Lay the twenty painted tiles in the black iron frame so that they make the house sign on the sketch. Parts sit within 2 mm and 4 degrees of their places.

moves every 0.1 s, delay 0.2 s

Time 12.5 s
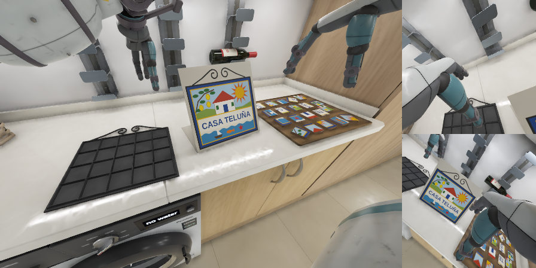C538 R576524341500600501448499585119t521486652i530630654m506630655e667543281 L456535370500600500552500414119t521513652i530370654m506370654e388518273 E468538

hold
E490501
E466503
E433507
E400510
E378512
E371512
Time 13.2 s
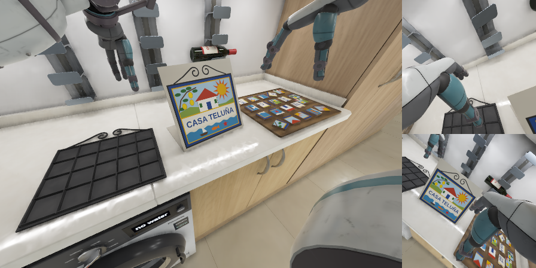C539 R562523349500600501439499579119t521486652i530630654m506630655e660543300 L440535364500600500561500421119t521513652i530370654m506370654e383518260 E462539

E380511
E406509
E441506
hold
hold
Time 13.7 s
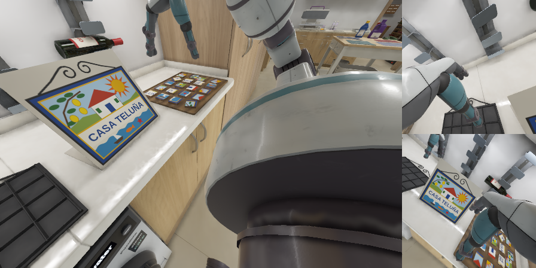C542 R479522363499600501404499528119t521486652i530630654m506630655e587542380 L372534304500600500596500471119t521513652i530370654m506370654e386516186 E426542

hold
hold
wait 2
L508499493e502490490
L517498484e504482478
Re500500500 L526494473e506477467
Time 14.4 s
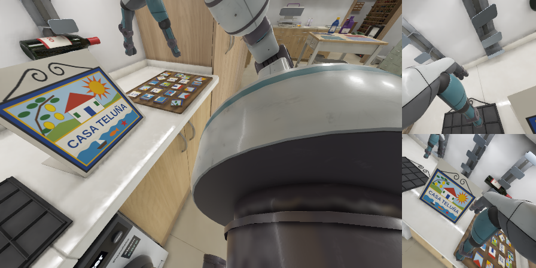C543 R466522360499600501402499518119t521486652i530630654m506630655e571542388 L364534291500600500598500481119t521513652i530370654m506370654e391516175 E420543

L533494466e508476463
L537492463e511472460
L538496463e513474461
L537494464e512481464
L537495464
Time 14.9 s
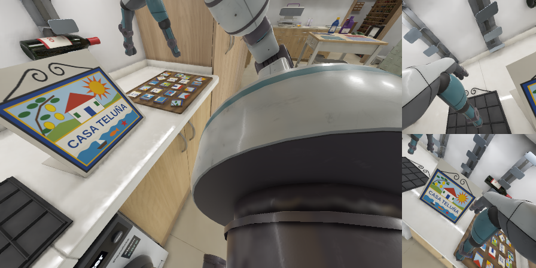C543 R466522360499600501402499518119t521486652i530630654m506630655e571542388 L379532277499600500598501481119t521514652i530370654m506370654e395504159 E420543

L537495464
L537495463
L537494464e512492470
L537494464e519480466
L536494466e521478467
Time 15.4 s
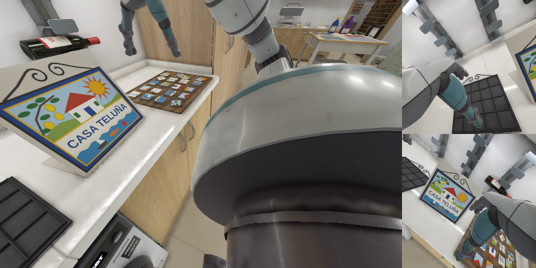C543 R466522360499600500402499518119t521486652i530630654m506630655e571542388 L398529257499600501598501481119t521514652i530370654m506370654e400499141 E420543

L533493469e517486472
L526496475e511495480
L517497482e508497486
L509499491
hold
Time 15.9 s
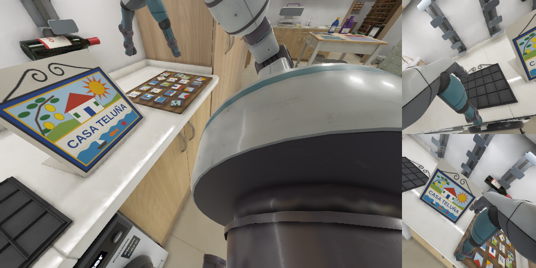C543 R466522360499600500402499518119t521486652i530630654m506630655e571542389 L416527240499600501598501481119t521514652i530370654m506370654e409491125 E420543

hold
L499499501500500499500
hold
B500499499
B500496498
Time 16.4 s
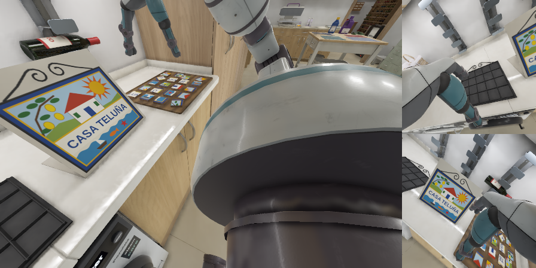C543 R466522360499600501402499518119t521486652i530630654m506630655e571542388 L418526238500600500598500481119t521514652i530370654m506370654e410491123 E420543

B500494496
B500491494
L501500501 B500488492
B499486491
B499484490
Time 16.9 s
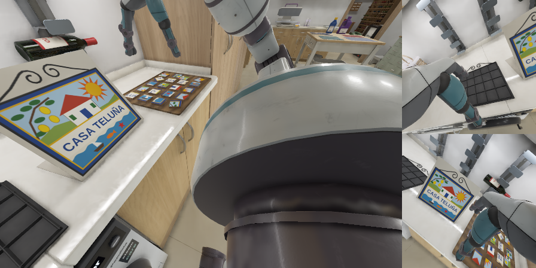C543 R466522360499600501402499518119t521486652i530630654m506630655e571542389 L418526238500600500598500481119t521514652i530370654m506370654e410491124 E420543

B499481488
B499478487
B499476485
B499475484
B499473482
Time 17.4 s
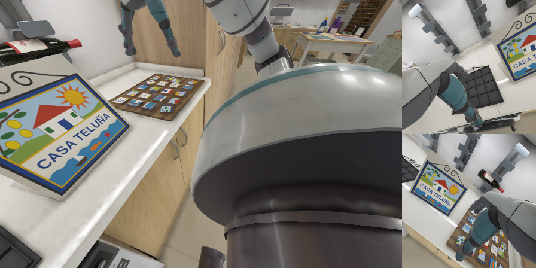C543 R466522360499600501402499518119t521486652i530630654m506630655e572542390 L418526238500600500598500481119t521514652i530370654m506370654e410491126 E420543

B499471481
B499469480
B499467479
B499465478
B499464477
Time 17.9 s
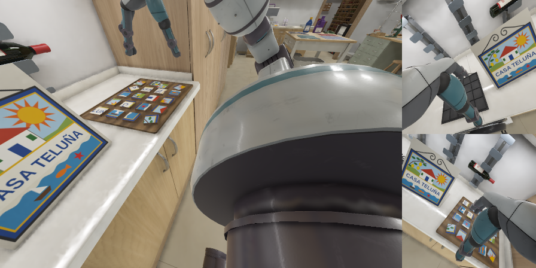C543 R466522360499600501402499518119t521486652i530630654m506630655e571542389 L418526238500600500598500481119t521514652i530370654m506370654e410491124 E420543

B498463476
B498462476
B498461476
B498461475
B498460474
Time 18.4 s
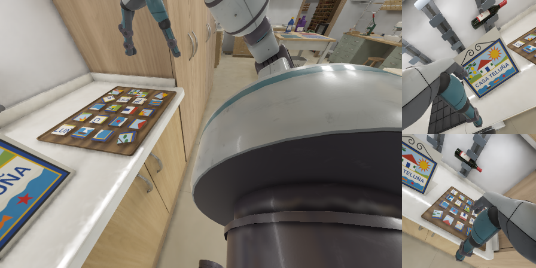C543 R466522360499600501402499518119t521486652i530630654m506630655e571542388 L418526238500600500598500481119t521514652i530370654m506370654e410491124 E420543

B498460474
L500500500 B498459474
B498459474
B498459474
B498460474
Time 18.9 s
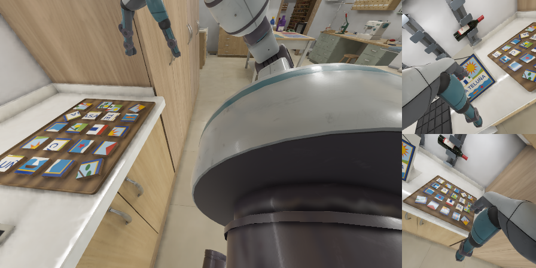C543 R466522360499600501402499518119t521486652i530630654m506630655e571542388 L418526238500600500598500481119t521514652i530370654m506370654e410491123 E420543

B498460474
B499461475
B499462475
B498462476
B498463477
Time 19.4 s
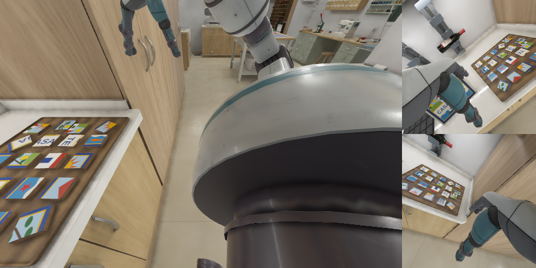C543 R466522360499600501402499518119t521486652i530630654m506630655e573542390 L418526238500600500598500481119t521514652i530370654m506370654e409491127 E420543

B498465478
B499466478
B499468479
B499470480
B499471482
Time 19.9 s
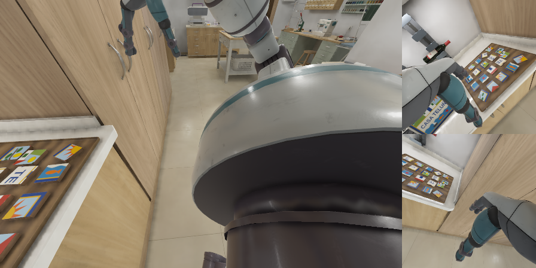C543 R466522360499600500402499518119t521486652i530630654m506630655e571542388 L418526238500600500598500481119t521514652i530370654m506370654e410491123 E420543

B499473483
B499475484
B499478485
B499480487
B499482489
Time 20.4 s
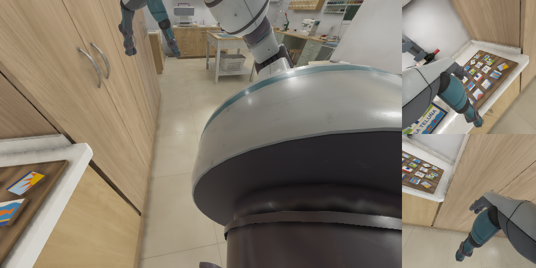C543 R466522360499600500402499518119t521486652i530630654m506630655e571542388 L418526238500600500598500481119t521514652i530370654m506370654e410491123 E420543

B500484490
B500487492
B500490493
B500492495
B500494496
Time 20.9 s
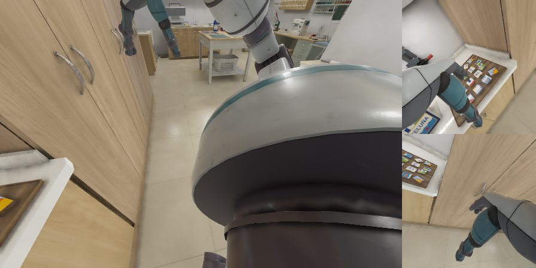C543 R466522360499600500402499518119t521486652i530630654m506630655e571542388 L418526238500600500598500481119t521514652i530370654m506370654e410491123 E420543

hold
hold
hold
hold
hold
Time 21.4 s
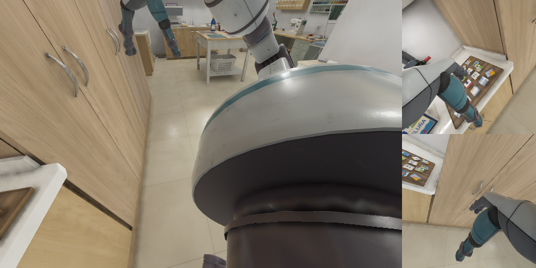C543 R466522360499600500402499518119t521486652i530630654m506630655e571542388 L418526238500600500598500481119t521514652i530370654m506370654e410491123 E420543

hold
hold
hold
hold
R500501500e505496498 L500501500e500497499
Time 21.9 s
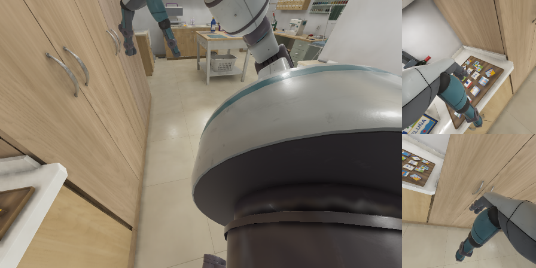C543 R466522360499600501402499518119t521486652i530630654m506630655e571542388 L418526238500600500598500481119t521514652i530370654m506370654e410491123 E420543

Re507494497 Le500496499
Re508493497 Le500495499
Re508493497 Le500495499
Re509492497 Le500493498
Re510491496 Le500493498
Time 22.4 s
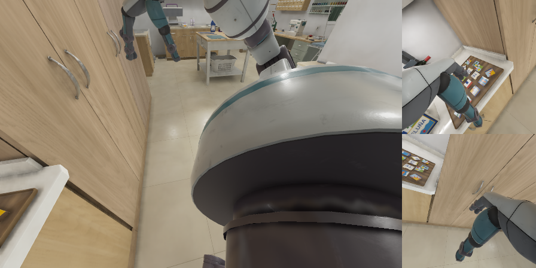C543 R465525361499600501402499518119t521486652i530630654m506630655e573543388 L417530238500600500598500481119t521514652i530370654m506370654e409493123 E420543

R500501500e511490496 L500501500e500492498
Re512489495 Le500491498
Re512487495 Le500490498
Re512487495 Le500490498
Re512487495 Le500490499
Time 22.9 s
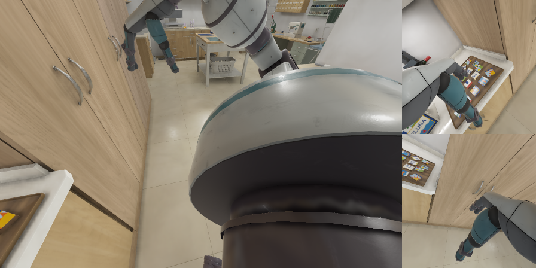C543 R463534361499600500402499518119t521486652i530630654m506630655e576546386 L415538238500600500598500481119t521514652i530370654m506370654e407497123 E420543

Re512487495 L500501500e500490499
R500501500e511487495 Le500490499
Re511487495 Le500491499
Re510487495 Le500491499
Re510487495 Le500490499
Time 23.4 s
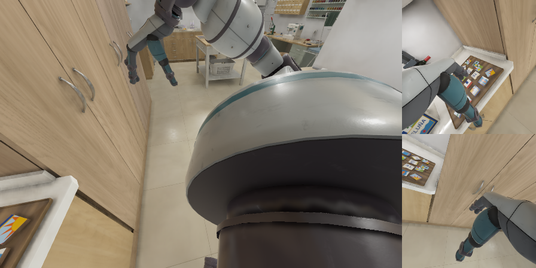C543 R460544361499600500402499518119t521486652i530630654m506630655e579549384 L413549239500600500598500481119t521514652i530370654m506370654e405502123 E420543

Re511484495 Le501488499
R501501500e511485495 L500501499e501489499
Re510485495 Le501489499
Re511482495 L500500500e502486499
Re511481496 Le502486500
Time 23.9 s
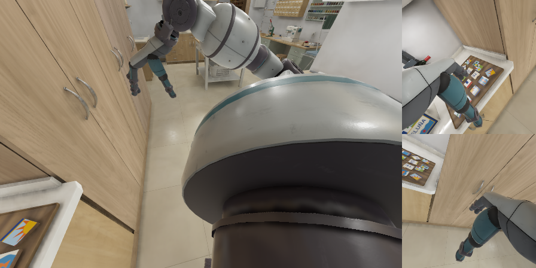C543 R457556362500600500402499518119t521486652i530630654m506630655e582553382 L410560239500600500598500481119t521514652i530370654m506370654e402508123 E420543

R501501500e509482496 Le502488499
Re508484497 Le502488499
Re506486497 Le503489499
Re506486498 Le504490499
Re507483498 Le505487499
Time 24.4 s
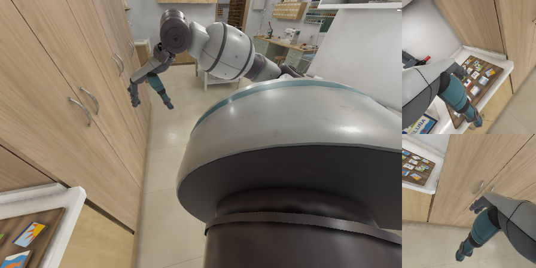C543 R454567363500600500402500518119t521486652i530630654m506630655e583555381 L406571240500600500598500482119t521514652i530370654m506370654e399512123 E420543

Re508478498 L500499500e507482499
Re507480499 Le507485499
Re505486500 L501500499e506490499
R501499500e503490500 Le505491499
Re503492500 Le504493499
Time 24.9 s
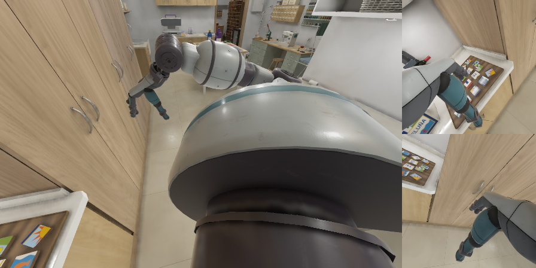C543 R446581364499600500402499518119t521486652i530630654m506630655e579560381 L398585241500600500598500481119t521514652i530370654m506370654e395519125 E420543

Re502493500 L499497500e504493499
R500498500501500500500 Le504493500
hold
hold
hold
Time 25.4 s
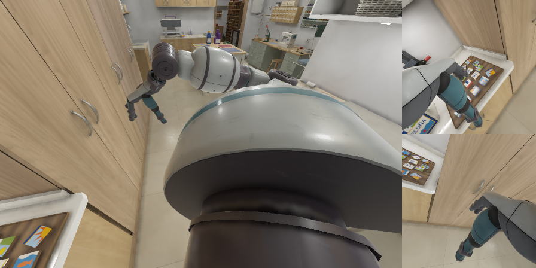C543 R443586365500600501402499518119t521486652i530630654m506630655e577560382 L395590242500600500598500482119t521514652i530370654m506370654e393520125 E420543

hold
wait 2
E504500
E519499
E542497
E569495
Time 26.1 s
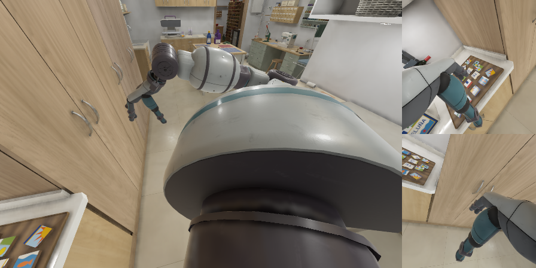C543 R443586365500600501402499518119t521486652i530630654m506630655e577560382 L395590242500600500598500481119t521514652i530370654m506370654e393520125 E420543

E597494
E622493
E643491
E659490
E670489
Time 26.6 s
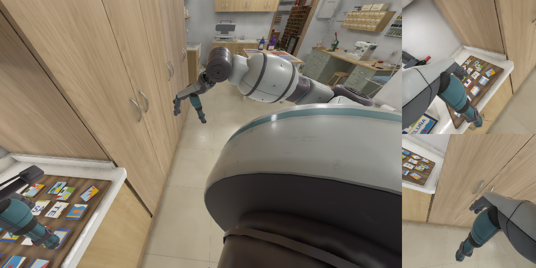C541 R497586376500600501415499553119t521486652i530630654m506630655e629560342 L408590279500600500584500446119t521514652i530370654m506370654e363520171 E442542

E676489
R500500500 E675489
E669490
E657490
E640491
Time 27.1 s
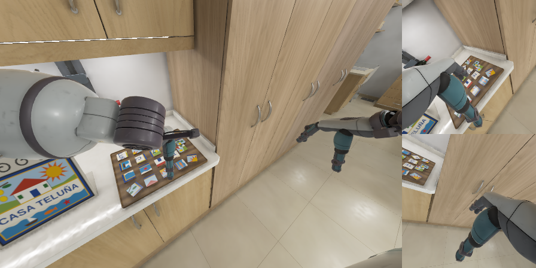C538 R614587322501600501488499599119t521486652i530630654m506630655e670562198 L482592331500600500511500401119t521514652i530370654m506370654e370521298 E493538

E617493
E591494
E562496
hold
hold
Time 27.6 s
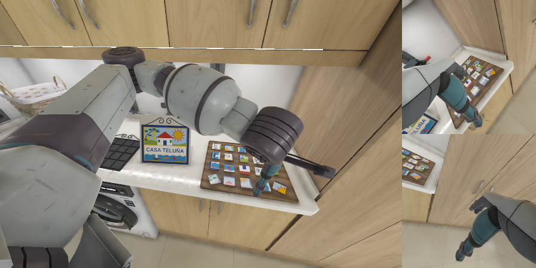C535 R648588222501600500557499582119t521486652i530630654m506630655e607563092 L556593316500600500442500418119t521514652i530370654m506370654e450522366 E535536

hold
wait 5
Li501500500
Li502500500m501500500
Li503500500m502500500
Lm503500500
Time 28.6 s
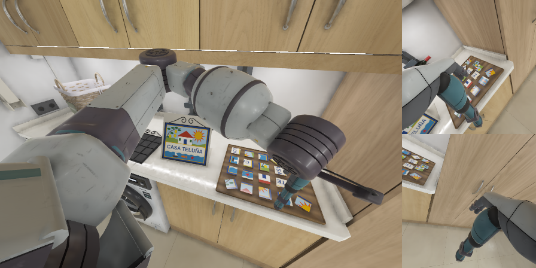C535 R646589204501600500567499575119t521486652i530630654m506630655e590563080 L566593309500600500433500426119t521514652i530371654m506370654e467523371 E542535

hold
hold
Li501500500
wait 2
L500501499499500500500
L499502498497499500500
L498503496495497500500
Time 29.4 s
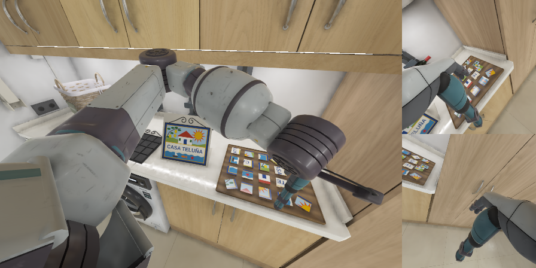C535 R646589204501600500567499575119t521486652i530630654m506630655e590563080 L566593309500600500433500426119t521514652i534371654m509370654e467523371 E542535

L497504495493496500500e496502500
L496505493491495501500e496500500
L496506491489494501500e494502501
L495508489487492501500e493505502
L495506487484490501500e492505501
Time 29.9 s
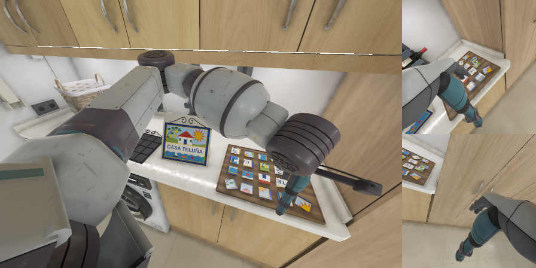C535 R646589204501600500567499575119t521486652i530630654m506630655e590563080 L565595306500599487438490422119t521514652i534371654m509370654e465524372 E542535

L494506485482488501500e489507502
L494505484480487501500e488506501
L494503482479485502500e488507502
L495502480477483503500e487508503
L496498479475481503500e485508502
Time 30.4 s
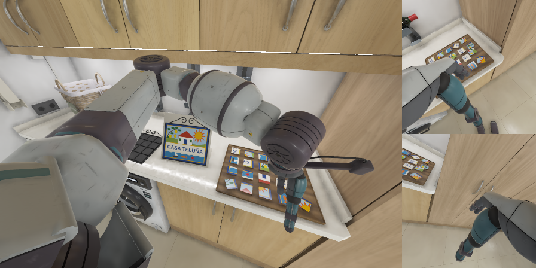C535 R646589204501600500567499575119t521486652i530630654m506630655e590563080 L562598296503590457456463418119t521514652i534371654m509370654e461527373 E542535

L498495478472480504500e483509502
L500491477470478505500e485510501
L503487476469476506500e486508501
L506483477467474507500e485510501
L511477478464472508500e485511501
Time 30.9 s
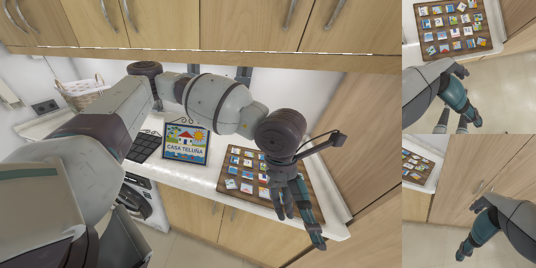C535 R646589204501600500567499575119t521486652i530630654m506630655e590563080 L561594283521561423489424437119t521514652i534371654m509370654e454531373 E542535

L516472480462470509500e486510501
L520468485460469510500e488510500
L523465491459469511500e489510500
L526465498458469513500e491510500
L528465506458469514500e492510500
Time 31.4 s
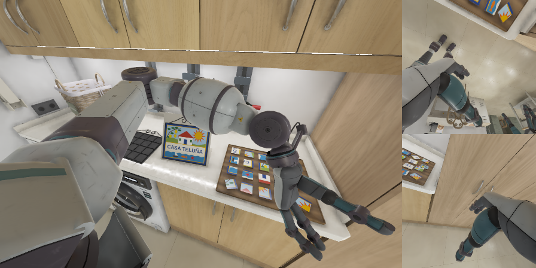C535 R646589204501600500567499575119t521486652i530630654m506630655e590563080 L569581273556516418520402494119t521514652i534371654m509370654e447536374 E542535

L529468514457469515500e492510500
L528473521456469516500e493512500
L527476529455469517500e493511500
L526483536454470517500e493512500
L524490542454470517500e493513500
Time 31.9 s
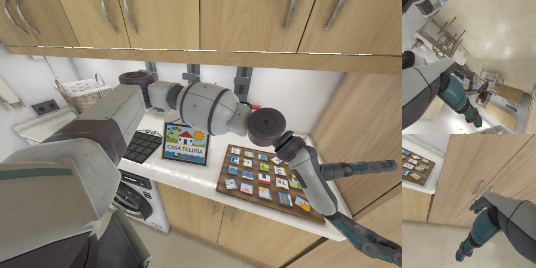C535 R646589204501600500567499575119t521486652i530630654m506630655e590563080 L586562279592490463523439575119t521514652i534371654m509370654e444539374 E542535

L520497547454470518500e493513499
L516506550454470518500e493513500
L511511551454470516500e493512499
L506519551455470515500
L501523549456470515500
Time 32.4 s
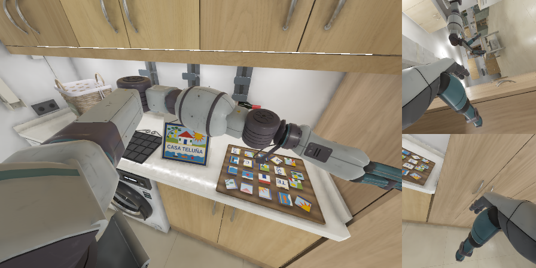C535 R646589204501600500567499575119t521486652i530630654m506630655e590563080 L599560306595523521473526593119t521514652i534371654m509370654e440543374 E542535

L496531547458469515500e495509500
L492534543461469514500e496506500
L488536538464469513500e497506500
L484536533467470512500e497506500
L481537528471471511500e500505500
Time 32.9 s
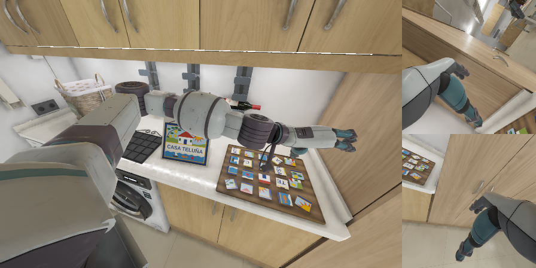C535 R646589204501600500567499575119t521486652i530630654m506630655e590563080 L596576332566569530425561524119t521514652i534371654m509370654e437548373 E542535

L479535522475472511500e503504500
L478532517479473511500e505503501
L477530513482475510500e507503500
L477527509485476510500e508502501
L477523507488478510500e509501501
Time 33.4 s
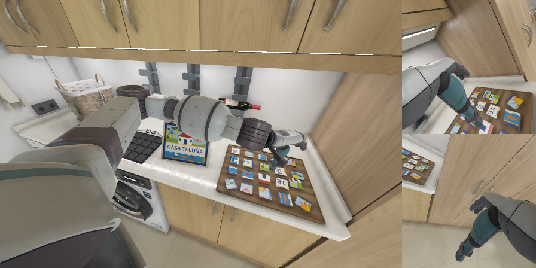C535 R646589204501600500567499575119t521486652i530630654m506630655e590563080 L585596344537592515419540456119t521514652i534371654m509370654e437551373 E542535

L478521504490480510500e510501501
L479519503492482509500e510502501
L479515502494483509500e509501501
L480514501495485509500e509501501
L482510500497487507500e509500501
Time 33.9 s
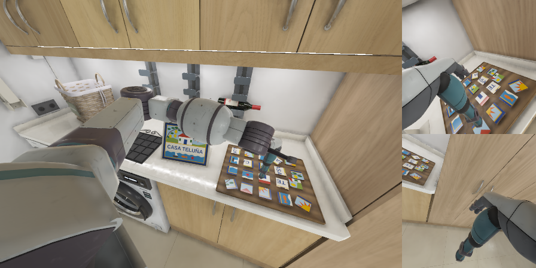C535 R646589204501600500567499575119t521486652i530630654m506630655e590563080 L572608347518598505438515423119t521514652i534371654m509370654e440552373 E542535

L483510500498488507500
L485508499498489506500
L487504500498491505500
L489505500499493505500
L491504500500495504500
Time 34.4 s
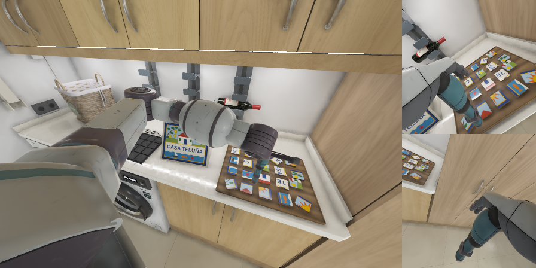C535 R646589204501600500567499575119t521486652i530630654m506630655e590563080 L562614346506600501457503410119t521514652i534371654m509370654e443553374 E542535

L494503499500496503500
L496501499499497502500
L498500500
L499500500500500501500
hold
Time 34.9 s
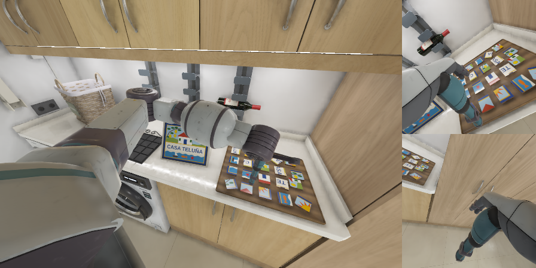C535 R646589204501600500567499575119t521486652i530630654m506630655e590563080 L558615346501600500465500407119t521514652i534371654m509370654e444554374 E542535

hold
hold
L500508500t500497501i500506501m500503500
L500517500t500494501i500509501m500507500
L500528500t500491501i500511500m500510500e501512499
L500534500t500490501i500510500m500511500e501514498
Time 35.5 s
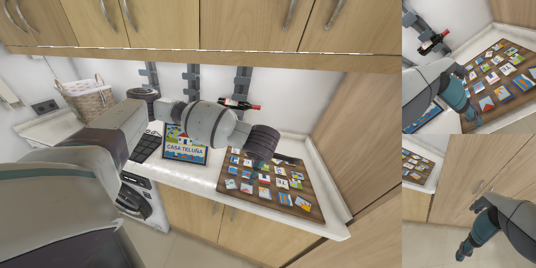C535 R646589204501600500567499575119t521486652i530630654m506630655e590563080 L558616346500600500464500407119t521513652i534372654m509370654e445554374 E542535

L499536499t500490500i500510500m500511500e501516498
L499533499t500489500i500511500m500511500e501515498
L499526500t500489500i500511500m500511500e501513499
L500518500t500490500i500511500m500511500e500509499
L500511499t500489500i500505500m500510500e500505499
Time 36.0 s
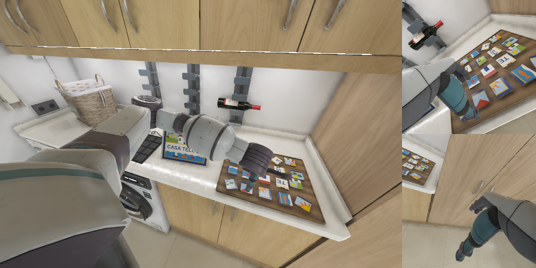C535 R646589204501600500567499575119t521486652i530630654m506630655e590563080 L558633346499600500464500407089t522498653i534390655m509387654e446562373 E542535

L500502500i500504500m500505500
Lt500497500m500504500
Lt500502500i500501500m500501500
L500502500t500494500i500504500m500505500
L501513499501499499500t500498500i500501500m500501500
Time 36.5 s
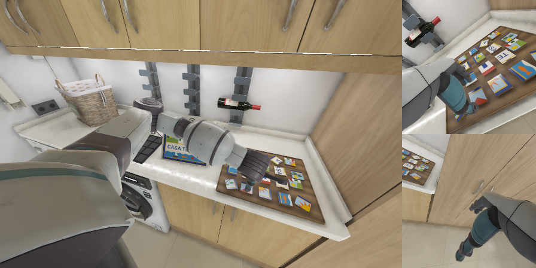C535 R646589204501600500567499575119t521486652i530630654m506630655e591563080 L558639346500600500464500407064t522484653i534400655m509399654e446564373 E542535

L502525497502499499500t500492499i500504499m500504499
L501526498t500501500i500498500m500498500
L501518499i500498500e504507499
L500509500
hold
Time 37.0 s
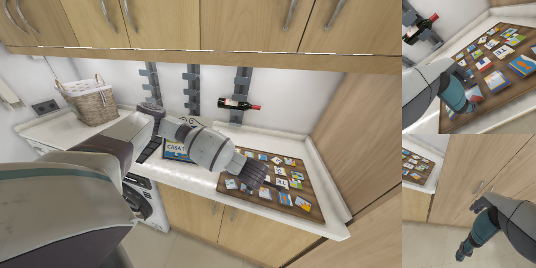C535 R646589204501600500567499575119t521486652i530630654m506630655e590563080 L558647346501600501465501406056t522480653i534403654m509403654e447569372 E542535

hold
hold
L500501500
L500503500
hold
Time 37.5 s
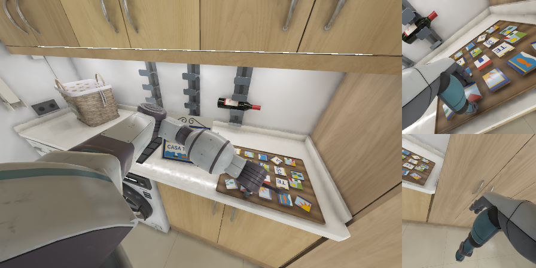C535 R646589204501600500567499575119t521486652i530630654m506630655e591563080 L558649346501600502465502406062t522483653i534401654m509401654e448570372 E542535

Lt500501500
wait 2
Lt500497500i500503500m500503500
Lt500495500i500507500m500507500
Li500505500m500505500
Lt500495500i500505500m500505500
Lt501500500i500505500m500505500
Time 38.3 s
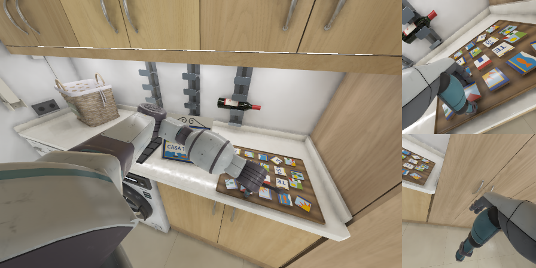C535 R646589204501600500567499575119t521486652i530630654m506630655e590563080 L558649346501600501465501406060t521482653i534402654m509402654e448570372 E542535

Lt500496500i500502500m500502500
Lt501491499i500502500m500502499
Lt501486498i499503499m500503498
L500497500
L500487501t501486498i499506499m500506499
L496478503501502500500t500488499
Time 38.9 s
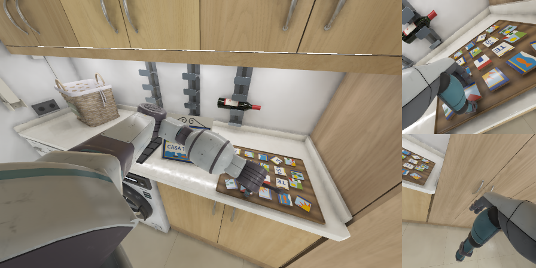C535 R646589204501600500567499575119t521486652i530630654m506630655e591563080 L558649345501600501465501406052t521480653i534407654m509407654e448570372 E542535

L487475506501506500500
L476475510500511500500e457477499
L465477515499516500500e439474494
L459482518499519500500e428477487
L456491518499520500500e425484479
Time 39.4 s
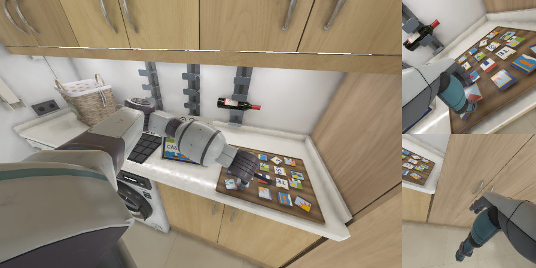C535 R646589204501600500567499575119t521486652i530630654m506630655e590563080 L553639348501600502457502410051t521479653i533408654m509408654e437563372 E542535

L454496518499519500500e425486473
L451500517499519500500e426487467
L448501515499519500500e428487462
L445500513499517500500
L443501511499514500500
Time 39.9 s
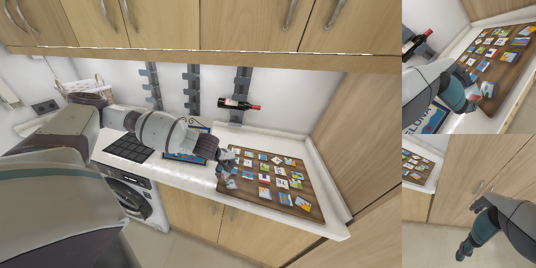C535 R646589204501600500567499575119t521486652i530630654m506630655e590563080 L527634358500600502426501433051t521479653i533408654m509408654e399554361 E542535

L443500509499511500500
L444500508499509500500
L444500507499506500500
L444501508499503500500e458494450
L444500509
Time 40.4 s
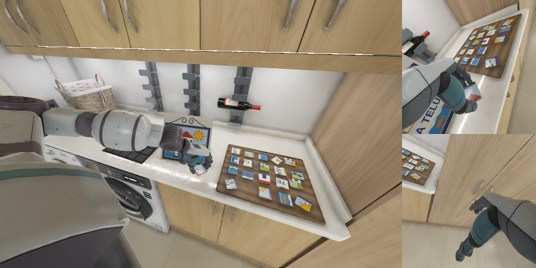C535 R646589204501600500567499575119t521486652i530630654m506630655e590563080 L501634363501600501413501450051t521479653i533408654m509408654e367548337 E542535

L444500510
L444500510500499501500
L445500511500497501500e479490458
L445500512499496501500e481490460
L445500513499495500500e484490462
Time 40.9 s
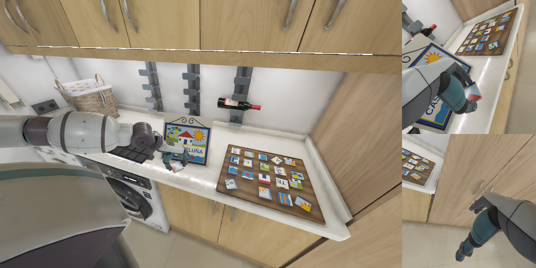C535 R646589204501600500567499575119t521486652i530630654m506630655e590563080 L467634369501600501413501452051t521479653i533408654m509408654e348543311 E542535

L445500514500494500500e487491465
L445501515500493501500e489493468
L446500516500492501500e491495470
L448500519499491500500e494498477
L451500525499491500500e496500485
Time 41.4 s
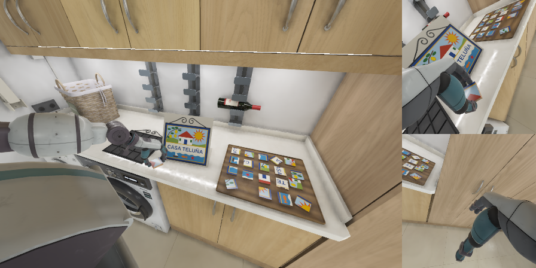C535 R646589204501600500567499575119t521486652i530630654m506630655e591563080 L438634377501600501418501442051t521479653i533408654m509408654e339539291 E542535

L455499532500490501500e498502495
L459501538500489501500e501504505
L465500544500489501500e504504515
L471501548500489501500e506505521
L476500551501489501500
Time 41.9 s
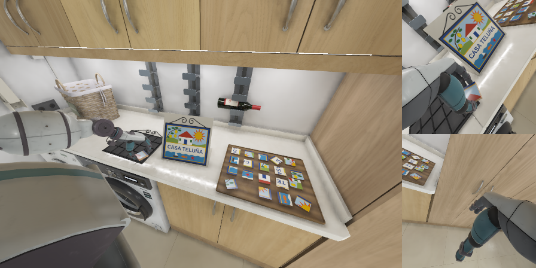C535 R646589204501600500567499575119t521486652i530630654m506630655e591563080 L414634394501600500430501428051t521479653i533408654m509408654e338539285 E542535

L479500553501490501500
L481500554501490501500
L484500555501490501500
L485500555501490501500
L487500555501490501500e518508537
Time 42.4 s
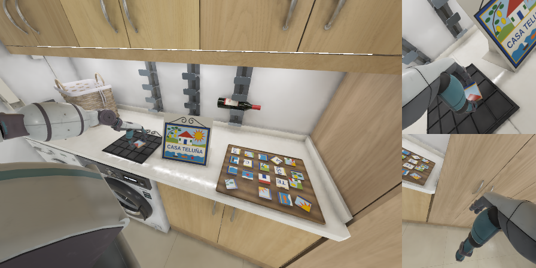C535 R646589204501600500567499575119t521486652i530630654m506630655e590563080 L401634421501600500445500416051t521479653i533408654m509408654e342542300 E542535

L488504553501490501500e520508537
L490509550501491501500e522508537
L492513541501492501500
L494513531501494501500
L497510519
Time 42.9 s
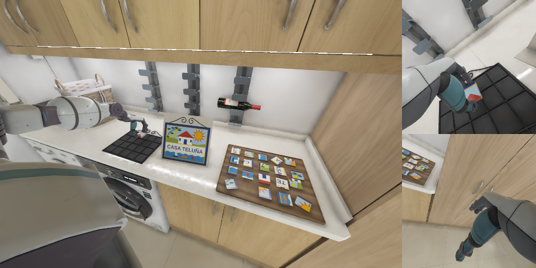C535 R646589204501600500567499575119t521486652i530630654m506630655e590563080 L394637448501600499460500408051t521479653i533408654m509408654e353545319 E542535

L500504509501499501500
hold
hold
L500500499
hold
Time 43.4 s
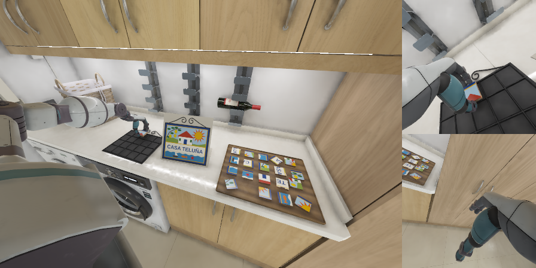C535 R646589204501600500567499575119t521486652i530630654m506630655e590563080 L393640455500600500464500407051t521479653i533408654m509408654e358547328 E542535

L500502501
L503511506
L505519509
L504519507
L501512503
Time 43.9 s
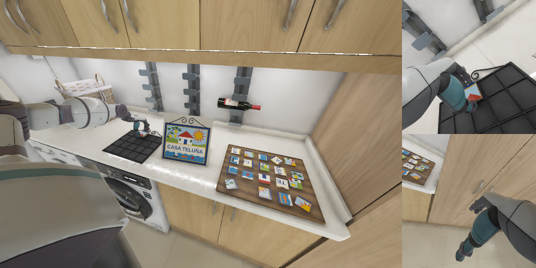C535 R646589204501600500567499575119t521486652i530630654m506630655e590563080 L394642456500600500464500407051t521479653i533408654m509408654e359547329 E542535

L500505500
hold
hold
hold
L500501500t501491499i500505500m500506499
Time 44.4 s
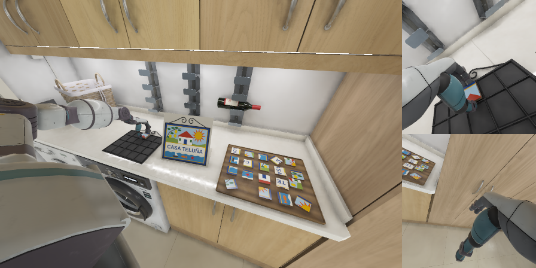C535 R646589204501600500567499575119t521486652i530630654m506630655e590563080 L395647458500600500464500407052t521479653i533408654m509407655e362548332 E542535

Lt500497500i500502500m500502500
Lt500501500i500499500m500499500
hold
Lt500501500i500499500m500499500
Li500499500m500499500
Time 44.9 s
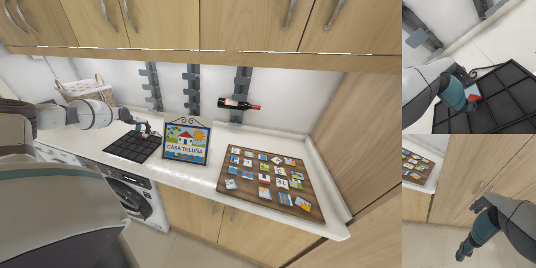C535 R646589204501600500567499575119t521486652i530630654m506630655e590563080 L394648458500600500464500407054t521481653i534406655m509406655e362548332 E542535

Lt500503500i500497500m500496500
Lt500504500i500494500m500493500
Lt500503500
Lt501501500m500498500
L500498500
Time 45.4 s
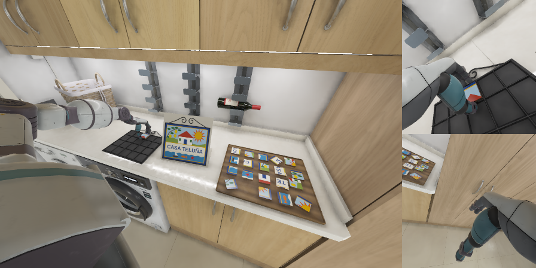C535 R646589204501600500567499575119t521486652i530630654m506630655e590563080 L394648458500600500464500407060t521483653i534403655m509402655e362548332 E542535

L500490500
L501482498
L502480488500502500500
L504482475500504499500
L507484461500506499500
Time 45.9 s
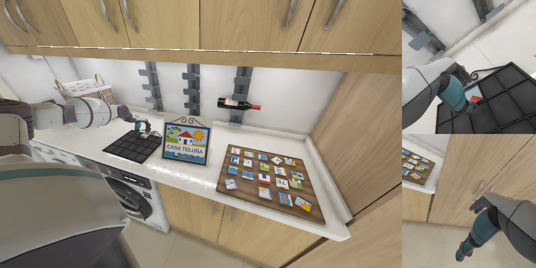C535 R646589204501600500567499575119t521486652i530630654m506630655e590563080 L395643457500600500464500407064t521484653i534400655m509400655e361547330 E542535

L509486452500508500500e474495461
L510492447499509500500
L512498446499509499500
L513502445499509499500
L514501446499509499500
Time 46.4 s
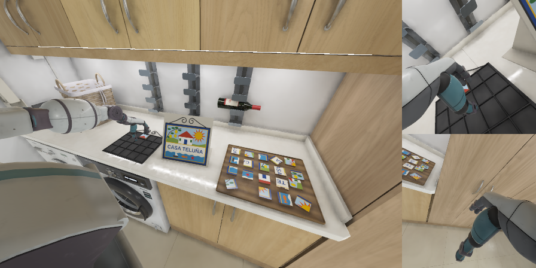C535 R646589204501600500567499575119t521486652i530630654m506630655e591563081 L399636435500600501452501412064t521484653i534400655m509400655e349545314 E542535

L516500446499509499500e486496465
L518501447499510499500e488497467
L522501448498510500500e490496471
L525500450498510500500e492495475
L530501453499510499500e494495480
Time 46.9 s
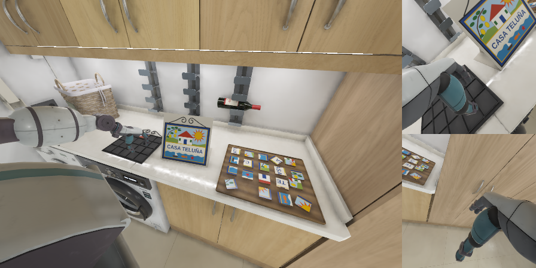C535 R646589204501600500567499575119t521486652i530630654m506630655e590563080 L406636409500600501440501420064t521484653i534400655m509400655e340540294 E542535

L534502456499510499500e497495487
L540501462499509499500e500496497
L545501468499509500500e502498506
L549500474499509500500e504500515
L551501478499509499500e506502521
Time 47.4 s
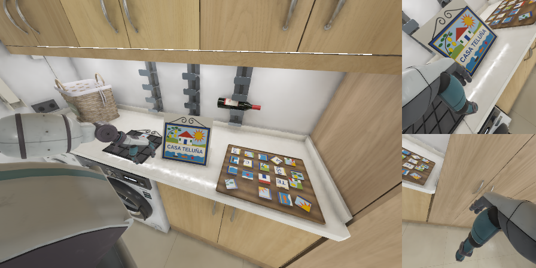C535 R646589204501600500567499575119t521486652i530630654m506630655e590563080 L425636383500600501425501433064t521484653i534400655m509400655e338537285 E542535

L553501482499508499500e508505527
L553501485499507500500e510509531
L554499486500506500500
L554500486500505499500
L554500487500505499500
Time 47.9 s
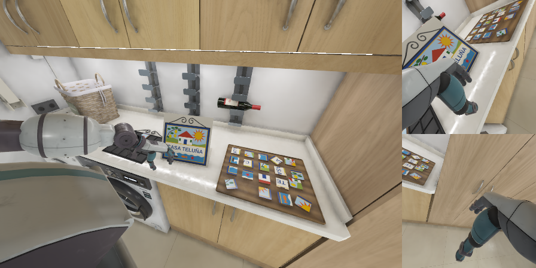C535 R646589204501600500567499575119t521486652i530630654m506630655e590563080 L452636372500600500417500445064t521484653i534400655m509400655e341539297 E542535

L553501488500504500500
L554500489500503500500e524513543
L554500490500502500500e527513544
L555500491e533511547
L555500492
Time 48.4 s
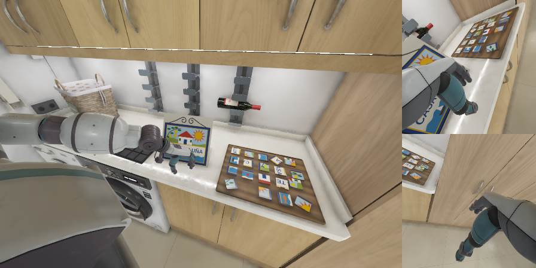C535 R646589204501600500567499575119t521486652i530630654m506630655e590563080 L481636365500600500413500451064t521484653i534400655m509400655e352545319 E542535

L555500496500498499500
L555500499500496499500
L555500502501495500500
L555499506501494500500
L554500511501492499500e556504538
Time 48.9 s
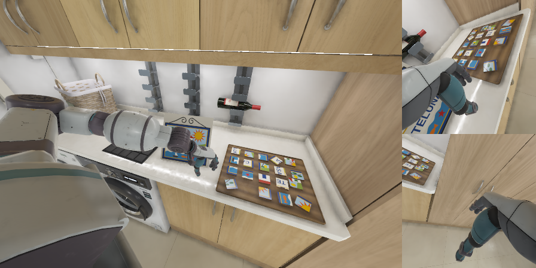C535 R646589204501600500567499575119t521486652i530630654m506630655e590563080 L510636362500600499414500448064t521484653i534400655m509400655e373550344 E542535

L554500513501491499500e557504534
L553499516501490500500e557506530
L552500518500489500500e557508525
L551501520500488500500e557506522
L550500522501488500500e557505518
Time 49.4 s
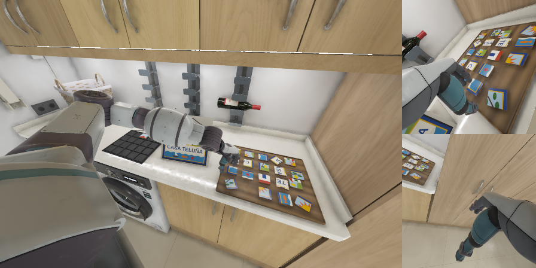C535 R646589204501600500567499575119t521486652i530630654m506630655e590563080 L539636369500600500424500435064t521484653i534400655m509400655e403553363 E542535

L550500523501487500500e557506515
L550499524501487499500e556504512
L549501525501487500500
L548500527502487500500
L548500527502486500500e556506502
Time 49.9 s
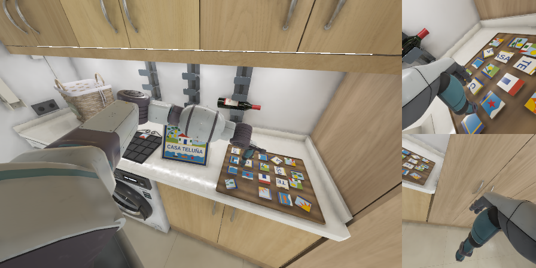C535 R646589204501600500567499575119t521486652i530630654m506630655e590563080 L564636379500600499439499421064t521484653i534400655m509400655e434556372 E542535

L547502527501486500500e556505499
L544507525501487500500e553506497
L538513522501489500500e548510495
L529515518501491500500e537511494
L521511514501494499500e526508494
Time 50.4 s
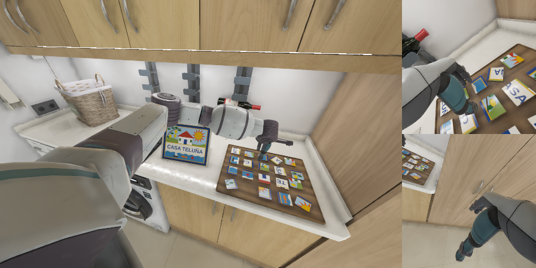C535 R646589204501600500567499575119t521486652i530630654m506630655e590563080 L590637392500600499461499408064t521484653i534400655m509400655e465559373 E542535

L509507508501497499500
L501504503
L498501501501500500500
L499500500
hold
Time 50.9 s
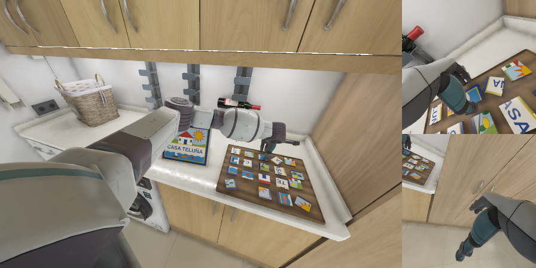C535 R646589204501600500567499575119t521486652i530630654m506630655e590563080 L599642398500600500470500405064t521484653i534400655m509400655e477562371 E542535

L500502500
L501509501501501500500
L501515502502502499500
L501517501
L500513501
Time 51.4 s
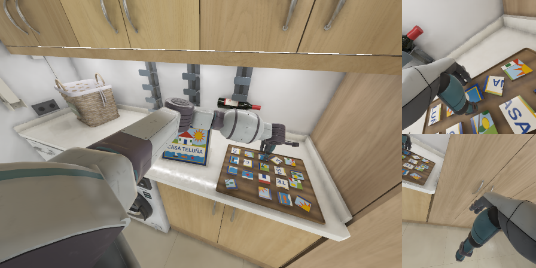C535 R646589204501600500567499575119t521486652i530630654m506630655e590563080 L600645398500600501469501405064t521484653i534400655m509400655e477563371 E542535

L500508500
hold
hold
hold
Lt500498500i500502500m500502500
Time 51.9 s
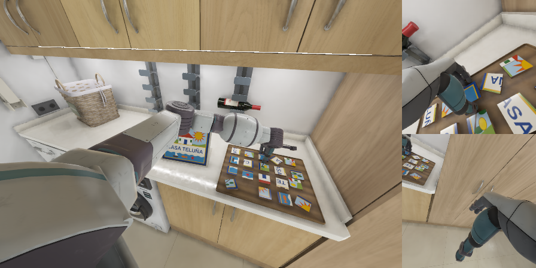C535 R646589204501600500567499575119t521486652i530630654m506630655e591563081 L600649399501600501468502405064t521484653i534400655m509400655e477566370 E542535

L500502500t500494500i500505500m500506500
Lt500491500i500509500m500509500
Lt500495500i500505500m500506500
Lt500495500i500505500m500506500
Lt501497499i500501499m500501499
Lt501492499i500503499m500503499
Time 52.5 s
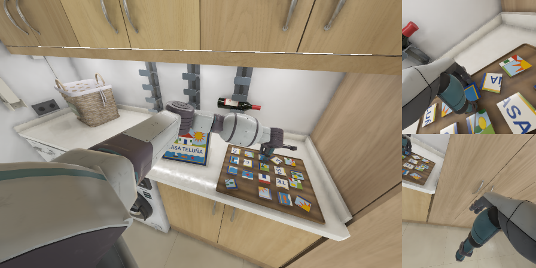C535 R646589204501600500567499575119t521486652i530630654m506630655e591563080 L600649398501600501468501405053t521481654i534407655m509408655e477566370 E542535

Lt501487498i499504499m500504498
L500500501
L500492501t501487499i499506500m500506499
L499483500e497488503
L491477496500503500500
L479478490500506500500i500506499
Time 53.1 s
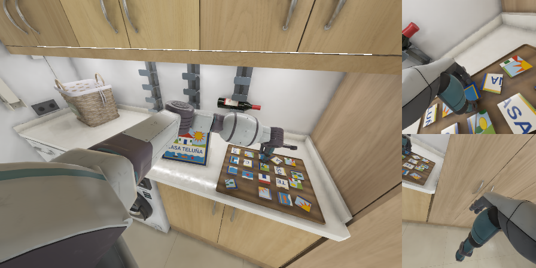C535 R646589204501600500567499575119t521486652i530630654m506630655e590563080 L600647398501600502468502405052t521479653i533407655m509408654e477566370 E542535

L466479485500509500500
L457482480500512500500e447486506
L451489477499514501500e442488504
L449496476499515501500e440491500
L448501476498515501500e439495497
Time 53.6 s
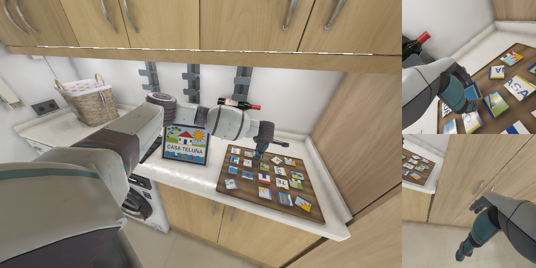C535 R646589204501600500567499575119t521486652i530630654m506630655e590563080 L584636391501600503454503411051t521480653i534408655m509408655e460559373 E542535

L449500477498515501500e439494493
L448502477499515501500e440495490
L448500477499515500500e440492487
L447502477498515501500
L448500479498515501500
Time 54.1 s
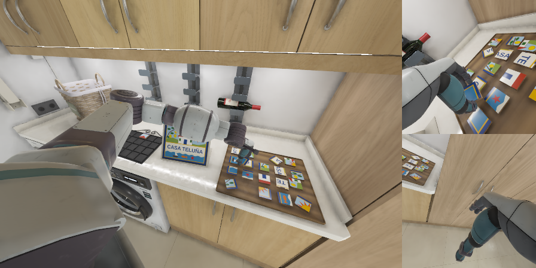C535 R646589204501600500567499575119t521486652i530630654m506630655e590563080 L557636379501600503432503427051t521480653i534408655m509408655e428555371 E542535

L447499481499515501500
L446501481499515501500
L446501483499515500500
L446500484498515500500
L445500487498514501500
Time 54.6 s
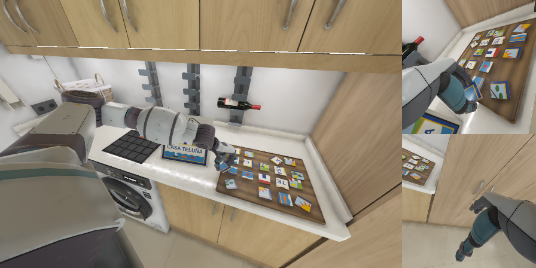C535 R646589204501600500567499575119t521486652i530630654m506630655e590563080 L529635368501600502414502449051t521480653i534408655m509408655e397552360 E542535

L444500490499514501500
L444501494499514500500
L444501498498513500500
L443500502498513501500e461495457
L443500506499512501500e466497457
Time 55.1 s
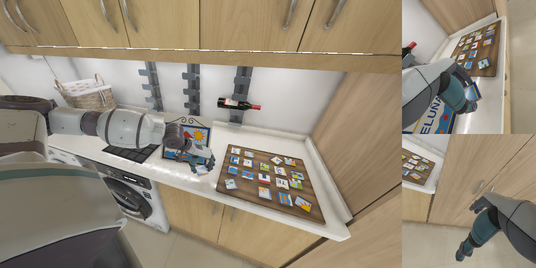C535 R646589204501600500567499575119t521486652i530630654m506630655e590563080 L500636363501600502404501472051t521480653i534408655m509408655e368549339 E542535

L445500509499512500500e472497461
L444502510499512501500e476498464
L445499513499511500500e481499468
L445500515499511501500e485501473
L446500518499511501500e489503479
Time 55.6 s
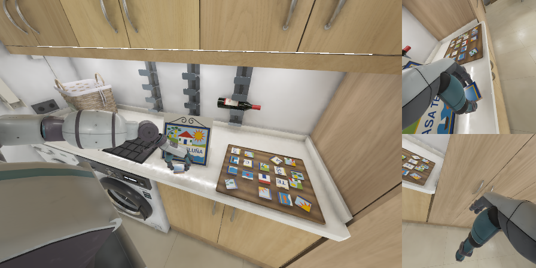C535 R646589204501600500567499575119t521486652i530630654m506630655e590563080 L471636367501600501400501494051t521480653i534408655m509408655e351547317 E542535

L447500520499510501500e493504485
L447500523499510501500e494504488
L448501524499510501500e498504495
L449501526499510501500e500502500
L450500528499509501500e502503504
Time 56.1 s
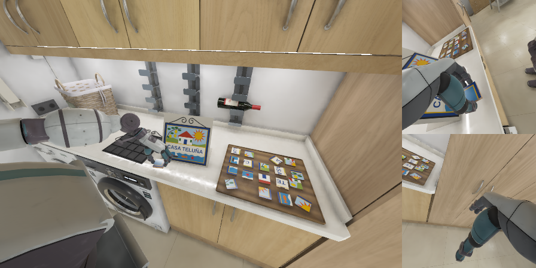C535 R646589204501600500567499575119t521486652i530630654m506630655e590563080 L443636377501600501401501514051t521480653i534408655m509408655e345549306 E542535

L452501530500509501500e504504508
L453502532500509501500
L458506532500508501500
L464512530499506501500
L472514524500505501500
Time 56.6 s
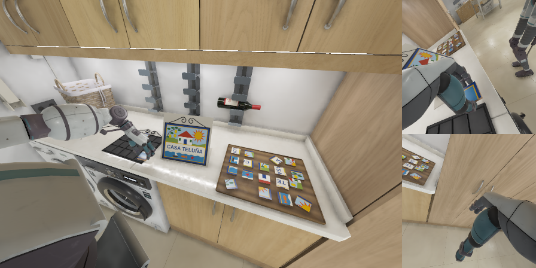C535 R646588204501600500567499575119t521486652i530630654m506630655e590563080 L417636393501600500405501530051t521480653i534408655m509408655e346550308 E542535

L481512518500503501500
L490507510
L496502503
hold
L500500500501501501500
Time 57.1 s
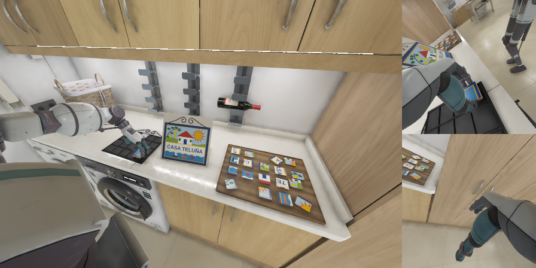C535 R646588204501600500567499575119t521486652i530630654m506630655e590563080 L407641402501600499407501536051t521480653i534408655m509408655e351550316 E542535

hold
hold
L501507499
L503514498
L502515499
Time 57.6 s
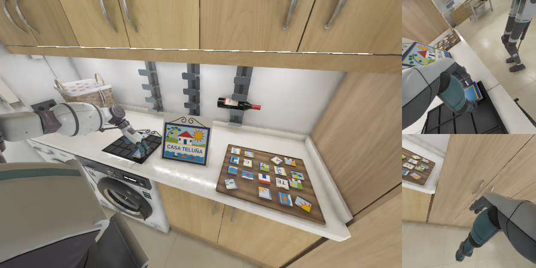C535 R646589204501600500567499575119t521486652i530630654m506630655e590563080 L407642402500600500407500537051t521480653i534408655m509408655e351550317 E542535

L501510500
L500505500
hold
hold
Lt500494499i500503499m500503499
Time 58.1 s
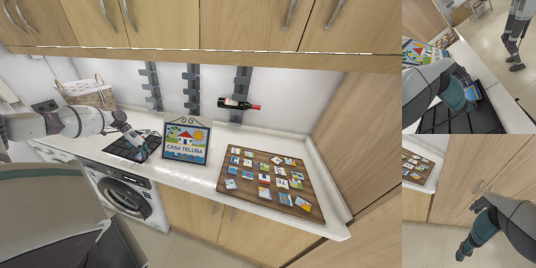C535 R646589204501600500567499575119t521486652i530630654m506630655e590563080 L407647402500600500407500537051t521480653i534408655m509408655e352550319 E542535

Lt500501500i500501500m500501500
Li500499500m500499500
hold
Lt501500500i500499500m500499500
Lt500501500i500498500m500498500
Lt500504500i500495500m500494500
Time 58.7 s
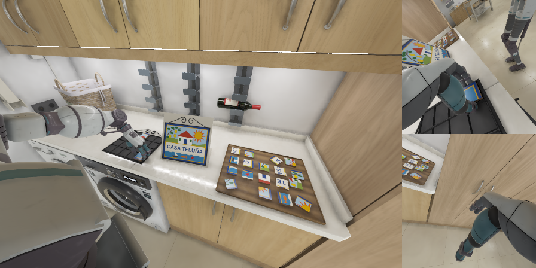C535 R646589204501600500567499575119t521486652i530630654m506630655e590563080 L407647402500600500407500537055t521482653i534407655m509407655e352550318 E542535

Li500494500m500494500
Lt500502500
Lt500499500
L500495500
L500486500
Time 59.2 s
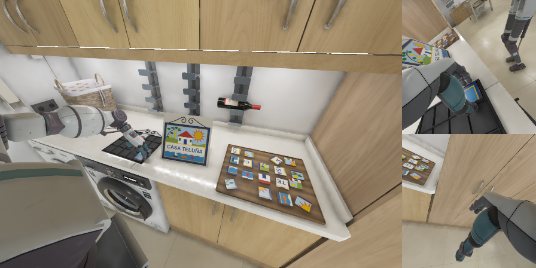C535 R646589204501600500567499575119t521486652i530630654m506630655e590563080 L407647402500600500407500537064t521485653i534401655m509401655e352550319 E542535

L505480496500502500500
L514480489500505500500e495502491
L526483481500508500500
L536485475500511500500
L543490472499513500500
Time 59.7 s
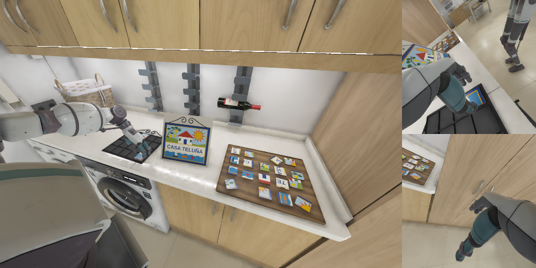C535 R646588204501600500567499575119t521486652i530630654m506630655e590563080 L410640399500600501408500540063t521484653i534401655m509400655e350550316 E542535

L547496472499514500500
L549499472499514499500e507501512
L549500474499514499500e510502516
L550500475499513499500
L550501475499513500500
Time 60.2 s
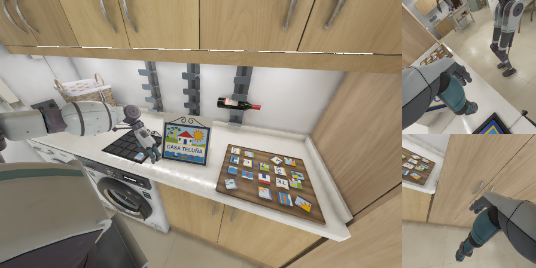C535 R646589204501600500567499575119t521486652i530630654m506630655e590563080 L432636385500600501420499560063t521484653i534401655m509400655e351549318 E542535

L551499477500513500500
L551500478500513499500
L551500479499513499500
L551500480499513500500
L552500481500512500500
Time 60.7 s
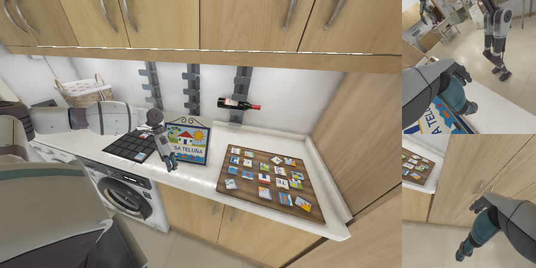C535 R646589204501600500567499575119t521486652i530630654m506630655e590563080 L459636372500600501437499578063t521484653i534400655m509400655e361549331 E542535

L553500482500512499500
L553500483500513499500e543497536
L553500484500513499500
L553499486500513500500
L553500486499513500500
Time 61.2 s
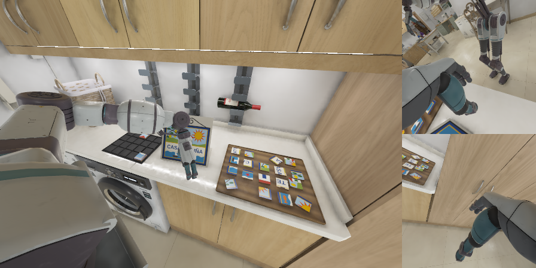C535 R646589204501600500567499575119t521486652i530630654m506630655e590563080 L484636362500600500455500589063t521484653i534400655m509400655e381549350 E542535

L554500488499513499500e558498530
L555500488500513499500
L555500490500514500500
L555500492500515500500
L555500496500515499500e566500516
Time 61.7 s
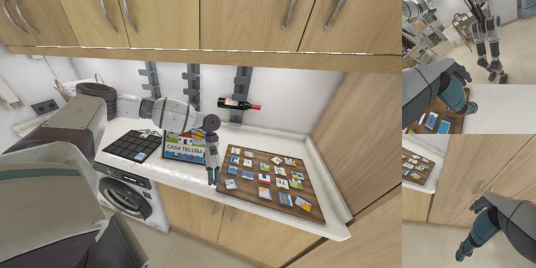C535 R646589204501600500567499575119t521486652i530630654m506630655e590563080 L516636353500600500480500598063t521484653i534400655m509400655e410547366 E542535

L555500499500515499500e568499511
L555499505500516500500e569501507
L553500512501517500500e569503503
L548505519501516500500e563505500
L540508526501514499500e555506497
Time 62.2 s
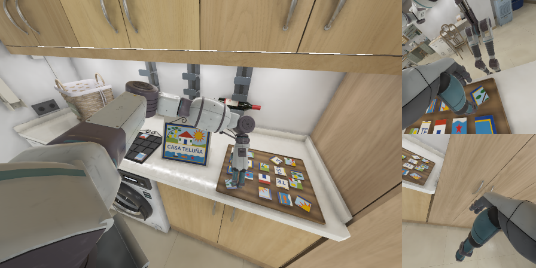C535 R646589204501600500567499575119t521486652i530630654m506630655e591563080 L546636352500600499509501600063t521484653i534400655m509400655e447549374 E542535

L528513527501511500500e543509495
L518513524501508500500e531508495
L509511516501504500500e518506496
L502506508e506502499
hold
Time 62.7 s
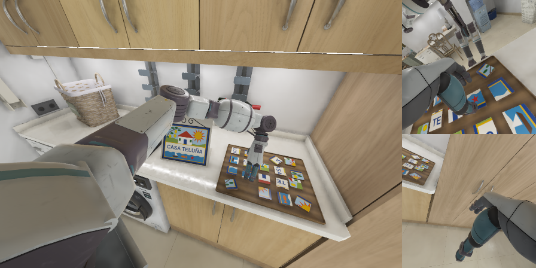C535 R646589204501600500567499575119t521486652i530630654m506630655e590563080 L565641363499600499532501595063t521484653i534400655m509400655e474553372 E542535

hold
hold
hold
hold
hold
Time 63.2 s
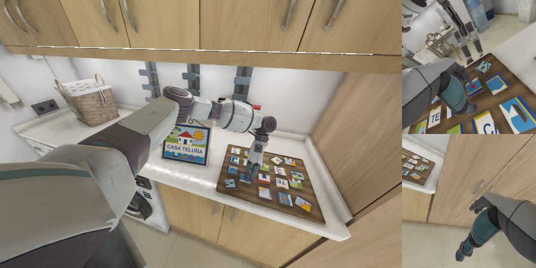C535 R646589204501600500567499575119t521486652i530630654m506630655e590563080 L566642365500600500533500594063t521484653i534400655m509400655e476553372 E542535

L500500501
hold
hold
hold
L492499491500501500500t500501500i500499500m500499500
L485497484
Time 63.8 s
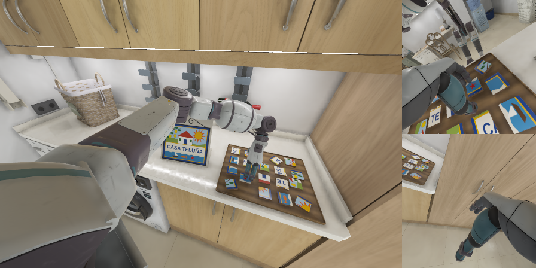C535 R646589204501600500567499575119t521486652i530630654m506630655e590563080 L565642365500600500533500594063t521484653i534400655m509400655e476553372 E542535

L485499485
L490501489
L495503494
hold
hold
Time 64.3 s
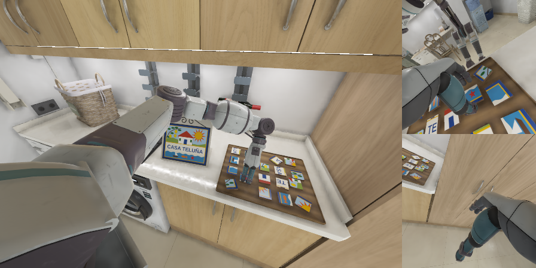C535 R646589204501600500567499575119t521486652i530630654m506630655e591563080 L560642360500600500534500594064t521484653i534400655m510399655e470553373 E542535

hold
L501508501499500500500e505502499
L502516501498500500500e508506498
L502518500
L502513500
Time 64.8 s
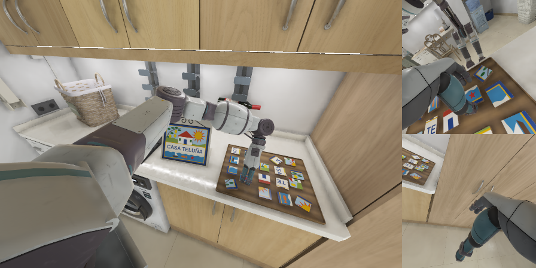C535 R646589204501600500567499575119t521486652i530630654m506630655e590563080 L560643360500600500534500594064t521484653i534400655m510399655e470553373 E542535

L500507500
hold
hold
hold
Lt501498500i500502500m500502500
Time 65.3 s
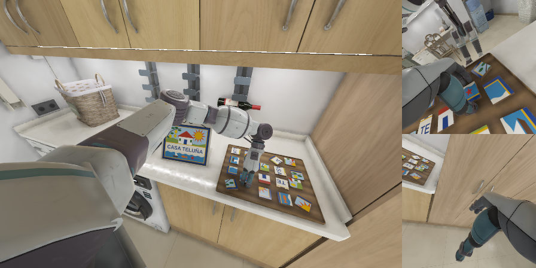C535 R646589204501600500567499575119t521486652i530630654m506630655e590563080 L561649360500600499534501594065t521484653i534400655m510399655e472556373 E542535

Lt500494500i500505500m500506500
Lt500491500i500509500m500509500
Lt500489500i500505500m500506500
Li500505500m500506500
Lt501499500i500501500m500502499
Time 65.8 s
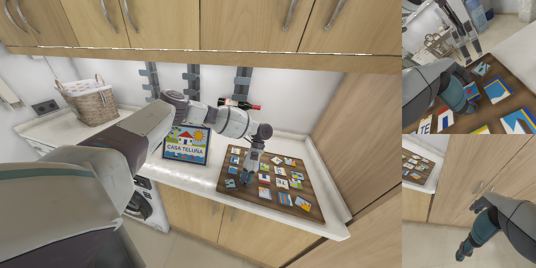C535 R646589204501600500567499575119t521486652i530630654m506630655e590563080 L561649360500600499534501594058t521483653i534404655m509405655e472556373 E542535

Lt501495499i499504499m499504498
L500502500t501490498i499505499m499505498
L500500500t501488498i499505499
L500492500t501487498i500506499m500506499
L498482499499499501500
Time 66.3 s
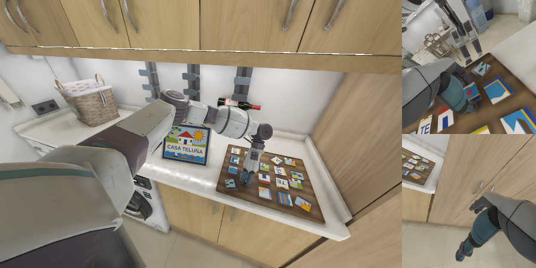C535 R646589204501600500567499575119t521486652i530630654m506630655e590563080 L561649360500600499534501594052t521481653i533408654m509408654e472556373 E542535

L490477495500496500500
L480478490500492500500e469486504
L467480487500487500500e453485504
L459482486500483500500e441487502
L455489489499481500500e436493499
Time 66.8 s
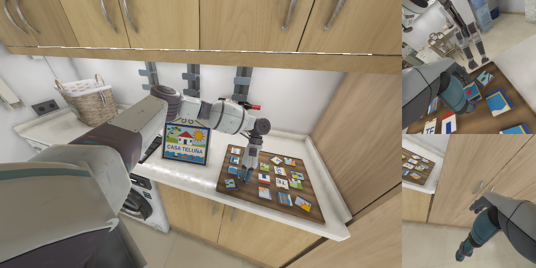C535 R646589204501600500567499575119t521486652i530630654m506630655e590563080 L555640357499600499526501597051t521480653i534408654m509408654e464552374 E542535

L456496492499480500500e437497495
L457500497499480500500e439499492
L458499500499481500500e441499489
L458500502499481501500e442500486
L459500504500481500500e443500482
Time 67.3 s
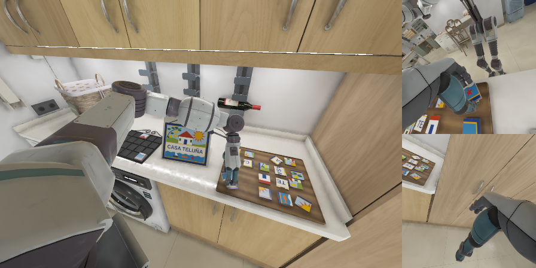C535 R646589204501600500567499575119t521486652i530630654m506630655e590563080 L532636353500600499491501600051t521480653i534408654m509408654e432548372 E542535

L459500505500481500500e444500479
L459500506500481500500e447500477
L460501508499481500500
L461500509499481500500
L461500509500481501500
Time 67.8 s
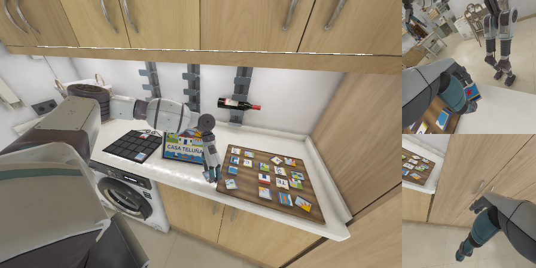C535 R646589204501600500567499575119t521486652i530630654m506630655e590563080 L510636356500600499457501590051t521480653i534408654m509408654e402548363 E542535

L461500510500481501500
L461500510500481500500t500488499
L461500510501481500500
L461499511501481500500
L461499511500481500500
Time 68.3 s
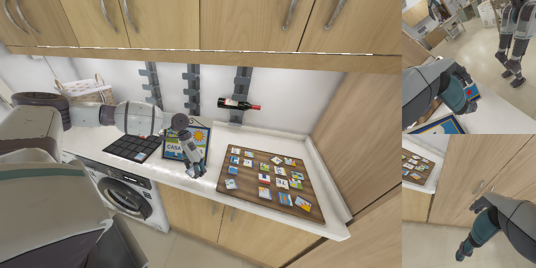C535 R646589204501600500567499575119t521486652i530630654m506630655e590563080 L489636361500600498428501569051t521480653i534408654m509408654e376549346 E542535

L462500511500481500500e466503463
L462501511500481501500
L462500512501481501500
L462500512501481501500
L463500512501481500500e477502463
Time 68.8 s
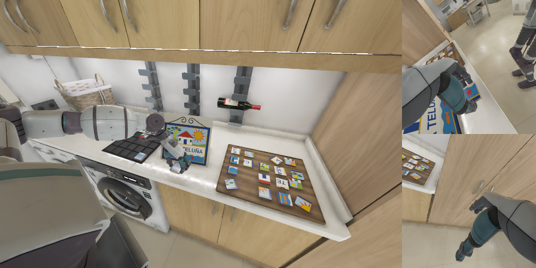C535 R646589204501600500567499575119t521486652i530630654m506630655e590563080 L470636367500600498410501543051t521480653i534408654m509408654e357549326 E542535

L462500512500482500500
L463499511500481500500
L463501511500481501500
L463500512501481501500
L463500512501481500500e487500468
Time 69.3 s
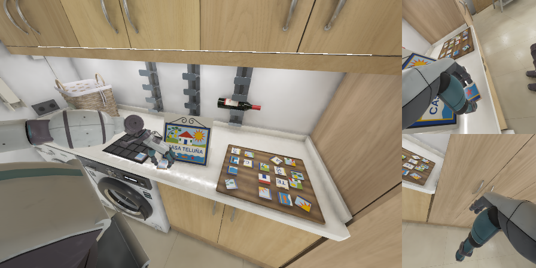C535 R646589204501600500567499575119t521486652i530630654m506630655e591563080 L449636374500600499400500505051t521480653i534408654m509408654e346550307 E542535

L464499512501481500500e489500470
L465500512501481501500e492498475
L466500513500481501500
L467500514500481500500
L468500516501481500500
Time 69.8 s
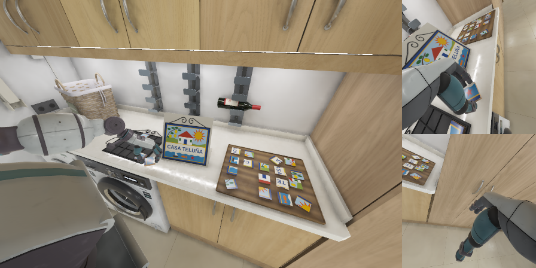C535 R646589204501600500567499575119t521486652i530630654m506630655e590563080 L431636380500600499404500473051t521480653i534408654m509408654e339548292 E542535

L469500517501481501500
L471499518501481501500e498493491
L472500519501481501500e498494493
L473500520501481501500
L473500521501481500500
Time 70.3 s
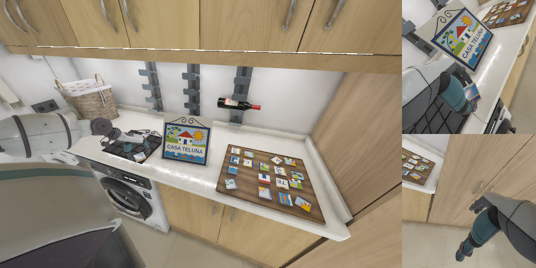C535 R646589204501600500567499575119t521486652i530630654m506630655e590563080 L414636389500600499419500441051t521480653i534408654m509408654e337544284 E542535

L474502522501481500500
L475504522501481501500
L477508521500482501500e503493510
L479512520500484501500e503498510
L483512516501487501500
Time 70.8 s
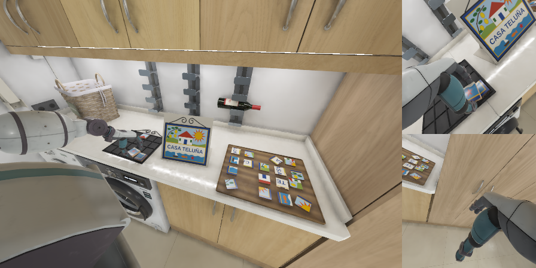C535 R646589204501600500567499575119t521486652i530630654m506630655e590563080 L399637402501600500447500415051t521480653i534408654m509408654e338539285 E542535

L488510512501490501500
L494505506
L499502502
hold
hold
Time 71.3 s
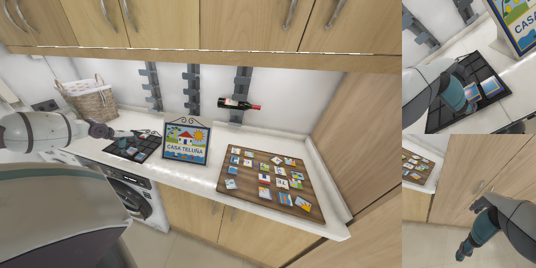C535 R646589204501600500567499575119t521486652i530630654m506630655e590563080 L392642408500600500463500407051t521480653i534408654m509408654e339539289 E542535

hold
L501508499
L502515499
L502515500
L500510500
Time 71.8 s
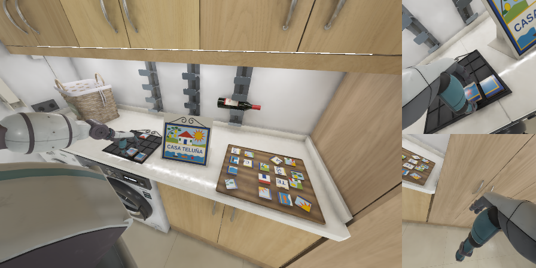C535 R646589204501600500567499575119t521486652i530630654m506630655e590563080 L392643408500600500463500407051t521480653i534408654m509408654e339539290 E542535

L499506500
hold
L500501499
hold
Lt500491499i499504500m500505499
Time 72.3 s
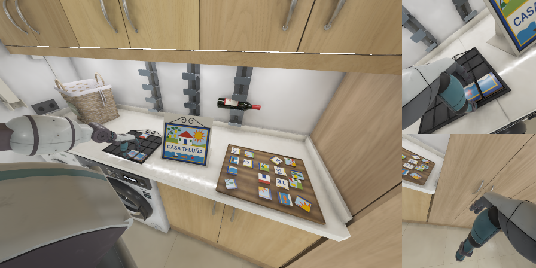C535 R646589204501600500567499575119t521486652i530630654m506630655e590563080 L392648408500600500463500407052t520480653i534408654m509408654e340539292 E542535

Lt500497500i500501500m500502500
Lt500501500i500499500m500499500
hold
Lt500501500i500499500m500499500
Li500499500m500499500
Lt500503500i500497500m500497500
Lt501505500i500493500m500492500
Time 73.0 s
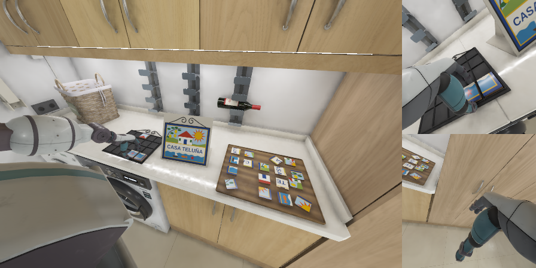C535 R646589204501600500567499575119t521486652i530630654m506630655e590563080 L392648408500600500463500407055t520482653i534407654m509407655e340539292 E542535

Lt501505500
Lt501502500m500496500
L500498500t501498500
L500490500e498501494
L501482499t500498500e497500491
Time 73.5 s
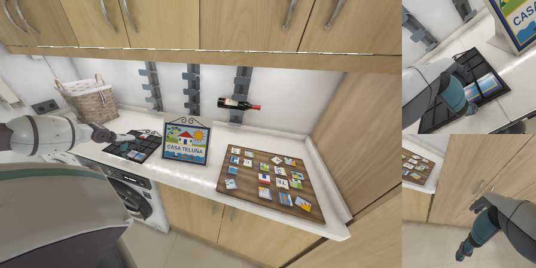C535 R646589204501600500567499575119t521486652i530630654m506630655e590563080 L392648408500600500463500407067t521487653i534400654m509399655e340539292 E542535

L509479492500502500500
L518481484500505500500
L529485474500509500500e497495487
L536487469500511499500e496496485
L541492466500511499500e498497489
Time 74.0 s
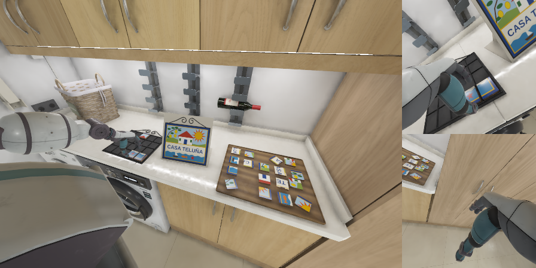C535 R646589204501600500567499575119t521486652i530630654m506630655e591563080 L396640404500600500460500408065t521484653i534400654m509399655e338538288 E542535

L543497466499512500500e499497495
L545501467499512500500e500499500
L547500470499512499500e501500505
L549501474499512499500e503501512
L551500478499512500500e505502520
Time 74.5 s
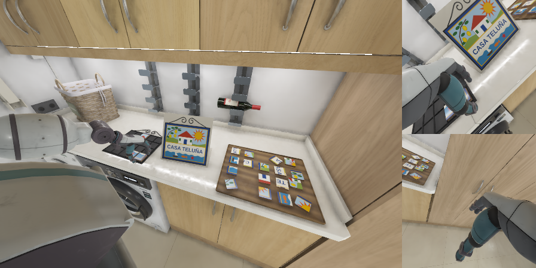C535 R646589204501600500567499575119t521486652i530630654m506630655e590563080 L417636387500600501442501419064t521484653i534400654m509399655e337536283 E542535

L552500481499512500500e506506524
L553500484500512499500e508508528
L553501486500512499500e511508533
L553500486500512499500e515508537
L554500487499511500500e516511539
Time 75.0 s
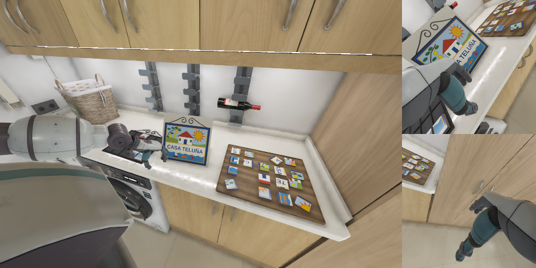C535 R646589204501600500567499575119t521486652i530630654m506630655e590563080 L444636375500600500425500433064t521484653i534400654m509399655e340539293 E542535

L554500488499511500500
L554500489500511499500
L554500490500511499500
L554500491500511500500
L554500492500511500500
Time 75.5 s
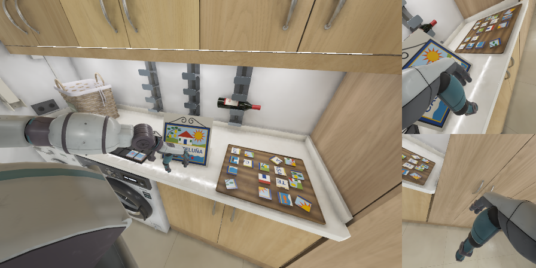C535 R646589204501600500567499575119t521486652i530630654m506630655e590563080 L473636367500600500413500450064t521484653i534400654m509399655e349543314 E542535

L555500494500510500500
L555500495500510499500
L555500497500510499500
L555500499500510500500e546507541
L555501500500510500500
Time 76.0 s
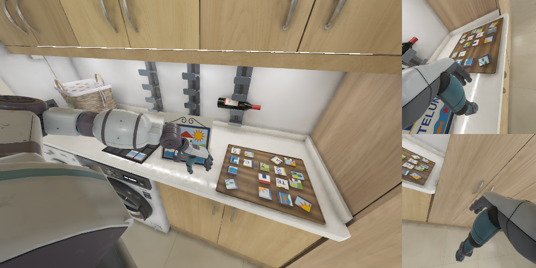C535 R646589204501600500567499575119t521486652i530630654m506630655e590563080 L502636363500600500405500468064t521484653i534400654m509399655e368549339 E542535

L555499502500509499500
L555501502500509499500
L555500503501509499500
L554500504500509500500
L554500505500509500500e554501523
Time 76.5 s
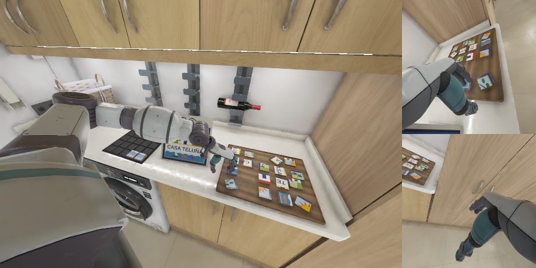C535 R646589204501600500567499575119t521486652i530630654m506630655e590563080 L532636363500600500401500486064t521484653i534400654m509399655e395553359 E542535

L555500505500509499500e555500520
L555500506501509499500
L555500506501509499500
L555499506500509499500
L554500506500508500500e555504507
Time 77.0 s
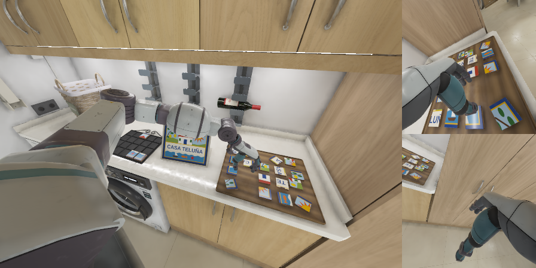C535 R646589204501600500567499575119t521486652i530630654m506630655e590563080 L561637365500600500400500503064t521484653i534400654m509399655e424554370 E542535

L554500507500508500500e556504504
L555500507501508499500e556506502
L554503506501508499500e555510499
L550507506501508500500e552513496
L544510506500507499500e547514493
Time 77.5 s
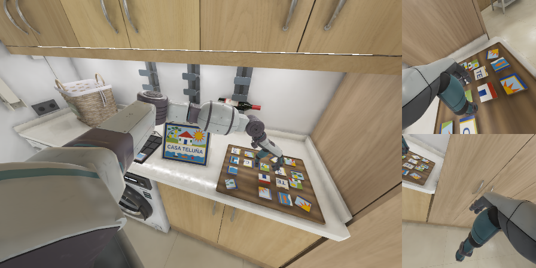C535 R646589204501600500567499575119t521486652i530630654m506630655e591563080 L591636369500600499402500519064t521484653i534400654m509399655e455558374 E542535

L534514505500505499500
L523512504501504499500
L512507502
hold
hold
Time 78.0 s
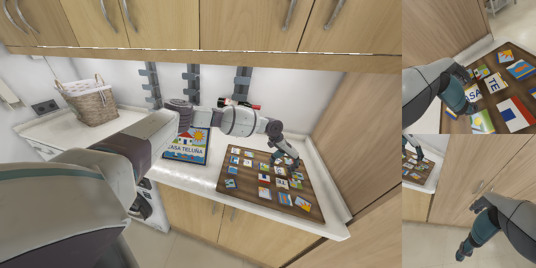C535 R646589204501600500567499575119t521486652i530630654m506630655e590563080 L612642371500600499405500530064t521484653i534400654m509399655e477564370 E542535

hold
L500508500500499499500
L501516500
L501519500499499499500
L501513501
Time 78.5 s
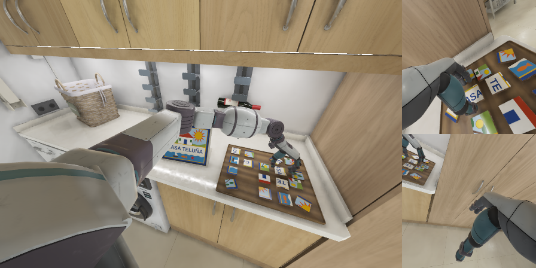C535 R646589204501600500567499575119t521486652i530630654m506630655e590563080 L613643371501600500405501530064t521484653i534400654m509399655e479566370 E542535

L499507500
hold
hold
L500503500
Lt501499500i500502500m500502500
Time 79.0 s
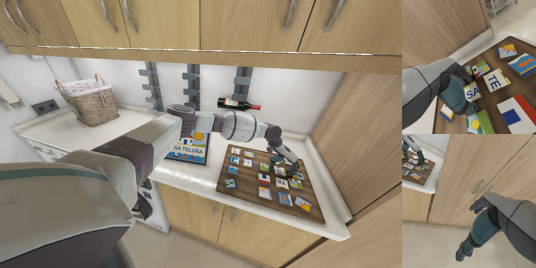C535 R646589204501600500567499575119t521486652i530630654m506630655e590563080 L613649371502600499404502529064t521484653i534400654m509400655e479569369 E542535

Lt501495500i500505500m500505500
Lt501491500i500508500m500509500
Lt501489500i500505500m500505500
Li500505500m500505500
Lt501500500i499500500m500501500
Lt500496499i499502499m500503499
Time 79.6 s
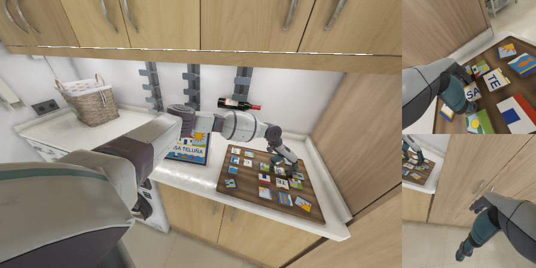C535 R646589204501600500567499575119t521486652i530630654m506630655e591563080 L613649371501600499404501529054t521481653i534406654m509406655e479569369 E542535

Lt501491499i499504500m500505499
L500501500t501488499i500505500
L500493500
L499484499t501487499i500506499m499506499e495489503
L490477499500499499500i500507499m499507499e486483506
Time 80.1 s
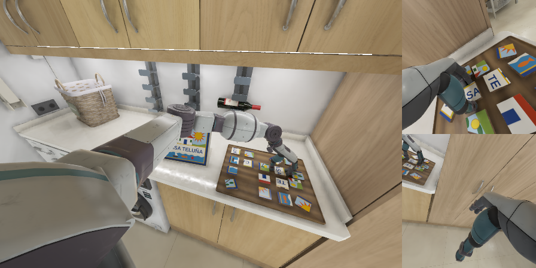C535 R646589204501600500567499575119t521486652i530630654m506630655e590563080 L613648371501600499404501529052t521480653i533408655m509408654e479569369 E542535

L477477497500497500500
L463479495500495500500m500507498
L453481495500494500500
L447489495499494500500e445485505
L445497494499493500500
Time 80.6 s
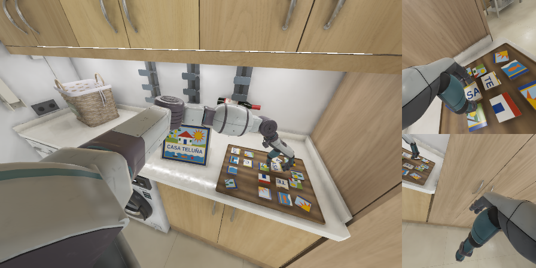C535 R646589204501600500567499575119t521486652i530630654m506630655e590563080 L601637370502600500403502524051t521480653i534408655m509408655e468561373 E542535

L445500494499493500500
L445501494499493501500
L445501494499493501500e447492493
L445500494499493501500
L445500495500493501500
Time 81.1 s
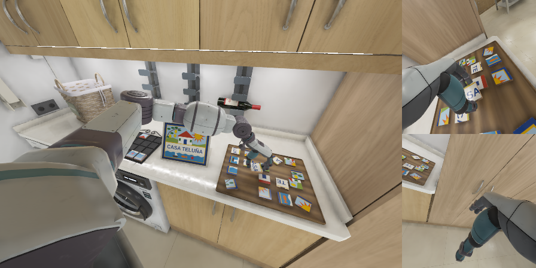C535 R646589204501600500567499575119t521486652i530630654m506630655e590563080 L572636367502600500401502512051t521480653i534408655m509409655e437556373 E542535

L445500495500493501500
L445500495499493501500
L445500496499493501500
L445500497499493501500t500487498
L445500497500493501500
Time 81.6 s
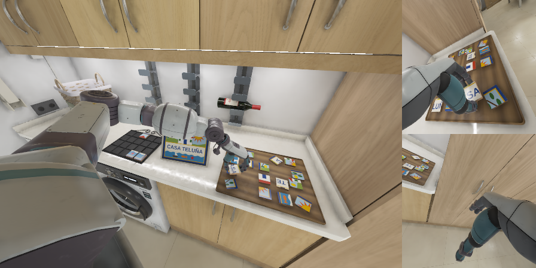C535 R646589204501600500567499575119t521486652i530630654m506630655e590563080 L543635364502600500400502498051t521480653i534408655m509409655e408554365 E542535

L445500498500492500500
L445500499499492500500
L445500500499492501500
L445500501500492501500
L445500503500492501500
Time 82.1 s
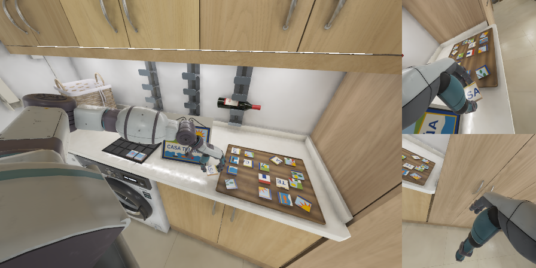C535 R646589204501600500567499575119t521486652i530630654m506630655e590563080 L513636364502600500401502484051t521480653i534408655m509409655e379551349 E542535

L445500504499492501500
L445500506499492501500e464492456
L445500506500492501500e465494453
L446499508500491500500e470494454
L446500508499491500500e475493456
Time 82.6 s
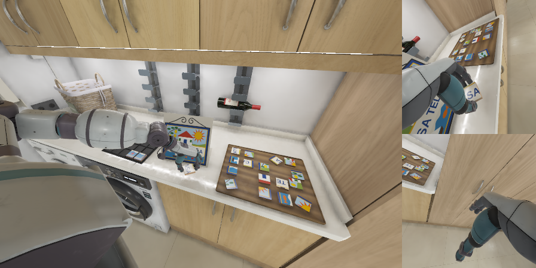C535 R646589204501600500567499575119t521486652i530630654m506630655e590563080 L483636366501600500405501469051t521480653i534408655m509409655e357546326 E542535

L446500510499491501500e478492458
L446501512500491501500e481492460
L447499514500490501500e484491463
L447500514500490501500e487492466
L447501516500490501500e489496468
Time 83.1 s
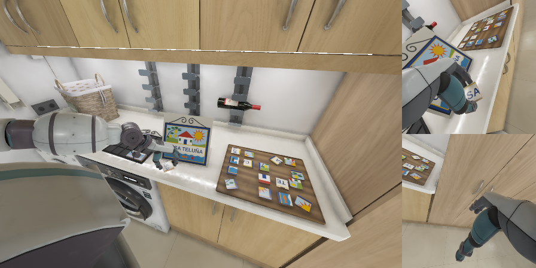C535 R646589204501600500567499575119t521486652i530630654m506630655e590563080 L455636372501600500411501454051t521480653i534408655m509409655e344542303 E542535

L448500517500490500500e491498471
L449500520500490500500e493499477
L450500524500490501500e495500483
L452500528500489501500e497501490
L454501530500489501500e499502495
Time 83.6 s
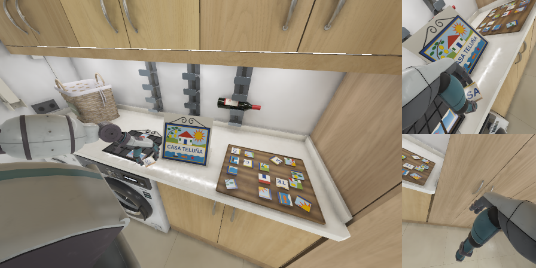C535 R646589204501600500567499575119t521486652i530630654m506630655e590563080 L427636382502600500422501438051t521480653i534408655m509409655e338540287 E542535

L455500533500489501500e500503500
L457501534500489501500e501504505
L459499536501489501500
L459500537501490501500
L460500538501490501500
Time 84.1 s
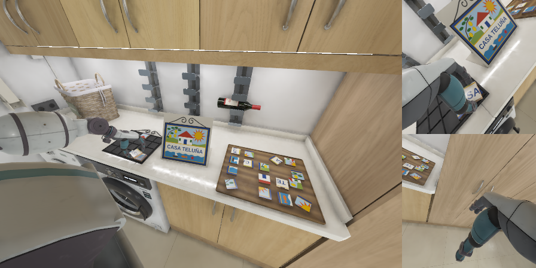C535 R646589204501600500567499575119t521486652i530630654m506630655e590563080 L403636399501600499436500423051t521480653i534408655m509409655e337542285 E542535

L461500539501489501500e505505517
L461500540501489501500e506507519
L463502540500489501500
L466507537500490501500
L470512534501491501500
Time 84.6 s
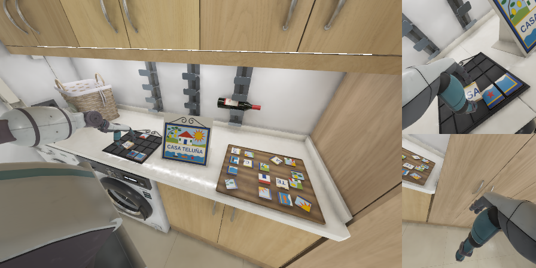C535 R646589204501600500567499575119t521486652i530630654m506630655e590563080 L383636418501600500450500413051t521480653i534408655m509409655e340545293 E542535

L476513527501493501500
L484511519501495501500
L492507509
hold
hold
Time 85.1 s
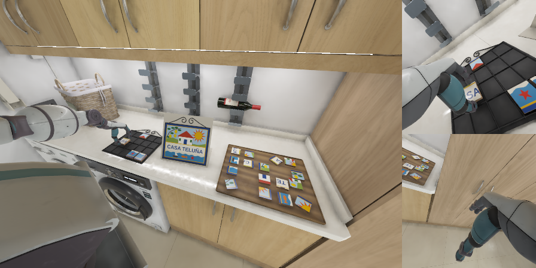C535 R646589204501600500567499575119t521486652i530630654m506630655e590563080 L368642434501600499464500407051t521480653i534408655m509409655e345547305 E542535

hold
L500500500
hold
L500504500
L499511500
L499515500
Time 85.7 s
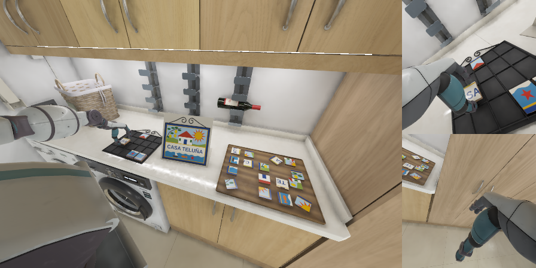C535 R646589204501600500567499575119t521486652i530630654m506630655e590563080 L368642434501600500464500407051t521480653i534408655m509409655e345547305 E542535

L500513501
L501508500500501500500
hold
Lm500504500
L500503500
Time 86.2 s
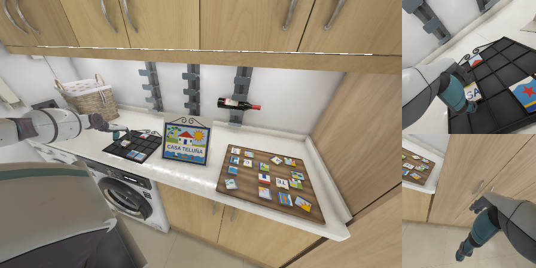C535 R646589204501600500567499575119t521486652i530630654m506630655e590563080 L368647435501600500463501407051t521481653i534409655m509409654e346549307 E542535

hold
Lt500493500i500503500m500502500
Lt500501500i500501500m499500500
Li500499500m500499500
hold
Lt500499500i500498500m500498501
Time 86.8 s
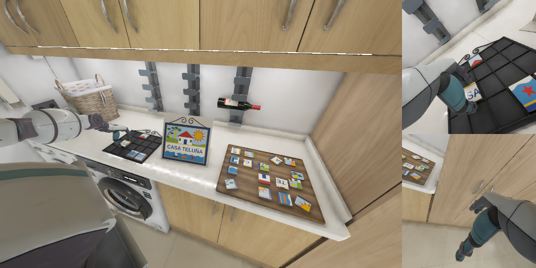C535 R646589204501600500567499575119t521486652i530630654m506630655e590563080 L368647435500600501463501407053t521482654i534409655m509409654e345549307 E542535

Lt500501500i500498500m500497501
Lt500504500i500495500m500493501
Lt500505500i500493500m500489501
Lt500502500m500489501
Lt501499500m500496501
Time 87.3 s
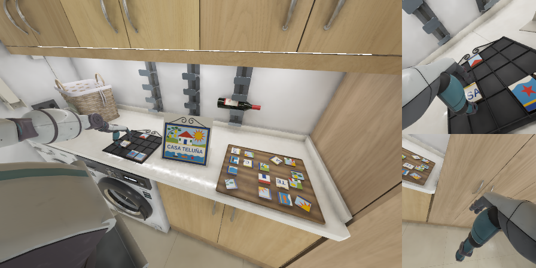C535 R646589204501600500567499575119t521486652i530630654m506630655e590563080 L368648435500600500463501407060t521485653i534405655m509405654e345549307 E542535

L500495500
L500485499t500498500m500502500
L504480494500501500500
L512480487500503500500t500499500e492498482
L521483476500506500500e490496477
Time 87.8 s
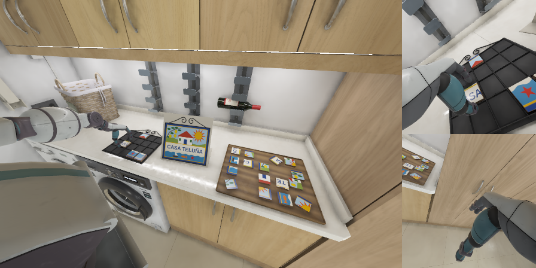C535 R646589204501600500567499575119t521486652i530630654m506630655e590563080 L368644434501600500463500407065t521485653i534400655m509399655e345548306 E542535

L530485467500508499500e489493473
L535489461500510499500e490492473
L538494459500511500500e491494474
L539499458499511500500e493495478
L540500460499510499500e494495480
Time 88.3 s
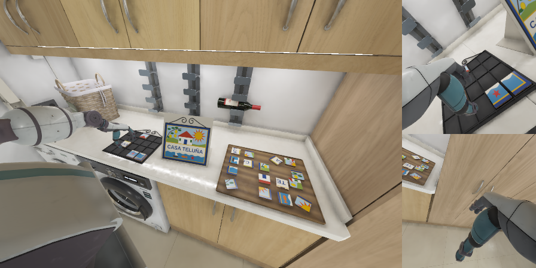C535 R646589204501600500567499575119t521486652i530630654m506630655e591563080 L380637421500600501452501412065t521485653i534400655m509399654e340545295 E542535

L541501461499510499500e496496484
L542501461499511499500
L544501462499511499500
L545500465499510499500e499496495
L546500467499510499500e500498500
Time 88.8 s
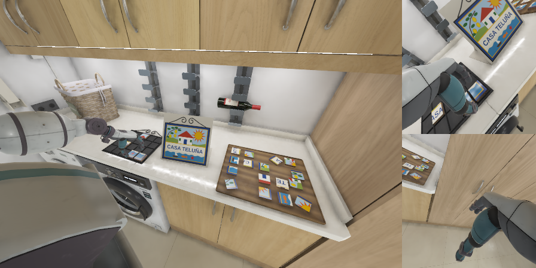C535 R646589204501600500567499575119t521486652i530630654m506630655e590563080 L403636397500600501435500424065t521485653i534400655m509399654e337541284 E542535

L548501470499510499500e501498505
L550501473499510499500e503498512
L551501477499509500500e505499518
L552500480500509500500e506501522
L554500482500508499500e508503527
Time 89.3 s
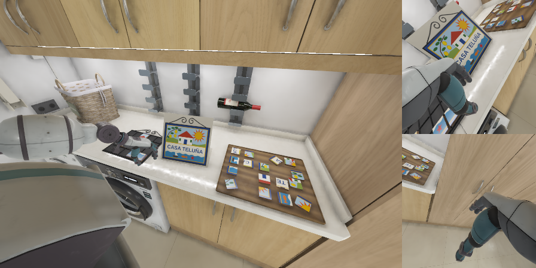C535 R646589204501600500567499575119t521486652i530630654m506630655e591563080 L426636382500600500423500436065t521485653i534400655m509399654e338539286 E542535

L554500483500507499500e511505531
L554501484499507500500e512507534
L554500485499507500500e514509536
L555499486500506499500e517510538
L554500486500504499500e520509540
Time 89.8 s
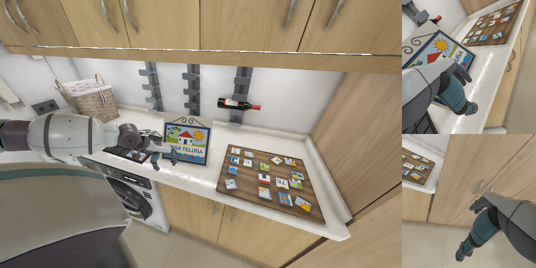C535 R646589204501600500567499575119t521486652i530630654m506630655e590563080 L457636371500600500414500449065t521485653i534400655m509399654e343541300 E542535

L554500487500503500500e524511543
L555500488500502500500
L556500491
L556500493500499499500
L556500497501497500500
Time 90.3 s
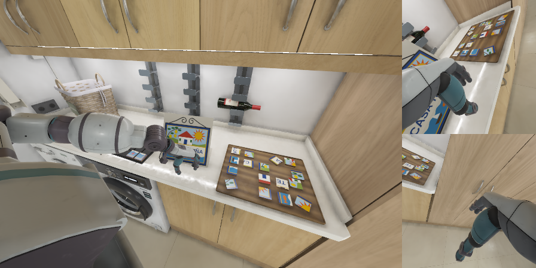C535 R646589204501600500567499575119t521486652i530630654m506630655e591563080 L486637364500600500411500454065t521485653i534400655m509399654e355547323 E542535

L555500504501494500500
L554500513501491500500
L551500521500488499500
L548500529501486499500e552503536
L544500535501485500500
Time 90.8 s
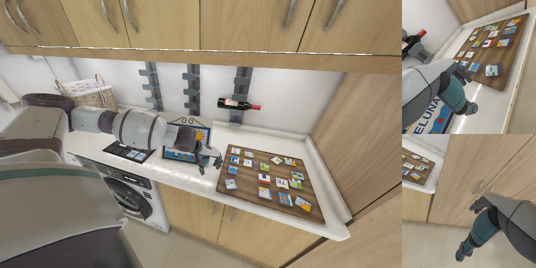C535 R646589204501600500567499575119t521486652i530630654m506630655e591563080 L516637366500600500417500445065t521485653i534400655m509399654e379551348 E542535

L541499539501484500500
L537500541501483500500
L535500544501483500500e545504519
L534501545501483500500e546502517
L533500546501483500500e546502515
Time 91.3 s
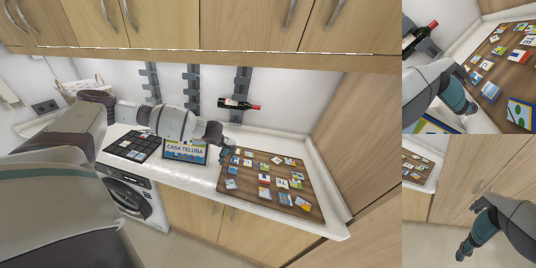C535 R646589204501600500567499575119t521486652i530630654m506630655e590563080 L538636384500600499436499423065t521485653i534400655m509400654e405553364 E542535

L530505545501484500500e545504513
L527509542502485500500e542507510
L522513535502487500500e537508507
L516513527501490500500
L508511517501494500500
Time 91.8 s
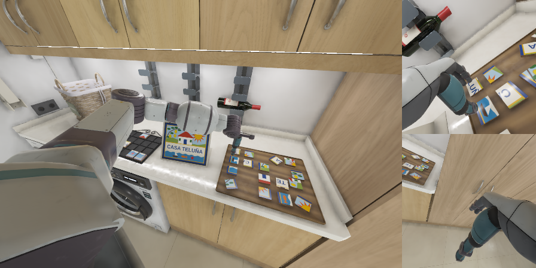C535 R646589204501600500567499575119t521486652i530630654m506630655e590563080 L556639407500600499461500408065t521485653i534400655m509399654e430555372 E542535

L502506508
hold
hold
hold
hold
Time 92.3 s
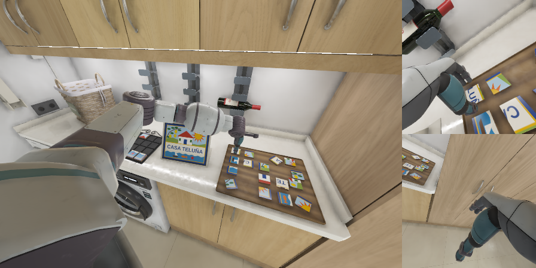C535 R646589204501600500567499575119t521486652i530630654m506630655e590563080 L560642413500600500468500405065t521485653i534400655m509400654e439557373 E542535

L499508501501500500500
L498516502
L498518502501501500500
L500513501
L500507500
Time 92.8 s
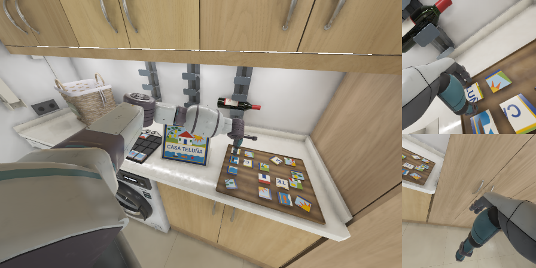C535 R646589204501600500567499575119t521486652i530630654m506630655e590563080 L559647413500600501468501405065t521485653i534400655m509400654e439559373 E542535

hold
hold
L500502500
Lt500498500i500502500m500502500
Lt500495500i500505500m500505500
Lt500492500i500509500m500508500
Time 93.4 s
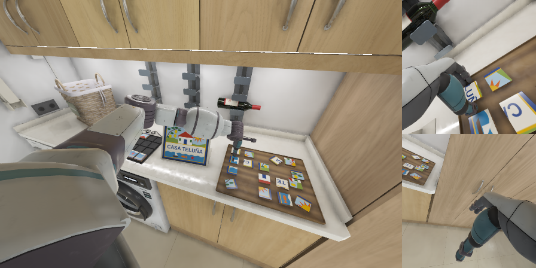C535 R646589204501600500567499575119t521486652i530630654m506630655e590563080 L559649414500600501467501406064t521485653i534400655m509400654e439560373 E542535

Lt500489500i500505500m500505500
Li500506500m500505500
Lt501499500i500502500m500501500
Lt501496499i499504499m500503499
Lt501491499i499506499m500505499
L500501500t501488499
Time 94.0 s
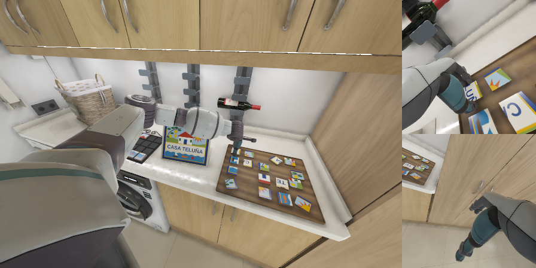C535 R646589204501600500567499575119t521486652i530630654m506630655e590563080 L559649413500600501467501406053t521480654i534407655m509407655e439560373 E542535

L500492500t501486498i499507499m500505499
L499483499m500506499e495490500
L494477491501503499500e486487499
L487478480500507500500e476488497
L477482468500512501500e464490494
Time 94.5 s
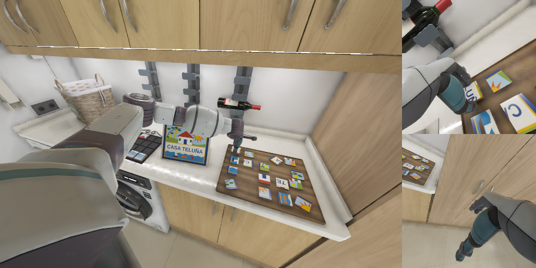C535 R646589204501600500567499575119t521486652i530630654m506630655e590563080 L559644413501600502466502406051t521480653i533408655m509408654e438559372 E542535

L472481461500516500500e455489491
L468489456499518500500e452492488
L466496454498518500500e452495485
L466499455499518500500e453496483
L464500456499518501500e454496481
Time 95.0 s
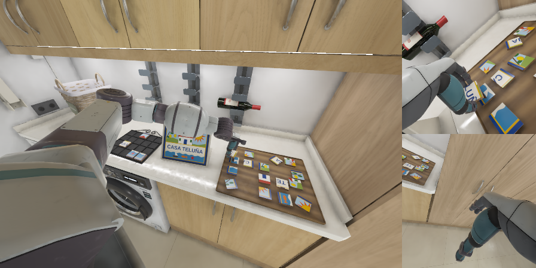C535 R646589204501600500567499575119t521486652i530630654m506630655e590563080 L545636394501600503443503418051t521480653i533409655m509408655e419553369 E542535

L462501457498517501500e453497478
L460499459498517500500e452496474
L457501462499516500500e451494471
L454501467499514501500
L450500475498512501500
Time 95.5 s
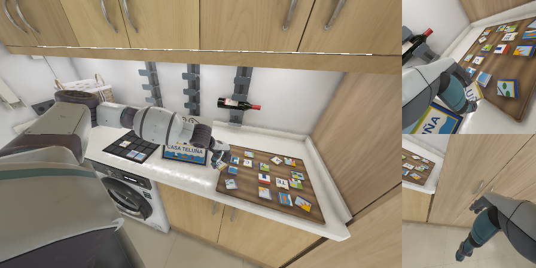C535 R646589204501600500567499575119t521486652i530630654m506630655e590563080 L525636372501600502421502439051t521480653i533408655m509408655e393551358 E542535

L447500484498509500500
L444500494
L443500503499500500500
L443500509499495501500
L444500512499491501500
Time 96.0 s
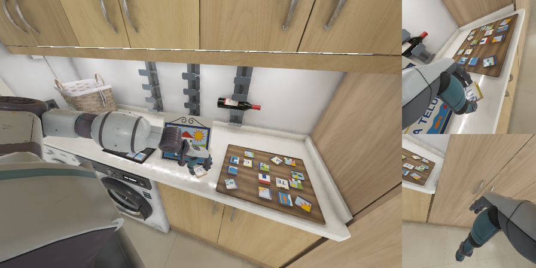C535 R646589204501600500567499575119t521486652i530630654m506630655e590563080 L497636363501600502412502452051t521480653i533409655m509408655e366549337 E542535

L445501512499488500500e470495453
L446500513500485500500e472496453
L448500512500482500500e477498456
L451500511500481501500e482500461
L457500510500481501500e485501466
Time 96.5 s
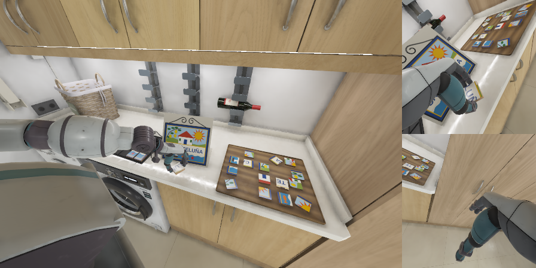C535 R646589204501600500567499575119t521486652i530630654m506630655e590563080 L468636369501600501424502435051t521480653i533409655m509408655e348546311 E542535

L462500509500481500500e489504470
L465500508500480500500
L467500508500480501500
L469499508500481501500
L471500508500481501500e495509484
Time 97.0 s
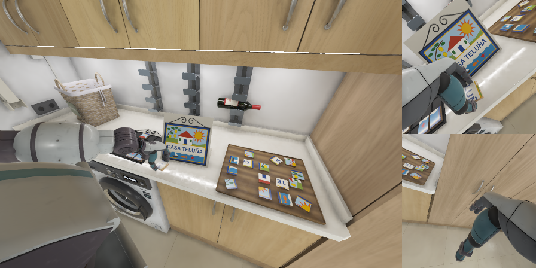C535 R646589204501600500567499575119t521486652i530630654m506630655e590563080 L446636374501600501452501412051t521480653i533409655m509408655e340546293 E542535

L473500509500480501500
L475500510500480501500
L476500511500481500500
L478500512501481500500t500487498i500507499e500509498
L479500515501481501500e502510504
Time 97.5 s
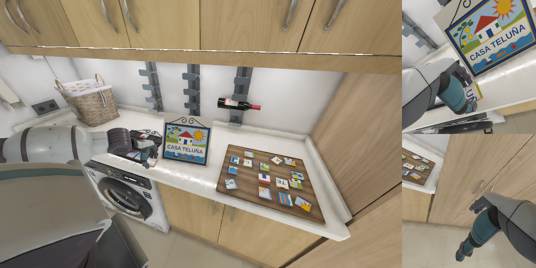C535 R646589204501600500567499575119t521486652i530630654m506630655e590563080 L431636380501600500486500401051t521480653i533408655m509408655e338550285 E542535

L480500517500481501500e503508509
L481500518500481501500e504505513
L482499520500481501500e505505516
L483500521500481501500e506504519
L483500521500480501500e507504521
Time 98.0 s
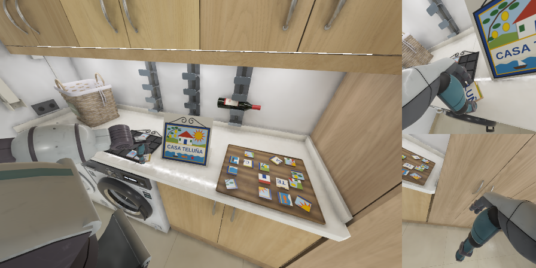C535 R646589204501600500567499575119t521486652i530630654m506630655e590563080 L421636387501600501518501402051t521480653i534409655m509408655e338554287 E542535

L484500522500480501500
L484500523500481501500
L485500524500481501500
L485499524500481501500
L485500525500481501500e512500527
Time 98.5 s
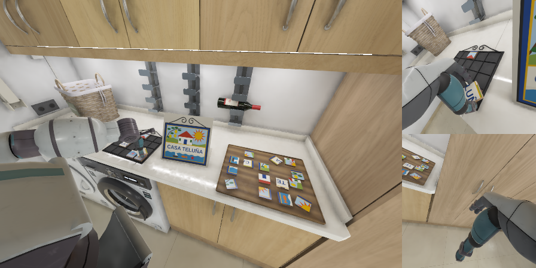C535 R646589204501600500567499575119t521486652i530630654m506630655e590563080 L410636400500600500555500417051t521480653i534409655m509408655e342556298 E542535

L486501525500481501500e512501526
L486503525500481501500e515500529
L486507525500481501500
L487508524501482501500
L488511521500483501500
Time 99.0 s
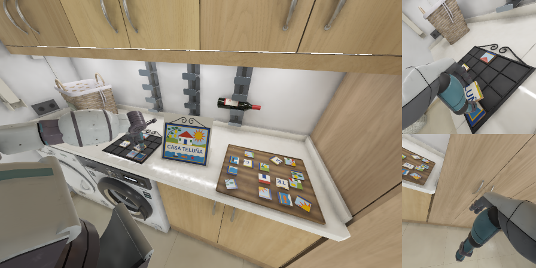C535 R646589204501600500567499575119t521486652i530630654m506630655e590563080 L403637412500600500579500438051t521480653i534409655m509408655e348556311 E542535

L490510517500487501500
L493507513500491500500
L496504506500495500500
hold
L500499500
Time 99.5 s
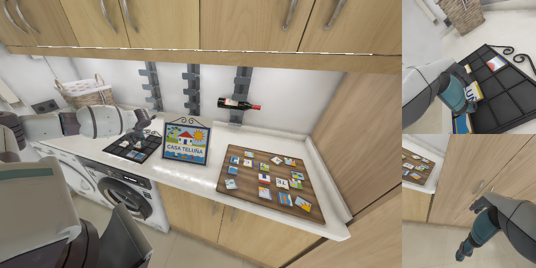C535 R646589204501600500567499575119t521486652i530630654m506630655e590563080 L397642423500600500593499463051t521480653i534409655m509408655e355553323 E542535

hold
hold
hold
L499508497
L498515494
L498515496t502487499m499507498
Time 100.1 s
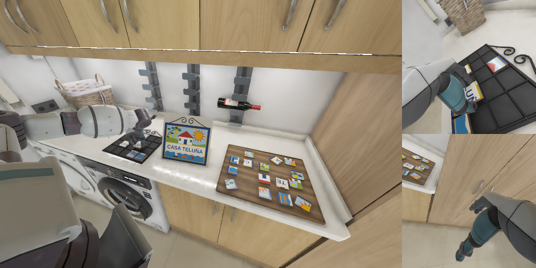C535 R646589204501600500567499575119t521486652i530630654m506630655e590563080 L397642423500600500593500463051t521480653i534409655m509408655e356553324 E542535

L499510499
L500506500
L500502500
hold
hold
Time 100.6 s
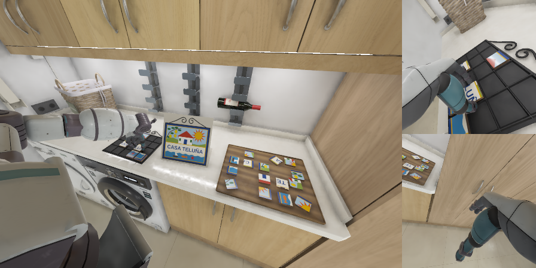C535 R646589204501600500567499575119t521486652i530630654m506630655e590563080 L397648422500600500593500463051t521480653i534409655m509408654e357553325 E542535

Lt501490499i500505499m500505499
Lt500497500i500502500m500502500
Lt500501500i500499500m500499500
hold
Lt500501500i500499500m500499500
Li500499500m500499500
Lt500503500i500497500m500497500
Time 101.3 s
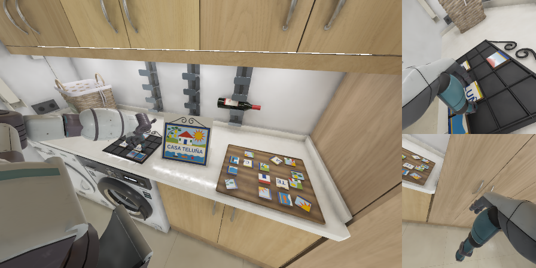C535 R646589204501600500567499575119t521486652i530630654m506630655e590563080 L397648422500600500593500463054t521482653i534408655m509407655e357553325 E542535

Lt500506500i500491500m500493500
Li500492500
Lt500502500i500496500
L500498500t500498500
L500490500
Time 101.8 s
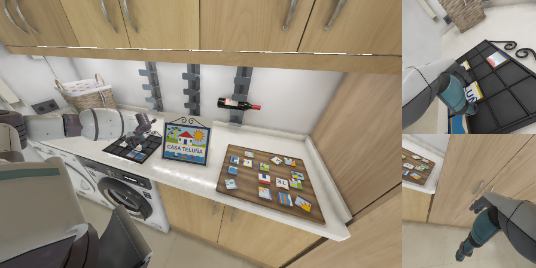C535 R646589204501600500567499575119t521486652i530630654m506630655e590563080 L397648421500600500593500463066t521487653i534400655m509401655e357553325 E542535

L501483499500501500500t500497500e494503492
L504482493500505500500e491506486
L508486487500510500500
L511487481500514500500
L513487478500518500500
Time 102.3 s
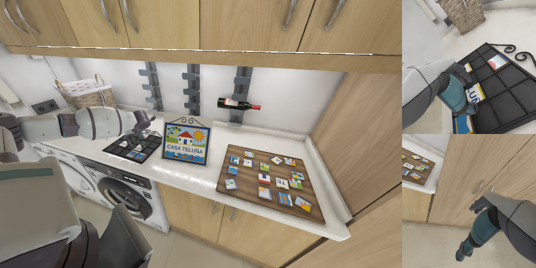C535 R646589204501600500567499575119t521486652i530630654m506630655e590563080 L397642420500600500592500461064t521484653i534400655m509400655e354554322 E542535

L514490476500519500500
L514494476500519499500e485504471
L515497476500519499500e487506472
L515499476499519499500
L515501477499519499500
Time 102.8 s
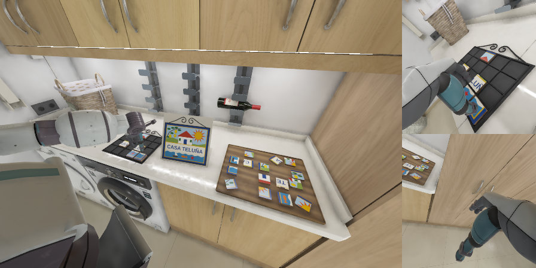C535 R646589204501600500567499575119t521486652i530630654m506630655e590563080 L404636409500600500575501434064t521484653i534400655m509400655e346555308 E542535

L516500478500519499500
L516500478500519499500e491501476
L516500478500519499500e492501477
L517500479500520499500e493498479
L518500480499520499500e494496482
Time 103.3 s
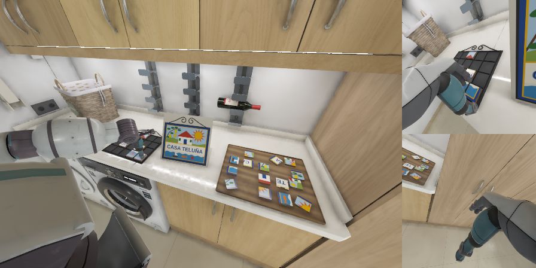C535 R646589204501600500567499575119t521486652i530630654m506630655e590563080 L412636396500600500547500412064t521484653i534400655m509400655e341555295 E542535

L518501481499519499500e495496484
L519500482500519499500e496496486
L519500482500519499500e497495488
L521500483499519499500e498493493
L522501486499519499500e499493497
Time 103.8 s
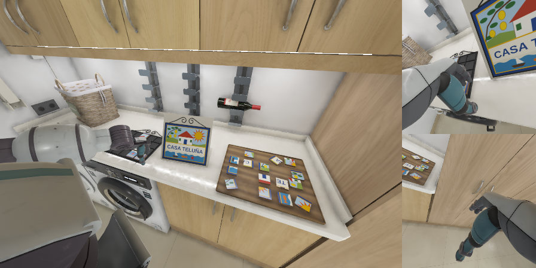C535 R646589204501600500567499575119t521486652i530630654m506630655e590563080 L422636386500600500513500401064t521484653i534400655m509400655e338554287 E542535

L523500488500519499500e500493500
L524501490500519499500e502494505
L526500491500519499500e503494509
L528500491499519500500
L529500492499519500500
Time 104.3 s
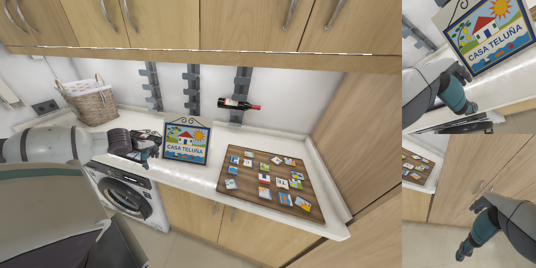C535 R646589204501600500567499575119t521486652i530630654m506630655e590563080 L434636378500600500477500403064t521484653i534400655m509400655e338550286 E542535

L531501492500519499500
L533500493500519499500e508496522
L536500492499519499500e509497526
L539500492499519499500e511496530
L544500491500519500500e514498535
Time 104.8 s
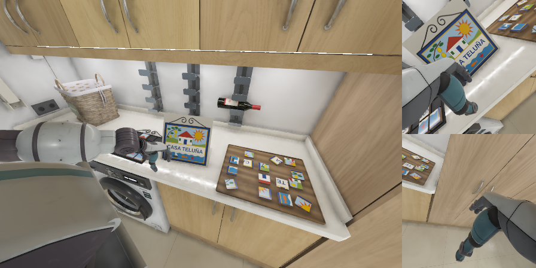C535 R646589204501600500567499575119t521486652i530630654m506630655e590563080 L450636373500600500444500417064t521484653i534400655m509400655e340546295 E542535

L548501489500519500500e520503540
L553500489500518499500
L554500488499515499500
L555500488499511500500
L555500489500508500500
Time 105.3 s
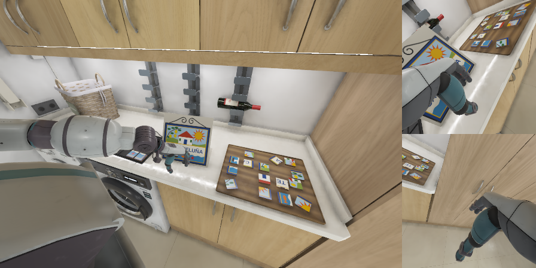C535 R646589204501600500567499575119t521486652i530630654m506630655e591563080 L474636368500600501419500441064t521484653i534400655m509400655e350546315 E542535

L555500492
L555500496
L556500502500498499500
L556500509500495499500
L554500516501492500500e554502541
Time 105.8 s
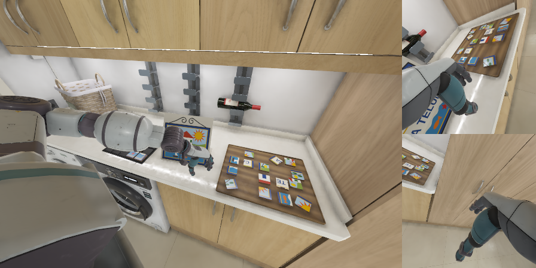C535 R646589204501600500567499575119t521486652i530630654m506630655e591563080 L504637363500600500413500451064t521484653i534400655m509400655e370549341 E542535

L552499520501489500500
L550499525501488500500
L549499527501487499500
L547500530501485499500
L546500532501484500500e554503520
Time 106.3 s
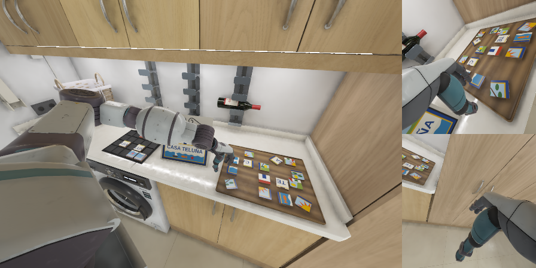C535 R646589204501600500567499575119t521486652i530630654m506630655e590563080 L532636370500600499421499438064t521484653i534400655m509400655e399551361 E542535

L545500534501484500500e555502517
L545500535501484500500e554503514
L543503535501484500500e554506511
L542502535502484500500e554505508
L539506534502484500500e552507505
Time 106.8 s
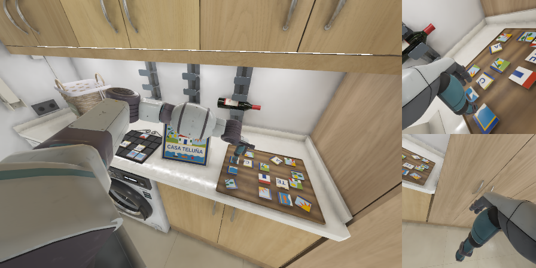C535 R646589204501600500567499575119t521486652i530630654m506630655e590563080 L558636387500600499442499419064t521484653i534400655m509400655e429554372 E542535

L534512530501485500500e547510502
L526515524501489500500e537510500
L518512518501492500500e526508499
L508508510e513505499
hold
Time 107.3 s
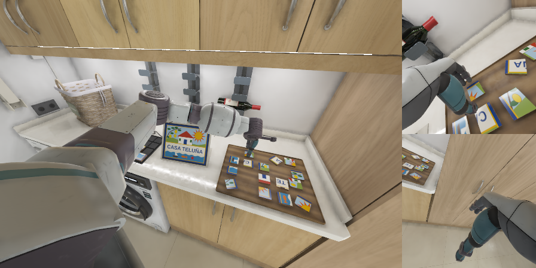C535 R646589204501600500567499575119t521486652i530630654m506630655e590563080 L578640403500600499465499406064t521484653i534400655m509400655e455557374 E542535

L499499501501500499500
hold
L499502500
L499508501501500500500
L499516502502500500500
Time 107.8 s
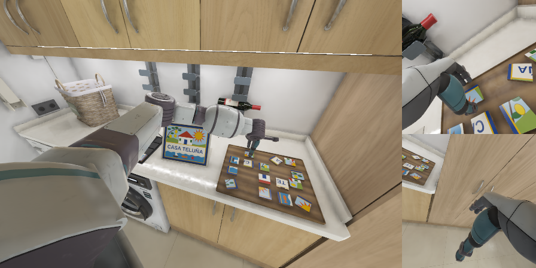C535 R646589204501600500567499575119t521486652i530630654m506630655e591563080 L580642405500600500468500405064t521484653i534400655m509400655e459559374 E542535

L499517501
L499514500
L500507500
hold
hold
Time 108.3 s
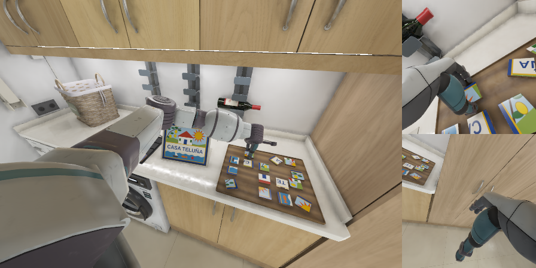C535 R646589204501600500567499575119t521486652i530630654m506630655e590563080 L580648406500600501468501405064t521484653i534400655m509400655e459562373 E542535

Lt501500500
Lt501499500i499502500m500502500
Lt501495500i499506500m500505500
Lt501492500i500509500m500509500
L500502500t501490500i500505500m500505500
Lt500495500i500505500m500505500
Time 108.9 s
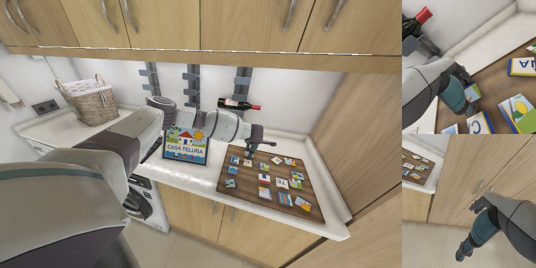C535 R646589204501600500567499575119t521486652i530630654m506630655e591563080 L580649406500600501468501405062t521484653i533402655m509402655e459562373 E542535

Lt500498500i500501500m500501500
Lt501494499i500504499m500503499
Lt501489499i500505499m500505499
L500501500t501488498m500505498
L500492500t501486498i499506499m500506498
L499483500e495490502
L491477494501503499500i499507499m500506499e485486502
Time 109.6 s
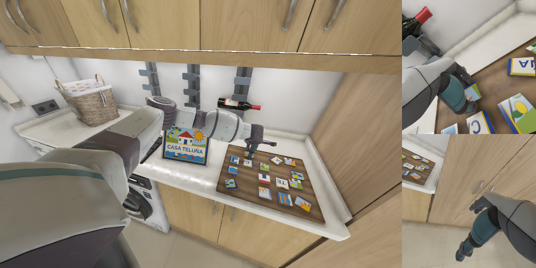C535 R646589204501600500567499575119t521486652i530630654m506630655e591563080 L580649406500600501468501405052t521481653i534408654m509408654e459562373 E542535

L481479485500507500500e472487502
L470479476500511500500e459487500
L461483469500514500500e449488498
L456488467499515500500e444490494
L455497466498516501500e444494491
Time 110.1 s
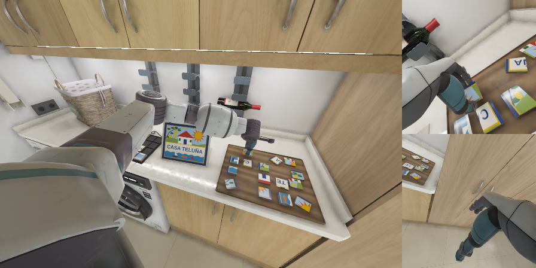C535 R646589204501600500567499575119t521486652i530630654m506630655e590563080 L572639400501600502459502409051t521480653i534408654m509408654e447556374 E542535

L455499466499517501500e444495488
L453501466499517501500e443496485
L452501467499517501500e443496482
L451501469498517500500e443495478
L450501471498516500500
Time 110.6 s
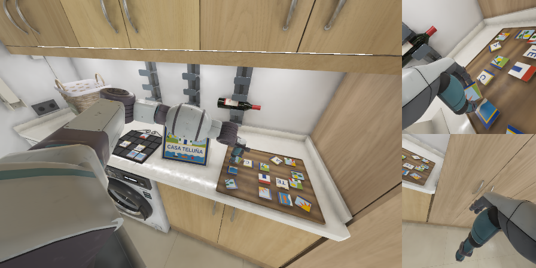C535 R646589204501600500567499575119t521486652i530630654m506630655e590563080 L552636384501600503437503422051t521480653i534408654m509408654e418553369 E542535

L449500473498516501500
L448500475499516501500
L447501479499516500500
L445501484498515500500
L444500489498514501500
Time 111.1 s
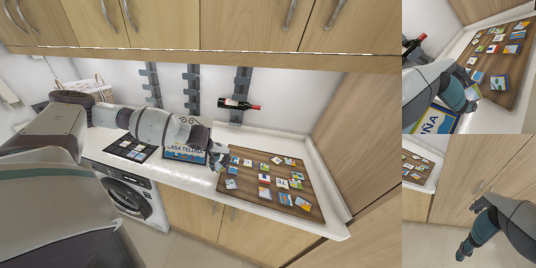C535 R646589204501600500567499575119t521486652i530630654m506630655e590563080 L522636368501600502415502447051t521480653i534408654m509408654e387551355 E542535

L443500494499513501500
L443500499499513500500e457496452
L443501505499512500500e463498453
L443501508499511500500e469497456
L443500511499511501500e474497460
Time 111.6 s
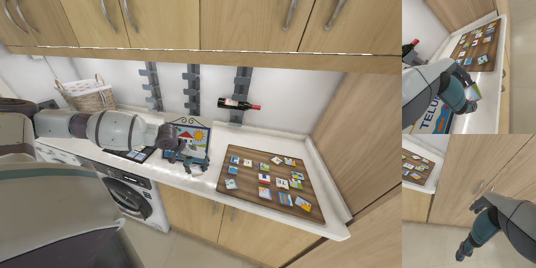C535 R646589204501600500567499575119t521486652i530630654m506630655e590563080 L493636363501600502404501470051t521480653i534408654m509408654e361548330 E542535

L444499514499510501500e478497464
L445500516498510501500e482499469
L445500517499509500500e487502473
L445501519499509500500e489506476
L445500520499509501500
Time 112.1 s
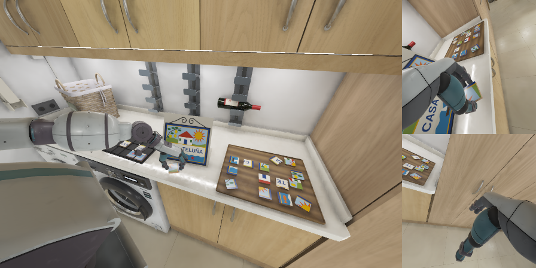C535 R646589204501600500567499575119t521486652i530630654m506630655e590563080 L463636369501600501401501490051t521480653i534408654m509408654e347547310 E542535

L446500521499509501500
L447500523500509501500
L449501526500509501500e499506498
L451501530499508501500e503507507
L454500535499508501500e507504516
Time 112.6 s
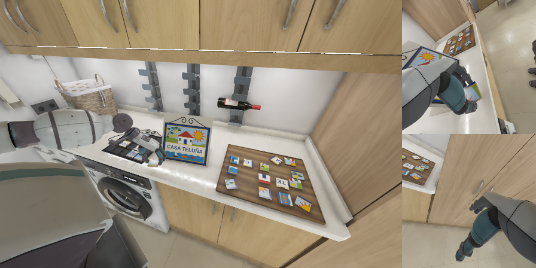C535 R646589204501600500567499575119t521486652i530630654m506630655e590563080 L435636379501600501400501506051t521480653i534408654m509408654e342549300 E542535

L459501541500509501500e512503526
L469500548500508501500
L479500553500508502500
L491500556500508502500
L502501557500507502500
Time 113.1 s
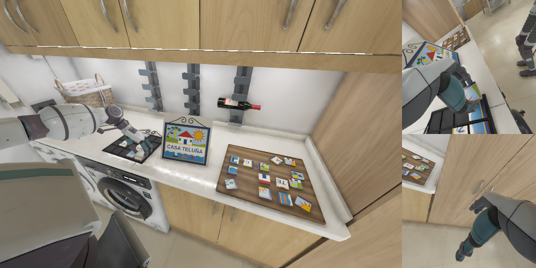C535 R646588204501600500567499575119t521486652i530630654m506630655e590563080 L413636399502600500402502522051t521480653i534408654m509408654e347551309 E542535

L512505552500506501500
L518511544500506501500
L517514532501504502500
L514513522501503502500
L507508511
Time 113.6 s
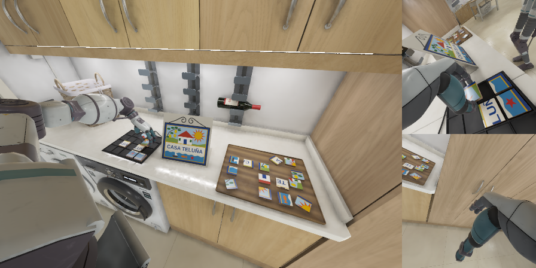C535 R646588204501600500567499575119t521486652i530630654m506630655e590563080 L414638425501600499406502534051t521480653i534408654m509408654e366549337 E542535

hold
hold
hold
hold
hold
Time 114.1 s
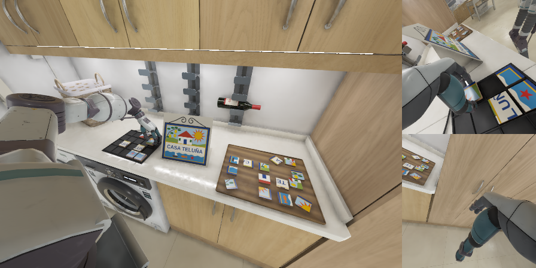C535 R646588204501600500567499575119t521486652i530630654m506630655e590563080 L418642431500600499407500537051t521480653i534408654m509408654e373549344 E542535

L502508500
L503515500500499500500
L503516500
L501511500
hold
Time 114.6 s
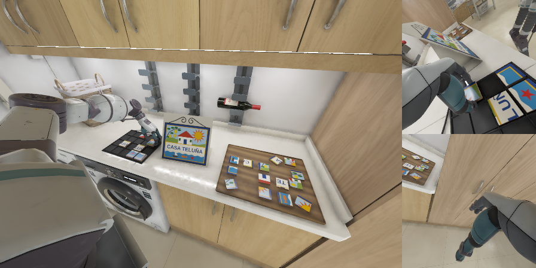C535 R646588204501600500567499575119t521486652i530630654m506630655e590563080 L419644431500600500407500536051t521480653i534408654m509408654e374550345 E542535

hold
hold
hold
L499502500t501491499i500505499m500505499
Lt500497500i500502500m500502500
Lt500501500i500499500m500499500
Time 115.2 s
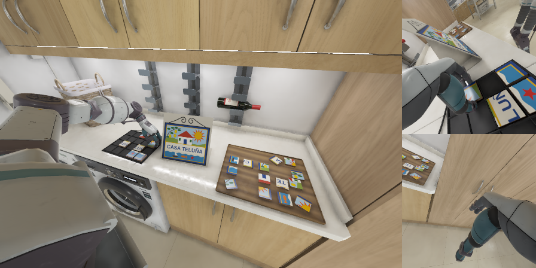C535 R646589204501600500567499575119t521486652i530630654m506630655e590563080 L419647431500600500407500536051t521480653i534408655m509408654e375550345 E542535

hold
Li500499500m500499500
Lt500501500i500499500m500499500
Lt500503500i500497500m500497500
Lt500506500i500492500m500492500
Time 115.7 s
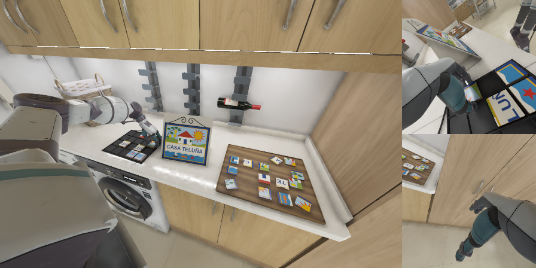C535 R646589204501600500567499575119t521486652i530630654m506630655e590563080 L419648431500600500407500536055t521482653i534407655m509406654e375550345 E542535

Lt501506500i500491500m500491500
Lt501502500i500496500m500496500
L501498500t500499500
L501490500t500497500
L499481499t500498500m500501500
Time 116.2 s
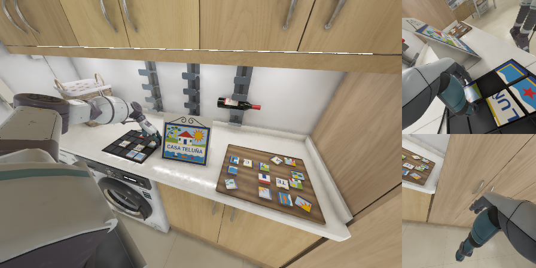C535 R646588204501600500567499575119t521486652i530630654m506630655e590563080 L419648431500600500407500536069t521487653i534398655m509398654e375550345 E542535

L493478491500502500500
L485481480500504500500
L480483467499506499500
L479486456499508499500
L489492449500510500500e467504462
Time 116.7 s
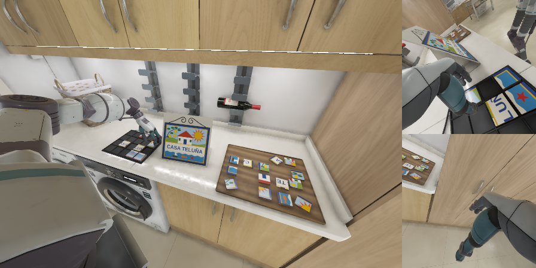C535 R646589204501600500567499575119t521486652i530630654m506630655e590563080 L416640427500600500408500538065t521485653i534399655m509399654e369549340 E542535

L502498446499511500500e472507463
L518500449499511500500
L529500453499511499500
L538502458498511500500
L544501463498511500500
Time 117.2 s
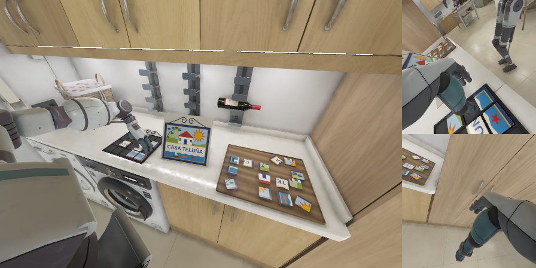C535 R646589204501600500567499575119t521486652i530630654m506630655e591563080 L414636402500600501416499554065t521485653i534399655m509399654e354551322 E542535

L547500468499512499500e505501508
L549500470499512499500e508502512
L551500473499512499500e512500518
L552501474499511499500
L552500477499511499500
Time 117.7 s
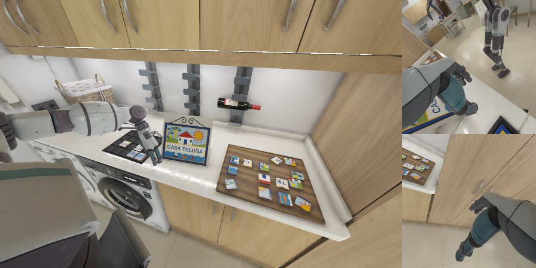C535 R646589204501600500567499575119t521486652i530630654m506630655e590563080 L433636384499600500428499569065t521485653i534399655m509399654e354551321 E542535

L552500478499512499500
L553500480500512499500
L553500480500512500500
L554500482499511500500
L554500483499511499500
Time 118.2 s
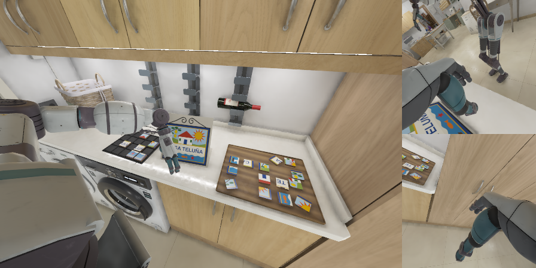C535 R646589204501600500567499575119t521486652i530630654m506630655e591563080 L464636369500600500446500584065t521485653i534399655m509399654e365549336 E542535

L554500483500512499500e543496535
L554500484500512499500e548495535
L555499486500512499500e550496533
L554500486500512499500e554497531
L555500487500512499500e556497528
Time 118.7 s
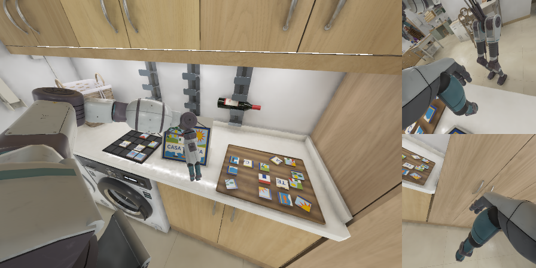C535 R646589204501600500567499575119t521486652i530630654m506630655e591563080 L490636360499600500463500593065t521485653i534399655m509399654e388547355 E542535

L555500489500512500500e560498526
L556500491500512500500e563499523
L556501493500512500500e564500519
L556499496500512499500e564500514
L556500499500513499500e566501511
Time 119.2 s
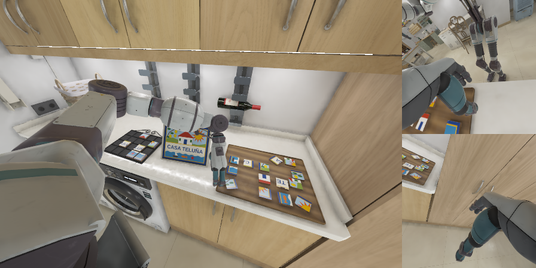C535 R646589204501600500567500575119t521486652i530630654m506630655e590563080 L522636353499600500487500599065t521485653i534399655m509399654e419546369 E542535

L556500504500513499500e567503507
L555500509500513500500e566504503
L552498520501512500500e563502499
L546502529501511500500e559505496
L537501539501510499500e550505494
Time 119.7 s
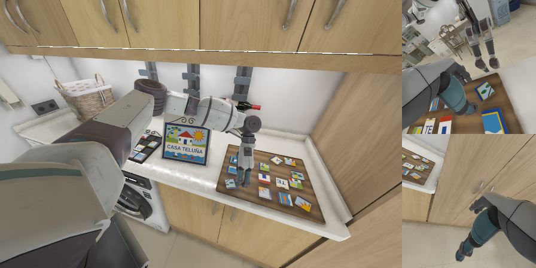C535 R646589204501600500567499575119t521486652i530630654m506630655e590563080 L552636353500600499511501599065t521485653i534399655m509399654e455547374 E542535

L528502546501509499500e543506492
L518507549501506500500e536508492
L510513546501504500500e530511492
L504515537502503500500e522511494
L502511527e515507495
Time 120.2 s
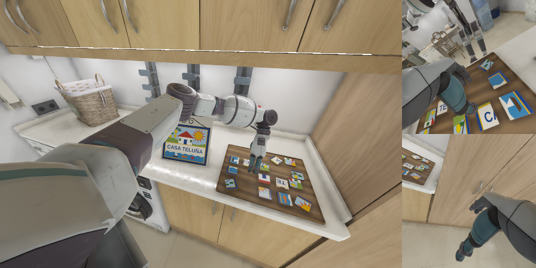C535 R646589204501600500567499575119t521486652i530630654m506630655e590563080 L571637373500600498528502596065t521485653i534399655m509399654e482551371 E542535

L499508515
hold
L498500501501500500500
hold
L500502500
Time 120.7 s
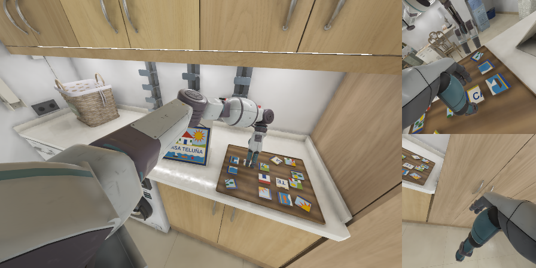C535 R646589204501600500567499575119t521486652i530630654m506630655e590563080 L573643385500600499531501595065t521485653i534399655m509399654e489555368 E542535

L500509501499500500500
L500516501498500501500
L499517501
L500513501
L500506501
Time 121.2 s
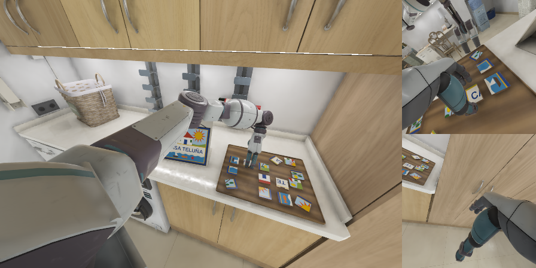C535 R646589204501600500567499575119t521486652i530630654m506630655e591563080 L573646385499600498531502595065t521485653i534399655m509399654e491557368 E542535

L500502499
hold
hold
Lt500498500i500502500m500502500
Lt500494500i500505500m500505500
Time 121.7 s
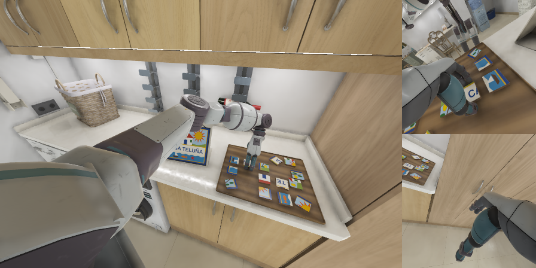C535 R646589204501600500567499575119t521486652i530630654m506630655e591563080 L573649386499600498531502595066t522485653i534399655m509399654e492560368 E542535

Lt500491500i500508500m500508500
L500501500t500489500i500505500m500505500
Lt500496500i500505500m500505500
Lt500501500i500501500m500501500
Lt500496499i500503499m500503499
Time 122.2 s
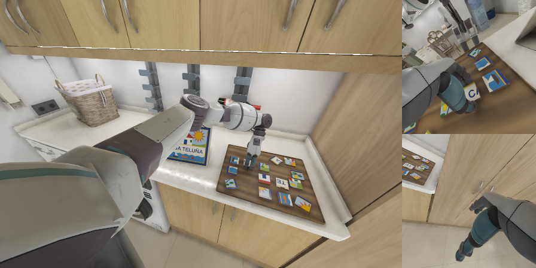C535 R646589204501600500567499575119t521486652i530630654m506630655e591563080 L573649386499600499531502595054t522480653i534406655m509407655e491560368 E542535

Lt500491499i499504499m500504499
L500499500t500488499i499505499m500505499
L500491500
L500482498t501488499i500506500m500506499e496487503
L499477490
L496479478500499500500i500507499
L492481464500497500500
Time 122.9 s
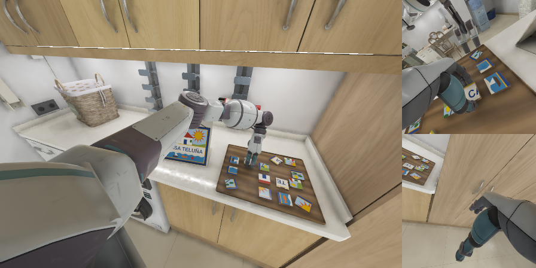C535 R646589204501600500567499575119t521486652i530630654m506630655e590563080 L572645385499600498531502595052t521479653i534407654m509407654e490557368 E542535

L488482455500495500500e467484509
L481489452499493500500e462487508
L474495454499491500500e456492507
L463500460499488500500e447496507
L456500468499485500500e439496505
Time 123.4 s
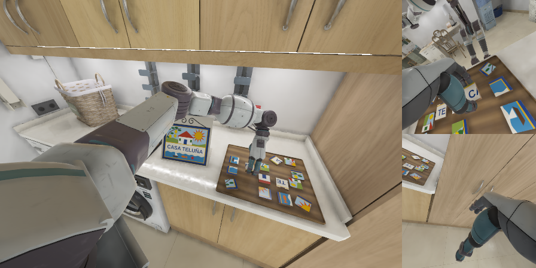C535 R646589204501600500567499575119t521486652i530630654m506630655e590563080 L566636364499600500523501597051t521479653i534408654m509408654e475549372 E542535

L449500479498483499500e432497502
L446500488498482499500e428498497
L444501495499481500500e426499492
L444499499499481500500e427499487
L444500503499481500500e428500483
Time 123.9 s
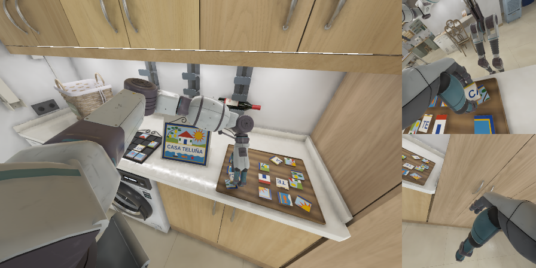C535 R646589204501600500567499575119t521486652i530630654m506630655e590563080 L541636351500600499494501600051t521479653i534408654m509408654e443546374 E542535

L445500506499481500500e429502478
L445501509499481501500e432502474
L446499511499481501500e435502470
L446501512500482501500e439503467
L447500513500482500500
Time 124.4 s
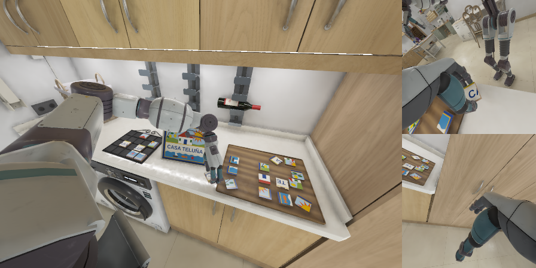C535 R646589204501600500567499575119t521486652i530630654m506630655e590563080 L511636355500600499460501591051t521479653i534408654m509408654e405546364 E542535

L447500514500481500500
L447500514500481501500
L448499516500482501500
L448500517500482501500
L448501517500481501500e460506456
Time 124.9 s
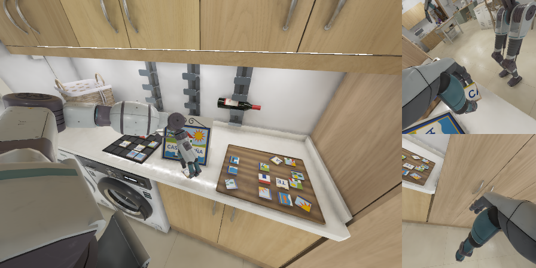C535 R646589204501600500567499575119t521486652i530630654m506630655e590563080 L483636363500600499431501572051t521479653i534408654m509408654e373549344 E542535

L448500517501481501500e464507455
L449500518501481500500
L450499519501482500500
L449503519500482501500
L451500521500481501500e482504466
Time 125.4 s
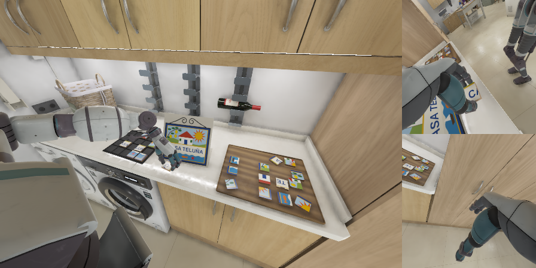C535 R647589205501600500567499575119t521486652i530630654m506630655e591563081 L456637373500600499410501544051t521479653i534408654m509408654e354552321 E542535

L452499521500481501500e485505469
L453500520500481501500
L453499522501481500500
L454500523501481501500t502487498
L456500524501482501500e493502482
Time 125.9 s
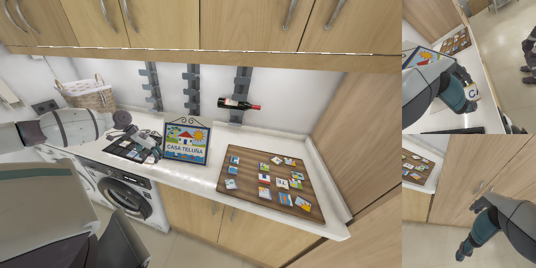C535 R646589204501600500567499575119t521486652i530630654m506630655e590563080 L431636382500600498401500514051t521479653i534408654m509408654e344553303 E542535

L457500524501482501500e495503486
L459500525501481501500e496502488
L460500526500481501500
L461500527501481501500
L462500528501481501500
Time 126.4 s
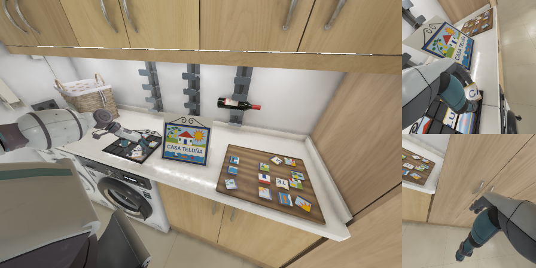C535 R646589204501600500567499575119t521486652i530630654m506630655e590563080 L405636397500600499403500476051t522479653i534408654m509408654e340553294 E542535

L463500529501481501500
L464500529501481501500
L464500529501481501500
L464500530501482501500e503501508
L465500530501482501500
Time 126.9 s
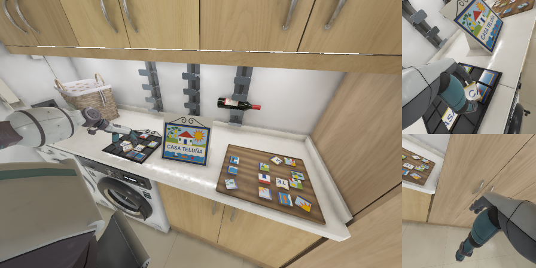C535 R646589204501600500567499575119t521486652i530630654m506630655e590563080 L385636412500600499418499443051t522479653i534408654m509408654e340552294 E542535

L466500530501481501500
L466500531501481501500
L466502531501481501500
L468508529501482501500
L472512527501484501500
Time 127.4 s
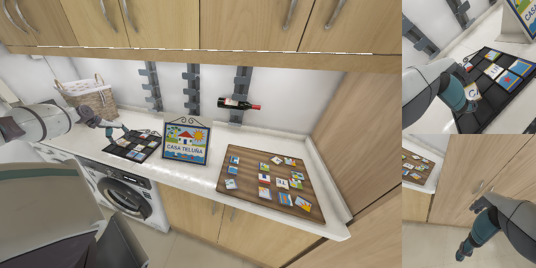C535 R646588204501600500567499575119t521486652i530630654m506630655e590563080 L366636428501600499442499419051t522479653i534408654m509408654e342551300 E542535

L478513522501487501500
L484511516501491501500
L492507509501495501500
hold
hold
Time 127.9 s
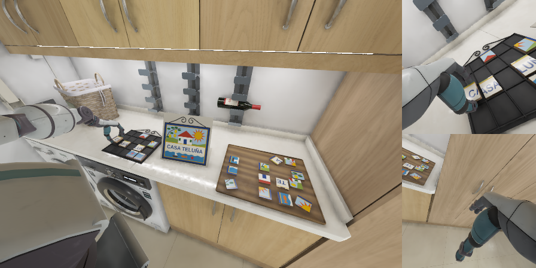C535 R646588204501600500567499575119t521486652i530630654m506630655e590563080 L353641439501600499463500407051t522479653i534408654m509408654e347550309 E542535

hold
hold
hold
L500507500
L500514499500501500500
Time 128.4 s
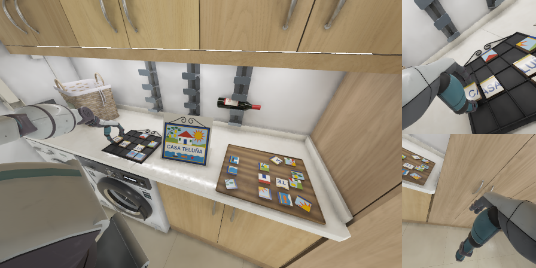C535 R646588204501600500567499575119t521486652i530630654m506630655e590563080 L353642440500600500464500407051t522479653i534408654m509408654e347550310 E542535

L501515499
L500511500
hold
Lt500488498i499505499
hold
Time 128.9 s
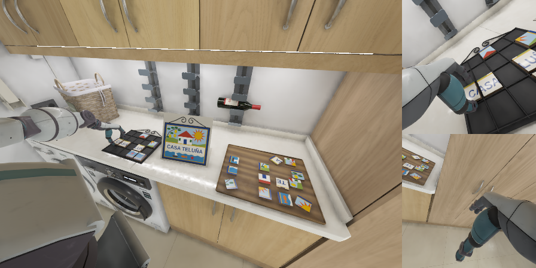C535 R646588204501600500567499575119t521486652i530630654m506630655e590563080 L353647440500600500463500407052t522480653i534408654m509408654e348552312 E542535

hold
L500502500t500494499i500503500m500503499
Lt501500500i501500500m500501500
Lt500501500i500499500m500499500
hold
Lt500501500i500499500m500499500
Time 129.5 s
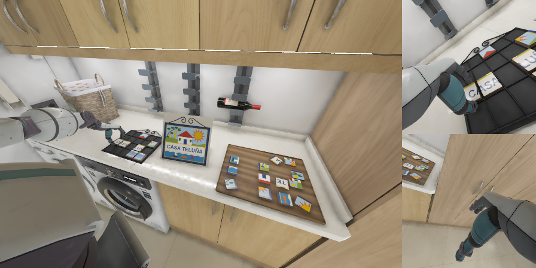C535 R646589204501600500567499575119t521486652i530630654m506630655e590563080 L353647440500600500463500407053t522481653i534407654m509407654e348552312 E542535

Li500499500m500498500
Lt500504500i500495500m500494500
Lt500504500i500493500m500493500
Lt499504500i500495500m500496500
Lt499500500i500499500
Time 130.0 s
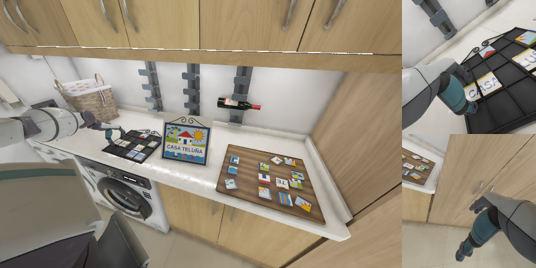C535 R646588204501600500567499575119t521486652i530630654m506630655e590563080 L353647440500600500463500407060t522483653i534403654m509403654e348552312 E542535

L500494500
L500485500t500498500
L505480495500502500500
L514480488500506500500
L524482479500511500500
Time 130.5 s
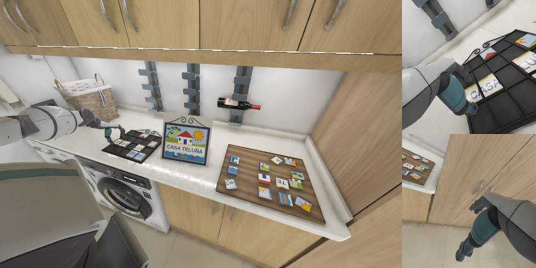C535 R646588204501600500567499575119t521486652i530630654m506630655e590563080 L353644440500600500463500407063t521484653i534401654m509400654e348551311 E542535

L533485470500515499500
L540490465500518499500e488504473
L543495463499520499500
L544499463499520499500
L544502463499520499500
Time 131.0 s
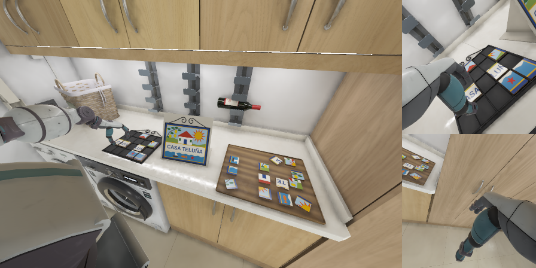C535 R646589204501600500567499575119t521486652i530630654m506630655e590563080 L367636428500600501444501417063t521484653i534401654m509400654e342550300 E542535

L545501464499519499500
L545500464499519499500
L545500464499520499500
L546501465499520499500e499506495
L547501467499520499500
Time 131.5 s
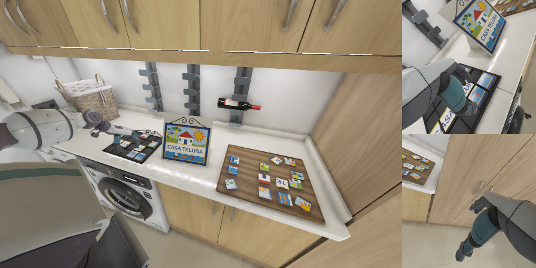C535 R646589204501600500567499575119t521486652i530630654m506630655e591563080 L393636407499600501416500445063t521484653i534401654m509400654e339551291 E542535

L548501468499520499500
L549500469498520499500
L550500471498519499500e504502513
L551500473499519499500e506503517
L552500475499519499500e508501522
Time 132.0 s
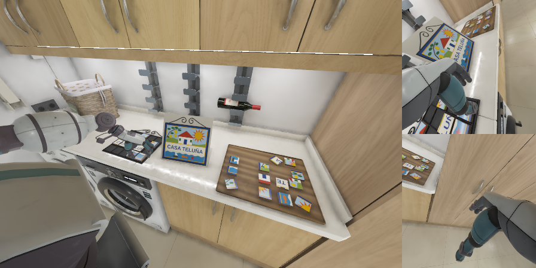C535 R646589204501600500567499575119t521486652i530630654m506630655e590563080 L417636389500600500402500478063t521484653i534401654m509400654e339551291 E542535

L553501476499519499500e511500528
L553500479499519499500e513499532
L553501480499519500500e516500536
L554501481499519500500
L554500483500518499500
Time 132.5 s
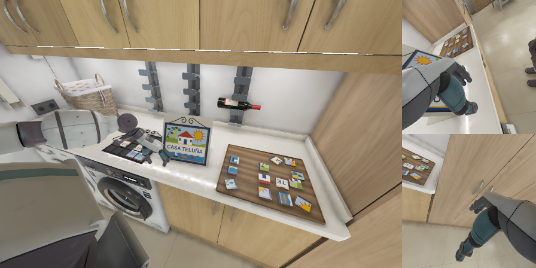C535 R646589204501600500567499575119t521486652i530630654m506630655e590563080 L442636377500600500400500510063t521484653i534401654m509400654e344551303 E542535

L555499484500518499500
L555500485499518500500
L555500486499518500500
L555500487500518499500
L555500487500518499500
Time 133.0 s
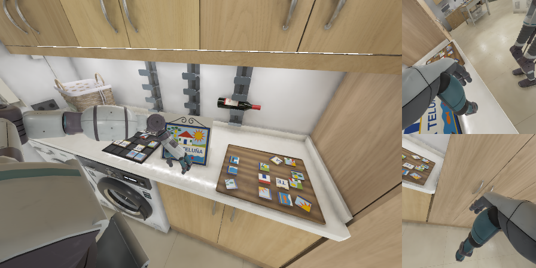C535 R646589204501600500567499575119t521486652i530630654m506630655e590563080 L471636367500600500410500543063t521484653i534401654m509400654e358549327 E542535

L555500488500518500500
L555500489500518500500e555495545
L556500490500517499500e559493542
L556499491500517499500
L556500491500518500500
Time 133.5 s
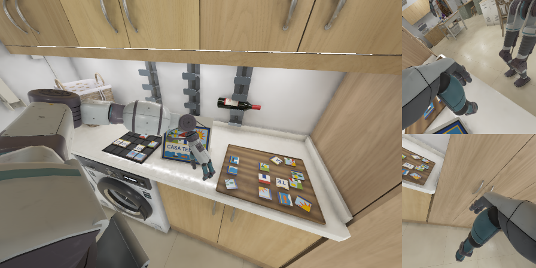C535 R646589204501600500567499575119t521486652i530630654m506630655e591563080 L504636360500600500431500572063t521484653i534401654m509400654e383548351 E542535

L556499491500518500500
L556500492500518500500e569499526
L556500493500518500500e569499521
L557500495500518500500e571501517
L556501495500518500500e571503512
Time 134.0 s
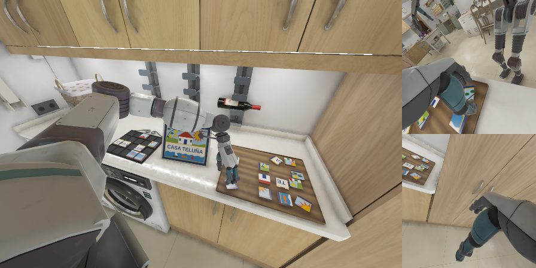C535 R646589204501600500567499575119t521486652i530630654m506630655e591563080 L534636355500600500459500591063t521484653i534401654m509400654e418547369 E542535

L556500496500518500500e572504507
L557498498500518499500e572503502
L557501498500518500500e573505497
L557500498501518500500e573505493
L557500499501518500500e573505488
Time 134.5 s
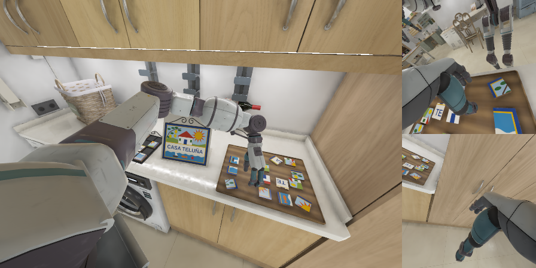C535 R646589204501600500567499575119t521486652i530630654m506630655e591563080 L564636352500600499491501600063t521484653i534401654m509400654e457549374 E542535

L556502500501518500500e573507482
L554503500501517499500e571508478
L550508500501516499500e566510474
L541514500501513500500e557512474
L531514501502510500500
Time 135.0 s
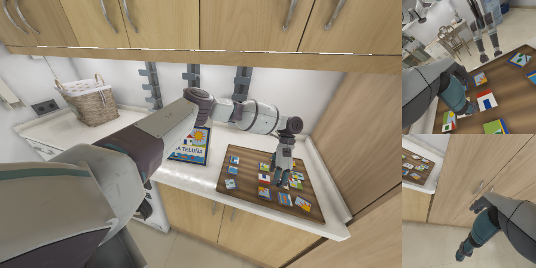C535 R646589204501600500567499575119t521486652i530630654m506630655e590563080 L594637351500600498524501597063t521484653i534401654m509400654e496553366 E542535

L519510502502506500500
hold
hold
hold
hold
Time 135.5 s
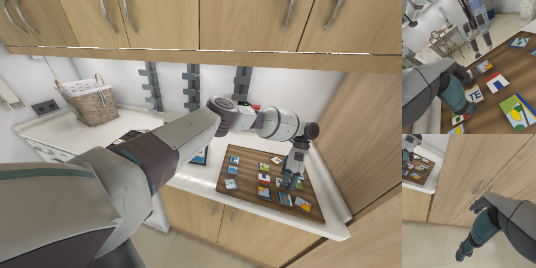C535 R646589204501600500567499575119t521486652i530630654m506630655e590563080 L605642351499600499537501593063t521484653i534401654m509400654e516558356 E542535

L501509500499501500500
L501516499
L500519499499501501500
L500512501
L499507501
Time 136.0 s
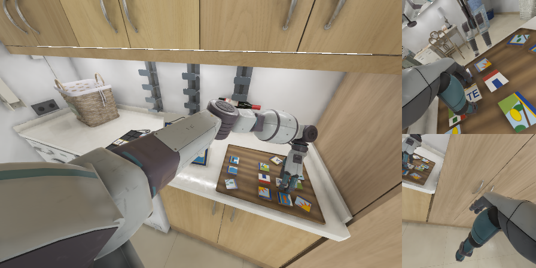C535 R646589204501600500567499575119t521486652i530630654m506630655e590563080 L605647351499600498538502593063t521484653i534401654m509400654e516560355 E542535

hold
hold
hold
Lt500498500i500502500m500502500
Lt500495500i500505500m500505500
Lt500492500m500508500
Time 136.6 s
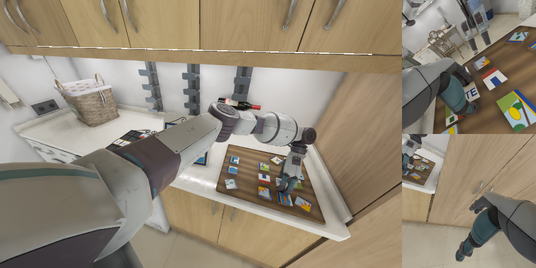C535 R646589204501600500567499575119t521486652i530630654m506630655e590563080 L605649351499600499538502592063t521484653i534401654m509400654e517562354 E542535

Lt500490500i500505500m500505500
Lt500496500i500505500m500505500
Lt500501500i499500500m500501500
Lt501496500i499501500m500503499
Lt501491499i499503500m499504499
L500500500t501487498i500505499m499505498
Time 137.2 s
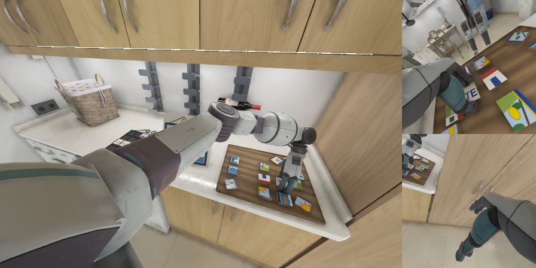C535 R646589204501600500567499575119t521486652i530630654m506630655e590563080 L605649351499600499538501593053t521480653i534406655m509407655e517562355 E542535

L500492500e499493501
L498482500t500487498i500506499m500507498e495487504
L489477500500496500500t500488499m500507499e480484513
L476480499499491500500e464485522
L461481500499487500500e445485529
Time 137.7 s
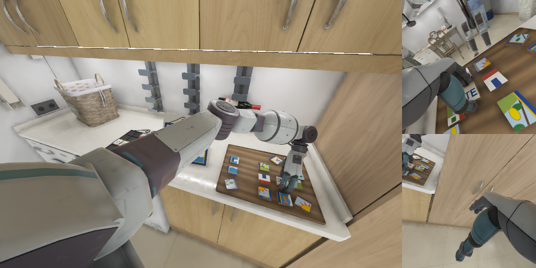C535 R646589204501600500567499575119t521486652i530630654m506630655e590563080 L605645351499600499538502593052t521478653i534406654m509407654e516559355 E542535

L450481501500483500500e431484530
L443488501499481500500e424487527
L442495500499481500500e423491522
L442500500499480500500e423495516
L443499501499480500500e423495511
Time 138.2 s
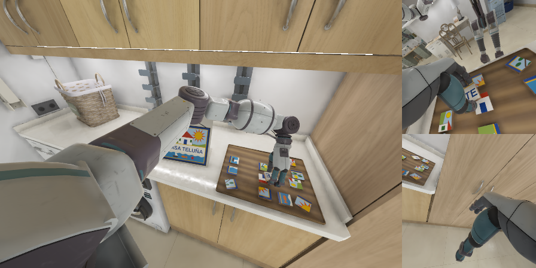C535 R646589204501600500567499575119t521486652i530630654m506630655e590563080 L587637351499600500517501599051t521479653i534407654m509407654e487551369 E542535

L442499502499480500500e423495505
L440502502499480501500e424497500
L442498504499480500500e423495494
L442500504499481500500e426497490
L443501505499481500500e427498485
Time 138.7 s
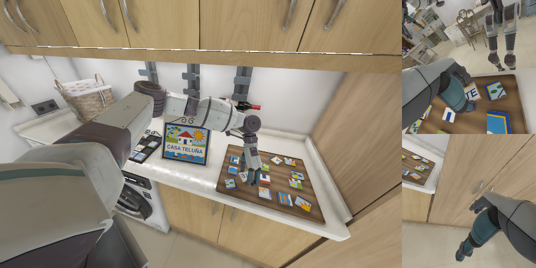C535 R646589204501600500567499575119t521486652i530630654m506630655e590563080 L554636352499600499477500597051t521479653i534407654m509407655e447548374 E542535

L444500507499481501500e428499480
L444498509500481501500e430499475
L443501508500481501500e432501471
L444500509500481500500e433502466
L444499510500481500500e436503462
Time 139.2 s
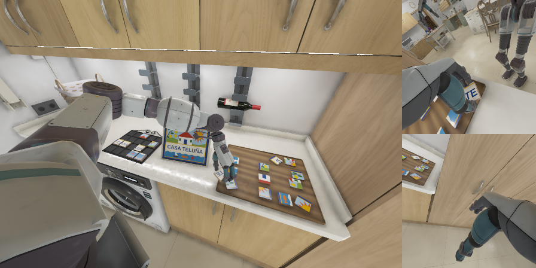C535 R646589204501600500567499575119t521486652i530630654m506630655e590563080 L524636356499600499444501583051t521479653i534407654m509407655e408547365 E542535

L444499510500481501500e439503458
L444501510500481501500
L446499512500481500500
L445501512500481501500
L445500513500481501500e456505451
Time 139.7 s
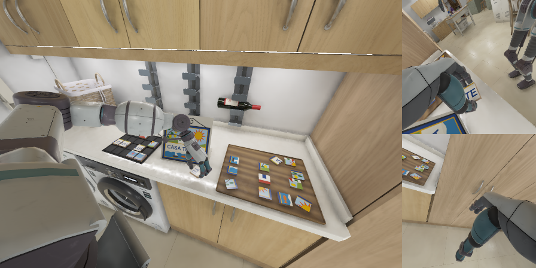C535 R646589204501600500567499575119t521486652i530630654m506630655e590563080 L493636362500600499419500558051t521479653i534407654m509407655e374549344 E542535

L446500514500480500500e461507449
L447500514500480500500e466506450
L446500514500481501500e471502453
L447500515501481501500e475500455
L449499516501481501500e479501458
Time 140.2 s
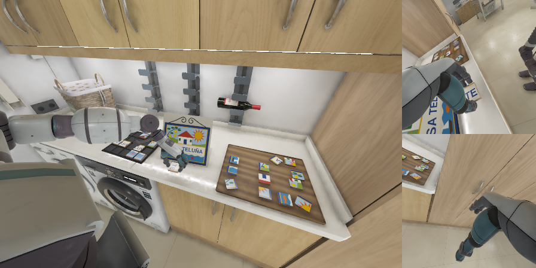C535 R646589204501600500567499575119t521486652i530630654m506630655e590563080 L467636368500600499404501529051t521479653i534407654m509407655e352551318 E542535

L450501515500481501500e483500462
L451499518500480501500e485499464
L453500519500480501500e489501470
L454501520501481501500
L457500522501481501500
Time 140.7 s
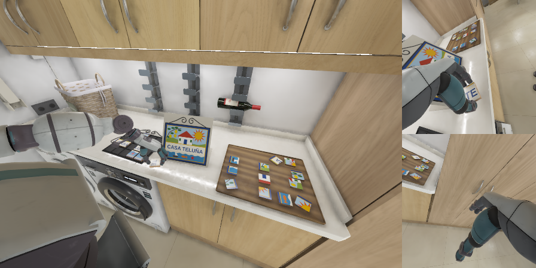C535 R646589204501600500567499575119t521486652i530630654m506630655e590563080 L437636378500600499401500489051t521479653i534407654m509407655e341551297 E542535

L459500524501481501500
L462500527501481500500
L464500529501480500500e498498494
L467500531500480501500e500498500
L469500532501481501500
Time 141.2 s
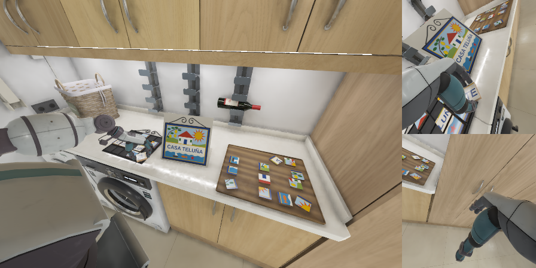C535 R646589204501600500567499575119t521486652i530630654m506630655e590563080 L414636391500600499411500455051t521479653i534407654m509407655e338550287 E542535

L470501534501481501500
L471499535501480501500
L473500536501480501500
L475501537501481501500e506494519
L476506536501482501500e507496520
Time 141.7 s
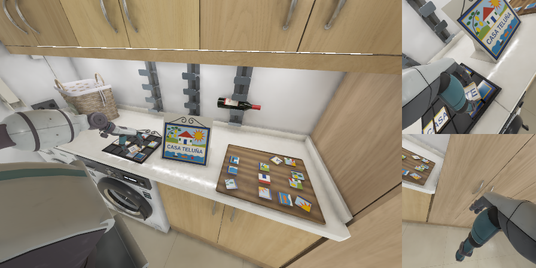C535 R646589204501600500567499575119t521486652i530630654m506630655e590563080 L396636408501600499433500426051t521479653i534407654m509407655e339547290 E542535

L478511533501483501500e508496521
L483515526501487501500t499488498
L489513519501491501500
L494508510501495501500
L498502503501498501500
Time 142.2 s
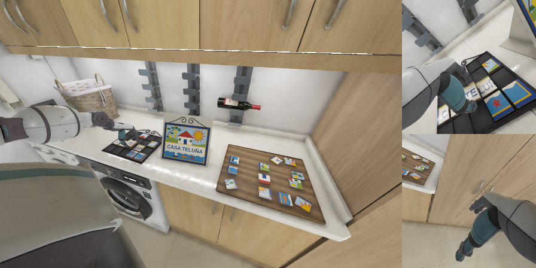C535 R646589204501600500567499575119t521486652i530630654m506630655e590563080 L384640426501600499459500409051t521479653i534407654m509407655e342545300 E542535

hold
hold
L501500500
hold
L502504500
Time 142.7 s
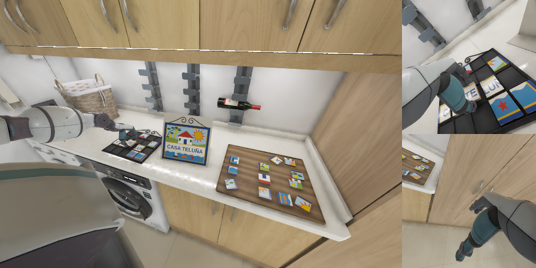C535 R646589204501600500567499575119t521486652i530630654m506630655e590563080 L382642428500600500463500407051t520479653i534407654m509407655e343545303 E542535

L503511499500499500500
L503515498t502488499
L502513498500499500500
L501508500
L500503500
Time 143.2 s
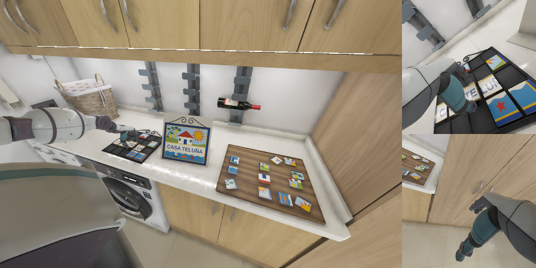C535 R646589204501600500567499575119t521486652i530630654m506630655e590563080 L383646428500600500464500407051t520479653i534407654m509407655e344545304 E542535

hold
hold
Lt501490499i500503500m500505499
Lt500497500i500501500m500502500
Lt500501500i500499500m500499500
hold
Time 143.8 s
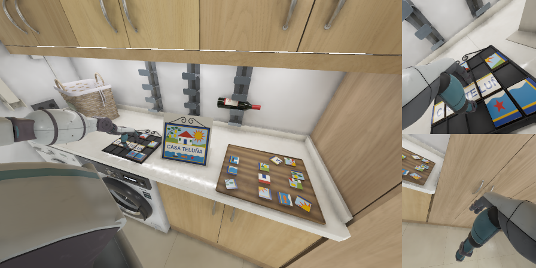C535 R646589204501600500567499575119t521486652i530630654m506630655e590563080 L384647428500600500465501406052t520479653i534407654m509407655e344545305 E542535

Lt500501500i500499500m500499500
Li500499500m500499500
Lt500503500i500497500m500496500
Lt501506500i500494500m500492500
Lm500494500
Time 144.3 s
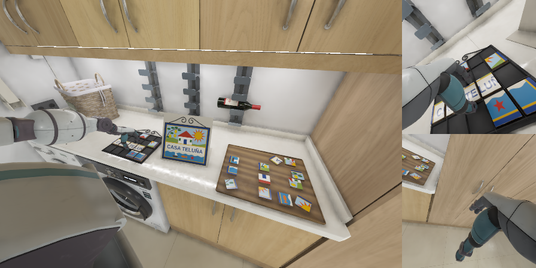C535 R646589204501600500567499575119t521486652i530630654m506630655e590563080 L384647428500600500465500406055t520481654i534406654m509406655e344545305 E542535

Lt501502500m500497500
L500498500t500499500
L500490500
L501482498
L507480490500503500500e494499487
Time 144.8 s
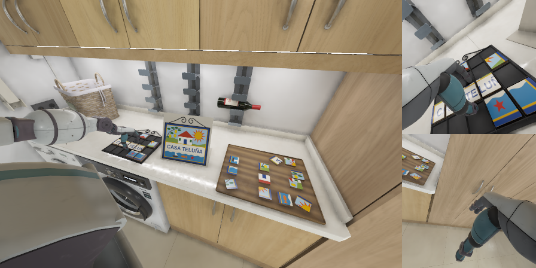C535 R646589204501600500567499575119t521486652i530630654m506630655e590563080 L384647428500600500465500406066t521485654i534400654m509399655e344545305 E542535

L514482480500506500500e492500481
L523484468500509500500e490497475
L529487459499511500500e490496473
L533491456500513499500
L534498456500514499500
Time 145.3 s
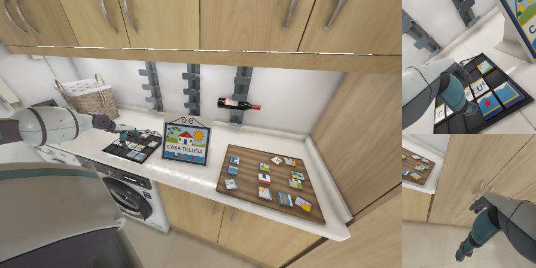C535 R646589204501600500567499575119t521486652i530630654m506630655e590563080 L391638418500600500456500410065t521485654i534400654m509399655e341544297 E542535

L536501457499514499500e495498481
L538500458499513499500e496499484
L540500460499513499500e497499488
L542500462499514499500e499499495
L545501466499514500500e501499503
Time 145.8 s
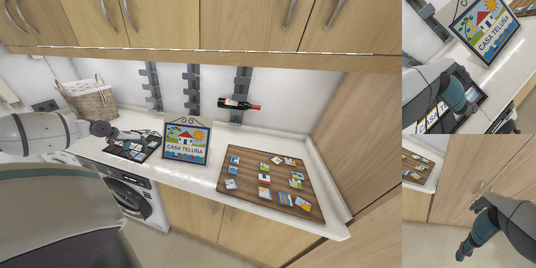C535 R646589204501600500567499575119t521486652i530630654m506630655e590563080 L410636394500600501435501424065t521485654i534400654m509399655e337541285 E542535

L548500470499513500500e502499509
L551500476499513499500e505502518
L553501481499513499500e507503525
L554501484499513499500e510504532
L555500485499512500500e512504536
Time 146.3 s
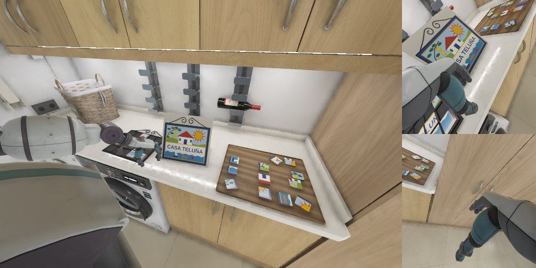C535 R646589204501600500567499575119t521486652i530630654m506630655e590563080 L434636378500600501419500442065t521485654i534400654m509399655e338541287 E542535

L555500487500511500500e514506538
L555501488500511499500e517507540
L555500489500511499500e520507542
L555500489500511500500e523507544
L556500490500511500500e526509545
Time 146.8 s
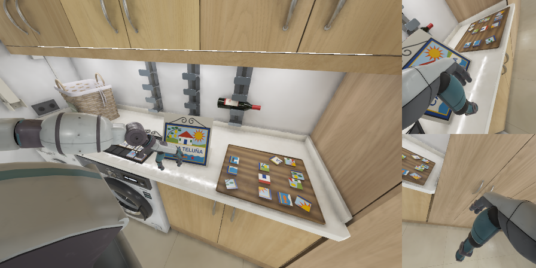C535 R646589204501600500567499575119t521486652i530630654m506630655e590563080 L461637371500600500409500459065t521485654i534400654m509399655e345543306 E542535

L556500491500510499500
L556500492500510499500
L555499493500510500500
L555500494500510500500
L556500494500510499500
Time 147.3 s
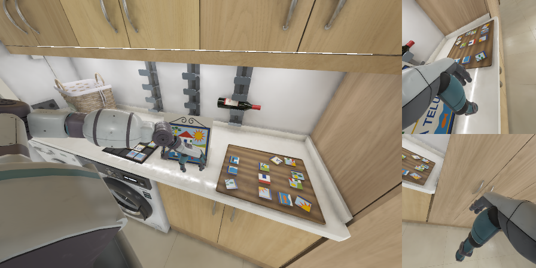C535 R646589204501600500567499575119t521486652i530630654m506630655e590563080 L493636365500600500402500479065t521485654i534400654m509399655e360547330 E542535

L556500494500509499500
L556500496500509500500
L556500496500509500500e552503536
L556501497500509499500
L556499498500509499500
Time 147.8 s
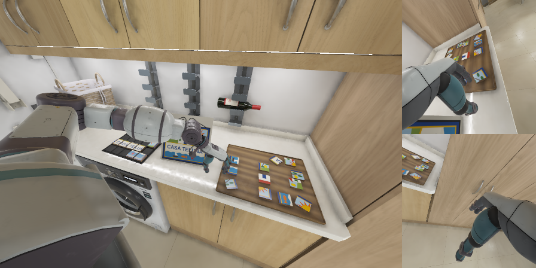C535 R646589204501600500567499575119t521486652i530630654m506630655e591563080 L523636362500600500400500497065t521485654i534400654m509399655e385552353 E542535

L556500497500509500500
L556500498501509500500e556504522
L556500498501509499500e557502519
L556500498500509499500e557502516
L555502498500509499500e557506512
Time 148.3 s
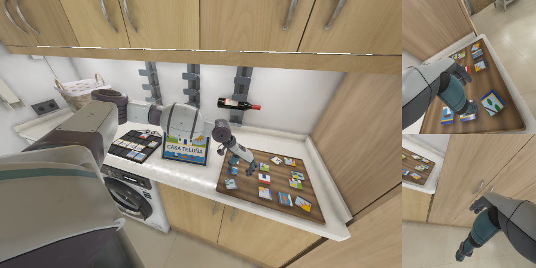C535 R646589204501600500567499575119t521486652i530630654m506630655e591563080 L554636360499600500401499514065t521485654i534400654m509399655e415554368 E542535

L552505499500508499500e553508508
L545512498500507500500e548510505
L535515498500505500500e538511502
L525512499501503499500
L513506500501502499500
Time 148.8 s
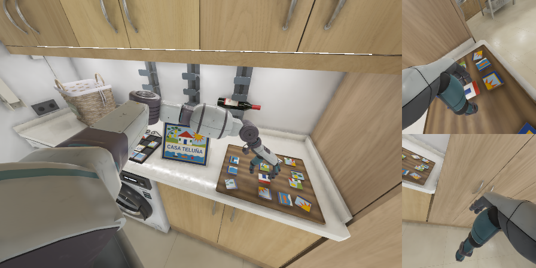C535 R646589204501600500567500575119t521486652i530630654m506630655e590563080 L580640358499600499404499529065t521485654i534400654m509399655e444557374 E542535

hold
hold
hold
L500509500500500499500
L501516500499499498500
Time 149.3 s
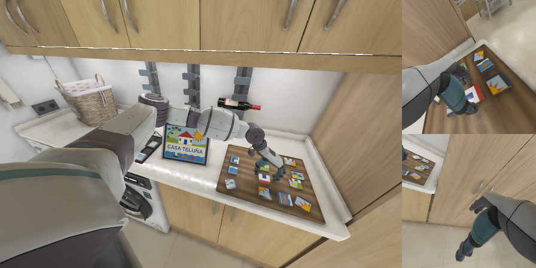C535 R646589204501600500567499575119t521486652i530630654m506630655e591563080 L586642358500600500405500531065t521485654i534400654m509399655e452559374 E542535

L501518500
L501512501500500499500
L500508500
hold
L499503500
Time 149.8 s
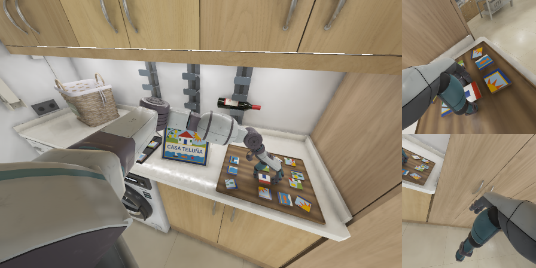C535 R646589204501600500567499575119t521486652i530630654m506630655e590563080 L586649358502600499405502530065t521485654i534400654m509399655e452563373 E542535

Lt501499500
Lt501498500i500502500m500502500
Lt501495500i500505500m500505500
Lt501491500i500509500m500509500
Lt501489500i500505500m500506500
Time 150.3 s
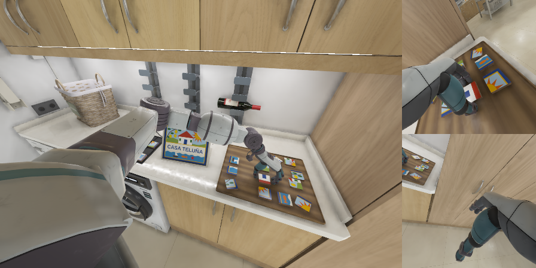C535 R646589204501600500567499575119t521486652i530630654m506630655e591563080 L586649358501600499405501530065t521485653i534400654m509399655e452563373 E542535

Li500505500m500505500
Lt501499500i499500500m500501500
Lt501496499i499503500m500503499
Lt501491498i499505499m500505498
L500501500t501488498
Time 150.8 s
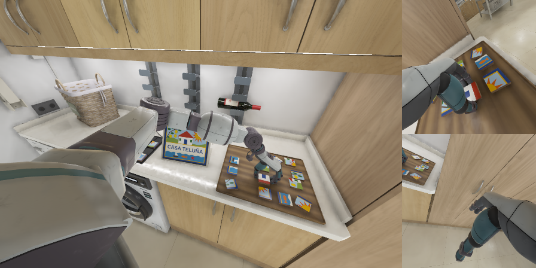C535 R646589204501600500567499575119t521486652i530630654m506630655e591563080 L586649359501600499405501530054t521482654i534407655m509407655e453563373 E542535

L500493500t501486498i500506499m500506499
L498483501500499499500t501487499e495489502
L489477501500497499500
L476478499500495500500
L461479500500492500500
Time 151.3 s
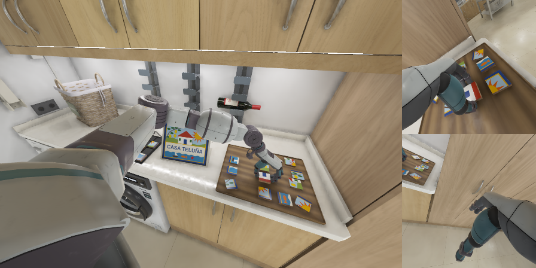C535 R646589204501600500567499575119t521486652i530630654m506630655e590563080 L585644358502600499404502529052t521480653i534409654m509408654e451561373 E542535

L451481501500490500500
L444489501499489500500e442489490
L443497500499488500500e442492487
L443500501499488501500e442493484
L443501501499488501500
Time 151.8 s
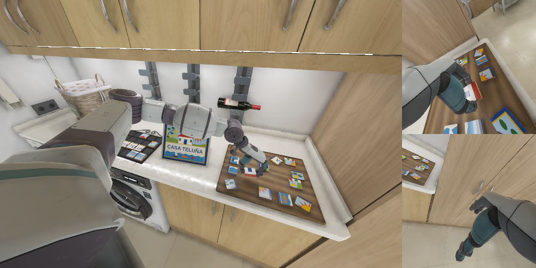C535 R646589204501600500567499575119t521486652i530630654m506630655e590563080 L562636359502600500401502513051t521480653i534408654m510408654e428555371 E542535

L444498502500488501500
L443501501500488501500
L443500502500487501500
L442500503499487501500
L443500504499487500500
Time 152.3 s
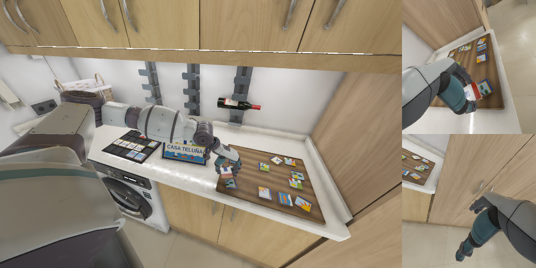C535 R646589204501600500567499575119t521486652i530630654m506630655e590563080 L531636360502600500401502490051t521480653i534408654m510408654e396552360 E542535

L444500505500486500500
L444500505500485501500
L444500506500485501500
L443500508500485501500
L443500509499484501500e463493453
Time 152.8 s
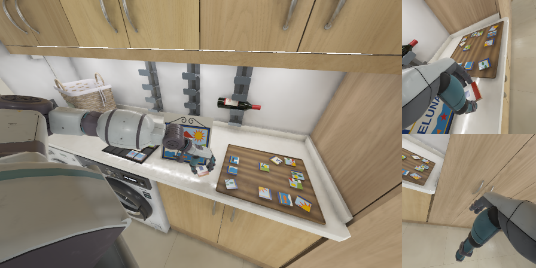C535 R646589204501600500567499575119t521486652i530630654m506630655e590563080 L504636362502600500406502467051t521480653i534408654m510408654e368549339 E542535

L444500511499483501500e467495453
L445500511500482501500e470495453
L446501511500481501500e475496455
L449499511500480500500
L452500510500480501500
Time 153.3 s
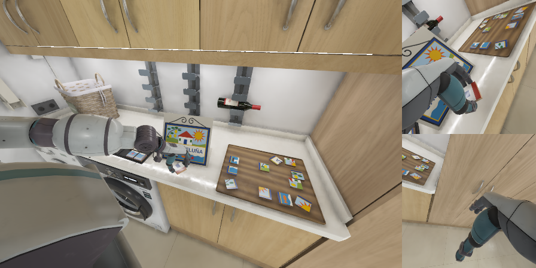C535 R646589204501600500567499575119t521486652i530630654m506630655e590563080 L470636369501600499422501437051t521480653i534408654m510408654e349545314 E542535

L454500510500481501500
L457500510500481501500e488503468
L459500511500480501500t500488499m499506499e490507471
L462500511500480501500e492507476
L463500511500480501500e494506480
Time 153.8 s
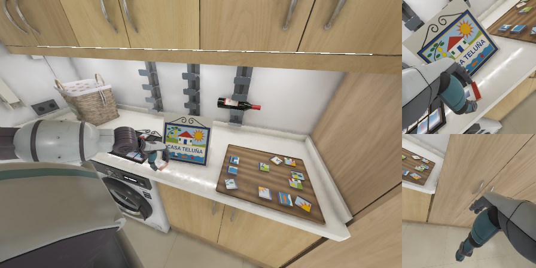C535 R646589204501600500567499575119t521486652i530630654m506630655e590563080 L445636374502600499450500413051t521480653i534408654m509408654e340544294 E542535

L465499513501481501500e496507484
L467500515501481501500e497507489
L470500517500480501500e499508496
L471500520500480501500e501508502
L473500524500481501500e502507507
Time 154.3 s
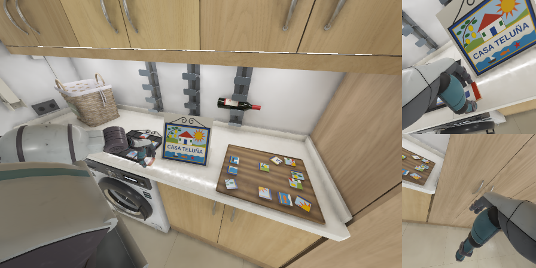C535 R646589204501600500567499575119t521486652i530630654m506630655e590563080 L427636382501600500484500401052t521480653i534409654m509408655e337548284 E542535

L475500526500481501500e504507513
L477500527500481501500e504507515
L478499528501480501500e506506519
L479499530501480501500e507504523
L480500531500481501500e509502527
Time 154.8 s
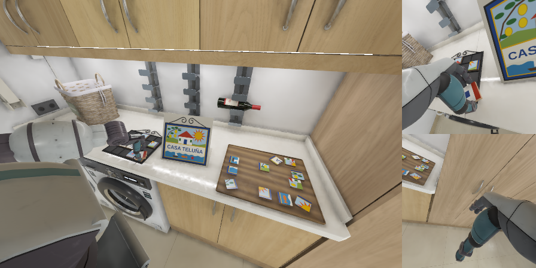C535 R646589204501600500567499575119t521486652i530630654m506630655e590563080 L412636395502600500521499402051t521480653i534409654m509408655e338551287 E542535

L481500532500481501500e510503528
L482500533500480502500e512503531
L483499534500480502500e513501532
L484499534500481501500e514499532
L484500534500481501500e516499533
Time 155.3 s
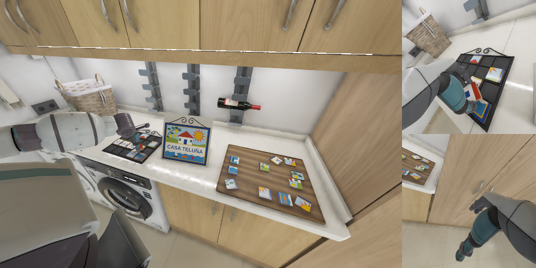C535 R646589204501600500567499575119t521486652i530630654m506630655e590563080 L402636411501600500555499416051t521480653i534409654m509408655e343553300 E542535

L485500535501481501500
L486502536501481501500
L487503536501481501500
L488508534500481502500
L489511531500483501500
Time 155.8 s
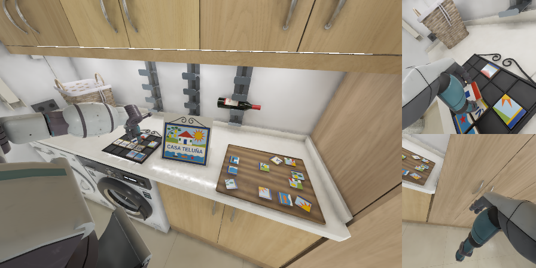C535 R646588204501600500567499575119t521486652i530630654m506630655e590563080 L394636428501600500579499438051t521480653i534409654m509408655e351552317 E542535

L492511525500487501500
L494510517500491501500
L497505509501495501500
hold
hold
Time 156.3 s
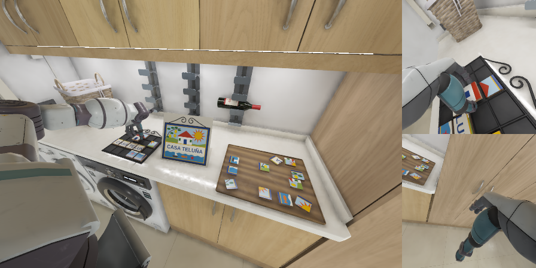C535 R646589204501600500567499575119t521486652i530630654m506630655e590563080 L388642443500600499593499463051t521480653i534409654m509408655e363550333 E542535

hold
hold
hold
L500508499500499500500
L499515498
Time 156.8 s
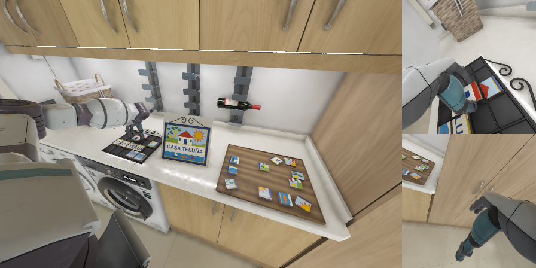C535 R646589204501600500567499575119t521486652i530630654m506630655e590563080 L388642443500600500593500464051t521480653i534409654m509408655e364550334 E542535

L499516499t499488498
L500511500
L501505500
hold
hold
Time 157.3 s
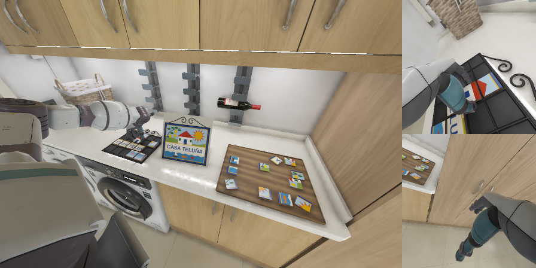C535 R646589204501600500567499575119t521486652i530630654m506630655e590563080 L388647443500600500593500464051t520480653i534409654m509408655e366550336 E542535

hold
Lt501492499i500505499m500505498
Lt500497500i500502500m500502500
Lt500501500i500499500m500499500
hold
Li500499500m500499500
Lt500501500i500499500m500499500
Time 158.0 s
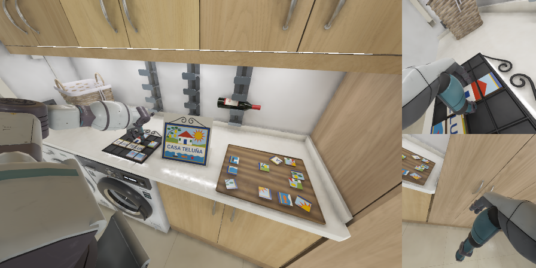C535 R646589204501600500567499575119t521486652i530630654m506630655e590563080 L388648443500600500593500464053t519481653i534408654m509407655e366550336 E542535

Lt500503500i500496500m500496500
Lt501506500i500492500m500492500
Lt502504500
Lt502501500i500496500m500497500
L500499500t501498500
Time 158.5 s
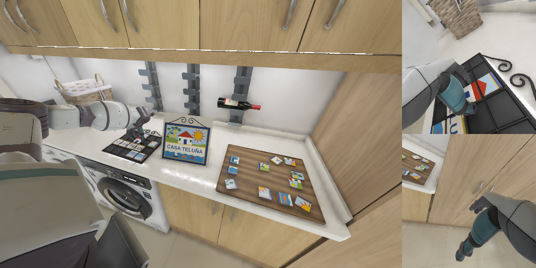C535 R646589204501600500567499575119t521486652i530630654m506630655e590563080 L388648443500600500593500464061t519484653i534404654m509402655e366550336 E542535

L500491500
L500482499
L503481492500504500500
L507484484500510500500
L511486476500515500500e475506471
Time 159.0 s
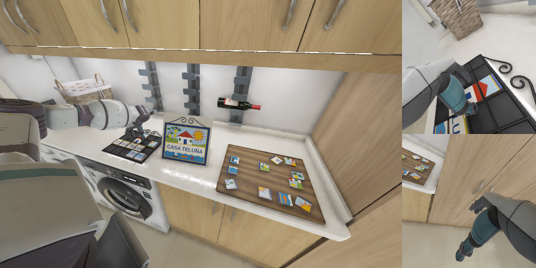C535 R646589204501600500567499575119t521486652i530630654m506630655e590563080 L388644442500600500593500464065t521485653i534400654m509399655e364550335 E542535

L513486470500518500500
L514490468500519499500
L513495468499519499500
L514499468499519499500
L515501469499519499500e482503467
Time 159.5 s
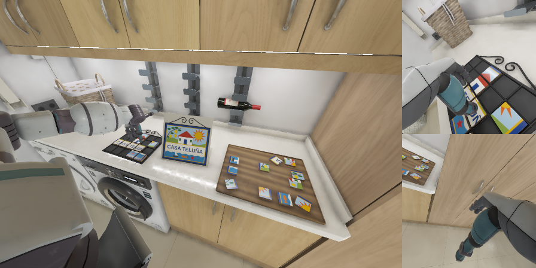C535 R646589204501600500567499575119t521486652i530630654m506630655e590563080 L394637430499600501580501441065t521484653i534400654m509399655e353552320 E542535

L515501469499519499500e484504468
L514500470500519499500e486502469
L515501470500519499500e487499470
L516501470499519499500e488498471
L517500471499520499500e490498473
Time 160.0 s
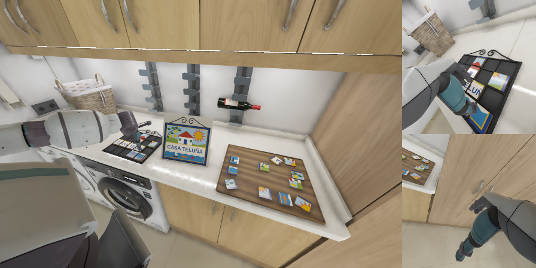C535 R646589204501600500567499575119t521486652i530630654m506630655e590563080 L401636413500600501555501416065t521484653i534400654m509399655e344553303 E542535

L517501472499520500500e491498474
L518501473500519499500
L519501473500519499500
L521499475499519499500
L522500476499519499500e496495486
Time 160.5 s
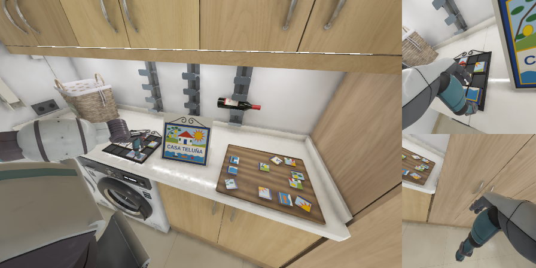C535 R646589204501600500567499575119t521486652i530630654m506630655e590563080 L410636397499600501522501402065t521484653i534400654m509399655e338552289 E542535

L524501477499519499500
L525501478499519499500
L527500481499519500500
L529500483499519500500e500492504
L533501484500519499500e502494509
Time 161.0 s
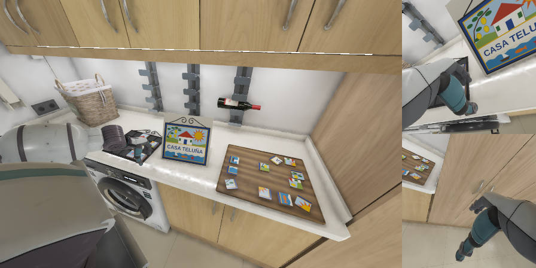C535 R646589204501600500567499575119t521486652i530630654m506630655e590563080 L423636385500600501486501401065t521484653i534400654m509399655e337548283 E542535

L534501486500519499500e504493514
L537501487499520499500e506493520
L540500488499520499500e508495525
L543499489499519499500e510496530
L545500489499519500500e513498535
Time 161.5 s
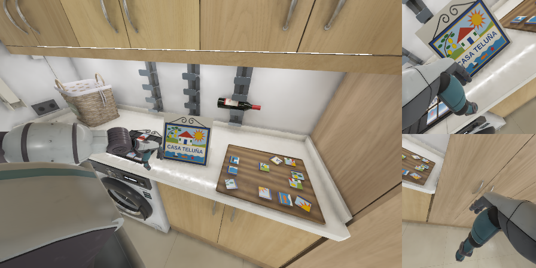C535 R646589204501600500567499575119t521486652i530630654m506630655e590563080 L440636376500600501452501412065t521484653i534400654m509399655e338544289 E542535

L549501489500519500500e517503539
L553500490500518499500
L555500489499516499500
L555500489499514500500
L555500489500511500500
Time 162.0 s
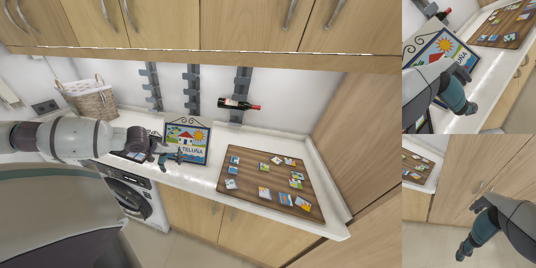C535 R646589204501600500567499575119t521486652i530630654m506630655e591563080 L462636370500600501427500432065t521484653i534400654m509399655e346544308 E542535

L555500490500508500500
L556500491500504499500
L556500493
L556500496500498500500
L556500499500496500500
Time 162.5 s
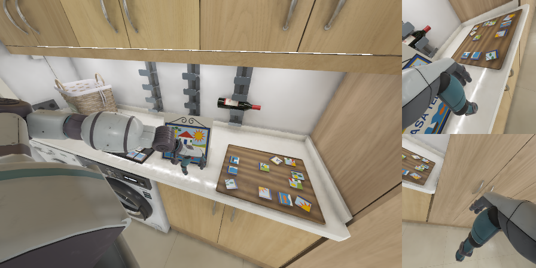C535 R646589204501600500567499575119t521486652i530630654m506630655e591563080 L495636364500600500414500449065t521484653i534400654m509399655e363548333 E542535

L556500502501493499500e554507542
L555500505501490499500e558506539
L555499509501487500500e561506537
L555500511501486500500e564507533
L555500514501484500500
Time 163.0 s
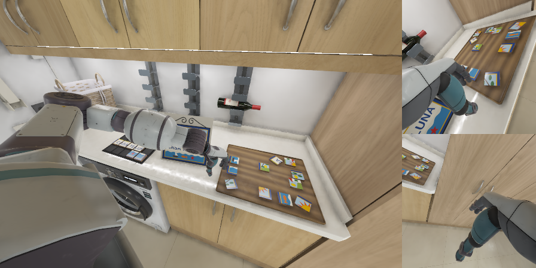C535 R646589204501600500567499575119t521486652i530630654m506630655e591563080 L525636363500600500420500441065t521484653i534400654m509399655e391552357 E542535

L554499515501482500500
L552500515501481500500
L550500516501481499500e564507514
L547500516501481500500e561505510
L544500516501481500500e560505506
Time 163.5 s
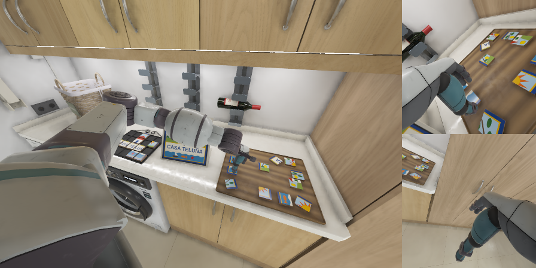C535 R646589204501600500567499575119t521486652i530630654m506630655e590563080 L554636370500600499441499419065t521484653i534400654m509399655e426557371 E542535

L542500516501481500500e557506503
L540501516501481500500e556507500
L538500515501480500500e554507497
L537500515501480500500e553506495
L536501515501481500500e552506492
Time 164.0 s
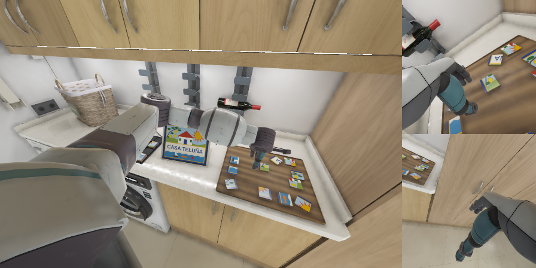C535 R646589204501600500567499575119t521486652i530630654m506630655e590563080 L578636378500600499473499404065t521484653i534400654m509399655e457560374 E542535

L534501514501481501500e551507490
L533499513501481500500e550506488
L532502512501481500500e549506485
L531503513501481500500e549506483
L530505512501481500500
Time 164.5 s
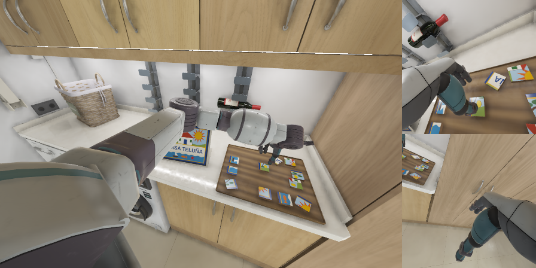C535 R646589204501600500567499575119t521486652i530630654m506630655e590563080 L595636385500600500506500400065t521484653i534400654m509399655e485563369 E542535

L527511510501482500500
L525511509501484500500
L519511508501487500500
L514510505501490500500
L507506503
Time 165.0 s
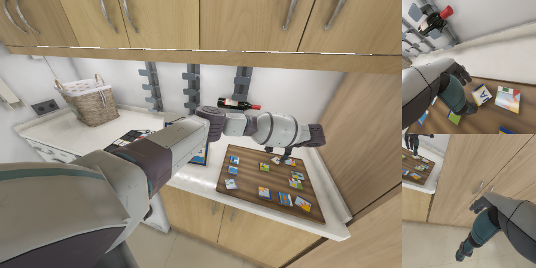C535 R646589204501600500567499575119t521486652i530630654m506630655e590563080 L613639390500600499542499409065t521484653i534400654m509399655e510567358 E542535

hold
hold
L499500501500500500500
hold
hold
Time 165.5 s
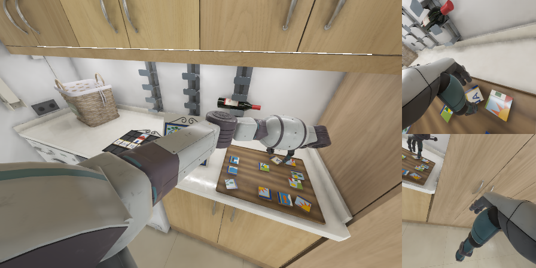C535 R646589204501600500567499575119t521486652i530630654m506630655e590563080 L617642392500600500550500413065t521484653i534400654m509399655e517569353 E542535

hold
hold
L499508500501500500500
L499516499502500501500
L500519498
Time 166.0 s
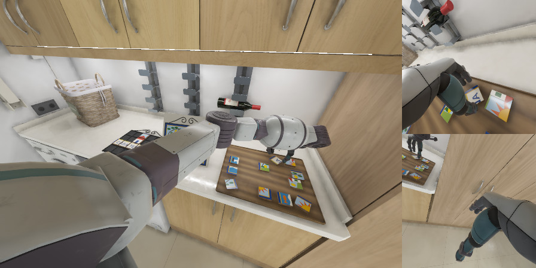C535 R646589204501600500567499575119t521486652i530630654m506630655e590563080 L617642392500600500550500413065t521484653i534400654m509399655e517569353 E542535

L501514499e503503497
hold
hold
L499502500
hold
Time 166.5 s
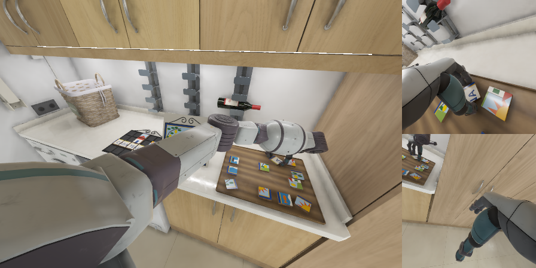C535 R646589204501600500567499575119t521486652i530630654m506630655e590563080 L617649392499600502550502413065t521484653i534400654m509399655e518572352 E542535

Lt500498500i500502500m500502500
Lt500495500i500505500m500506500
Lt500491500i500509500m500509500
Lt500489500i500505500m500505500
Lt500496500i500505500m500505500
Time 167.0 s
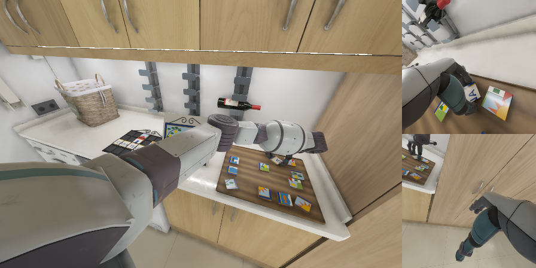C535 R646589204501600500567499575119t521486652i530630654m506630655e590563080 L617649392500600501550501413062t521484653i534402654m509401655e518572352 E542535

Lt500499500i500501500m500502499
Lt500495500i499503500m500504499
Lt501490499i499504500m500505499
L500500500t501488498i499505499
L500492500t501486498i500506499m500506499
L499483500i500507499m500507498
L494479499500504500500
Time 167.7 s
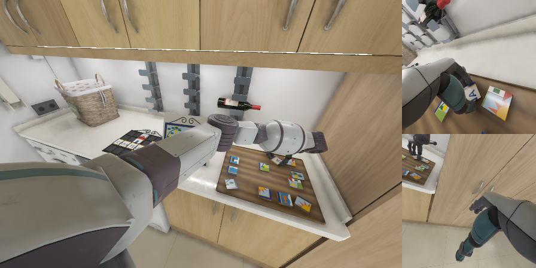C535 R646589204501600500567499575119t521486652i530630654m506630655e590563080 L617649392500600501550501413052t521480653i533408655m509408655e518572352 E542535

L486482497500510500500
L477483495500515500500
L472482494499518500500
L469487493499519501500e452486524
L468494491499519501500e452488521
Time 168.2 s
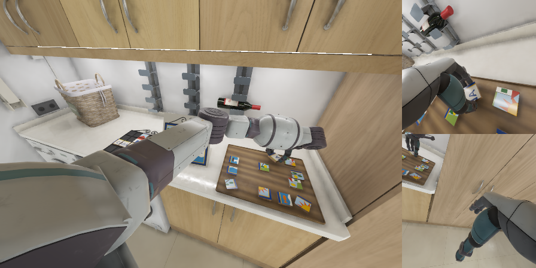C535 R646589204501600500567499575119t521486652i530630654m506630655e590563080 L611640390499600503538503408051t522479653i534408655m509408655e507567359 E542535

L467498489498519501500e450492518
L465499489498519500500e448494515
L463500488499519500500e446494513
L460501487499519500500e445494510
L458501485498519501500e444494508
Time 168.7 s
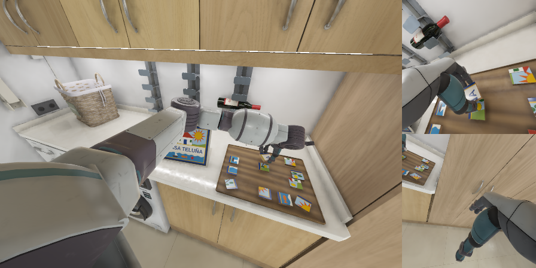C535 R646589204501600500567499575119t521486652i530630654m506630655e590563080 L596636386499600502507502400051t522479653i534408655m509408655e481562370 E542535

L457499485498519501500e442493505
L455501484498519500500e440494502
L454500484499519500500e437492499
L451500483499519500500
L449500483499519500500
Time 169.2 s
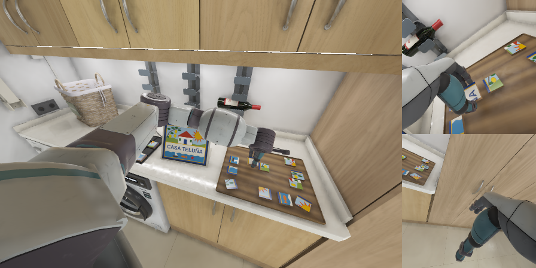C535 R646589204501600500567499575119t521486652i530630654m506630655e590563080 L572636378499600502468502405051t522479653i534408655m509408654e451558374 E542535

L447500483498519501500
L446500483498519501500e432491482
L446500485498519500500e432488477
L446500486499518500500
L445500488499517500500
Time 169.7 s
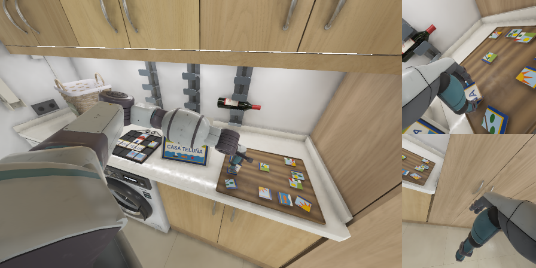C535 R646589204501600500567499575119t521486652i530630654m506630655e590563080 L544636369499600502437501422051t522479653i534408655m509408654e416555368 E542535

L444501490498516500500
L443500493498516500500
L443500495499515500500
L443501499499514501500
L443501502498514501500
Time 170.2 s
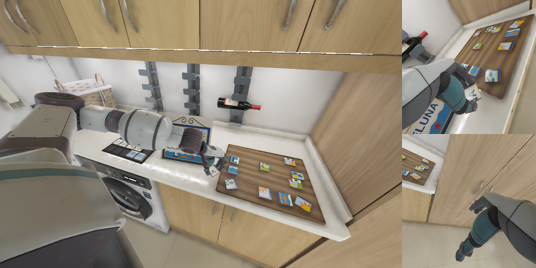C535 R646589204501600500567499575119t521486652i530630654m506630655e590563080 L515636363500600501416501446051t522479653i534408655m509408654e381551350 E542535

L444500506498513500500
L444500508499513500500e464493454
L444500511499512500500e471494458
L444500513499512500500e475494461
L444501514499511501500e480495466
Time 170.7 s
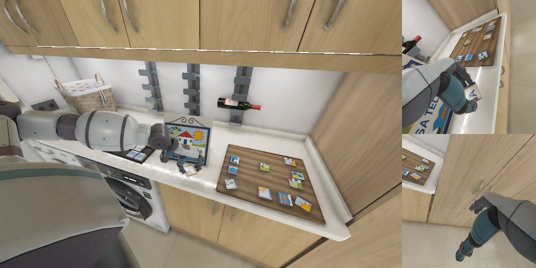C535 R646589204501600500567499575119t521486652i530630654m506630655e590563080 L485636364500600501405501469051t522479653i534408655m509408654e356546325 E542535

L444501516499511501500e484499470
L445500518499511500500e487502474
L445500519499511500500e490506478
L446500520499511501500e493507484
L447501521499511501500
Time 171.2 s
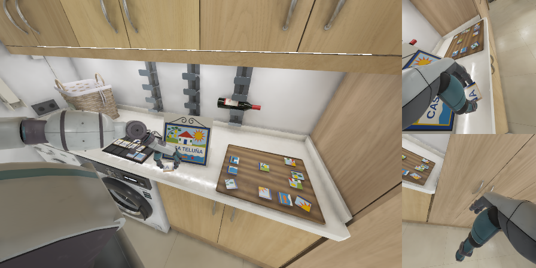C535 R646589204501600500567499575119t521486652i530630654m506630655e590563080 L456636371501600501401501490051t522479653i534408655m509408654e345545306 E542535

L448500524499511501500
L449500527499511501500
L452500532499512501500e506506514
L455500537499512501500e510506522
L463500544499511501500e515504531
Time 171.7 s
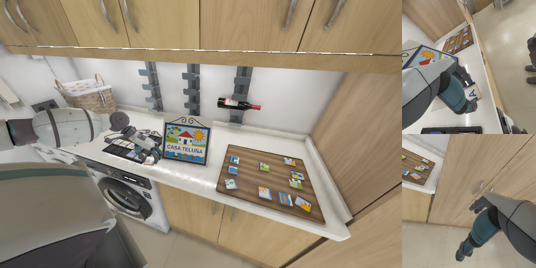C535 R646589204501600500567499575119t521486652i530630654m506630655e590563080 L428636383501600501401501510051t522479653i534408655m509408654e343548301 E542535

L472501549499511501500
L486505550500510501500
L496511547500508502500
L501513537500506502500
L503512526
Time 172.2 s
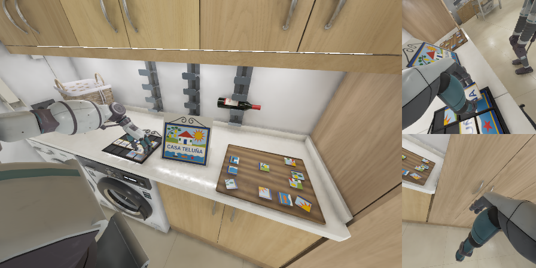C535 R646588204501600500567499575119t521486652i530630654m506630655e590563080 L412636402502600500404502529051t522479653i534408655m509408654e351550318 E542535

L502507514501501501500
hold
hold
hold
L503506499502500505500
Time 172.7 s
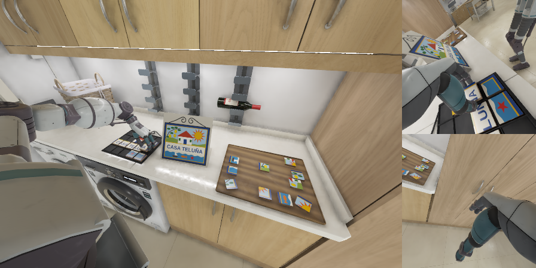C535 R646588204501600500567499575119t521486652i530630654m506630655e590563080 L412642416500600500407501536051t522479653i534408655m509408654e360549330 E542535

L506512498503501509500
L505512498503501508500
L502509499502500505500
L500505499
hold
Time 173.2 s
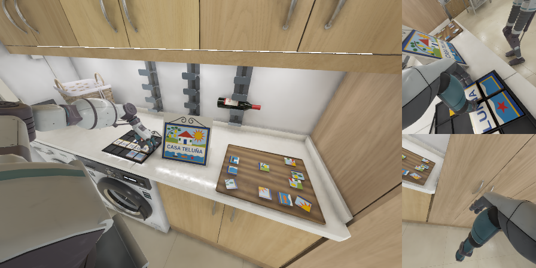C535 R646589204501600500567499575119t521486652i530630654m506630655e590563080 L413645416491600503407491537051t522479653i534408655m509408654e360549330 E542535

L499503500
Lm499505500
Lt500490499i500504499m499504500
Lt500497500i500501500m500501500
Lt500501500i500499500m501500500
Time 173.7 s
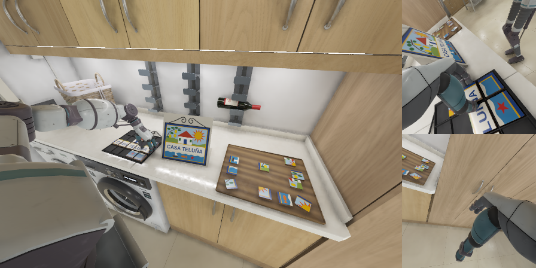C535 R646589204501600500567499575119t521486652i530630654m506630655e590563080 L414646416490599505408489536051t522480653i534409655m509409653e360549330 E542535

Lm501499500
Li500499500m500498500
Lt500499500i500498500
Lt500502500i500496500m500495501
Lt500505500i500493500m500490502
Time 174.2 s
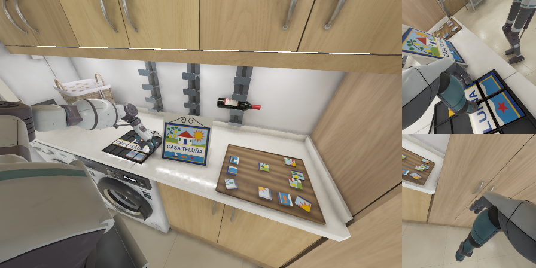C535 R646589204501600500567499575119t521486652i530630654m506630655e590563080 L414646416490599505407489536054t522483653i534407655m509409653e360549330 E542535

Lt500503500i500494500m500488502
Lt500501500
L500499500m500498500
L500491500t499499500m500502500
L499482499
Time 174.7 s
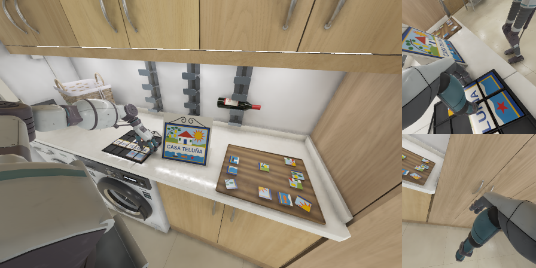C535 R646588204501600500567499575119t521486652i530630654m506630655e590563080 L413647416490599504408489536065t522485653i534401655m509399655e360549330 E542535

L497478489500503500500
L496481477499507500500
L499485464498511500500e484502478
L507490455498514499500
L520495454497514499500
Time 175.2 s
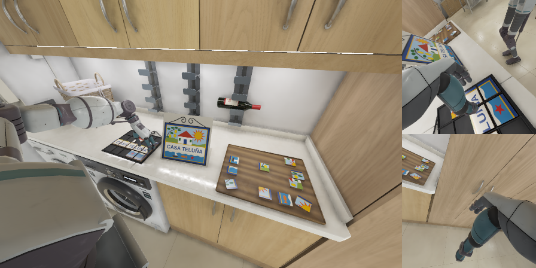C535 R646588204501600500567499575119t521486652i530630654m506630655e590563080 L412639411490599505409489541064t521484653i534400655m509400655e356548325 E542535

L531500457497514500500
L540501463497513499500
L544501468497513499500e505501508
L547500471497512499500e510502515
L548500474498512499500e513501519
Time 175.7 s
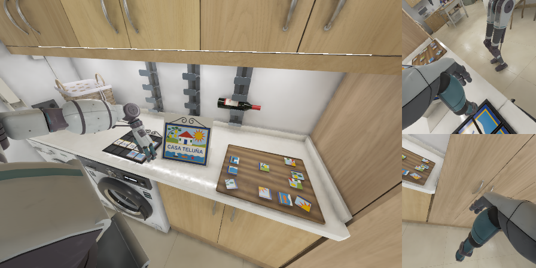C535 R646589204501600500567499575119t521486652i530630654m506630655e591563080 L424637389491600504422490562064t521484653i534400655m509400655e352549319 E542535

L549501476498512499500
L551500478498512499500
L552500480498511499500
L551500481498511499500
L551500483498511498500
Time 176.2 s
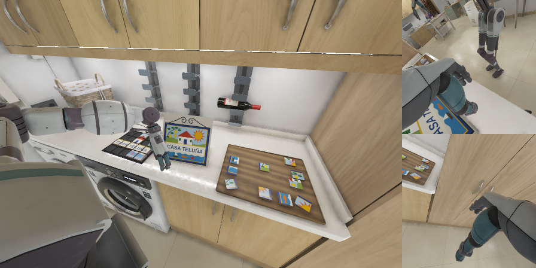C535 R646588204501600500567499575119t521486652i530630654m506630655e590563080 L450636374493600503438493578064t521484653i534400655m509400655e359549329 E542535

L551500483499511498500
L552500484499511499500
L552500485499511499500e540497534
L553500485499511499500
L553499486499511499500
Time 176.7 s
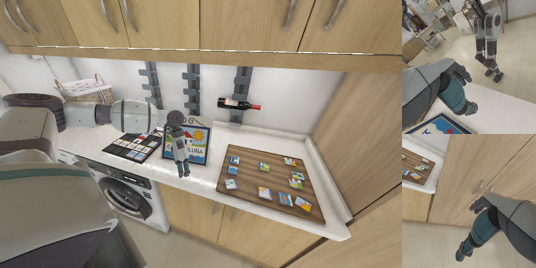C535 R646589204501600500567499575119t521486652i530630654m506630655e590563080 L477636365494600502456495589064t521484653i534400655m509400655e376549346 E542535

L552501485499511499500
L552500487499511499500
L552500486499512499500e555499526
L552500487499512499500e556499523
L553499487499511498500e556500519
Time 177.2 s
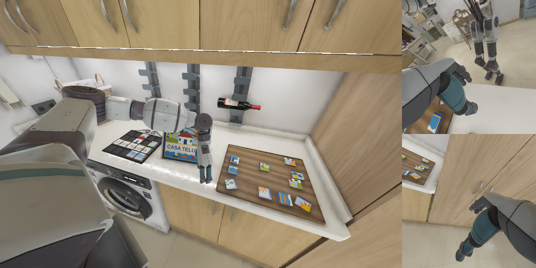C535 R646589204501600500567499575119t521486652i530630654m506630655e590563080 L505636357496600502475497597064t521484653i534400655m509400655e401549363 E542535

L553500487499511499500e558502516
L553500487500512499500e560502514
L553501487500512499500e560503510
L552500487500512499500e560504507
L553498488500512498500e560502503
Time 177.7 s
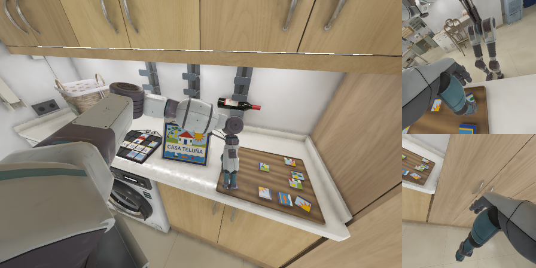C535 R646589204501600500567499575119t521486652i530630654m506630655e591563080 L534636349497600501497499600064t521484653i534400655m509400655e433549373 E542535

L552503487499512499500e561505500
L553502488499512499500e561505496
L549507489500512499500e558507493
L543511490501511499500e551509491
L533513492501508499500e540509491
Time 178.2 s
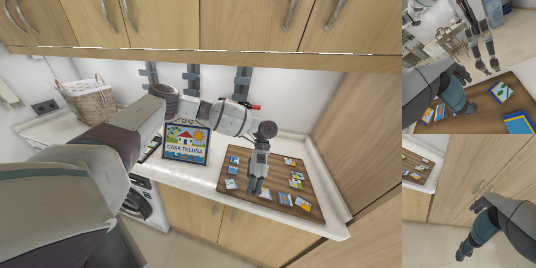C535 R646589204501600500567499575119t521486652i530630654m506630655e590563080 L562637342498600499519501598064t521484653i534400655m509400655e467551374 E542535

L523513495500506499500e528508493
L512507498
hold
hold
hold
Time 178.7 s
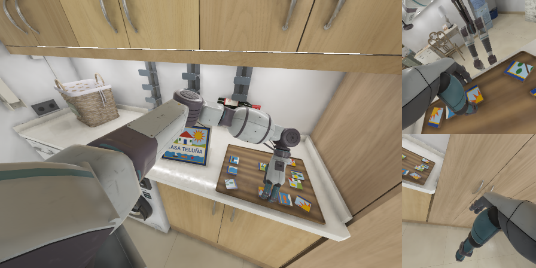C535 R646589204501600500567499575119t521486652i530630654m506630655e590563080 L578642338499600499533501594064t521484653i534400655m509400655e486556369 E542535

L500509500499500500500
L501516500
L500518500
L500513501
L500507500
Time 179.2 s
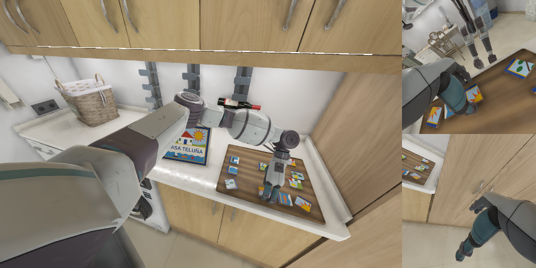C535 R646589204501600500567499575119t521486652i530630654m506630655e590563080 L578646338499600499533501595064t521484653i534400655m509400655e487558369 E542535

hold
L499502499499500500500
Lt501500500
Lt501498500i500502500m500502500
Lt500494500i500505500m500505500
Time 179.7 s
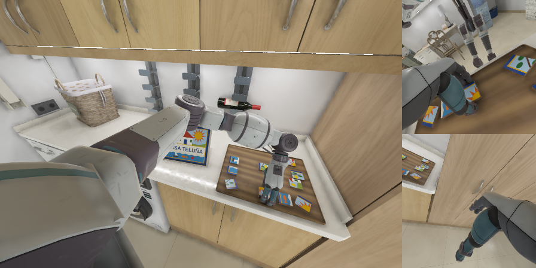C535 R646589204501600500567499575119t521486652i530630654m506630655e590563080 L578649338500600499533501595065t521485653i534400655m509400655e487560369 E542535

Lt500491500i500509500m500509500
Lt500488500i500505500m500505500
L500502500i500505500m500505500
Lt501499500i500501500m500501500e502498499
Lt501496499i499504499m500504499
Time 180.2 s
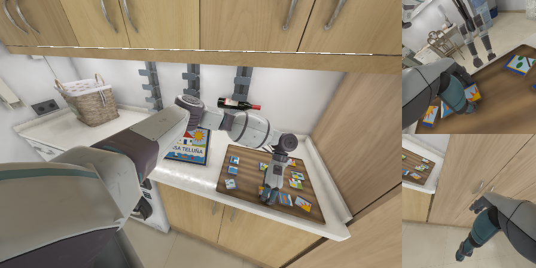C535 R646589204501600500567499575119t521486652i530630654m506630655e590563080 L578649338500600499533501595054t521481653i534407655m509407655e487560369 E542535

Lt501491499i499506499m500505498
L500501500t501489498m500506498
L500492500t501487499i500506500m500506499
L498483500499499501500i500506499
L489477503500497500500
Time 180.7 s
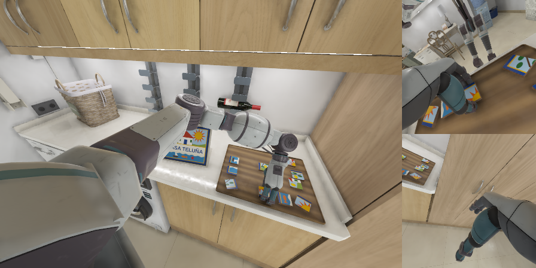C535 R646589204501600500567499575119t521486652i530630654m506630655e590563080 L578649338500600499533501595052t521481653i534409654m509408654e487559369 E542535

L476479505500494500500e469486509
L462480508499491500500e453485511
L452482511499489500500e441487510
L446488513500488500500e434491507
L444496512500487501500e433495503
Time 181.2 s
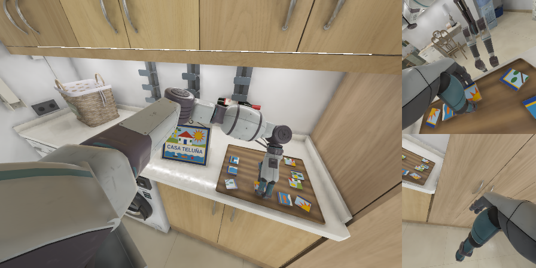C535 R646589204501600500567499575119t521486652i530630654m506630655e590563080 L569639340499600499525501597051t521480653i534409654m509408654e474553372 E542535

L443500512499487501500e433497500
L444499513499487500500e433497496
L445499513500488500500e434498491
L445499514500488501500e436497487
L444501513499488501500e437498483
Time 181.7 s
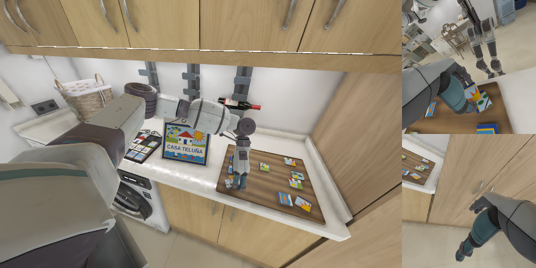C535 R646589204501600500567499575119t521486652i530630654m506630655e590563080 L539636347500600499501501600051t521480653i534409654m509408654e438550373 E542535

L444502513499488501500e438499480
L445499514500488500500e441497477
L445500514500488501500
L445499515500487501500
L445499515500487501500
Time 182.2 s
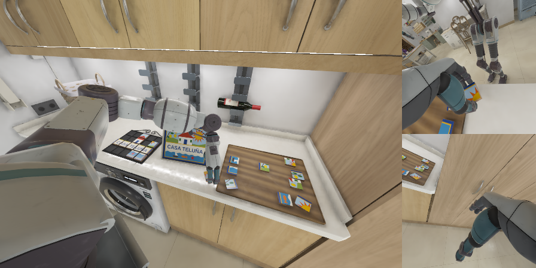C535 R646589204501600500567499575119t521486652i530630654m506630655e590563080 L510636355500600499479501598051t521480653i534409654m509408654e405549364 E542535

L445500515500488500500
L446500516500489500500
L446500517500488501500
L446500518500488501500
L446500519500488501500
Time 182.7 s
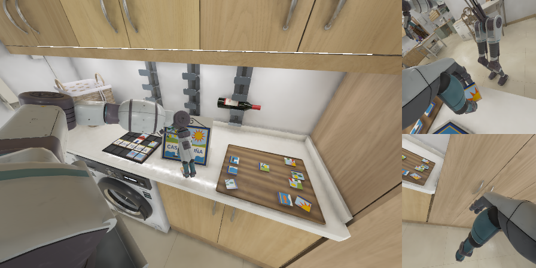C535 R646589204501600500567499575119t521486652i530630654m506630655e590563080 L481636364501600499457502590051t521480653i534409654m509408654e377549347 E542535

L447500519500488501500
L448501521501488501500e474501470
L448500522501489501500e478504472
L448500524500489501500
L450500526500488500500
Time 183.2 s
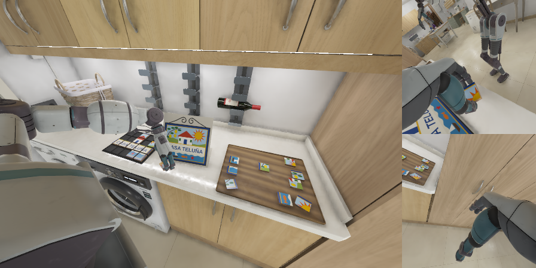C535 R646589204501600500567499575119t521486652i530630654m506630655e590563080 L452636374500600499438501578051t521480653i534409654m509408654e359548329 E542535

L451501529500488501500
L453500532501489501500
L457500535501490501500e498503497
L461500540501490501500
L469500547501490501500
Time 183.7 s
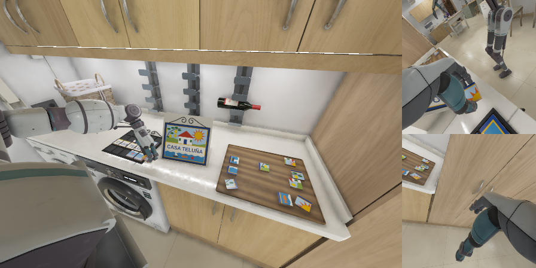C535 R646589204501600500567499575119t521486652i530630654m506630655e590563080 L427636387500600499424501565051t521480653i534409654m509408654e353548320 E542535

L478501551500491501500
L491500555501492501500
L502500557501493501500
L513500556501493502500
L521501554501493502500
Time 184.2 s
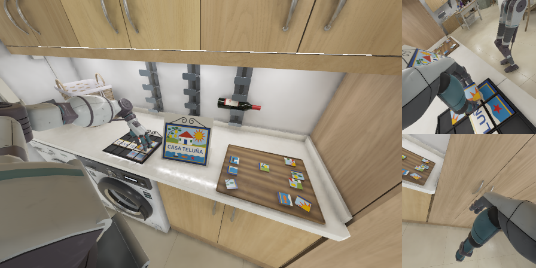C535 R646589204501600500567499575119t521486652i530630654m506630655e591563080 L411636414501600499413502549051t521480653i534409654m509409654e361549331 E542535

L526506548501494501500
L526512541502496501500
L522514531502497501500
L517513522
L510508512501499500500
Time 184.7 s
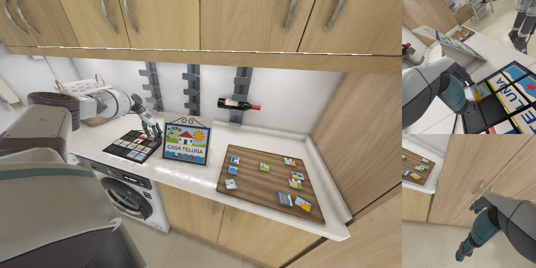C535 R646589204501600500567499575119t521486652i530630654m506630655e590563080 L420639440500600499408501539051t521480653i534409654m509409654e383551352 E542535

hold
hold
hold
hold
hold
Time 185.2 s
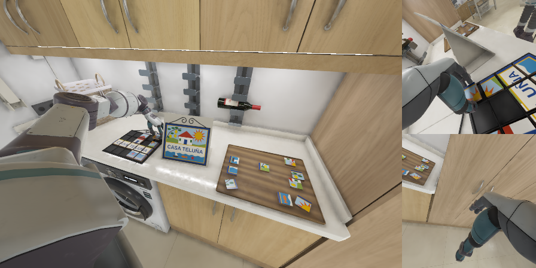C535 R646589204501600500567499575119t521486652i530630654m506630655e590563080 L424642446500600499407501537051t521480653i534409654m509409654e391553357 E542535

L501508499500499500500
L501516497e502501502
L501516497
L501510499
L500505500
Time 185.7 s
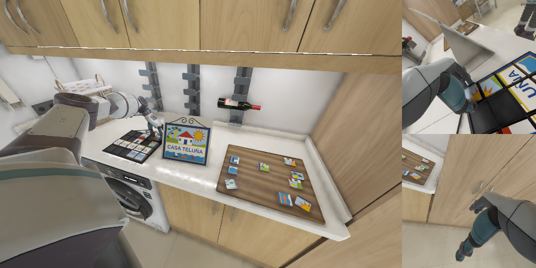C535 R646589204501600500567499575119t521486652i530630654m506630655e590563080 L424646446500600499407500536051t521480653i534409654m509409654e391554357 E542535

hold
hold
hold
Lt500490499i499504500m500503500
Lt500497500i500501500m500501500
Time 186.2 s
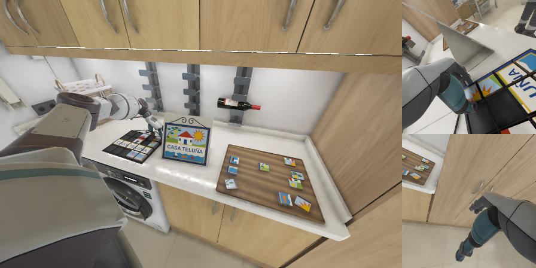C535 R646589204501600500567499575119t521486652i530630654m506630655e590563081 L425648446501600500407501536051t521481653i534409654m509409654e392554357 E542535

Lt500501500i500499500m500499500
L499503500
Li500499500
Lt500501500i500499500m500498501
Lt500503500i500497500m500496501
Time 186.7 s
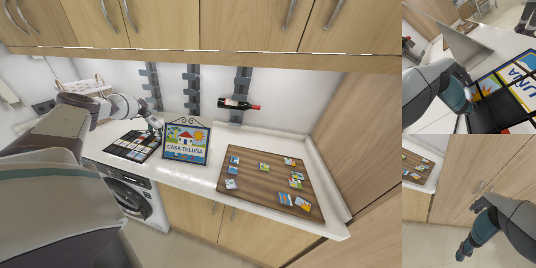C535 R646589204501600500567499575119t521486652i530630654m506630655e590563080 L425648446501600500407501536054t521483654i534408654m509409653e392554357 E542535

Lt500505500i500493500m500490501
Lt500503500i500493500m500488502
Lt500500499m500492501
L500498500m500499500
L500490500t500498500
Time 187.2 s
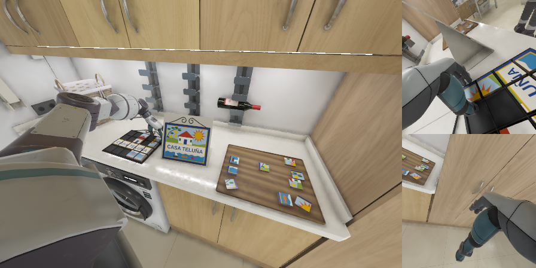C535 R646589204501600500567499575119t521486652i530630654m506630655e590563080 L425648445501600500407501536067t521487654i534401654m509399654e392554357 E542535

L499482498
L493478491500501500500
L486480481
L478483469500502500500
L474487459499503499500
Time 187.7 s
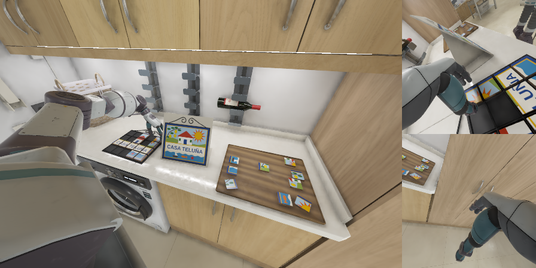C535 R646589204501600500567499575119t521486652i530630654m506630655e590563080 L422641443500600500407500537065t521485653i534400654m509399654e387552354 E542535

L475492451499503499500
L480498448499503499500
L488500445499503500500e460501456
L497500444499503500500e465503456
L509500446e471503460
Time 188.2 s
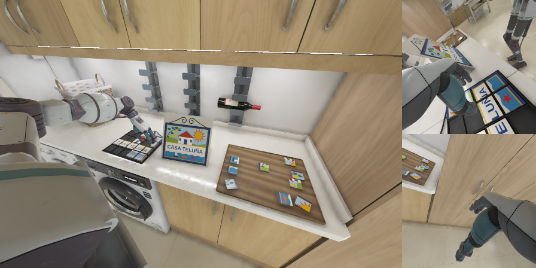C535 R646589204501600500567499575119t521486652i530630654m506630655e591563080 L411636420500600500409500541065t521485653i534400654m509399654e364549335 E542535

L519501449499501499500
L531501455
L540501461
L547500468499499499500
L550501473499498499500e500501500
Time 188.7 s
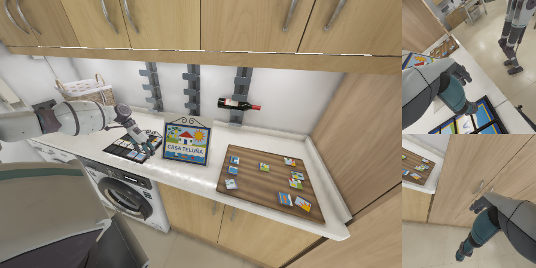C535 R646589204501600500567499575119t521486652i530630654m506630655e591563081 L420636393500600501410500543065t521485653i534400654m509399654e350549315 E542535

L552500477499498499500e504502507
L553500480499498499500e507501512
L554501483499498499500
L555501485500498499500
L557500487500498499500
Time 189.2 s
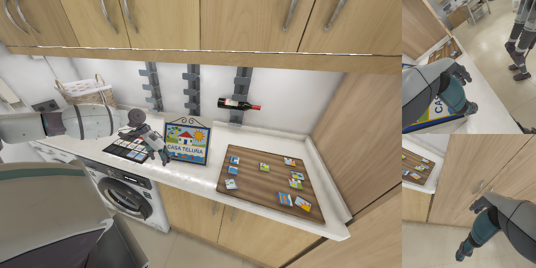C535 R646589204501600500567499575119t521486652i530630654m506630655e591563080 L446636380500600500408500540065t521485653i534400654m509399654e350549316 E542535

L556501487500497500500
L556501488
L556500489500498499500
L556500491500497499500
L556500492500497499500
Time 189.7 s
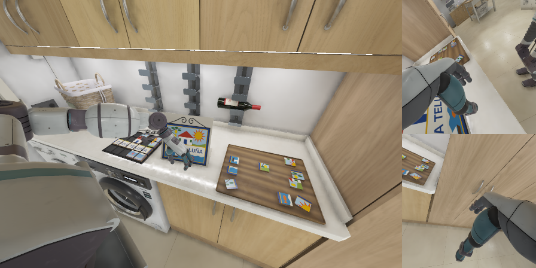C535 R646589204501600500567499575119t521486652i530630654m506630655e590563080 L476636372499600500407499537065t521485653i534400654m509399654e360548329 E542535

L556501493500498499500
L557501494500498499500
L557501495500498499500e539499533
L557501495500498499500
L557500497501498500500
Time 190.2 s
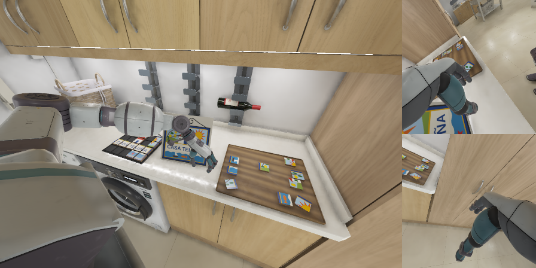C535 R646589204501600500567499575119t521486652i530630654m506630655e590563080 L505636368500600499405500532065t521485653i534400654m509399654e376550346 E542535

L556501497501498500500
L556500498501498499500
L556500499
L557500501500499499500e553498522
L557501502500499500500
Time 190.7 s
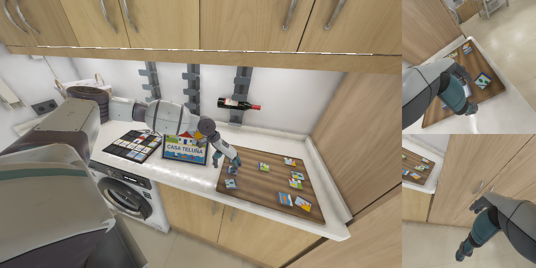C535 R646589204501600500567499575119t521486652i530630654m506630655e590563080 L532636366500600500404500529065t521485653i534400654m509399654e401549362 E542535

L557501503
L556501503501499499500
L556500505501499499500e554500511
L555501507e555500508
L556501509e554503505
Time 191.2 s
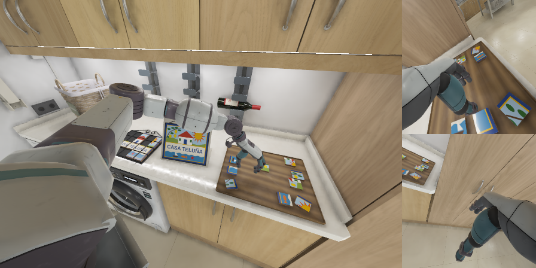C535 R646589204501600500567499575119t521486652i530630654m506630655e590563080 L565636366500600499404500528065t521485653i534400654m509399654e430550372 E542535

L556500511e554506502
L555502512501501500500e554508500
L554500514501502499500e553509497
L553500517500503499500e553511494
L553499520501503499500e555513490
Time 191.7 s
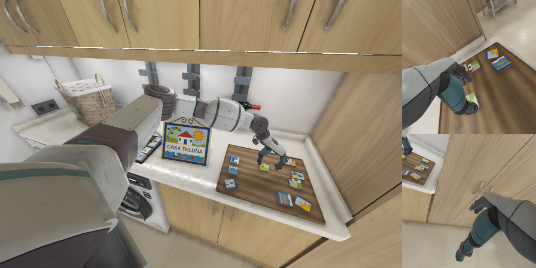C535 R646589204501600500567499575119t521486652i530630654m506630655e590563080 L595636371499600499404500528065t521485653i534400654m509399654e459551374 E542535

L552502521501503500500e557515487
L551502522501503499500e559515483
L547509522501503500500e558518479
L542512521501503500500e557518475
L532515516501503500500e549517476
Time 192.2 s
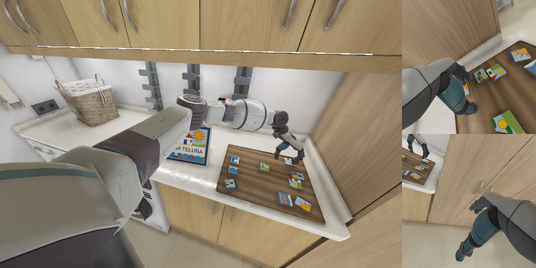C535 R646589204501600500567499575119t521486652i530630654m506630655e590563080 L620637381500600499406500534065t521485653i534400654m509399654e490559368 E542535

L523511512501502499500e536511479
L511506507
hold
hold
L499501500
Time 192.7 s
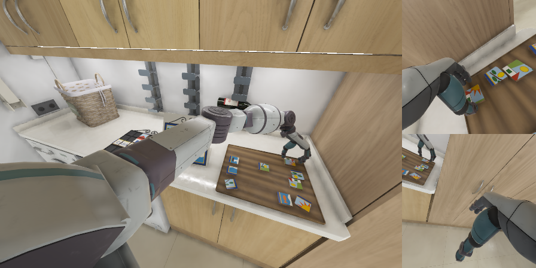C535 R646589204501600500567499575119t521486652i530630654m506630655e590563080 L636642388500600499407500537065t521484653i534400654m509399654e513566357 E542535

L500502500
L500509500500499499500
L500516499500498498500
L499518499
L500513500
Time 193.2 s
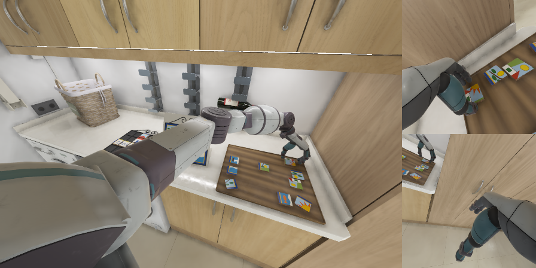C535 R646589204501600500567499575119t521486652i530630654m506630655e590563080 L636644388501600499407501536065t521485653i534400654m509399654e512567357 E542535

L500506501
hold
hold
hold
Lt501499500i500502500m500501500
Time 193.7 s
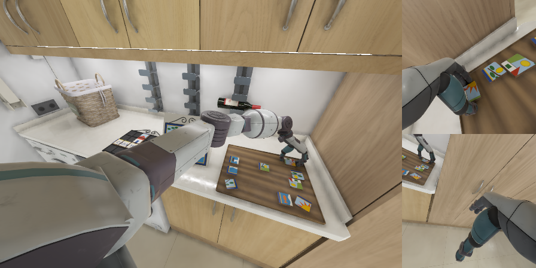C535 R646589204501600500567499575119t521486652i530630654m506630655e590563080 L636649388502600500407502536065t521485653i534400654m509399654e512570356 E542535

Lt501495500i500505500m500505500
Lt501492500i500509500m500508500
Lt500489500i500505500m500510500
Li500505500m500505500
Lt500500499i499500500m500499500
Lt501496499i499503499m500501499
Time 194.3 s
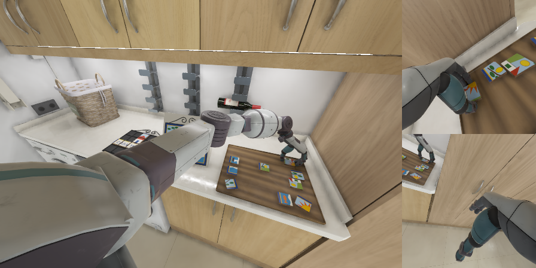C535 R646589204501600500567499575119t521486652i530630654m506630655e591563080 L636649388501600500407501536054t521481654i534407655m509407654e512570356 E542535

Lt501491499i499504499m500504499
L501500500t501488499i500505499m500505499
L501492500
L499483499t501488499i500506500m500506499
L489477496500498500500
L477478492499496500500e461479523
L463480488499493500500e445474528
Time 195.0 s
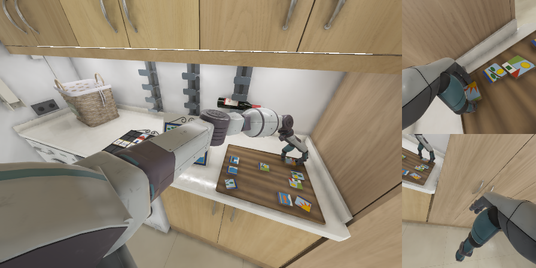C535 R646589204501600500567499575119t521486652i530630654m506630655e590563080 L636645388502600500407502536052t521480653i534408654m509407654e510568357 E542535

L453482484499492500500e436473527
L447489481499492500500e433475522
L445497480499491500500e436478517
L444501481499491500500e440480512
L444500483499492500500e443480508
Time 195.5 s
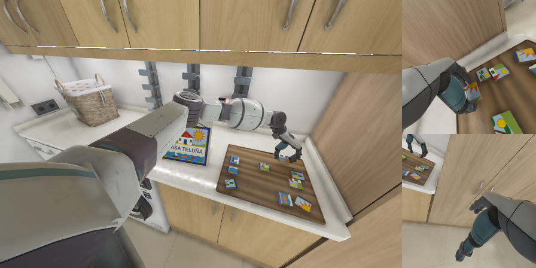C535 R646589204501600500567499575119t521486652i530630654m506630655e590563080 L617636381502600500403502524052t521480653i534408655m509408654e483555370 E542535

L444499485499492500500
L443502485499492501500
L444500487499493501500e447488499
L444499488499493501500e446490496
L444500489499493501500e445495493
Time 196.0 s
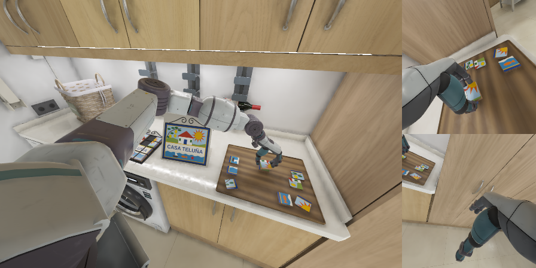C535 R646589204501600500567499575119t521486652i530630654m506630655e590563080 L587636372502600500400502509052t521480653i534408655m509408654e452546374 E542535

L443500490499493501500e444499490
L443500491499493501500e443501487
L443501492499493501500e443502484
L443500493500493501500e443503480
L443500494500493501500e442505476
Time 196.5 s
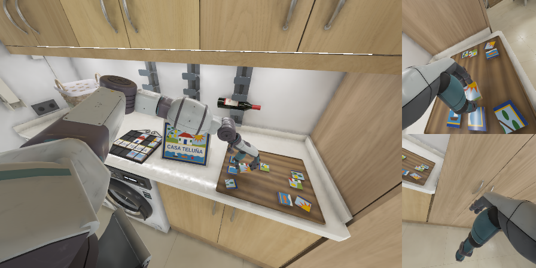C535 R646589204501600500567499575119t521486652i530630654m506630655e590563080 L556636367502600500400502495052t521480653i534408655m509408654e421543370 E542535

L443500495499493501500e443506472
L443501495499493501500e445505469
L443500497500493501500e443507464
L443501498500493501500e445509460
L443499500499493500500e447508456
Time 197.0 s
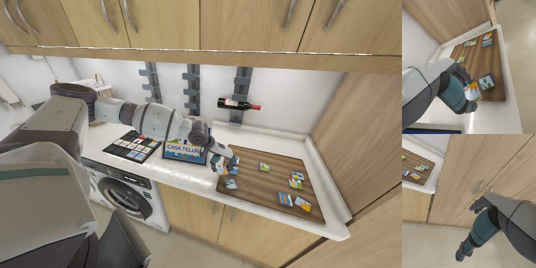C535 R646589204501600500567499575119t521486652i530630654m506630655e590563080 L526636364502600500402502482052t521480653i534408655m509408654e390546356 E542535

L443499501499493500500e451507453
L443501503499492501500e454508450
L444500505500492501500e458509449
L444499506500492501500e462509447
L444500507500492501500e466507447
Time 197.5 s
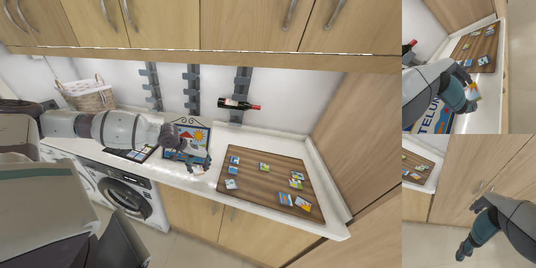C535 R646589204501600500567499575119t521486652i530630654m506630655e590563080 L495636365502600500405502469052t521480653i534408655m509408654e362550332 E542535

L444500509500491501500e472506449
L444501511499491501500e475503451
L444500512499491501500e480502454
L445500513500490500500e483500456
L445500514500490500500e486500459
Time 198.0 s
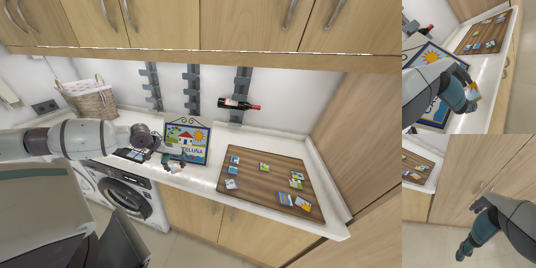C535 R646589204501600500567499575119t521486652i530630654m506630655e590563080 L465636369501600500411501454052t521480653i534408655m509408654e344554304 E542535

L445500515500489501500e489502463
L446500518500489501500e492501470
L448500522500489501500e494500477
L451500528500488501500e497500487
L455501534500487501500e499500496
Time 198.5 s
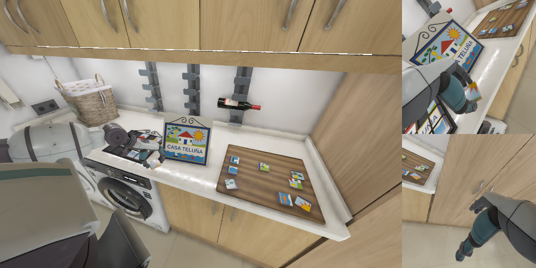C535 R646589204501600500567499575119t521486652i530630654m506630655e590563080 L435636378501600500421501438052t521480653i534408655m509408654e337555283 E542535

L462500541500487501500e502503508
L469500547500487501500e504502518
L476500551501487501500e507500528
L481501554501488501500e509498533
L485500556501488501500e512499538
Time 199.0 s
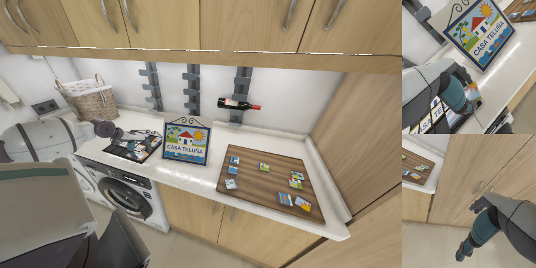C535 R646589204501600500567499575119t521486652i530630654m506630655e590563080 L413636397501600499438500422052t521480653i534408655m509408654e337556283 E542535

L489501556501488501500e515498542
L492505553501489501500e516496541
L494512547501490502500e517496539
L496514537501493502500
L498513526501495501500
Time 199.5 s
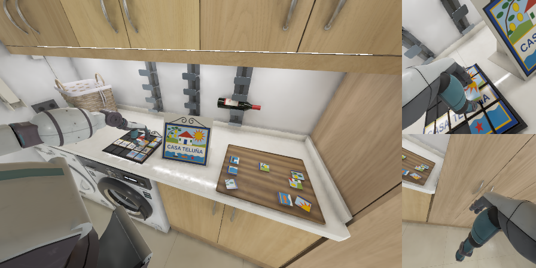C535 R646589204501600500567499575119t521486652i530630654m506630655e590563080 L405637423501600499454500411052t521480653i534408655m509408654e344555303 E542535

L500507513
L501502504
hold
hold
hold
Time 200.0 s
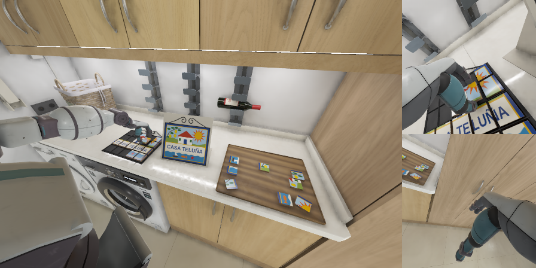C535 R646589204501600500567499575119t521486652i530630654m506630655e590563080 L403642437500600499464500407052t521480653i534408655m509408654e349553313 E542535

hold
L500505501496499502500
L500509502491498503500
L501510503491498503500
L501509502495499502500
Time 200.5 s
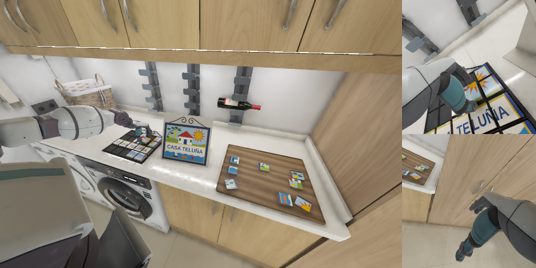C535 R646589204501600500567499575119t521486652i530630654m506630655e590563080 L403643437499600498464498407052t521480653i534408655m509408654e350553315 E542535

L500505500498500501500
hold
L499500499
hold
Lt500491499i500505499m499505499
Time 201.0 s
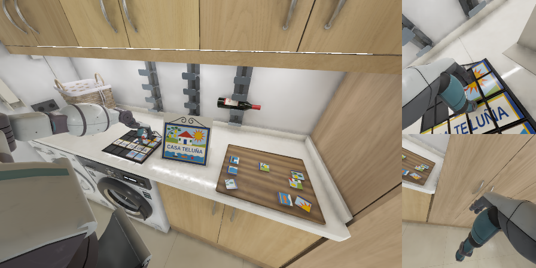C535 R646589204501600500567499575119t521486652i530630654m506630655e590563080 L403646438497599489466489407052t521480653i534408655m510407654e353552320 E542535

Lt500497500i500502500m500502500
Lt500501500i500499500m500499500
hold
Lt500501500i500499500m500499500
Li500499500m500499500
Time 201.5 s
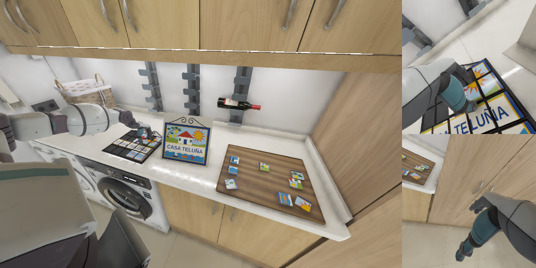C535 R646589204501600500567499575119t521486652i530630654m506630655e590563080 L403646438497599489466489407053t521480653i534408655m509407655e353552320 E542535

Lt500503500i500497500m500497500
Lt500505500i500491500m500494500
Lt500503500i499492500
Li499496500
L500499500
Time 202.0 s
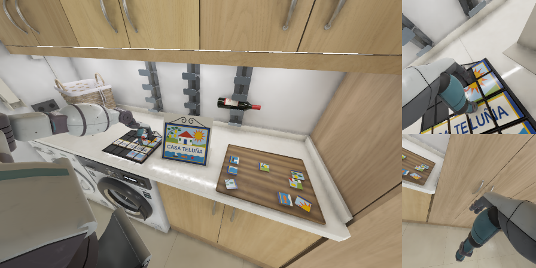C535 R646589204501600500567499575119t521486652i530630654m506630655e590563080 L403646438497599489466488407058t521482653i534405655m510404655e353552320 E542535

L500491500i500501500
L500482498
L502480488500503500500
L504484475500506499500e487506478
L506487461500508499500e482508467
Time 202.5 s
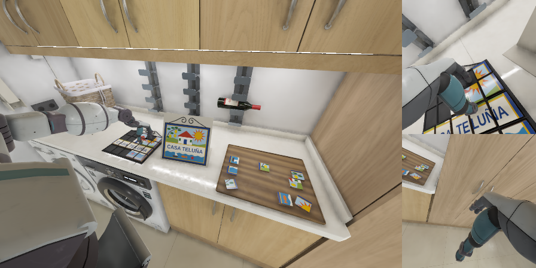C535 R646589204501600500567499575119t521486652i530630654m506630655e590563080 L403643437497599489466489407065t521485653i533399655m510399655e352552319 E542535

L507489452500510498500e480506460
L509494447500511498500e482505460
L511499446499512498500e484506460
L515499447499512498500
L517500448499512498500
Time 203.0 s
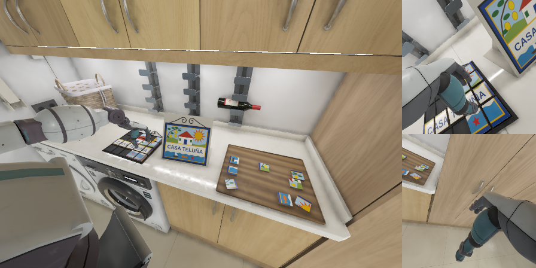C535 R646589204501600500567499575119t521486652i530630654m506630655e590563080 L407636417496599491452490413065t521485653i533399655m510399655e343554301 E542535

L521501450499513498500e491502470
L527500453500513497500e494504476
L535500459500513497500e497502487
L541501465499513498500e500501499
L547501474499512498500e504500513
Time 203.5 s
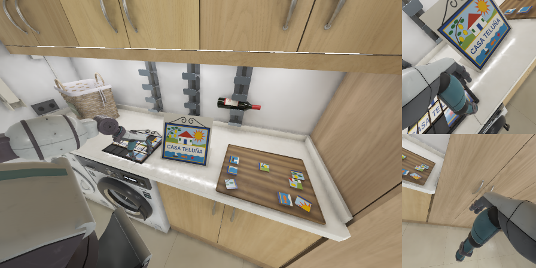C535 R646589204501600500567499575119t521486652i530630654m506630655e590563080 L415636392496600492435492425065t521485653i533399655m510399655e337556284 E542535

L551501480499510498500e505499520
L553500484500509499500e507498527
L553501485500509499500e509499531
L553500486500508498500e512499534
L552500486500507499500e514499536
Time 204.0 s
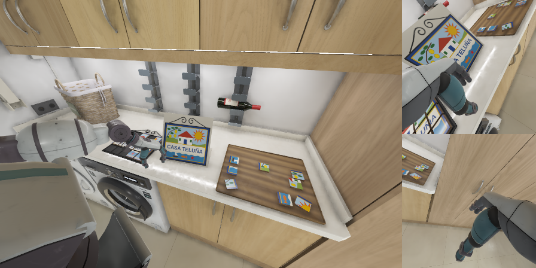C535 R646589204501600500567499575119t521486652i530630654m506630655e590563080 L438636377497600493420494440065t521485653i533399655m510399655e339555290 E542535

L552499486501506499500
L553499486501505499500
L553501487501504499500
L553500488501504499500
L553500489501502499500
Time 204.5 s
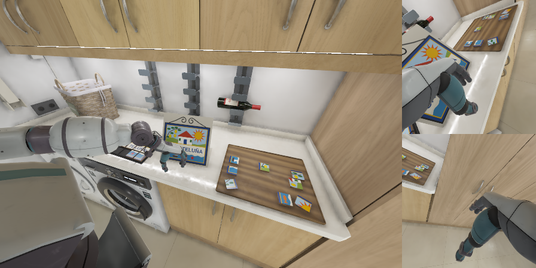C535 R646588204501600500567499575119t521486652i530630654m506630655e590563080 L469636368498600495412495452065t521485653i533399655m510399655e347553310 E542535

L553500491501499499500
L553500494501497499500
L554500497501494499500
L554500504501491499500e550491548
L552499512502488500500e555489546
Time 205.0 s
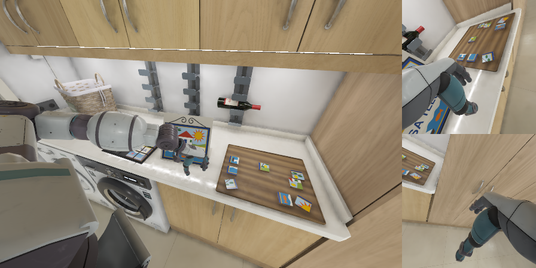C535 R646589204501600500567499575119t521486652i530630654m506630655e590563080 L495636363498600496411497454065t521485653i533399655m510399655e365550336 E542535

L550499520502485500500e558488542
L547500524502482500500e558492537
L543500528502481500500e555494531
L540501530502481500500e553497526
L538499532502481499500e551498521
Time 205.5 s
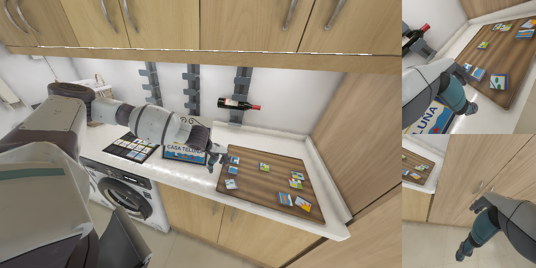C535 R646589204501600500567499575119t521486652i530630654m506630655e590563080 L525636369499600497425498433065t521485653i533399655m510399655e395545359 E542535

L536501532502482500500e549499518
L532507531502483500500e547502515
L528512528502484500500e544505512
L522514523501486500500e536506508
L515512517501490500500
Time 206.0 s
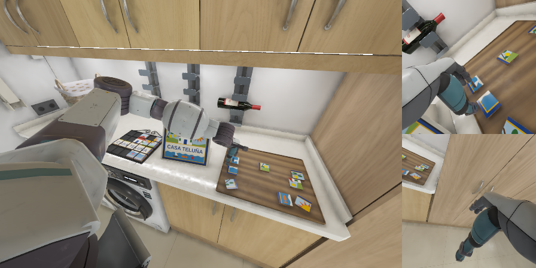C535 R646589204501600500567499575119t521486652i530630654m506630655e590563080 L546637385500600499451499413065t521485653i533399655m510399655e423544370 E542535

L507507510501495500500
hold
hold
hold
hold
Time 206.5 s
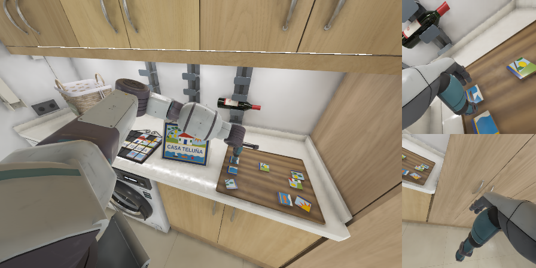C535 R646589204501600500567499575119t521486652i530630654m506630655e590563080 L553643393500600500465500406065t521485653i533399655m510399655e435547373 E542535

hold
L499509501501500500500
L499516501502500499500
L499518501
L500513501
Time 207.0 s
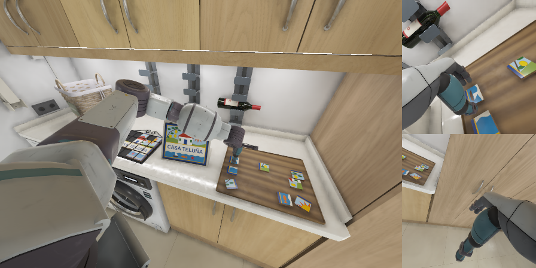C535 R646589204501600500567499575119t521486652i530630654m506630655e590563080 L553645393500600501465501406065t521485653i533399655m510399655e435547373 E542535

L500507500
hold
Lt501499500
hold
Lt501499500i500502500m499502500
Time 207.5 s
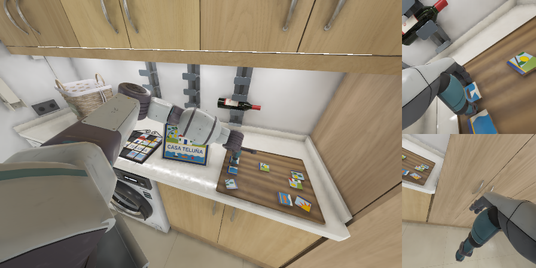C535 R646589204501600500567499575119t521486652i530630654m506630655e591563081 L553649393501600502465502406065t521484653i533399655m510399655e435550373 E542535

Lt501495500i500505500m499506500
Lt501492500i500508500m500509500
Lt501489500i500505500m500505500
Li500506500m500505500
Lt500499500i500502500m500502500
Lt500496499i500504499m500504499
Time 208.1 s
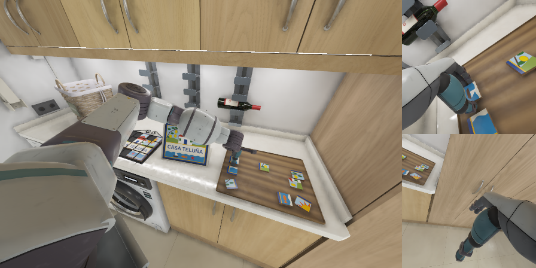C535 R646589204501600500567499575119t521486652i530630654m506630655e591563081 L553649393501600501465501406054t521481654i533406655m509406655e435550373 E542535

Lt501491498i500505498m500506498
L500501500t501488498i500506499
L500492500t501486499m500506499e499494500
L499483499501501500500t501487499e495489500
L493477492500504500500i499506499
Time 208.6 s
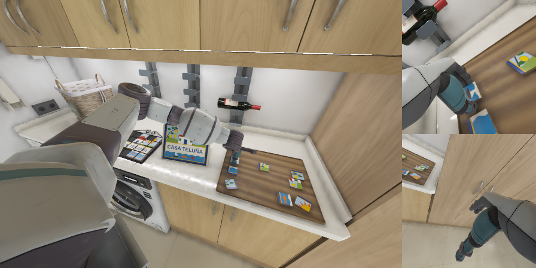C535 R646589204501600500567499575119t521486652i530630654m506630655e591563080 L553649393501600501465501406052t521480653i534408654m509408654e435550373 E542535

L483478484500509500500
L475478476500514500500
L468483469500517500500e452492487
L464490467499519501500e449494484
L462497467499520501500e447499480
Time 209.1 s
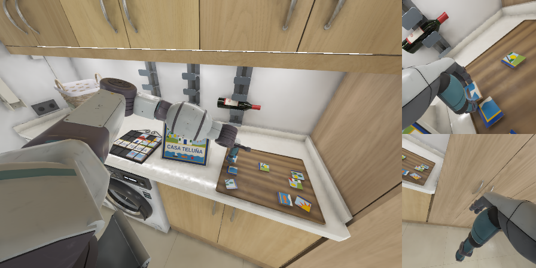C535 R646589204501600500567499575119t521486652i530630654m506630655e590563080 L545638385501600502451502413051t521480653i534408655m509408655e424545371 E542535

L460501467499520501500e445503476
L458501468499519500500e444503472
L454501471498518500500
L450500475498517500500
L447500482499514500500
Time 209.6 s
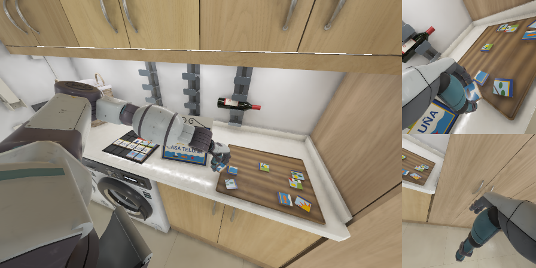C535 R646589204501600500567499575119t521486652i530630654m506630655e590563080 L524636368501600503424502435051t521480653i534408655m509408655e395545359 E542535

L445500490499510500500
L444501499
L444501506498500501500
L445501510499495501500e458512446
L445500512499491500500e464513445
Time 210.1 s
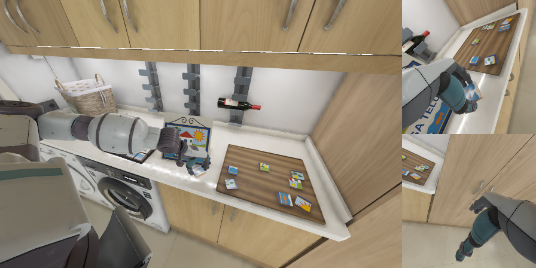C535 R646589204501600500567499575119t521486652i530630654m506630655e590563080 L495636363501600502413502450051t521480653i534408655m509408655e364551334 E542535

L445500512499487500500
L445501512499485501500
L448501511500483501500e479507453
L451500511500481501500e482510455
L454500511500480501500e486510460
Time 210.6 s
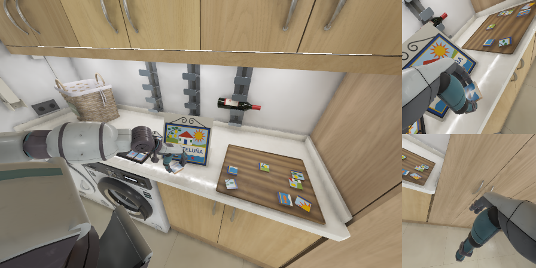C535 R646589204501600500567499575119t521486652i530630654m506630655e591563080 L469636369501600501423501436051t521480653i534408655m509408655e346556306 E542535

L457499511500481500500e490509465
L460500511500481500500e492508470
L462500511501481501500e495509475
L463500511500481501500e496509478
L464500512500480501500e497509482
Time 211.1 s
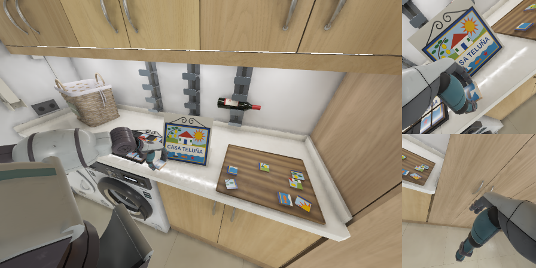C535 R646589204501600500567499575119t521486652i530630654m506630655e590563080 L442636376501600500453501412051t521480653i534408655m509408655e338560285 E542535

L464500514500480501500e498509486
L465500514500481501500e499509489
L467500515500481501500e500509493
L468500516500481501500e500508496
L468500516501481501500e502507500
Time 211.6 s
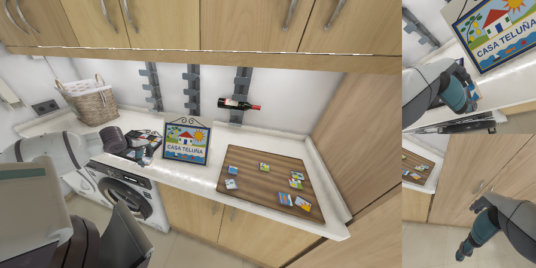C535 R646589204501600500567499575119t521486652i530630654m506630655e590563080 L423636383501600500488500401051t521480653i534408655m509408655e337565276 E542535

L468499517501481501500e502507502
L469500517500481501500e502507505
L470500518500481500500e503505509
L470500519500481501500e503505511
L470501518500481501500
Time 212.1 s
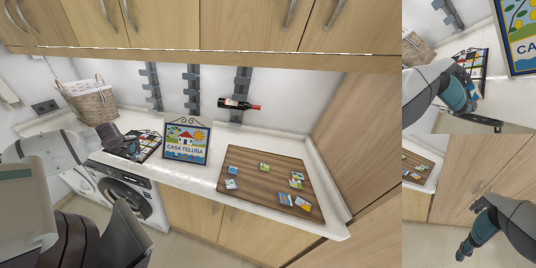C535 R646589204501600500567499575119t521486652i530630654m506630655e590563080 L405636392501600500523500403051t521480653i534408655m509408655e337569275 E542535

L470500518500481501500
L470499519500481501500e504502516
L471500520500481501500e505502519
L471500519500481501500e505501519
L471500519500481501500e505500519
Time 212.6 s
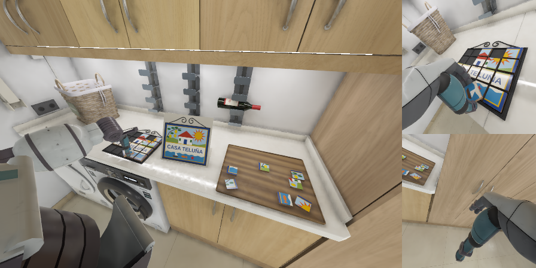C535 R646589204501600500567499575119t521486652i530630654m506630655e590563080 L389636402501600500556499417051t521480653i534408655m509408655e339571281 E542535

L470500520500481501500e506500521
L470503520500481502500e507501523
L472504519500481502500
L473509518500482501500
L475511517500484501500
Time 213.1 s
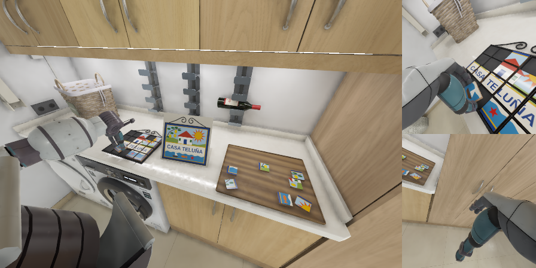C535 R646589204501600500567499575119t521486652i530630654m506630655e590563080 L373637412501600500581500442051t521480653i534408655m509408655e342572290 E542535

L480511514501487501500
L486508510501490501500
L493504505
L498501501
hold
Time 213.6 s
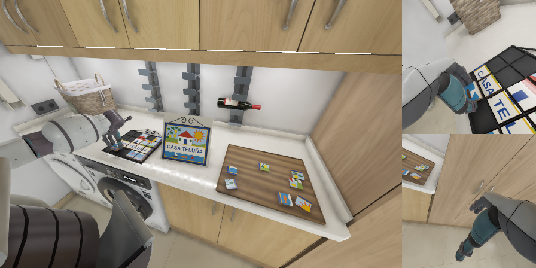C535 R646588204501600500567499575119t521486652i530630654m506630655e590563080 L362642419500600500593500463051t521480653i534408655m509408655e345570301 E542535

hold
hold
hold
L499507499e501504500
L498513498e501506499
L498514498
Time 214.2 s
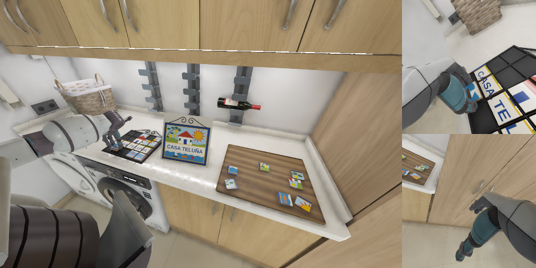C535 R646589204501600500567499575119t521486652i530630654m506630655e590563080 L362642419500600500593500463051t521480653i534408655m509408655e345570301 E542535

L499510499
L500505500
L500502500t500488499m499507498
hold
hold
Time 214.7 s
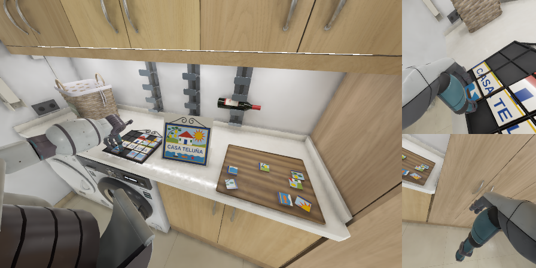C535 R646589204501600500567499575119t521486652i530630654m506630655e591563080 L361648419500600500593501463052t521480653i534408655m509408655e346572301 E542535

Lt500491499i500504500m500506499
Lt500497500i500501500m500502500
Lt500501500i500499500m500499500
hold
Lt500501500i500499500m500499500
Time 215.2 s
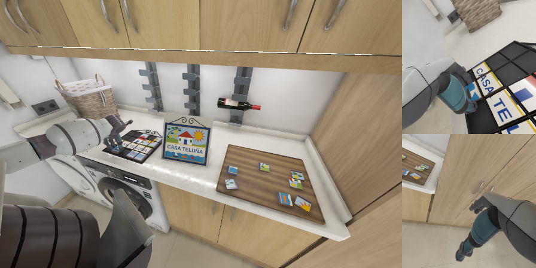C535 R646589204501600500567499575119t521486652i530630654m506630655e590563080 L361648419500600501593501463052t521480654i534408655m509407655e346572301 E542535

Lt500501500i500499500m500499500
Lt500503500i500497500m500497500
Lt501506500i500492500m500492500
Li500493500
Lt500502500i500496500m500496500
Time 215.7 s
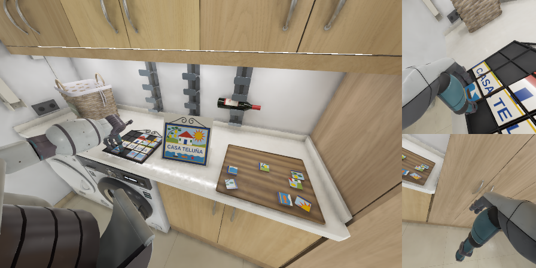C535 R646589204501600500567499575119t521486652i530630654m506630655e590563080 L361648419500600500593500463057t521482654i534405655m509405655e346572301 E542535

L501498500t500499500
L501490500t500498500m500501500
L501482499
L507481495500505500500
L514484491500510500500
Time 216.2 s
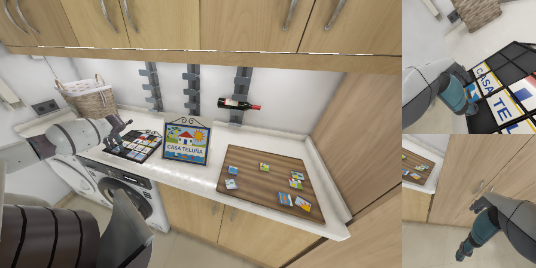C535 R646589204501600500567499575119t521486652i530630654m506630655e590563080 L362646419500600501593500463066t521486654i534399655m509399655e346571301 E542535

L521486486500515500500e492505481
L527487483500518500500e494505479
L529491482500519500500e493503477
L529496482500519499500e494500480
L529500482499520499500e494501479
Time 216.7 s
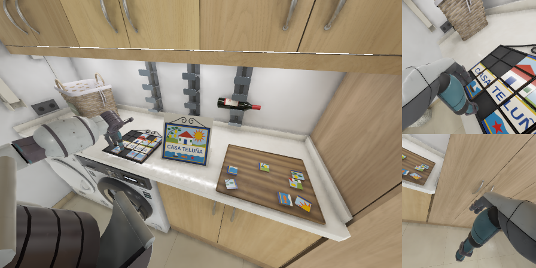C535 R646589204501600500567499575119t521486652i530630654m506630655e590563080 L370637413499600501584501445065t522485654i534399655m509400655e343572293 E542535

L530500482499520499500e495501481
L530501482500519499500
L530500482500519499500
L530501482500520499500e496497484
L530500482500520499500e497499485
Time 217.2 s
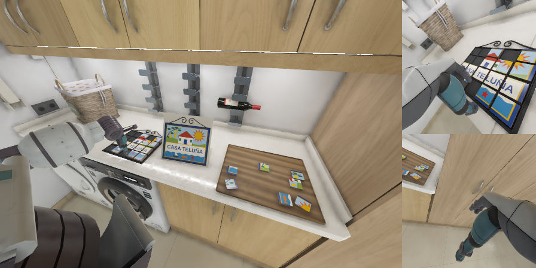C535 R646589204501600500567499575119t521486652i530630654m506630655e590563080 L386636403499600501559501419065t522485654i534399655m509400655e340572283 E542535

L530500482499519499500e497499487
L531500483499519499500e497496490
L531501483499520499500e498494493
L531501483500520499500e498494493
L532500483500520499500e498494495
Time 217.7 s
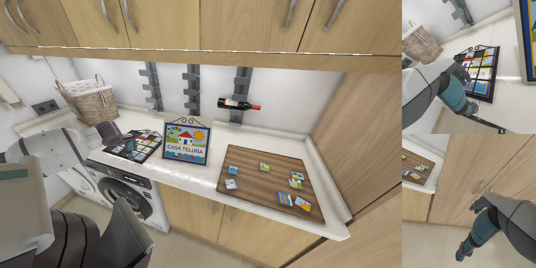C535 R646589204501600500567499575119t521486652i530630654m506630655e590563080 L401636395499600501530501405065t522485654i534399655m509400655e338570276 E542535

L533501483499519499500e498492499
L534501484499519499500e499492503
L535501485499520499500e499490506
L535500486500520499500e500490509
L536501485499519499500e501490513
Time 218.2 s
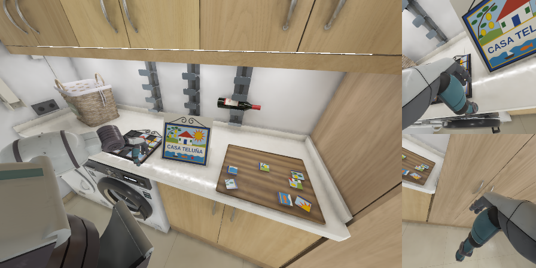C535 R646589204501600500567499575119t521486652i530630654m506630655e590563080 L419636384499600501490501401065t522485654i534399655m509400655e337566275 E542535

L538500486499519499500e502491517
L540501487499520499500e504491522
L543500488500520499500e506491527
L544500488500519500500e508491532
L547500489500519500500e510491537
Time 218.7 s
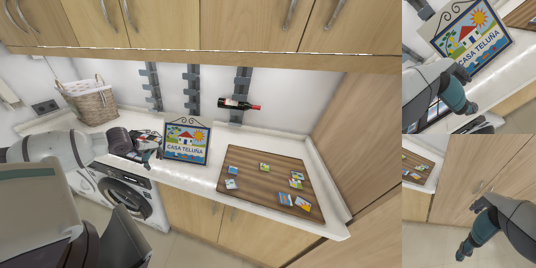C535 R646589204501600500567499575119t521486652i530630654m506630655e590563080 L440636376500600501455500411065t522485654i534399655m509400655e338561283 E542535

L550500489499520499500e514491542
L553500489499519499500e519493547
L555500489499517499500e522493550
L556500489500515499500e527494552
L556500489500513500500e531492554
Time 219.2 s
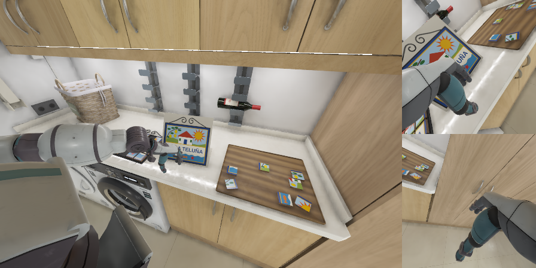C535 R646589204501600500567499575119t521486652i530630654m506630655e590563080 L465636370500600501426500432065t522485654i534399655m509400655e344556304 E542535

L555500488500510500500
L556499489500508499500
L556500488500506499500
L555500487500504500500
L555500487
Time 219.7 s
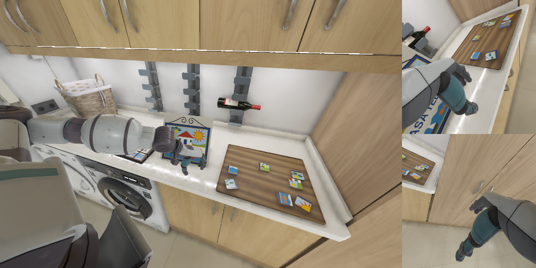C535 R646589204501600500567499575119t521486652i530630654m506630655e590563080 L492636364500600501414500449065t522485654i534399655m509400655e362551332 E542535

L555500487e557488545
L555500486500500499500e560488541
L555499485500499499500
L555500484500498499500
L555499485501497499500e565497528
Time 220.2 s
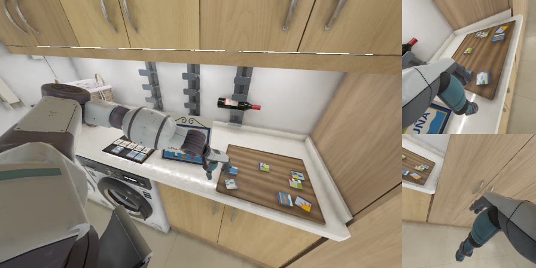C535 R646589204501600500567499575119t521486652i530630654m506630655e590563080 L525636356500600500412500453065t522485654i534399655m509400655e392545358 E542535

L555499484501496500500e568498524
L555500484500495500500e568500519
L555500484500495499500e567502514
L554500484501495499500e567503510
L554500483501495500500e567504506
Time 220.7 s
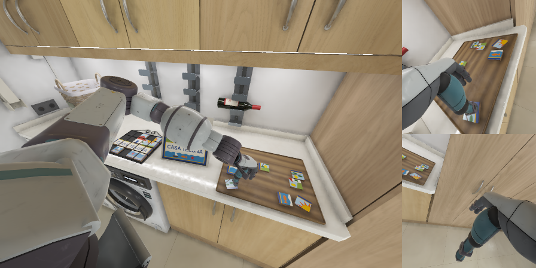C535 R646589204501600500567499575119t521486652i530630654m506630655e591563080 L554636347500600500415500448065t522485654i534399655m509400655e428544372 E542535

L554499483501494500500e566504502
L554499483501494499500e565504498
L554501482500494499500e564505494
L554501483500494500500e562506490
L554501484501493500500e561507487
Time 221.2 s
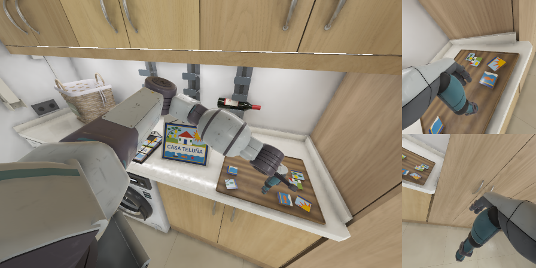C535 R646589204501600500567499575119t521486652i530630654m506630655e590563080 L583636337500600500421500439065t522485654i534399655m509400655e464545374 E542535

L550507484501494499500e556510485
L544513485501495499500e548513485
L534512490501496499500e537512486
L524511493500497499500e526510489
L512507496500498499500
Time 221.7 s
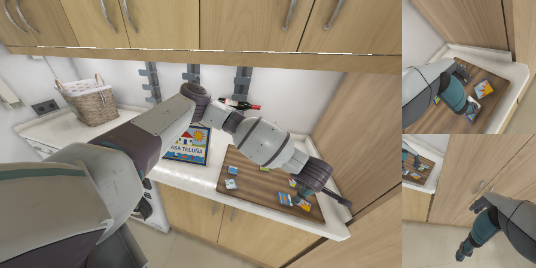C535 R646589204501600500567499575119t521486652i530630654m506630655e590563080 L610639329500600500428500431065t522485654i534399655m509400655e495550367 E542535

hold
hold
hold
L499509499501500499500
L498517498
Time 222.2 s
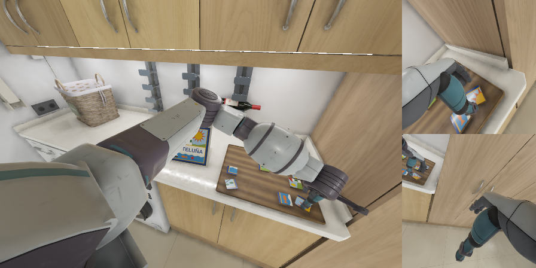C535 R646589204501600500567499575119t521486652i530630654m506630655e590563080 L617642326500600500430500428065t522485654i534399655m509400655e502552364 E542535

L498519498501500499500
L499513499
L500507500
hold
hold
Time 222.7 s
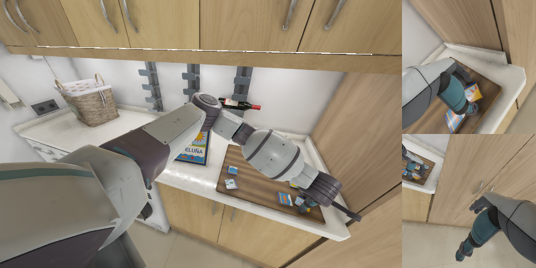C535 R646589204501600500567499575119t521486652i530630654m506630655e590563080 L616649326502600501430502428065t521485654i534399655m509400655e502557363 E542535

Lt500499500
Li500502500m500502500
Lt500495500i500505500m500506500
Lt500492500i500508500m500509500
Lt500489500i500505500m500505500
Li500505500m500505500
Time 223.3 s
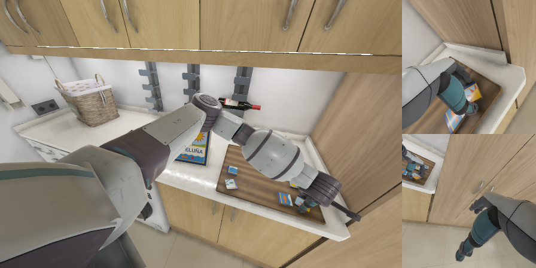C535 R646589204501600500567499575119t521486652i530630654m506630655e590563080 L617649326501600501430502428063t521485653i534401655m509402655e502557363 E542535

L500503501t500500499i500501500m500501500
Lt501497499i500503500m500504499
Lt501492499i500504499m500505498
L500501500t501488499i499505499m500506498
L500493500e501492500
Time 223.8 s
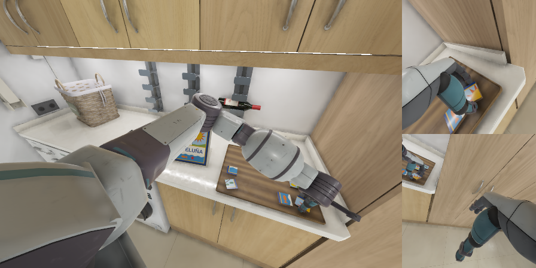C535 R646589204501600500567499575119t521486652i530630654m506630655e590563080 L617649326501600501430502428054t521482653i534408655m509408655e502557363 E542535

L498483501t501487499i499505500m500506499
L490477504500501500500
L477479508500502500500i500506499
L463480513500504500500e461483515
L453481516500505500500e450481517
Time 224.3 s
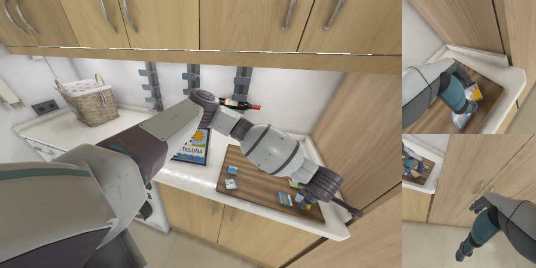C535 R646589204501600500567499575119t521486652i530630654m506630655e590563080 L613642327501600501430502429052t521480653i533408655m509409654e500553365 E542535

L448488518500505501500e443486516
L446496518499505501500e440493513
L446500518499505501500e438494510
L446500517499505501500e436495506
L446500518499505501500e435495502
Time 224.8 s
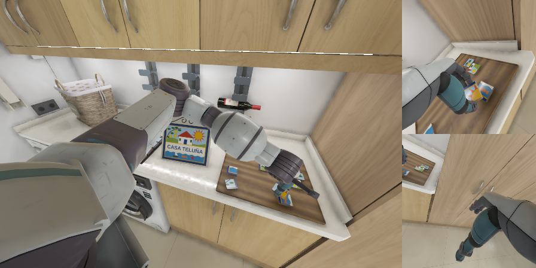C535 R646589204501600500567499575119t521486652i530630654m506630655e590563080 L588636336502600502424502435051t521480653i534409654m509409654e474546373 E542535

L446500518500505501500e434496499
L446501517500505501500e432497496
L446500517499505500500e432498490
L446500517499504500500e432497486
L446501516499504501500e433499482
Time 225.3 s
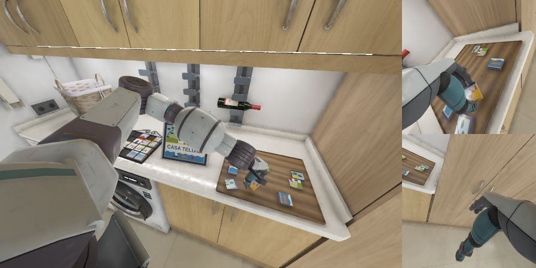C535 R646589204501600500567499575119t521486652i530630654m506630655e590563080 L559636345502600502418502443051t521480653i534409654m509409654e438544373 E542535

L446500516500504501500e433500477
L446499516500503501500e433502472
L445500515499503501500e435503468
L445501515e435507463
L446501514499502500500e438509459
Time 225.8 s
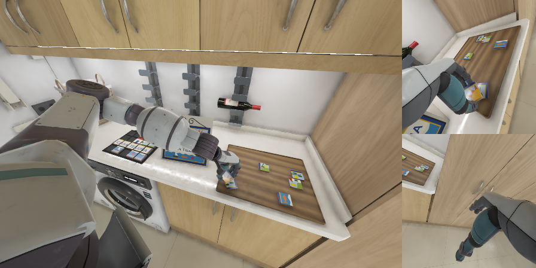C535 R646589204501600500567499575119t521486652i530630654m506630655e590563080 L530636355501600501414502449051t521480653i534409654m509409654e402545363 E542535

L446499514
L445501512
L444500512
L444500511
L445500511500498501500
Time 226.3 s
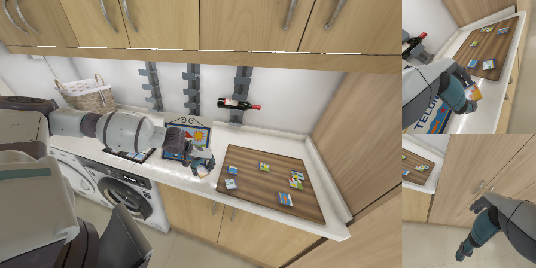C535 R646589204501600500567499575119t521486652i530630654m506630655e590563080 L504636361502600501413502451051t521480653i534409654m509409654e369550339 E542535

L445500511500497501500e467510448
L445501511499497501500e471509449
L445500512499496500500e475507450
L445500512500495500500e478502452
L445500512500495501500e482500456
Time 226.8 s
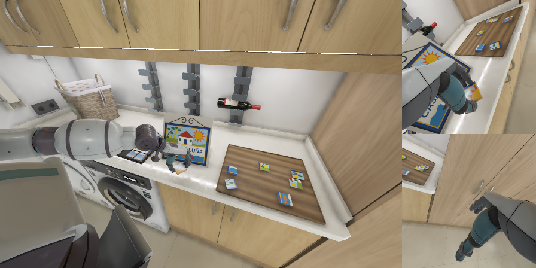C535 R646589204501600500567499575119t521486652i530630654m506630655e590563080 L471636368501600501415501448051t521480653i534409654m509409654e348555311 E542535

L445500512500494501500e485500458
L445500513500493501500e488499462
L446499515500493501500e491499467
L447500518500493501500e493499473
L448502522499491500500t500488498e496501480
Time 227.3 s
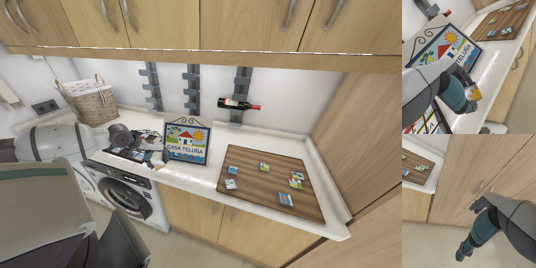C535 R646589204501600500567499575119t521486652i530630654m506630655e590563080 L442636376501600501421502439051t521480653i534409654m509409654e338556287 E542535

L452500529500490500500e498501490
L457501535500490501500e501502503
L467499544500490501500e503501516
L475501550500489501500e507499529
L484501555500489501500e509499535
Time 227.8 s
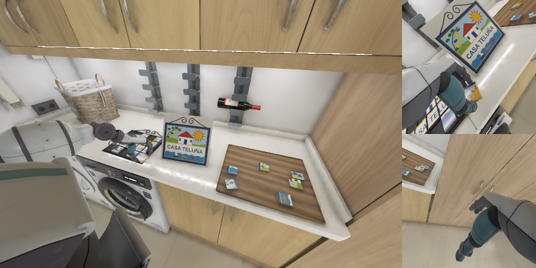C535 R646589204501600500567499575119t521486652i530630654m506630655e590563080 L416636391501600500432501426051t521481653i534409654m509409654e336557279 E542535

L489500556500490501500e512499540
L494499557501490501500e514497542
L497500557501490501500e517495545
L499500558501491501500e520496546
L501501557501491501500
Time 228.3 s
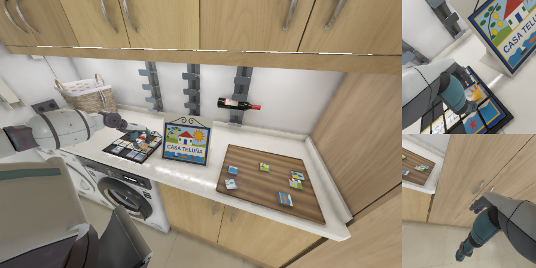C535 R646589204501600500567499575119t521486652i530630654m506630655e590563080 L409636420501600499447500415051t521480653i534409654m509409654e342556297 E542535

L502506553501491501500
L502510548502492501500
L502514537502494501500
L502512526501496501500
L502507513
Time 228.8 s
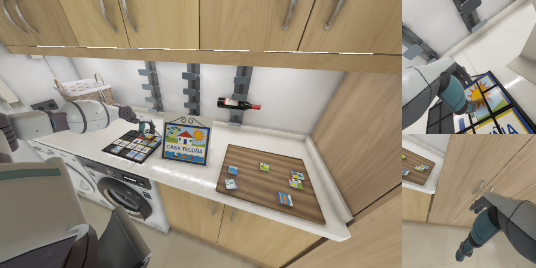C535 R646588204501600500567499575119t521486652i530630654m506630655e590563080 L408639447501600499461500408051t521480653i534409654m509409654e353552320 E542535

hold
hold
hold
hold
L500501501
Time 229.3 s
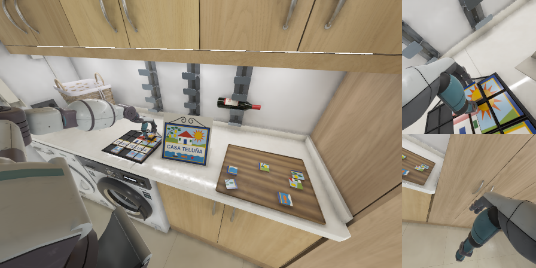C535 R646588204501600500567499575119t521486652i530630654m506630655e590563080 L409641452500600500463500407051t521480653i534409654m509409654e358551327 E542535

L500504502498500501500
L501508503493500503500
L502510503491501503500
L502510503493501502500
L501507501496500502500
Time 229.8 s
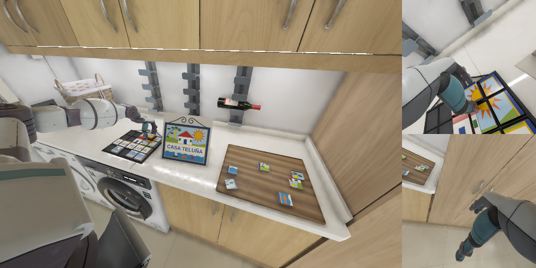C535 R646588204501600500567499575119t521486652i530630654m506630655e590563080 L409644452498600494463493407051t521480653i534409654m509409654e360551330 E542535

hold
L499501499
hold
hold
Lt501494500i500503500m500504500
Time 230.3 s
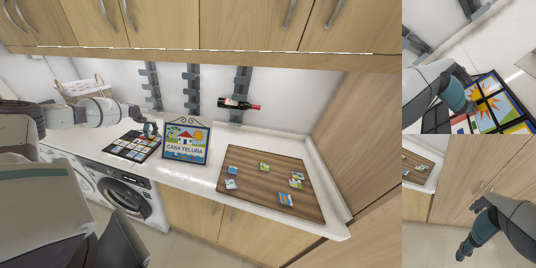C535 R646588204501600500567499575119t521486652i530630654m506630655e590563080 L409646453496599489463488408052t521480653i534409654m509408655e364550334 E542535

Lt501500500i500501500m500501500
Lt500501500i500499500m500499500
hold
Lt500501500i500499500m500499500
Li500499500m500499500
Lt500505500i500495500m500495500
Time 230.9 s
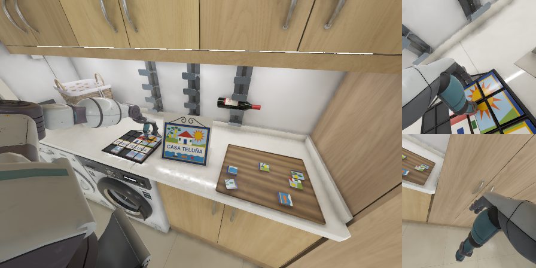C535 R646588204501600500567499575119t521486652i530630654m506630655e590563080 L409646453496599489463488408055t521482653i534407655m510406655e364550334 E542535

Lt500504500i500493500m499491499
Lt500502500m499494500
hold
L500495500
L500486500m500501500
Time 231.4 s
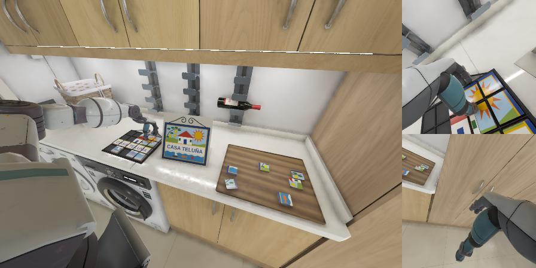C535 R646588204501600500567499575119t521486652i530630654m506630655e590563080 L409646452496599489463488408066t521485653i534400655m509399655e364550334 E542535

L500481493500501500500
L499482481500503499500t500499500
L498485467500506499500e476507470
L498487455500509498500e472509460
L499492447500510498500e471512454
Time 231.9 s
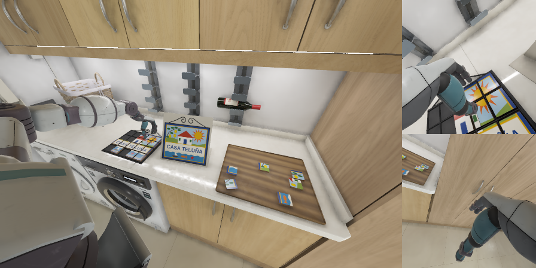C535 R646588204501600500567499575119t521486652i530630654m506630655e590563080 L409639447496599489460488409065t521485653i534400655m509399655e360550329 E542535

L499497444500510498500
L501500444499511498500
L503500445499512498500
L506501444499512498500e483509458
L509500444499512498500e485508459
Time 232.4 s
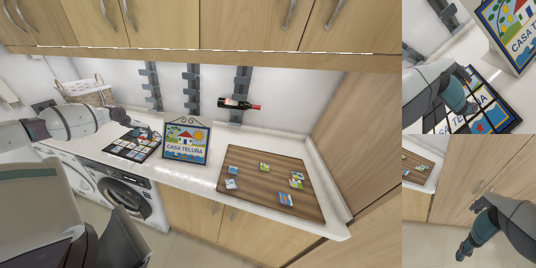C535 R646588204501600500567499575119t521486652i530630654m506630655e590563080 L408635419496600491444491418065t521485653i534400655m509399655e346555306 E542535

L514500446499512498500e488506463
L521501449499512498500e491504469
L529501453499513498500e495501480
L537500459499513498500e497500489
L544501467499513498500e500499502
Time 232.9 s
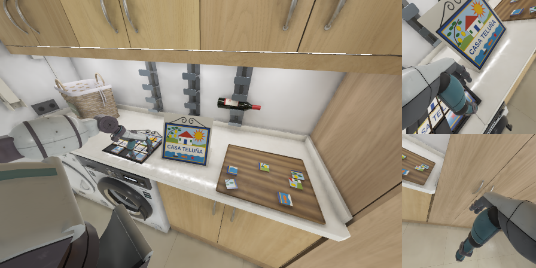C535 R646589204501600500567499575119t521486652i530630654m506630655e590563080 L416636392497600493427493432065t521485653i534400655m509400655e338559286 E542535

L549501475499512498500e504499515
L552501480499511498500e506498523
L554501483499510498500e508497529
L554500484500510499500e510495533
L553500485500510499500e513497536
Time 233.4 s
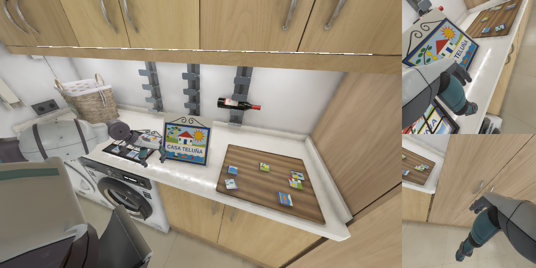C535 R646589204501600500567499575119t521486652i530630654m506630655e590563080 L440636376497600494414495450065t521485653i534400655m509400655e339558288 E542535

L553500485500509498500e515497537
L554499486500509498500e518494541
L553500485501509499500e521492543
L553500486501508499500e523493543
L554499486500508498500e528492546
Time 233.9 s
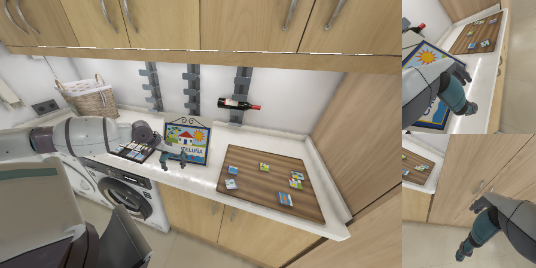C535 R646589204501600500567499575119t521486652i530630654m506630655e591563080 L469636368498600494406496465065t521485653i534400655m509400655e347556308 E542535

L553501485500508499500e532492546
L553499486501508499500
L553500485501508499500
L553500485500508499500
L553500486500508499500
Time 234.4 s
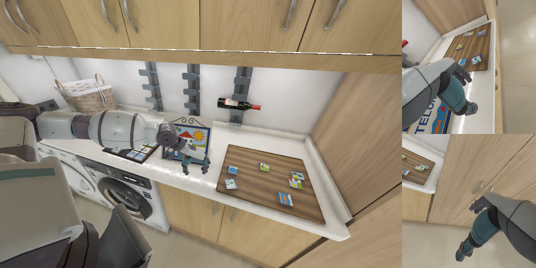C535 R646589204501600500567499575119t521486652i530630654m506630655e590563080 L497636360498600496402497480065t521485653i534400655m509400655e363551333 E542535

L553500486501508499500
L553500486501508498500e553490537
L553500486501508498500e555490534
L553499486501507499500e556491531
L553500486500507499500e558492528
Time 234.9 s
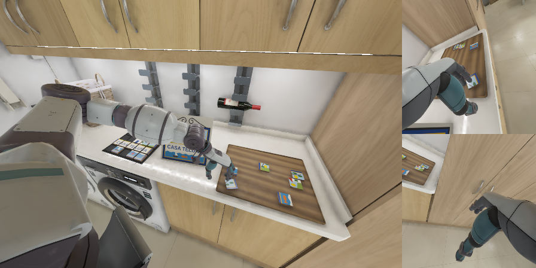C535 R646589204501600500567499575119t521486652i530630654m506630655e591563080 L526637352499600497400498495065t521485653i534400655m509400655e389546356 E542535

L554500486500508499500
L553500486501508499500
L553499486501507499500
L552500486501507499500e558497512
L553500486501508499500e559496509
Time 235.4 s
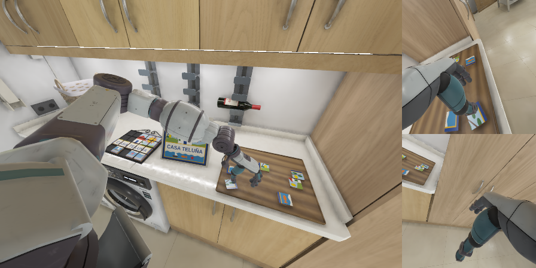C535 R646589204501600500567499575119t521486652i530630654m506630655e590563080 L554636344499600498400499509065t521485653i534400655m509400655e421541370 E542535

L554500486501508499500e559497506
L553503486500507499500e558501504
L551504487501507499500e554503501
L546509488501507499500e550506498
L538512490501505499500e541508496
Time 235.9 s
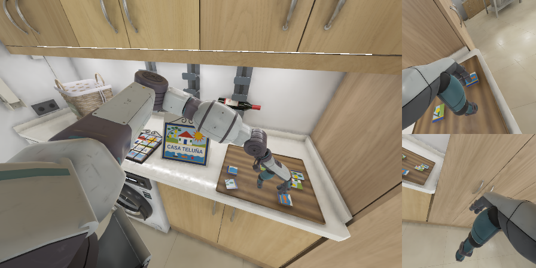C535 R646589204501600500567500575119t521486652i530630654m506630655e590563080 L583637336499600499402499522065t521485653i534400655m509400655e453540374 E542535

L528513492500504499500e531509496
L517509495
L507504499
hold
hold
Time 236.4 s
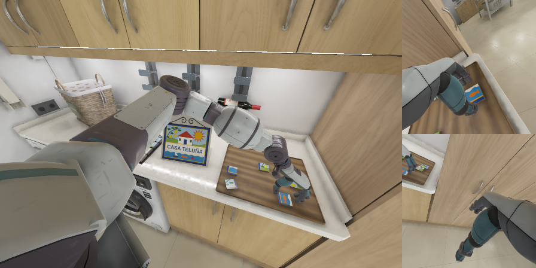C535 R646589204501600500567499575119t521486652i530630654m506630655e590563080 L599642331499600499405499530065t521485653i534400655m509400655e473544373 E542535

hold
L500508499500500499500
L500516498500500498500
L499518499
L499513501
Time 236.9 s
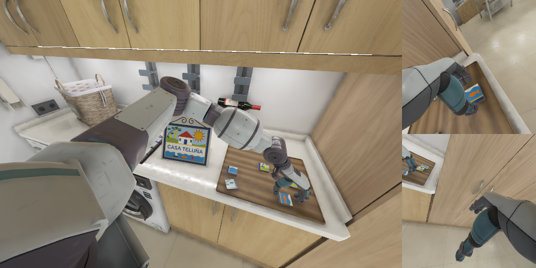C535 R646589204501600500567499575119t521486652i530630654m506630655e590563080 L599645331501600499404501530065t521485653i534400655m509400655e474545373 E542535

L500507500
L500503499
Lt501500500
hold
Lt501498500i500502500m500502500
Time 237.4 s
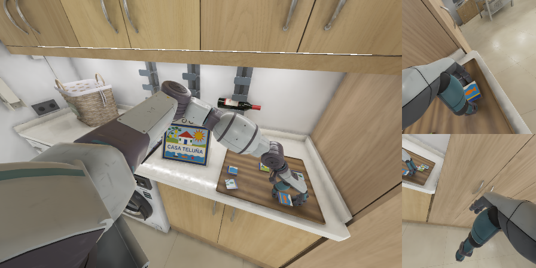C535 R646589204501600500567499575119t521486652i530630654m506630655e591563080 L599649331502600500404502530065t520485653i534400655m509400655e474549373 E542535

Lt501494500i500505500m500505500
Lt501491500i500509500m500509500
Lt501489500i500505500m500505500
Lt501495500i500505500m500505500
Lt501499500i500501500m500501500
Lt501495499i499503499m500503499
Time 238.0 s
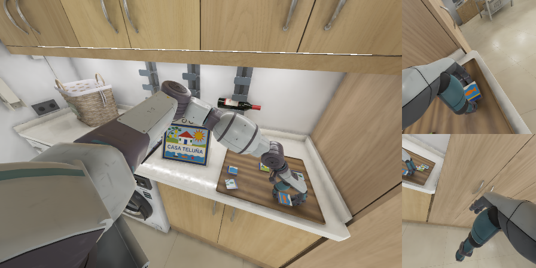C535 R646589204501600500567499575119t521486652i530630654m506630655e591563080 L599649331501600500405501530054t521481653i534407655m509407655e474549373 E542535

Lt501490499i499505499m500504499
L500501500t501488499m500505499
L500492500t501487499i500506500m500505499
L498483500t501487499m500505499e494489501
L490477503500498499500m500506498e484484503
L478478506500496500500e473485504
L463480510499494500500e458488504
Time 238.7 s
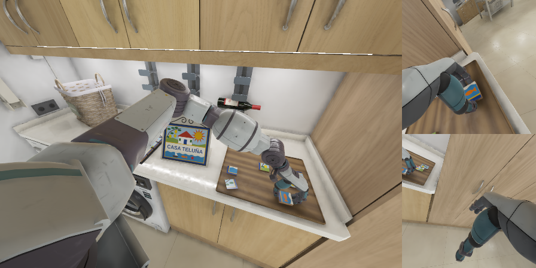C535 R646589204501600500567499575119t521486652i530630654m506630655e590563080 L598644331502600500404502529052t521480653i534408655m509408654e473547373 E542535

L453480513499492500500e445489503
L446489514500491500500e440495500
L445497514500491501500e441501497
L446499515500491501500e439503494
L446501514499490501500e439504491
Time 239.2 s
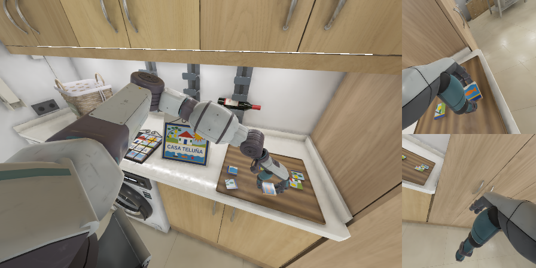C535 R646589204501600500567499575119t521486652i530630654m506630655e590563080 L579636337502600500402502518051t521480653i534408655m509408654e450541374 E542535

L445500514499490501500e438504487
L445499514500490501500e438504483
L445500514500491501500e439505479
L445501514500491501500e440504476
L446501515500490501500e441505472
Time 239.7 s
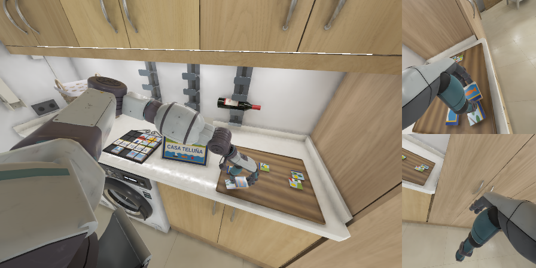C535 R646589204501600500567499575119t521486652i530630654m506630655e590563080 L546635346502600500400502498051t521480653i534408655m509408654e416544368 E542535

L446500515499490501500e440508467
L446499515499490500500e444507463
L445502514500490501500
L446500515500491501500
L445500514500491501500
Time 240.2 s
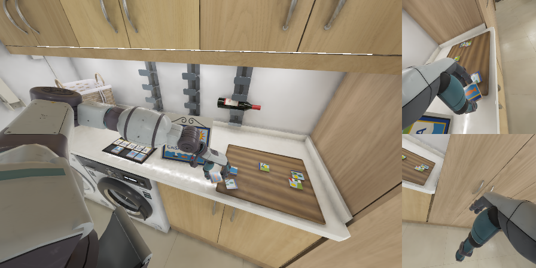C535 R646589204501600500567499575119t521486652i530630654m506630655e590563080 L517636354502600499402502480051t521480653i534408655m509408654e383547352 E542535

L445500515500490501500
L446500515500490501500
L446500515500490501500e462509449
L446500515500490501500e466511448
L446500515500490500500
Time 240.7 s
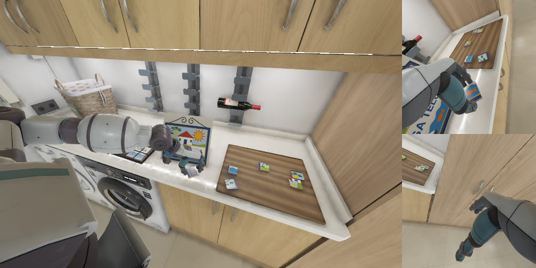C535 R646589204501600500567499575119t521486652i530630654m506630655e590563080 L488636362502600500407501463051t521480653i534408655m509408654e358551327 E542535

L445501515500490501500
L445500515500490501500e480501455
L446499515500490501500e483502457
L446500516500490501500e486503460
L446500516500490500500e489502463
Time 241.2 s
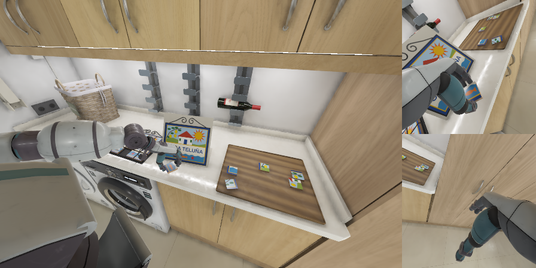C535 R646589204501600500567499575119t521486652i530630654m506630655e590563080 L458636371501600500416501446051t521480653i534408655m509408654e343554300 E542535

L446500517500489500500e491502466
L446500517500489501500e493500471
L448500519500489501500e495500477
L448500522500489501500e497500483
L449500525500489501500e498501489
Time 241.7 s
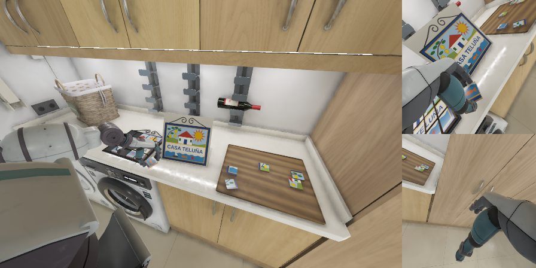C535 R646589204501600500567499575119t521486652i530630654m506630655e590563080 L430636380501600500428501431051t521480653i534408655m509408654e337555281 E542535

L450500527500489501500e499502493
L452500530500489501500e500502499
L453501531500488501500e501502504
L454500532501488501500e501501506
L455502532501489501500e502502510
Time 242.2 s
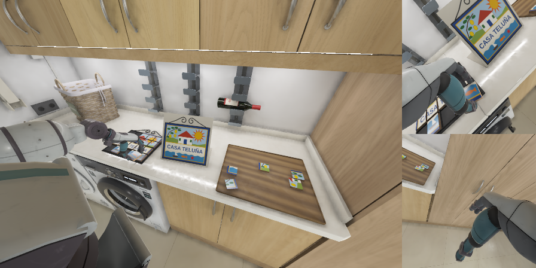C535 R646589204501600500567499575119t521486652i530630654m506630655e590563080 L402636394501600499443500418051t521480653i534408655m509408654e336556275 E542535

L458506531501490501500e503502513
L463511528501490501500i499506499m500505500e503502514
L472514522500492501500e503502513
L481512516501495501500
L490508508
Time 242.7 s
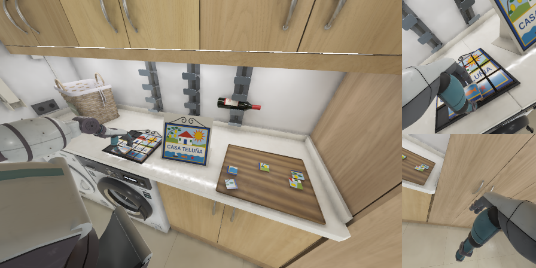C535 R646589204501600500567499575119t521486652i530630654m506630655e590563080 L382638409501600500459500409051t521480653i534408655m509408654e337557280 E542535

L498502502501499501500
hold
hold
L500500500
hold
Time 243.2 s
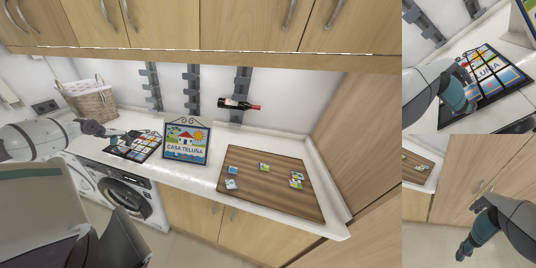C535 R646589204501600500567499575119t521486652i530630654m506630655e590563080 L377642414500600500464500407051t521480653i534408655m509408655e337558283 E542535

L500503500503500499500
L500508499508500497500
L499511498509500496500
L498511497507500497500
L499508499504500498500
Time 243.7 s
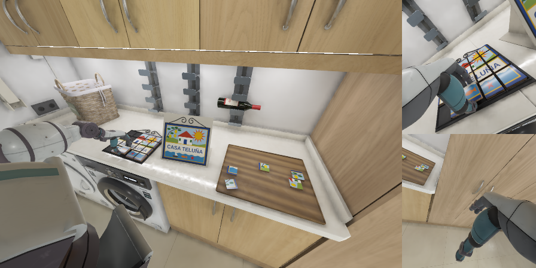C535 R646589204501600500567499575119t521486652i530630654m506630655e590563080 L377644414503600507464508407051t521480653i534408655m509408655e337560281 E542535

L500504500
hold
hold
hold
Lt500494499i500503499m500503499
Lt500501500i500501500m500501500
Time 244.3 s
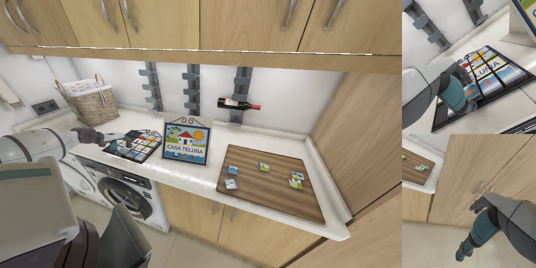C535 R646589204501600500567499575119t521486652i530630654m506630655e590563080 L377646414505599513464514408051t521480653i534408655m509408655e337563278 E542535

Li500499500m500499500
hold
Lt500499500i500498500m500498500
Lt500501500i500498500m500497500
Lt500504500i500493500m500493500
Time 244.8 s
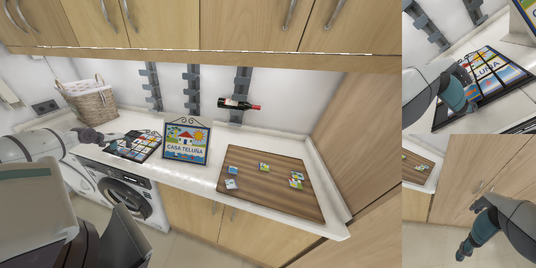C535 R646589204501600500567499575119t521486652i530630654m506630655e590563080 L377646414505599513464514408054t521482653i534408655m509408655e337563278 E542535

Lt501505500i500490500m500489500
Lt501503500i500490500m500488500
Lt501500500i500496500m500488501
Lt500498500i500501500
Lm500498500
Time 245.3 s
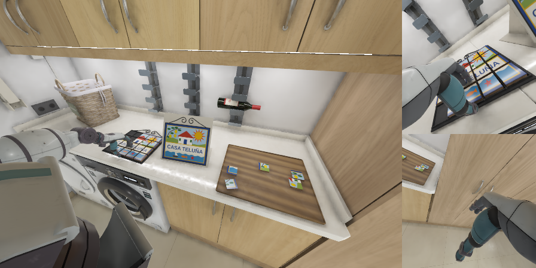C535 R646589204501600500567499575119t521486652i530630654m506630655e590563080 L377646414505599512464513408067t521486653i534398655m509399654e337563278 E542535

L499495500
L499486500i500501500m500501500e499499496
L506481496500502500500m500504500e498497492
L516482489500504501500m500505500e498496491
L527486480500507501500e497493488
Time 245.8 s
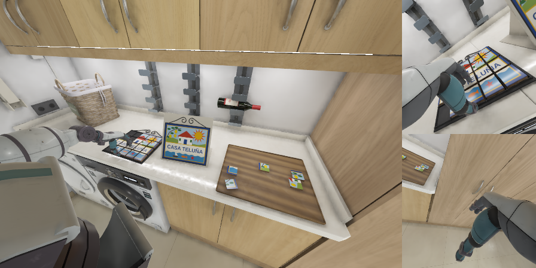C535 R646589204501600500567499575119t521486652i530630654m506630655e590563080 L377643413505599512464513408067t522485653i534399655m509395654e337563277 E542535

L537487474500509501500e497494486
L543491470500510501500e498495488
L545497469499511501500e498496490
L546499469499512501500e499497494
L547500470499512501500e499496498
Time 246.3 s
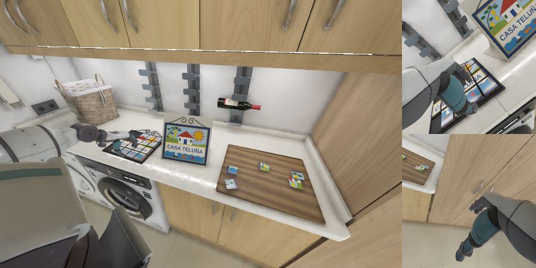C535 R646589204501600500567499575119t521486652i530630654m506630655e590563080 L394636401504599512450512414065t521485653i534399655m509399654e335559271 E542535

L548501471499512501500e500496502
L549499473499511501500e500497506
L550500474499511501500e501499510
L551500477499511500500e503498518
L551502479499511501500e504499523
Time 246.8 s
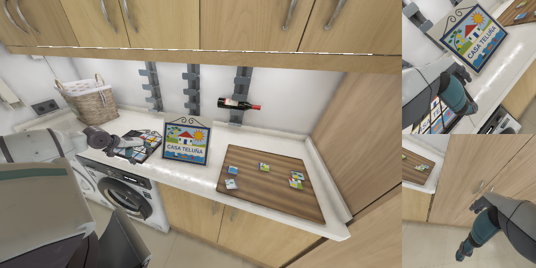C535 R646589204501600500567499575119t521486652i530630654m506630655e590563080 L419636385503599511433510426065t521485653i534399655m509399654e335558270 E542535

L553500483499511501500e505499529
L554500485499511500500e507500534
L554500486499511500500e510501538
L554499487499510501500e512500542
L554500487499510501500e515498546
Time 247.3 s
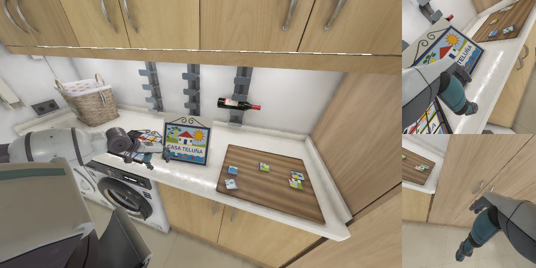C535 R646589204501600500567499575119t521486652i530630654m506630655e590563080 L444637375503600509421508440065t521485653i534399655m509399654e337557283 E542535

L555499489499510500500e518497549
L555500490499509500500e522495552
L554501491499509501500e527493555
L554501491500509501500e532492556
L555499492500509500500e536489555
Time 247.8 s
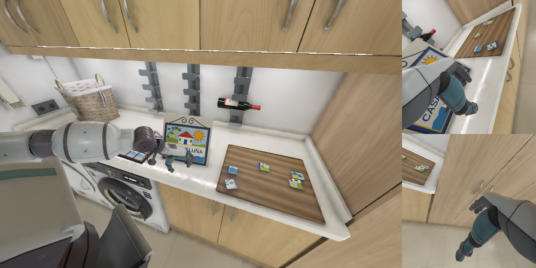C535 R646589204501600500567499575119t521486652i530630654m506630655e591563080 L476636368502600507410505456065t521485653i534399655m509399654e347556308 E542535

L555499492499509500500
L555500493499509500500
L555500493500509500500
L555500493500509500500
L555499494499508500500
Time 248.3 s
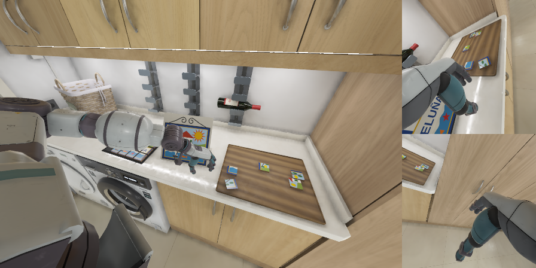C535 R646589204501600500567499575119t521486652i530630654m506630655e590563080 L506636363502600505404503472065t521485653i534399655m509399654e367550338 E542535

L555499494499508500500
L555500494500508500500
L555500494500508500500
L555500495500508500500e560490527
L555499495499508500500e560489523
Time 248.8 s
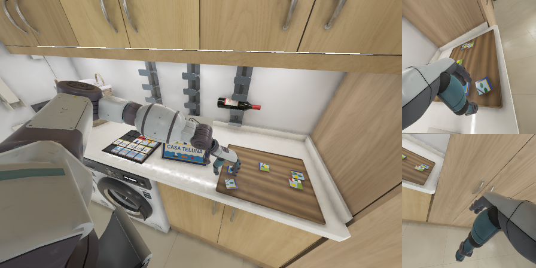C535 R646589204501600500567499575119t521486652i530630654m506630655e590563080 L535636359501600504401502487065t521485653i534399655m509399654e397545360 E542535

L555499496499508500500
L555500495500508500500
L555501495500508500500
L555500495500508500500e559495508
L555499496499507500500e558495505
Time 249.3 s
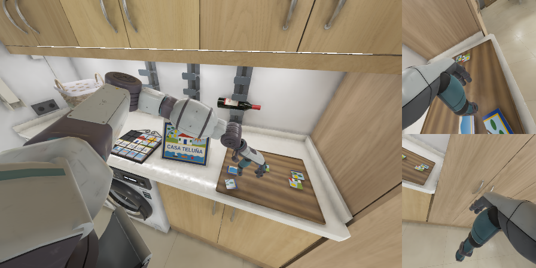C535 R646589204501600500567499575119t521486652i530630654m506630655e590563080 L565636356501600503400501502065t521485653i534399655m509399654e429541372 E542535

L556499496499507500500e557499502
L555501496500508500500e555504499
L555500496500508499500e553506497
L555501496499507499500e552510495
L552505496499507500500
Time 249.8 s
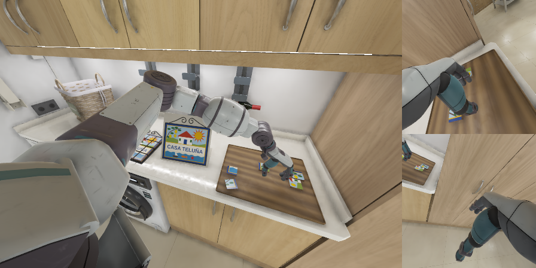C535 R646589204501600500567499575119t521486652i530630654m506630655e590563080 L595636353500600501401500516065t521485653i534399655m509399654e461540374 E542535

L549507497500506499500
L540513497500505499500
L530515498500504499500
L518510499
hold
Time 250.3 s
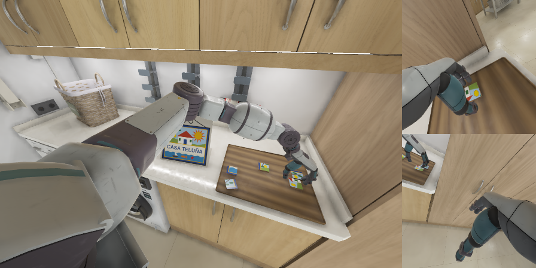C535 R646589204501600500567499575119t521486652i530630654m506630655e590563080 L620640350500600499404500528065t521485653i534399655m509399654e486549370 E542535

L500501500
hold
hold
L500508501500503499500e501505499
L500516501500505499500
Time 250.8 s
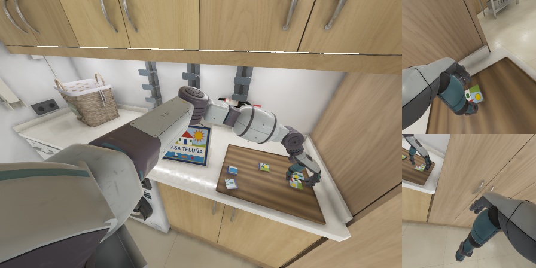C535 R646589204501600500567499575119t521486652i530630654m506630655e590563080 L623642350501600500404501528065t521485653i534399655m509399654e491552368 E542535

L499518501500504499500
L499514500
L500506501
hold
hold
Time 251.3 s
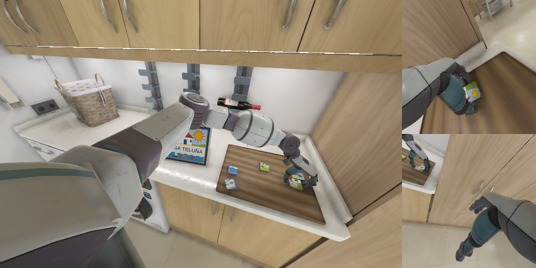C535 R646589204501600500567499575119t521486652i530630654m506630655e590563080 L623648351502600500406502533065t522485653i534399655m509399654e491558368 E542535

hold
Lt500499500i500502500m500502500
Lt500495500i500505500m500505500
Lt500492500i500508500m500508500
Lt500489500i500505500m500505500
Li500505500m500505500
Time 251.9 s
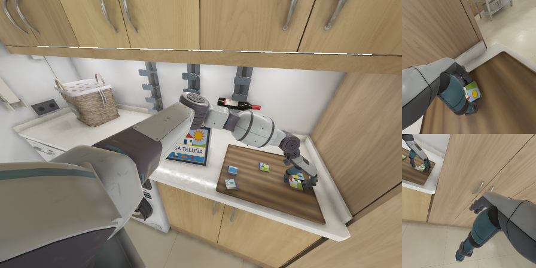C535 R646589204501600500567499575119t521486652i530630654m506630655e590563080 L623649351502600500406502533064t521484653i534400655m509400655e491558368 E542535

Lt500501500i500501500m500501500
Lt500497499i500503499m500503499
Lt501492499i499505499m500504499
L500501500t501488498i499505499m500505498
L500493500m500504499
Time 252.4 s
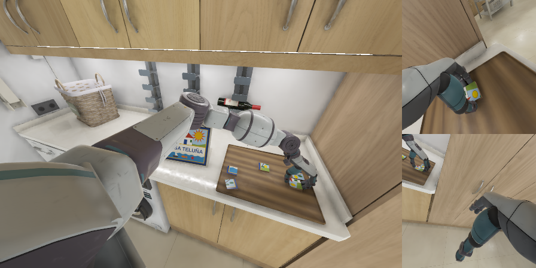C535 R646589204501600500567499575119t521486652i530630654m506630655e590563080 L623649351501600500406501533054t521481654i534406655m509406655e492558368 E542535

L499484499t501487499i500506500m500505499
L492481500499496500500m500506499
L483485501499491500500i500507499e484475506
L475488502500486500500e479467507
L471488501500483500500
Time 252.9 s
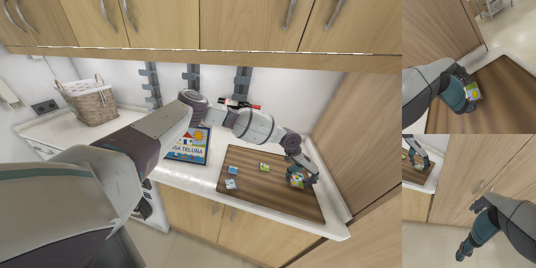C535 R646589204501600500567499575119t521486652i530630654m506630655e590563080 L621644351502600499405502531052t522479653i534407655m509407654e489554368 E542535

L468494501500482501500
L468497502500482501500
L468500502500482501500
L468503501500482501500
L470505501500483501500
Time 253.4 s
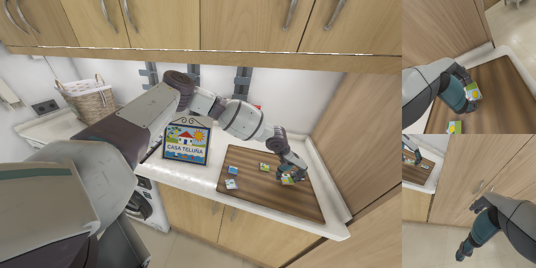C535 R646589204501600500567499575119t521486652i530630654m506630655e590563080 L607639352501600500400501502051t521480653i534408654m509408654e476540372 E542535

L473507501500485500500
L479507502500488500500e482509502
L484508501500491501500
L492511500501495500500
L497515499501498499500
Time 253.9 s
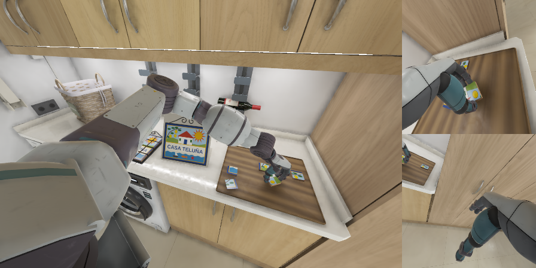C535 R646589204501600500567499575119t521486652i530630654m506630655e591563080 L591642353501600500404501474051t521480653i534408654m509408654e462544374 E542535

L499515499500500499500
L500510501
L500505500
L500502499
hold
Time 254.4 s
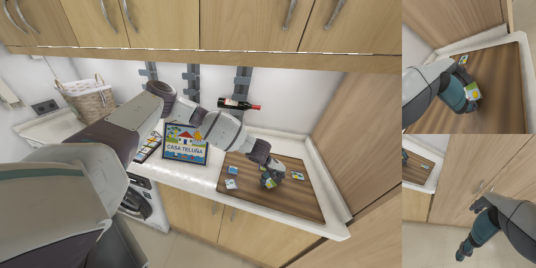C535 R646589204501600500567499575119t521486652i530630654m506630655e590563080 L589648353502600500405502469051t521480653i534408654m509408654e460549374 E542535

L500501500
Lt501491499i499504500m500504499
Lt500497500i500501500m500501500
Lt500501500i500499500m500499500
hold
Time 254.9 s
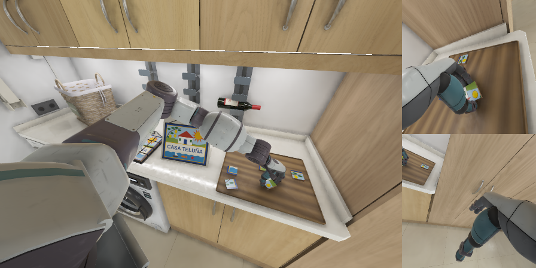C535 R646589204501600500567499575119t521486652i530630654m506630655e590563080 L589649353502600500405502469052t521480653i534408655m509408654e460549374 E542535

Lt500501500
Lt500502500i500499500m500499500
Lt500504500i500497500m500497500
Lt500507500i500493500m500493500
hold
Lt501506500
L500499500i500499500m500499500
L500491500t501502500
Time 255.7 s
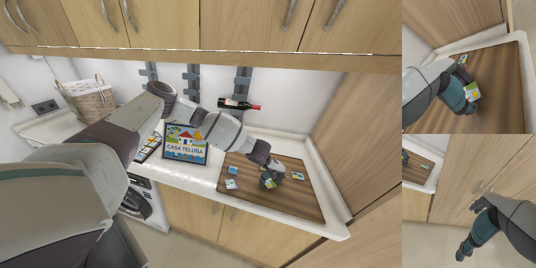C535 R646589204501600500567499575119t521486652i530630654m506630655e590563080 L589649353502600500405502469065t521485653i534401655m509400655e460549374 E542535

L500483500t500499500e498487500
L500483500500500501500t500497500
L500489499500502502500t500496500
L500496499500509501500
L501499500499517501500
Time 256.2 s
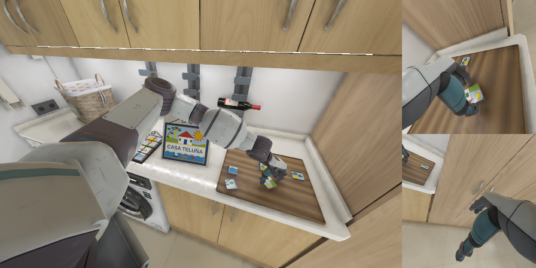C535 R646589204501600500567499575119t521486652i530630654m506630655e591563080 L589643353501600500405501469068t522487653i534400655m509399655e460545374 E542535

L500500501499520500500e506480499
L500500500499520500500e511473498
L500499500500519500500
L501498501500519500500
L500500500499520501500e500508500
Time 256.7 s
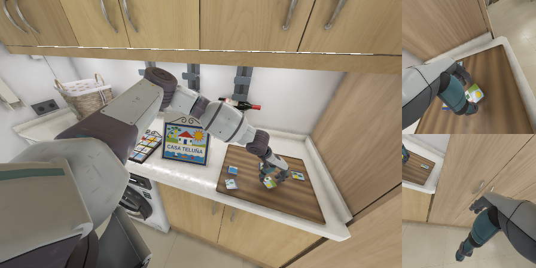C535 R646589204501600500567499575119t521486652i530630654m506630655e590563080 L589643352500600500400500497065t522485653i534400655m509399655e462536373 E542535

L501500500499521500500e492530503
L499501500499521500500e488542503
L498503501499521500500e491545502
L501499501500524500500e496545499
L500501499500530500500e505551496
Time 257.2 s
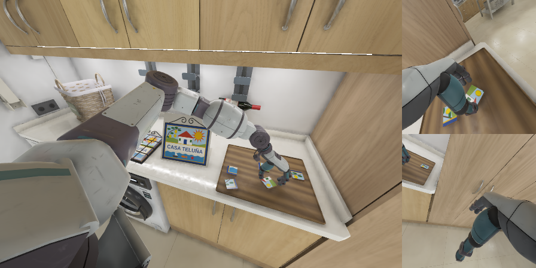C535 R646589204501600500567499575119t521486652i530630654m506630655e590563080 L589642353500600500404500529065t522485653i534400655m509399655e461543374 E542535

L500500499500535500500
L500501500499537500500
L501501500499537501500
L501501500500531501500
L501500500501524501500
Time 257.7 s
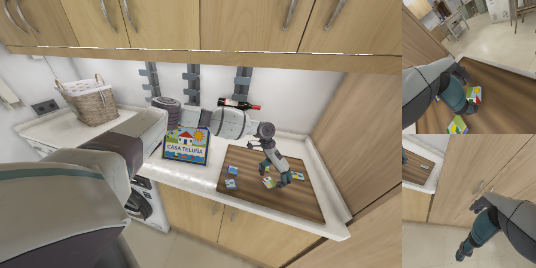C535 R646589204501600500567499575119t521486652i530630654m506630655e590563080 L589642353501600500438501578065t522484653i534400655m509399655e466564372 E542535

L500500500501513501500
hold
hold
L500501500500500501500
hold
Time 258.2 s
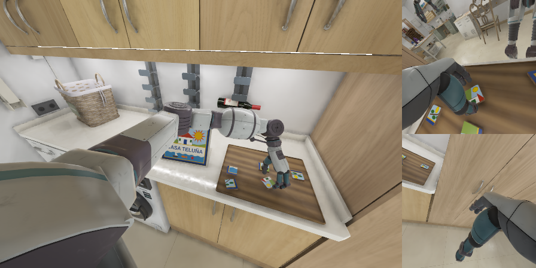C535 R646589204501600500567499575119t521486652i530630654m506630655e590563080 L589642353501600500469501595065t522484653i534400655m509399655e476567370 E542535

hold
L500508500499501500500e502501500
L499516500e503506498
L499518500e502509498
L501513500500500499500e501506498
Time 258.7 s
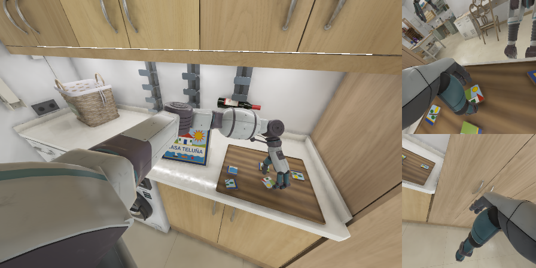C535 R646589204501600500567499575119t521486652i530630654m506630655e590563080 L589643353500600499470501595065t522484653i534400655m509399655e477567370 E542535

hold
L500502500
Lt499500500
hold
Lt499498500i500502500m500502500
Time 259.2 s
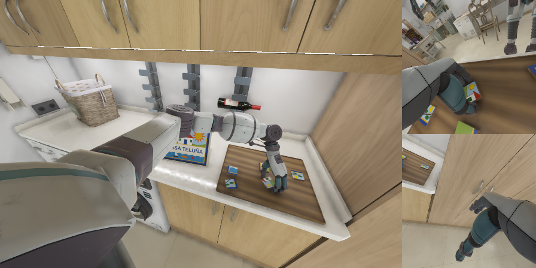C535 R646589204501600500567499575119t521486652i530630654m506630655e591563080 L589649353501600499470501595065t522485653i534400655m509399655e478570370 E542535

L500502500499500500500t499495500i500505500m500505500
Lt500492500i500509500m500509500
Lt500489500i500505500m500505500
Li500505500m500505500
Lt500499500i500501500m500501500
Lt500496499i499504499m500503499
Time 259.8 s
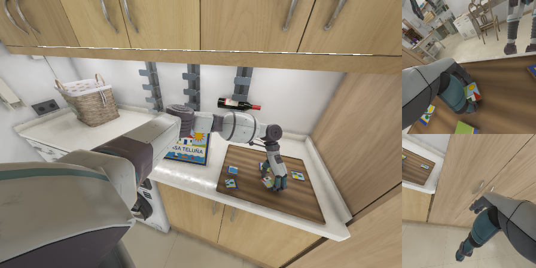C535 R646589204501600500567499575119t521486652i530630654m506630655e591563080 L589649353500600499470501595054t522481654i534407655m509406655e478569370 E542535

Lt500491498i499505499m500505498
L499501500t500488498i499505499
L499493500t500486498i500506499m500505499
L498483500t501487499
L490476502500495500500t501488499m499506499
L479477502500490500500
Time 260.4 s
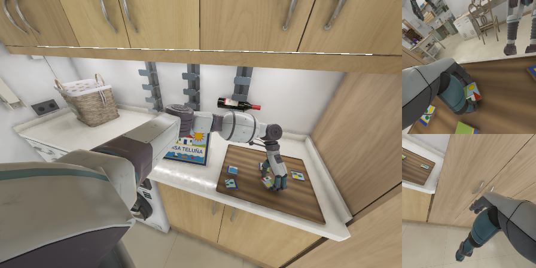C535 R646589204501600500567499575119t521486652i530630654m506630655e590563080 L589648352500600498470502595052t521480653i533409654m509408654e477569370 E542535

L466480503499485500500e451485509
L459482505499482500500e441484507
L456488506499481500500e437487503
L456495504499481500500
L456500504500481500500
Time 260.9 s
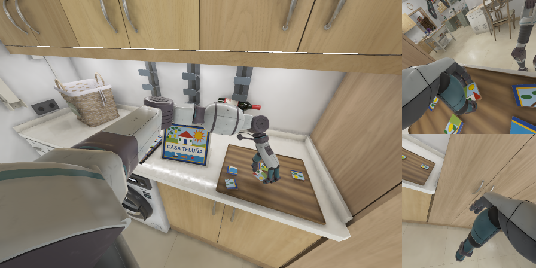C535 R646589204501600500567499575119t521486652i530630654m506630655e590563080 L574636354500600499448501586051t521480653i534409654m509408654e457562373 E542535

L457500504500481500500
L457500504499481500500e443490490
L456500504499481501500
L456499505500481501500
L457500505500481500500
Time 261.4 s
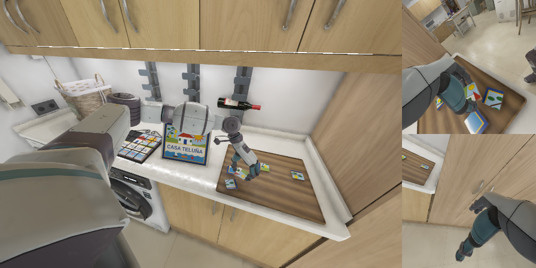C535 R646589204501600500567499575119t521486652i530630654m506630655e590563080 L550636357501600498422502562051t521480653i534409654m509408654e425557370 E542535

L457501505500481500500
L457500504500481500500
L457499505500480501500
L457500505500480501500
L458500505500481500500
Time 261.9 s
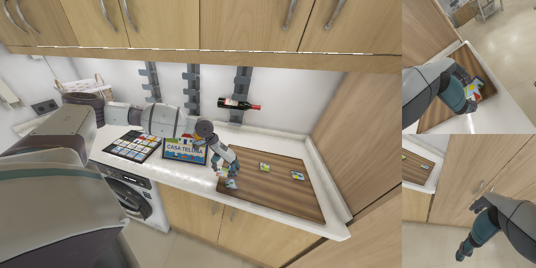C535 R646589204501600500567499575119t521486652i530630654m506630655e590563080 L527635360501600499405501530051t521480653i534409654m509408654e397553360 E542535

L458500505500481500500
L457500505500481501500
L457500505500481501500
L458499506500481501500
L459500506500481501500
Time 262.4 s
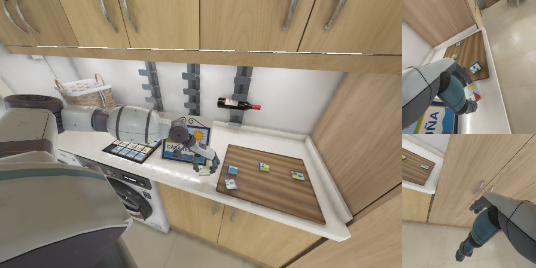C535 R646589204501600500567499575119t521486652i530630654m506630655e590563080 L507636362501600498400501498051t521480653i534409654m509408654e373550344 E542535

L459500506501481501500e469494464
L458500506501481500500
L459499506500481500500
L458501506500481501500
L460500507500480501500e479496465
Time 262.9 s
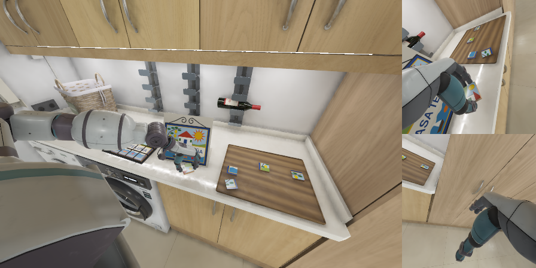C535 R646589204501600500567499575119t521486652i530630654m506630655e590563080 L482636366501600499409500460051t521480653i534409654m509408654e356546324 E542535

L460500508500480501500e481500465
L460500508501481501500
L460500508501481501500
L461499508500481500500
L462500509500481500500e488504470
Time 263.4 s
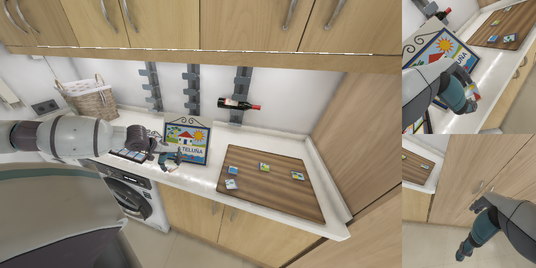C535 R646589204501600500567499575119t521486652i530630654m506630655e590563080 L460636371500600499429500430051t521480653i534409654m509408654e345544305 E542535

L463500510500481501500e490507473
L463500511500481501500
L463501511500481501500
L464500513501480501500
L465499515501480501500e496509485
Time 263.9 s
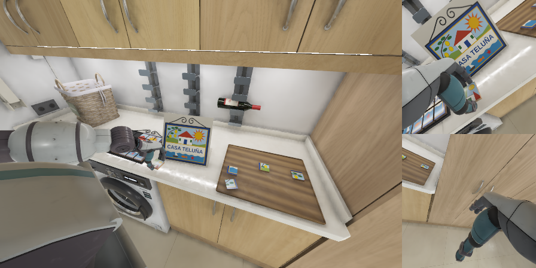C535 R646589204501600500567499575119t521486652i530630654m506630655e590563080 L440636376501600499458499409051t521480653i534409654m509408654e339545290 E542535

L466499518501481501500e498510490
L467500520500481501500e499508496
L469501522500481501500e501507502
L470500525500481501500e502506507
L471500527500481501500e503507511
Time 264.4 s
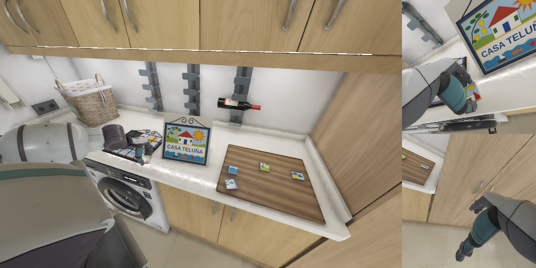C535 R646589204501600500567499575119t521486652i530630654m506630655e590563080 L422636385501600499493499400051t521480653i534409654m509408654e337549283 E542535

L472499529501480501500e504506514
L473500530501480501500e506505519
L474500532500481501500e507505522
L474499533500481501500e508504524
L474500534500481501500e509502526
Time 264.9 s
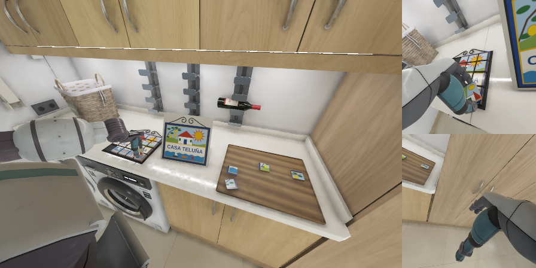C535 R646589204501600500567499575119t521486652i530630654m506630655e590563080 L406636400501600500529499404051t521480653i534409654m509408654e338552289 E542535

L475499535501481501500e510501527
L476499536501481502500e512501530
L476500536501481502500
L477500537500481501500
L477500537500481501500
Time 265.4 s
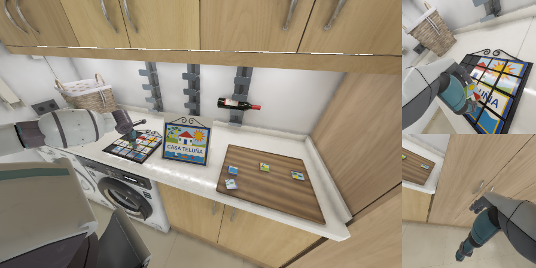C535 R646589204501600500567499575119t521486652i530630654m506630655e590563080 L393636419501600500561499421051t521480653i534409654m509408654e343553302 E542535

L477501538501481501500
L477503538501481501500
L478508536500482501500
L480511533500483502500
L485512527501487502500
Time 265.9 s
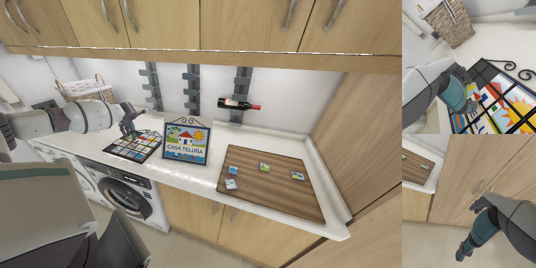C535 R646589204501600500567499575119t521486652i530630654m506630655e590563080 L380637439501600500585499447051t521480653i534409654m509408654e353551320 E542535

L490510520501491501500
L494506510500495501500
hold
hold
L501499500501500500500
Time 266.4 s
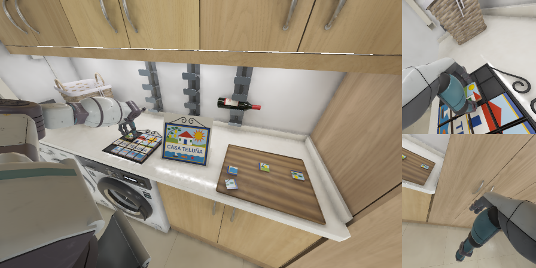C535 R646589204501600500567499575119t521486652i530630654m506630655e590563080 L373642449500600499593500463051t521480653i534409654m509408654e364550334 E542535

hold
hold
L499507500498500495500
L498512499497500491500
L497512500497500492500
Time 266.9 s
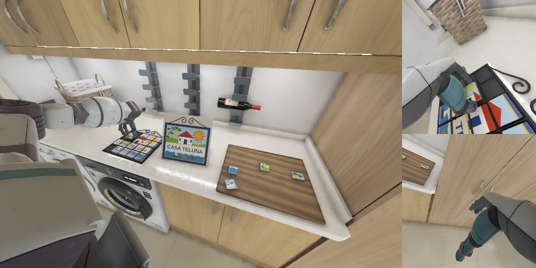C535 R646589204501600500567499575119t521486652i530630654m506630655e590563080 L374642449500600500593500463051t521480653i534409654m509408654e364550334 E542535

L498509500498500495500
L500506500
hold
hold
Lt501494500i499503500m500503500
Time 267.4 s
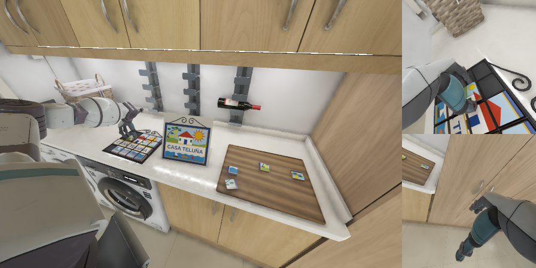C535 R646589204501600500567499575119t521486652i530630654m506630655e590563080 L373647449511599496593489464052t521480653i534409654m509408654e365550335 E542535

Lt500501500i500501500m500501500
Li500499500m500499500
Lt500501500
Li500499500m500499500
Lt500501500i500499500m500499500
Lt500505500i500495500m500495500
Lt500506500i500493500m500493500
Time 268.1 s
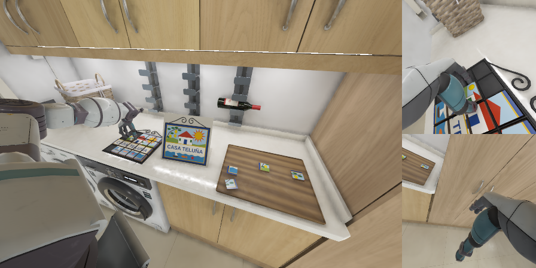C535 R646589204501600500567499575119t521486652i530630654m506630655e590563080 L373647449511599496593489464055t521482653i534407654m509406655e365550335 E542535

Lt500506500m500495500
hold
L500495500t500501500
L500486500t500498500
L503481495500502499500t500497500e491502488
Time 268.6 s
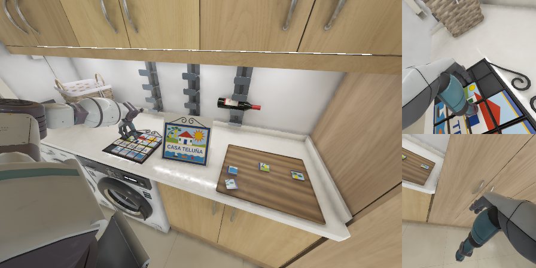C535 R646589204501600500567499575119t521486652i530630654m506630655e590563080 L373647449511599496593489464067t521487653i534400654m509400655e365550335 E542535

L508483487501507499500e484505480
L513487478501512500500e477507471
L518487471502517500500t500499500
L521490466502519499500
L521495465502519499500
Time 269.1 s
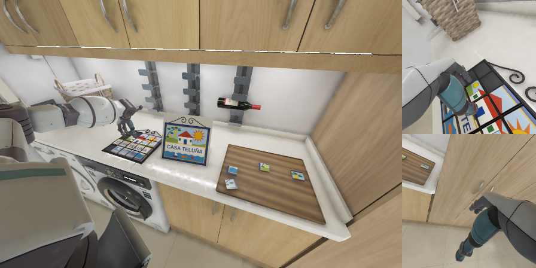C535 R646589204501600500567499575119t521486652i530630654m506630655e590563080 L376639444510599496589489455065t521485653i534400654m509400655e358551327 E542535

L522498466501519498500e480507464
L522501466501520498500
L522501467501520499500
L522501466501520499500
L523500467502519498500e487502468
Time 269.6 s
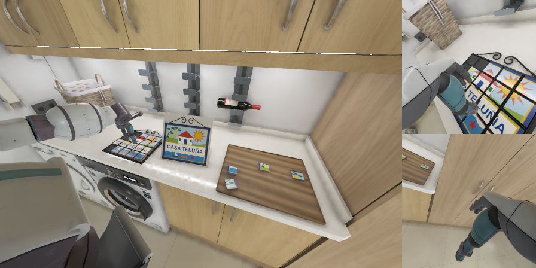C535 R646589204501600500567499575119t521486652i530630654m506630655e590563080 L386636428509600497570491429065t521485653i534400654m509400655e346554307 E542535

L524500467502519498500e489502470
L524501468501520499500e491501473
L524502469501520499500e492500474
L525501470501520499500e493498476
L525500470501520499500e494496479
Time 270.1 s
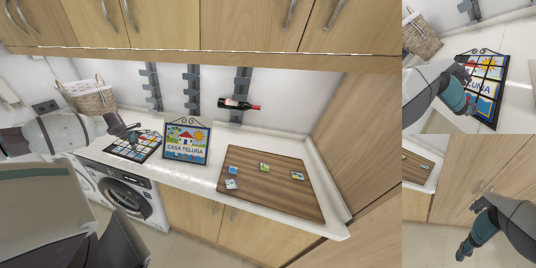C535 R646589204501600500567499575119t521486652i530630654m506630655e591563080 L399636410508600498540494409065t521485653i534400654m509400655e340555292 E542535

L526500471501519498500e495496481
L527500472501519498500e497494486
L529502473501520499500e498493490
L530500475501520499500e498492493
L531501477501520499500e499491498
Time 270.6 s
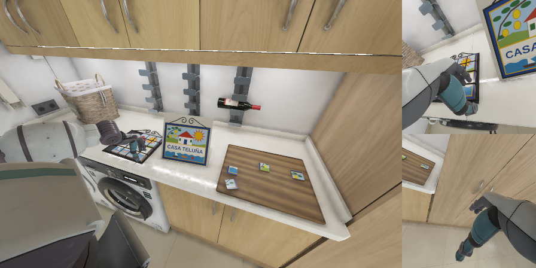C535 R646589204501600500567499575119t521486652i530630654m506630655e590563080 L413636392508600498501498400065t521485653i534400654m509400655e336553281 E542535

L533501479501520499500e500491503
L535501481500519499500e502491510
L538500483500519499500e503492515
L540501486501520500500e505492522
L542501487501520500500e507493527
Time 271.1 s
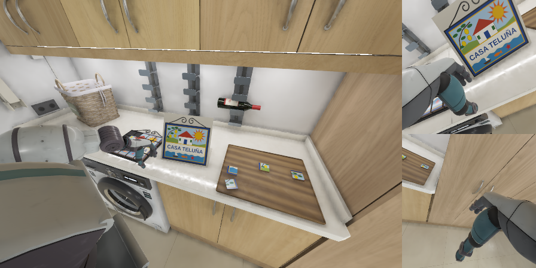C535 R646589204501600500567499575119t521486652i530630654m506630655e590563080 L430636380507600498465500406065t521485653i534400654m509400655e336549280 E542535

L545500488501519499500e509495531
L548500488501519499500e512498535
L551501488501519500500e515501540
L554501488501519500500e519502545
L556499489500517500500e522502548
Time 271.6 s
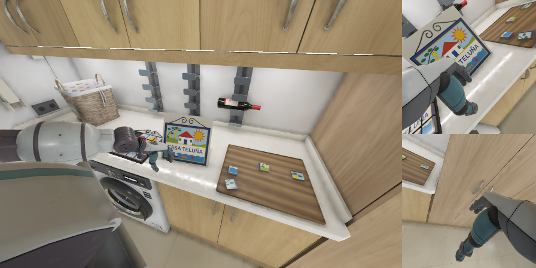C535 R646589204501600500567499575119t521486652i530630654m506630655e591563080 L454636372506600498435503424065t521485653i534400654m509400655e341546295 E542535

L556500489500514500500e526505549
L556501490501511500500
L556499490501508500500
L556500490500505500500
L557500492
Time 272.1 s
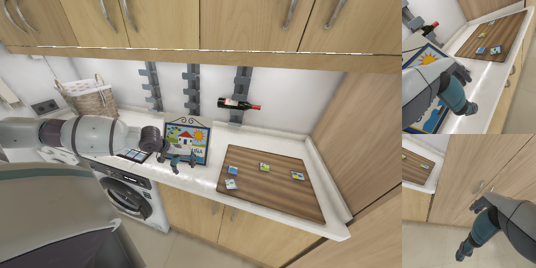C535 R646589204501600500567499575119t521486652i530630654m506630655e590563080 L483636366505600498416503446065t521485653i534400654m509400655e353548320 E542535

L557500495501498500500
L557499498501496501500
L557500501501494501500e557503546
L557500504500491500500e562500543
L557499507500489500500e563501538
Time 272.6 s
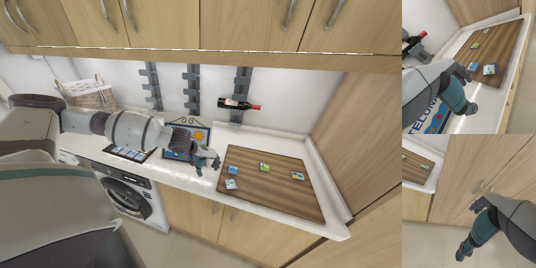C535 R646589204501600500567499575119t521486652i530630654m506630655e590563080 L513636362503600499415502448065t521485653i534400654m509400655e377550347 E542535

L556500509501488501500e565503534
L556499511501487501500
L556501511501486500500
L556499513501485500500
L555500514501485501500e568504515
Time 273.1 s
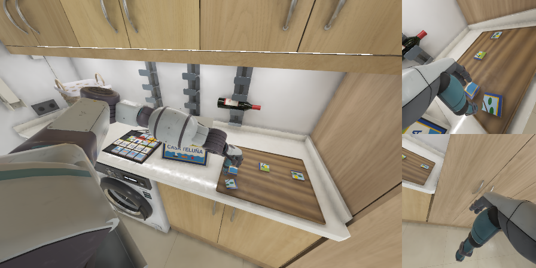C535 R646589204501600500567500575119t521486652i530630654m506630655e591563080 L543636365502600498427500432065t521485653i534400654m509400655e412551367 E542535

L555500515501484501500e569502511
L555500515501484501500e568503507
L552505515502484501500e565507503
L548509515502485500500e560509498
L539513512501488500500e550510496
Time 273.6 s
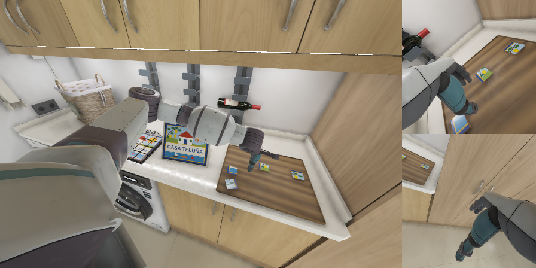C535 R646589204501600500567499575119t521486652i530630654m506630655e591563080 L573636372501600499449499414065t521485653i534400654m509400655e448554374 E542535

L529513509501491500500
L517512506501494500500
hold
hold
hold
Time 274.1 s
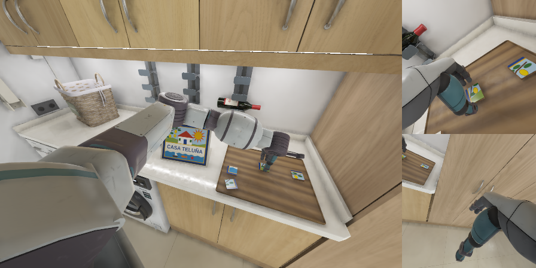C535 R646589204501600500567499575119t521486652i530630654m506630655e590563080 L592642377500600499468499405065t521485653i534400654m509400655e472558372 E542535

hold
L500509502501500500500
L501517503502500500500
L500519502
L500513501
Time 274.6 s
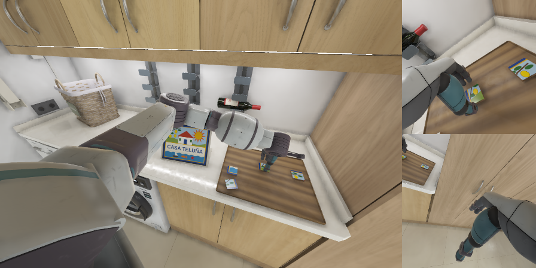C535 R646589204501600500567499575119t521486652i530630654m506630655e590563080 L593643378500600501468501405065t521485653i534400654m509400655e473559372 E542535

L500507500
hold
hold
hold
Lt500498500i500502500m500502500
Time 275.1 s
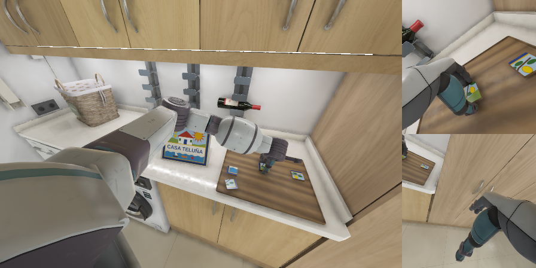C535 R646589204501600500567499575119t521486652i530630654m506630655e590563080 L593649379500600501468502405064t521484653i534400654m509400655e473563372 E542535

Lt500495500i500505500m500505500
Lt500491500i500508500m500509500
Lt500489500i500505500m500505500
Lt501495500i500505500m500505500
Lt501500500i499500500m500501500
Lt501496500i500502500m500503499
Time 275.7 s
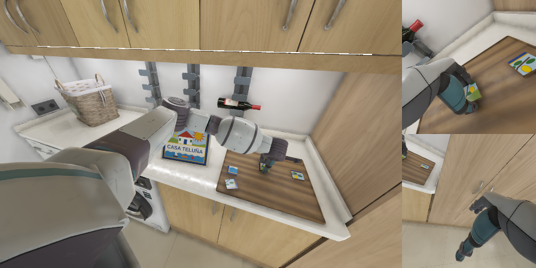C535 R646589204501600500567499575119t521486652i530630654m506630655e590563080 L593649378500600501468501405054t521481653i534406654m509407655e473563372 E542535

Lt501491499i500504499m500505498
L500501500t501488498i500505499m500506498
L500493500m500505499e499493501
L498483500501501500500t501487499i499505500m500506499e496488502
L490476497501503500500e485485504
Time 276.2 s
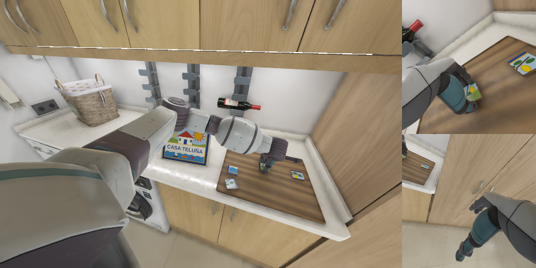C535 R646589204501600500567499575119t521486652i530630654m506630655e590563080 L593649378500600501468501405052t521480653i534408654m509408654e473563372 E542535

L478478493500506500500t500488499e472486505
L464479490500510500500e456486505
L455480487500513500500e444486504
L448489485499515500500e438489501
L445499484499515501500e436494497
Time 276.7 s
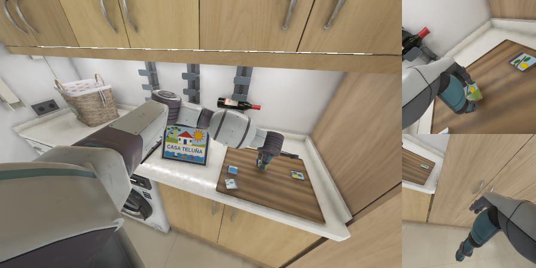C535 R646589204501600500567499575119t521486652i530630654m506630655e590563080 L584639376501600502460502408052t521479653i533407655m509408654e462556374 E542535

L446500485499515501500e435495493
L446500486499515501500e435495489
L445501486498514501500e434496485
L445500487498513500500e433495481
L444500489499513500500e434495476
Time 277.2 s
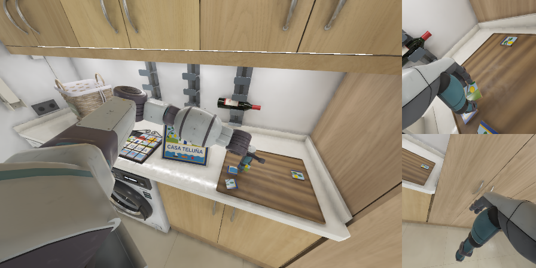C535 R646589204501600500567499575119t521486652i530630654m506630655e590563080 L556636369501600503437503423051t521479653i533407655m509408654e428552372 E542535

L444501490499513501500
L444499492499512501500
L444501494499510500500
L444501496499509500500
L443500499499508501500
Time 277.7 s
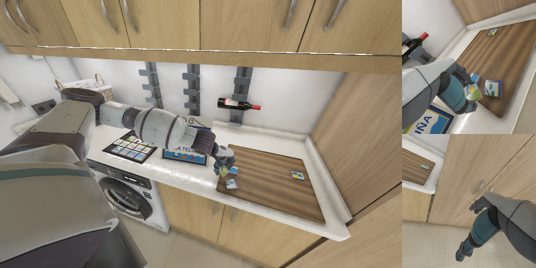C535 R646589204501600500567499575119t521486652i530630654m506630655e590563080 L527636363501600502420502440051t521479653i533407655m509408654e393550358 E542535

L443500501499506501500
L444501504499504500500
L444501506499503500500e457500449
L445500508e460500448
L445500510e467496451
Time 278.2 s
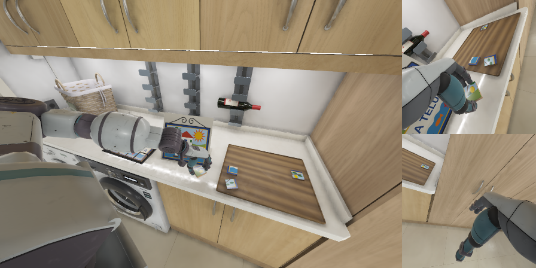C535 R646589204501600500567499575119t521486652i530630654m506630655e590563080 L497636363501600502413502451051t521479653i533407655m509408654e363549334 E542535

L445499511499499501500e471493453
L445500511499497501500e477494456
L446500513499496501500e479493458
L446500514499496500500e483492461
L446501515499496500500e486492465
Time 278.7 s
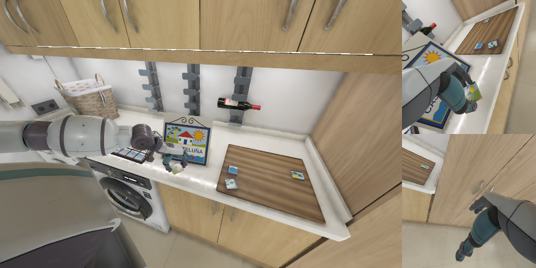C535 R646589204501600500567499575119t521486652i530630654m506630655e590563080 L467636368501600501413501450051t521479653i533407655m509408654e346547307 E542535

L446500516500495501500e489494468
L447499518500494501500e491495472
L448501519500494500500e493500475
L450500522500493500500e495501481
L451501525500493501500e497502488
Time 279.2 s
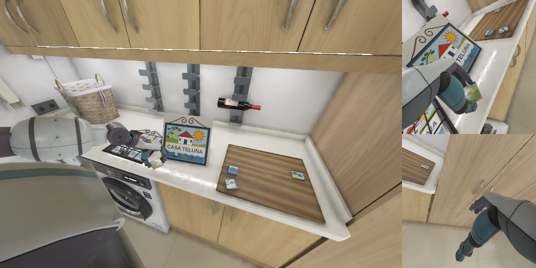C535 R646589204501600500567499575119t521486652i530630654m506630655e590563080 L438636377501600501418501443051t521479653i533407655m509408654e338543289 E542535

L452500529500492501500e498504493
L454500532500492501500e500506499
L456500535500492501500e501506505
L459500537500492501500e502505509
L460500539500491501500e504505515
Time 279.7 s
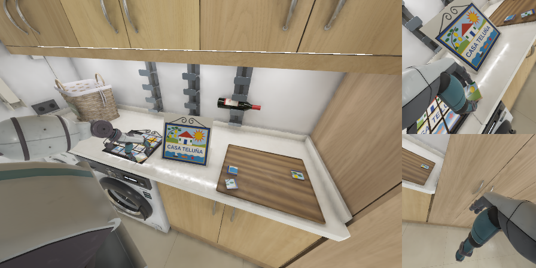C535 R646589204501600500567499575119t521486652i530630654m506630655e590563080 L412636392501600500426501432051t521479653i533407655m509408654e337546283 E542535

L461501540500491501500
L463500542501491500500
L464500543501491501500
L465500543501491501500
L466500544501491501500e510506527
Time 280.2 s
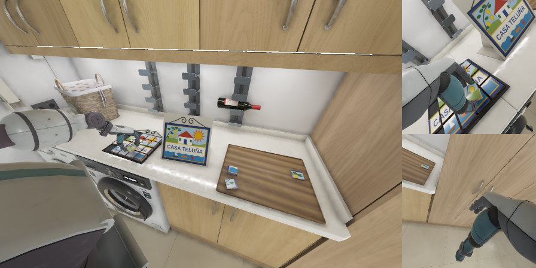C535 R646589204501600500567499575119t521486652i530630654m506630655e590563080 L391636412501600500438501421051t521479653i533407655m509408654e339549290 E542535

L466500545500491501500e513506531
L466500545500491501500e515505533
L467502545501491501500
L471506543501491501500
L474513537501492502500
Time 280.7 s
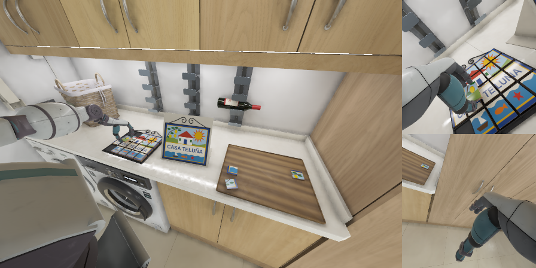C535 R646589204501600500567499575119t521486652i530630654m506630655e590563080 L372636436501600499452500413051t521479653i533407655m509408654e345551306 E542535

L480514529501494502500
L486512521501496501500t499488498i500506499
L493507512
hold
hold
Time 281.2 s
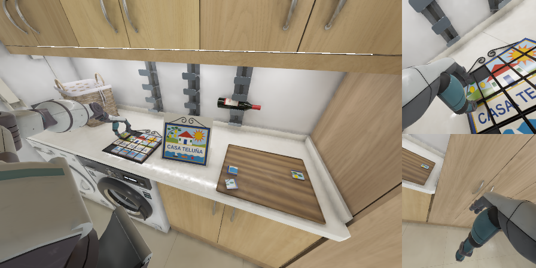C535 R646589204501600500567499575119t521486652i530630654m506630655e590563080 L360641454501600500463500407051t521479653i534408655m509408654e355552323 E542535

hold
L500500500500499501500
L500501500499499501500
L500505501495499501500
L500509502492498502500
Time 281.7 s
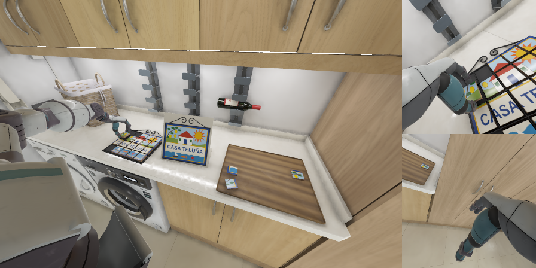C535 R646589204501600500567499575119t521486652i530630654m506630655e590563080 L359642455500600500464500407051t520479653i534408655m509408654e356552325 E542535

L501510502492499503500t502488499
L501509502495499502500
L500505501498500501500
L499502499499500501500
hold
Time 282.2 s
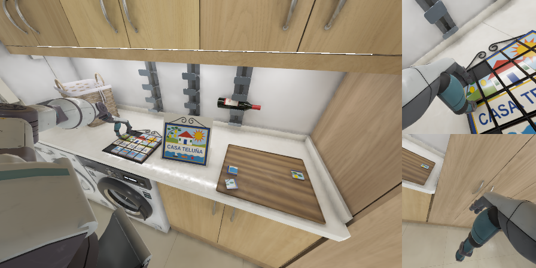C535 R646589204501600500567499575119t521486652i530630654m506630655e590563080 L359646455497599490466490407051t520480653i534408655m509408654e362551332 E542535

hold
Lt501491499i500505499m499506499
Lt500497500i500502500m500502500
Lt500501500i500499500m500499500
hold
Lt500501500i500499500m500499500
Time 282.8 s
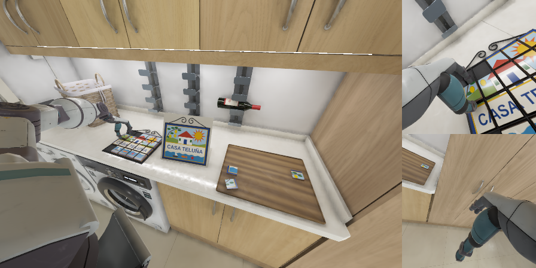C535 R646589204501600500567499575119t521486652i530630654m506630655e590563080 L359646455497599489466489407052t520479653i534407655m509407655e362551332 E542535

Lt500501500i500499500
Lt500503500i500497500m500497500
Lt500505500i500493500m500494500
Lt501504500m500493500
Lt501502500i499497500m500497500
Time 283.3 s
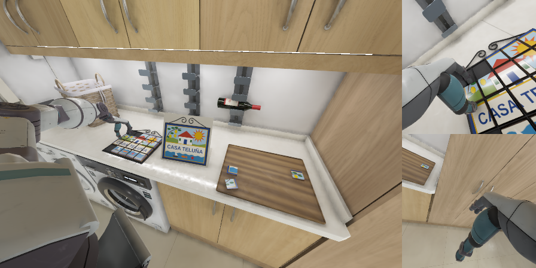C535 R646589204501600500567499575119t521486652i530630654m506630655e590563080 L359647455496599489466489407058t520482653i534404655m509403655e362551332 E542535

L500498501t501500500
L500490500
L502482498
L508481489500502499500
L516484478500505499500
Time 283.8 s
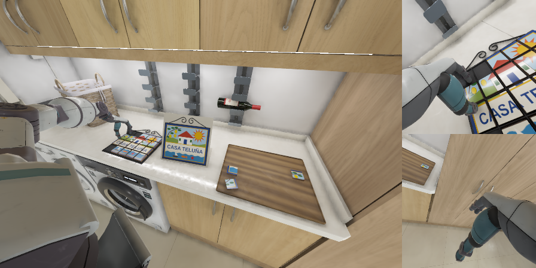C535 R646589204501600500567499575119t521486652i530630654m506630655e590563080 L359644455496599489466488407065t521485653i533400655m509399655e362551332 E542535

L524487467500508499500e475504464
L530489458500510498500e473505457
L533494454500510498500
L535497454500510497500
L535503453499511498500
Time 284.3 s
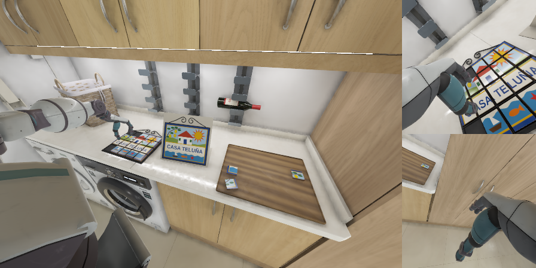C535 R646589204501600500567499575119t521486652i530630654m506630655e590564080 L370636440496599491454490412065t521485653i533400655m509399655e351552316 E542535

L536500455500511498500
L537500455500511497500e488502470
L537501455499511497500e490504472
L538501455499511497500e492502476
L539500457499511498500e493500478
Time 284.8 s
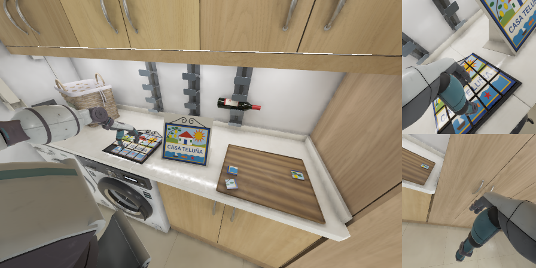C535 R646589204501600500567499575119t521486652i530630654m506630655e590563080 L388636415497600492438492422065t521485653i533400655m509399655e341551297 E542535

L541501458499511498500e495500483
L543501460500511498500e496499486
L544501462500510498500e497498490
L546502464499510498500e499499497
L549501468499510498500e501499504
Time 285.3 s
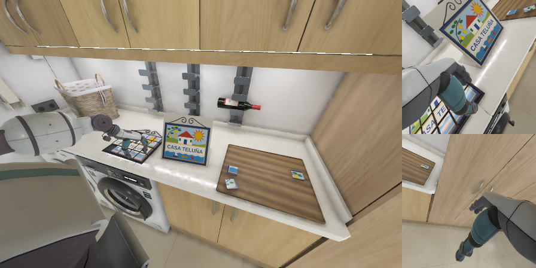C535 R646589204501600500567499575119t521486652i530630654m506630655e590563080 L410636393497600494424494436065t521485653i533400655m509399655e338551286 E542535

L551501473500510498500e503500510
L553501478500510498500e505499518
L554501481500509498500e508499525
L555500483500509499500e510499530
L555500484500508499500e512500533
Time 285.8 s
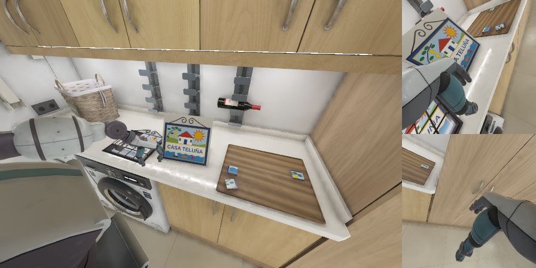C535 R646589204501600500567499575119t521486652i530630654m506630655e590563080 L433636379498600495414496449065t521485653i533400655m509399655e338550289 E542535

L556500485500508499500e514501536
L556500485500508499500
L555500486501508499500
L555500487501507498500
L556500486501507498500
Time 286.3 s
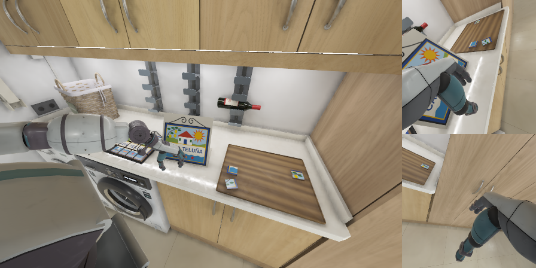C535 R646589204501600500567499575119t521486652i530630654m506630655e590563080 L466636369498600496407497464065t521485653i533400655m509399655e346549307 E542535

L556500487501507499500
L555500487501507499500
L555500487501507499500
L556499487501507499500
L556500487501507499500
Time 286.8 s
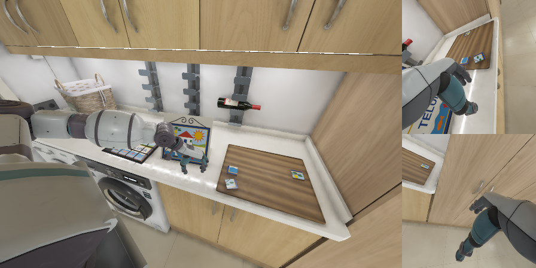C535 R646589204501600500567499575119t521486652i530630654m506630655e590563080 L495636361499600498403499477065t521485653i533400655m509399655e361549331 E542535

L555501487501507499500e549498541
L555502488501506499500
L551505490501506499500
L545513489500506500500
L535513492501504499500
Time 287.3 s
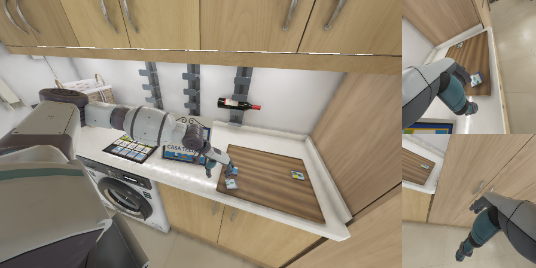C535 R646589204501600500567499575119t521486652i530630654m506630655e591563080 L525637355500600499401500489065t521485653i533400655m509399655e387549354 E542535

L524512494501503499500e528502514
L512507497e515500507
hold
hold
hold
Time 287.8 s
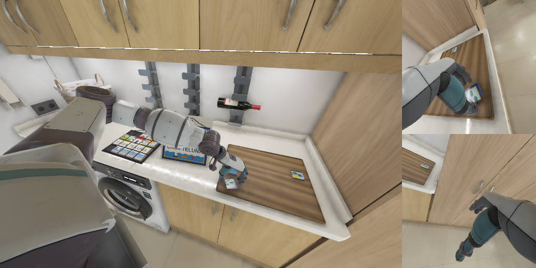C535 R646589204501600500567499575119t521486652i530630654m506630655e590563080 L539642351500600500400500495065t521485653i533400655m509399655e405550364 E542535

hold
hold
L502509500500500499500
L504516501500501498500
L503518501
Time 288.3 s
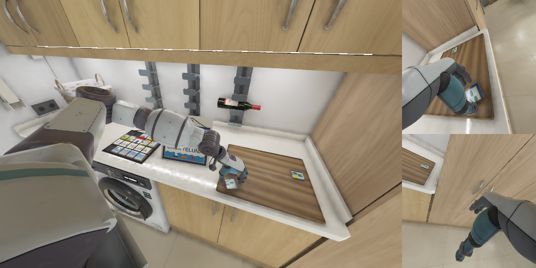C535 R646589204501600500567499575119t521486652i530630654m506630655e590563080 L539642351500600500400500495065t521485653i533400655m509399655e405550364 E542535

L501513501
L500507500
hold
L500502499
hold
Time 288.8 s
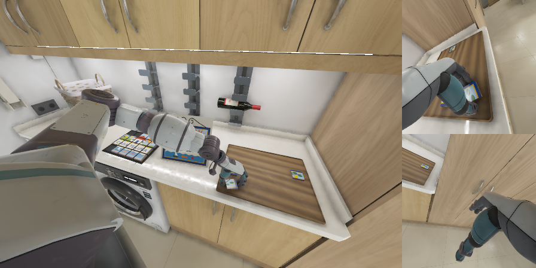C535 R646589204501600500567499575119t521486652i530630654m506630655e590563080 L540649352502600500400502496065t521485653i533400655m509399655e407553365 E542535

Lt501498500i500502500m500502500
Lt501494500i500505500m500506500
Lt501491500i500508500m500509500
Lt501489500i500505500m500506500
Li500505500m500506500
Lt501500500i500501500m500501500
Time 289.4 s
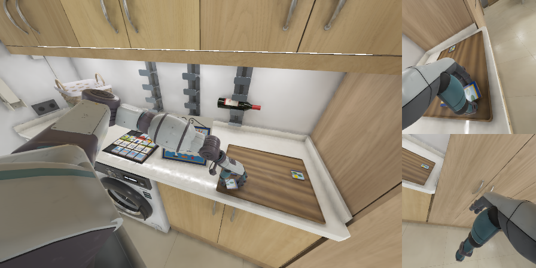C535 R646589204501600500567499575119t521486652i530630654m506630655e591563080 L540649352501600500400501496056t521482653i533406655m509406655e407553365 E542535

Lt501496499i500503499m500503499
Lt501491499i500505499m499505498
L500500500t501488498i500506499m499505498
L500492500
L498483501t501487498i500506499m500506499
L490477503500497499500
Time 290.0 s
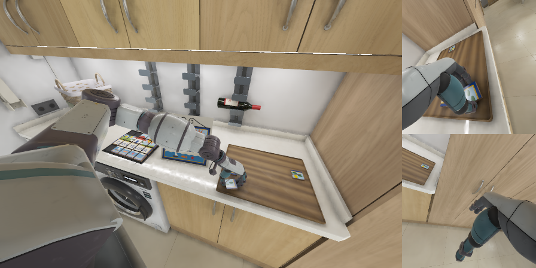C535 R646589204501600500567499575119t521486652i530630654m506630655e590563080 L540649351501600500400501496052t521480653i534408654m509408654e407553365 E542535

L478477505500494500500
L464479508500492500500t500488499i499506499
L454482511500490500500
L448489513499488500500
L446496513499487500500
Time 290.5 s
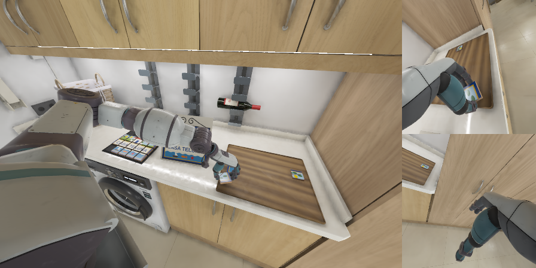C535 R646589204501600500567499575119t521486652i530630654m506630655e590563080 L529638354502600500401502486051t521480653i534408654m509408654e395550359 E542535

L446500513500486501500
L446500512500486501500
L446500512500486501500e458498456
L446500512500486501500e460501455
L446500512500486501500e462501452
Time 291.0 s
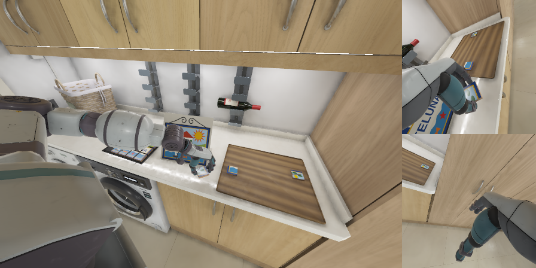C535 R646589204501600500567499575119t521486652i530630654m506630655e590563080 L500635362502600500407502462051t521480653i533408654m509408654e368549339 E542535

L446498513500485500500e468500452
L445503511499484501500e470500452
L446500512500483500500e474499452
L447499511500482500500e477499453
L447500511500481501500e480501455
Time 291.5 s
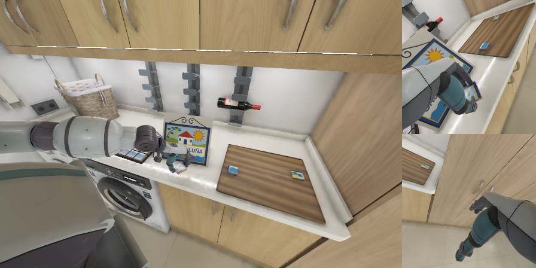C535 R646589204501600500567499575119t521486652i530630654m506630655e590563080 L471636369502600500421501438051t521480653i533408654m509408654e349549313 E542535

L448500511500481501500e485505458
L450500512500481501500e488503463
L453500513500481501500e490503468
L454500514500481501500e493505472
L456501515500481501500e495507477
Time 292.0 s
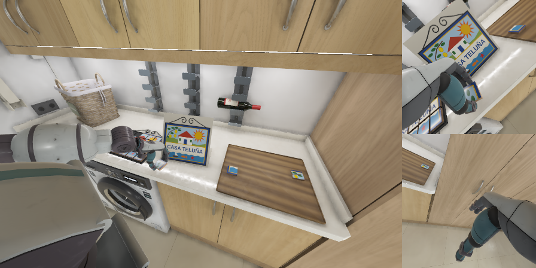C535 R646589204501600500567499575119t521486652i530630654m506630655e590563080 L444635375502600500448501415051t521480653i533408654m509408654e339550289 E542535

L459500518500481501500e497508484
L462499522500481501500e498508491
L464500526500481501500e500508499
L466500530500481501500e502508506
L468500532500481501500e503507512
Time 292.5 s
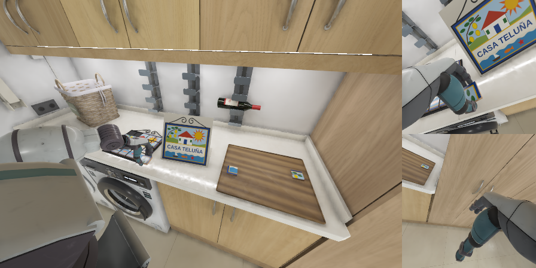C535 R646589204501600500567499575119t521486652i530630654m506630655e590563080 L421636385501600500481500402051t521480653i533408654m509408654e336553279 E542535

L470500534501481501500e505507517
L471499537501480501500e506506522
L471501538500480501500e507505525
L472499540500481501500e508502528
L473500540500481502500e510502531
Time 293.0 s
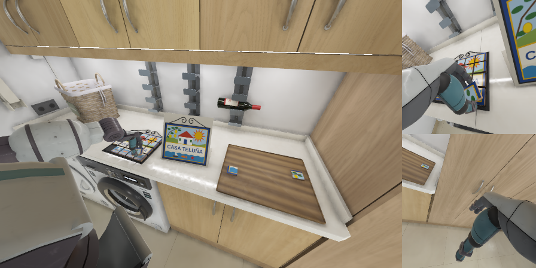C535 R646589204501600500567499575119t521486652i530630654m506630655e590563080 L404636403502600500517499401051t521480653i533408654m509408654e338557285 E542535

L474499542501481502500e512500534
L475499543501481502500e514497537
L475498543501481501500e515495537
L476499544501481501500e518494540
L475500544500481502500e521494542
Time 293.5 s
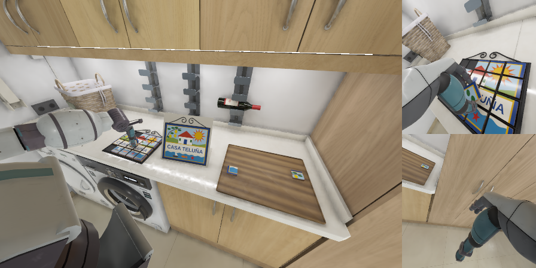C535 R646589204501600500567499575119t521486652i530630654m506630655e590563080 L389636425501600500550499413051t521480653i533408654m509408654e343558301 E542535

L476499545500481502500e524494544
L477499545501481501500
L477500546501481501500
L477502545501481502500
L479506543501482502500
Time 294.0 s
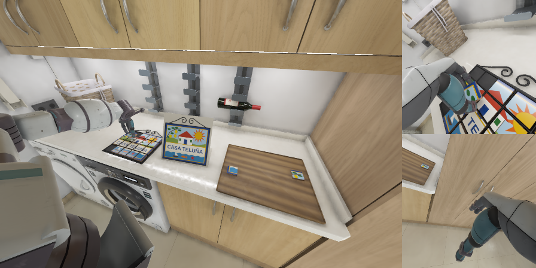C535 R646589204501600500567499575119t521486652i530630654m506630655e590563080 L376636448501600500577499436051t521480653i533408654m509408654e355554322 E542535

L480510540501484502500
L484510533501488502500
L490509524501491501500
L495506512501495501500
hold
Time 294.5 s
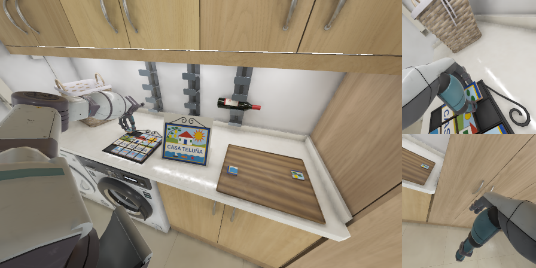C535 R646589204501600500567499575119t521486652i530630654m506630655e590563080 L365641467501600500592499461051t521480653i533408654m509408654e375549345 E542535

L501499501
hold
L501501500
L501509499
L500516498
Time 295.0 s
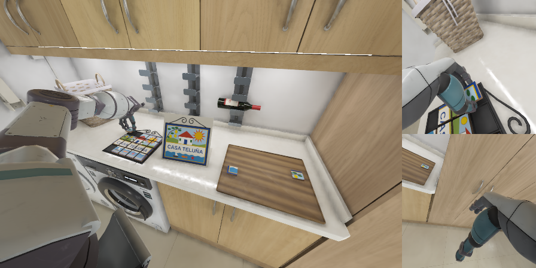C535 R646589204501600500567499575119t521486652i530630654m506630655e591563081 L365642470500600500593500464051t521480653i533408654m509408654e381549350 E542535

L500516498
L500511499
hold
hold
L501501500
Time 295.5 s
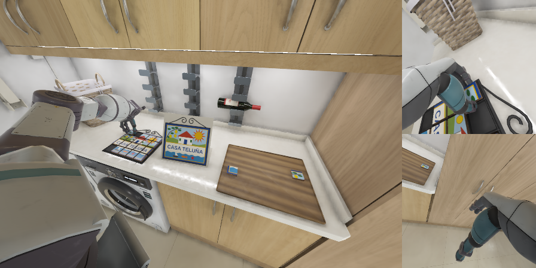C535 R646589204501600500567499575119t521486652i530630654m506630655e591563080 L364648469500600500593500464052t521480653i533408654m509408654e382550351 E542535

hold
Lt501491499i499505500m500505499
Lt500497500i500502500m500502500
Lt500501500i500499500m500499500
hold
Lt500501500i500499500m500499500
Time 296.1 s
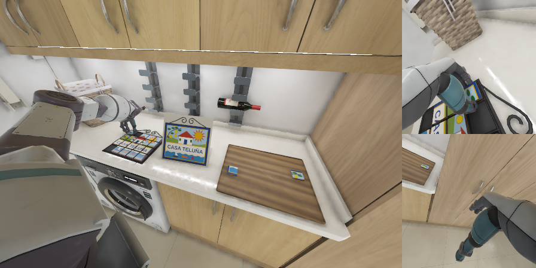C535 R646589204501600500567499575119t521486652i530630654m506630655e590563080 L365648469500600500593501463053t521480653i533408655m509407655e382550351 E542535

Li500499500m500499500
Lt500503500i500497500m500497500
Lt500506500i500492500m500492500
Lt501504500i500492500m500492500
Lt501501500i500496500m500496500
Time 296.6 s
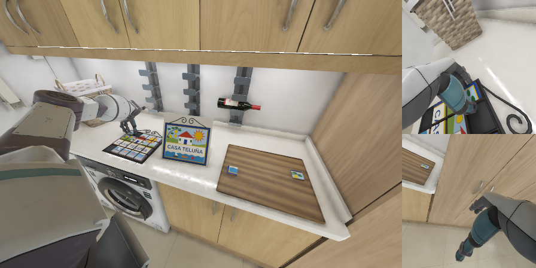C535 R646589204501600500567499575119t521486652i530630654m506630655e590563080 L365648469500600500593500463058t521483653i533405655m509404655e382550351 E542535

L500498500
L500490500i500501500m500501500
L501482498500501500500t500499500
L506481489500505500500
L511484479500509499500
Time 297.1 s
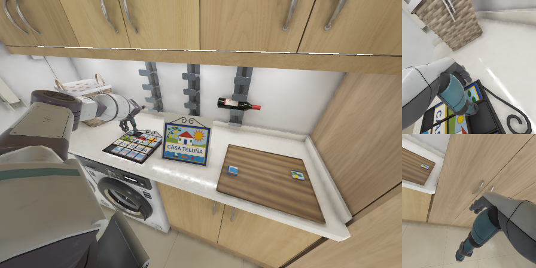C535 R646589204501600500567499575119t521486652i530630654m506630655e590563080 L365646469500600500593500463066t521485653i533399655m509399655e381550350 E542535

L516485469500514499500
L520485462499518500500
L523490459499519500500
L524496459499519499500e466511456
L524501459499520499500
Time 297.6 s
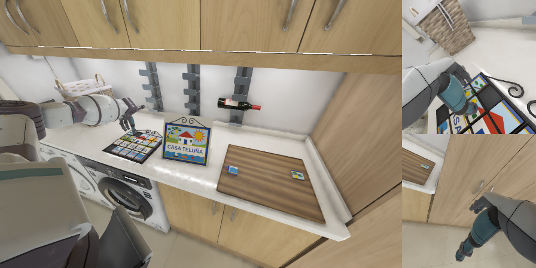C535 R646589204501600500567499575119t521486652i530630654m506630655e591563080 L372637455499600501582501443065t521485653i533399655m509399655e364550334 E542535

L524502460499520498500
L524501460499519498500
L524501460499519499500e480504462
L524501460499520499500e482506462
L525501460499520499500
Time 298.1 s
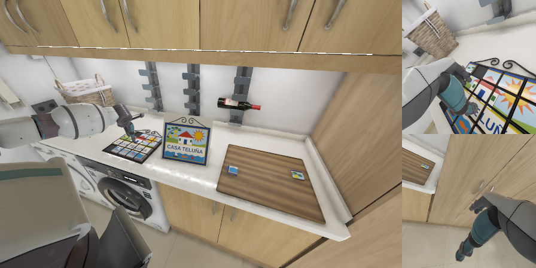C535 R646589204501600500567499575119t521486652i530630654m506630655e590563080 L385636433499600501557501418065t521485653i534400655m509399655e348554312 E542535

L525501461499519499500
L526500462499519499500e488498469
L526501462499520499500e490499471
L527501463499520499500e491497473
L528501464499519499500e493495477
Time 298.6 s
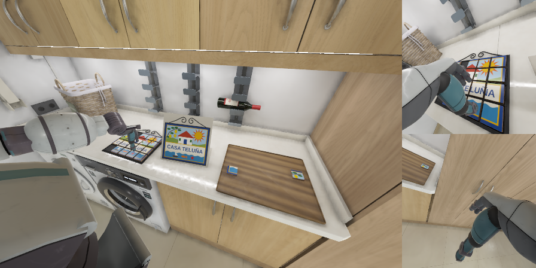C535 R646589204501600500567499575119t521486652i530630654m506630655e590563080 L396636415499600501529501404065t521485653i534400655m509399655e340554294 E542535

L529501465499519499500e494494480
L530501466499520499500e496493484
L532501467499520499500e496491487
L533501468499520499500e498491492
L535500470499519499500e499491496
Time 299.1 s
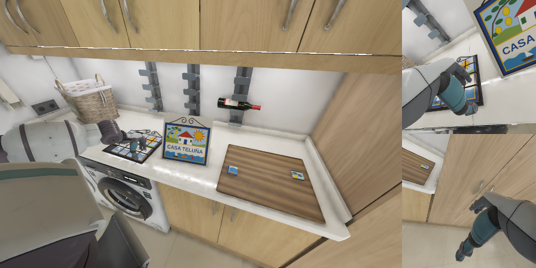C535 R646589204501600500567499575119t521486652i530630654m506630655e590563080 L412636394499600501489501401065t521485653i534400655m509399655e337552283 E542535

L537501473499519499500e501491503
L540501476499520499500e502491510
L543500479499520499500e504492517
L545501481499519499500e507494524
L549502483499519499500e509494531
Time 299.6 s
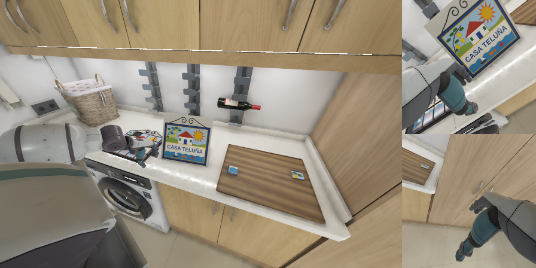C535 R646589204501600500567499575119t521486652i530630654m506630655e590563080 L430636381500600501459501409065t521485653i534400655m509399655e337548282 E542535

L552500485499519499500e511496536
L554501486499518500500e514500541
L554501488499516500500e518503544
L555500489499515499500e520503545
L555500489500513499500e524506546
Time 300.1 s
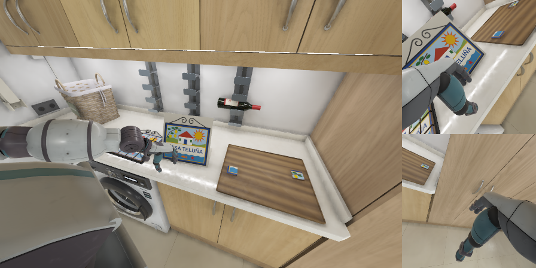C535 R646589204501600500567499575119t521486652i530630654m506630655e591563080 L459636371500600500428500431065t521485653i534400655m509399655e342546299 E542535

L555499490500510500500
L555500491500508500500
L555500491500506500500
L555500492500504499500
L555500493
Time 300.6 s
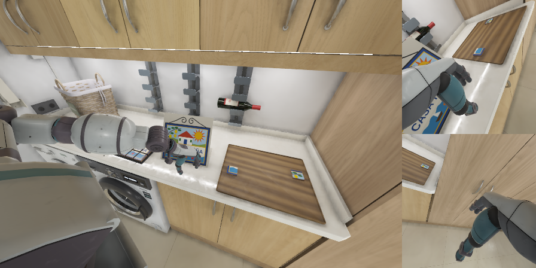C535 R646589204501600500567499575119t521486652i530630654m506630655e590563080 L488636365500600500416500446065t521485653i534400655m509399655e356548325 E542535

L555500494
L555500496500498500500
L556500497501496500500e556500543
L556500498501495500500
L556499499501494499500
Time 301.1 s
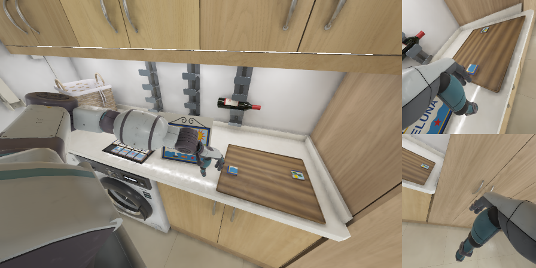C535 R646589204501600500567499575119t521486652i530630654m506630655e591563080 L515636361500600499415500447065t521485653i534400655m509399655e380550350 E542535

L556500499500493499500
L556499500501492500500
L555500501501492500500e564503522
L555500501501492500500e564502518
L556500502501491500500e564504514
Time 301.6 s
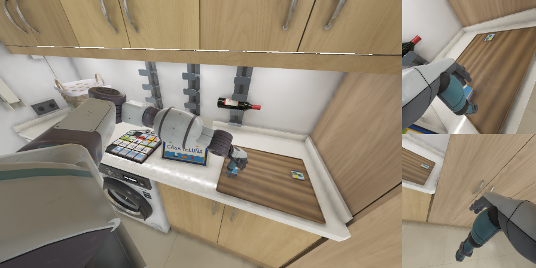C535 R646589204501600500567499575119t521486652i530630654m506630655e590563080 L545636360500600500422500438065t521485653i534400655m509399655e413552367 E542535

L556501502500490500500e564506510
L556499503501489499500e563505506
L555500503501489499500e563505502
L555500503501490500500e562506499
L556499503501489500500e562505495
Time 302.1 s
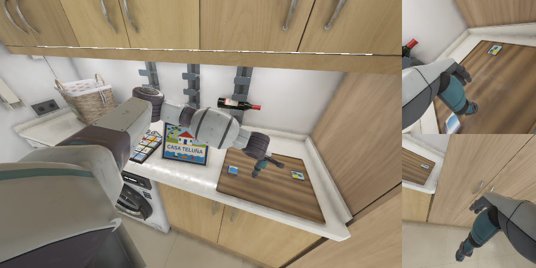C535 R646589204501600500567499575119t521486652i530630654m506630655e590563080 L578636361500600500436500423065t521485653i534400655m509399655e448554374 E542535

L555500503501489500500e561506492
L556500504501489499500e560505488
L555502504501488499500e560506485
L554501504501488499500e559506481
L550508504501489500500e555510479
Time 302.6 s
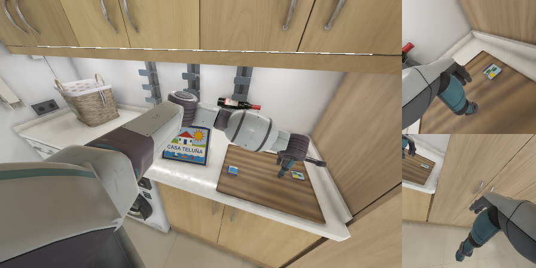C535 R646589204501600500567499575119t521486652i530630654m506630655e590563080 L604636362500600499451499413065t521485653i534400655m509399655e481557371 E542535

L545512504501491500500e549511478
L535515503501493500500
L525511503502495499500
L512507503502497499500
L502503502501499499500
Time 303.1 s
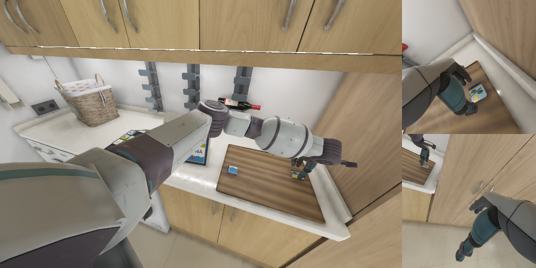C535 R646589204501600500567499575119t521486652i530630654m506630655e590563080 L631641364499600499469499405065t521485653i534400655m509399655e509561360 E542535

L499500501
hold
L500502500
L500509500501500500500
L500516500502501500500
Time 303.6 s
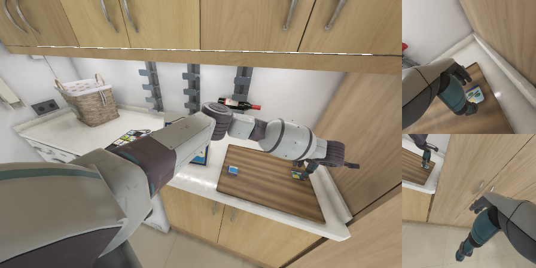C535 R646589204501600500567499575119t521486652i530630654m506630655e591563080 L633642364500600500471500404065t521485653i534400655m509399655e513563357 E542535

L500518500
L500514501
L500507501e501501499
hold
hold
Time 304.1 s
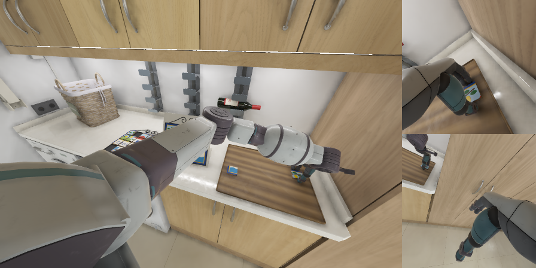C535 R646589204501600500567499575119t521486652i530630654m506630655e590563080 L633649364500600502470502405065t521485653i534400655m509399655e513567356 E542535

hold
Lt500498500i500502500m500502500
Lt500495500i500505500m500506500
Lt500491500i500508500m500509500
Lt500489500i500505500m500505500
Li500505500m500505500
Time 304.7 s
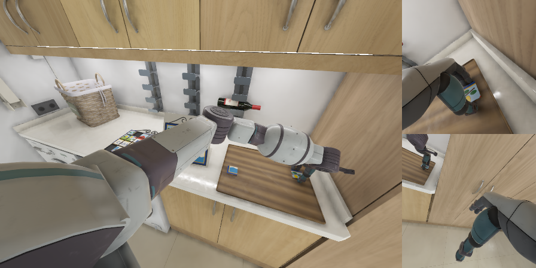C535 R646589204501600500567499575119t521486652i530630654m506630655e591563080 L633649364500600501470501405063t521484653i533401655m509401655e513566356 E542535

Lt501500500i500501500m500501500
Lt501497499i500503499m500504499
Lt501492499i500505499m500505498
L499501501t501488498m500506498
L499492501m500504499
L498483501t500487499i499505500m500505499
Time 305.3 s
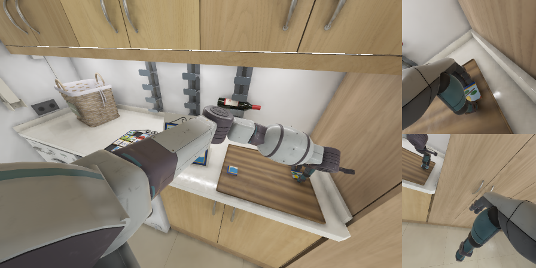C535 R646589204501600500567499575119t521486652i530630654m506630655e590563080 L633649364500600501470501405053t521481653i534408654m509408654e513566356 E542535

L490477500500502499500
L477479498500504500500i499506499m499506499e474485516
L462480498500507500500e461483521
L452480497500509500500e450483523
L446487498499510501500e443488522
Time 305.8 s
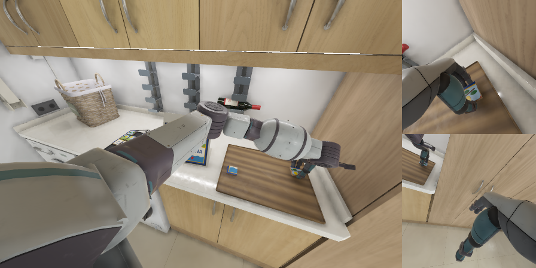C535 R646589204501600500567499575119t521486652i530630654m506630655e590563080 L628641364501600502467502406052t521480653i533408655m509408654e507562361 E542535

L444498497499510501500e442493519
L444501497499510501500e440495516
L444500497499510501500e439494513
L443500497499511501500e438494509
L443501497499511501500e437495506
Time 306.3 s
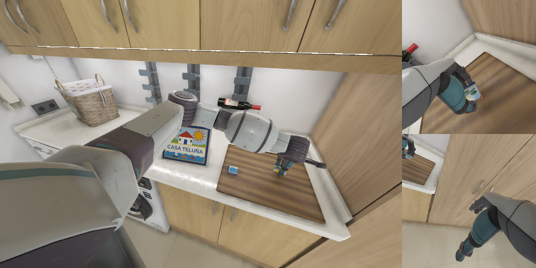C535 R646589204501600500567499575119t521486652i530630654m506630655e590563080 L604636363501600503453503412051t521480653i533408654m509408654e478556371 E542535

L443500497499510501500e437495502
L443501497498509501500e437495499
L444499498499509501500e435494495
L443501498499510501500e435495491
L444500498499509500500e434495487
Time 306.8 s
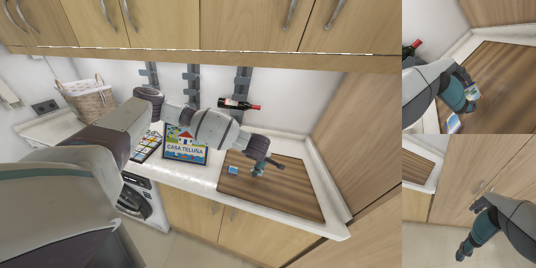C535 R646589204501600500567499575119t521486652i530630654m506630655e590563080 L571635362501600502436503424051t521480653i533408654m509408654e445553374 E542535

L444501498499509501500e435496483
L444499499499509501500e435495478
L444500500499508500500e435496473
L444501500499507500500e437495470
L444501500499507501500
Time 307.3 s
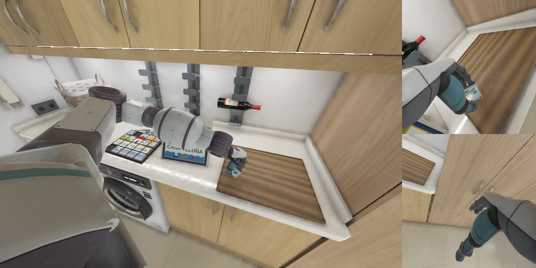C535 R646589204501600500567499575119t521486652i530630654m506630655e590563080 L541636361501600502423502436051t521480653i533408654m509408654e410551366 E542535

L445500501499507501500
L444499502499506500500
L444500503499505500500
L444500505499503501500
L445500506499502501500
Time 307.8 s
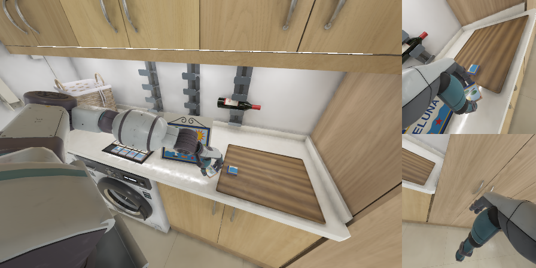C535 R646589204501600500567499575119t521486652i530630654m506630655e590563080 L511635362501600502416502446051t521480653i533408654m509408654e377549347 E542535

L446500507499502500500
L445500508e465497450
L445500510500499501500e468497451
L446500511500498501500e473495454
L446501510499498500500e478493456
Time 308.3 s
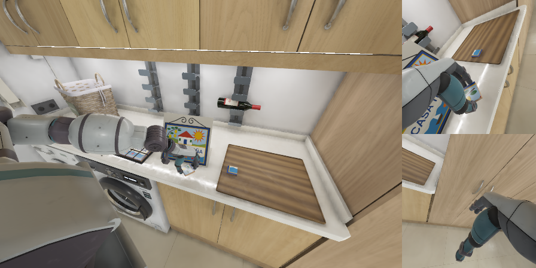C535 R646589204501600500567499575119t521486652i530630654m506630655e590563080 L482636365501600501413501450051t521480653i533408654m509408654e353548320 E542535

L446500512499497500500e482493459
L446500513500496501500e484491462
L446500515500495501500e487492466
L447500516500494500500e490494469
L448500518500494500500e493497474
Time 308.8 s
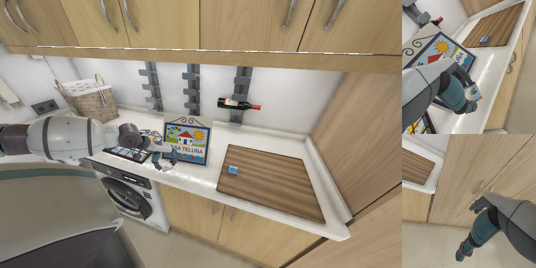C535 R646589204501600500567499575119t521486652i530630654m506630655e590563080 L453636372501600501416501446051t521480653i533408654m509408654e341545297 E542535

L449500521499493501500e494499479
L452500526499492501500e497502488
L455500531500492500500e499503495
L458501536500492500500e501504503
L461500540500491501500e502504509
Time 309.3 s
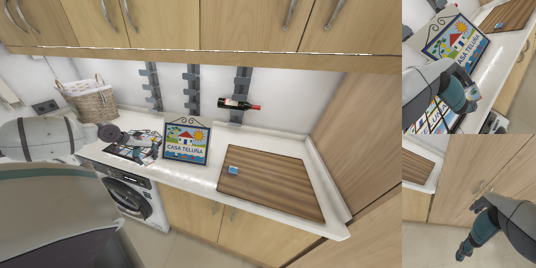C535 R646589204501600500567499575119t521486652i530630654m506630655e590563080 L425636383501600500423501436051t521480653i533408654m509408654e337543284 E542535

L465500543500491501500e504505516
L469500546501491501500e506504521
L472501548501491501500e508504525
L473500548500491501500e510504529
L475500549500491501500e511504530
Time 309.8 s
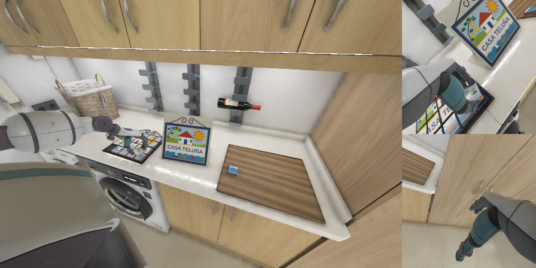C535 R646589204501600500567499575119t521486652i530630654m506630655e590563080 L405636405501600500434501425051t521480653i533408654m509408654e339546290 E542535

L476500551501491501500
L477500552501491501500
L479500552501492501500
L480500552501492501500
L481502551501491501500
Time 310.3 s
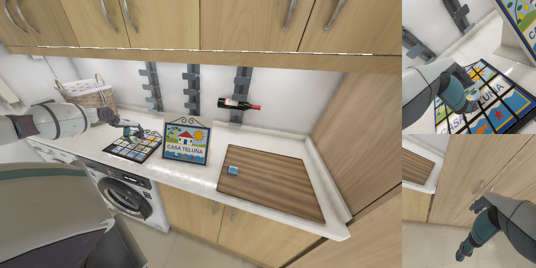C535 R646589204501600500567499575119t521486652i530630654m506630655e590563080 L393636429501600499446500416051t521480653i533408654m509408654e345548307 E542535

L483507548501492501500
L485512543501493502500
L488514534501494502500
L492512524501496501500
L496507513501498501500
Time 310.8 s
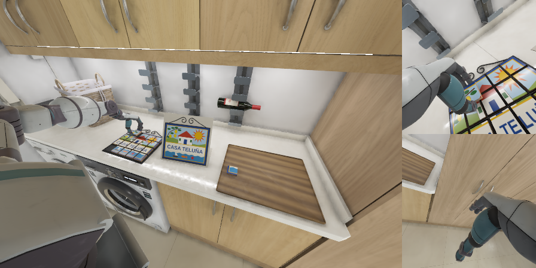C535 R646589204501600500567499575119t521486652i530630654m506630655e590563080 L382638457501600499460500408051t521480653i533408654m509408654e358549327 E542535

Lt499488498
hold
hold
hold
hold
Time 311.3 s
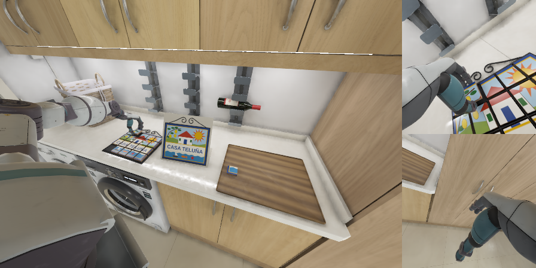C535 R646589204501600500567499575119t521486652i530630654m506630655e590563080 L379642464500600500463500407051t520480653i533408654m509408655e363550334 E542535

L501506502496500502500
L502510503491499503500
L504511503491499503500
L502509503495500502500t502488499m500506499
L500505501498500501500
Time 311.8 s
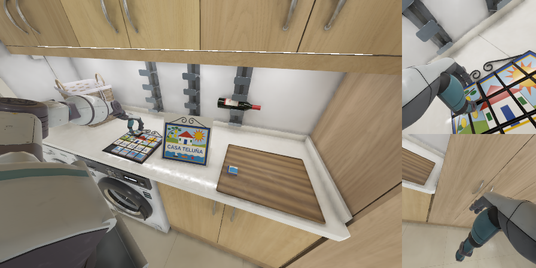C535 R646589204501600500567499575119t521486652i530630654m506630655e591563080 L380644464498600494464494407051t520480653i533408654m509408655e367550338 E542535

hold
hold
hold
Lt501491499i500504500m500505499
Lt500497500i500502500m500502500
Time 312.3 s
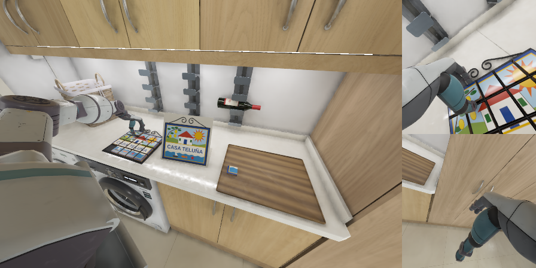C535 R646589204501600500567499575119t521486652i530630654m506630655e590563080 L380646464496599489464489407052t520479653i533408654m509407655e370550341 E542535

Lt500501500i500500499m500499500
Li500499500
Lt500501500m500499500
Li500499500m500499500
Lt500503500i500497500m500497500
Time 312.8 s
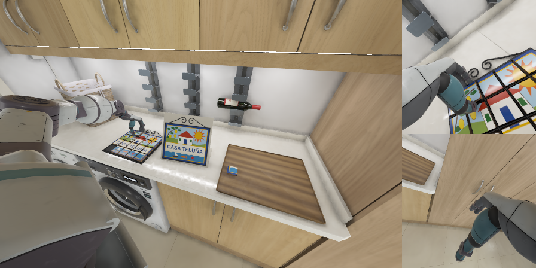C535 R646589204501600500567499575119t521486652i530630654m506630655e590563080 L380647464496599489464489407055t520481653i534407654m509406655e370550341 E542535

Lt500505500i500494500m500493500
Lt501503500m500494499
hold
hold
Li500499500
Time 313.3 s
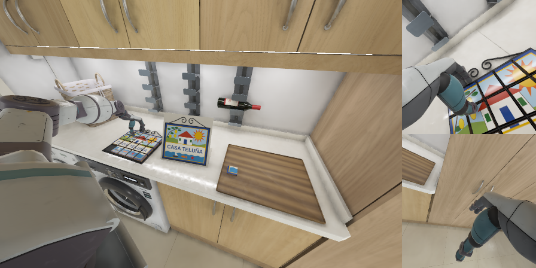C535 R646589204501600500567499575119t521486652i530630654m506630655e590563080 L380647464496599489464488407064t520485653i534401655m509400655e370550341 E542535

L500499500
L500491500
L501483498
L504481488500503500500
L509484475500505499500
L513486461500507499500e467501462
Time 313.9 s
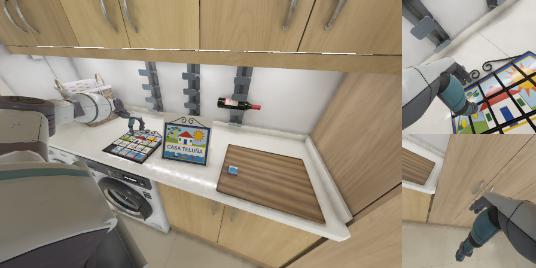C535 R646589204501600500567499575119t521486652i530630654m506630655e590563080 L380642463496599489464488407065t521485653i534400655m509399654e369550339 E542535

L517489451500509498500e465505455
L519494447500510498500
L520498446499511498500
L521501446499511498500
L522500447499511497500
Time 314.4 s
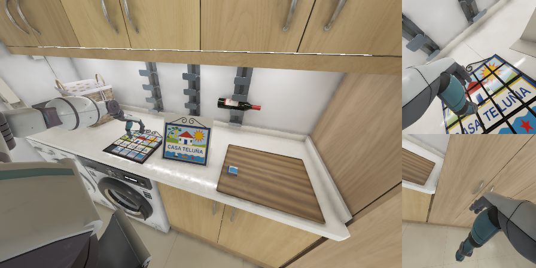C535 R646589204501600500567499575119t521486652i530630654m506630655e591563081 L389636441496600491450490414065t521485653i534400655m509399654e353551320 E542535

L523500447499511497500e483503464
L524501447499511498500e485504465
L526501448499510498500e487501467
L528500450499510498500e489499470
L531501451499511498500e492500475
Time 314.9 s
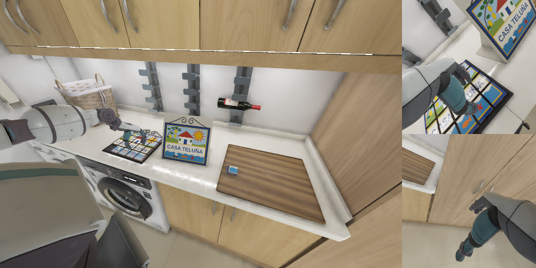C535 R646589204501600500567499575119t521486652i530630654m506630655e590563080 L398636415496600492435491424065t521485653i534400655m509399654e342551299 E542535

L535500454499511498500e494501480
L539500457499511498500e496499486
L542500462500510498500e498498493
L546502467500510498500e501498503
L550501473499509498500e503498512
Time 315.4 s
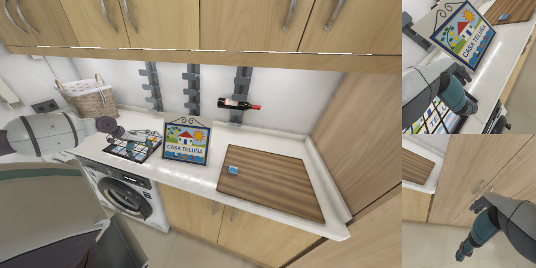C535 R646589204501600500567499575119t521486652i530630654m506630655e590563080 L417636388496600494421493439065t521485653i534400655m509399654e338550287 E542535

L553501478499508498500e506499520
L554500482500507498500e508499525
L555500483500507499500e510500530
L555500484500506499500e512500533
L555500485501504499500e515499536
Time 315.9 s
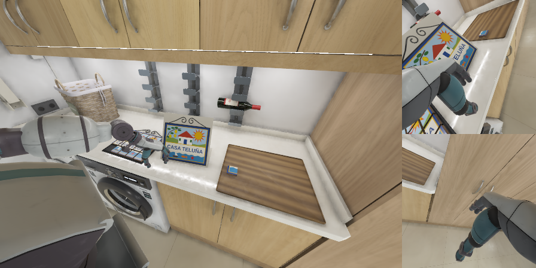C535 R646589204501600500567499575119t521486652i530630654m506630655e590563080 L445636375498600495412495452065t521485653i534400655m509399654e340549293 E542535

L554500485501503499500e518502537
L555500486e519502539
L555501487501501499500e525502543
L556499489501500499500e528501545
L556500490501497499500
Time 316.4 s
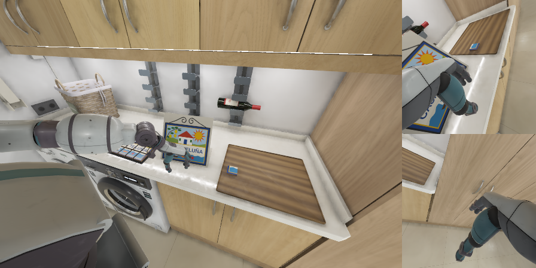C535 R646589204501600500567499575119t521486652i530630654m506630655e590563080 L474636367498600496410496457065t521485653i534400655m509399654e349549313 E542535

L556500492501494499500
L556500494501491500500
L555500499502487500500
L554500502502484500500
L548500506502482499500e555497542
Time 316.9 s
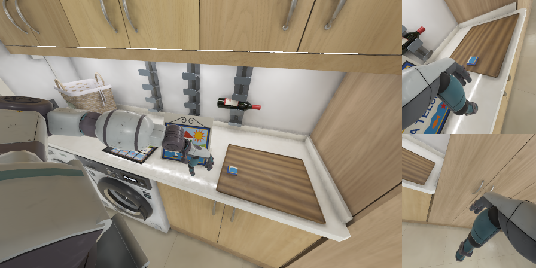C535 R646589204501600500567499575119t521486652i530630654m506630655e590563080 L504636362499600497414497448065t521485653i534400655m509399654e368549339 E542535

L543499509502481499500
L538498511502480500500
L534500510501480500500
L532502511501480500500
L530504512501481500500
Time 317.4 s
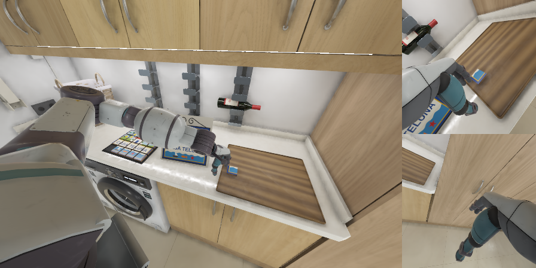C535 R646589204501600500567499575119t521486652i530630654m506630655e590563080 L528636366500600499437499423065t521485653i534400655m509399654e397549360 E542535

L528508512502482500500
L525512511502483500500e545505514
L520512509501486500500
L514510506501490501500
L506506503
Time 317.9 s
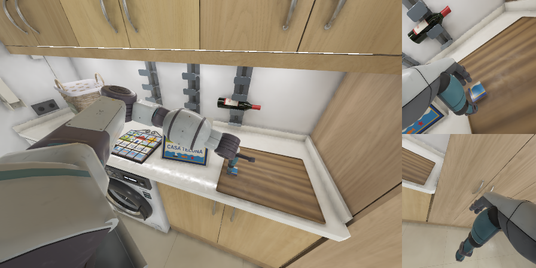C535 R646589204501600500567499575119t521486652i530630654m506630655e590563080 L543640371501600500466500406065t521485653i534400655m509399654e422551370 E542535

L501502501500499500500
hold
hold
L500509501501501500500
L500517502502502500500
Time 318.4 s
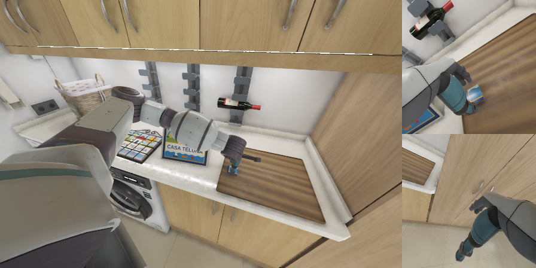C535 R646589204501600500567499575119t521486652i530630654m506630655e591563080 L546642373500600500472500404065t521485653i534400655m509399654e430553372 E542535

L500518502
L500513501
L499507500
hold
hold
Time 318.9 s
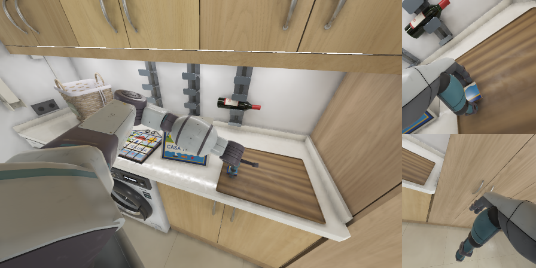C535 R646589204501600500567499575119t521486652i530630654m506630655e590563080 L546649373500600501470501405065t521485653i534400655m509399654e430556372 E542535

L500501500
Lt500498500i500502500m500502500
Lt500495500i500505500m500505500
Lt500491500i500509500m500508500
Lt500489500i500505500m500506500
Lt500496500i500505500m500505500
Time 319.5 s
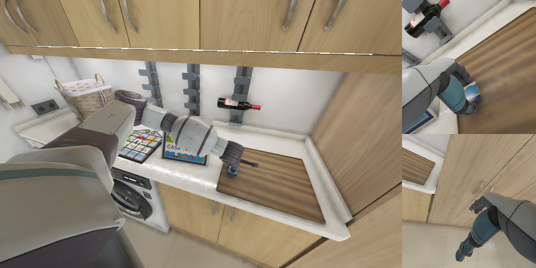C535 R646589204501600500567499575119t521486652i530630654m506630655e590563080 L546649373500600501470501405061t521484653i534403655m509402654e430556372 E542535

Lt500501500i500501500m500501500
Lt501496499i500503499m500502499
Lt501491499i500504499m500503499
L500500500t501487498i499505499m500505499
L500491500
L499482500t501487499i499506500m500505499e495490500
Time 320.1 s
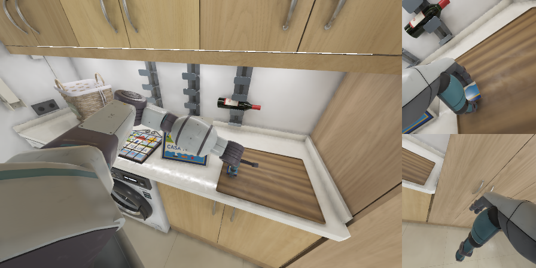C535 R646589204501600500567499575119t521486652i530630654m506630655e590563080 L546649373500600501470501405053t521481653i534408654m509407654e430556372 E542535

L493478497501504499500t501488499m500506499e485486497
L486480493500510500500i500507499
L478481490500515500500
L473483488499517500500
L469489488499518500500
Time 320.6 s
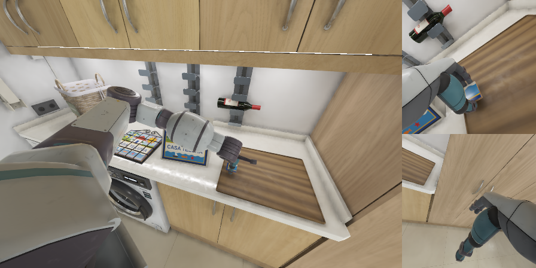C535 R646589204501600500567499575119t521486652i530630654m506630655e590563080 L543641372501600502464502407051t521479653i534407655m509407654e424552371 E542535

L469494488499519500500
L467499488499519500500
L465500489499519500500
L461501490499519501500
L458500491500519500500
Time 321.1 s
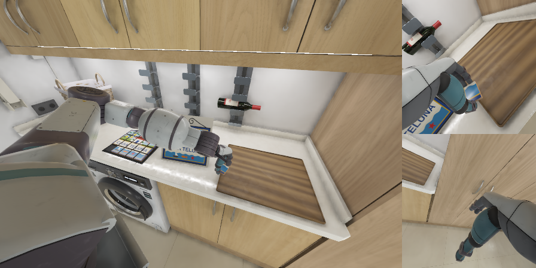C535 R646589204501600500567499575119t521486652i530630654m506630655e590563080 L527636366501600502435502424051t521479653i534408654m509407654e398550361 E542535

L452500493499518500500
L447500497499515500500
L444500502499511500500e448502447
L444501505499508500500e453504447
L445501508499505500500e461504448
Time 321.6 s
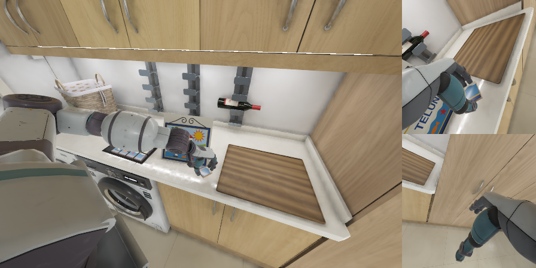C535 R646589204501600500567499575119t521486652i530630654m506630655e590563080 L507636362501600502415502447051t521479653i534408654m509407654e369549340 E542535

L447499511499502500500
L445502511
L446500513499498501500e476497456
L447500514499497501500e480499459
L447500514500496500500e483496461
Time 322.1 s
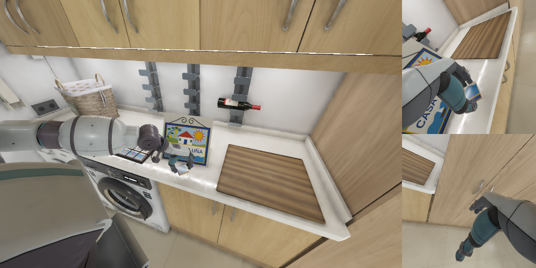C535 R646589204501600500567499575119t521486652i530630654m506630655e590563080 L474636367501600501410502456051t521479653i534408654m509407654e349549313 E542535

L447499515500495500500e485495463
L447500516499494501500e488498467
L448501516499494501500e490500470
L448500517500493501500e492501472
L448500518500492500500e493501475
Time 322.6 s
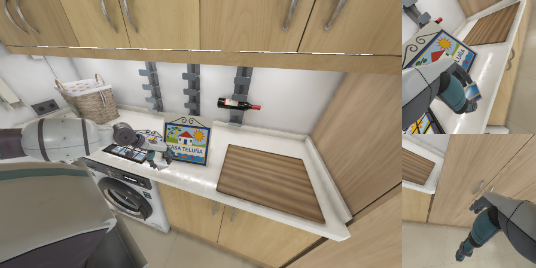C535 R646589204501600500567499575119t521486652i530630654m506630655e590563080 L446636375501600501414501449051t521479653i534408654m509407654e339548292 E542535

L449500518500492500500e495502479
L449499520500491501500e496502483
L450501522500491501500e498503489
L451500523500491501500e498503491
L451501524500491501500e499504495
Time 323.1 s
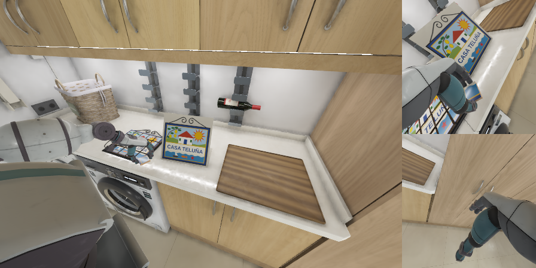C535 R646589204501600500567499575119t521486652i530630654m506630655e590563080 L418636385501600500422501438051t521479653i534408654m509407654e336549280 E542535

L451500525500490501500e500503498
L451500526500490500500e500503500
L452500526500490500500e501503504
L453500527500489501500e501503506
L453501527500489502500
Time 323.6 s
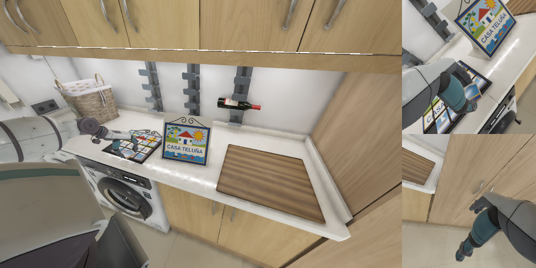C535 R646589204501600500567499575119t521486652i530630654m506630655e590563080 L392636398501600500434501425051t521479653i534408654m509407654e336551277 E542535

L453499529501489501500
L453501529501490501500
L454502528500490501500
L458507526500490501500
L462512524501491501500e506508518
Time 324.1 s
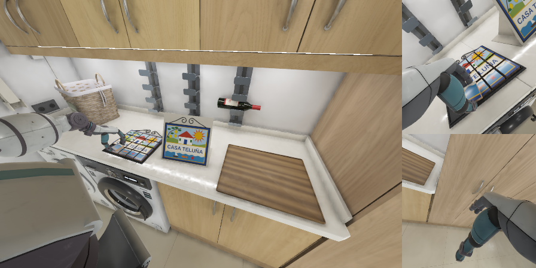C535 R646589204501600500567499575119t521486652i530630654m506630655e590563080 L369636412501600500448501414051t521479653i534408654m509407654e337554283 E542535

L471513519501493501500e506509516
L479512513500495501500
L490507507
L497502502501499501500
hold
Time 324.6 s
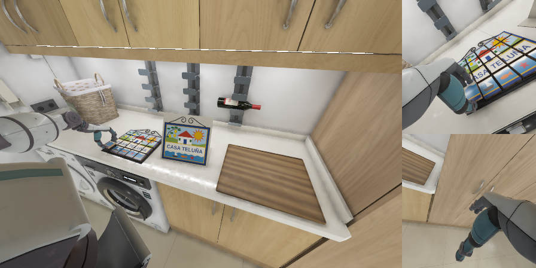C535 R646588204501600500567499575119t521486652i530630654m506630655e590563080 L348640423501600500462500407051t521479653i534408654m509407654e340556292 E542535

hold
L501499500
hold
hold
hold
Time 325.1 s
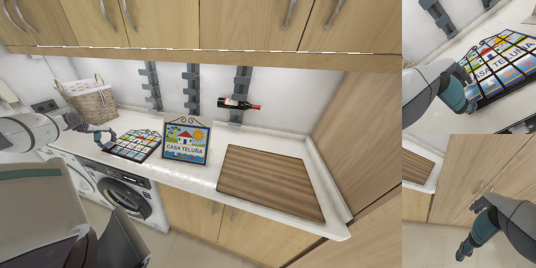C535 R646588204501600500567499575119t521486652i530630654m506630655e590563080 L347641425500600500463500407051t521479653i534408654m509407654e340556293 E542535

L501499500
hold
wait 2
L499505498505499498500
L498510497510499496500
L497512497509499496500
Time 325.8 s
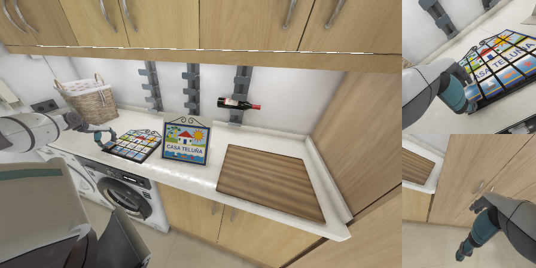C535 R646588204501600500567499575119t521486652i530630654m506630655e590563080 L347641425500600500463500407051t521479653i534408654m509407654e340556292 E542535

L499509498506500498500
L501506500503500499500
L501502500
hold
hold
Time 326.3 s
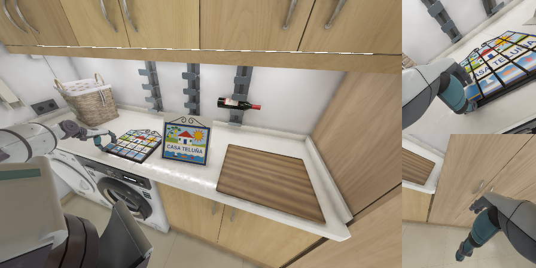C535 R646588204501600500567499575119t521486652i530630654m506630655e590563080 L347645424505599512465513407051t521479653i534408654m509407654e339564286 E542535

hold
hold
L499500500
L499500499
L499500499
hold
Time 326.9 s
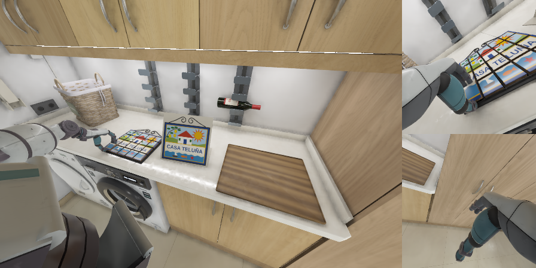C535 R646588204501600500567499575119t521486652i530630654m506630655e590563080 L346645424505599513465514407051t521479653i534408654m509408654e339564286 E542535

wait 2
Lt501494499i500503500m500503499
Lt500499500i500501500m500501500
Lt500501500i500499500m500499500
hold
Lt500501500i500499500m500498500
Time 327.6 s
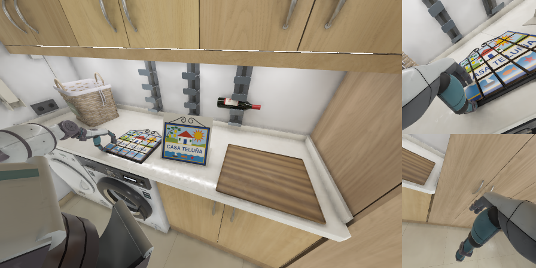C535 R646588204501600500567499575119t521486652i530630654m506630655e590563080 L346645424505599513465514407052t521480653i534408655m509407654e339564285 E542535

Li500498500
Lt500504500i500494500m500495500
Lt500507500i500491500m500492500
Lt500505500m500492500
hold
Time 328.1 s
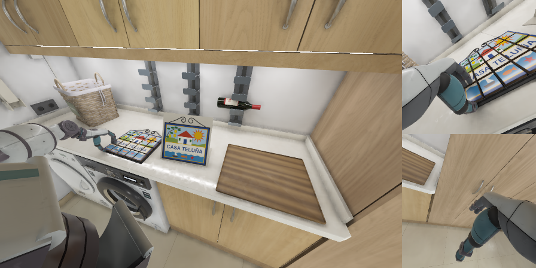C535 R646588204501600500567499575119t521486652i530630654m506630655e590563080 L346645424505599513465514407057t521482653i534405655m509405655e339564285 E542535

hold
hold
L500495500
L500486500
L494482497499500500500
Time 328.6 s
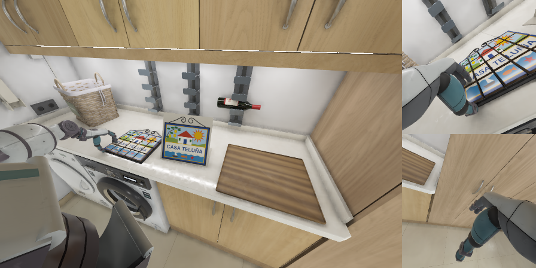C535 R646588204501600500567499575119t521486652i530630654m506630655e590563080 L346645424505599513465514407070t521487653i534398655m510397654e339564285 E542535

L483486493498500501500
L471486488496500502500
L465478486495500502500
L464468485495500501500
L467462486496500501500
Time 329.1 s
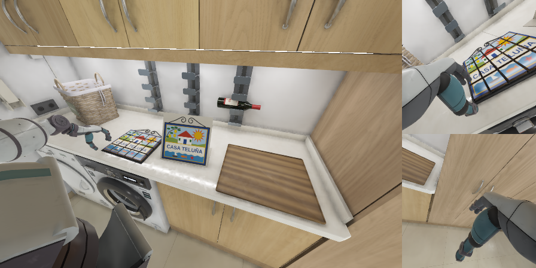C535 R646588204501600500567499575119t521486652i530630654m506630655e590563080 L338637420503600509465509407070t521487653i534397655m510397654e338561283 E542535

L472459488496500502500
L477459490496500502500
L481464492
L486472494498500501500
L491483497
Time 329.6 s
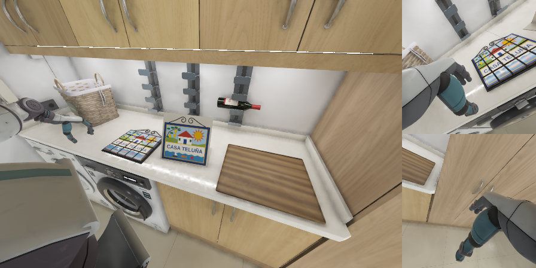C535 R646588204501600500567499575119t521486652i530630654m506630655e590563080 L322617413501600502464502407070t521487653i534397655m510397654e336553281 E542535

L496493500
L499499500
hold
hold
hold
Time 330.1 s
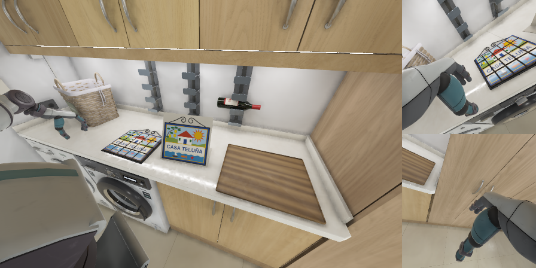C535 R646588204501600500567499575119t521486652i530630654m506630655e590563080 L319610412500600501464501407070t521487653i534397655m510397654e336549280 E542535

hold
L501500500
hold
hold
hold
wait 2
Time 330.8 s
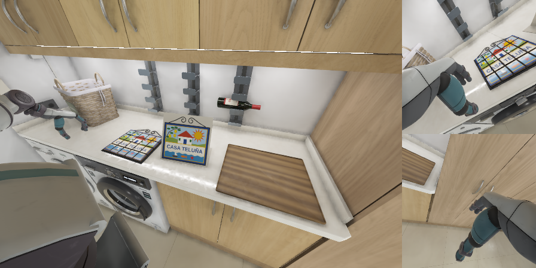C535 R646588204501600500567499575119t521486652i530630654m506630655e590563080 L319610412500600501464500407070t521487653i534397654m510397654e336549280 E542535

hold
hold
hold
hold
hold
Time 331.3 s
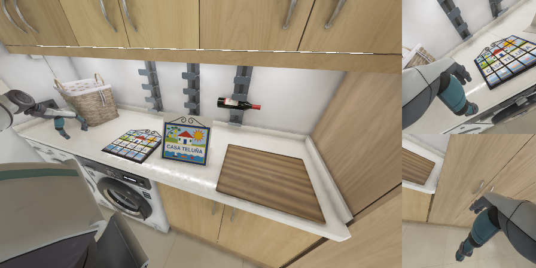C535 R646588204501600500567499575119t521486652i530630654m506630655e590563080 L319610412500600501464500407070t521487653i534397655m510397654e336549280 E542535

done
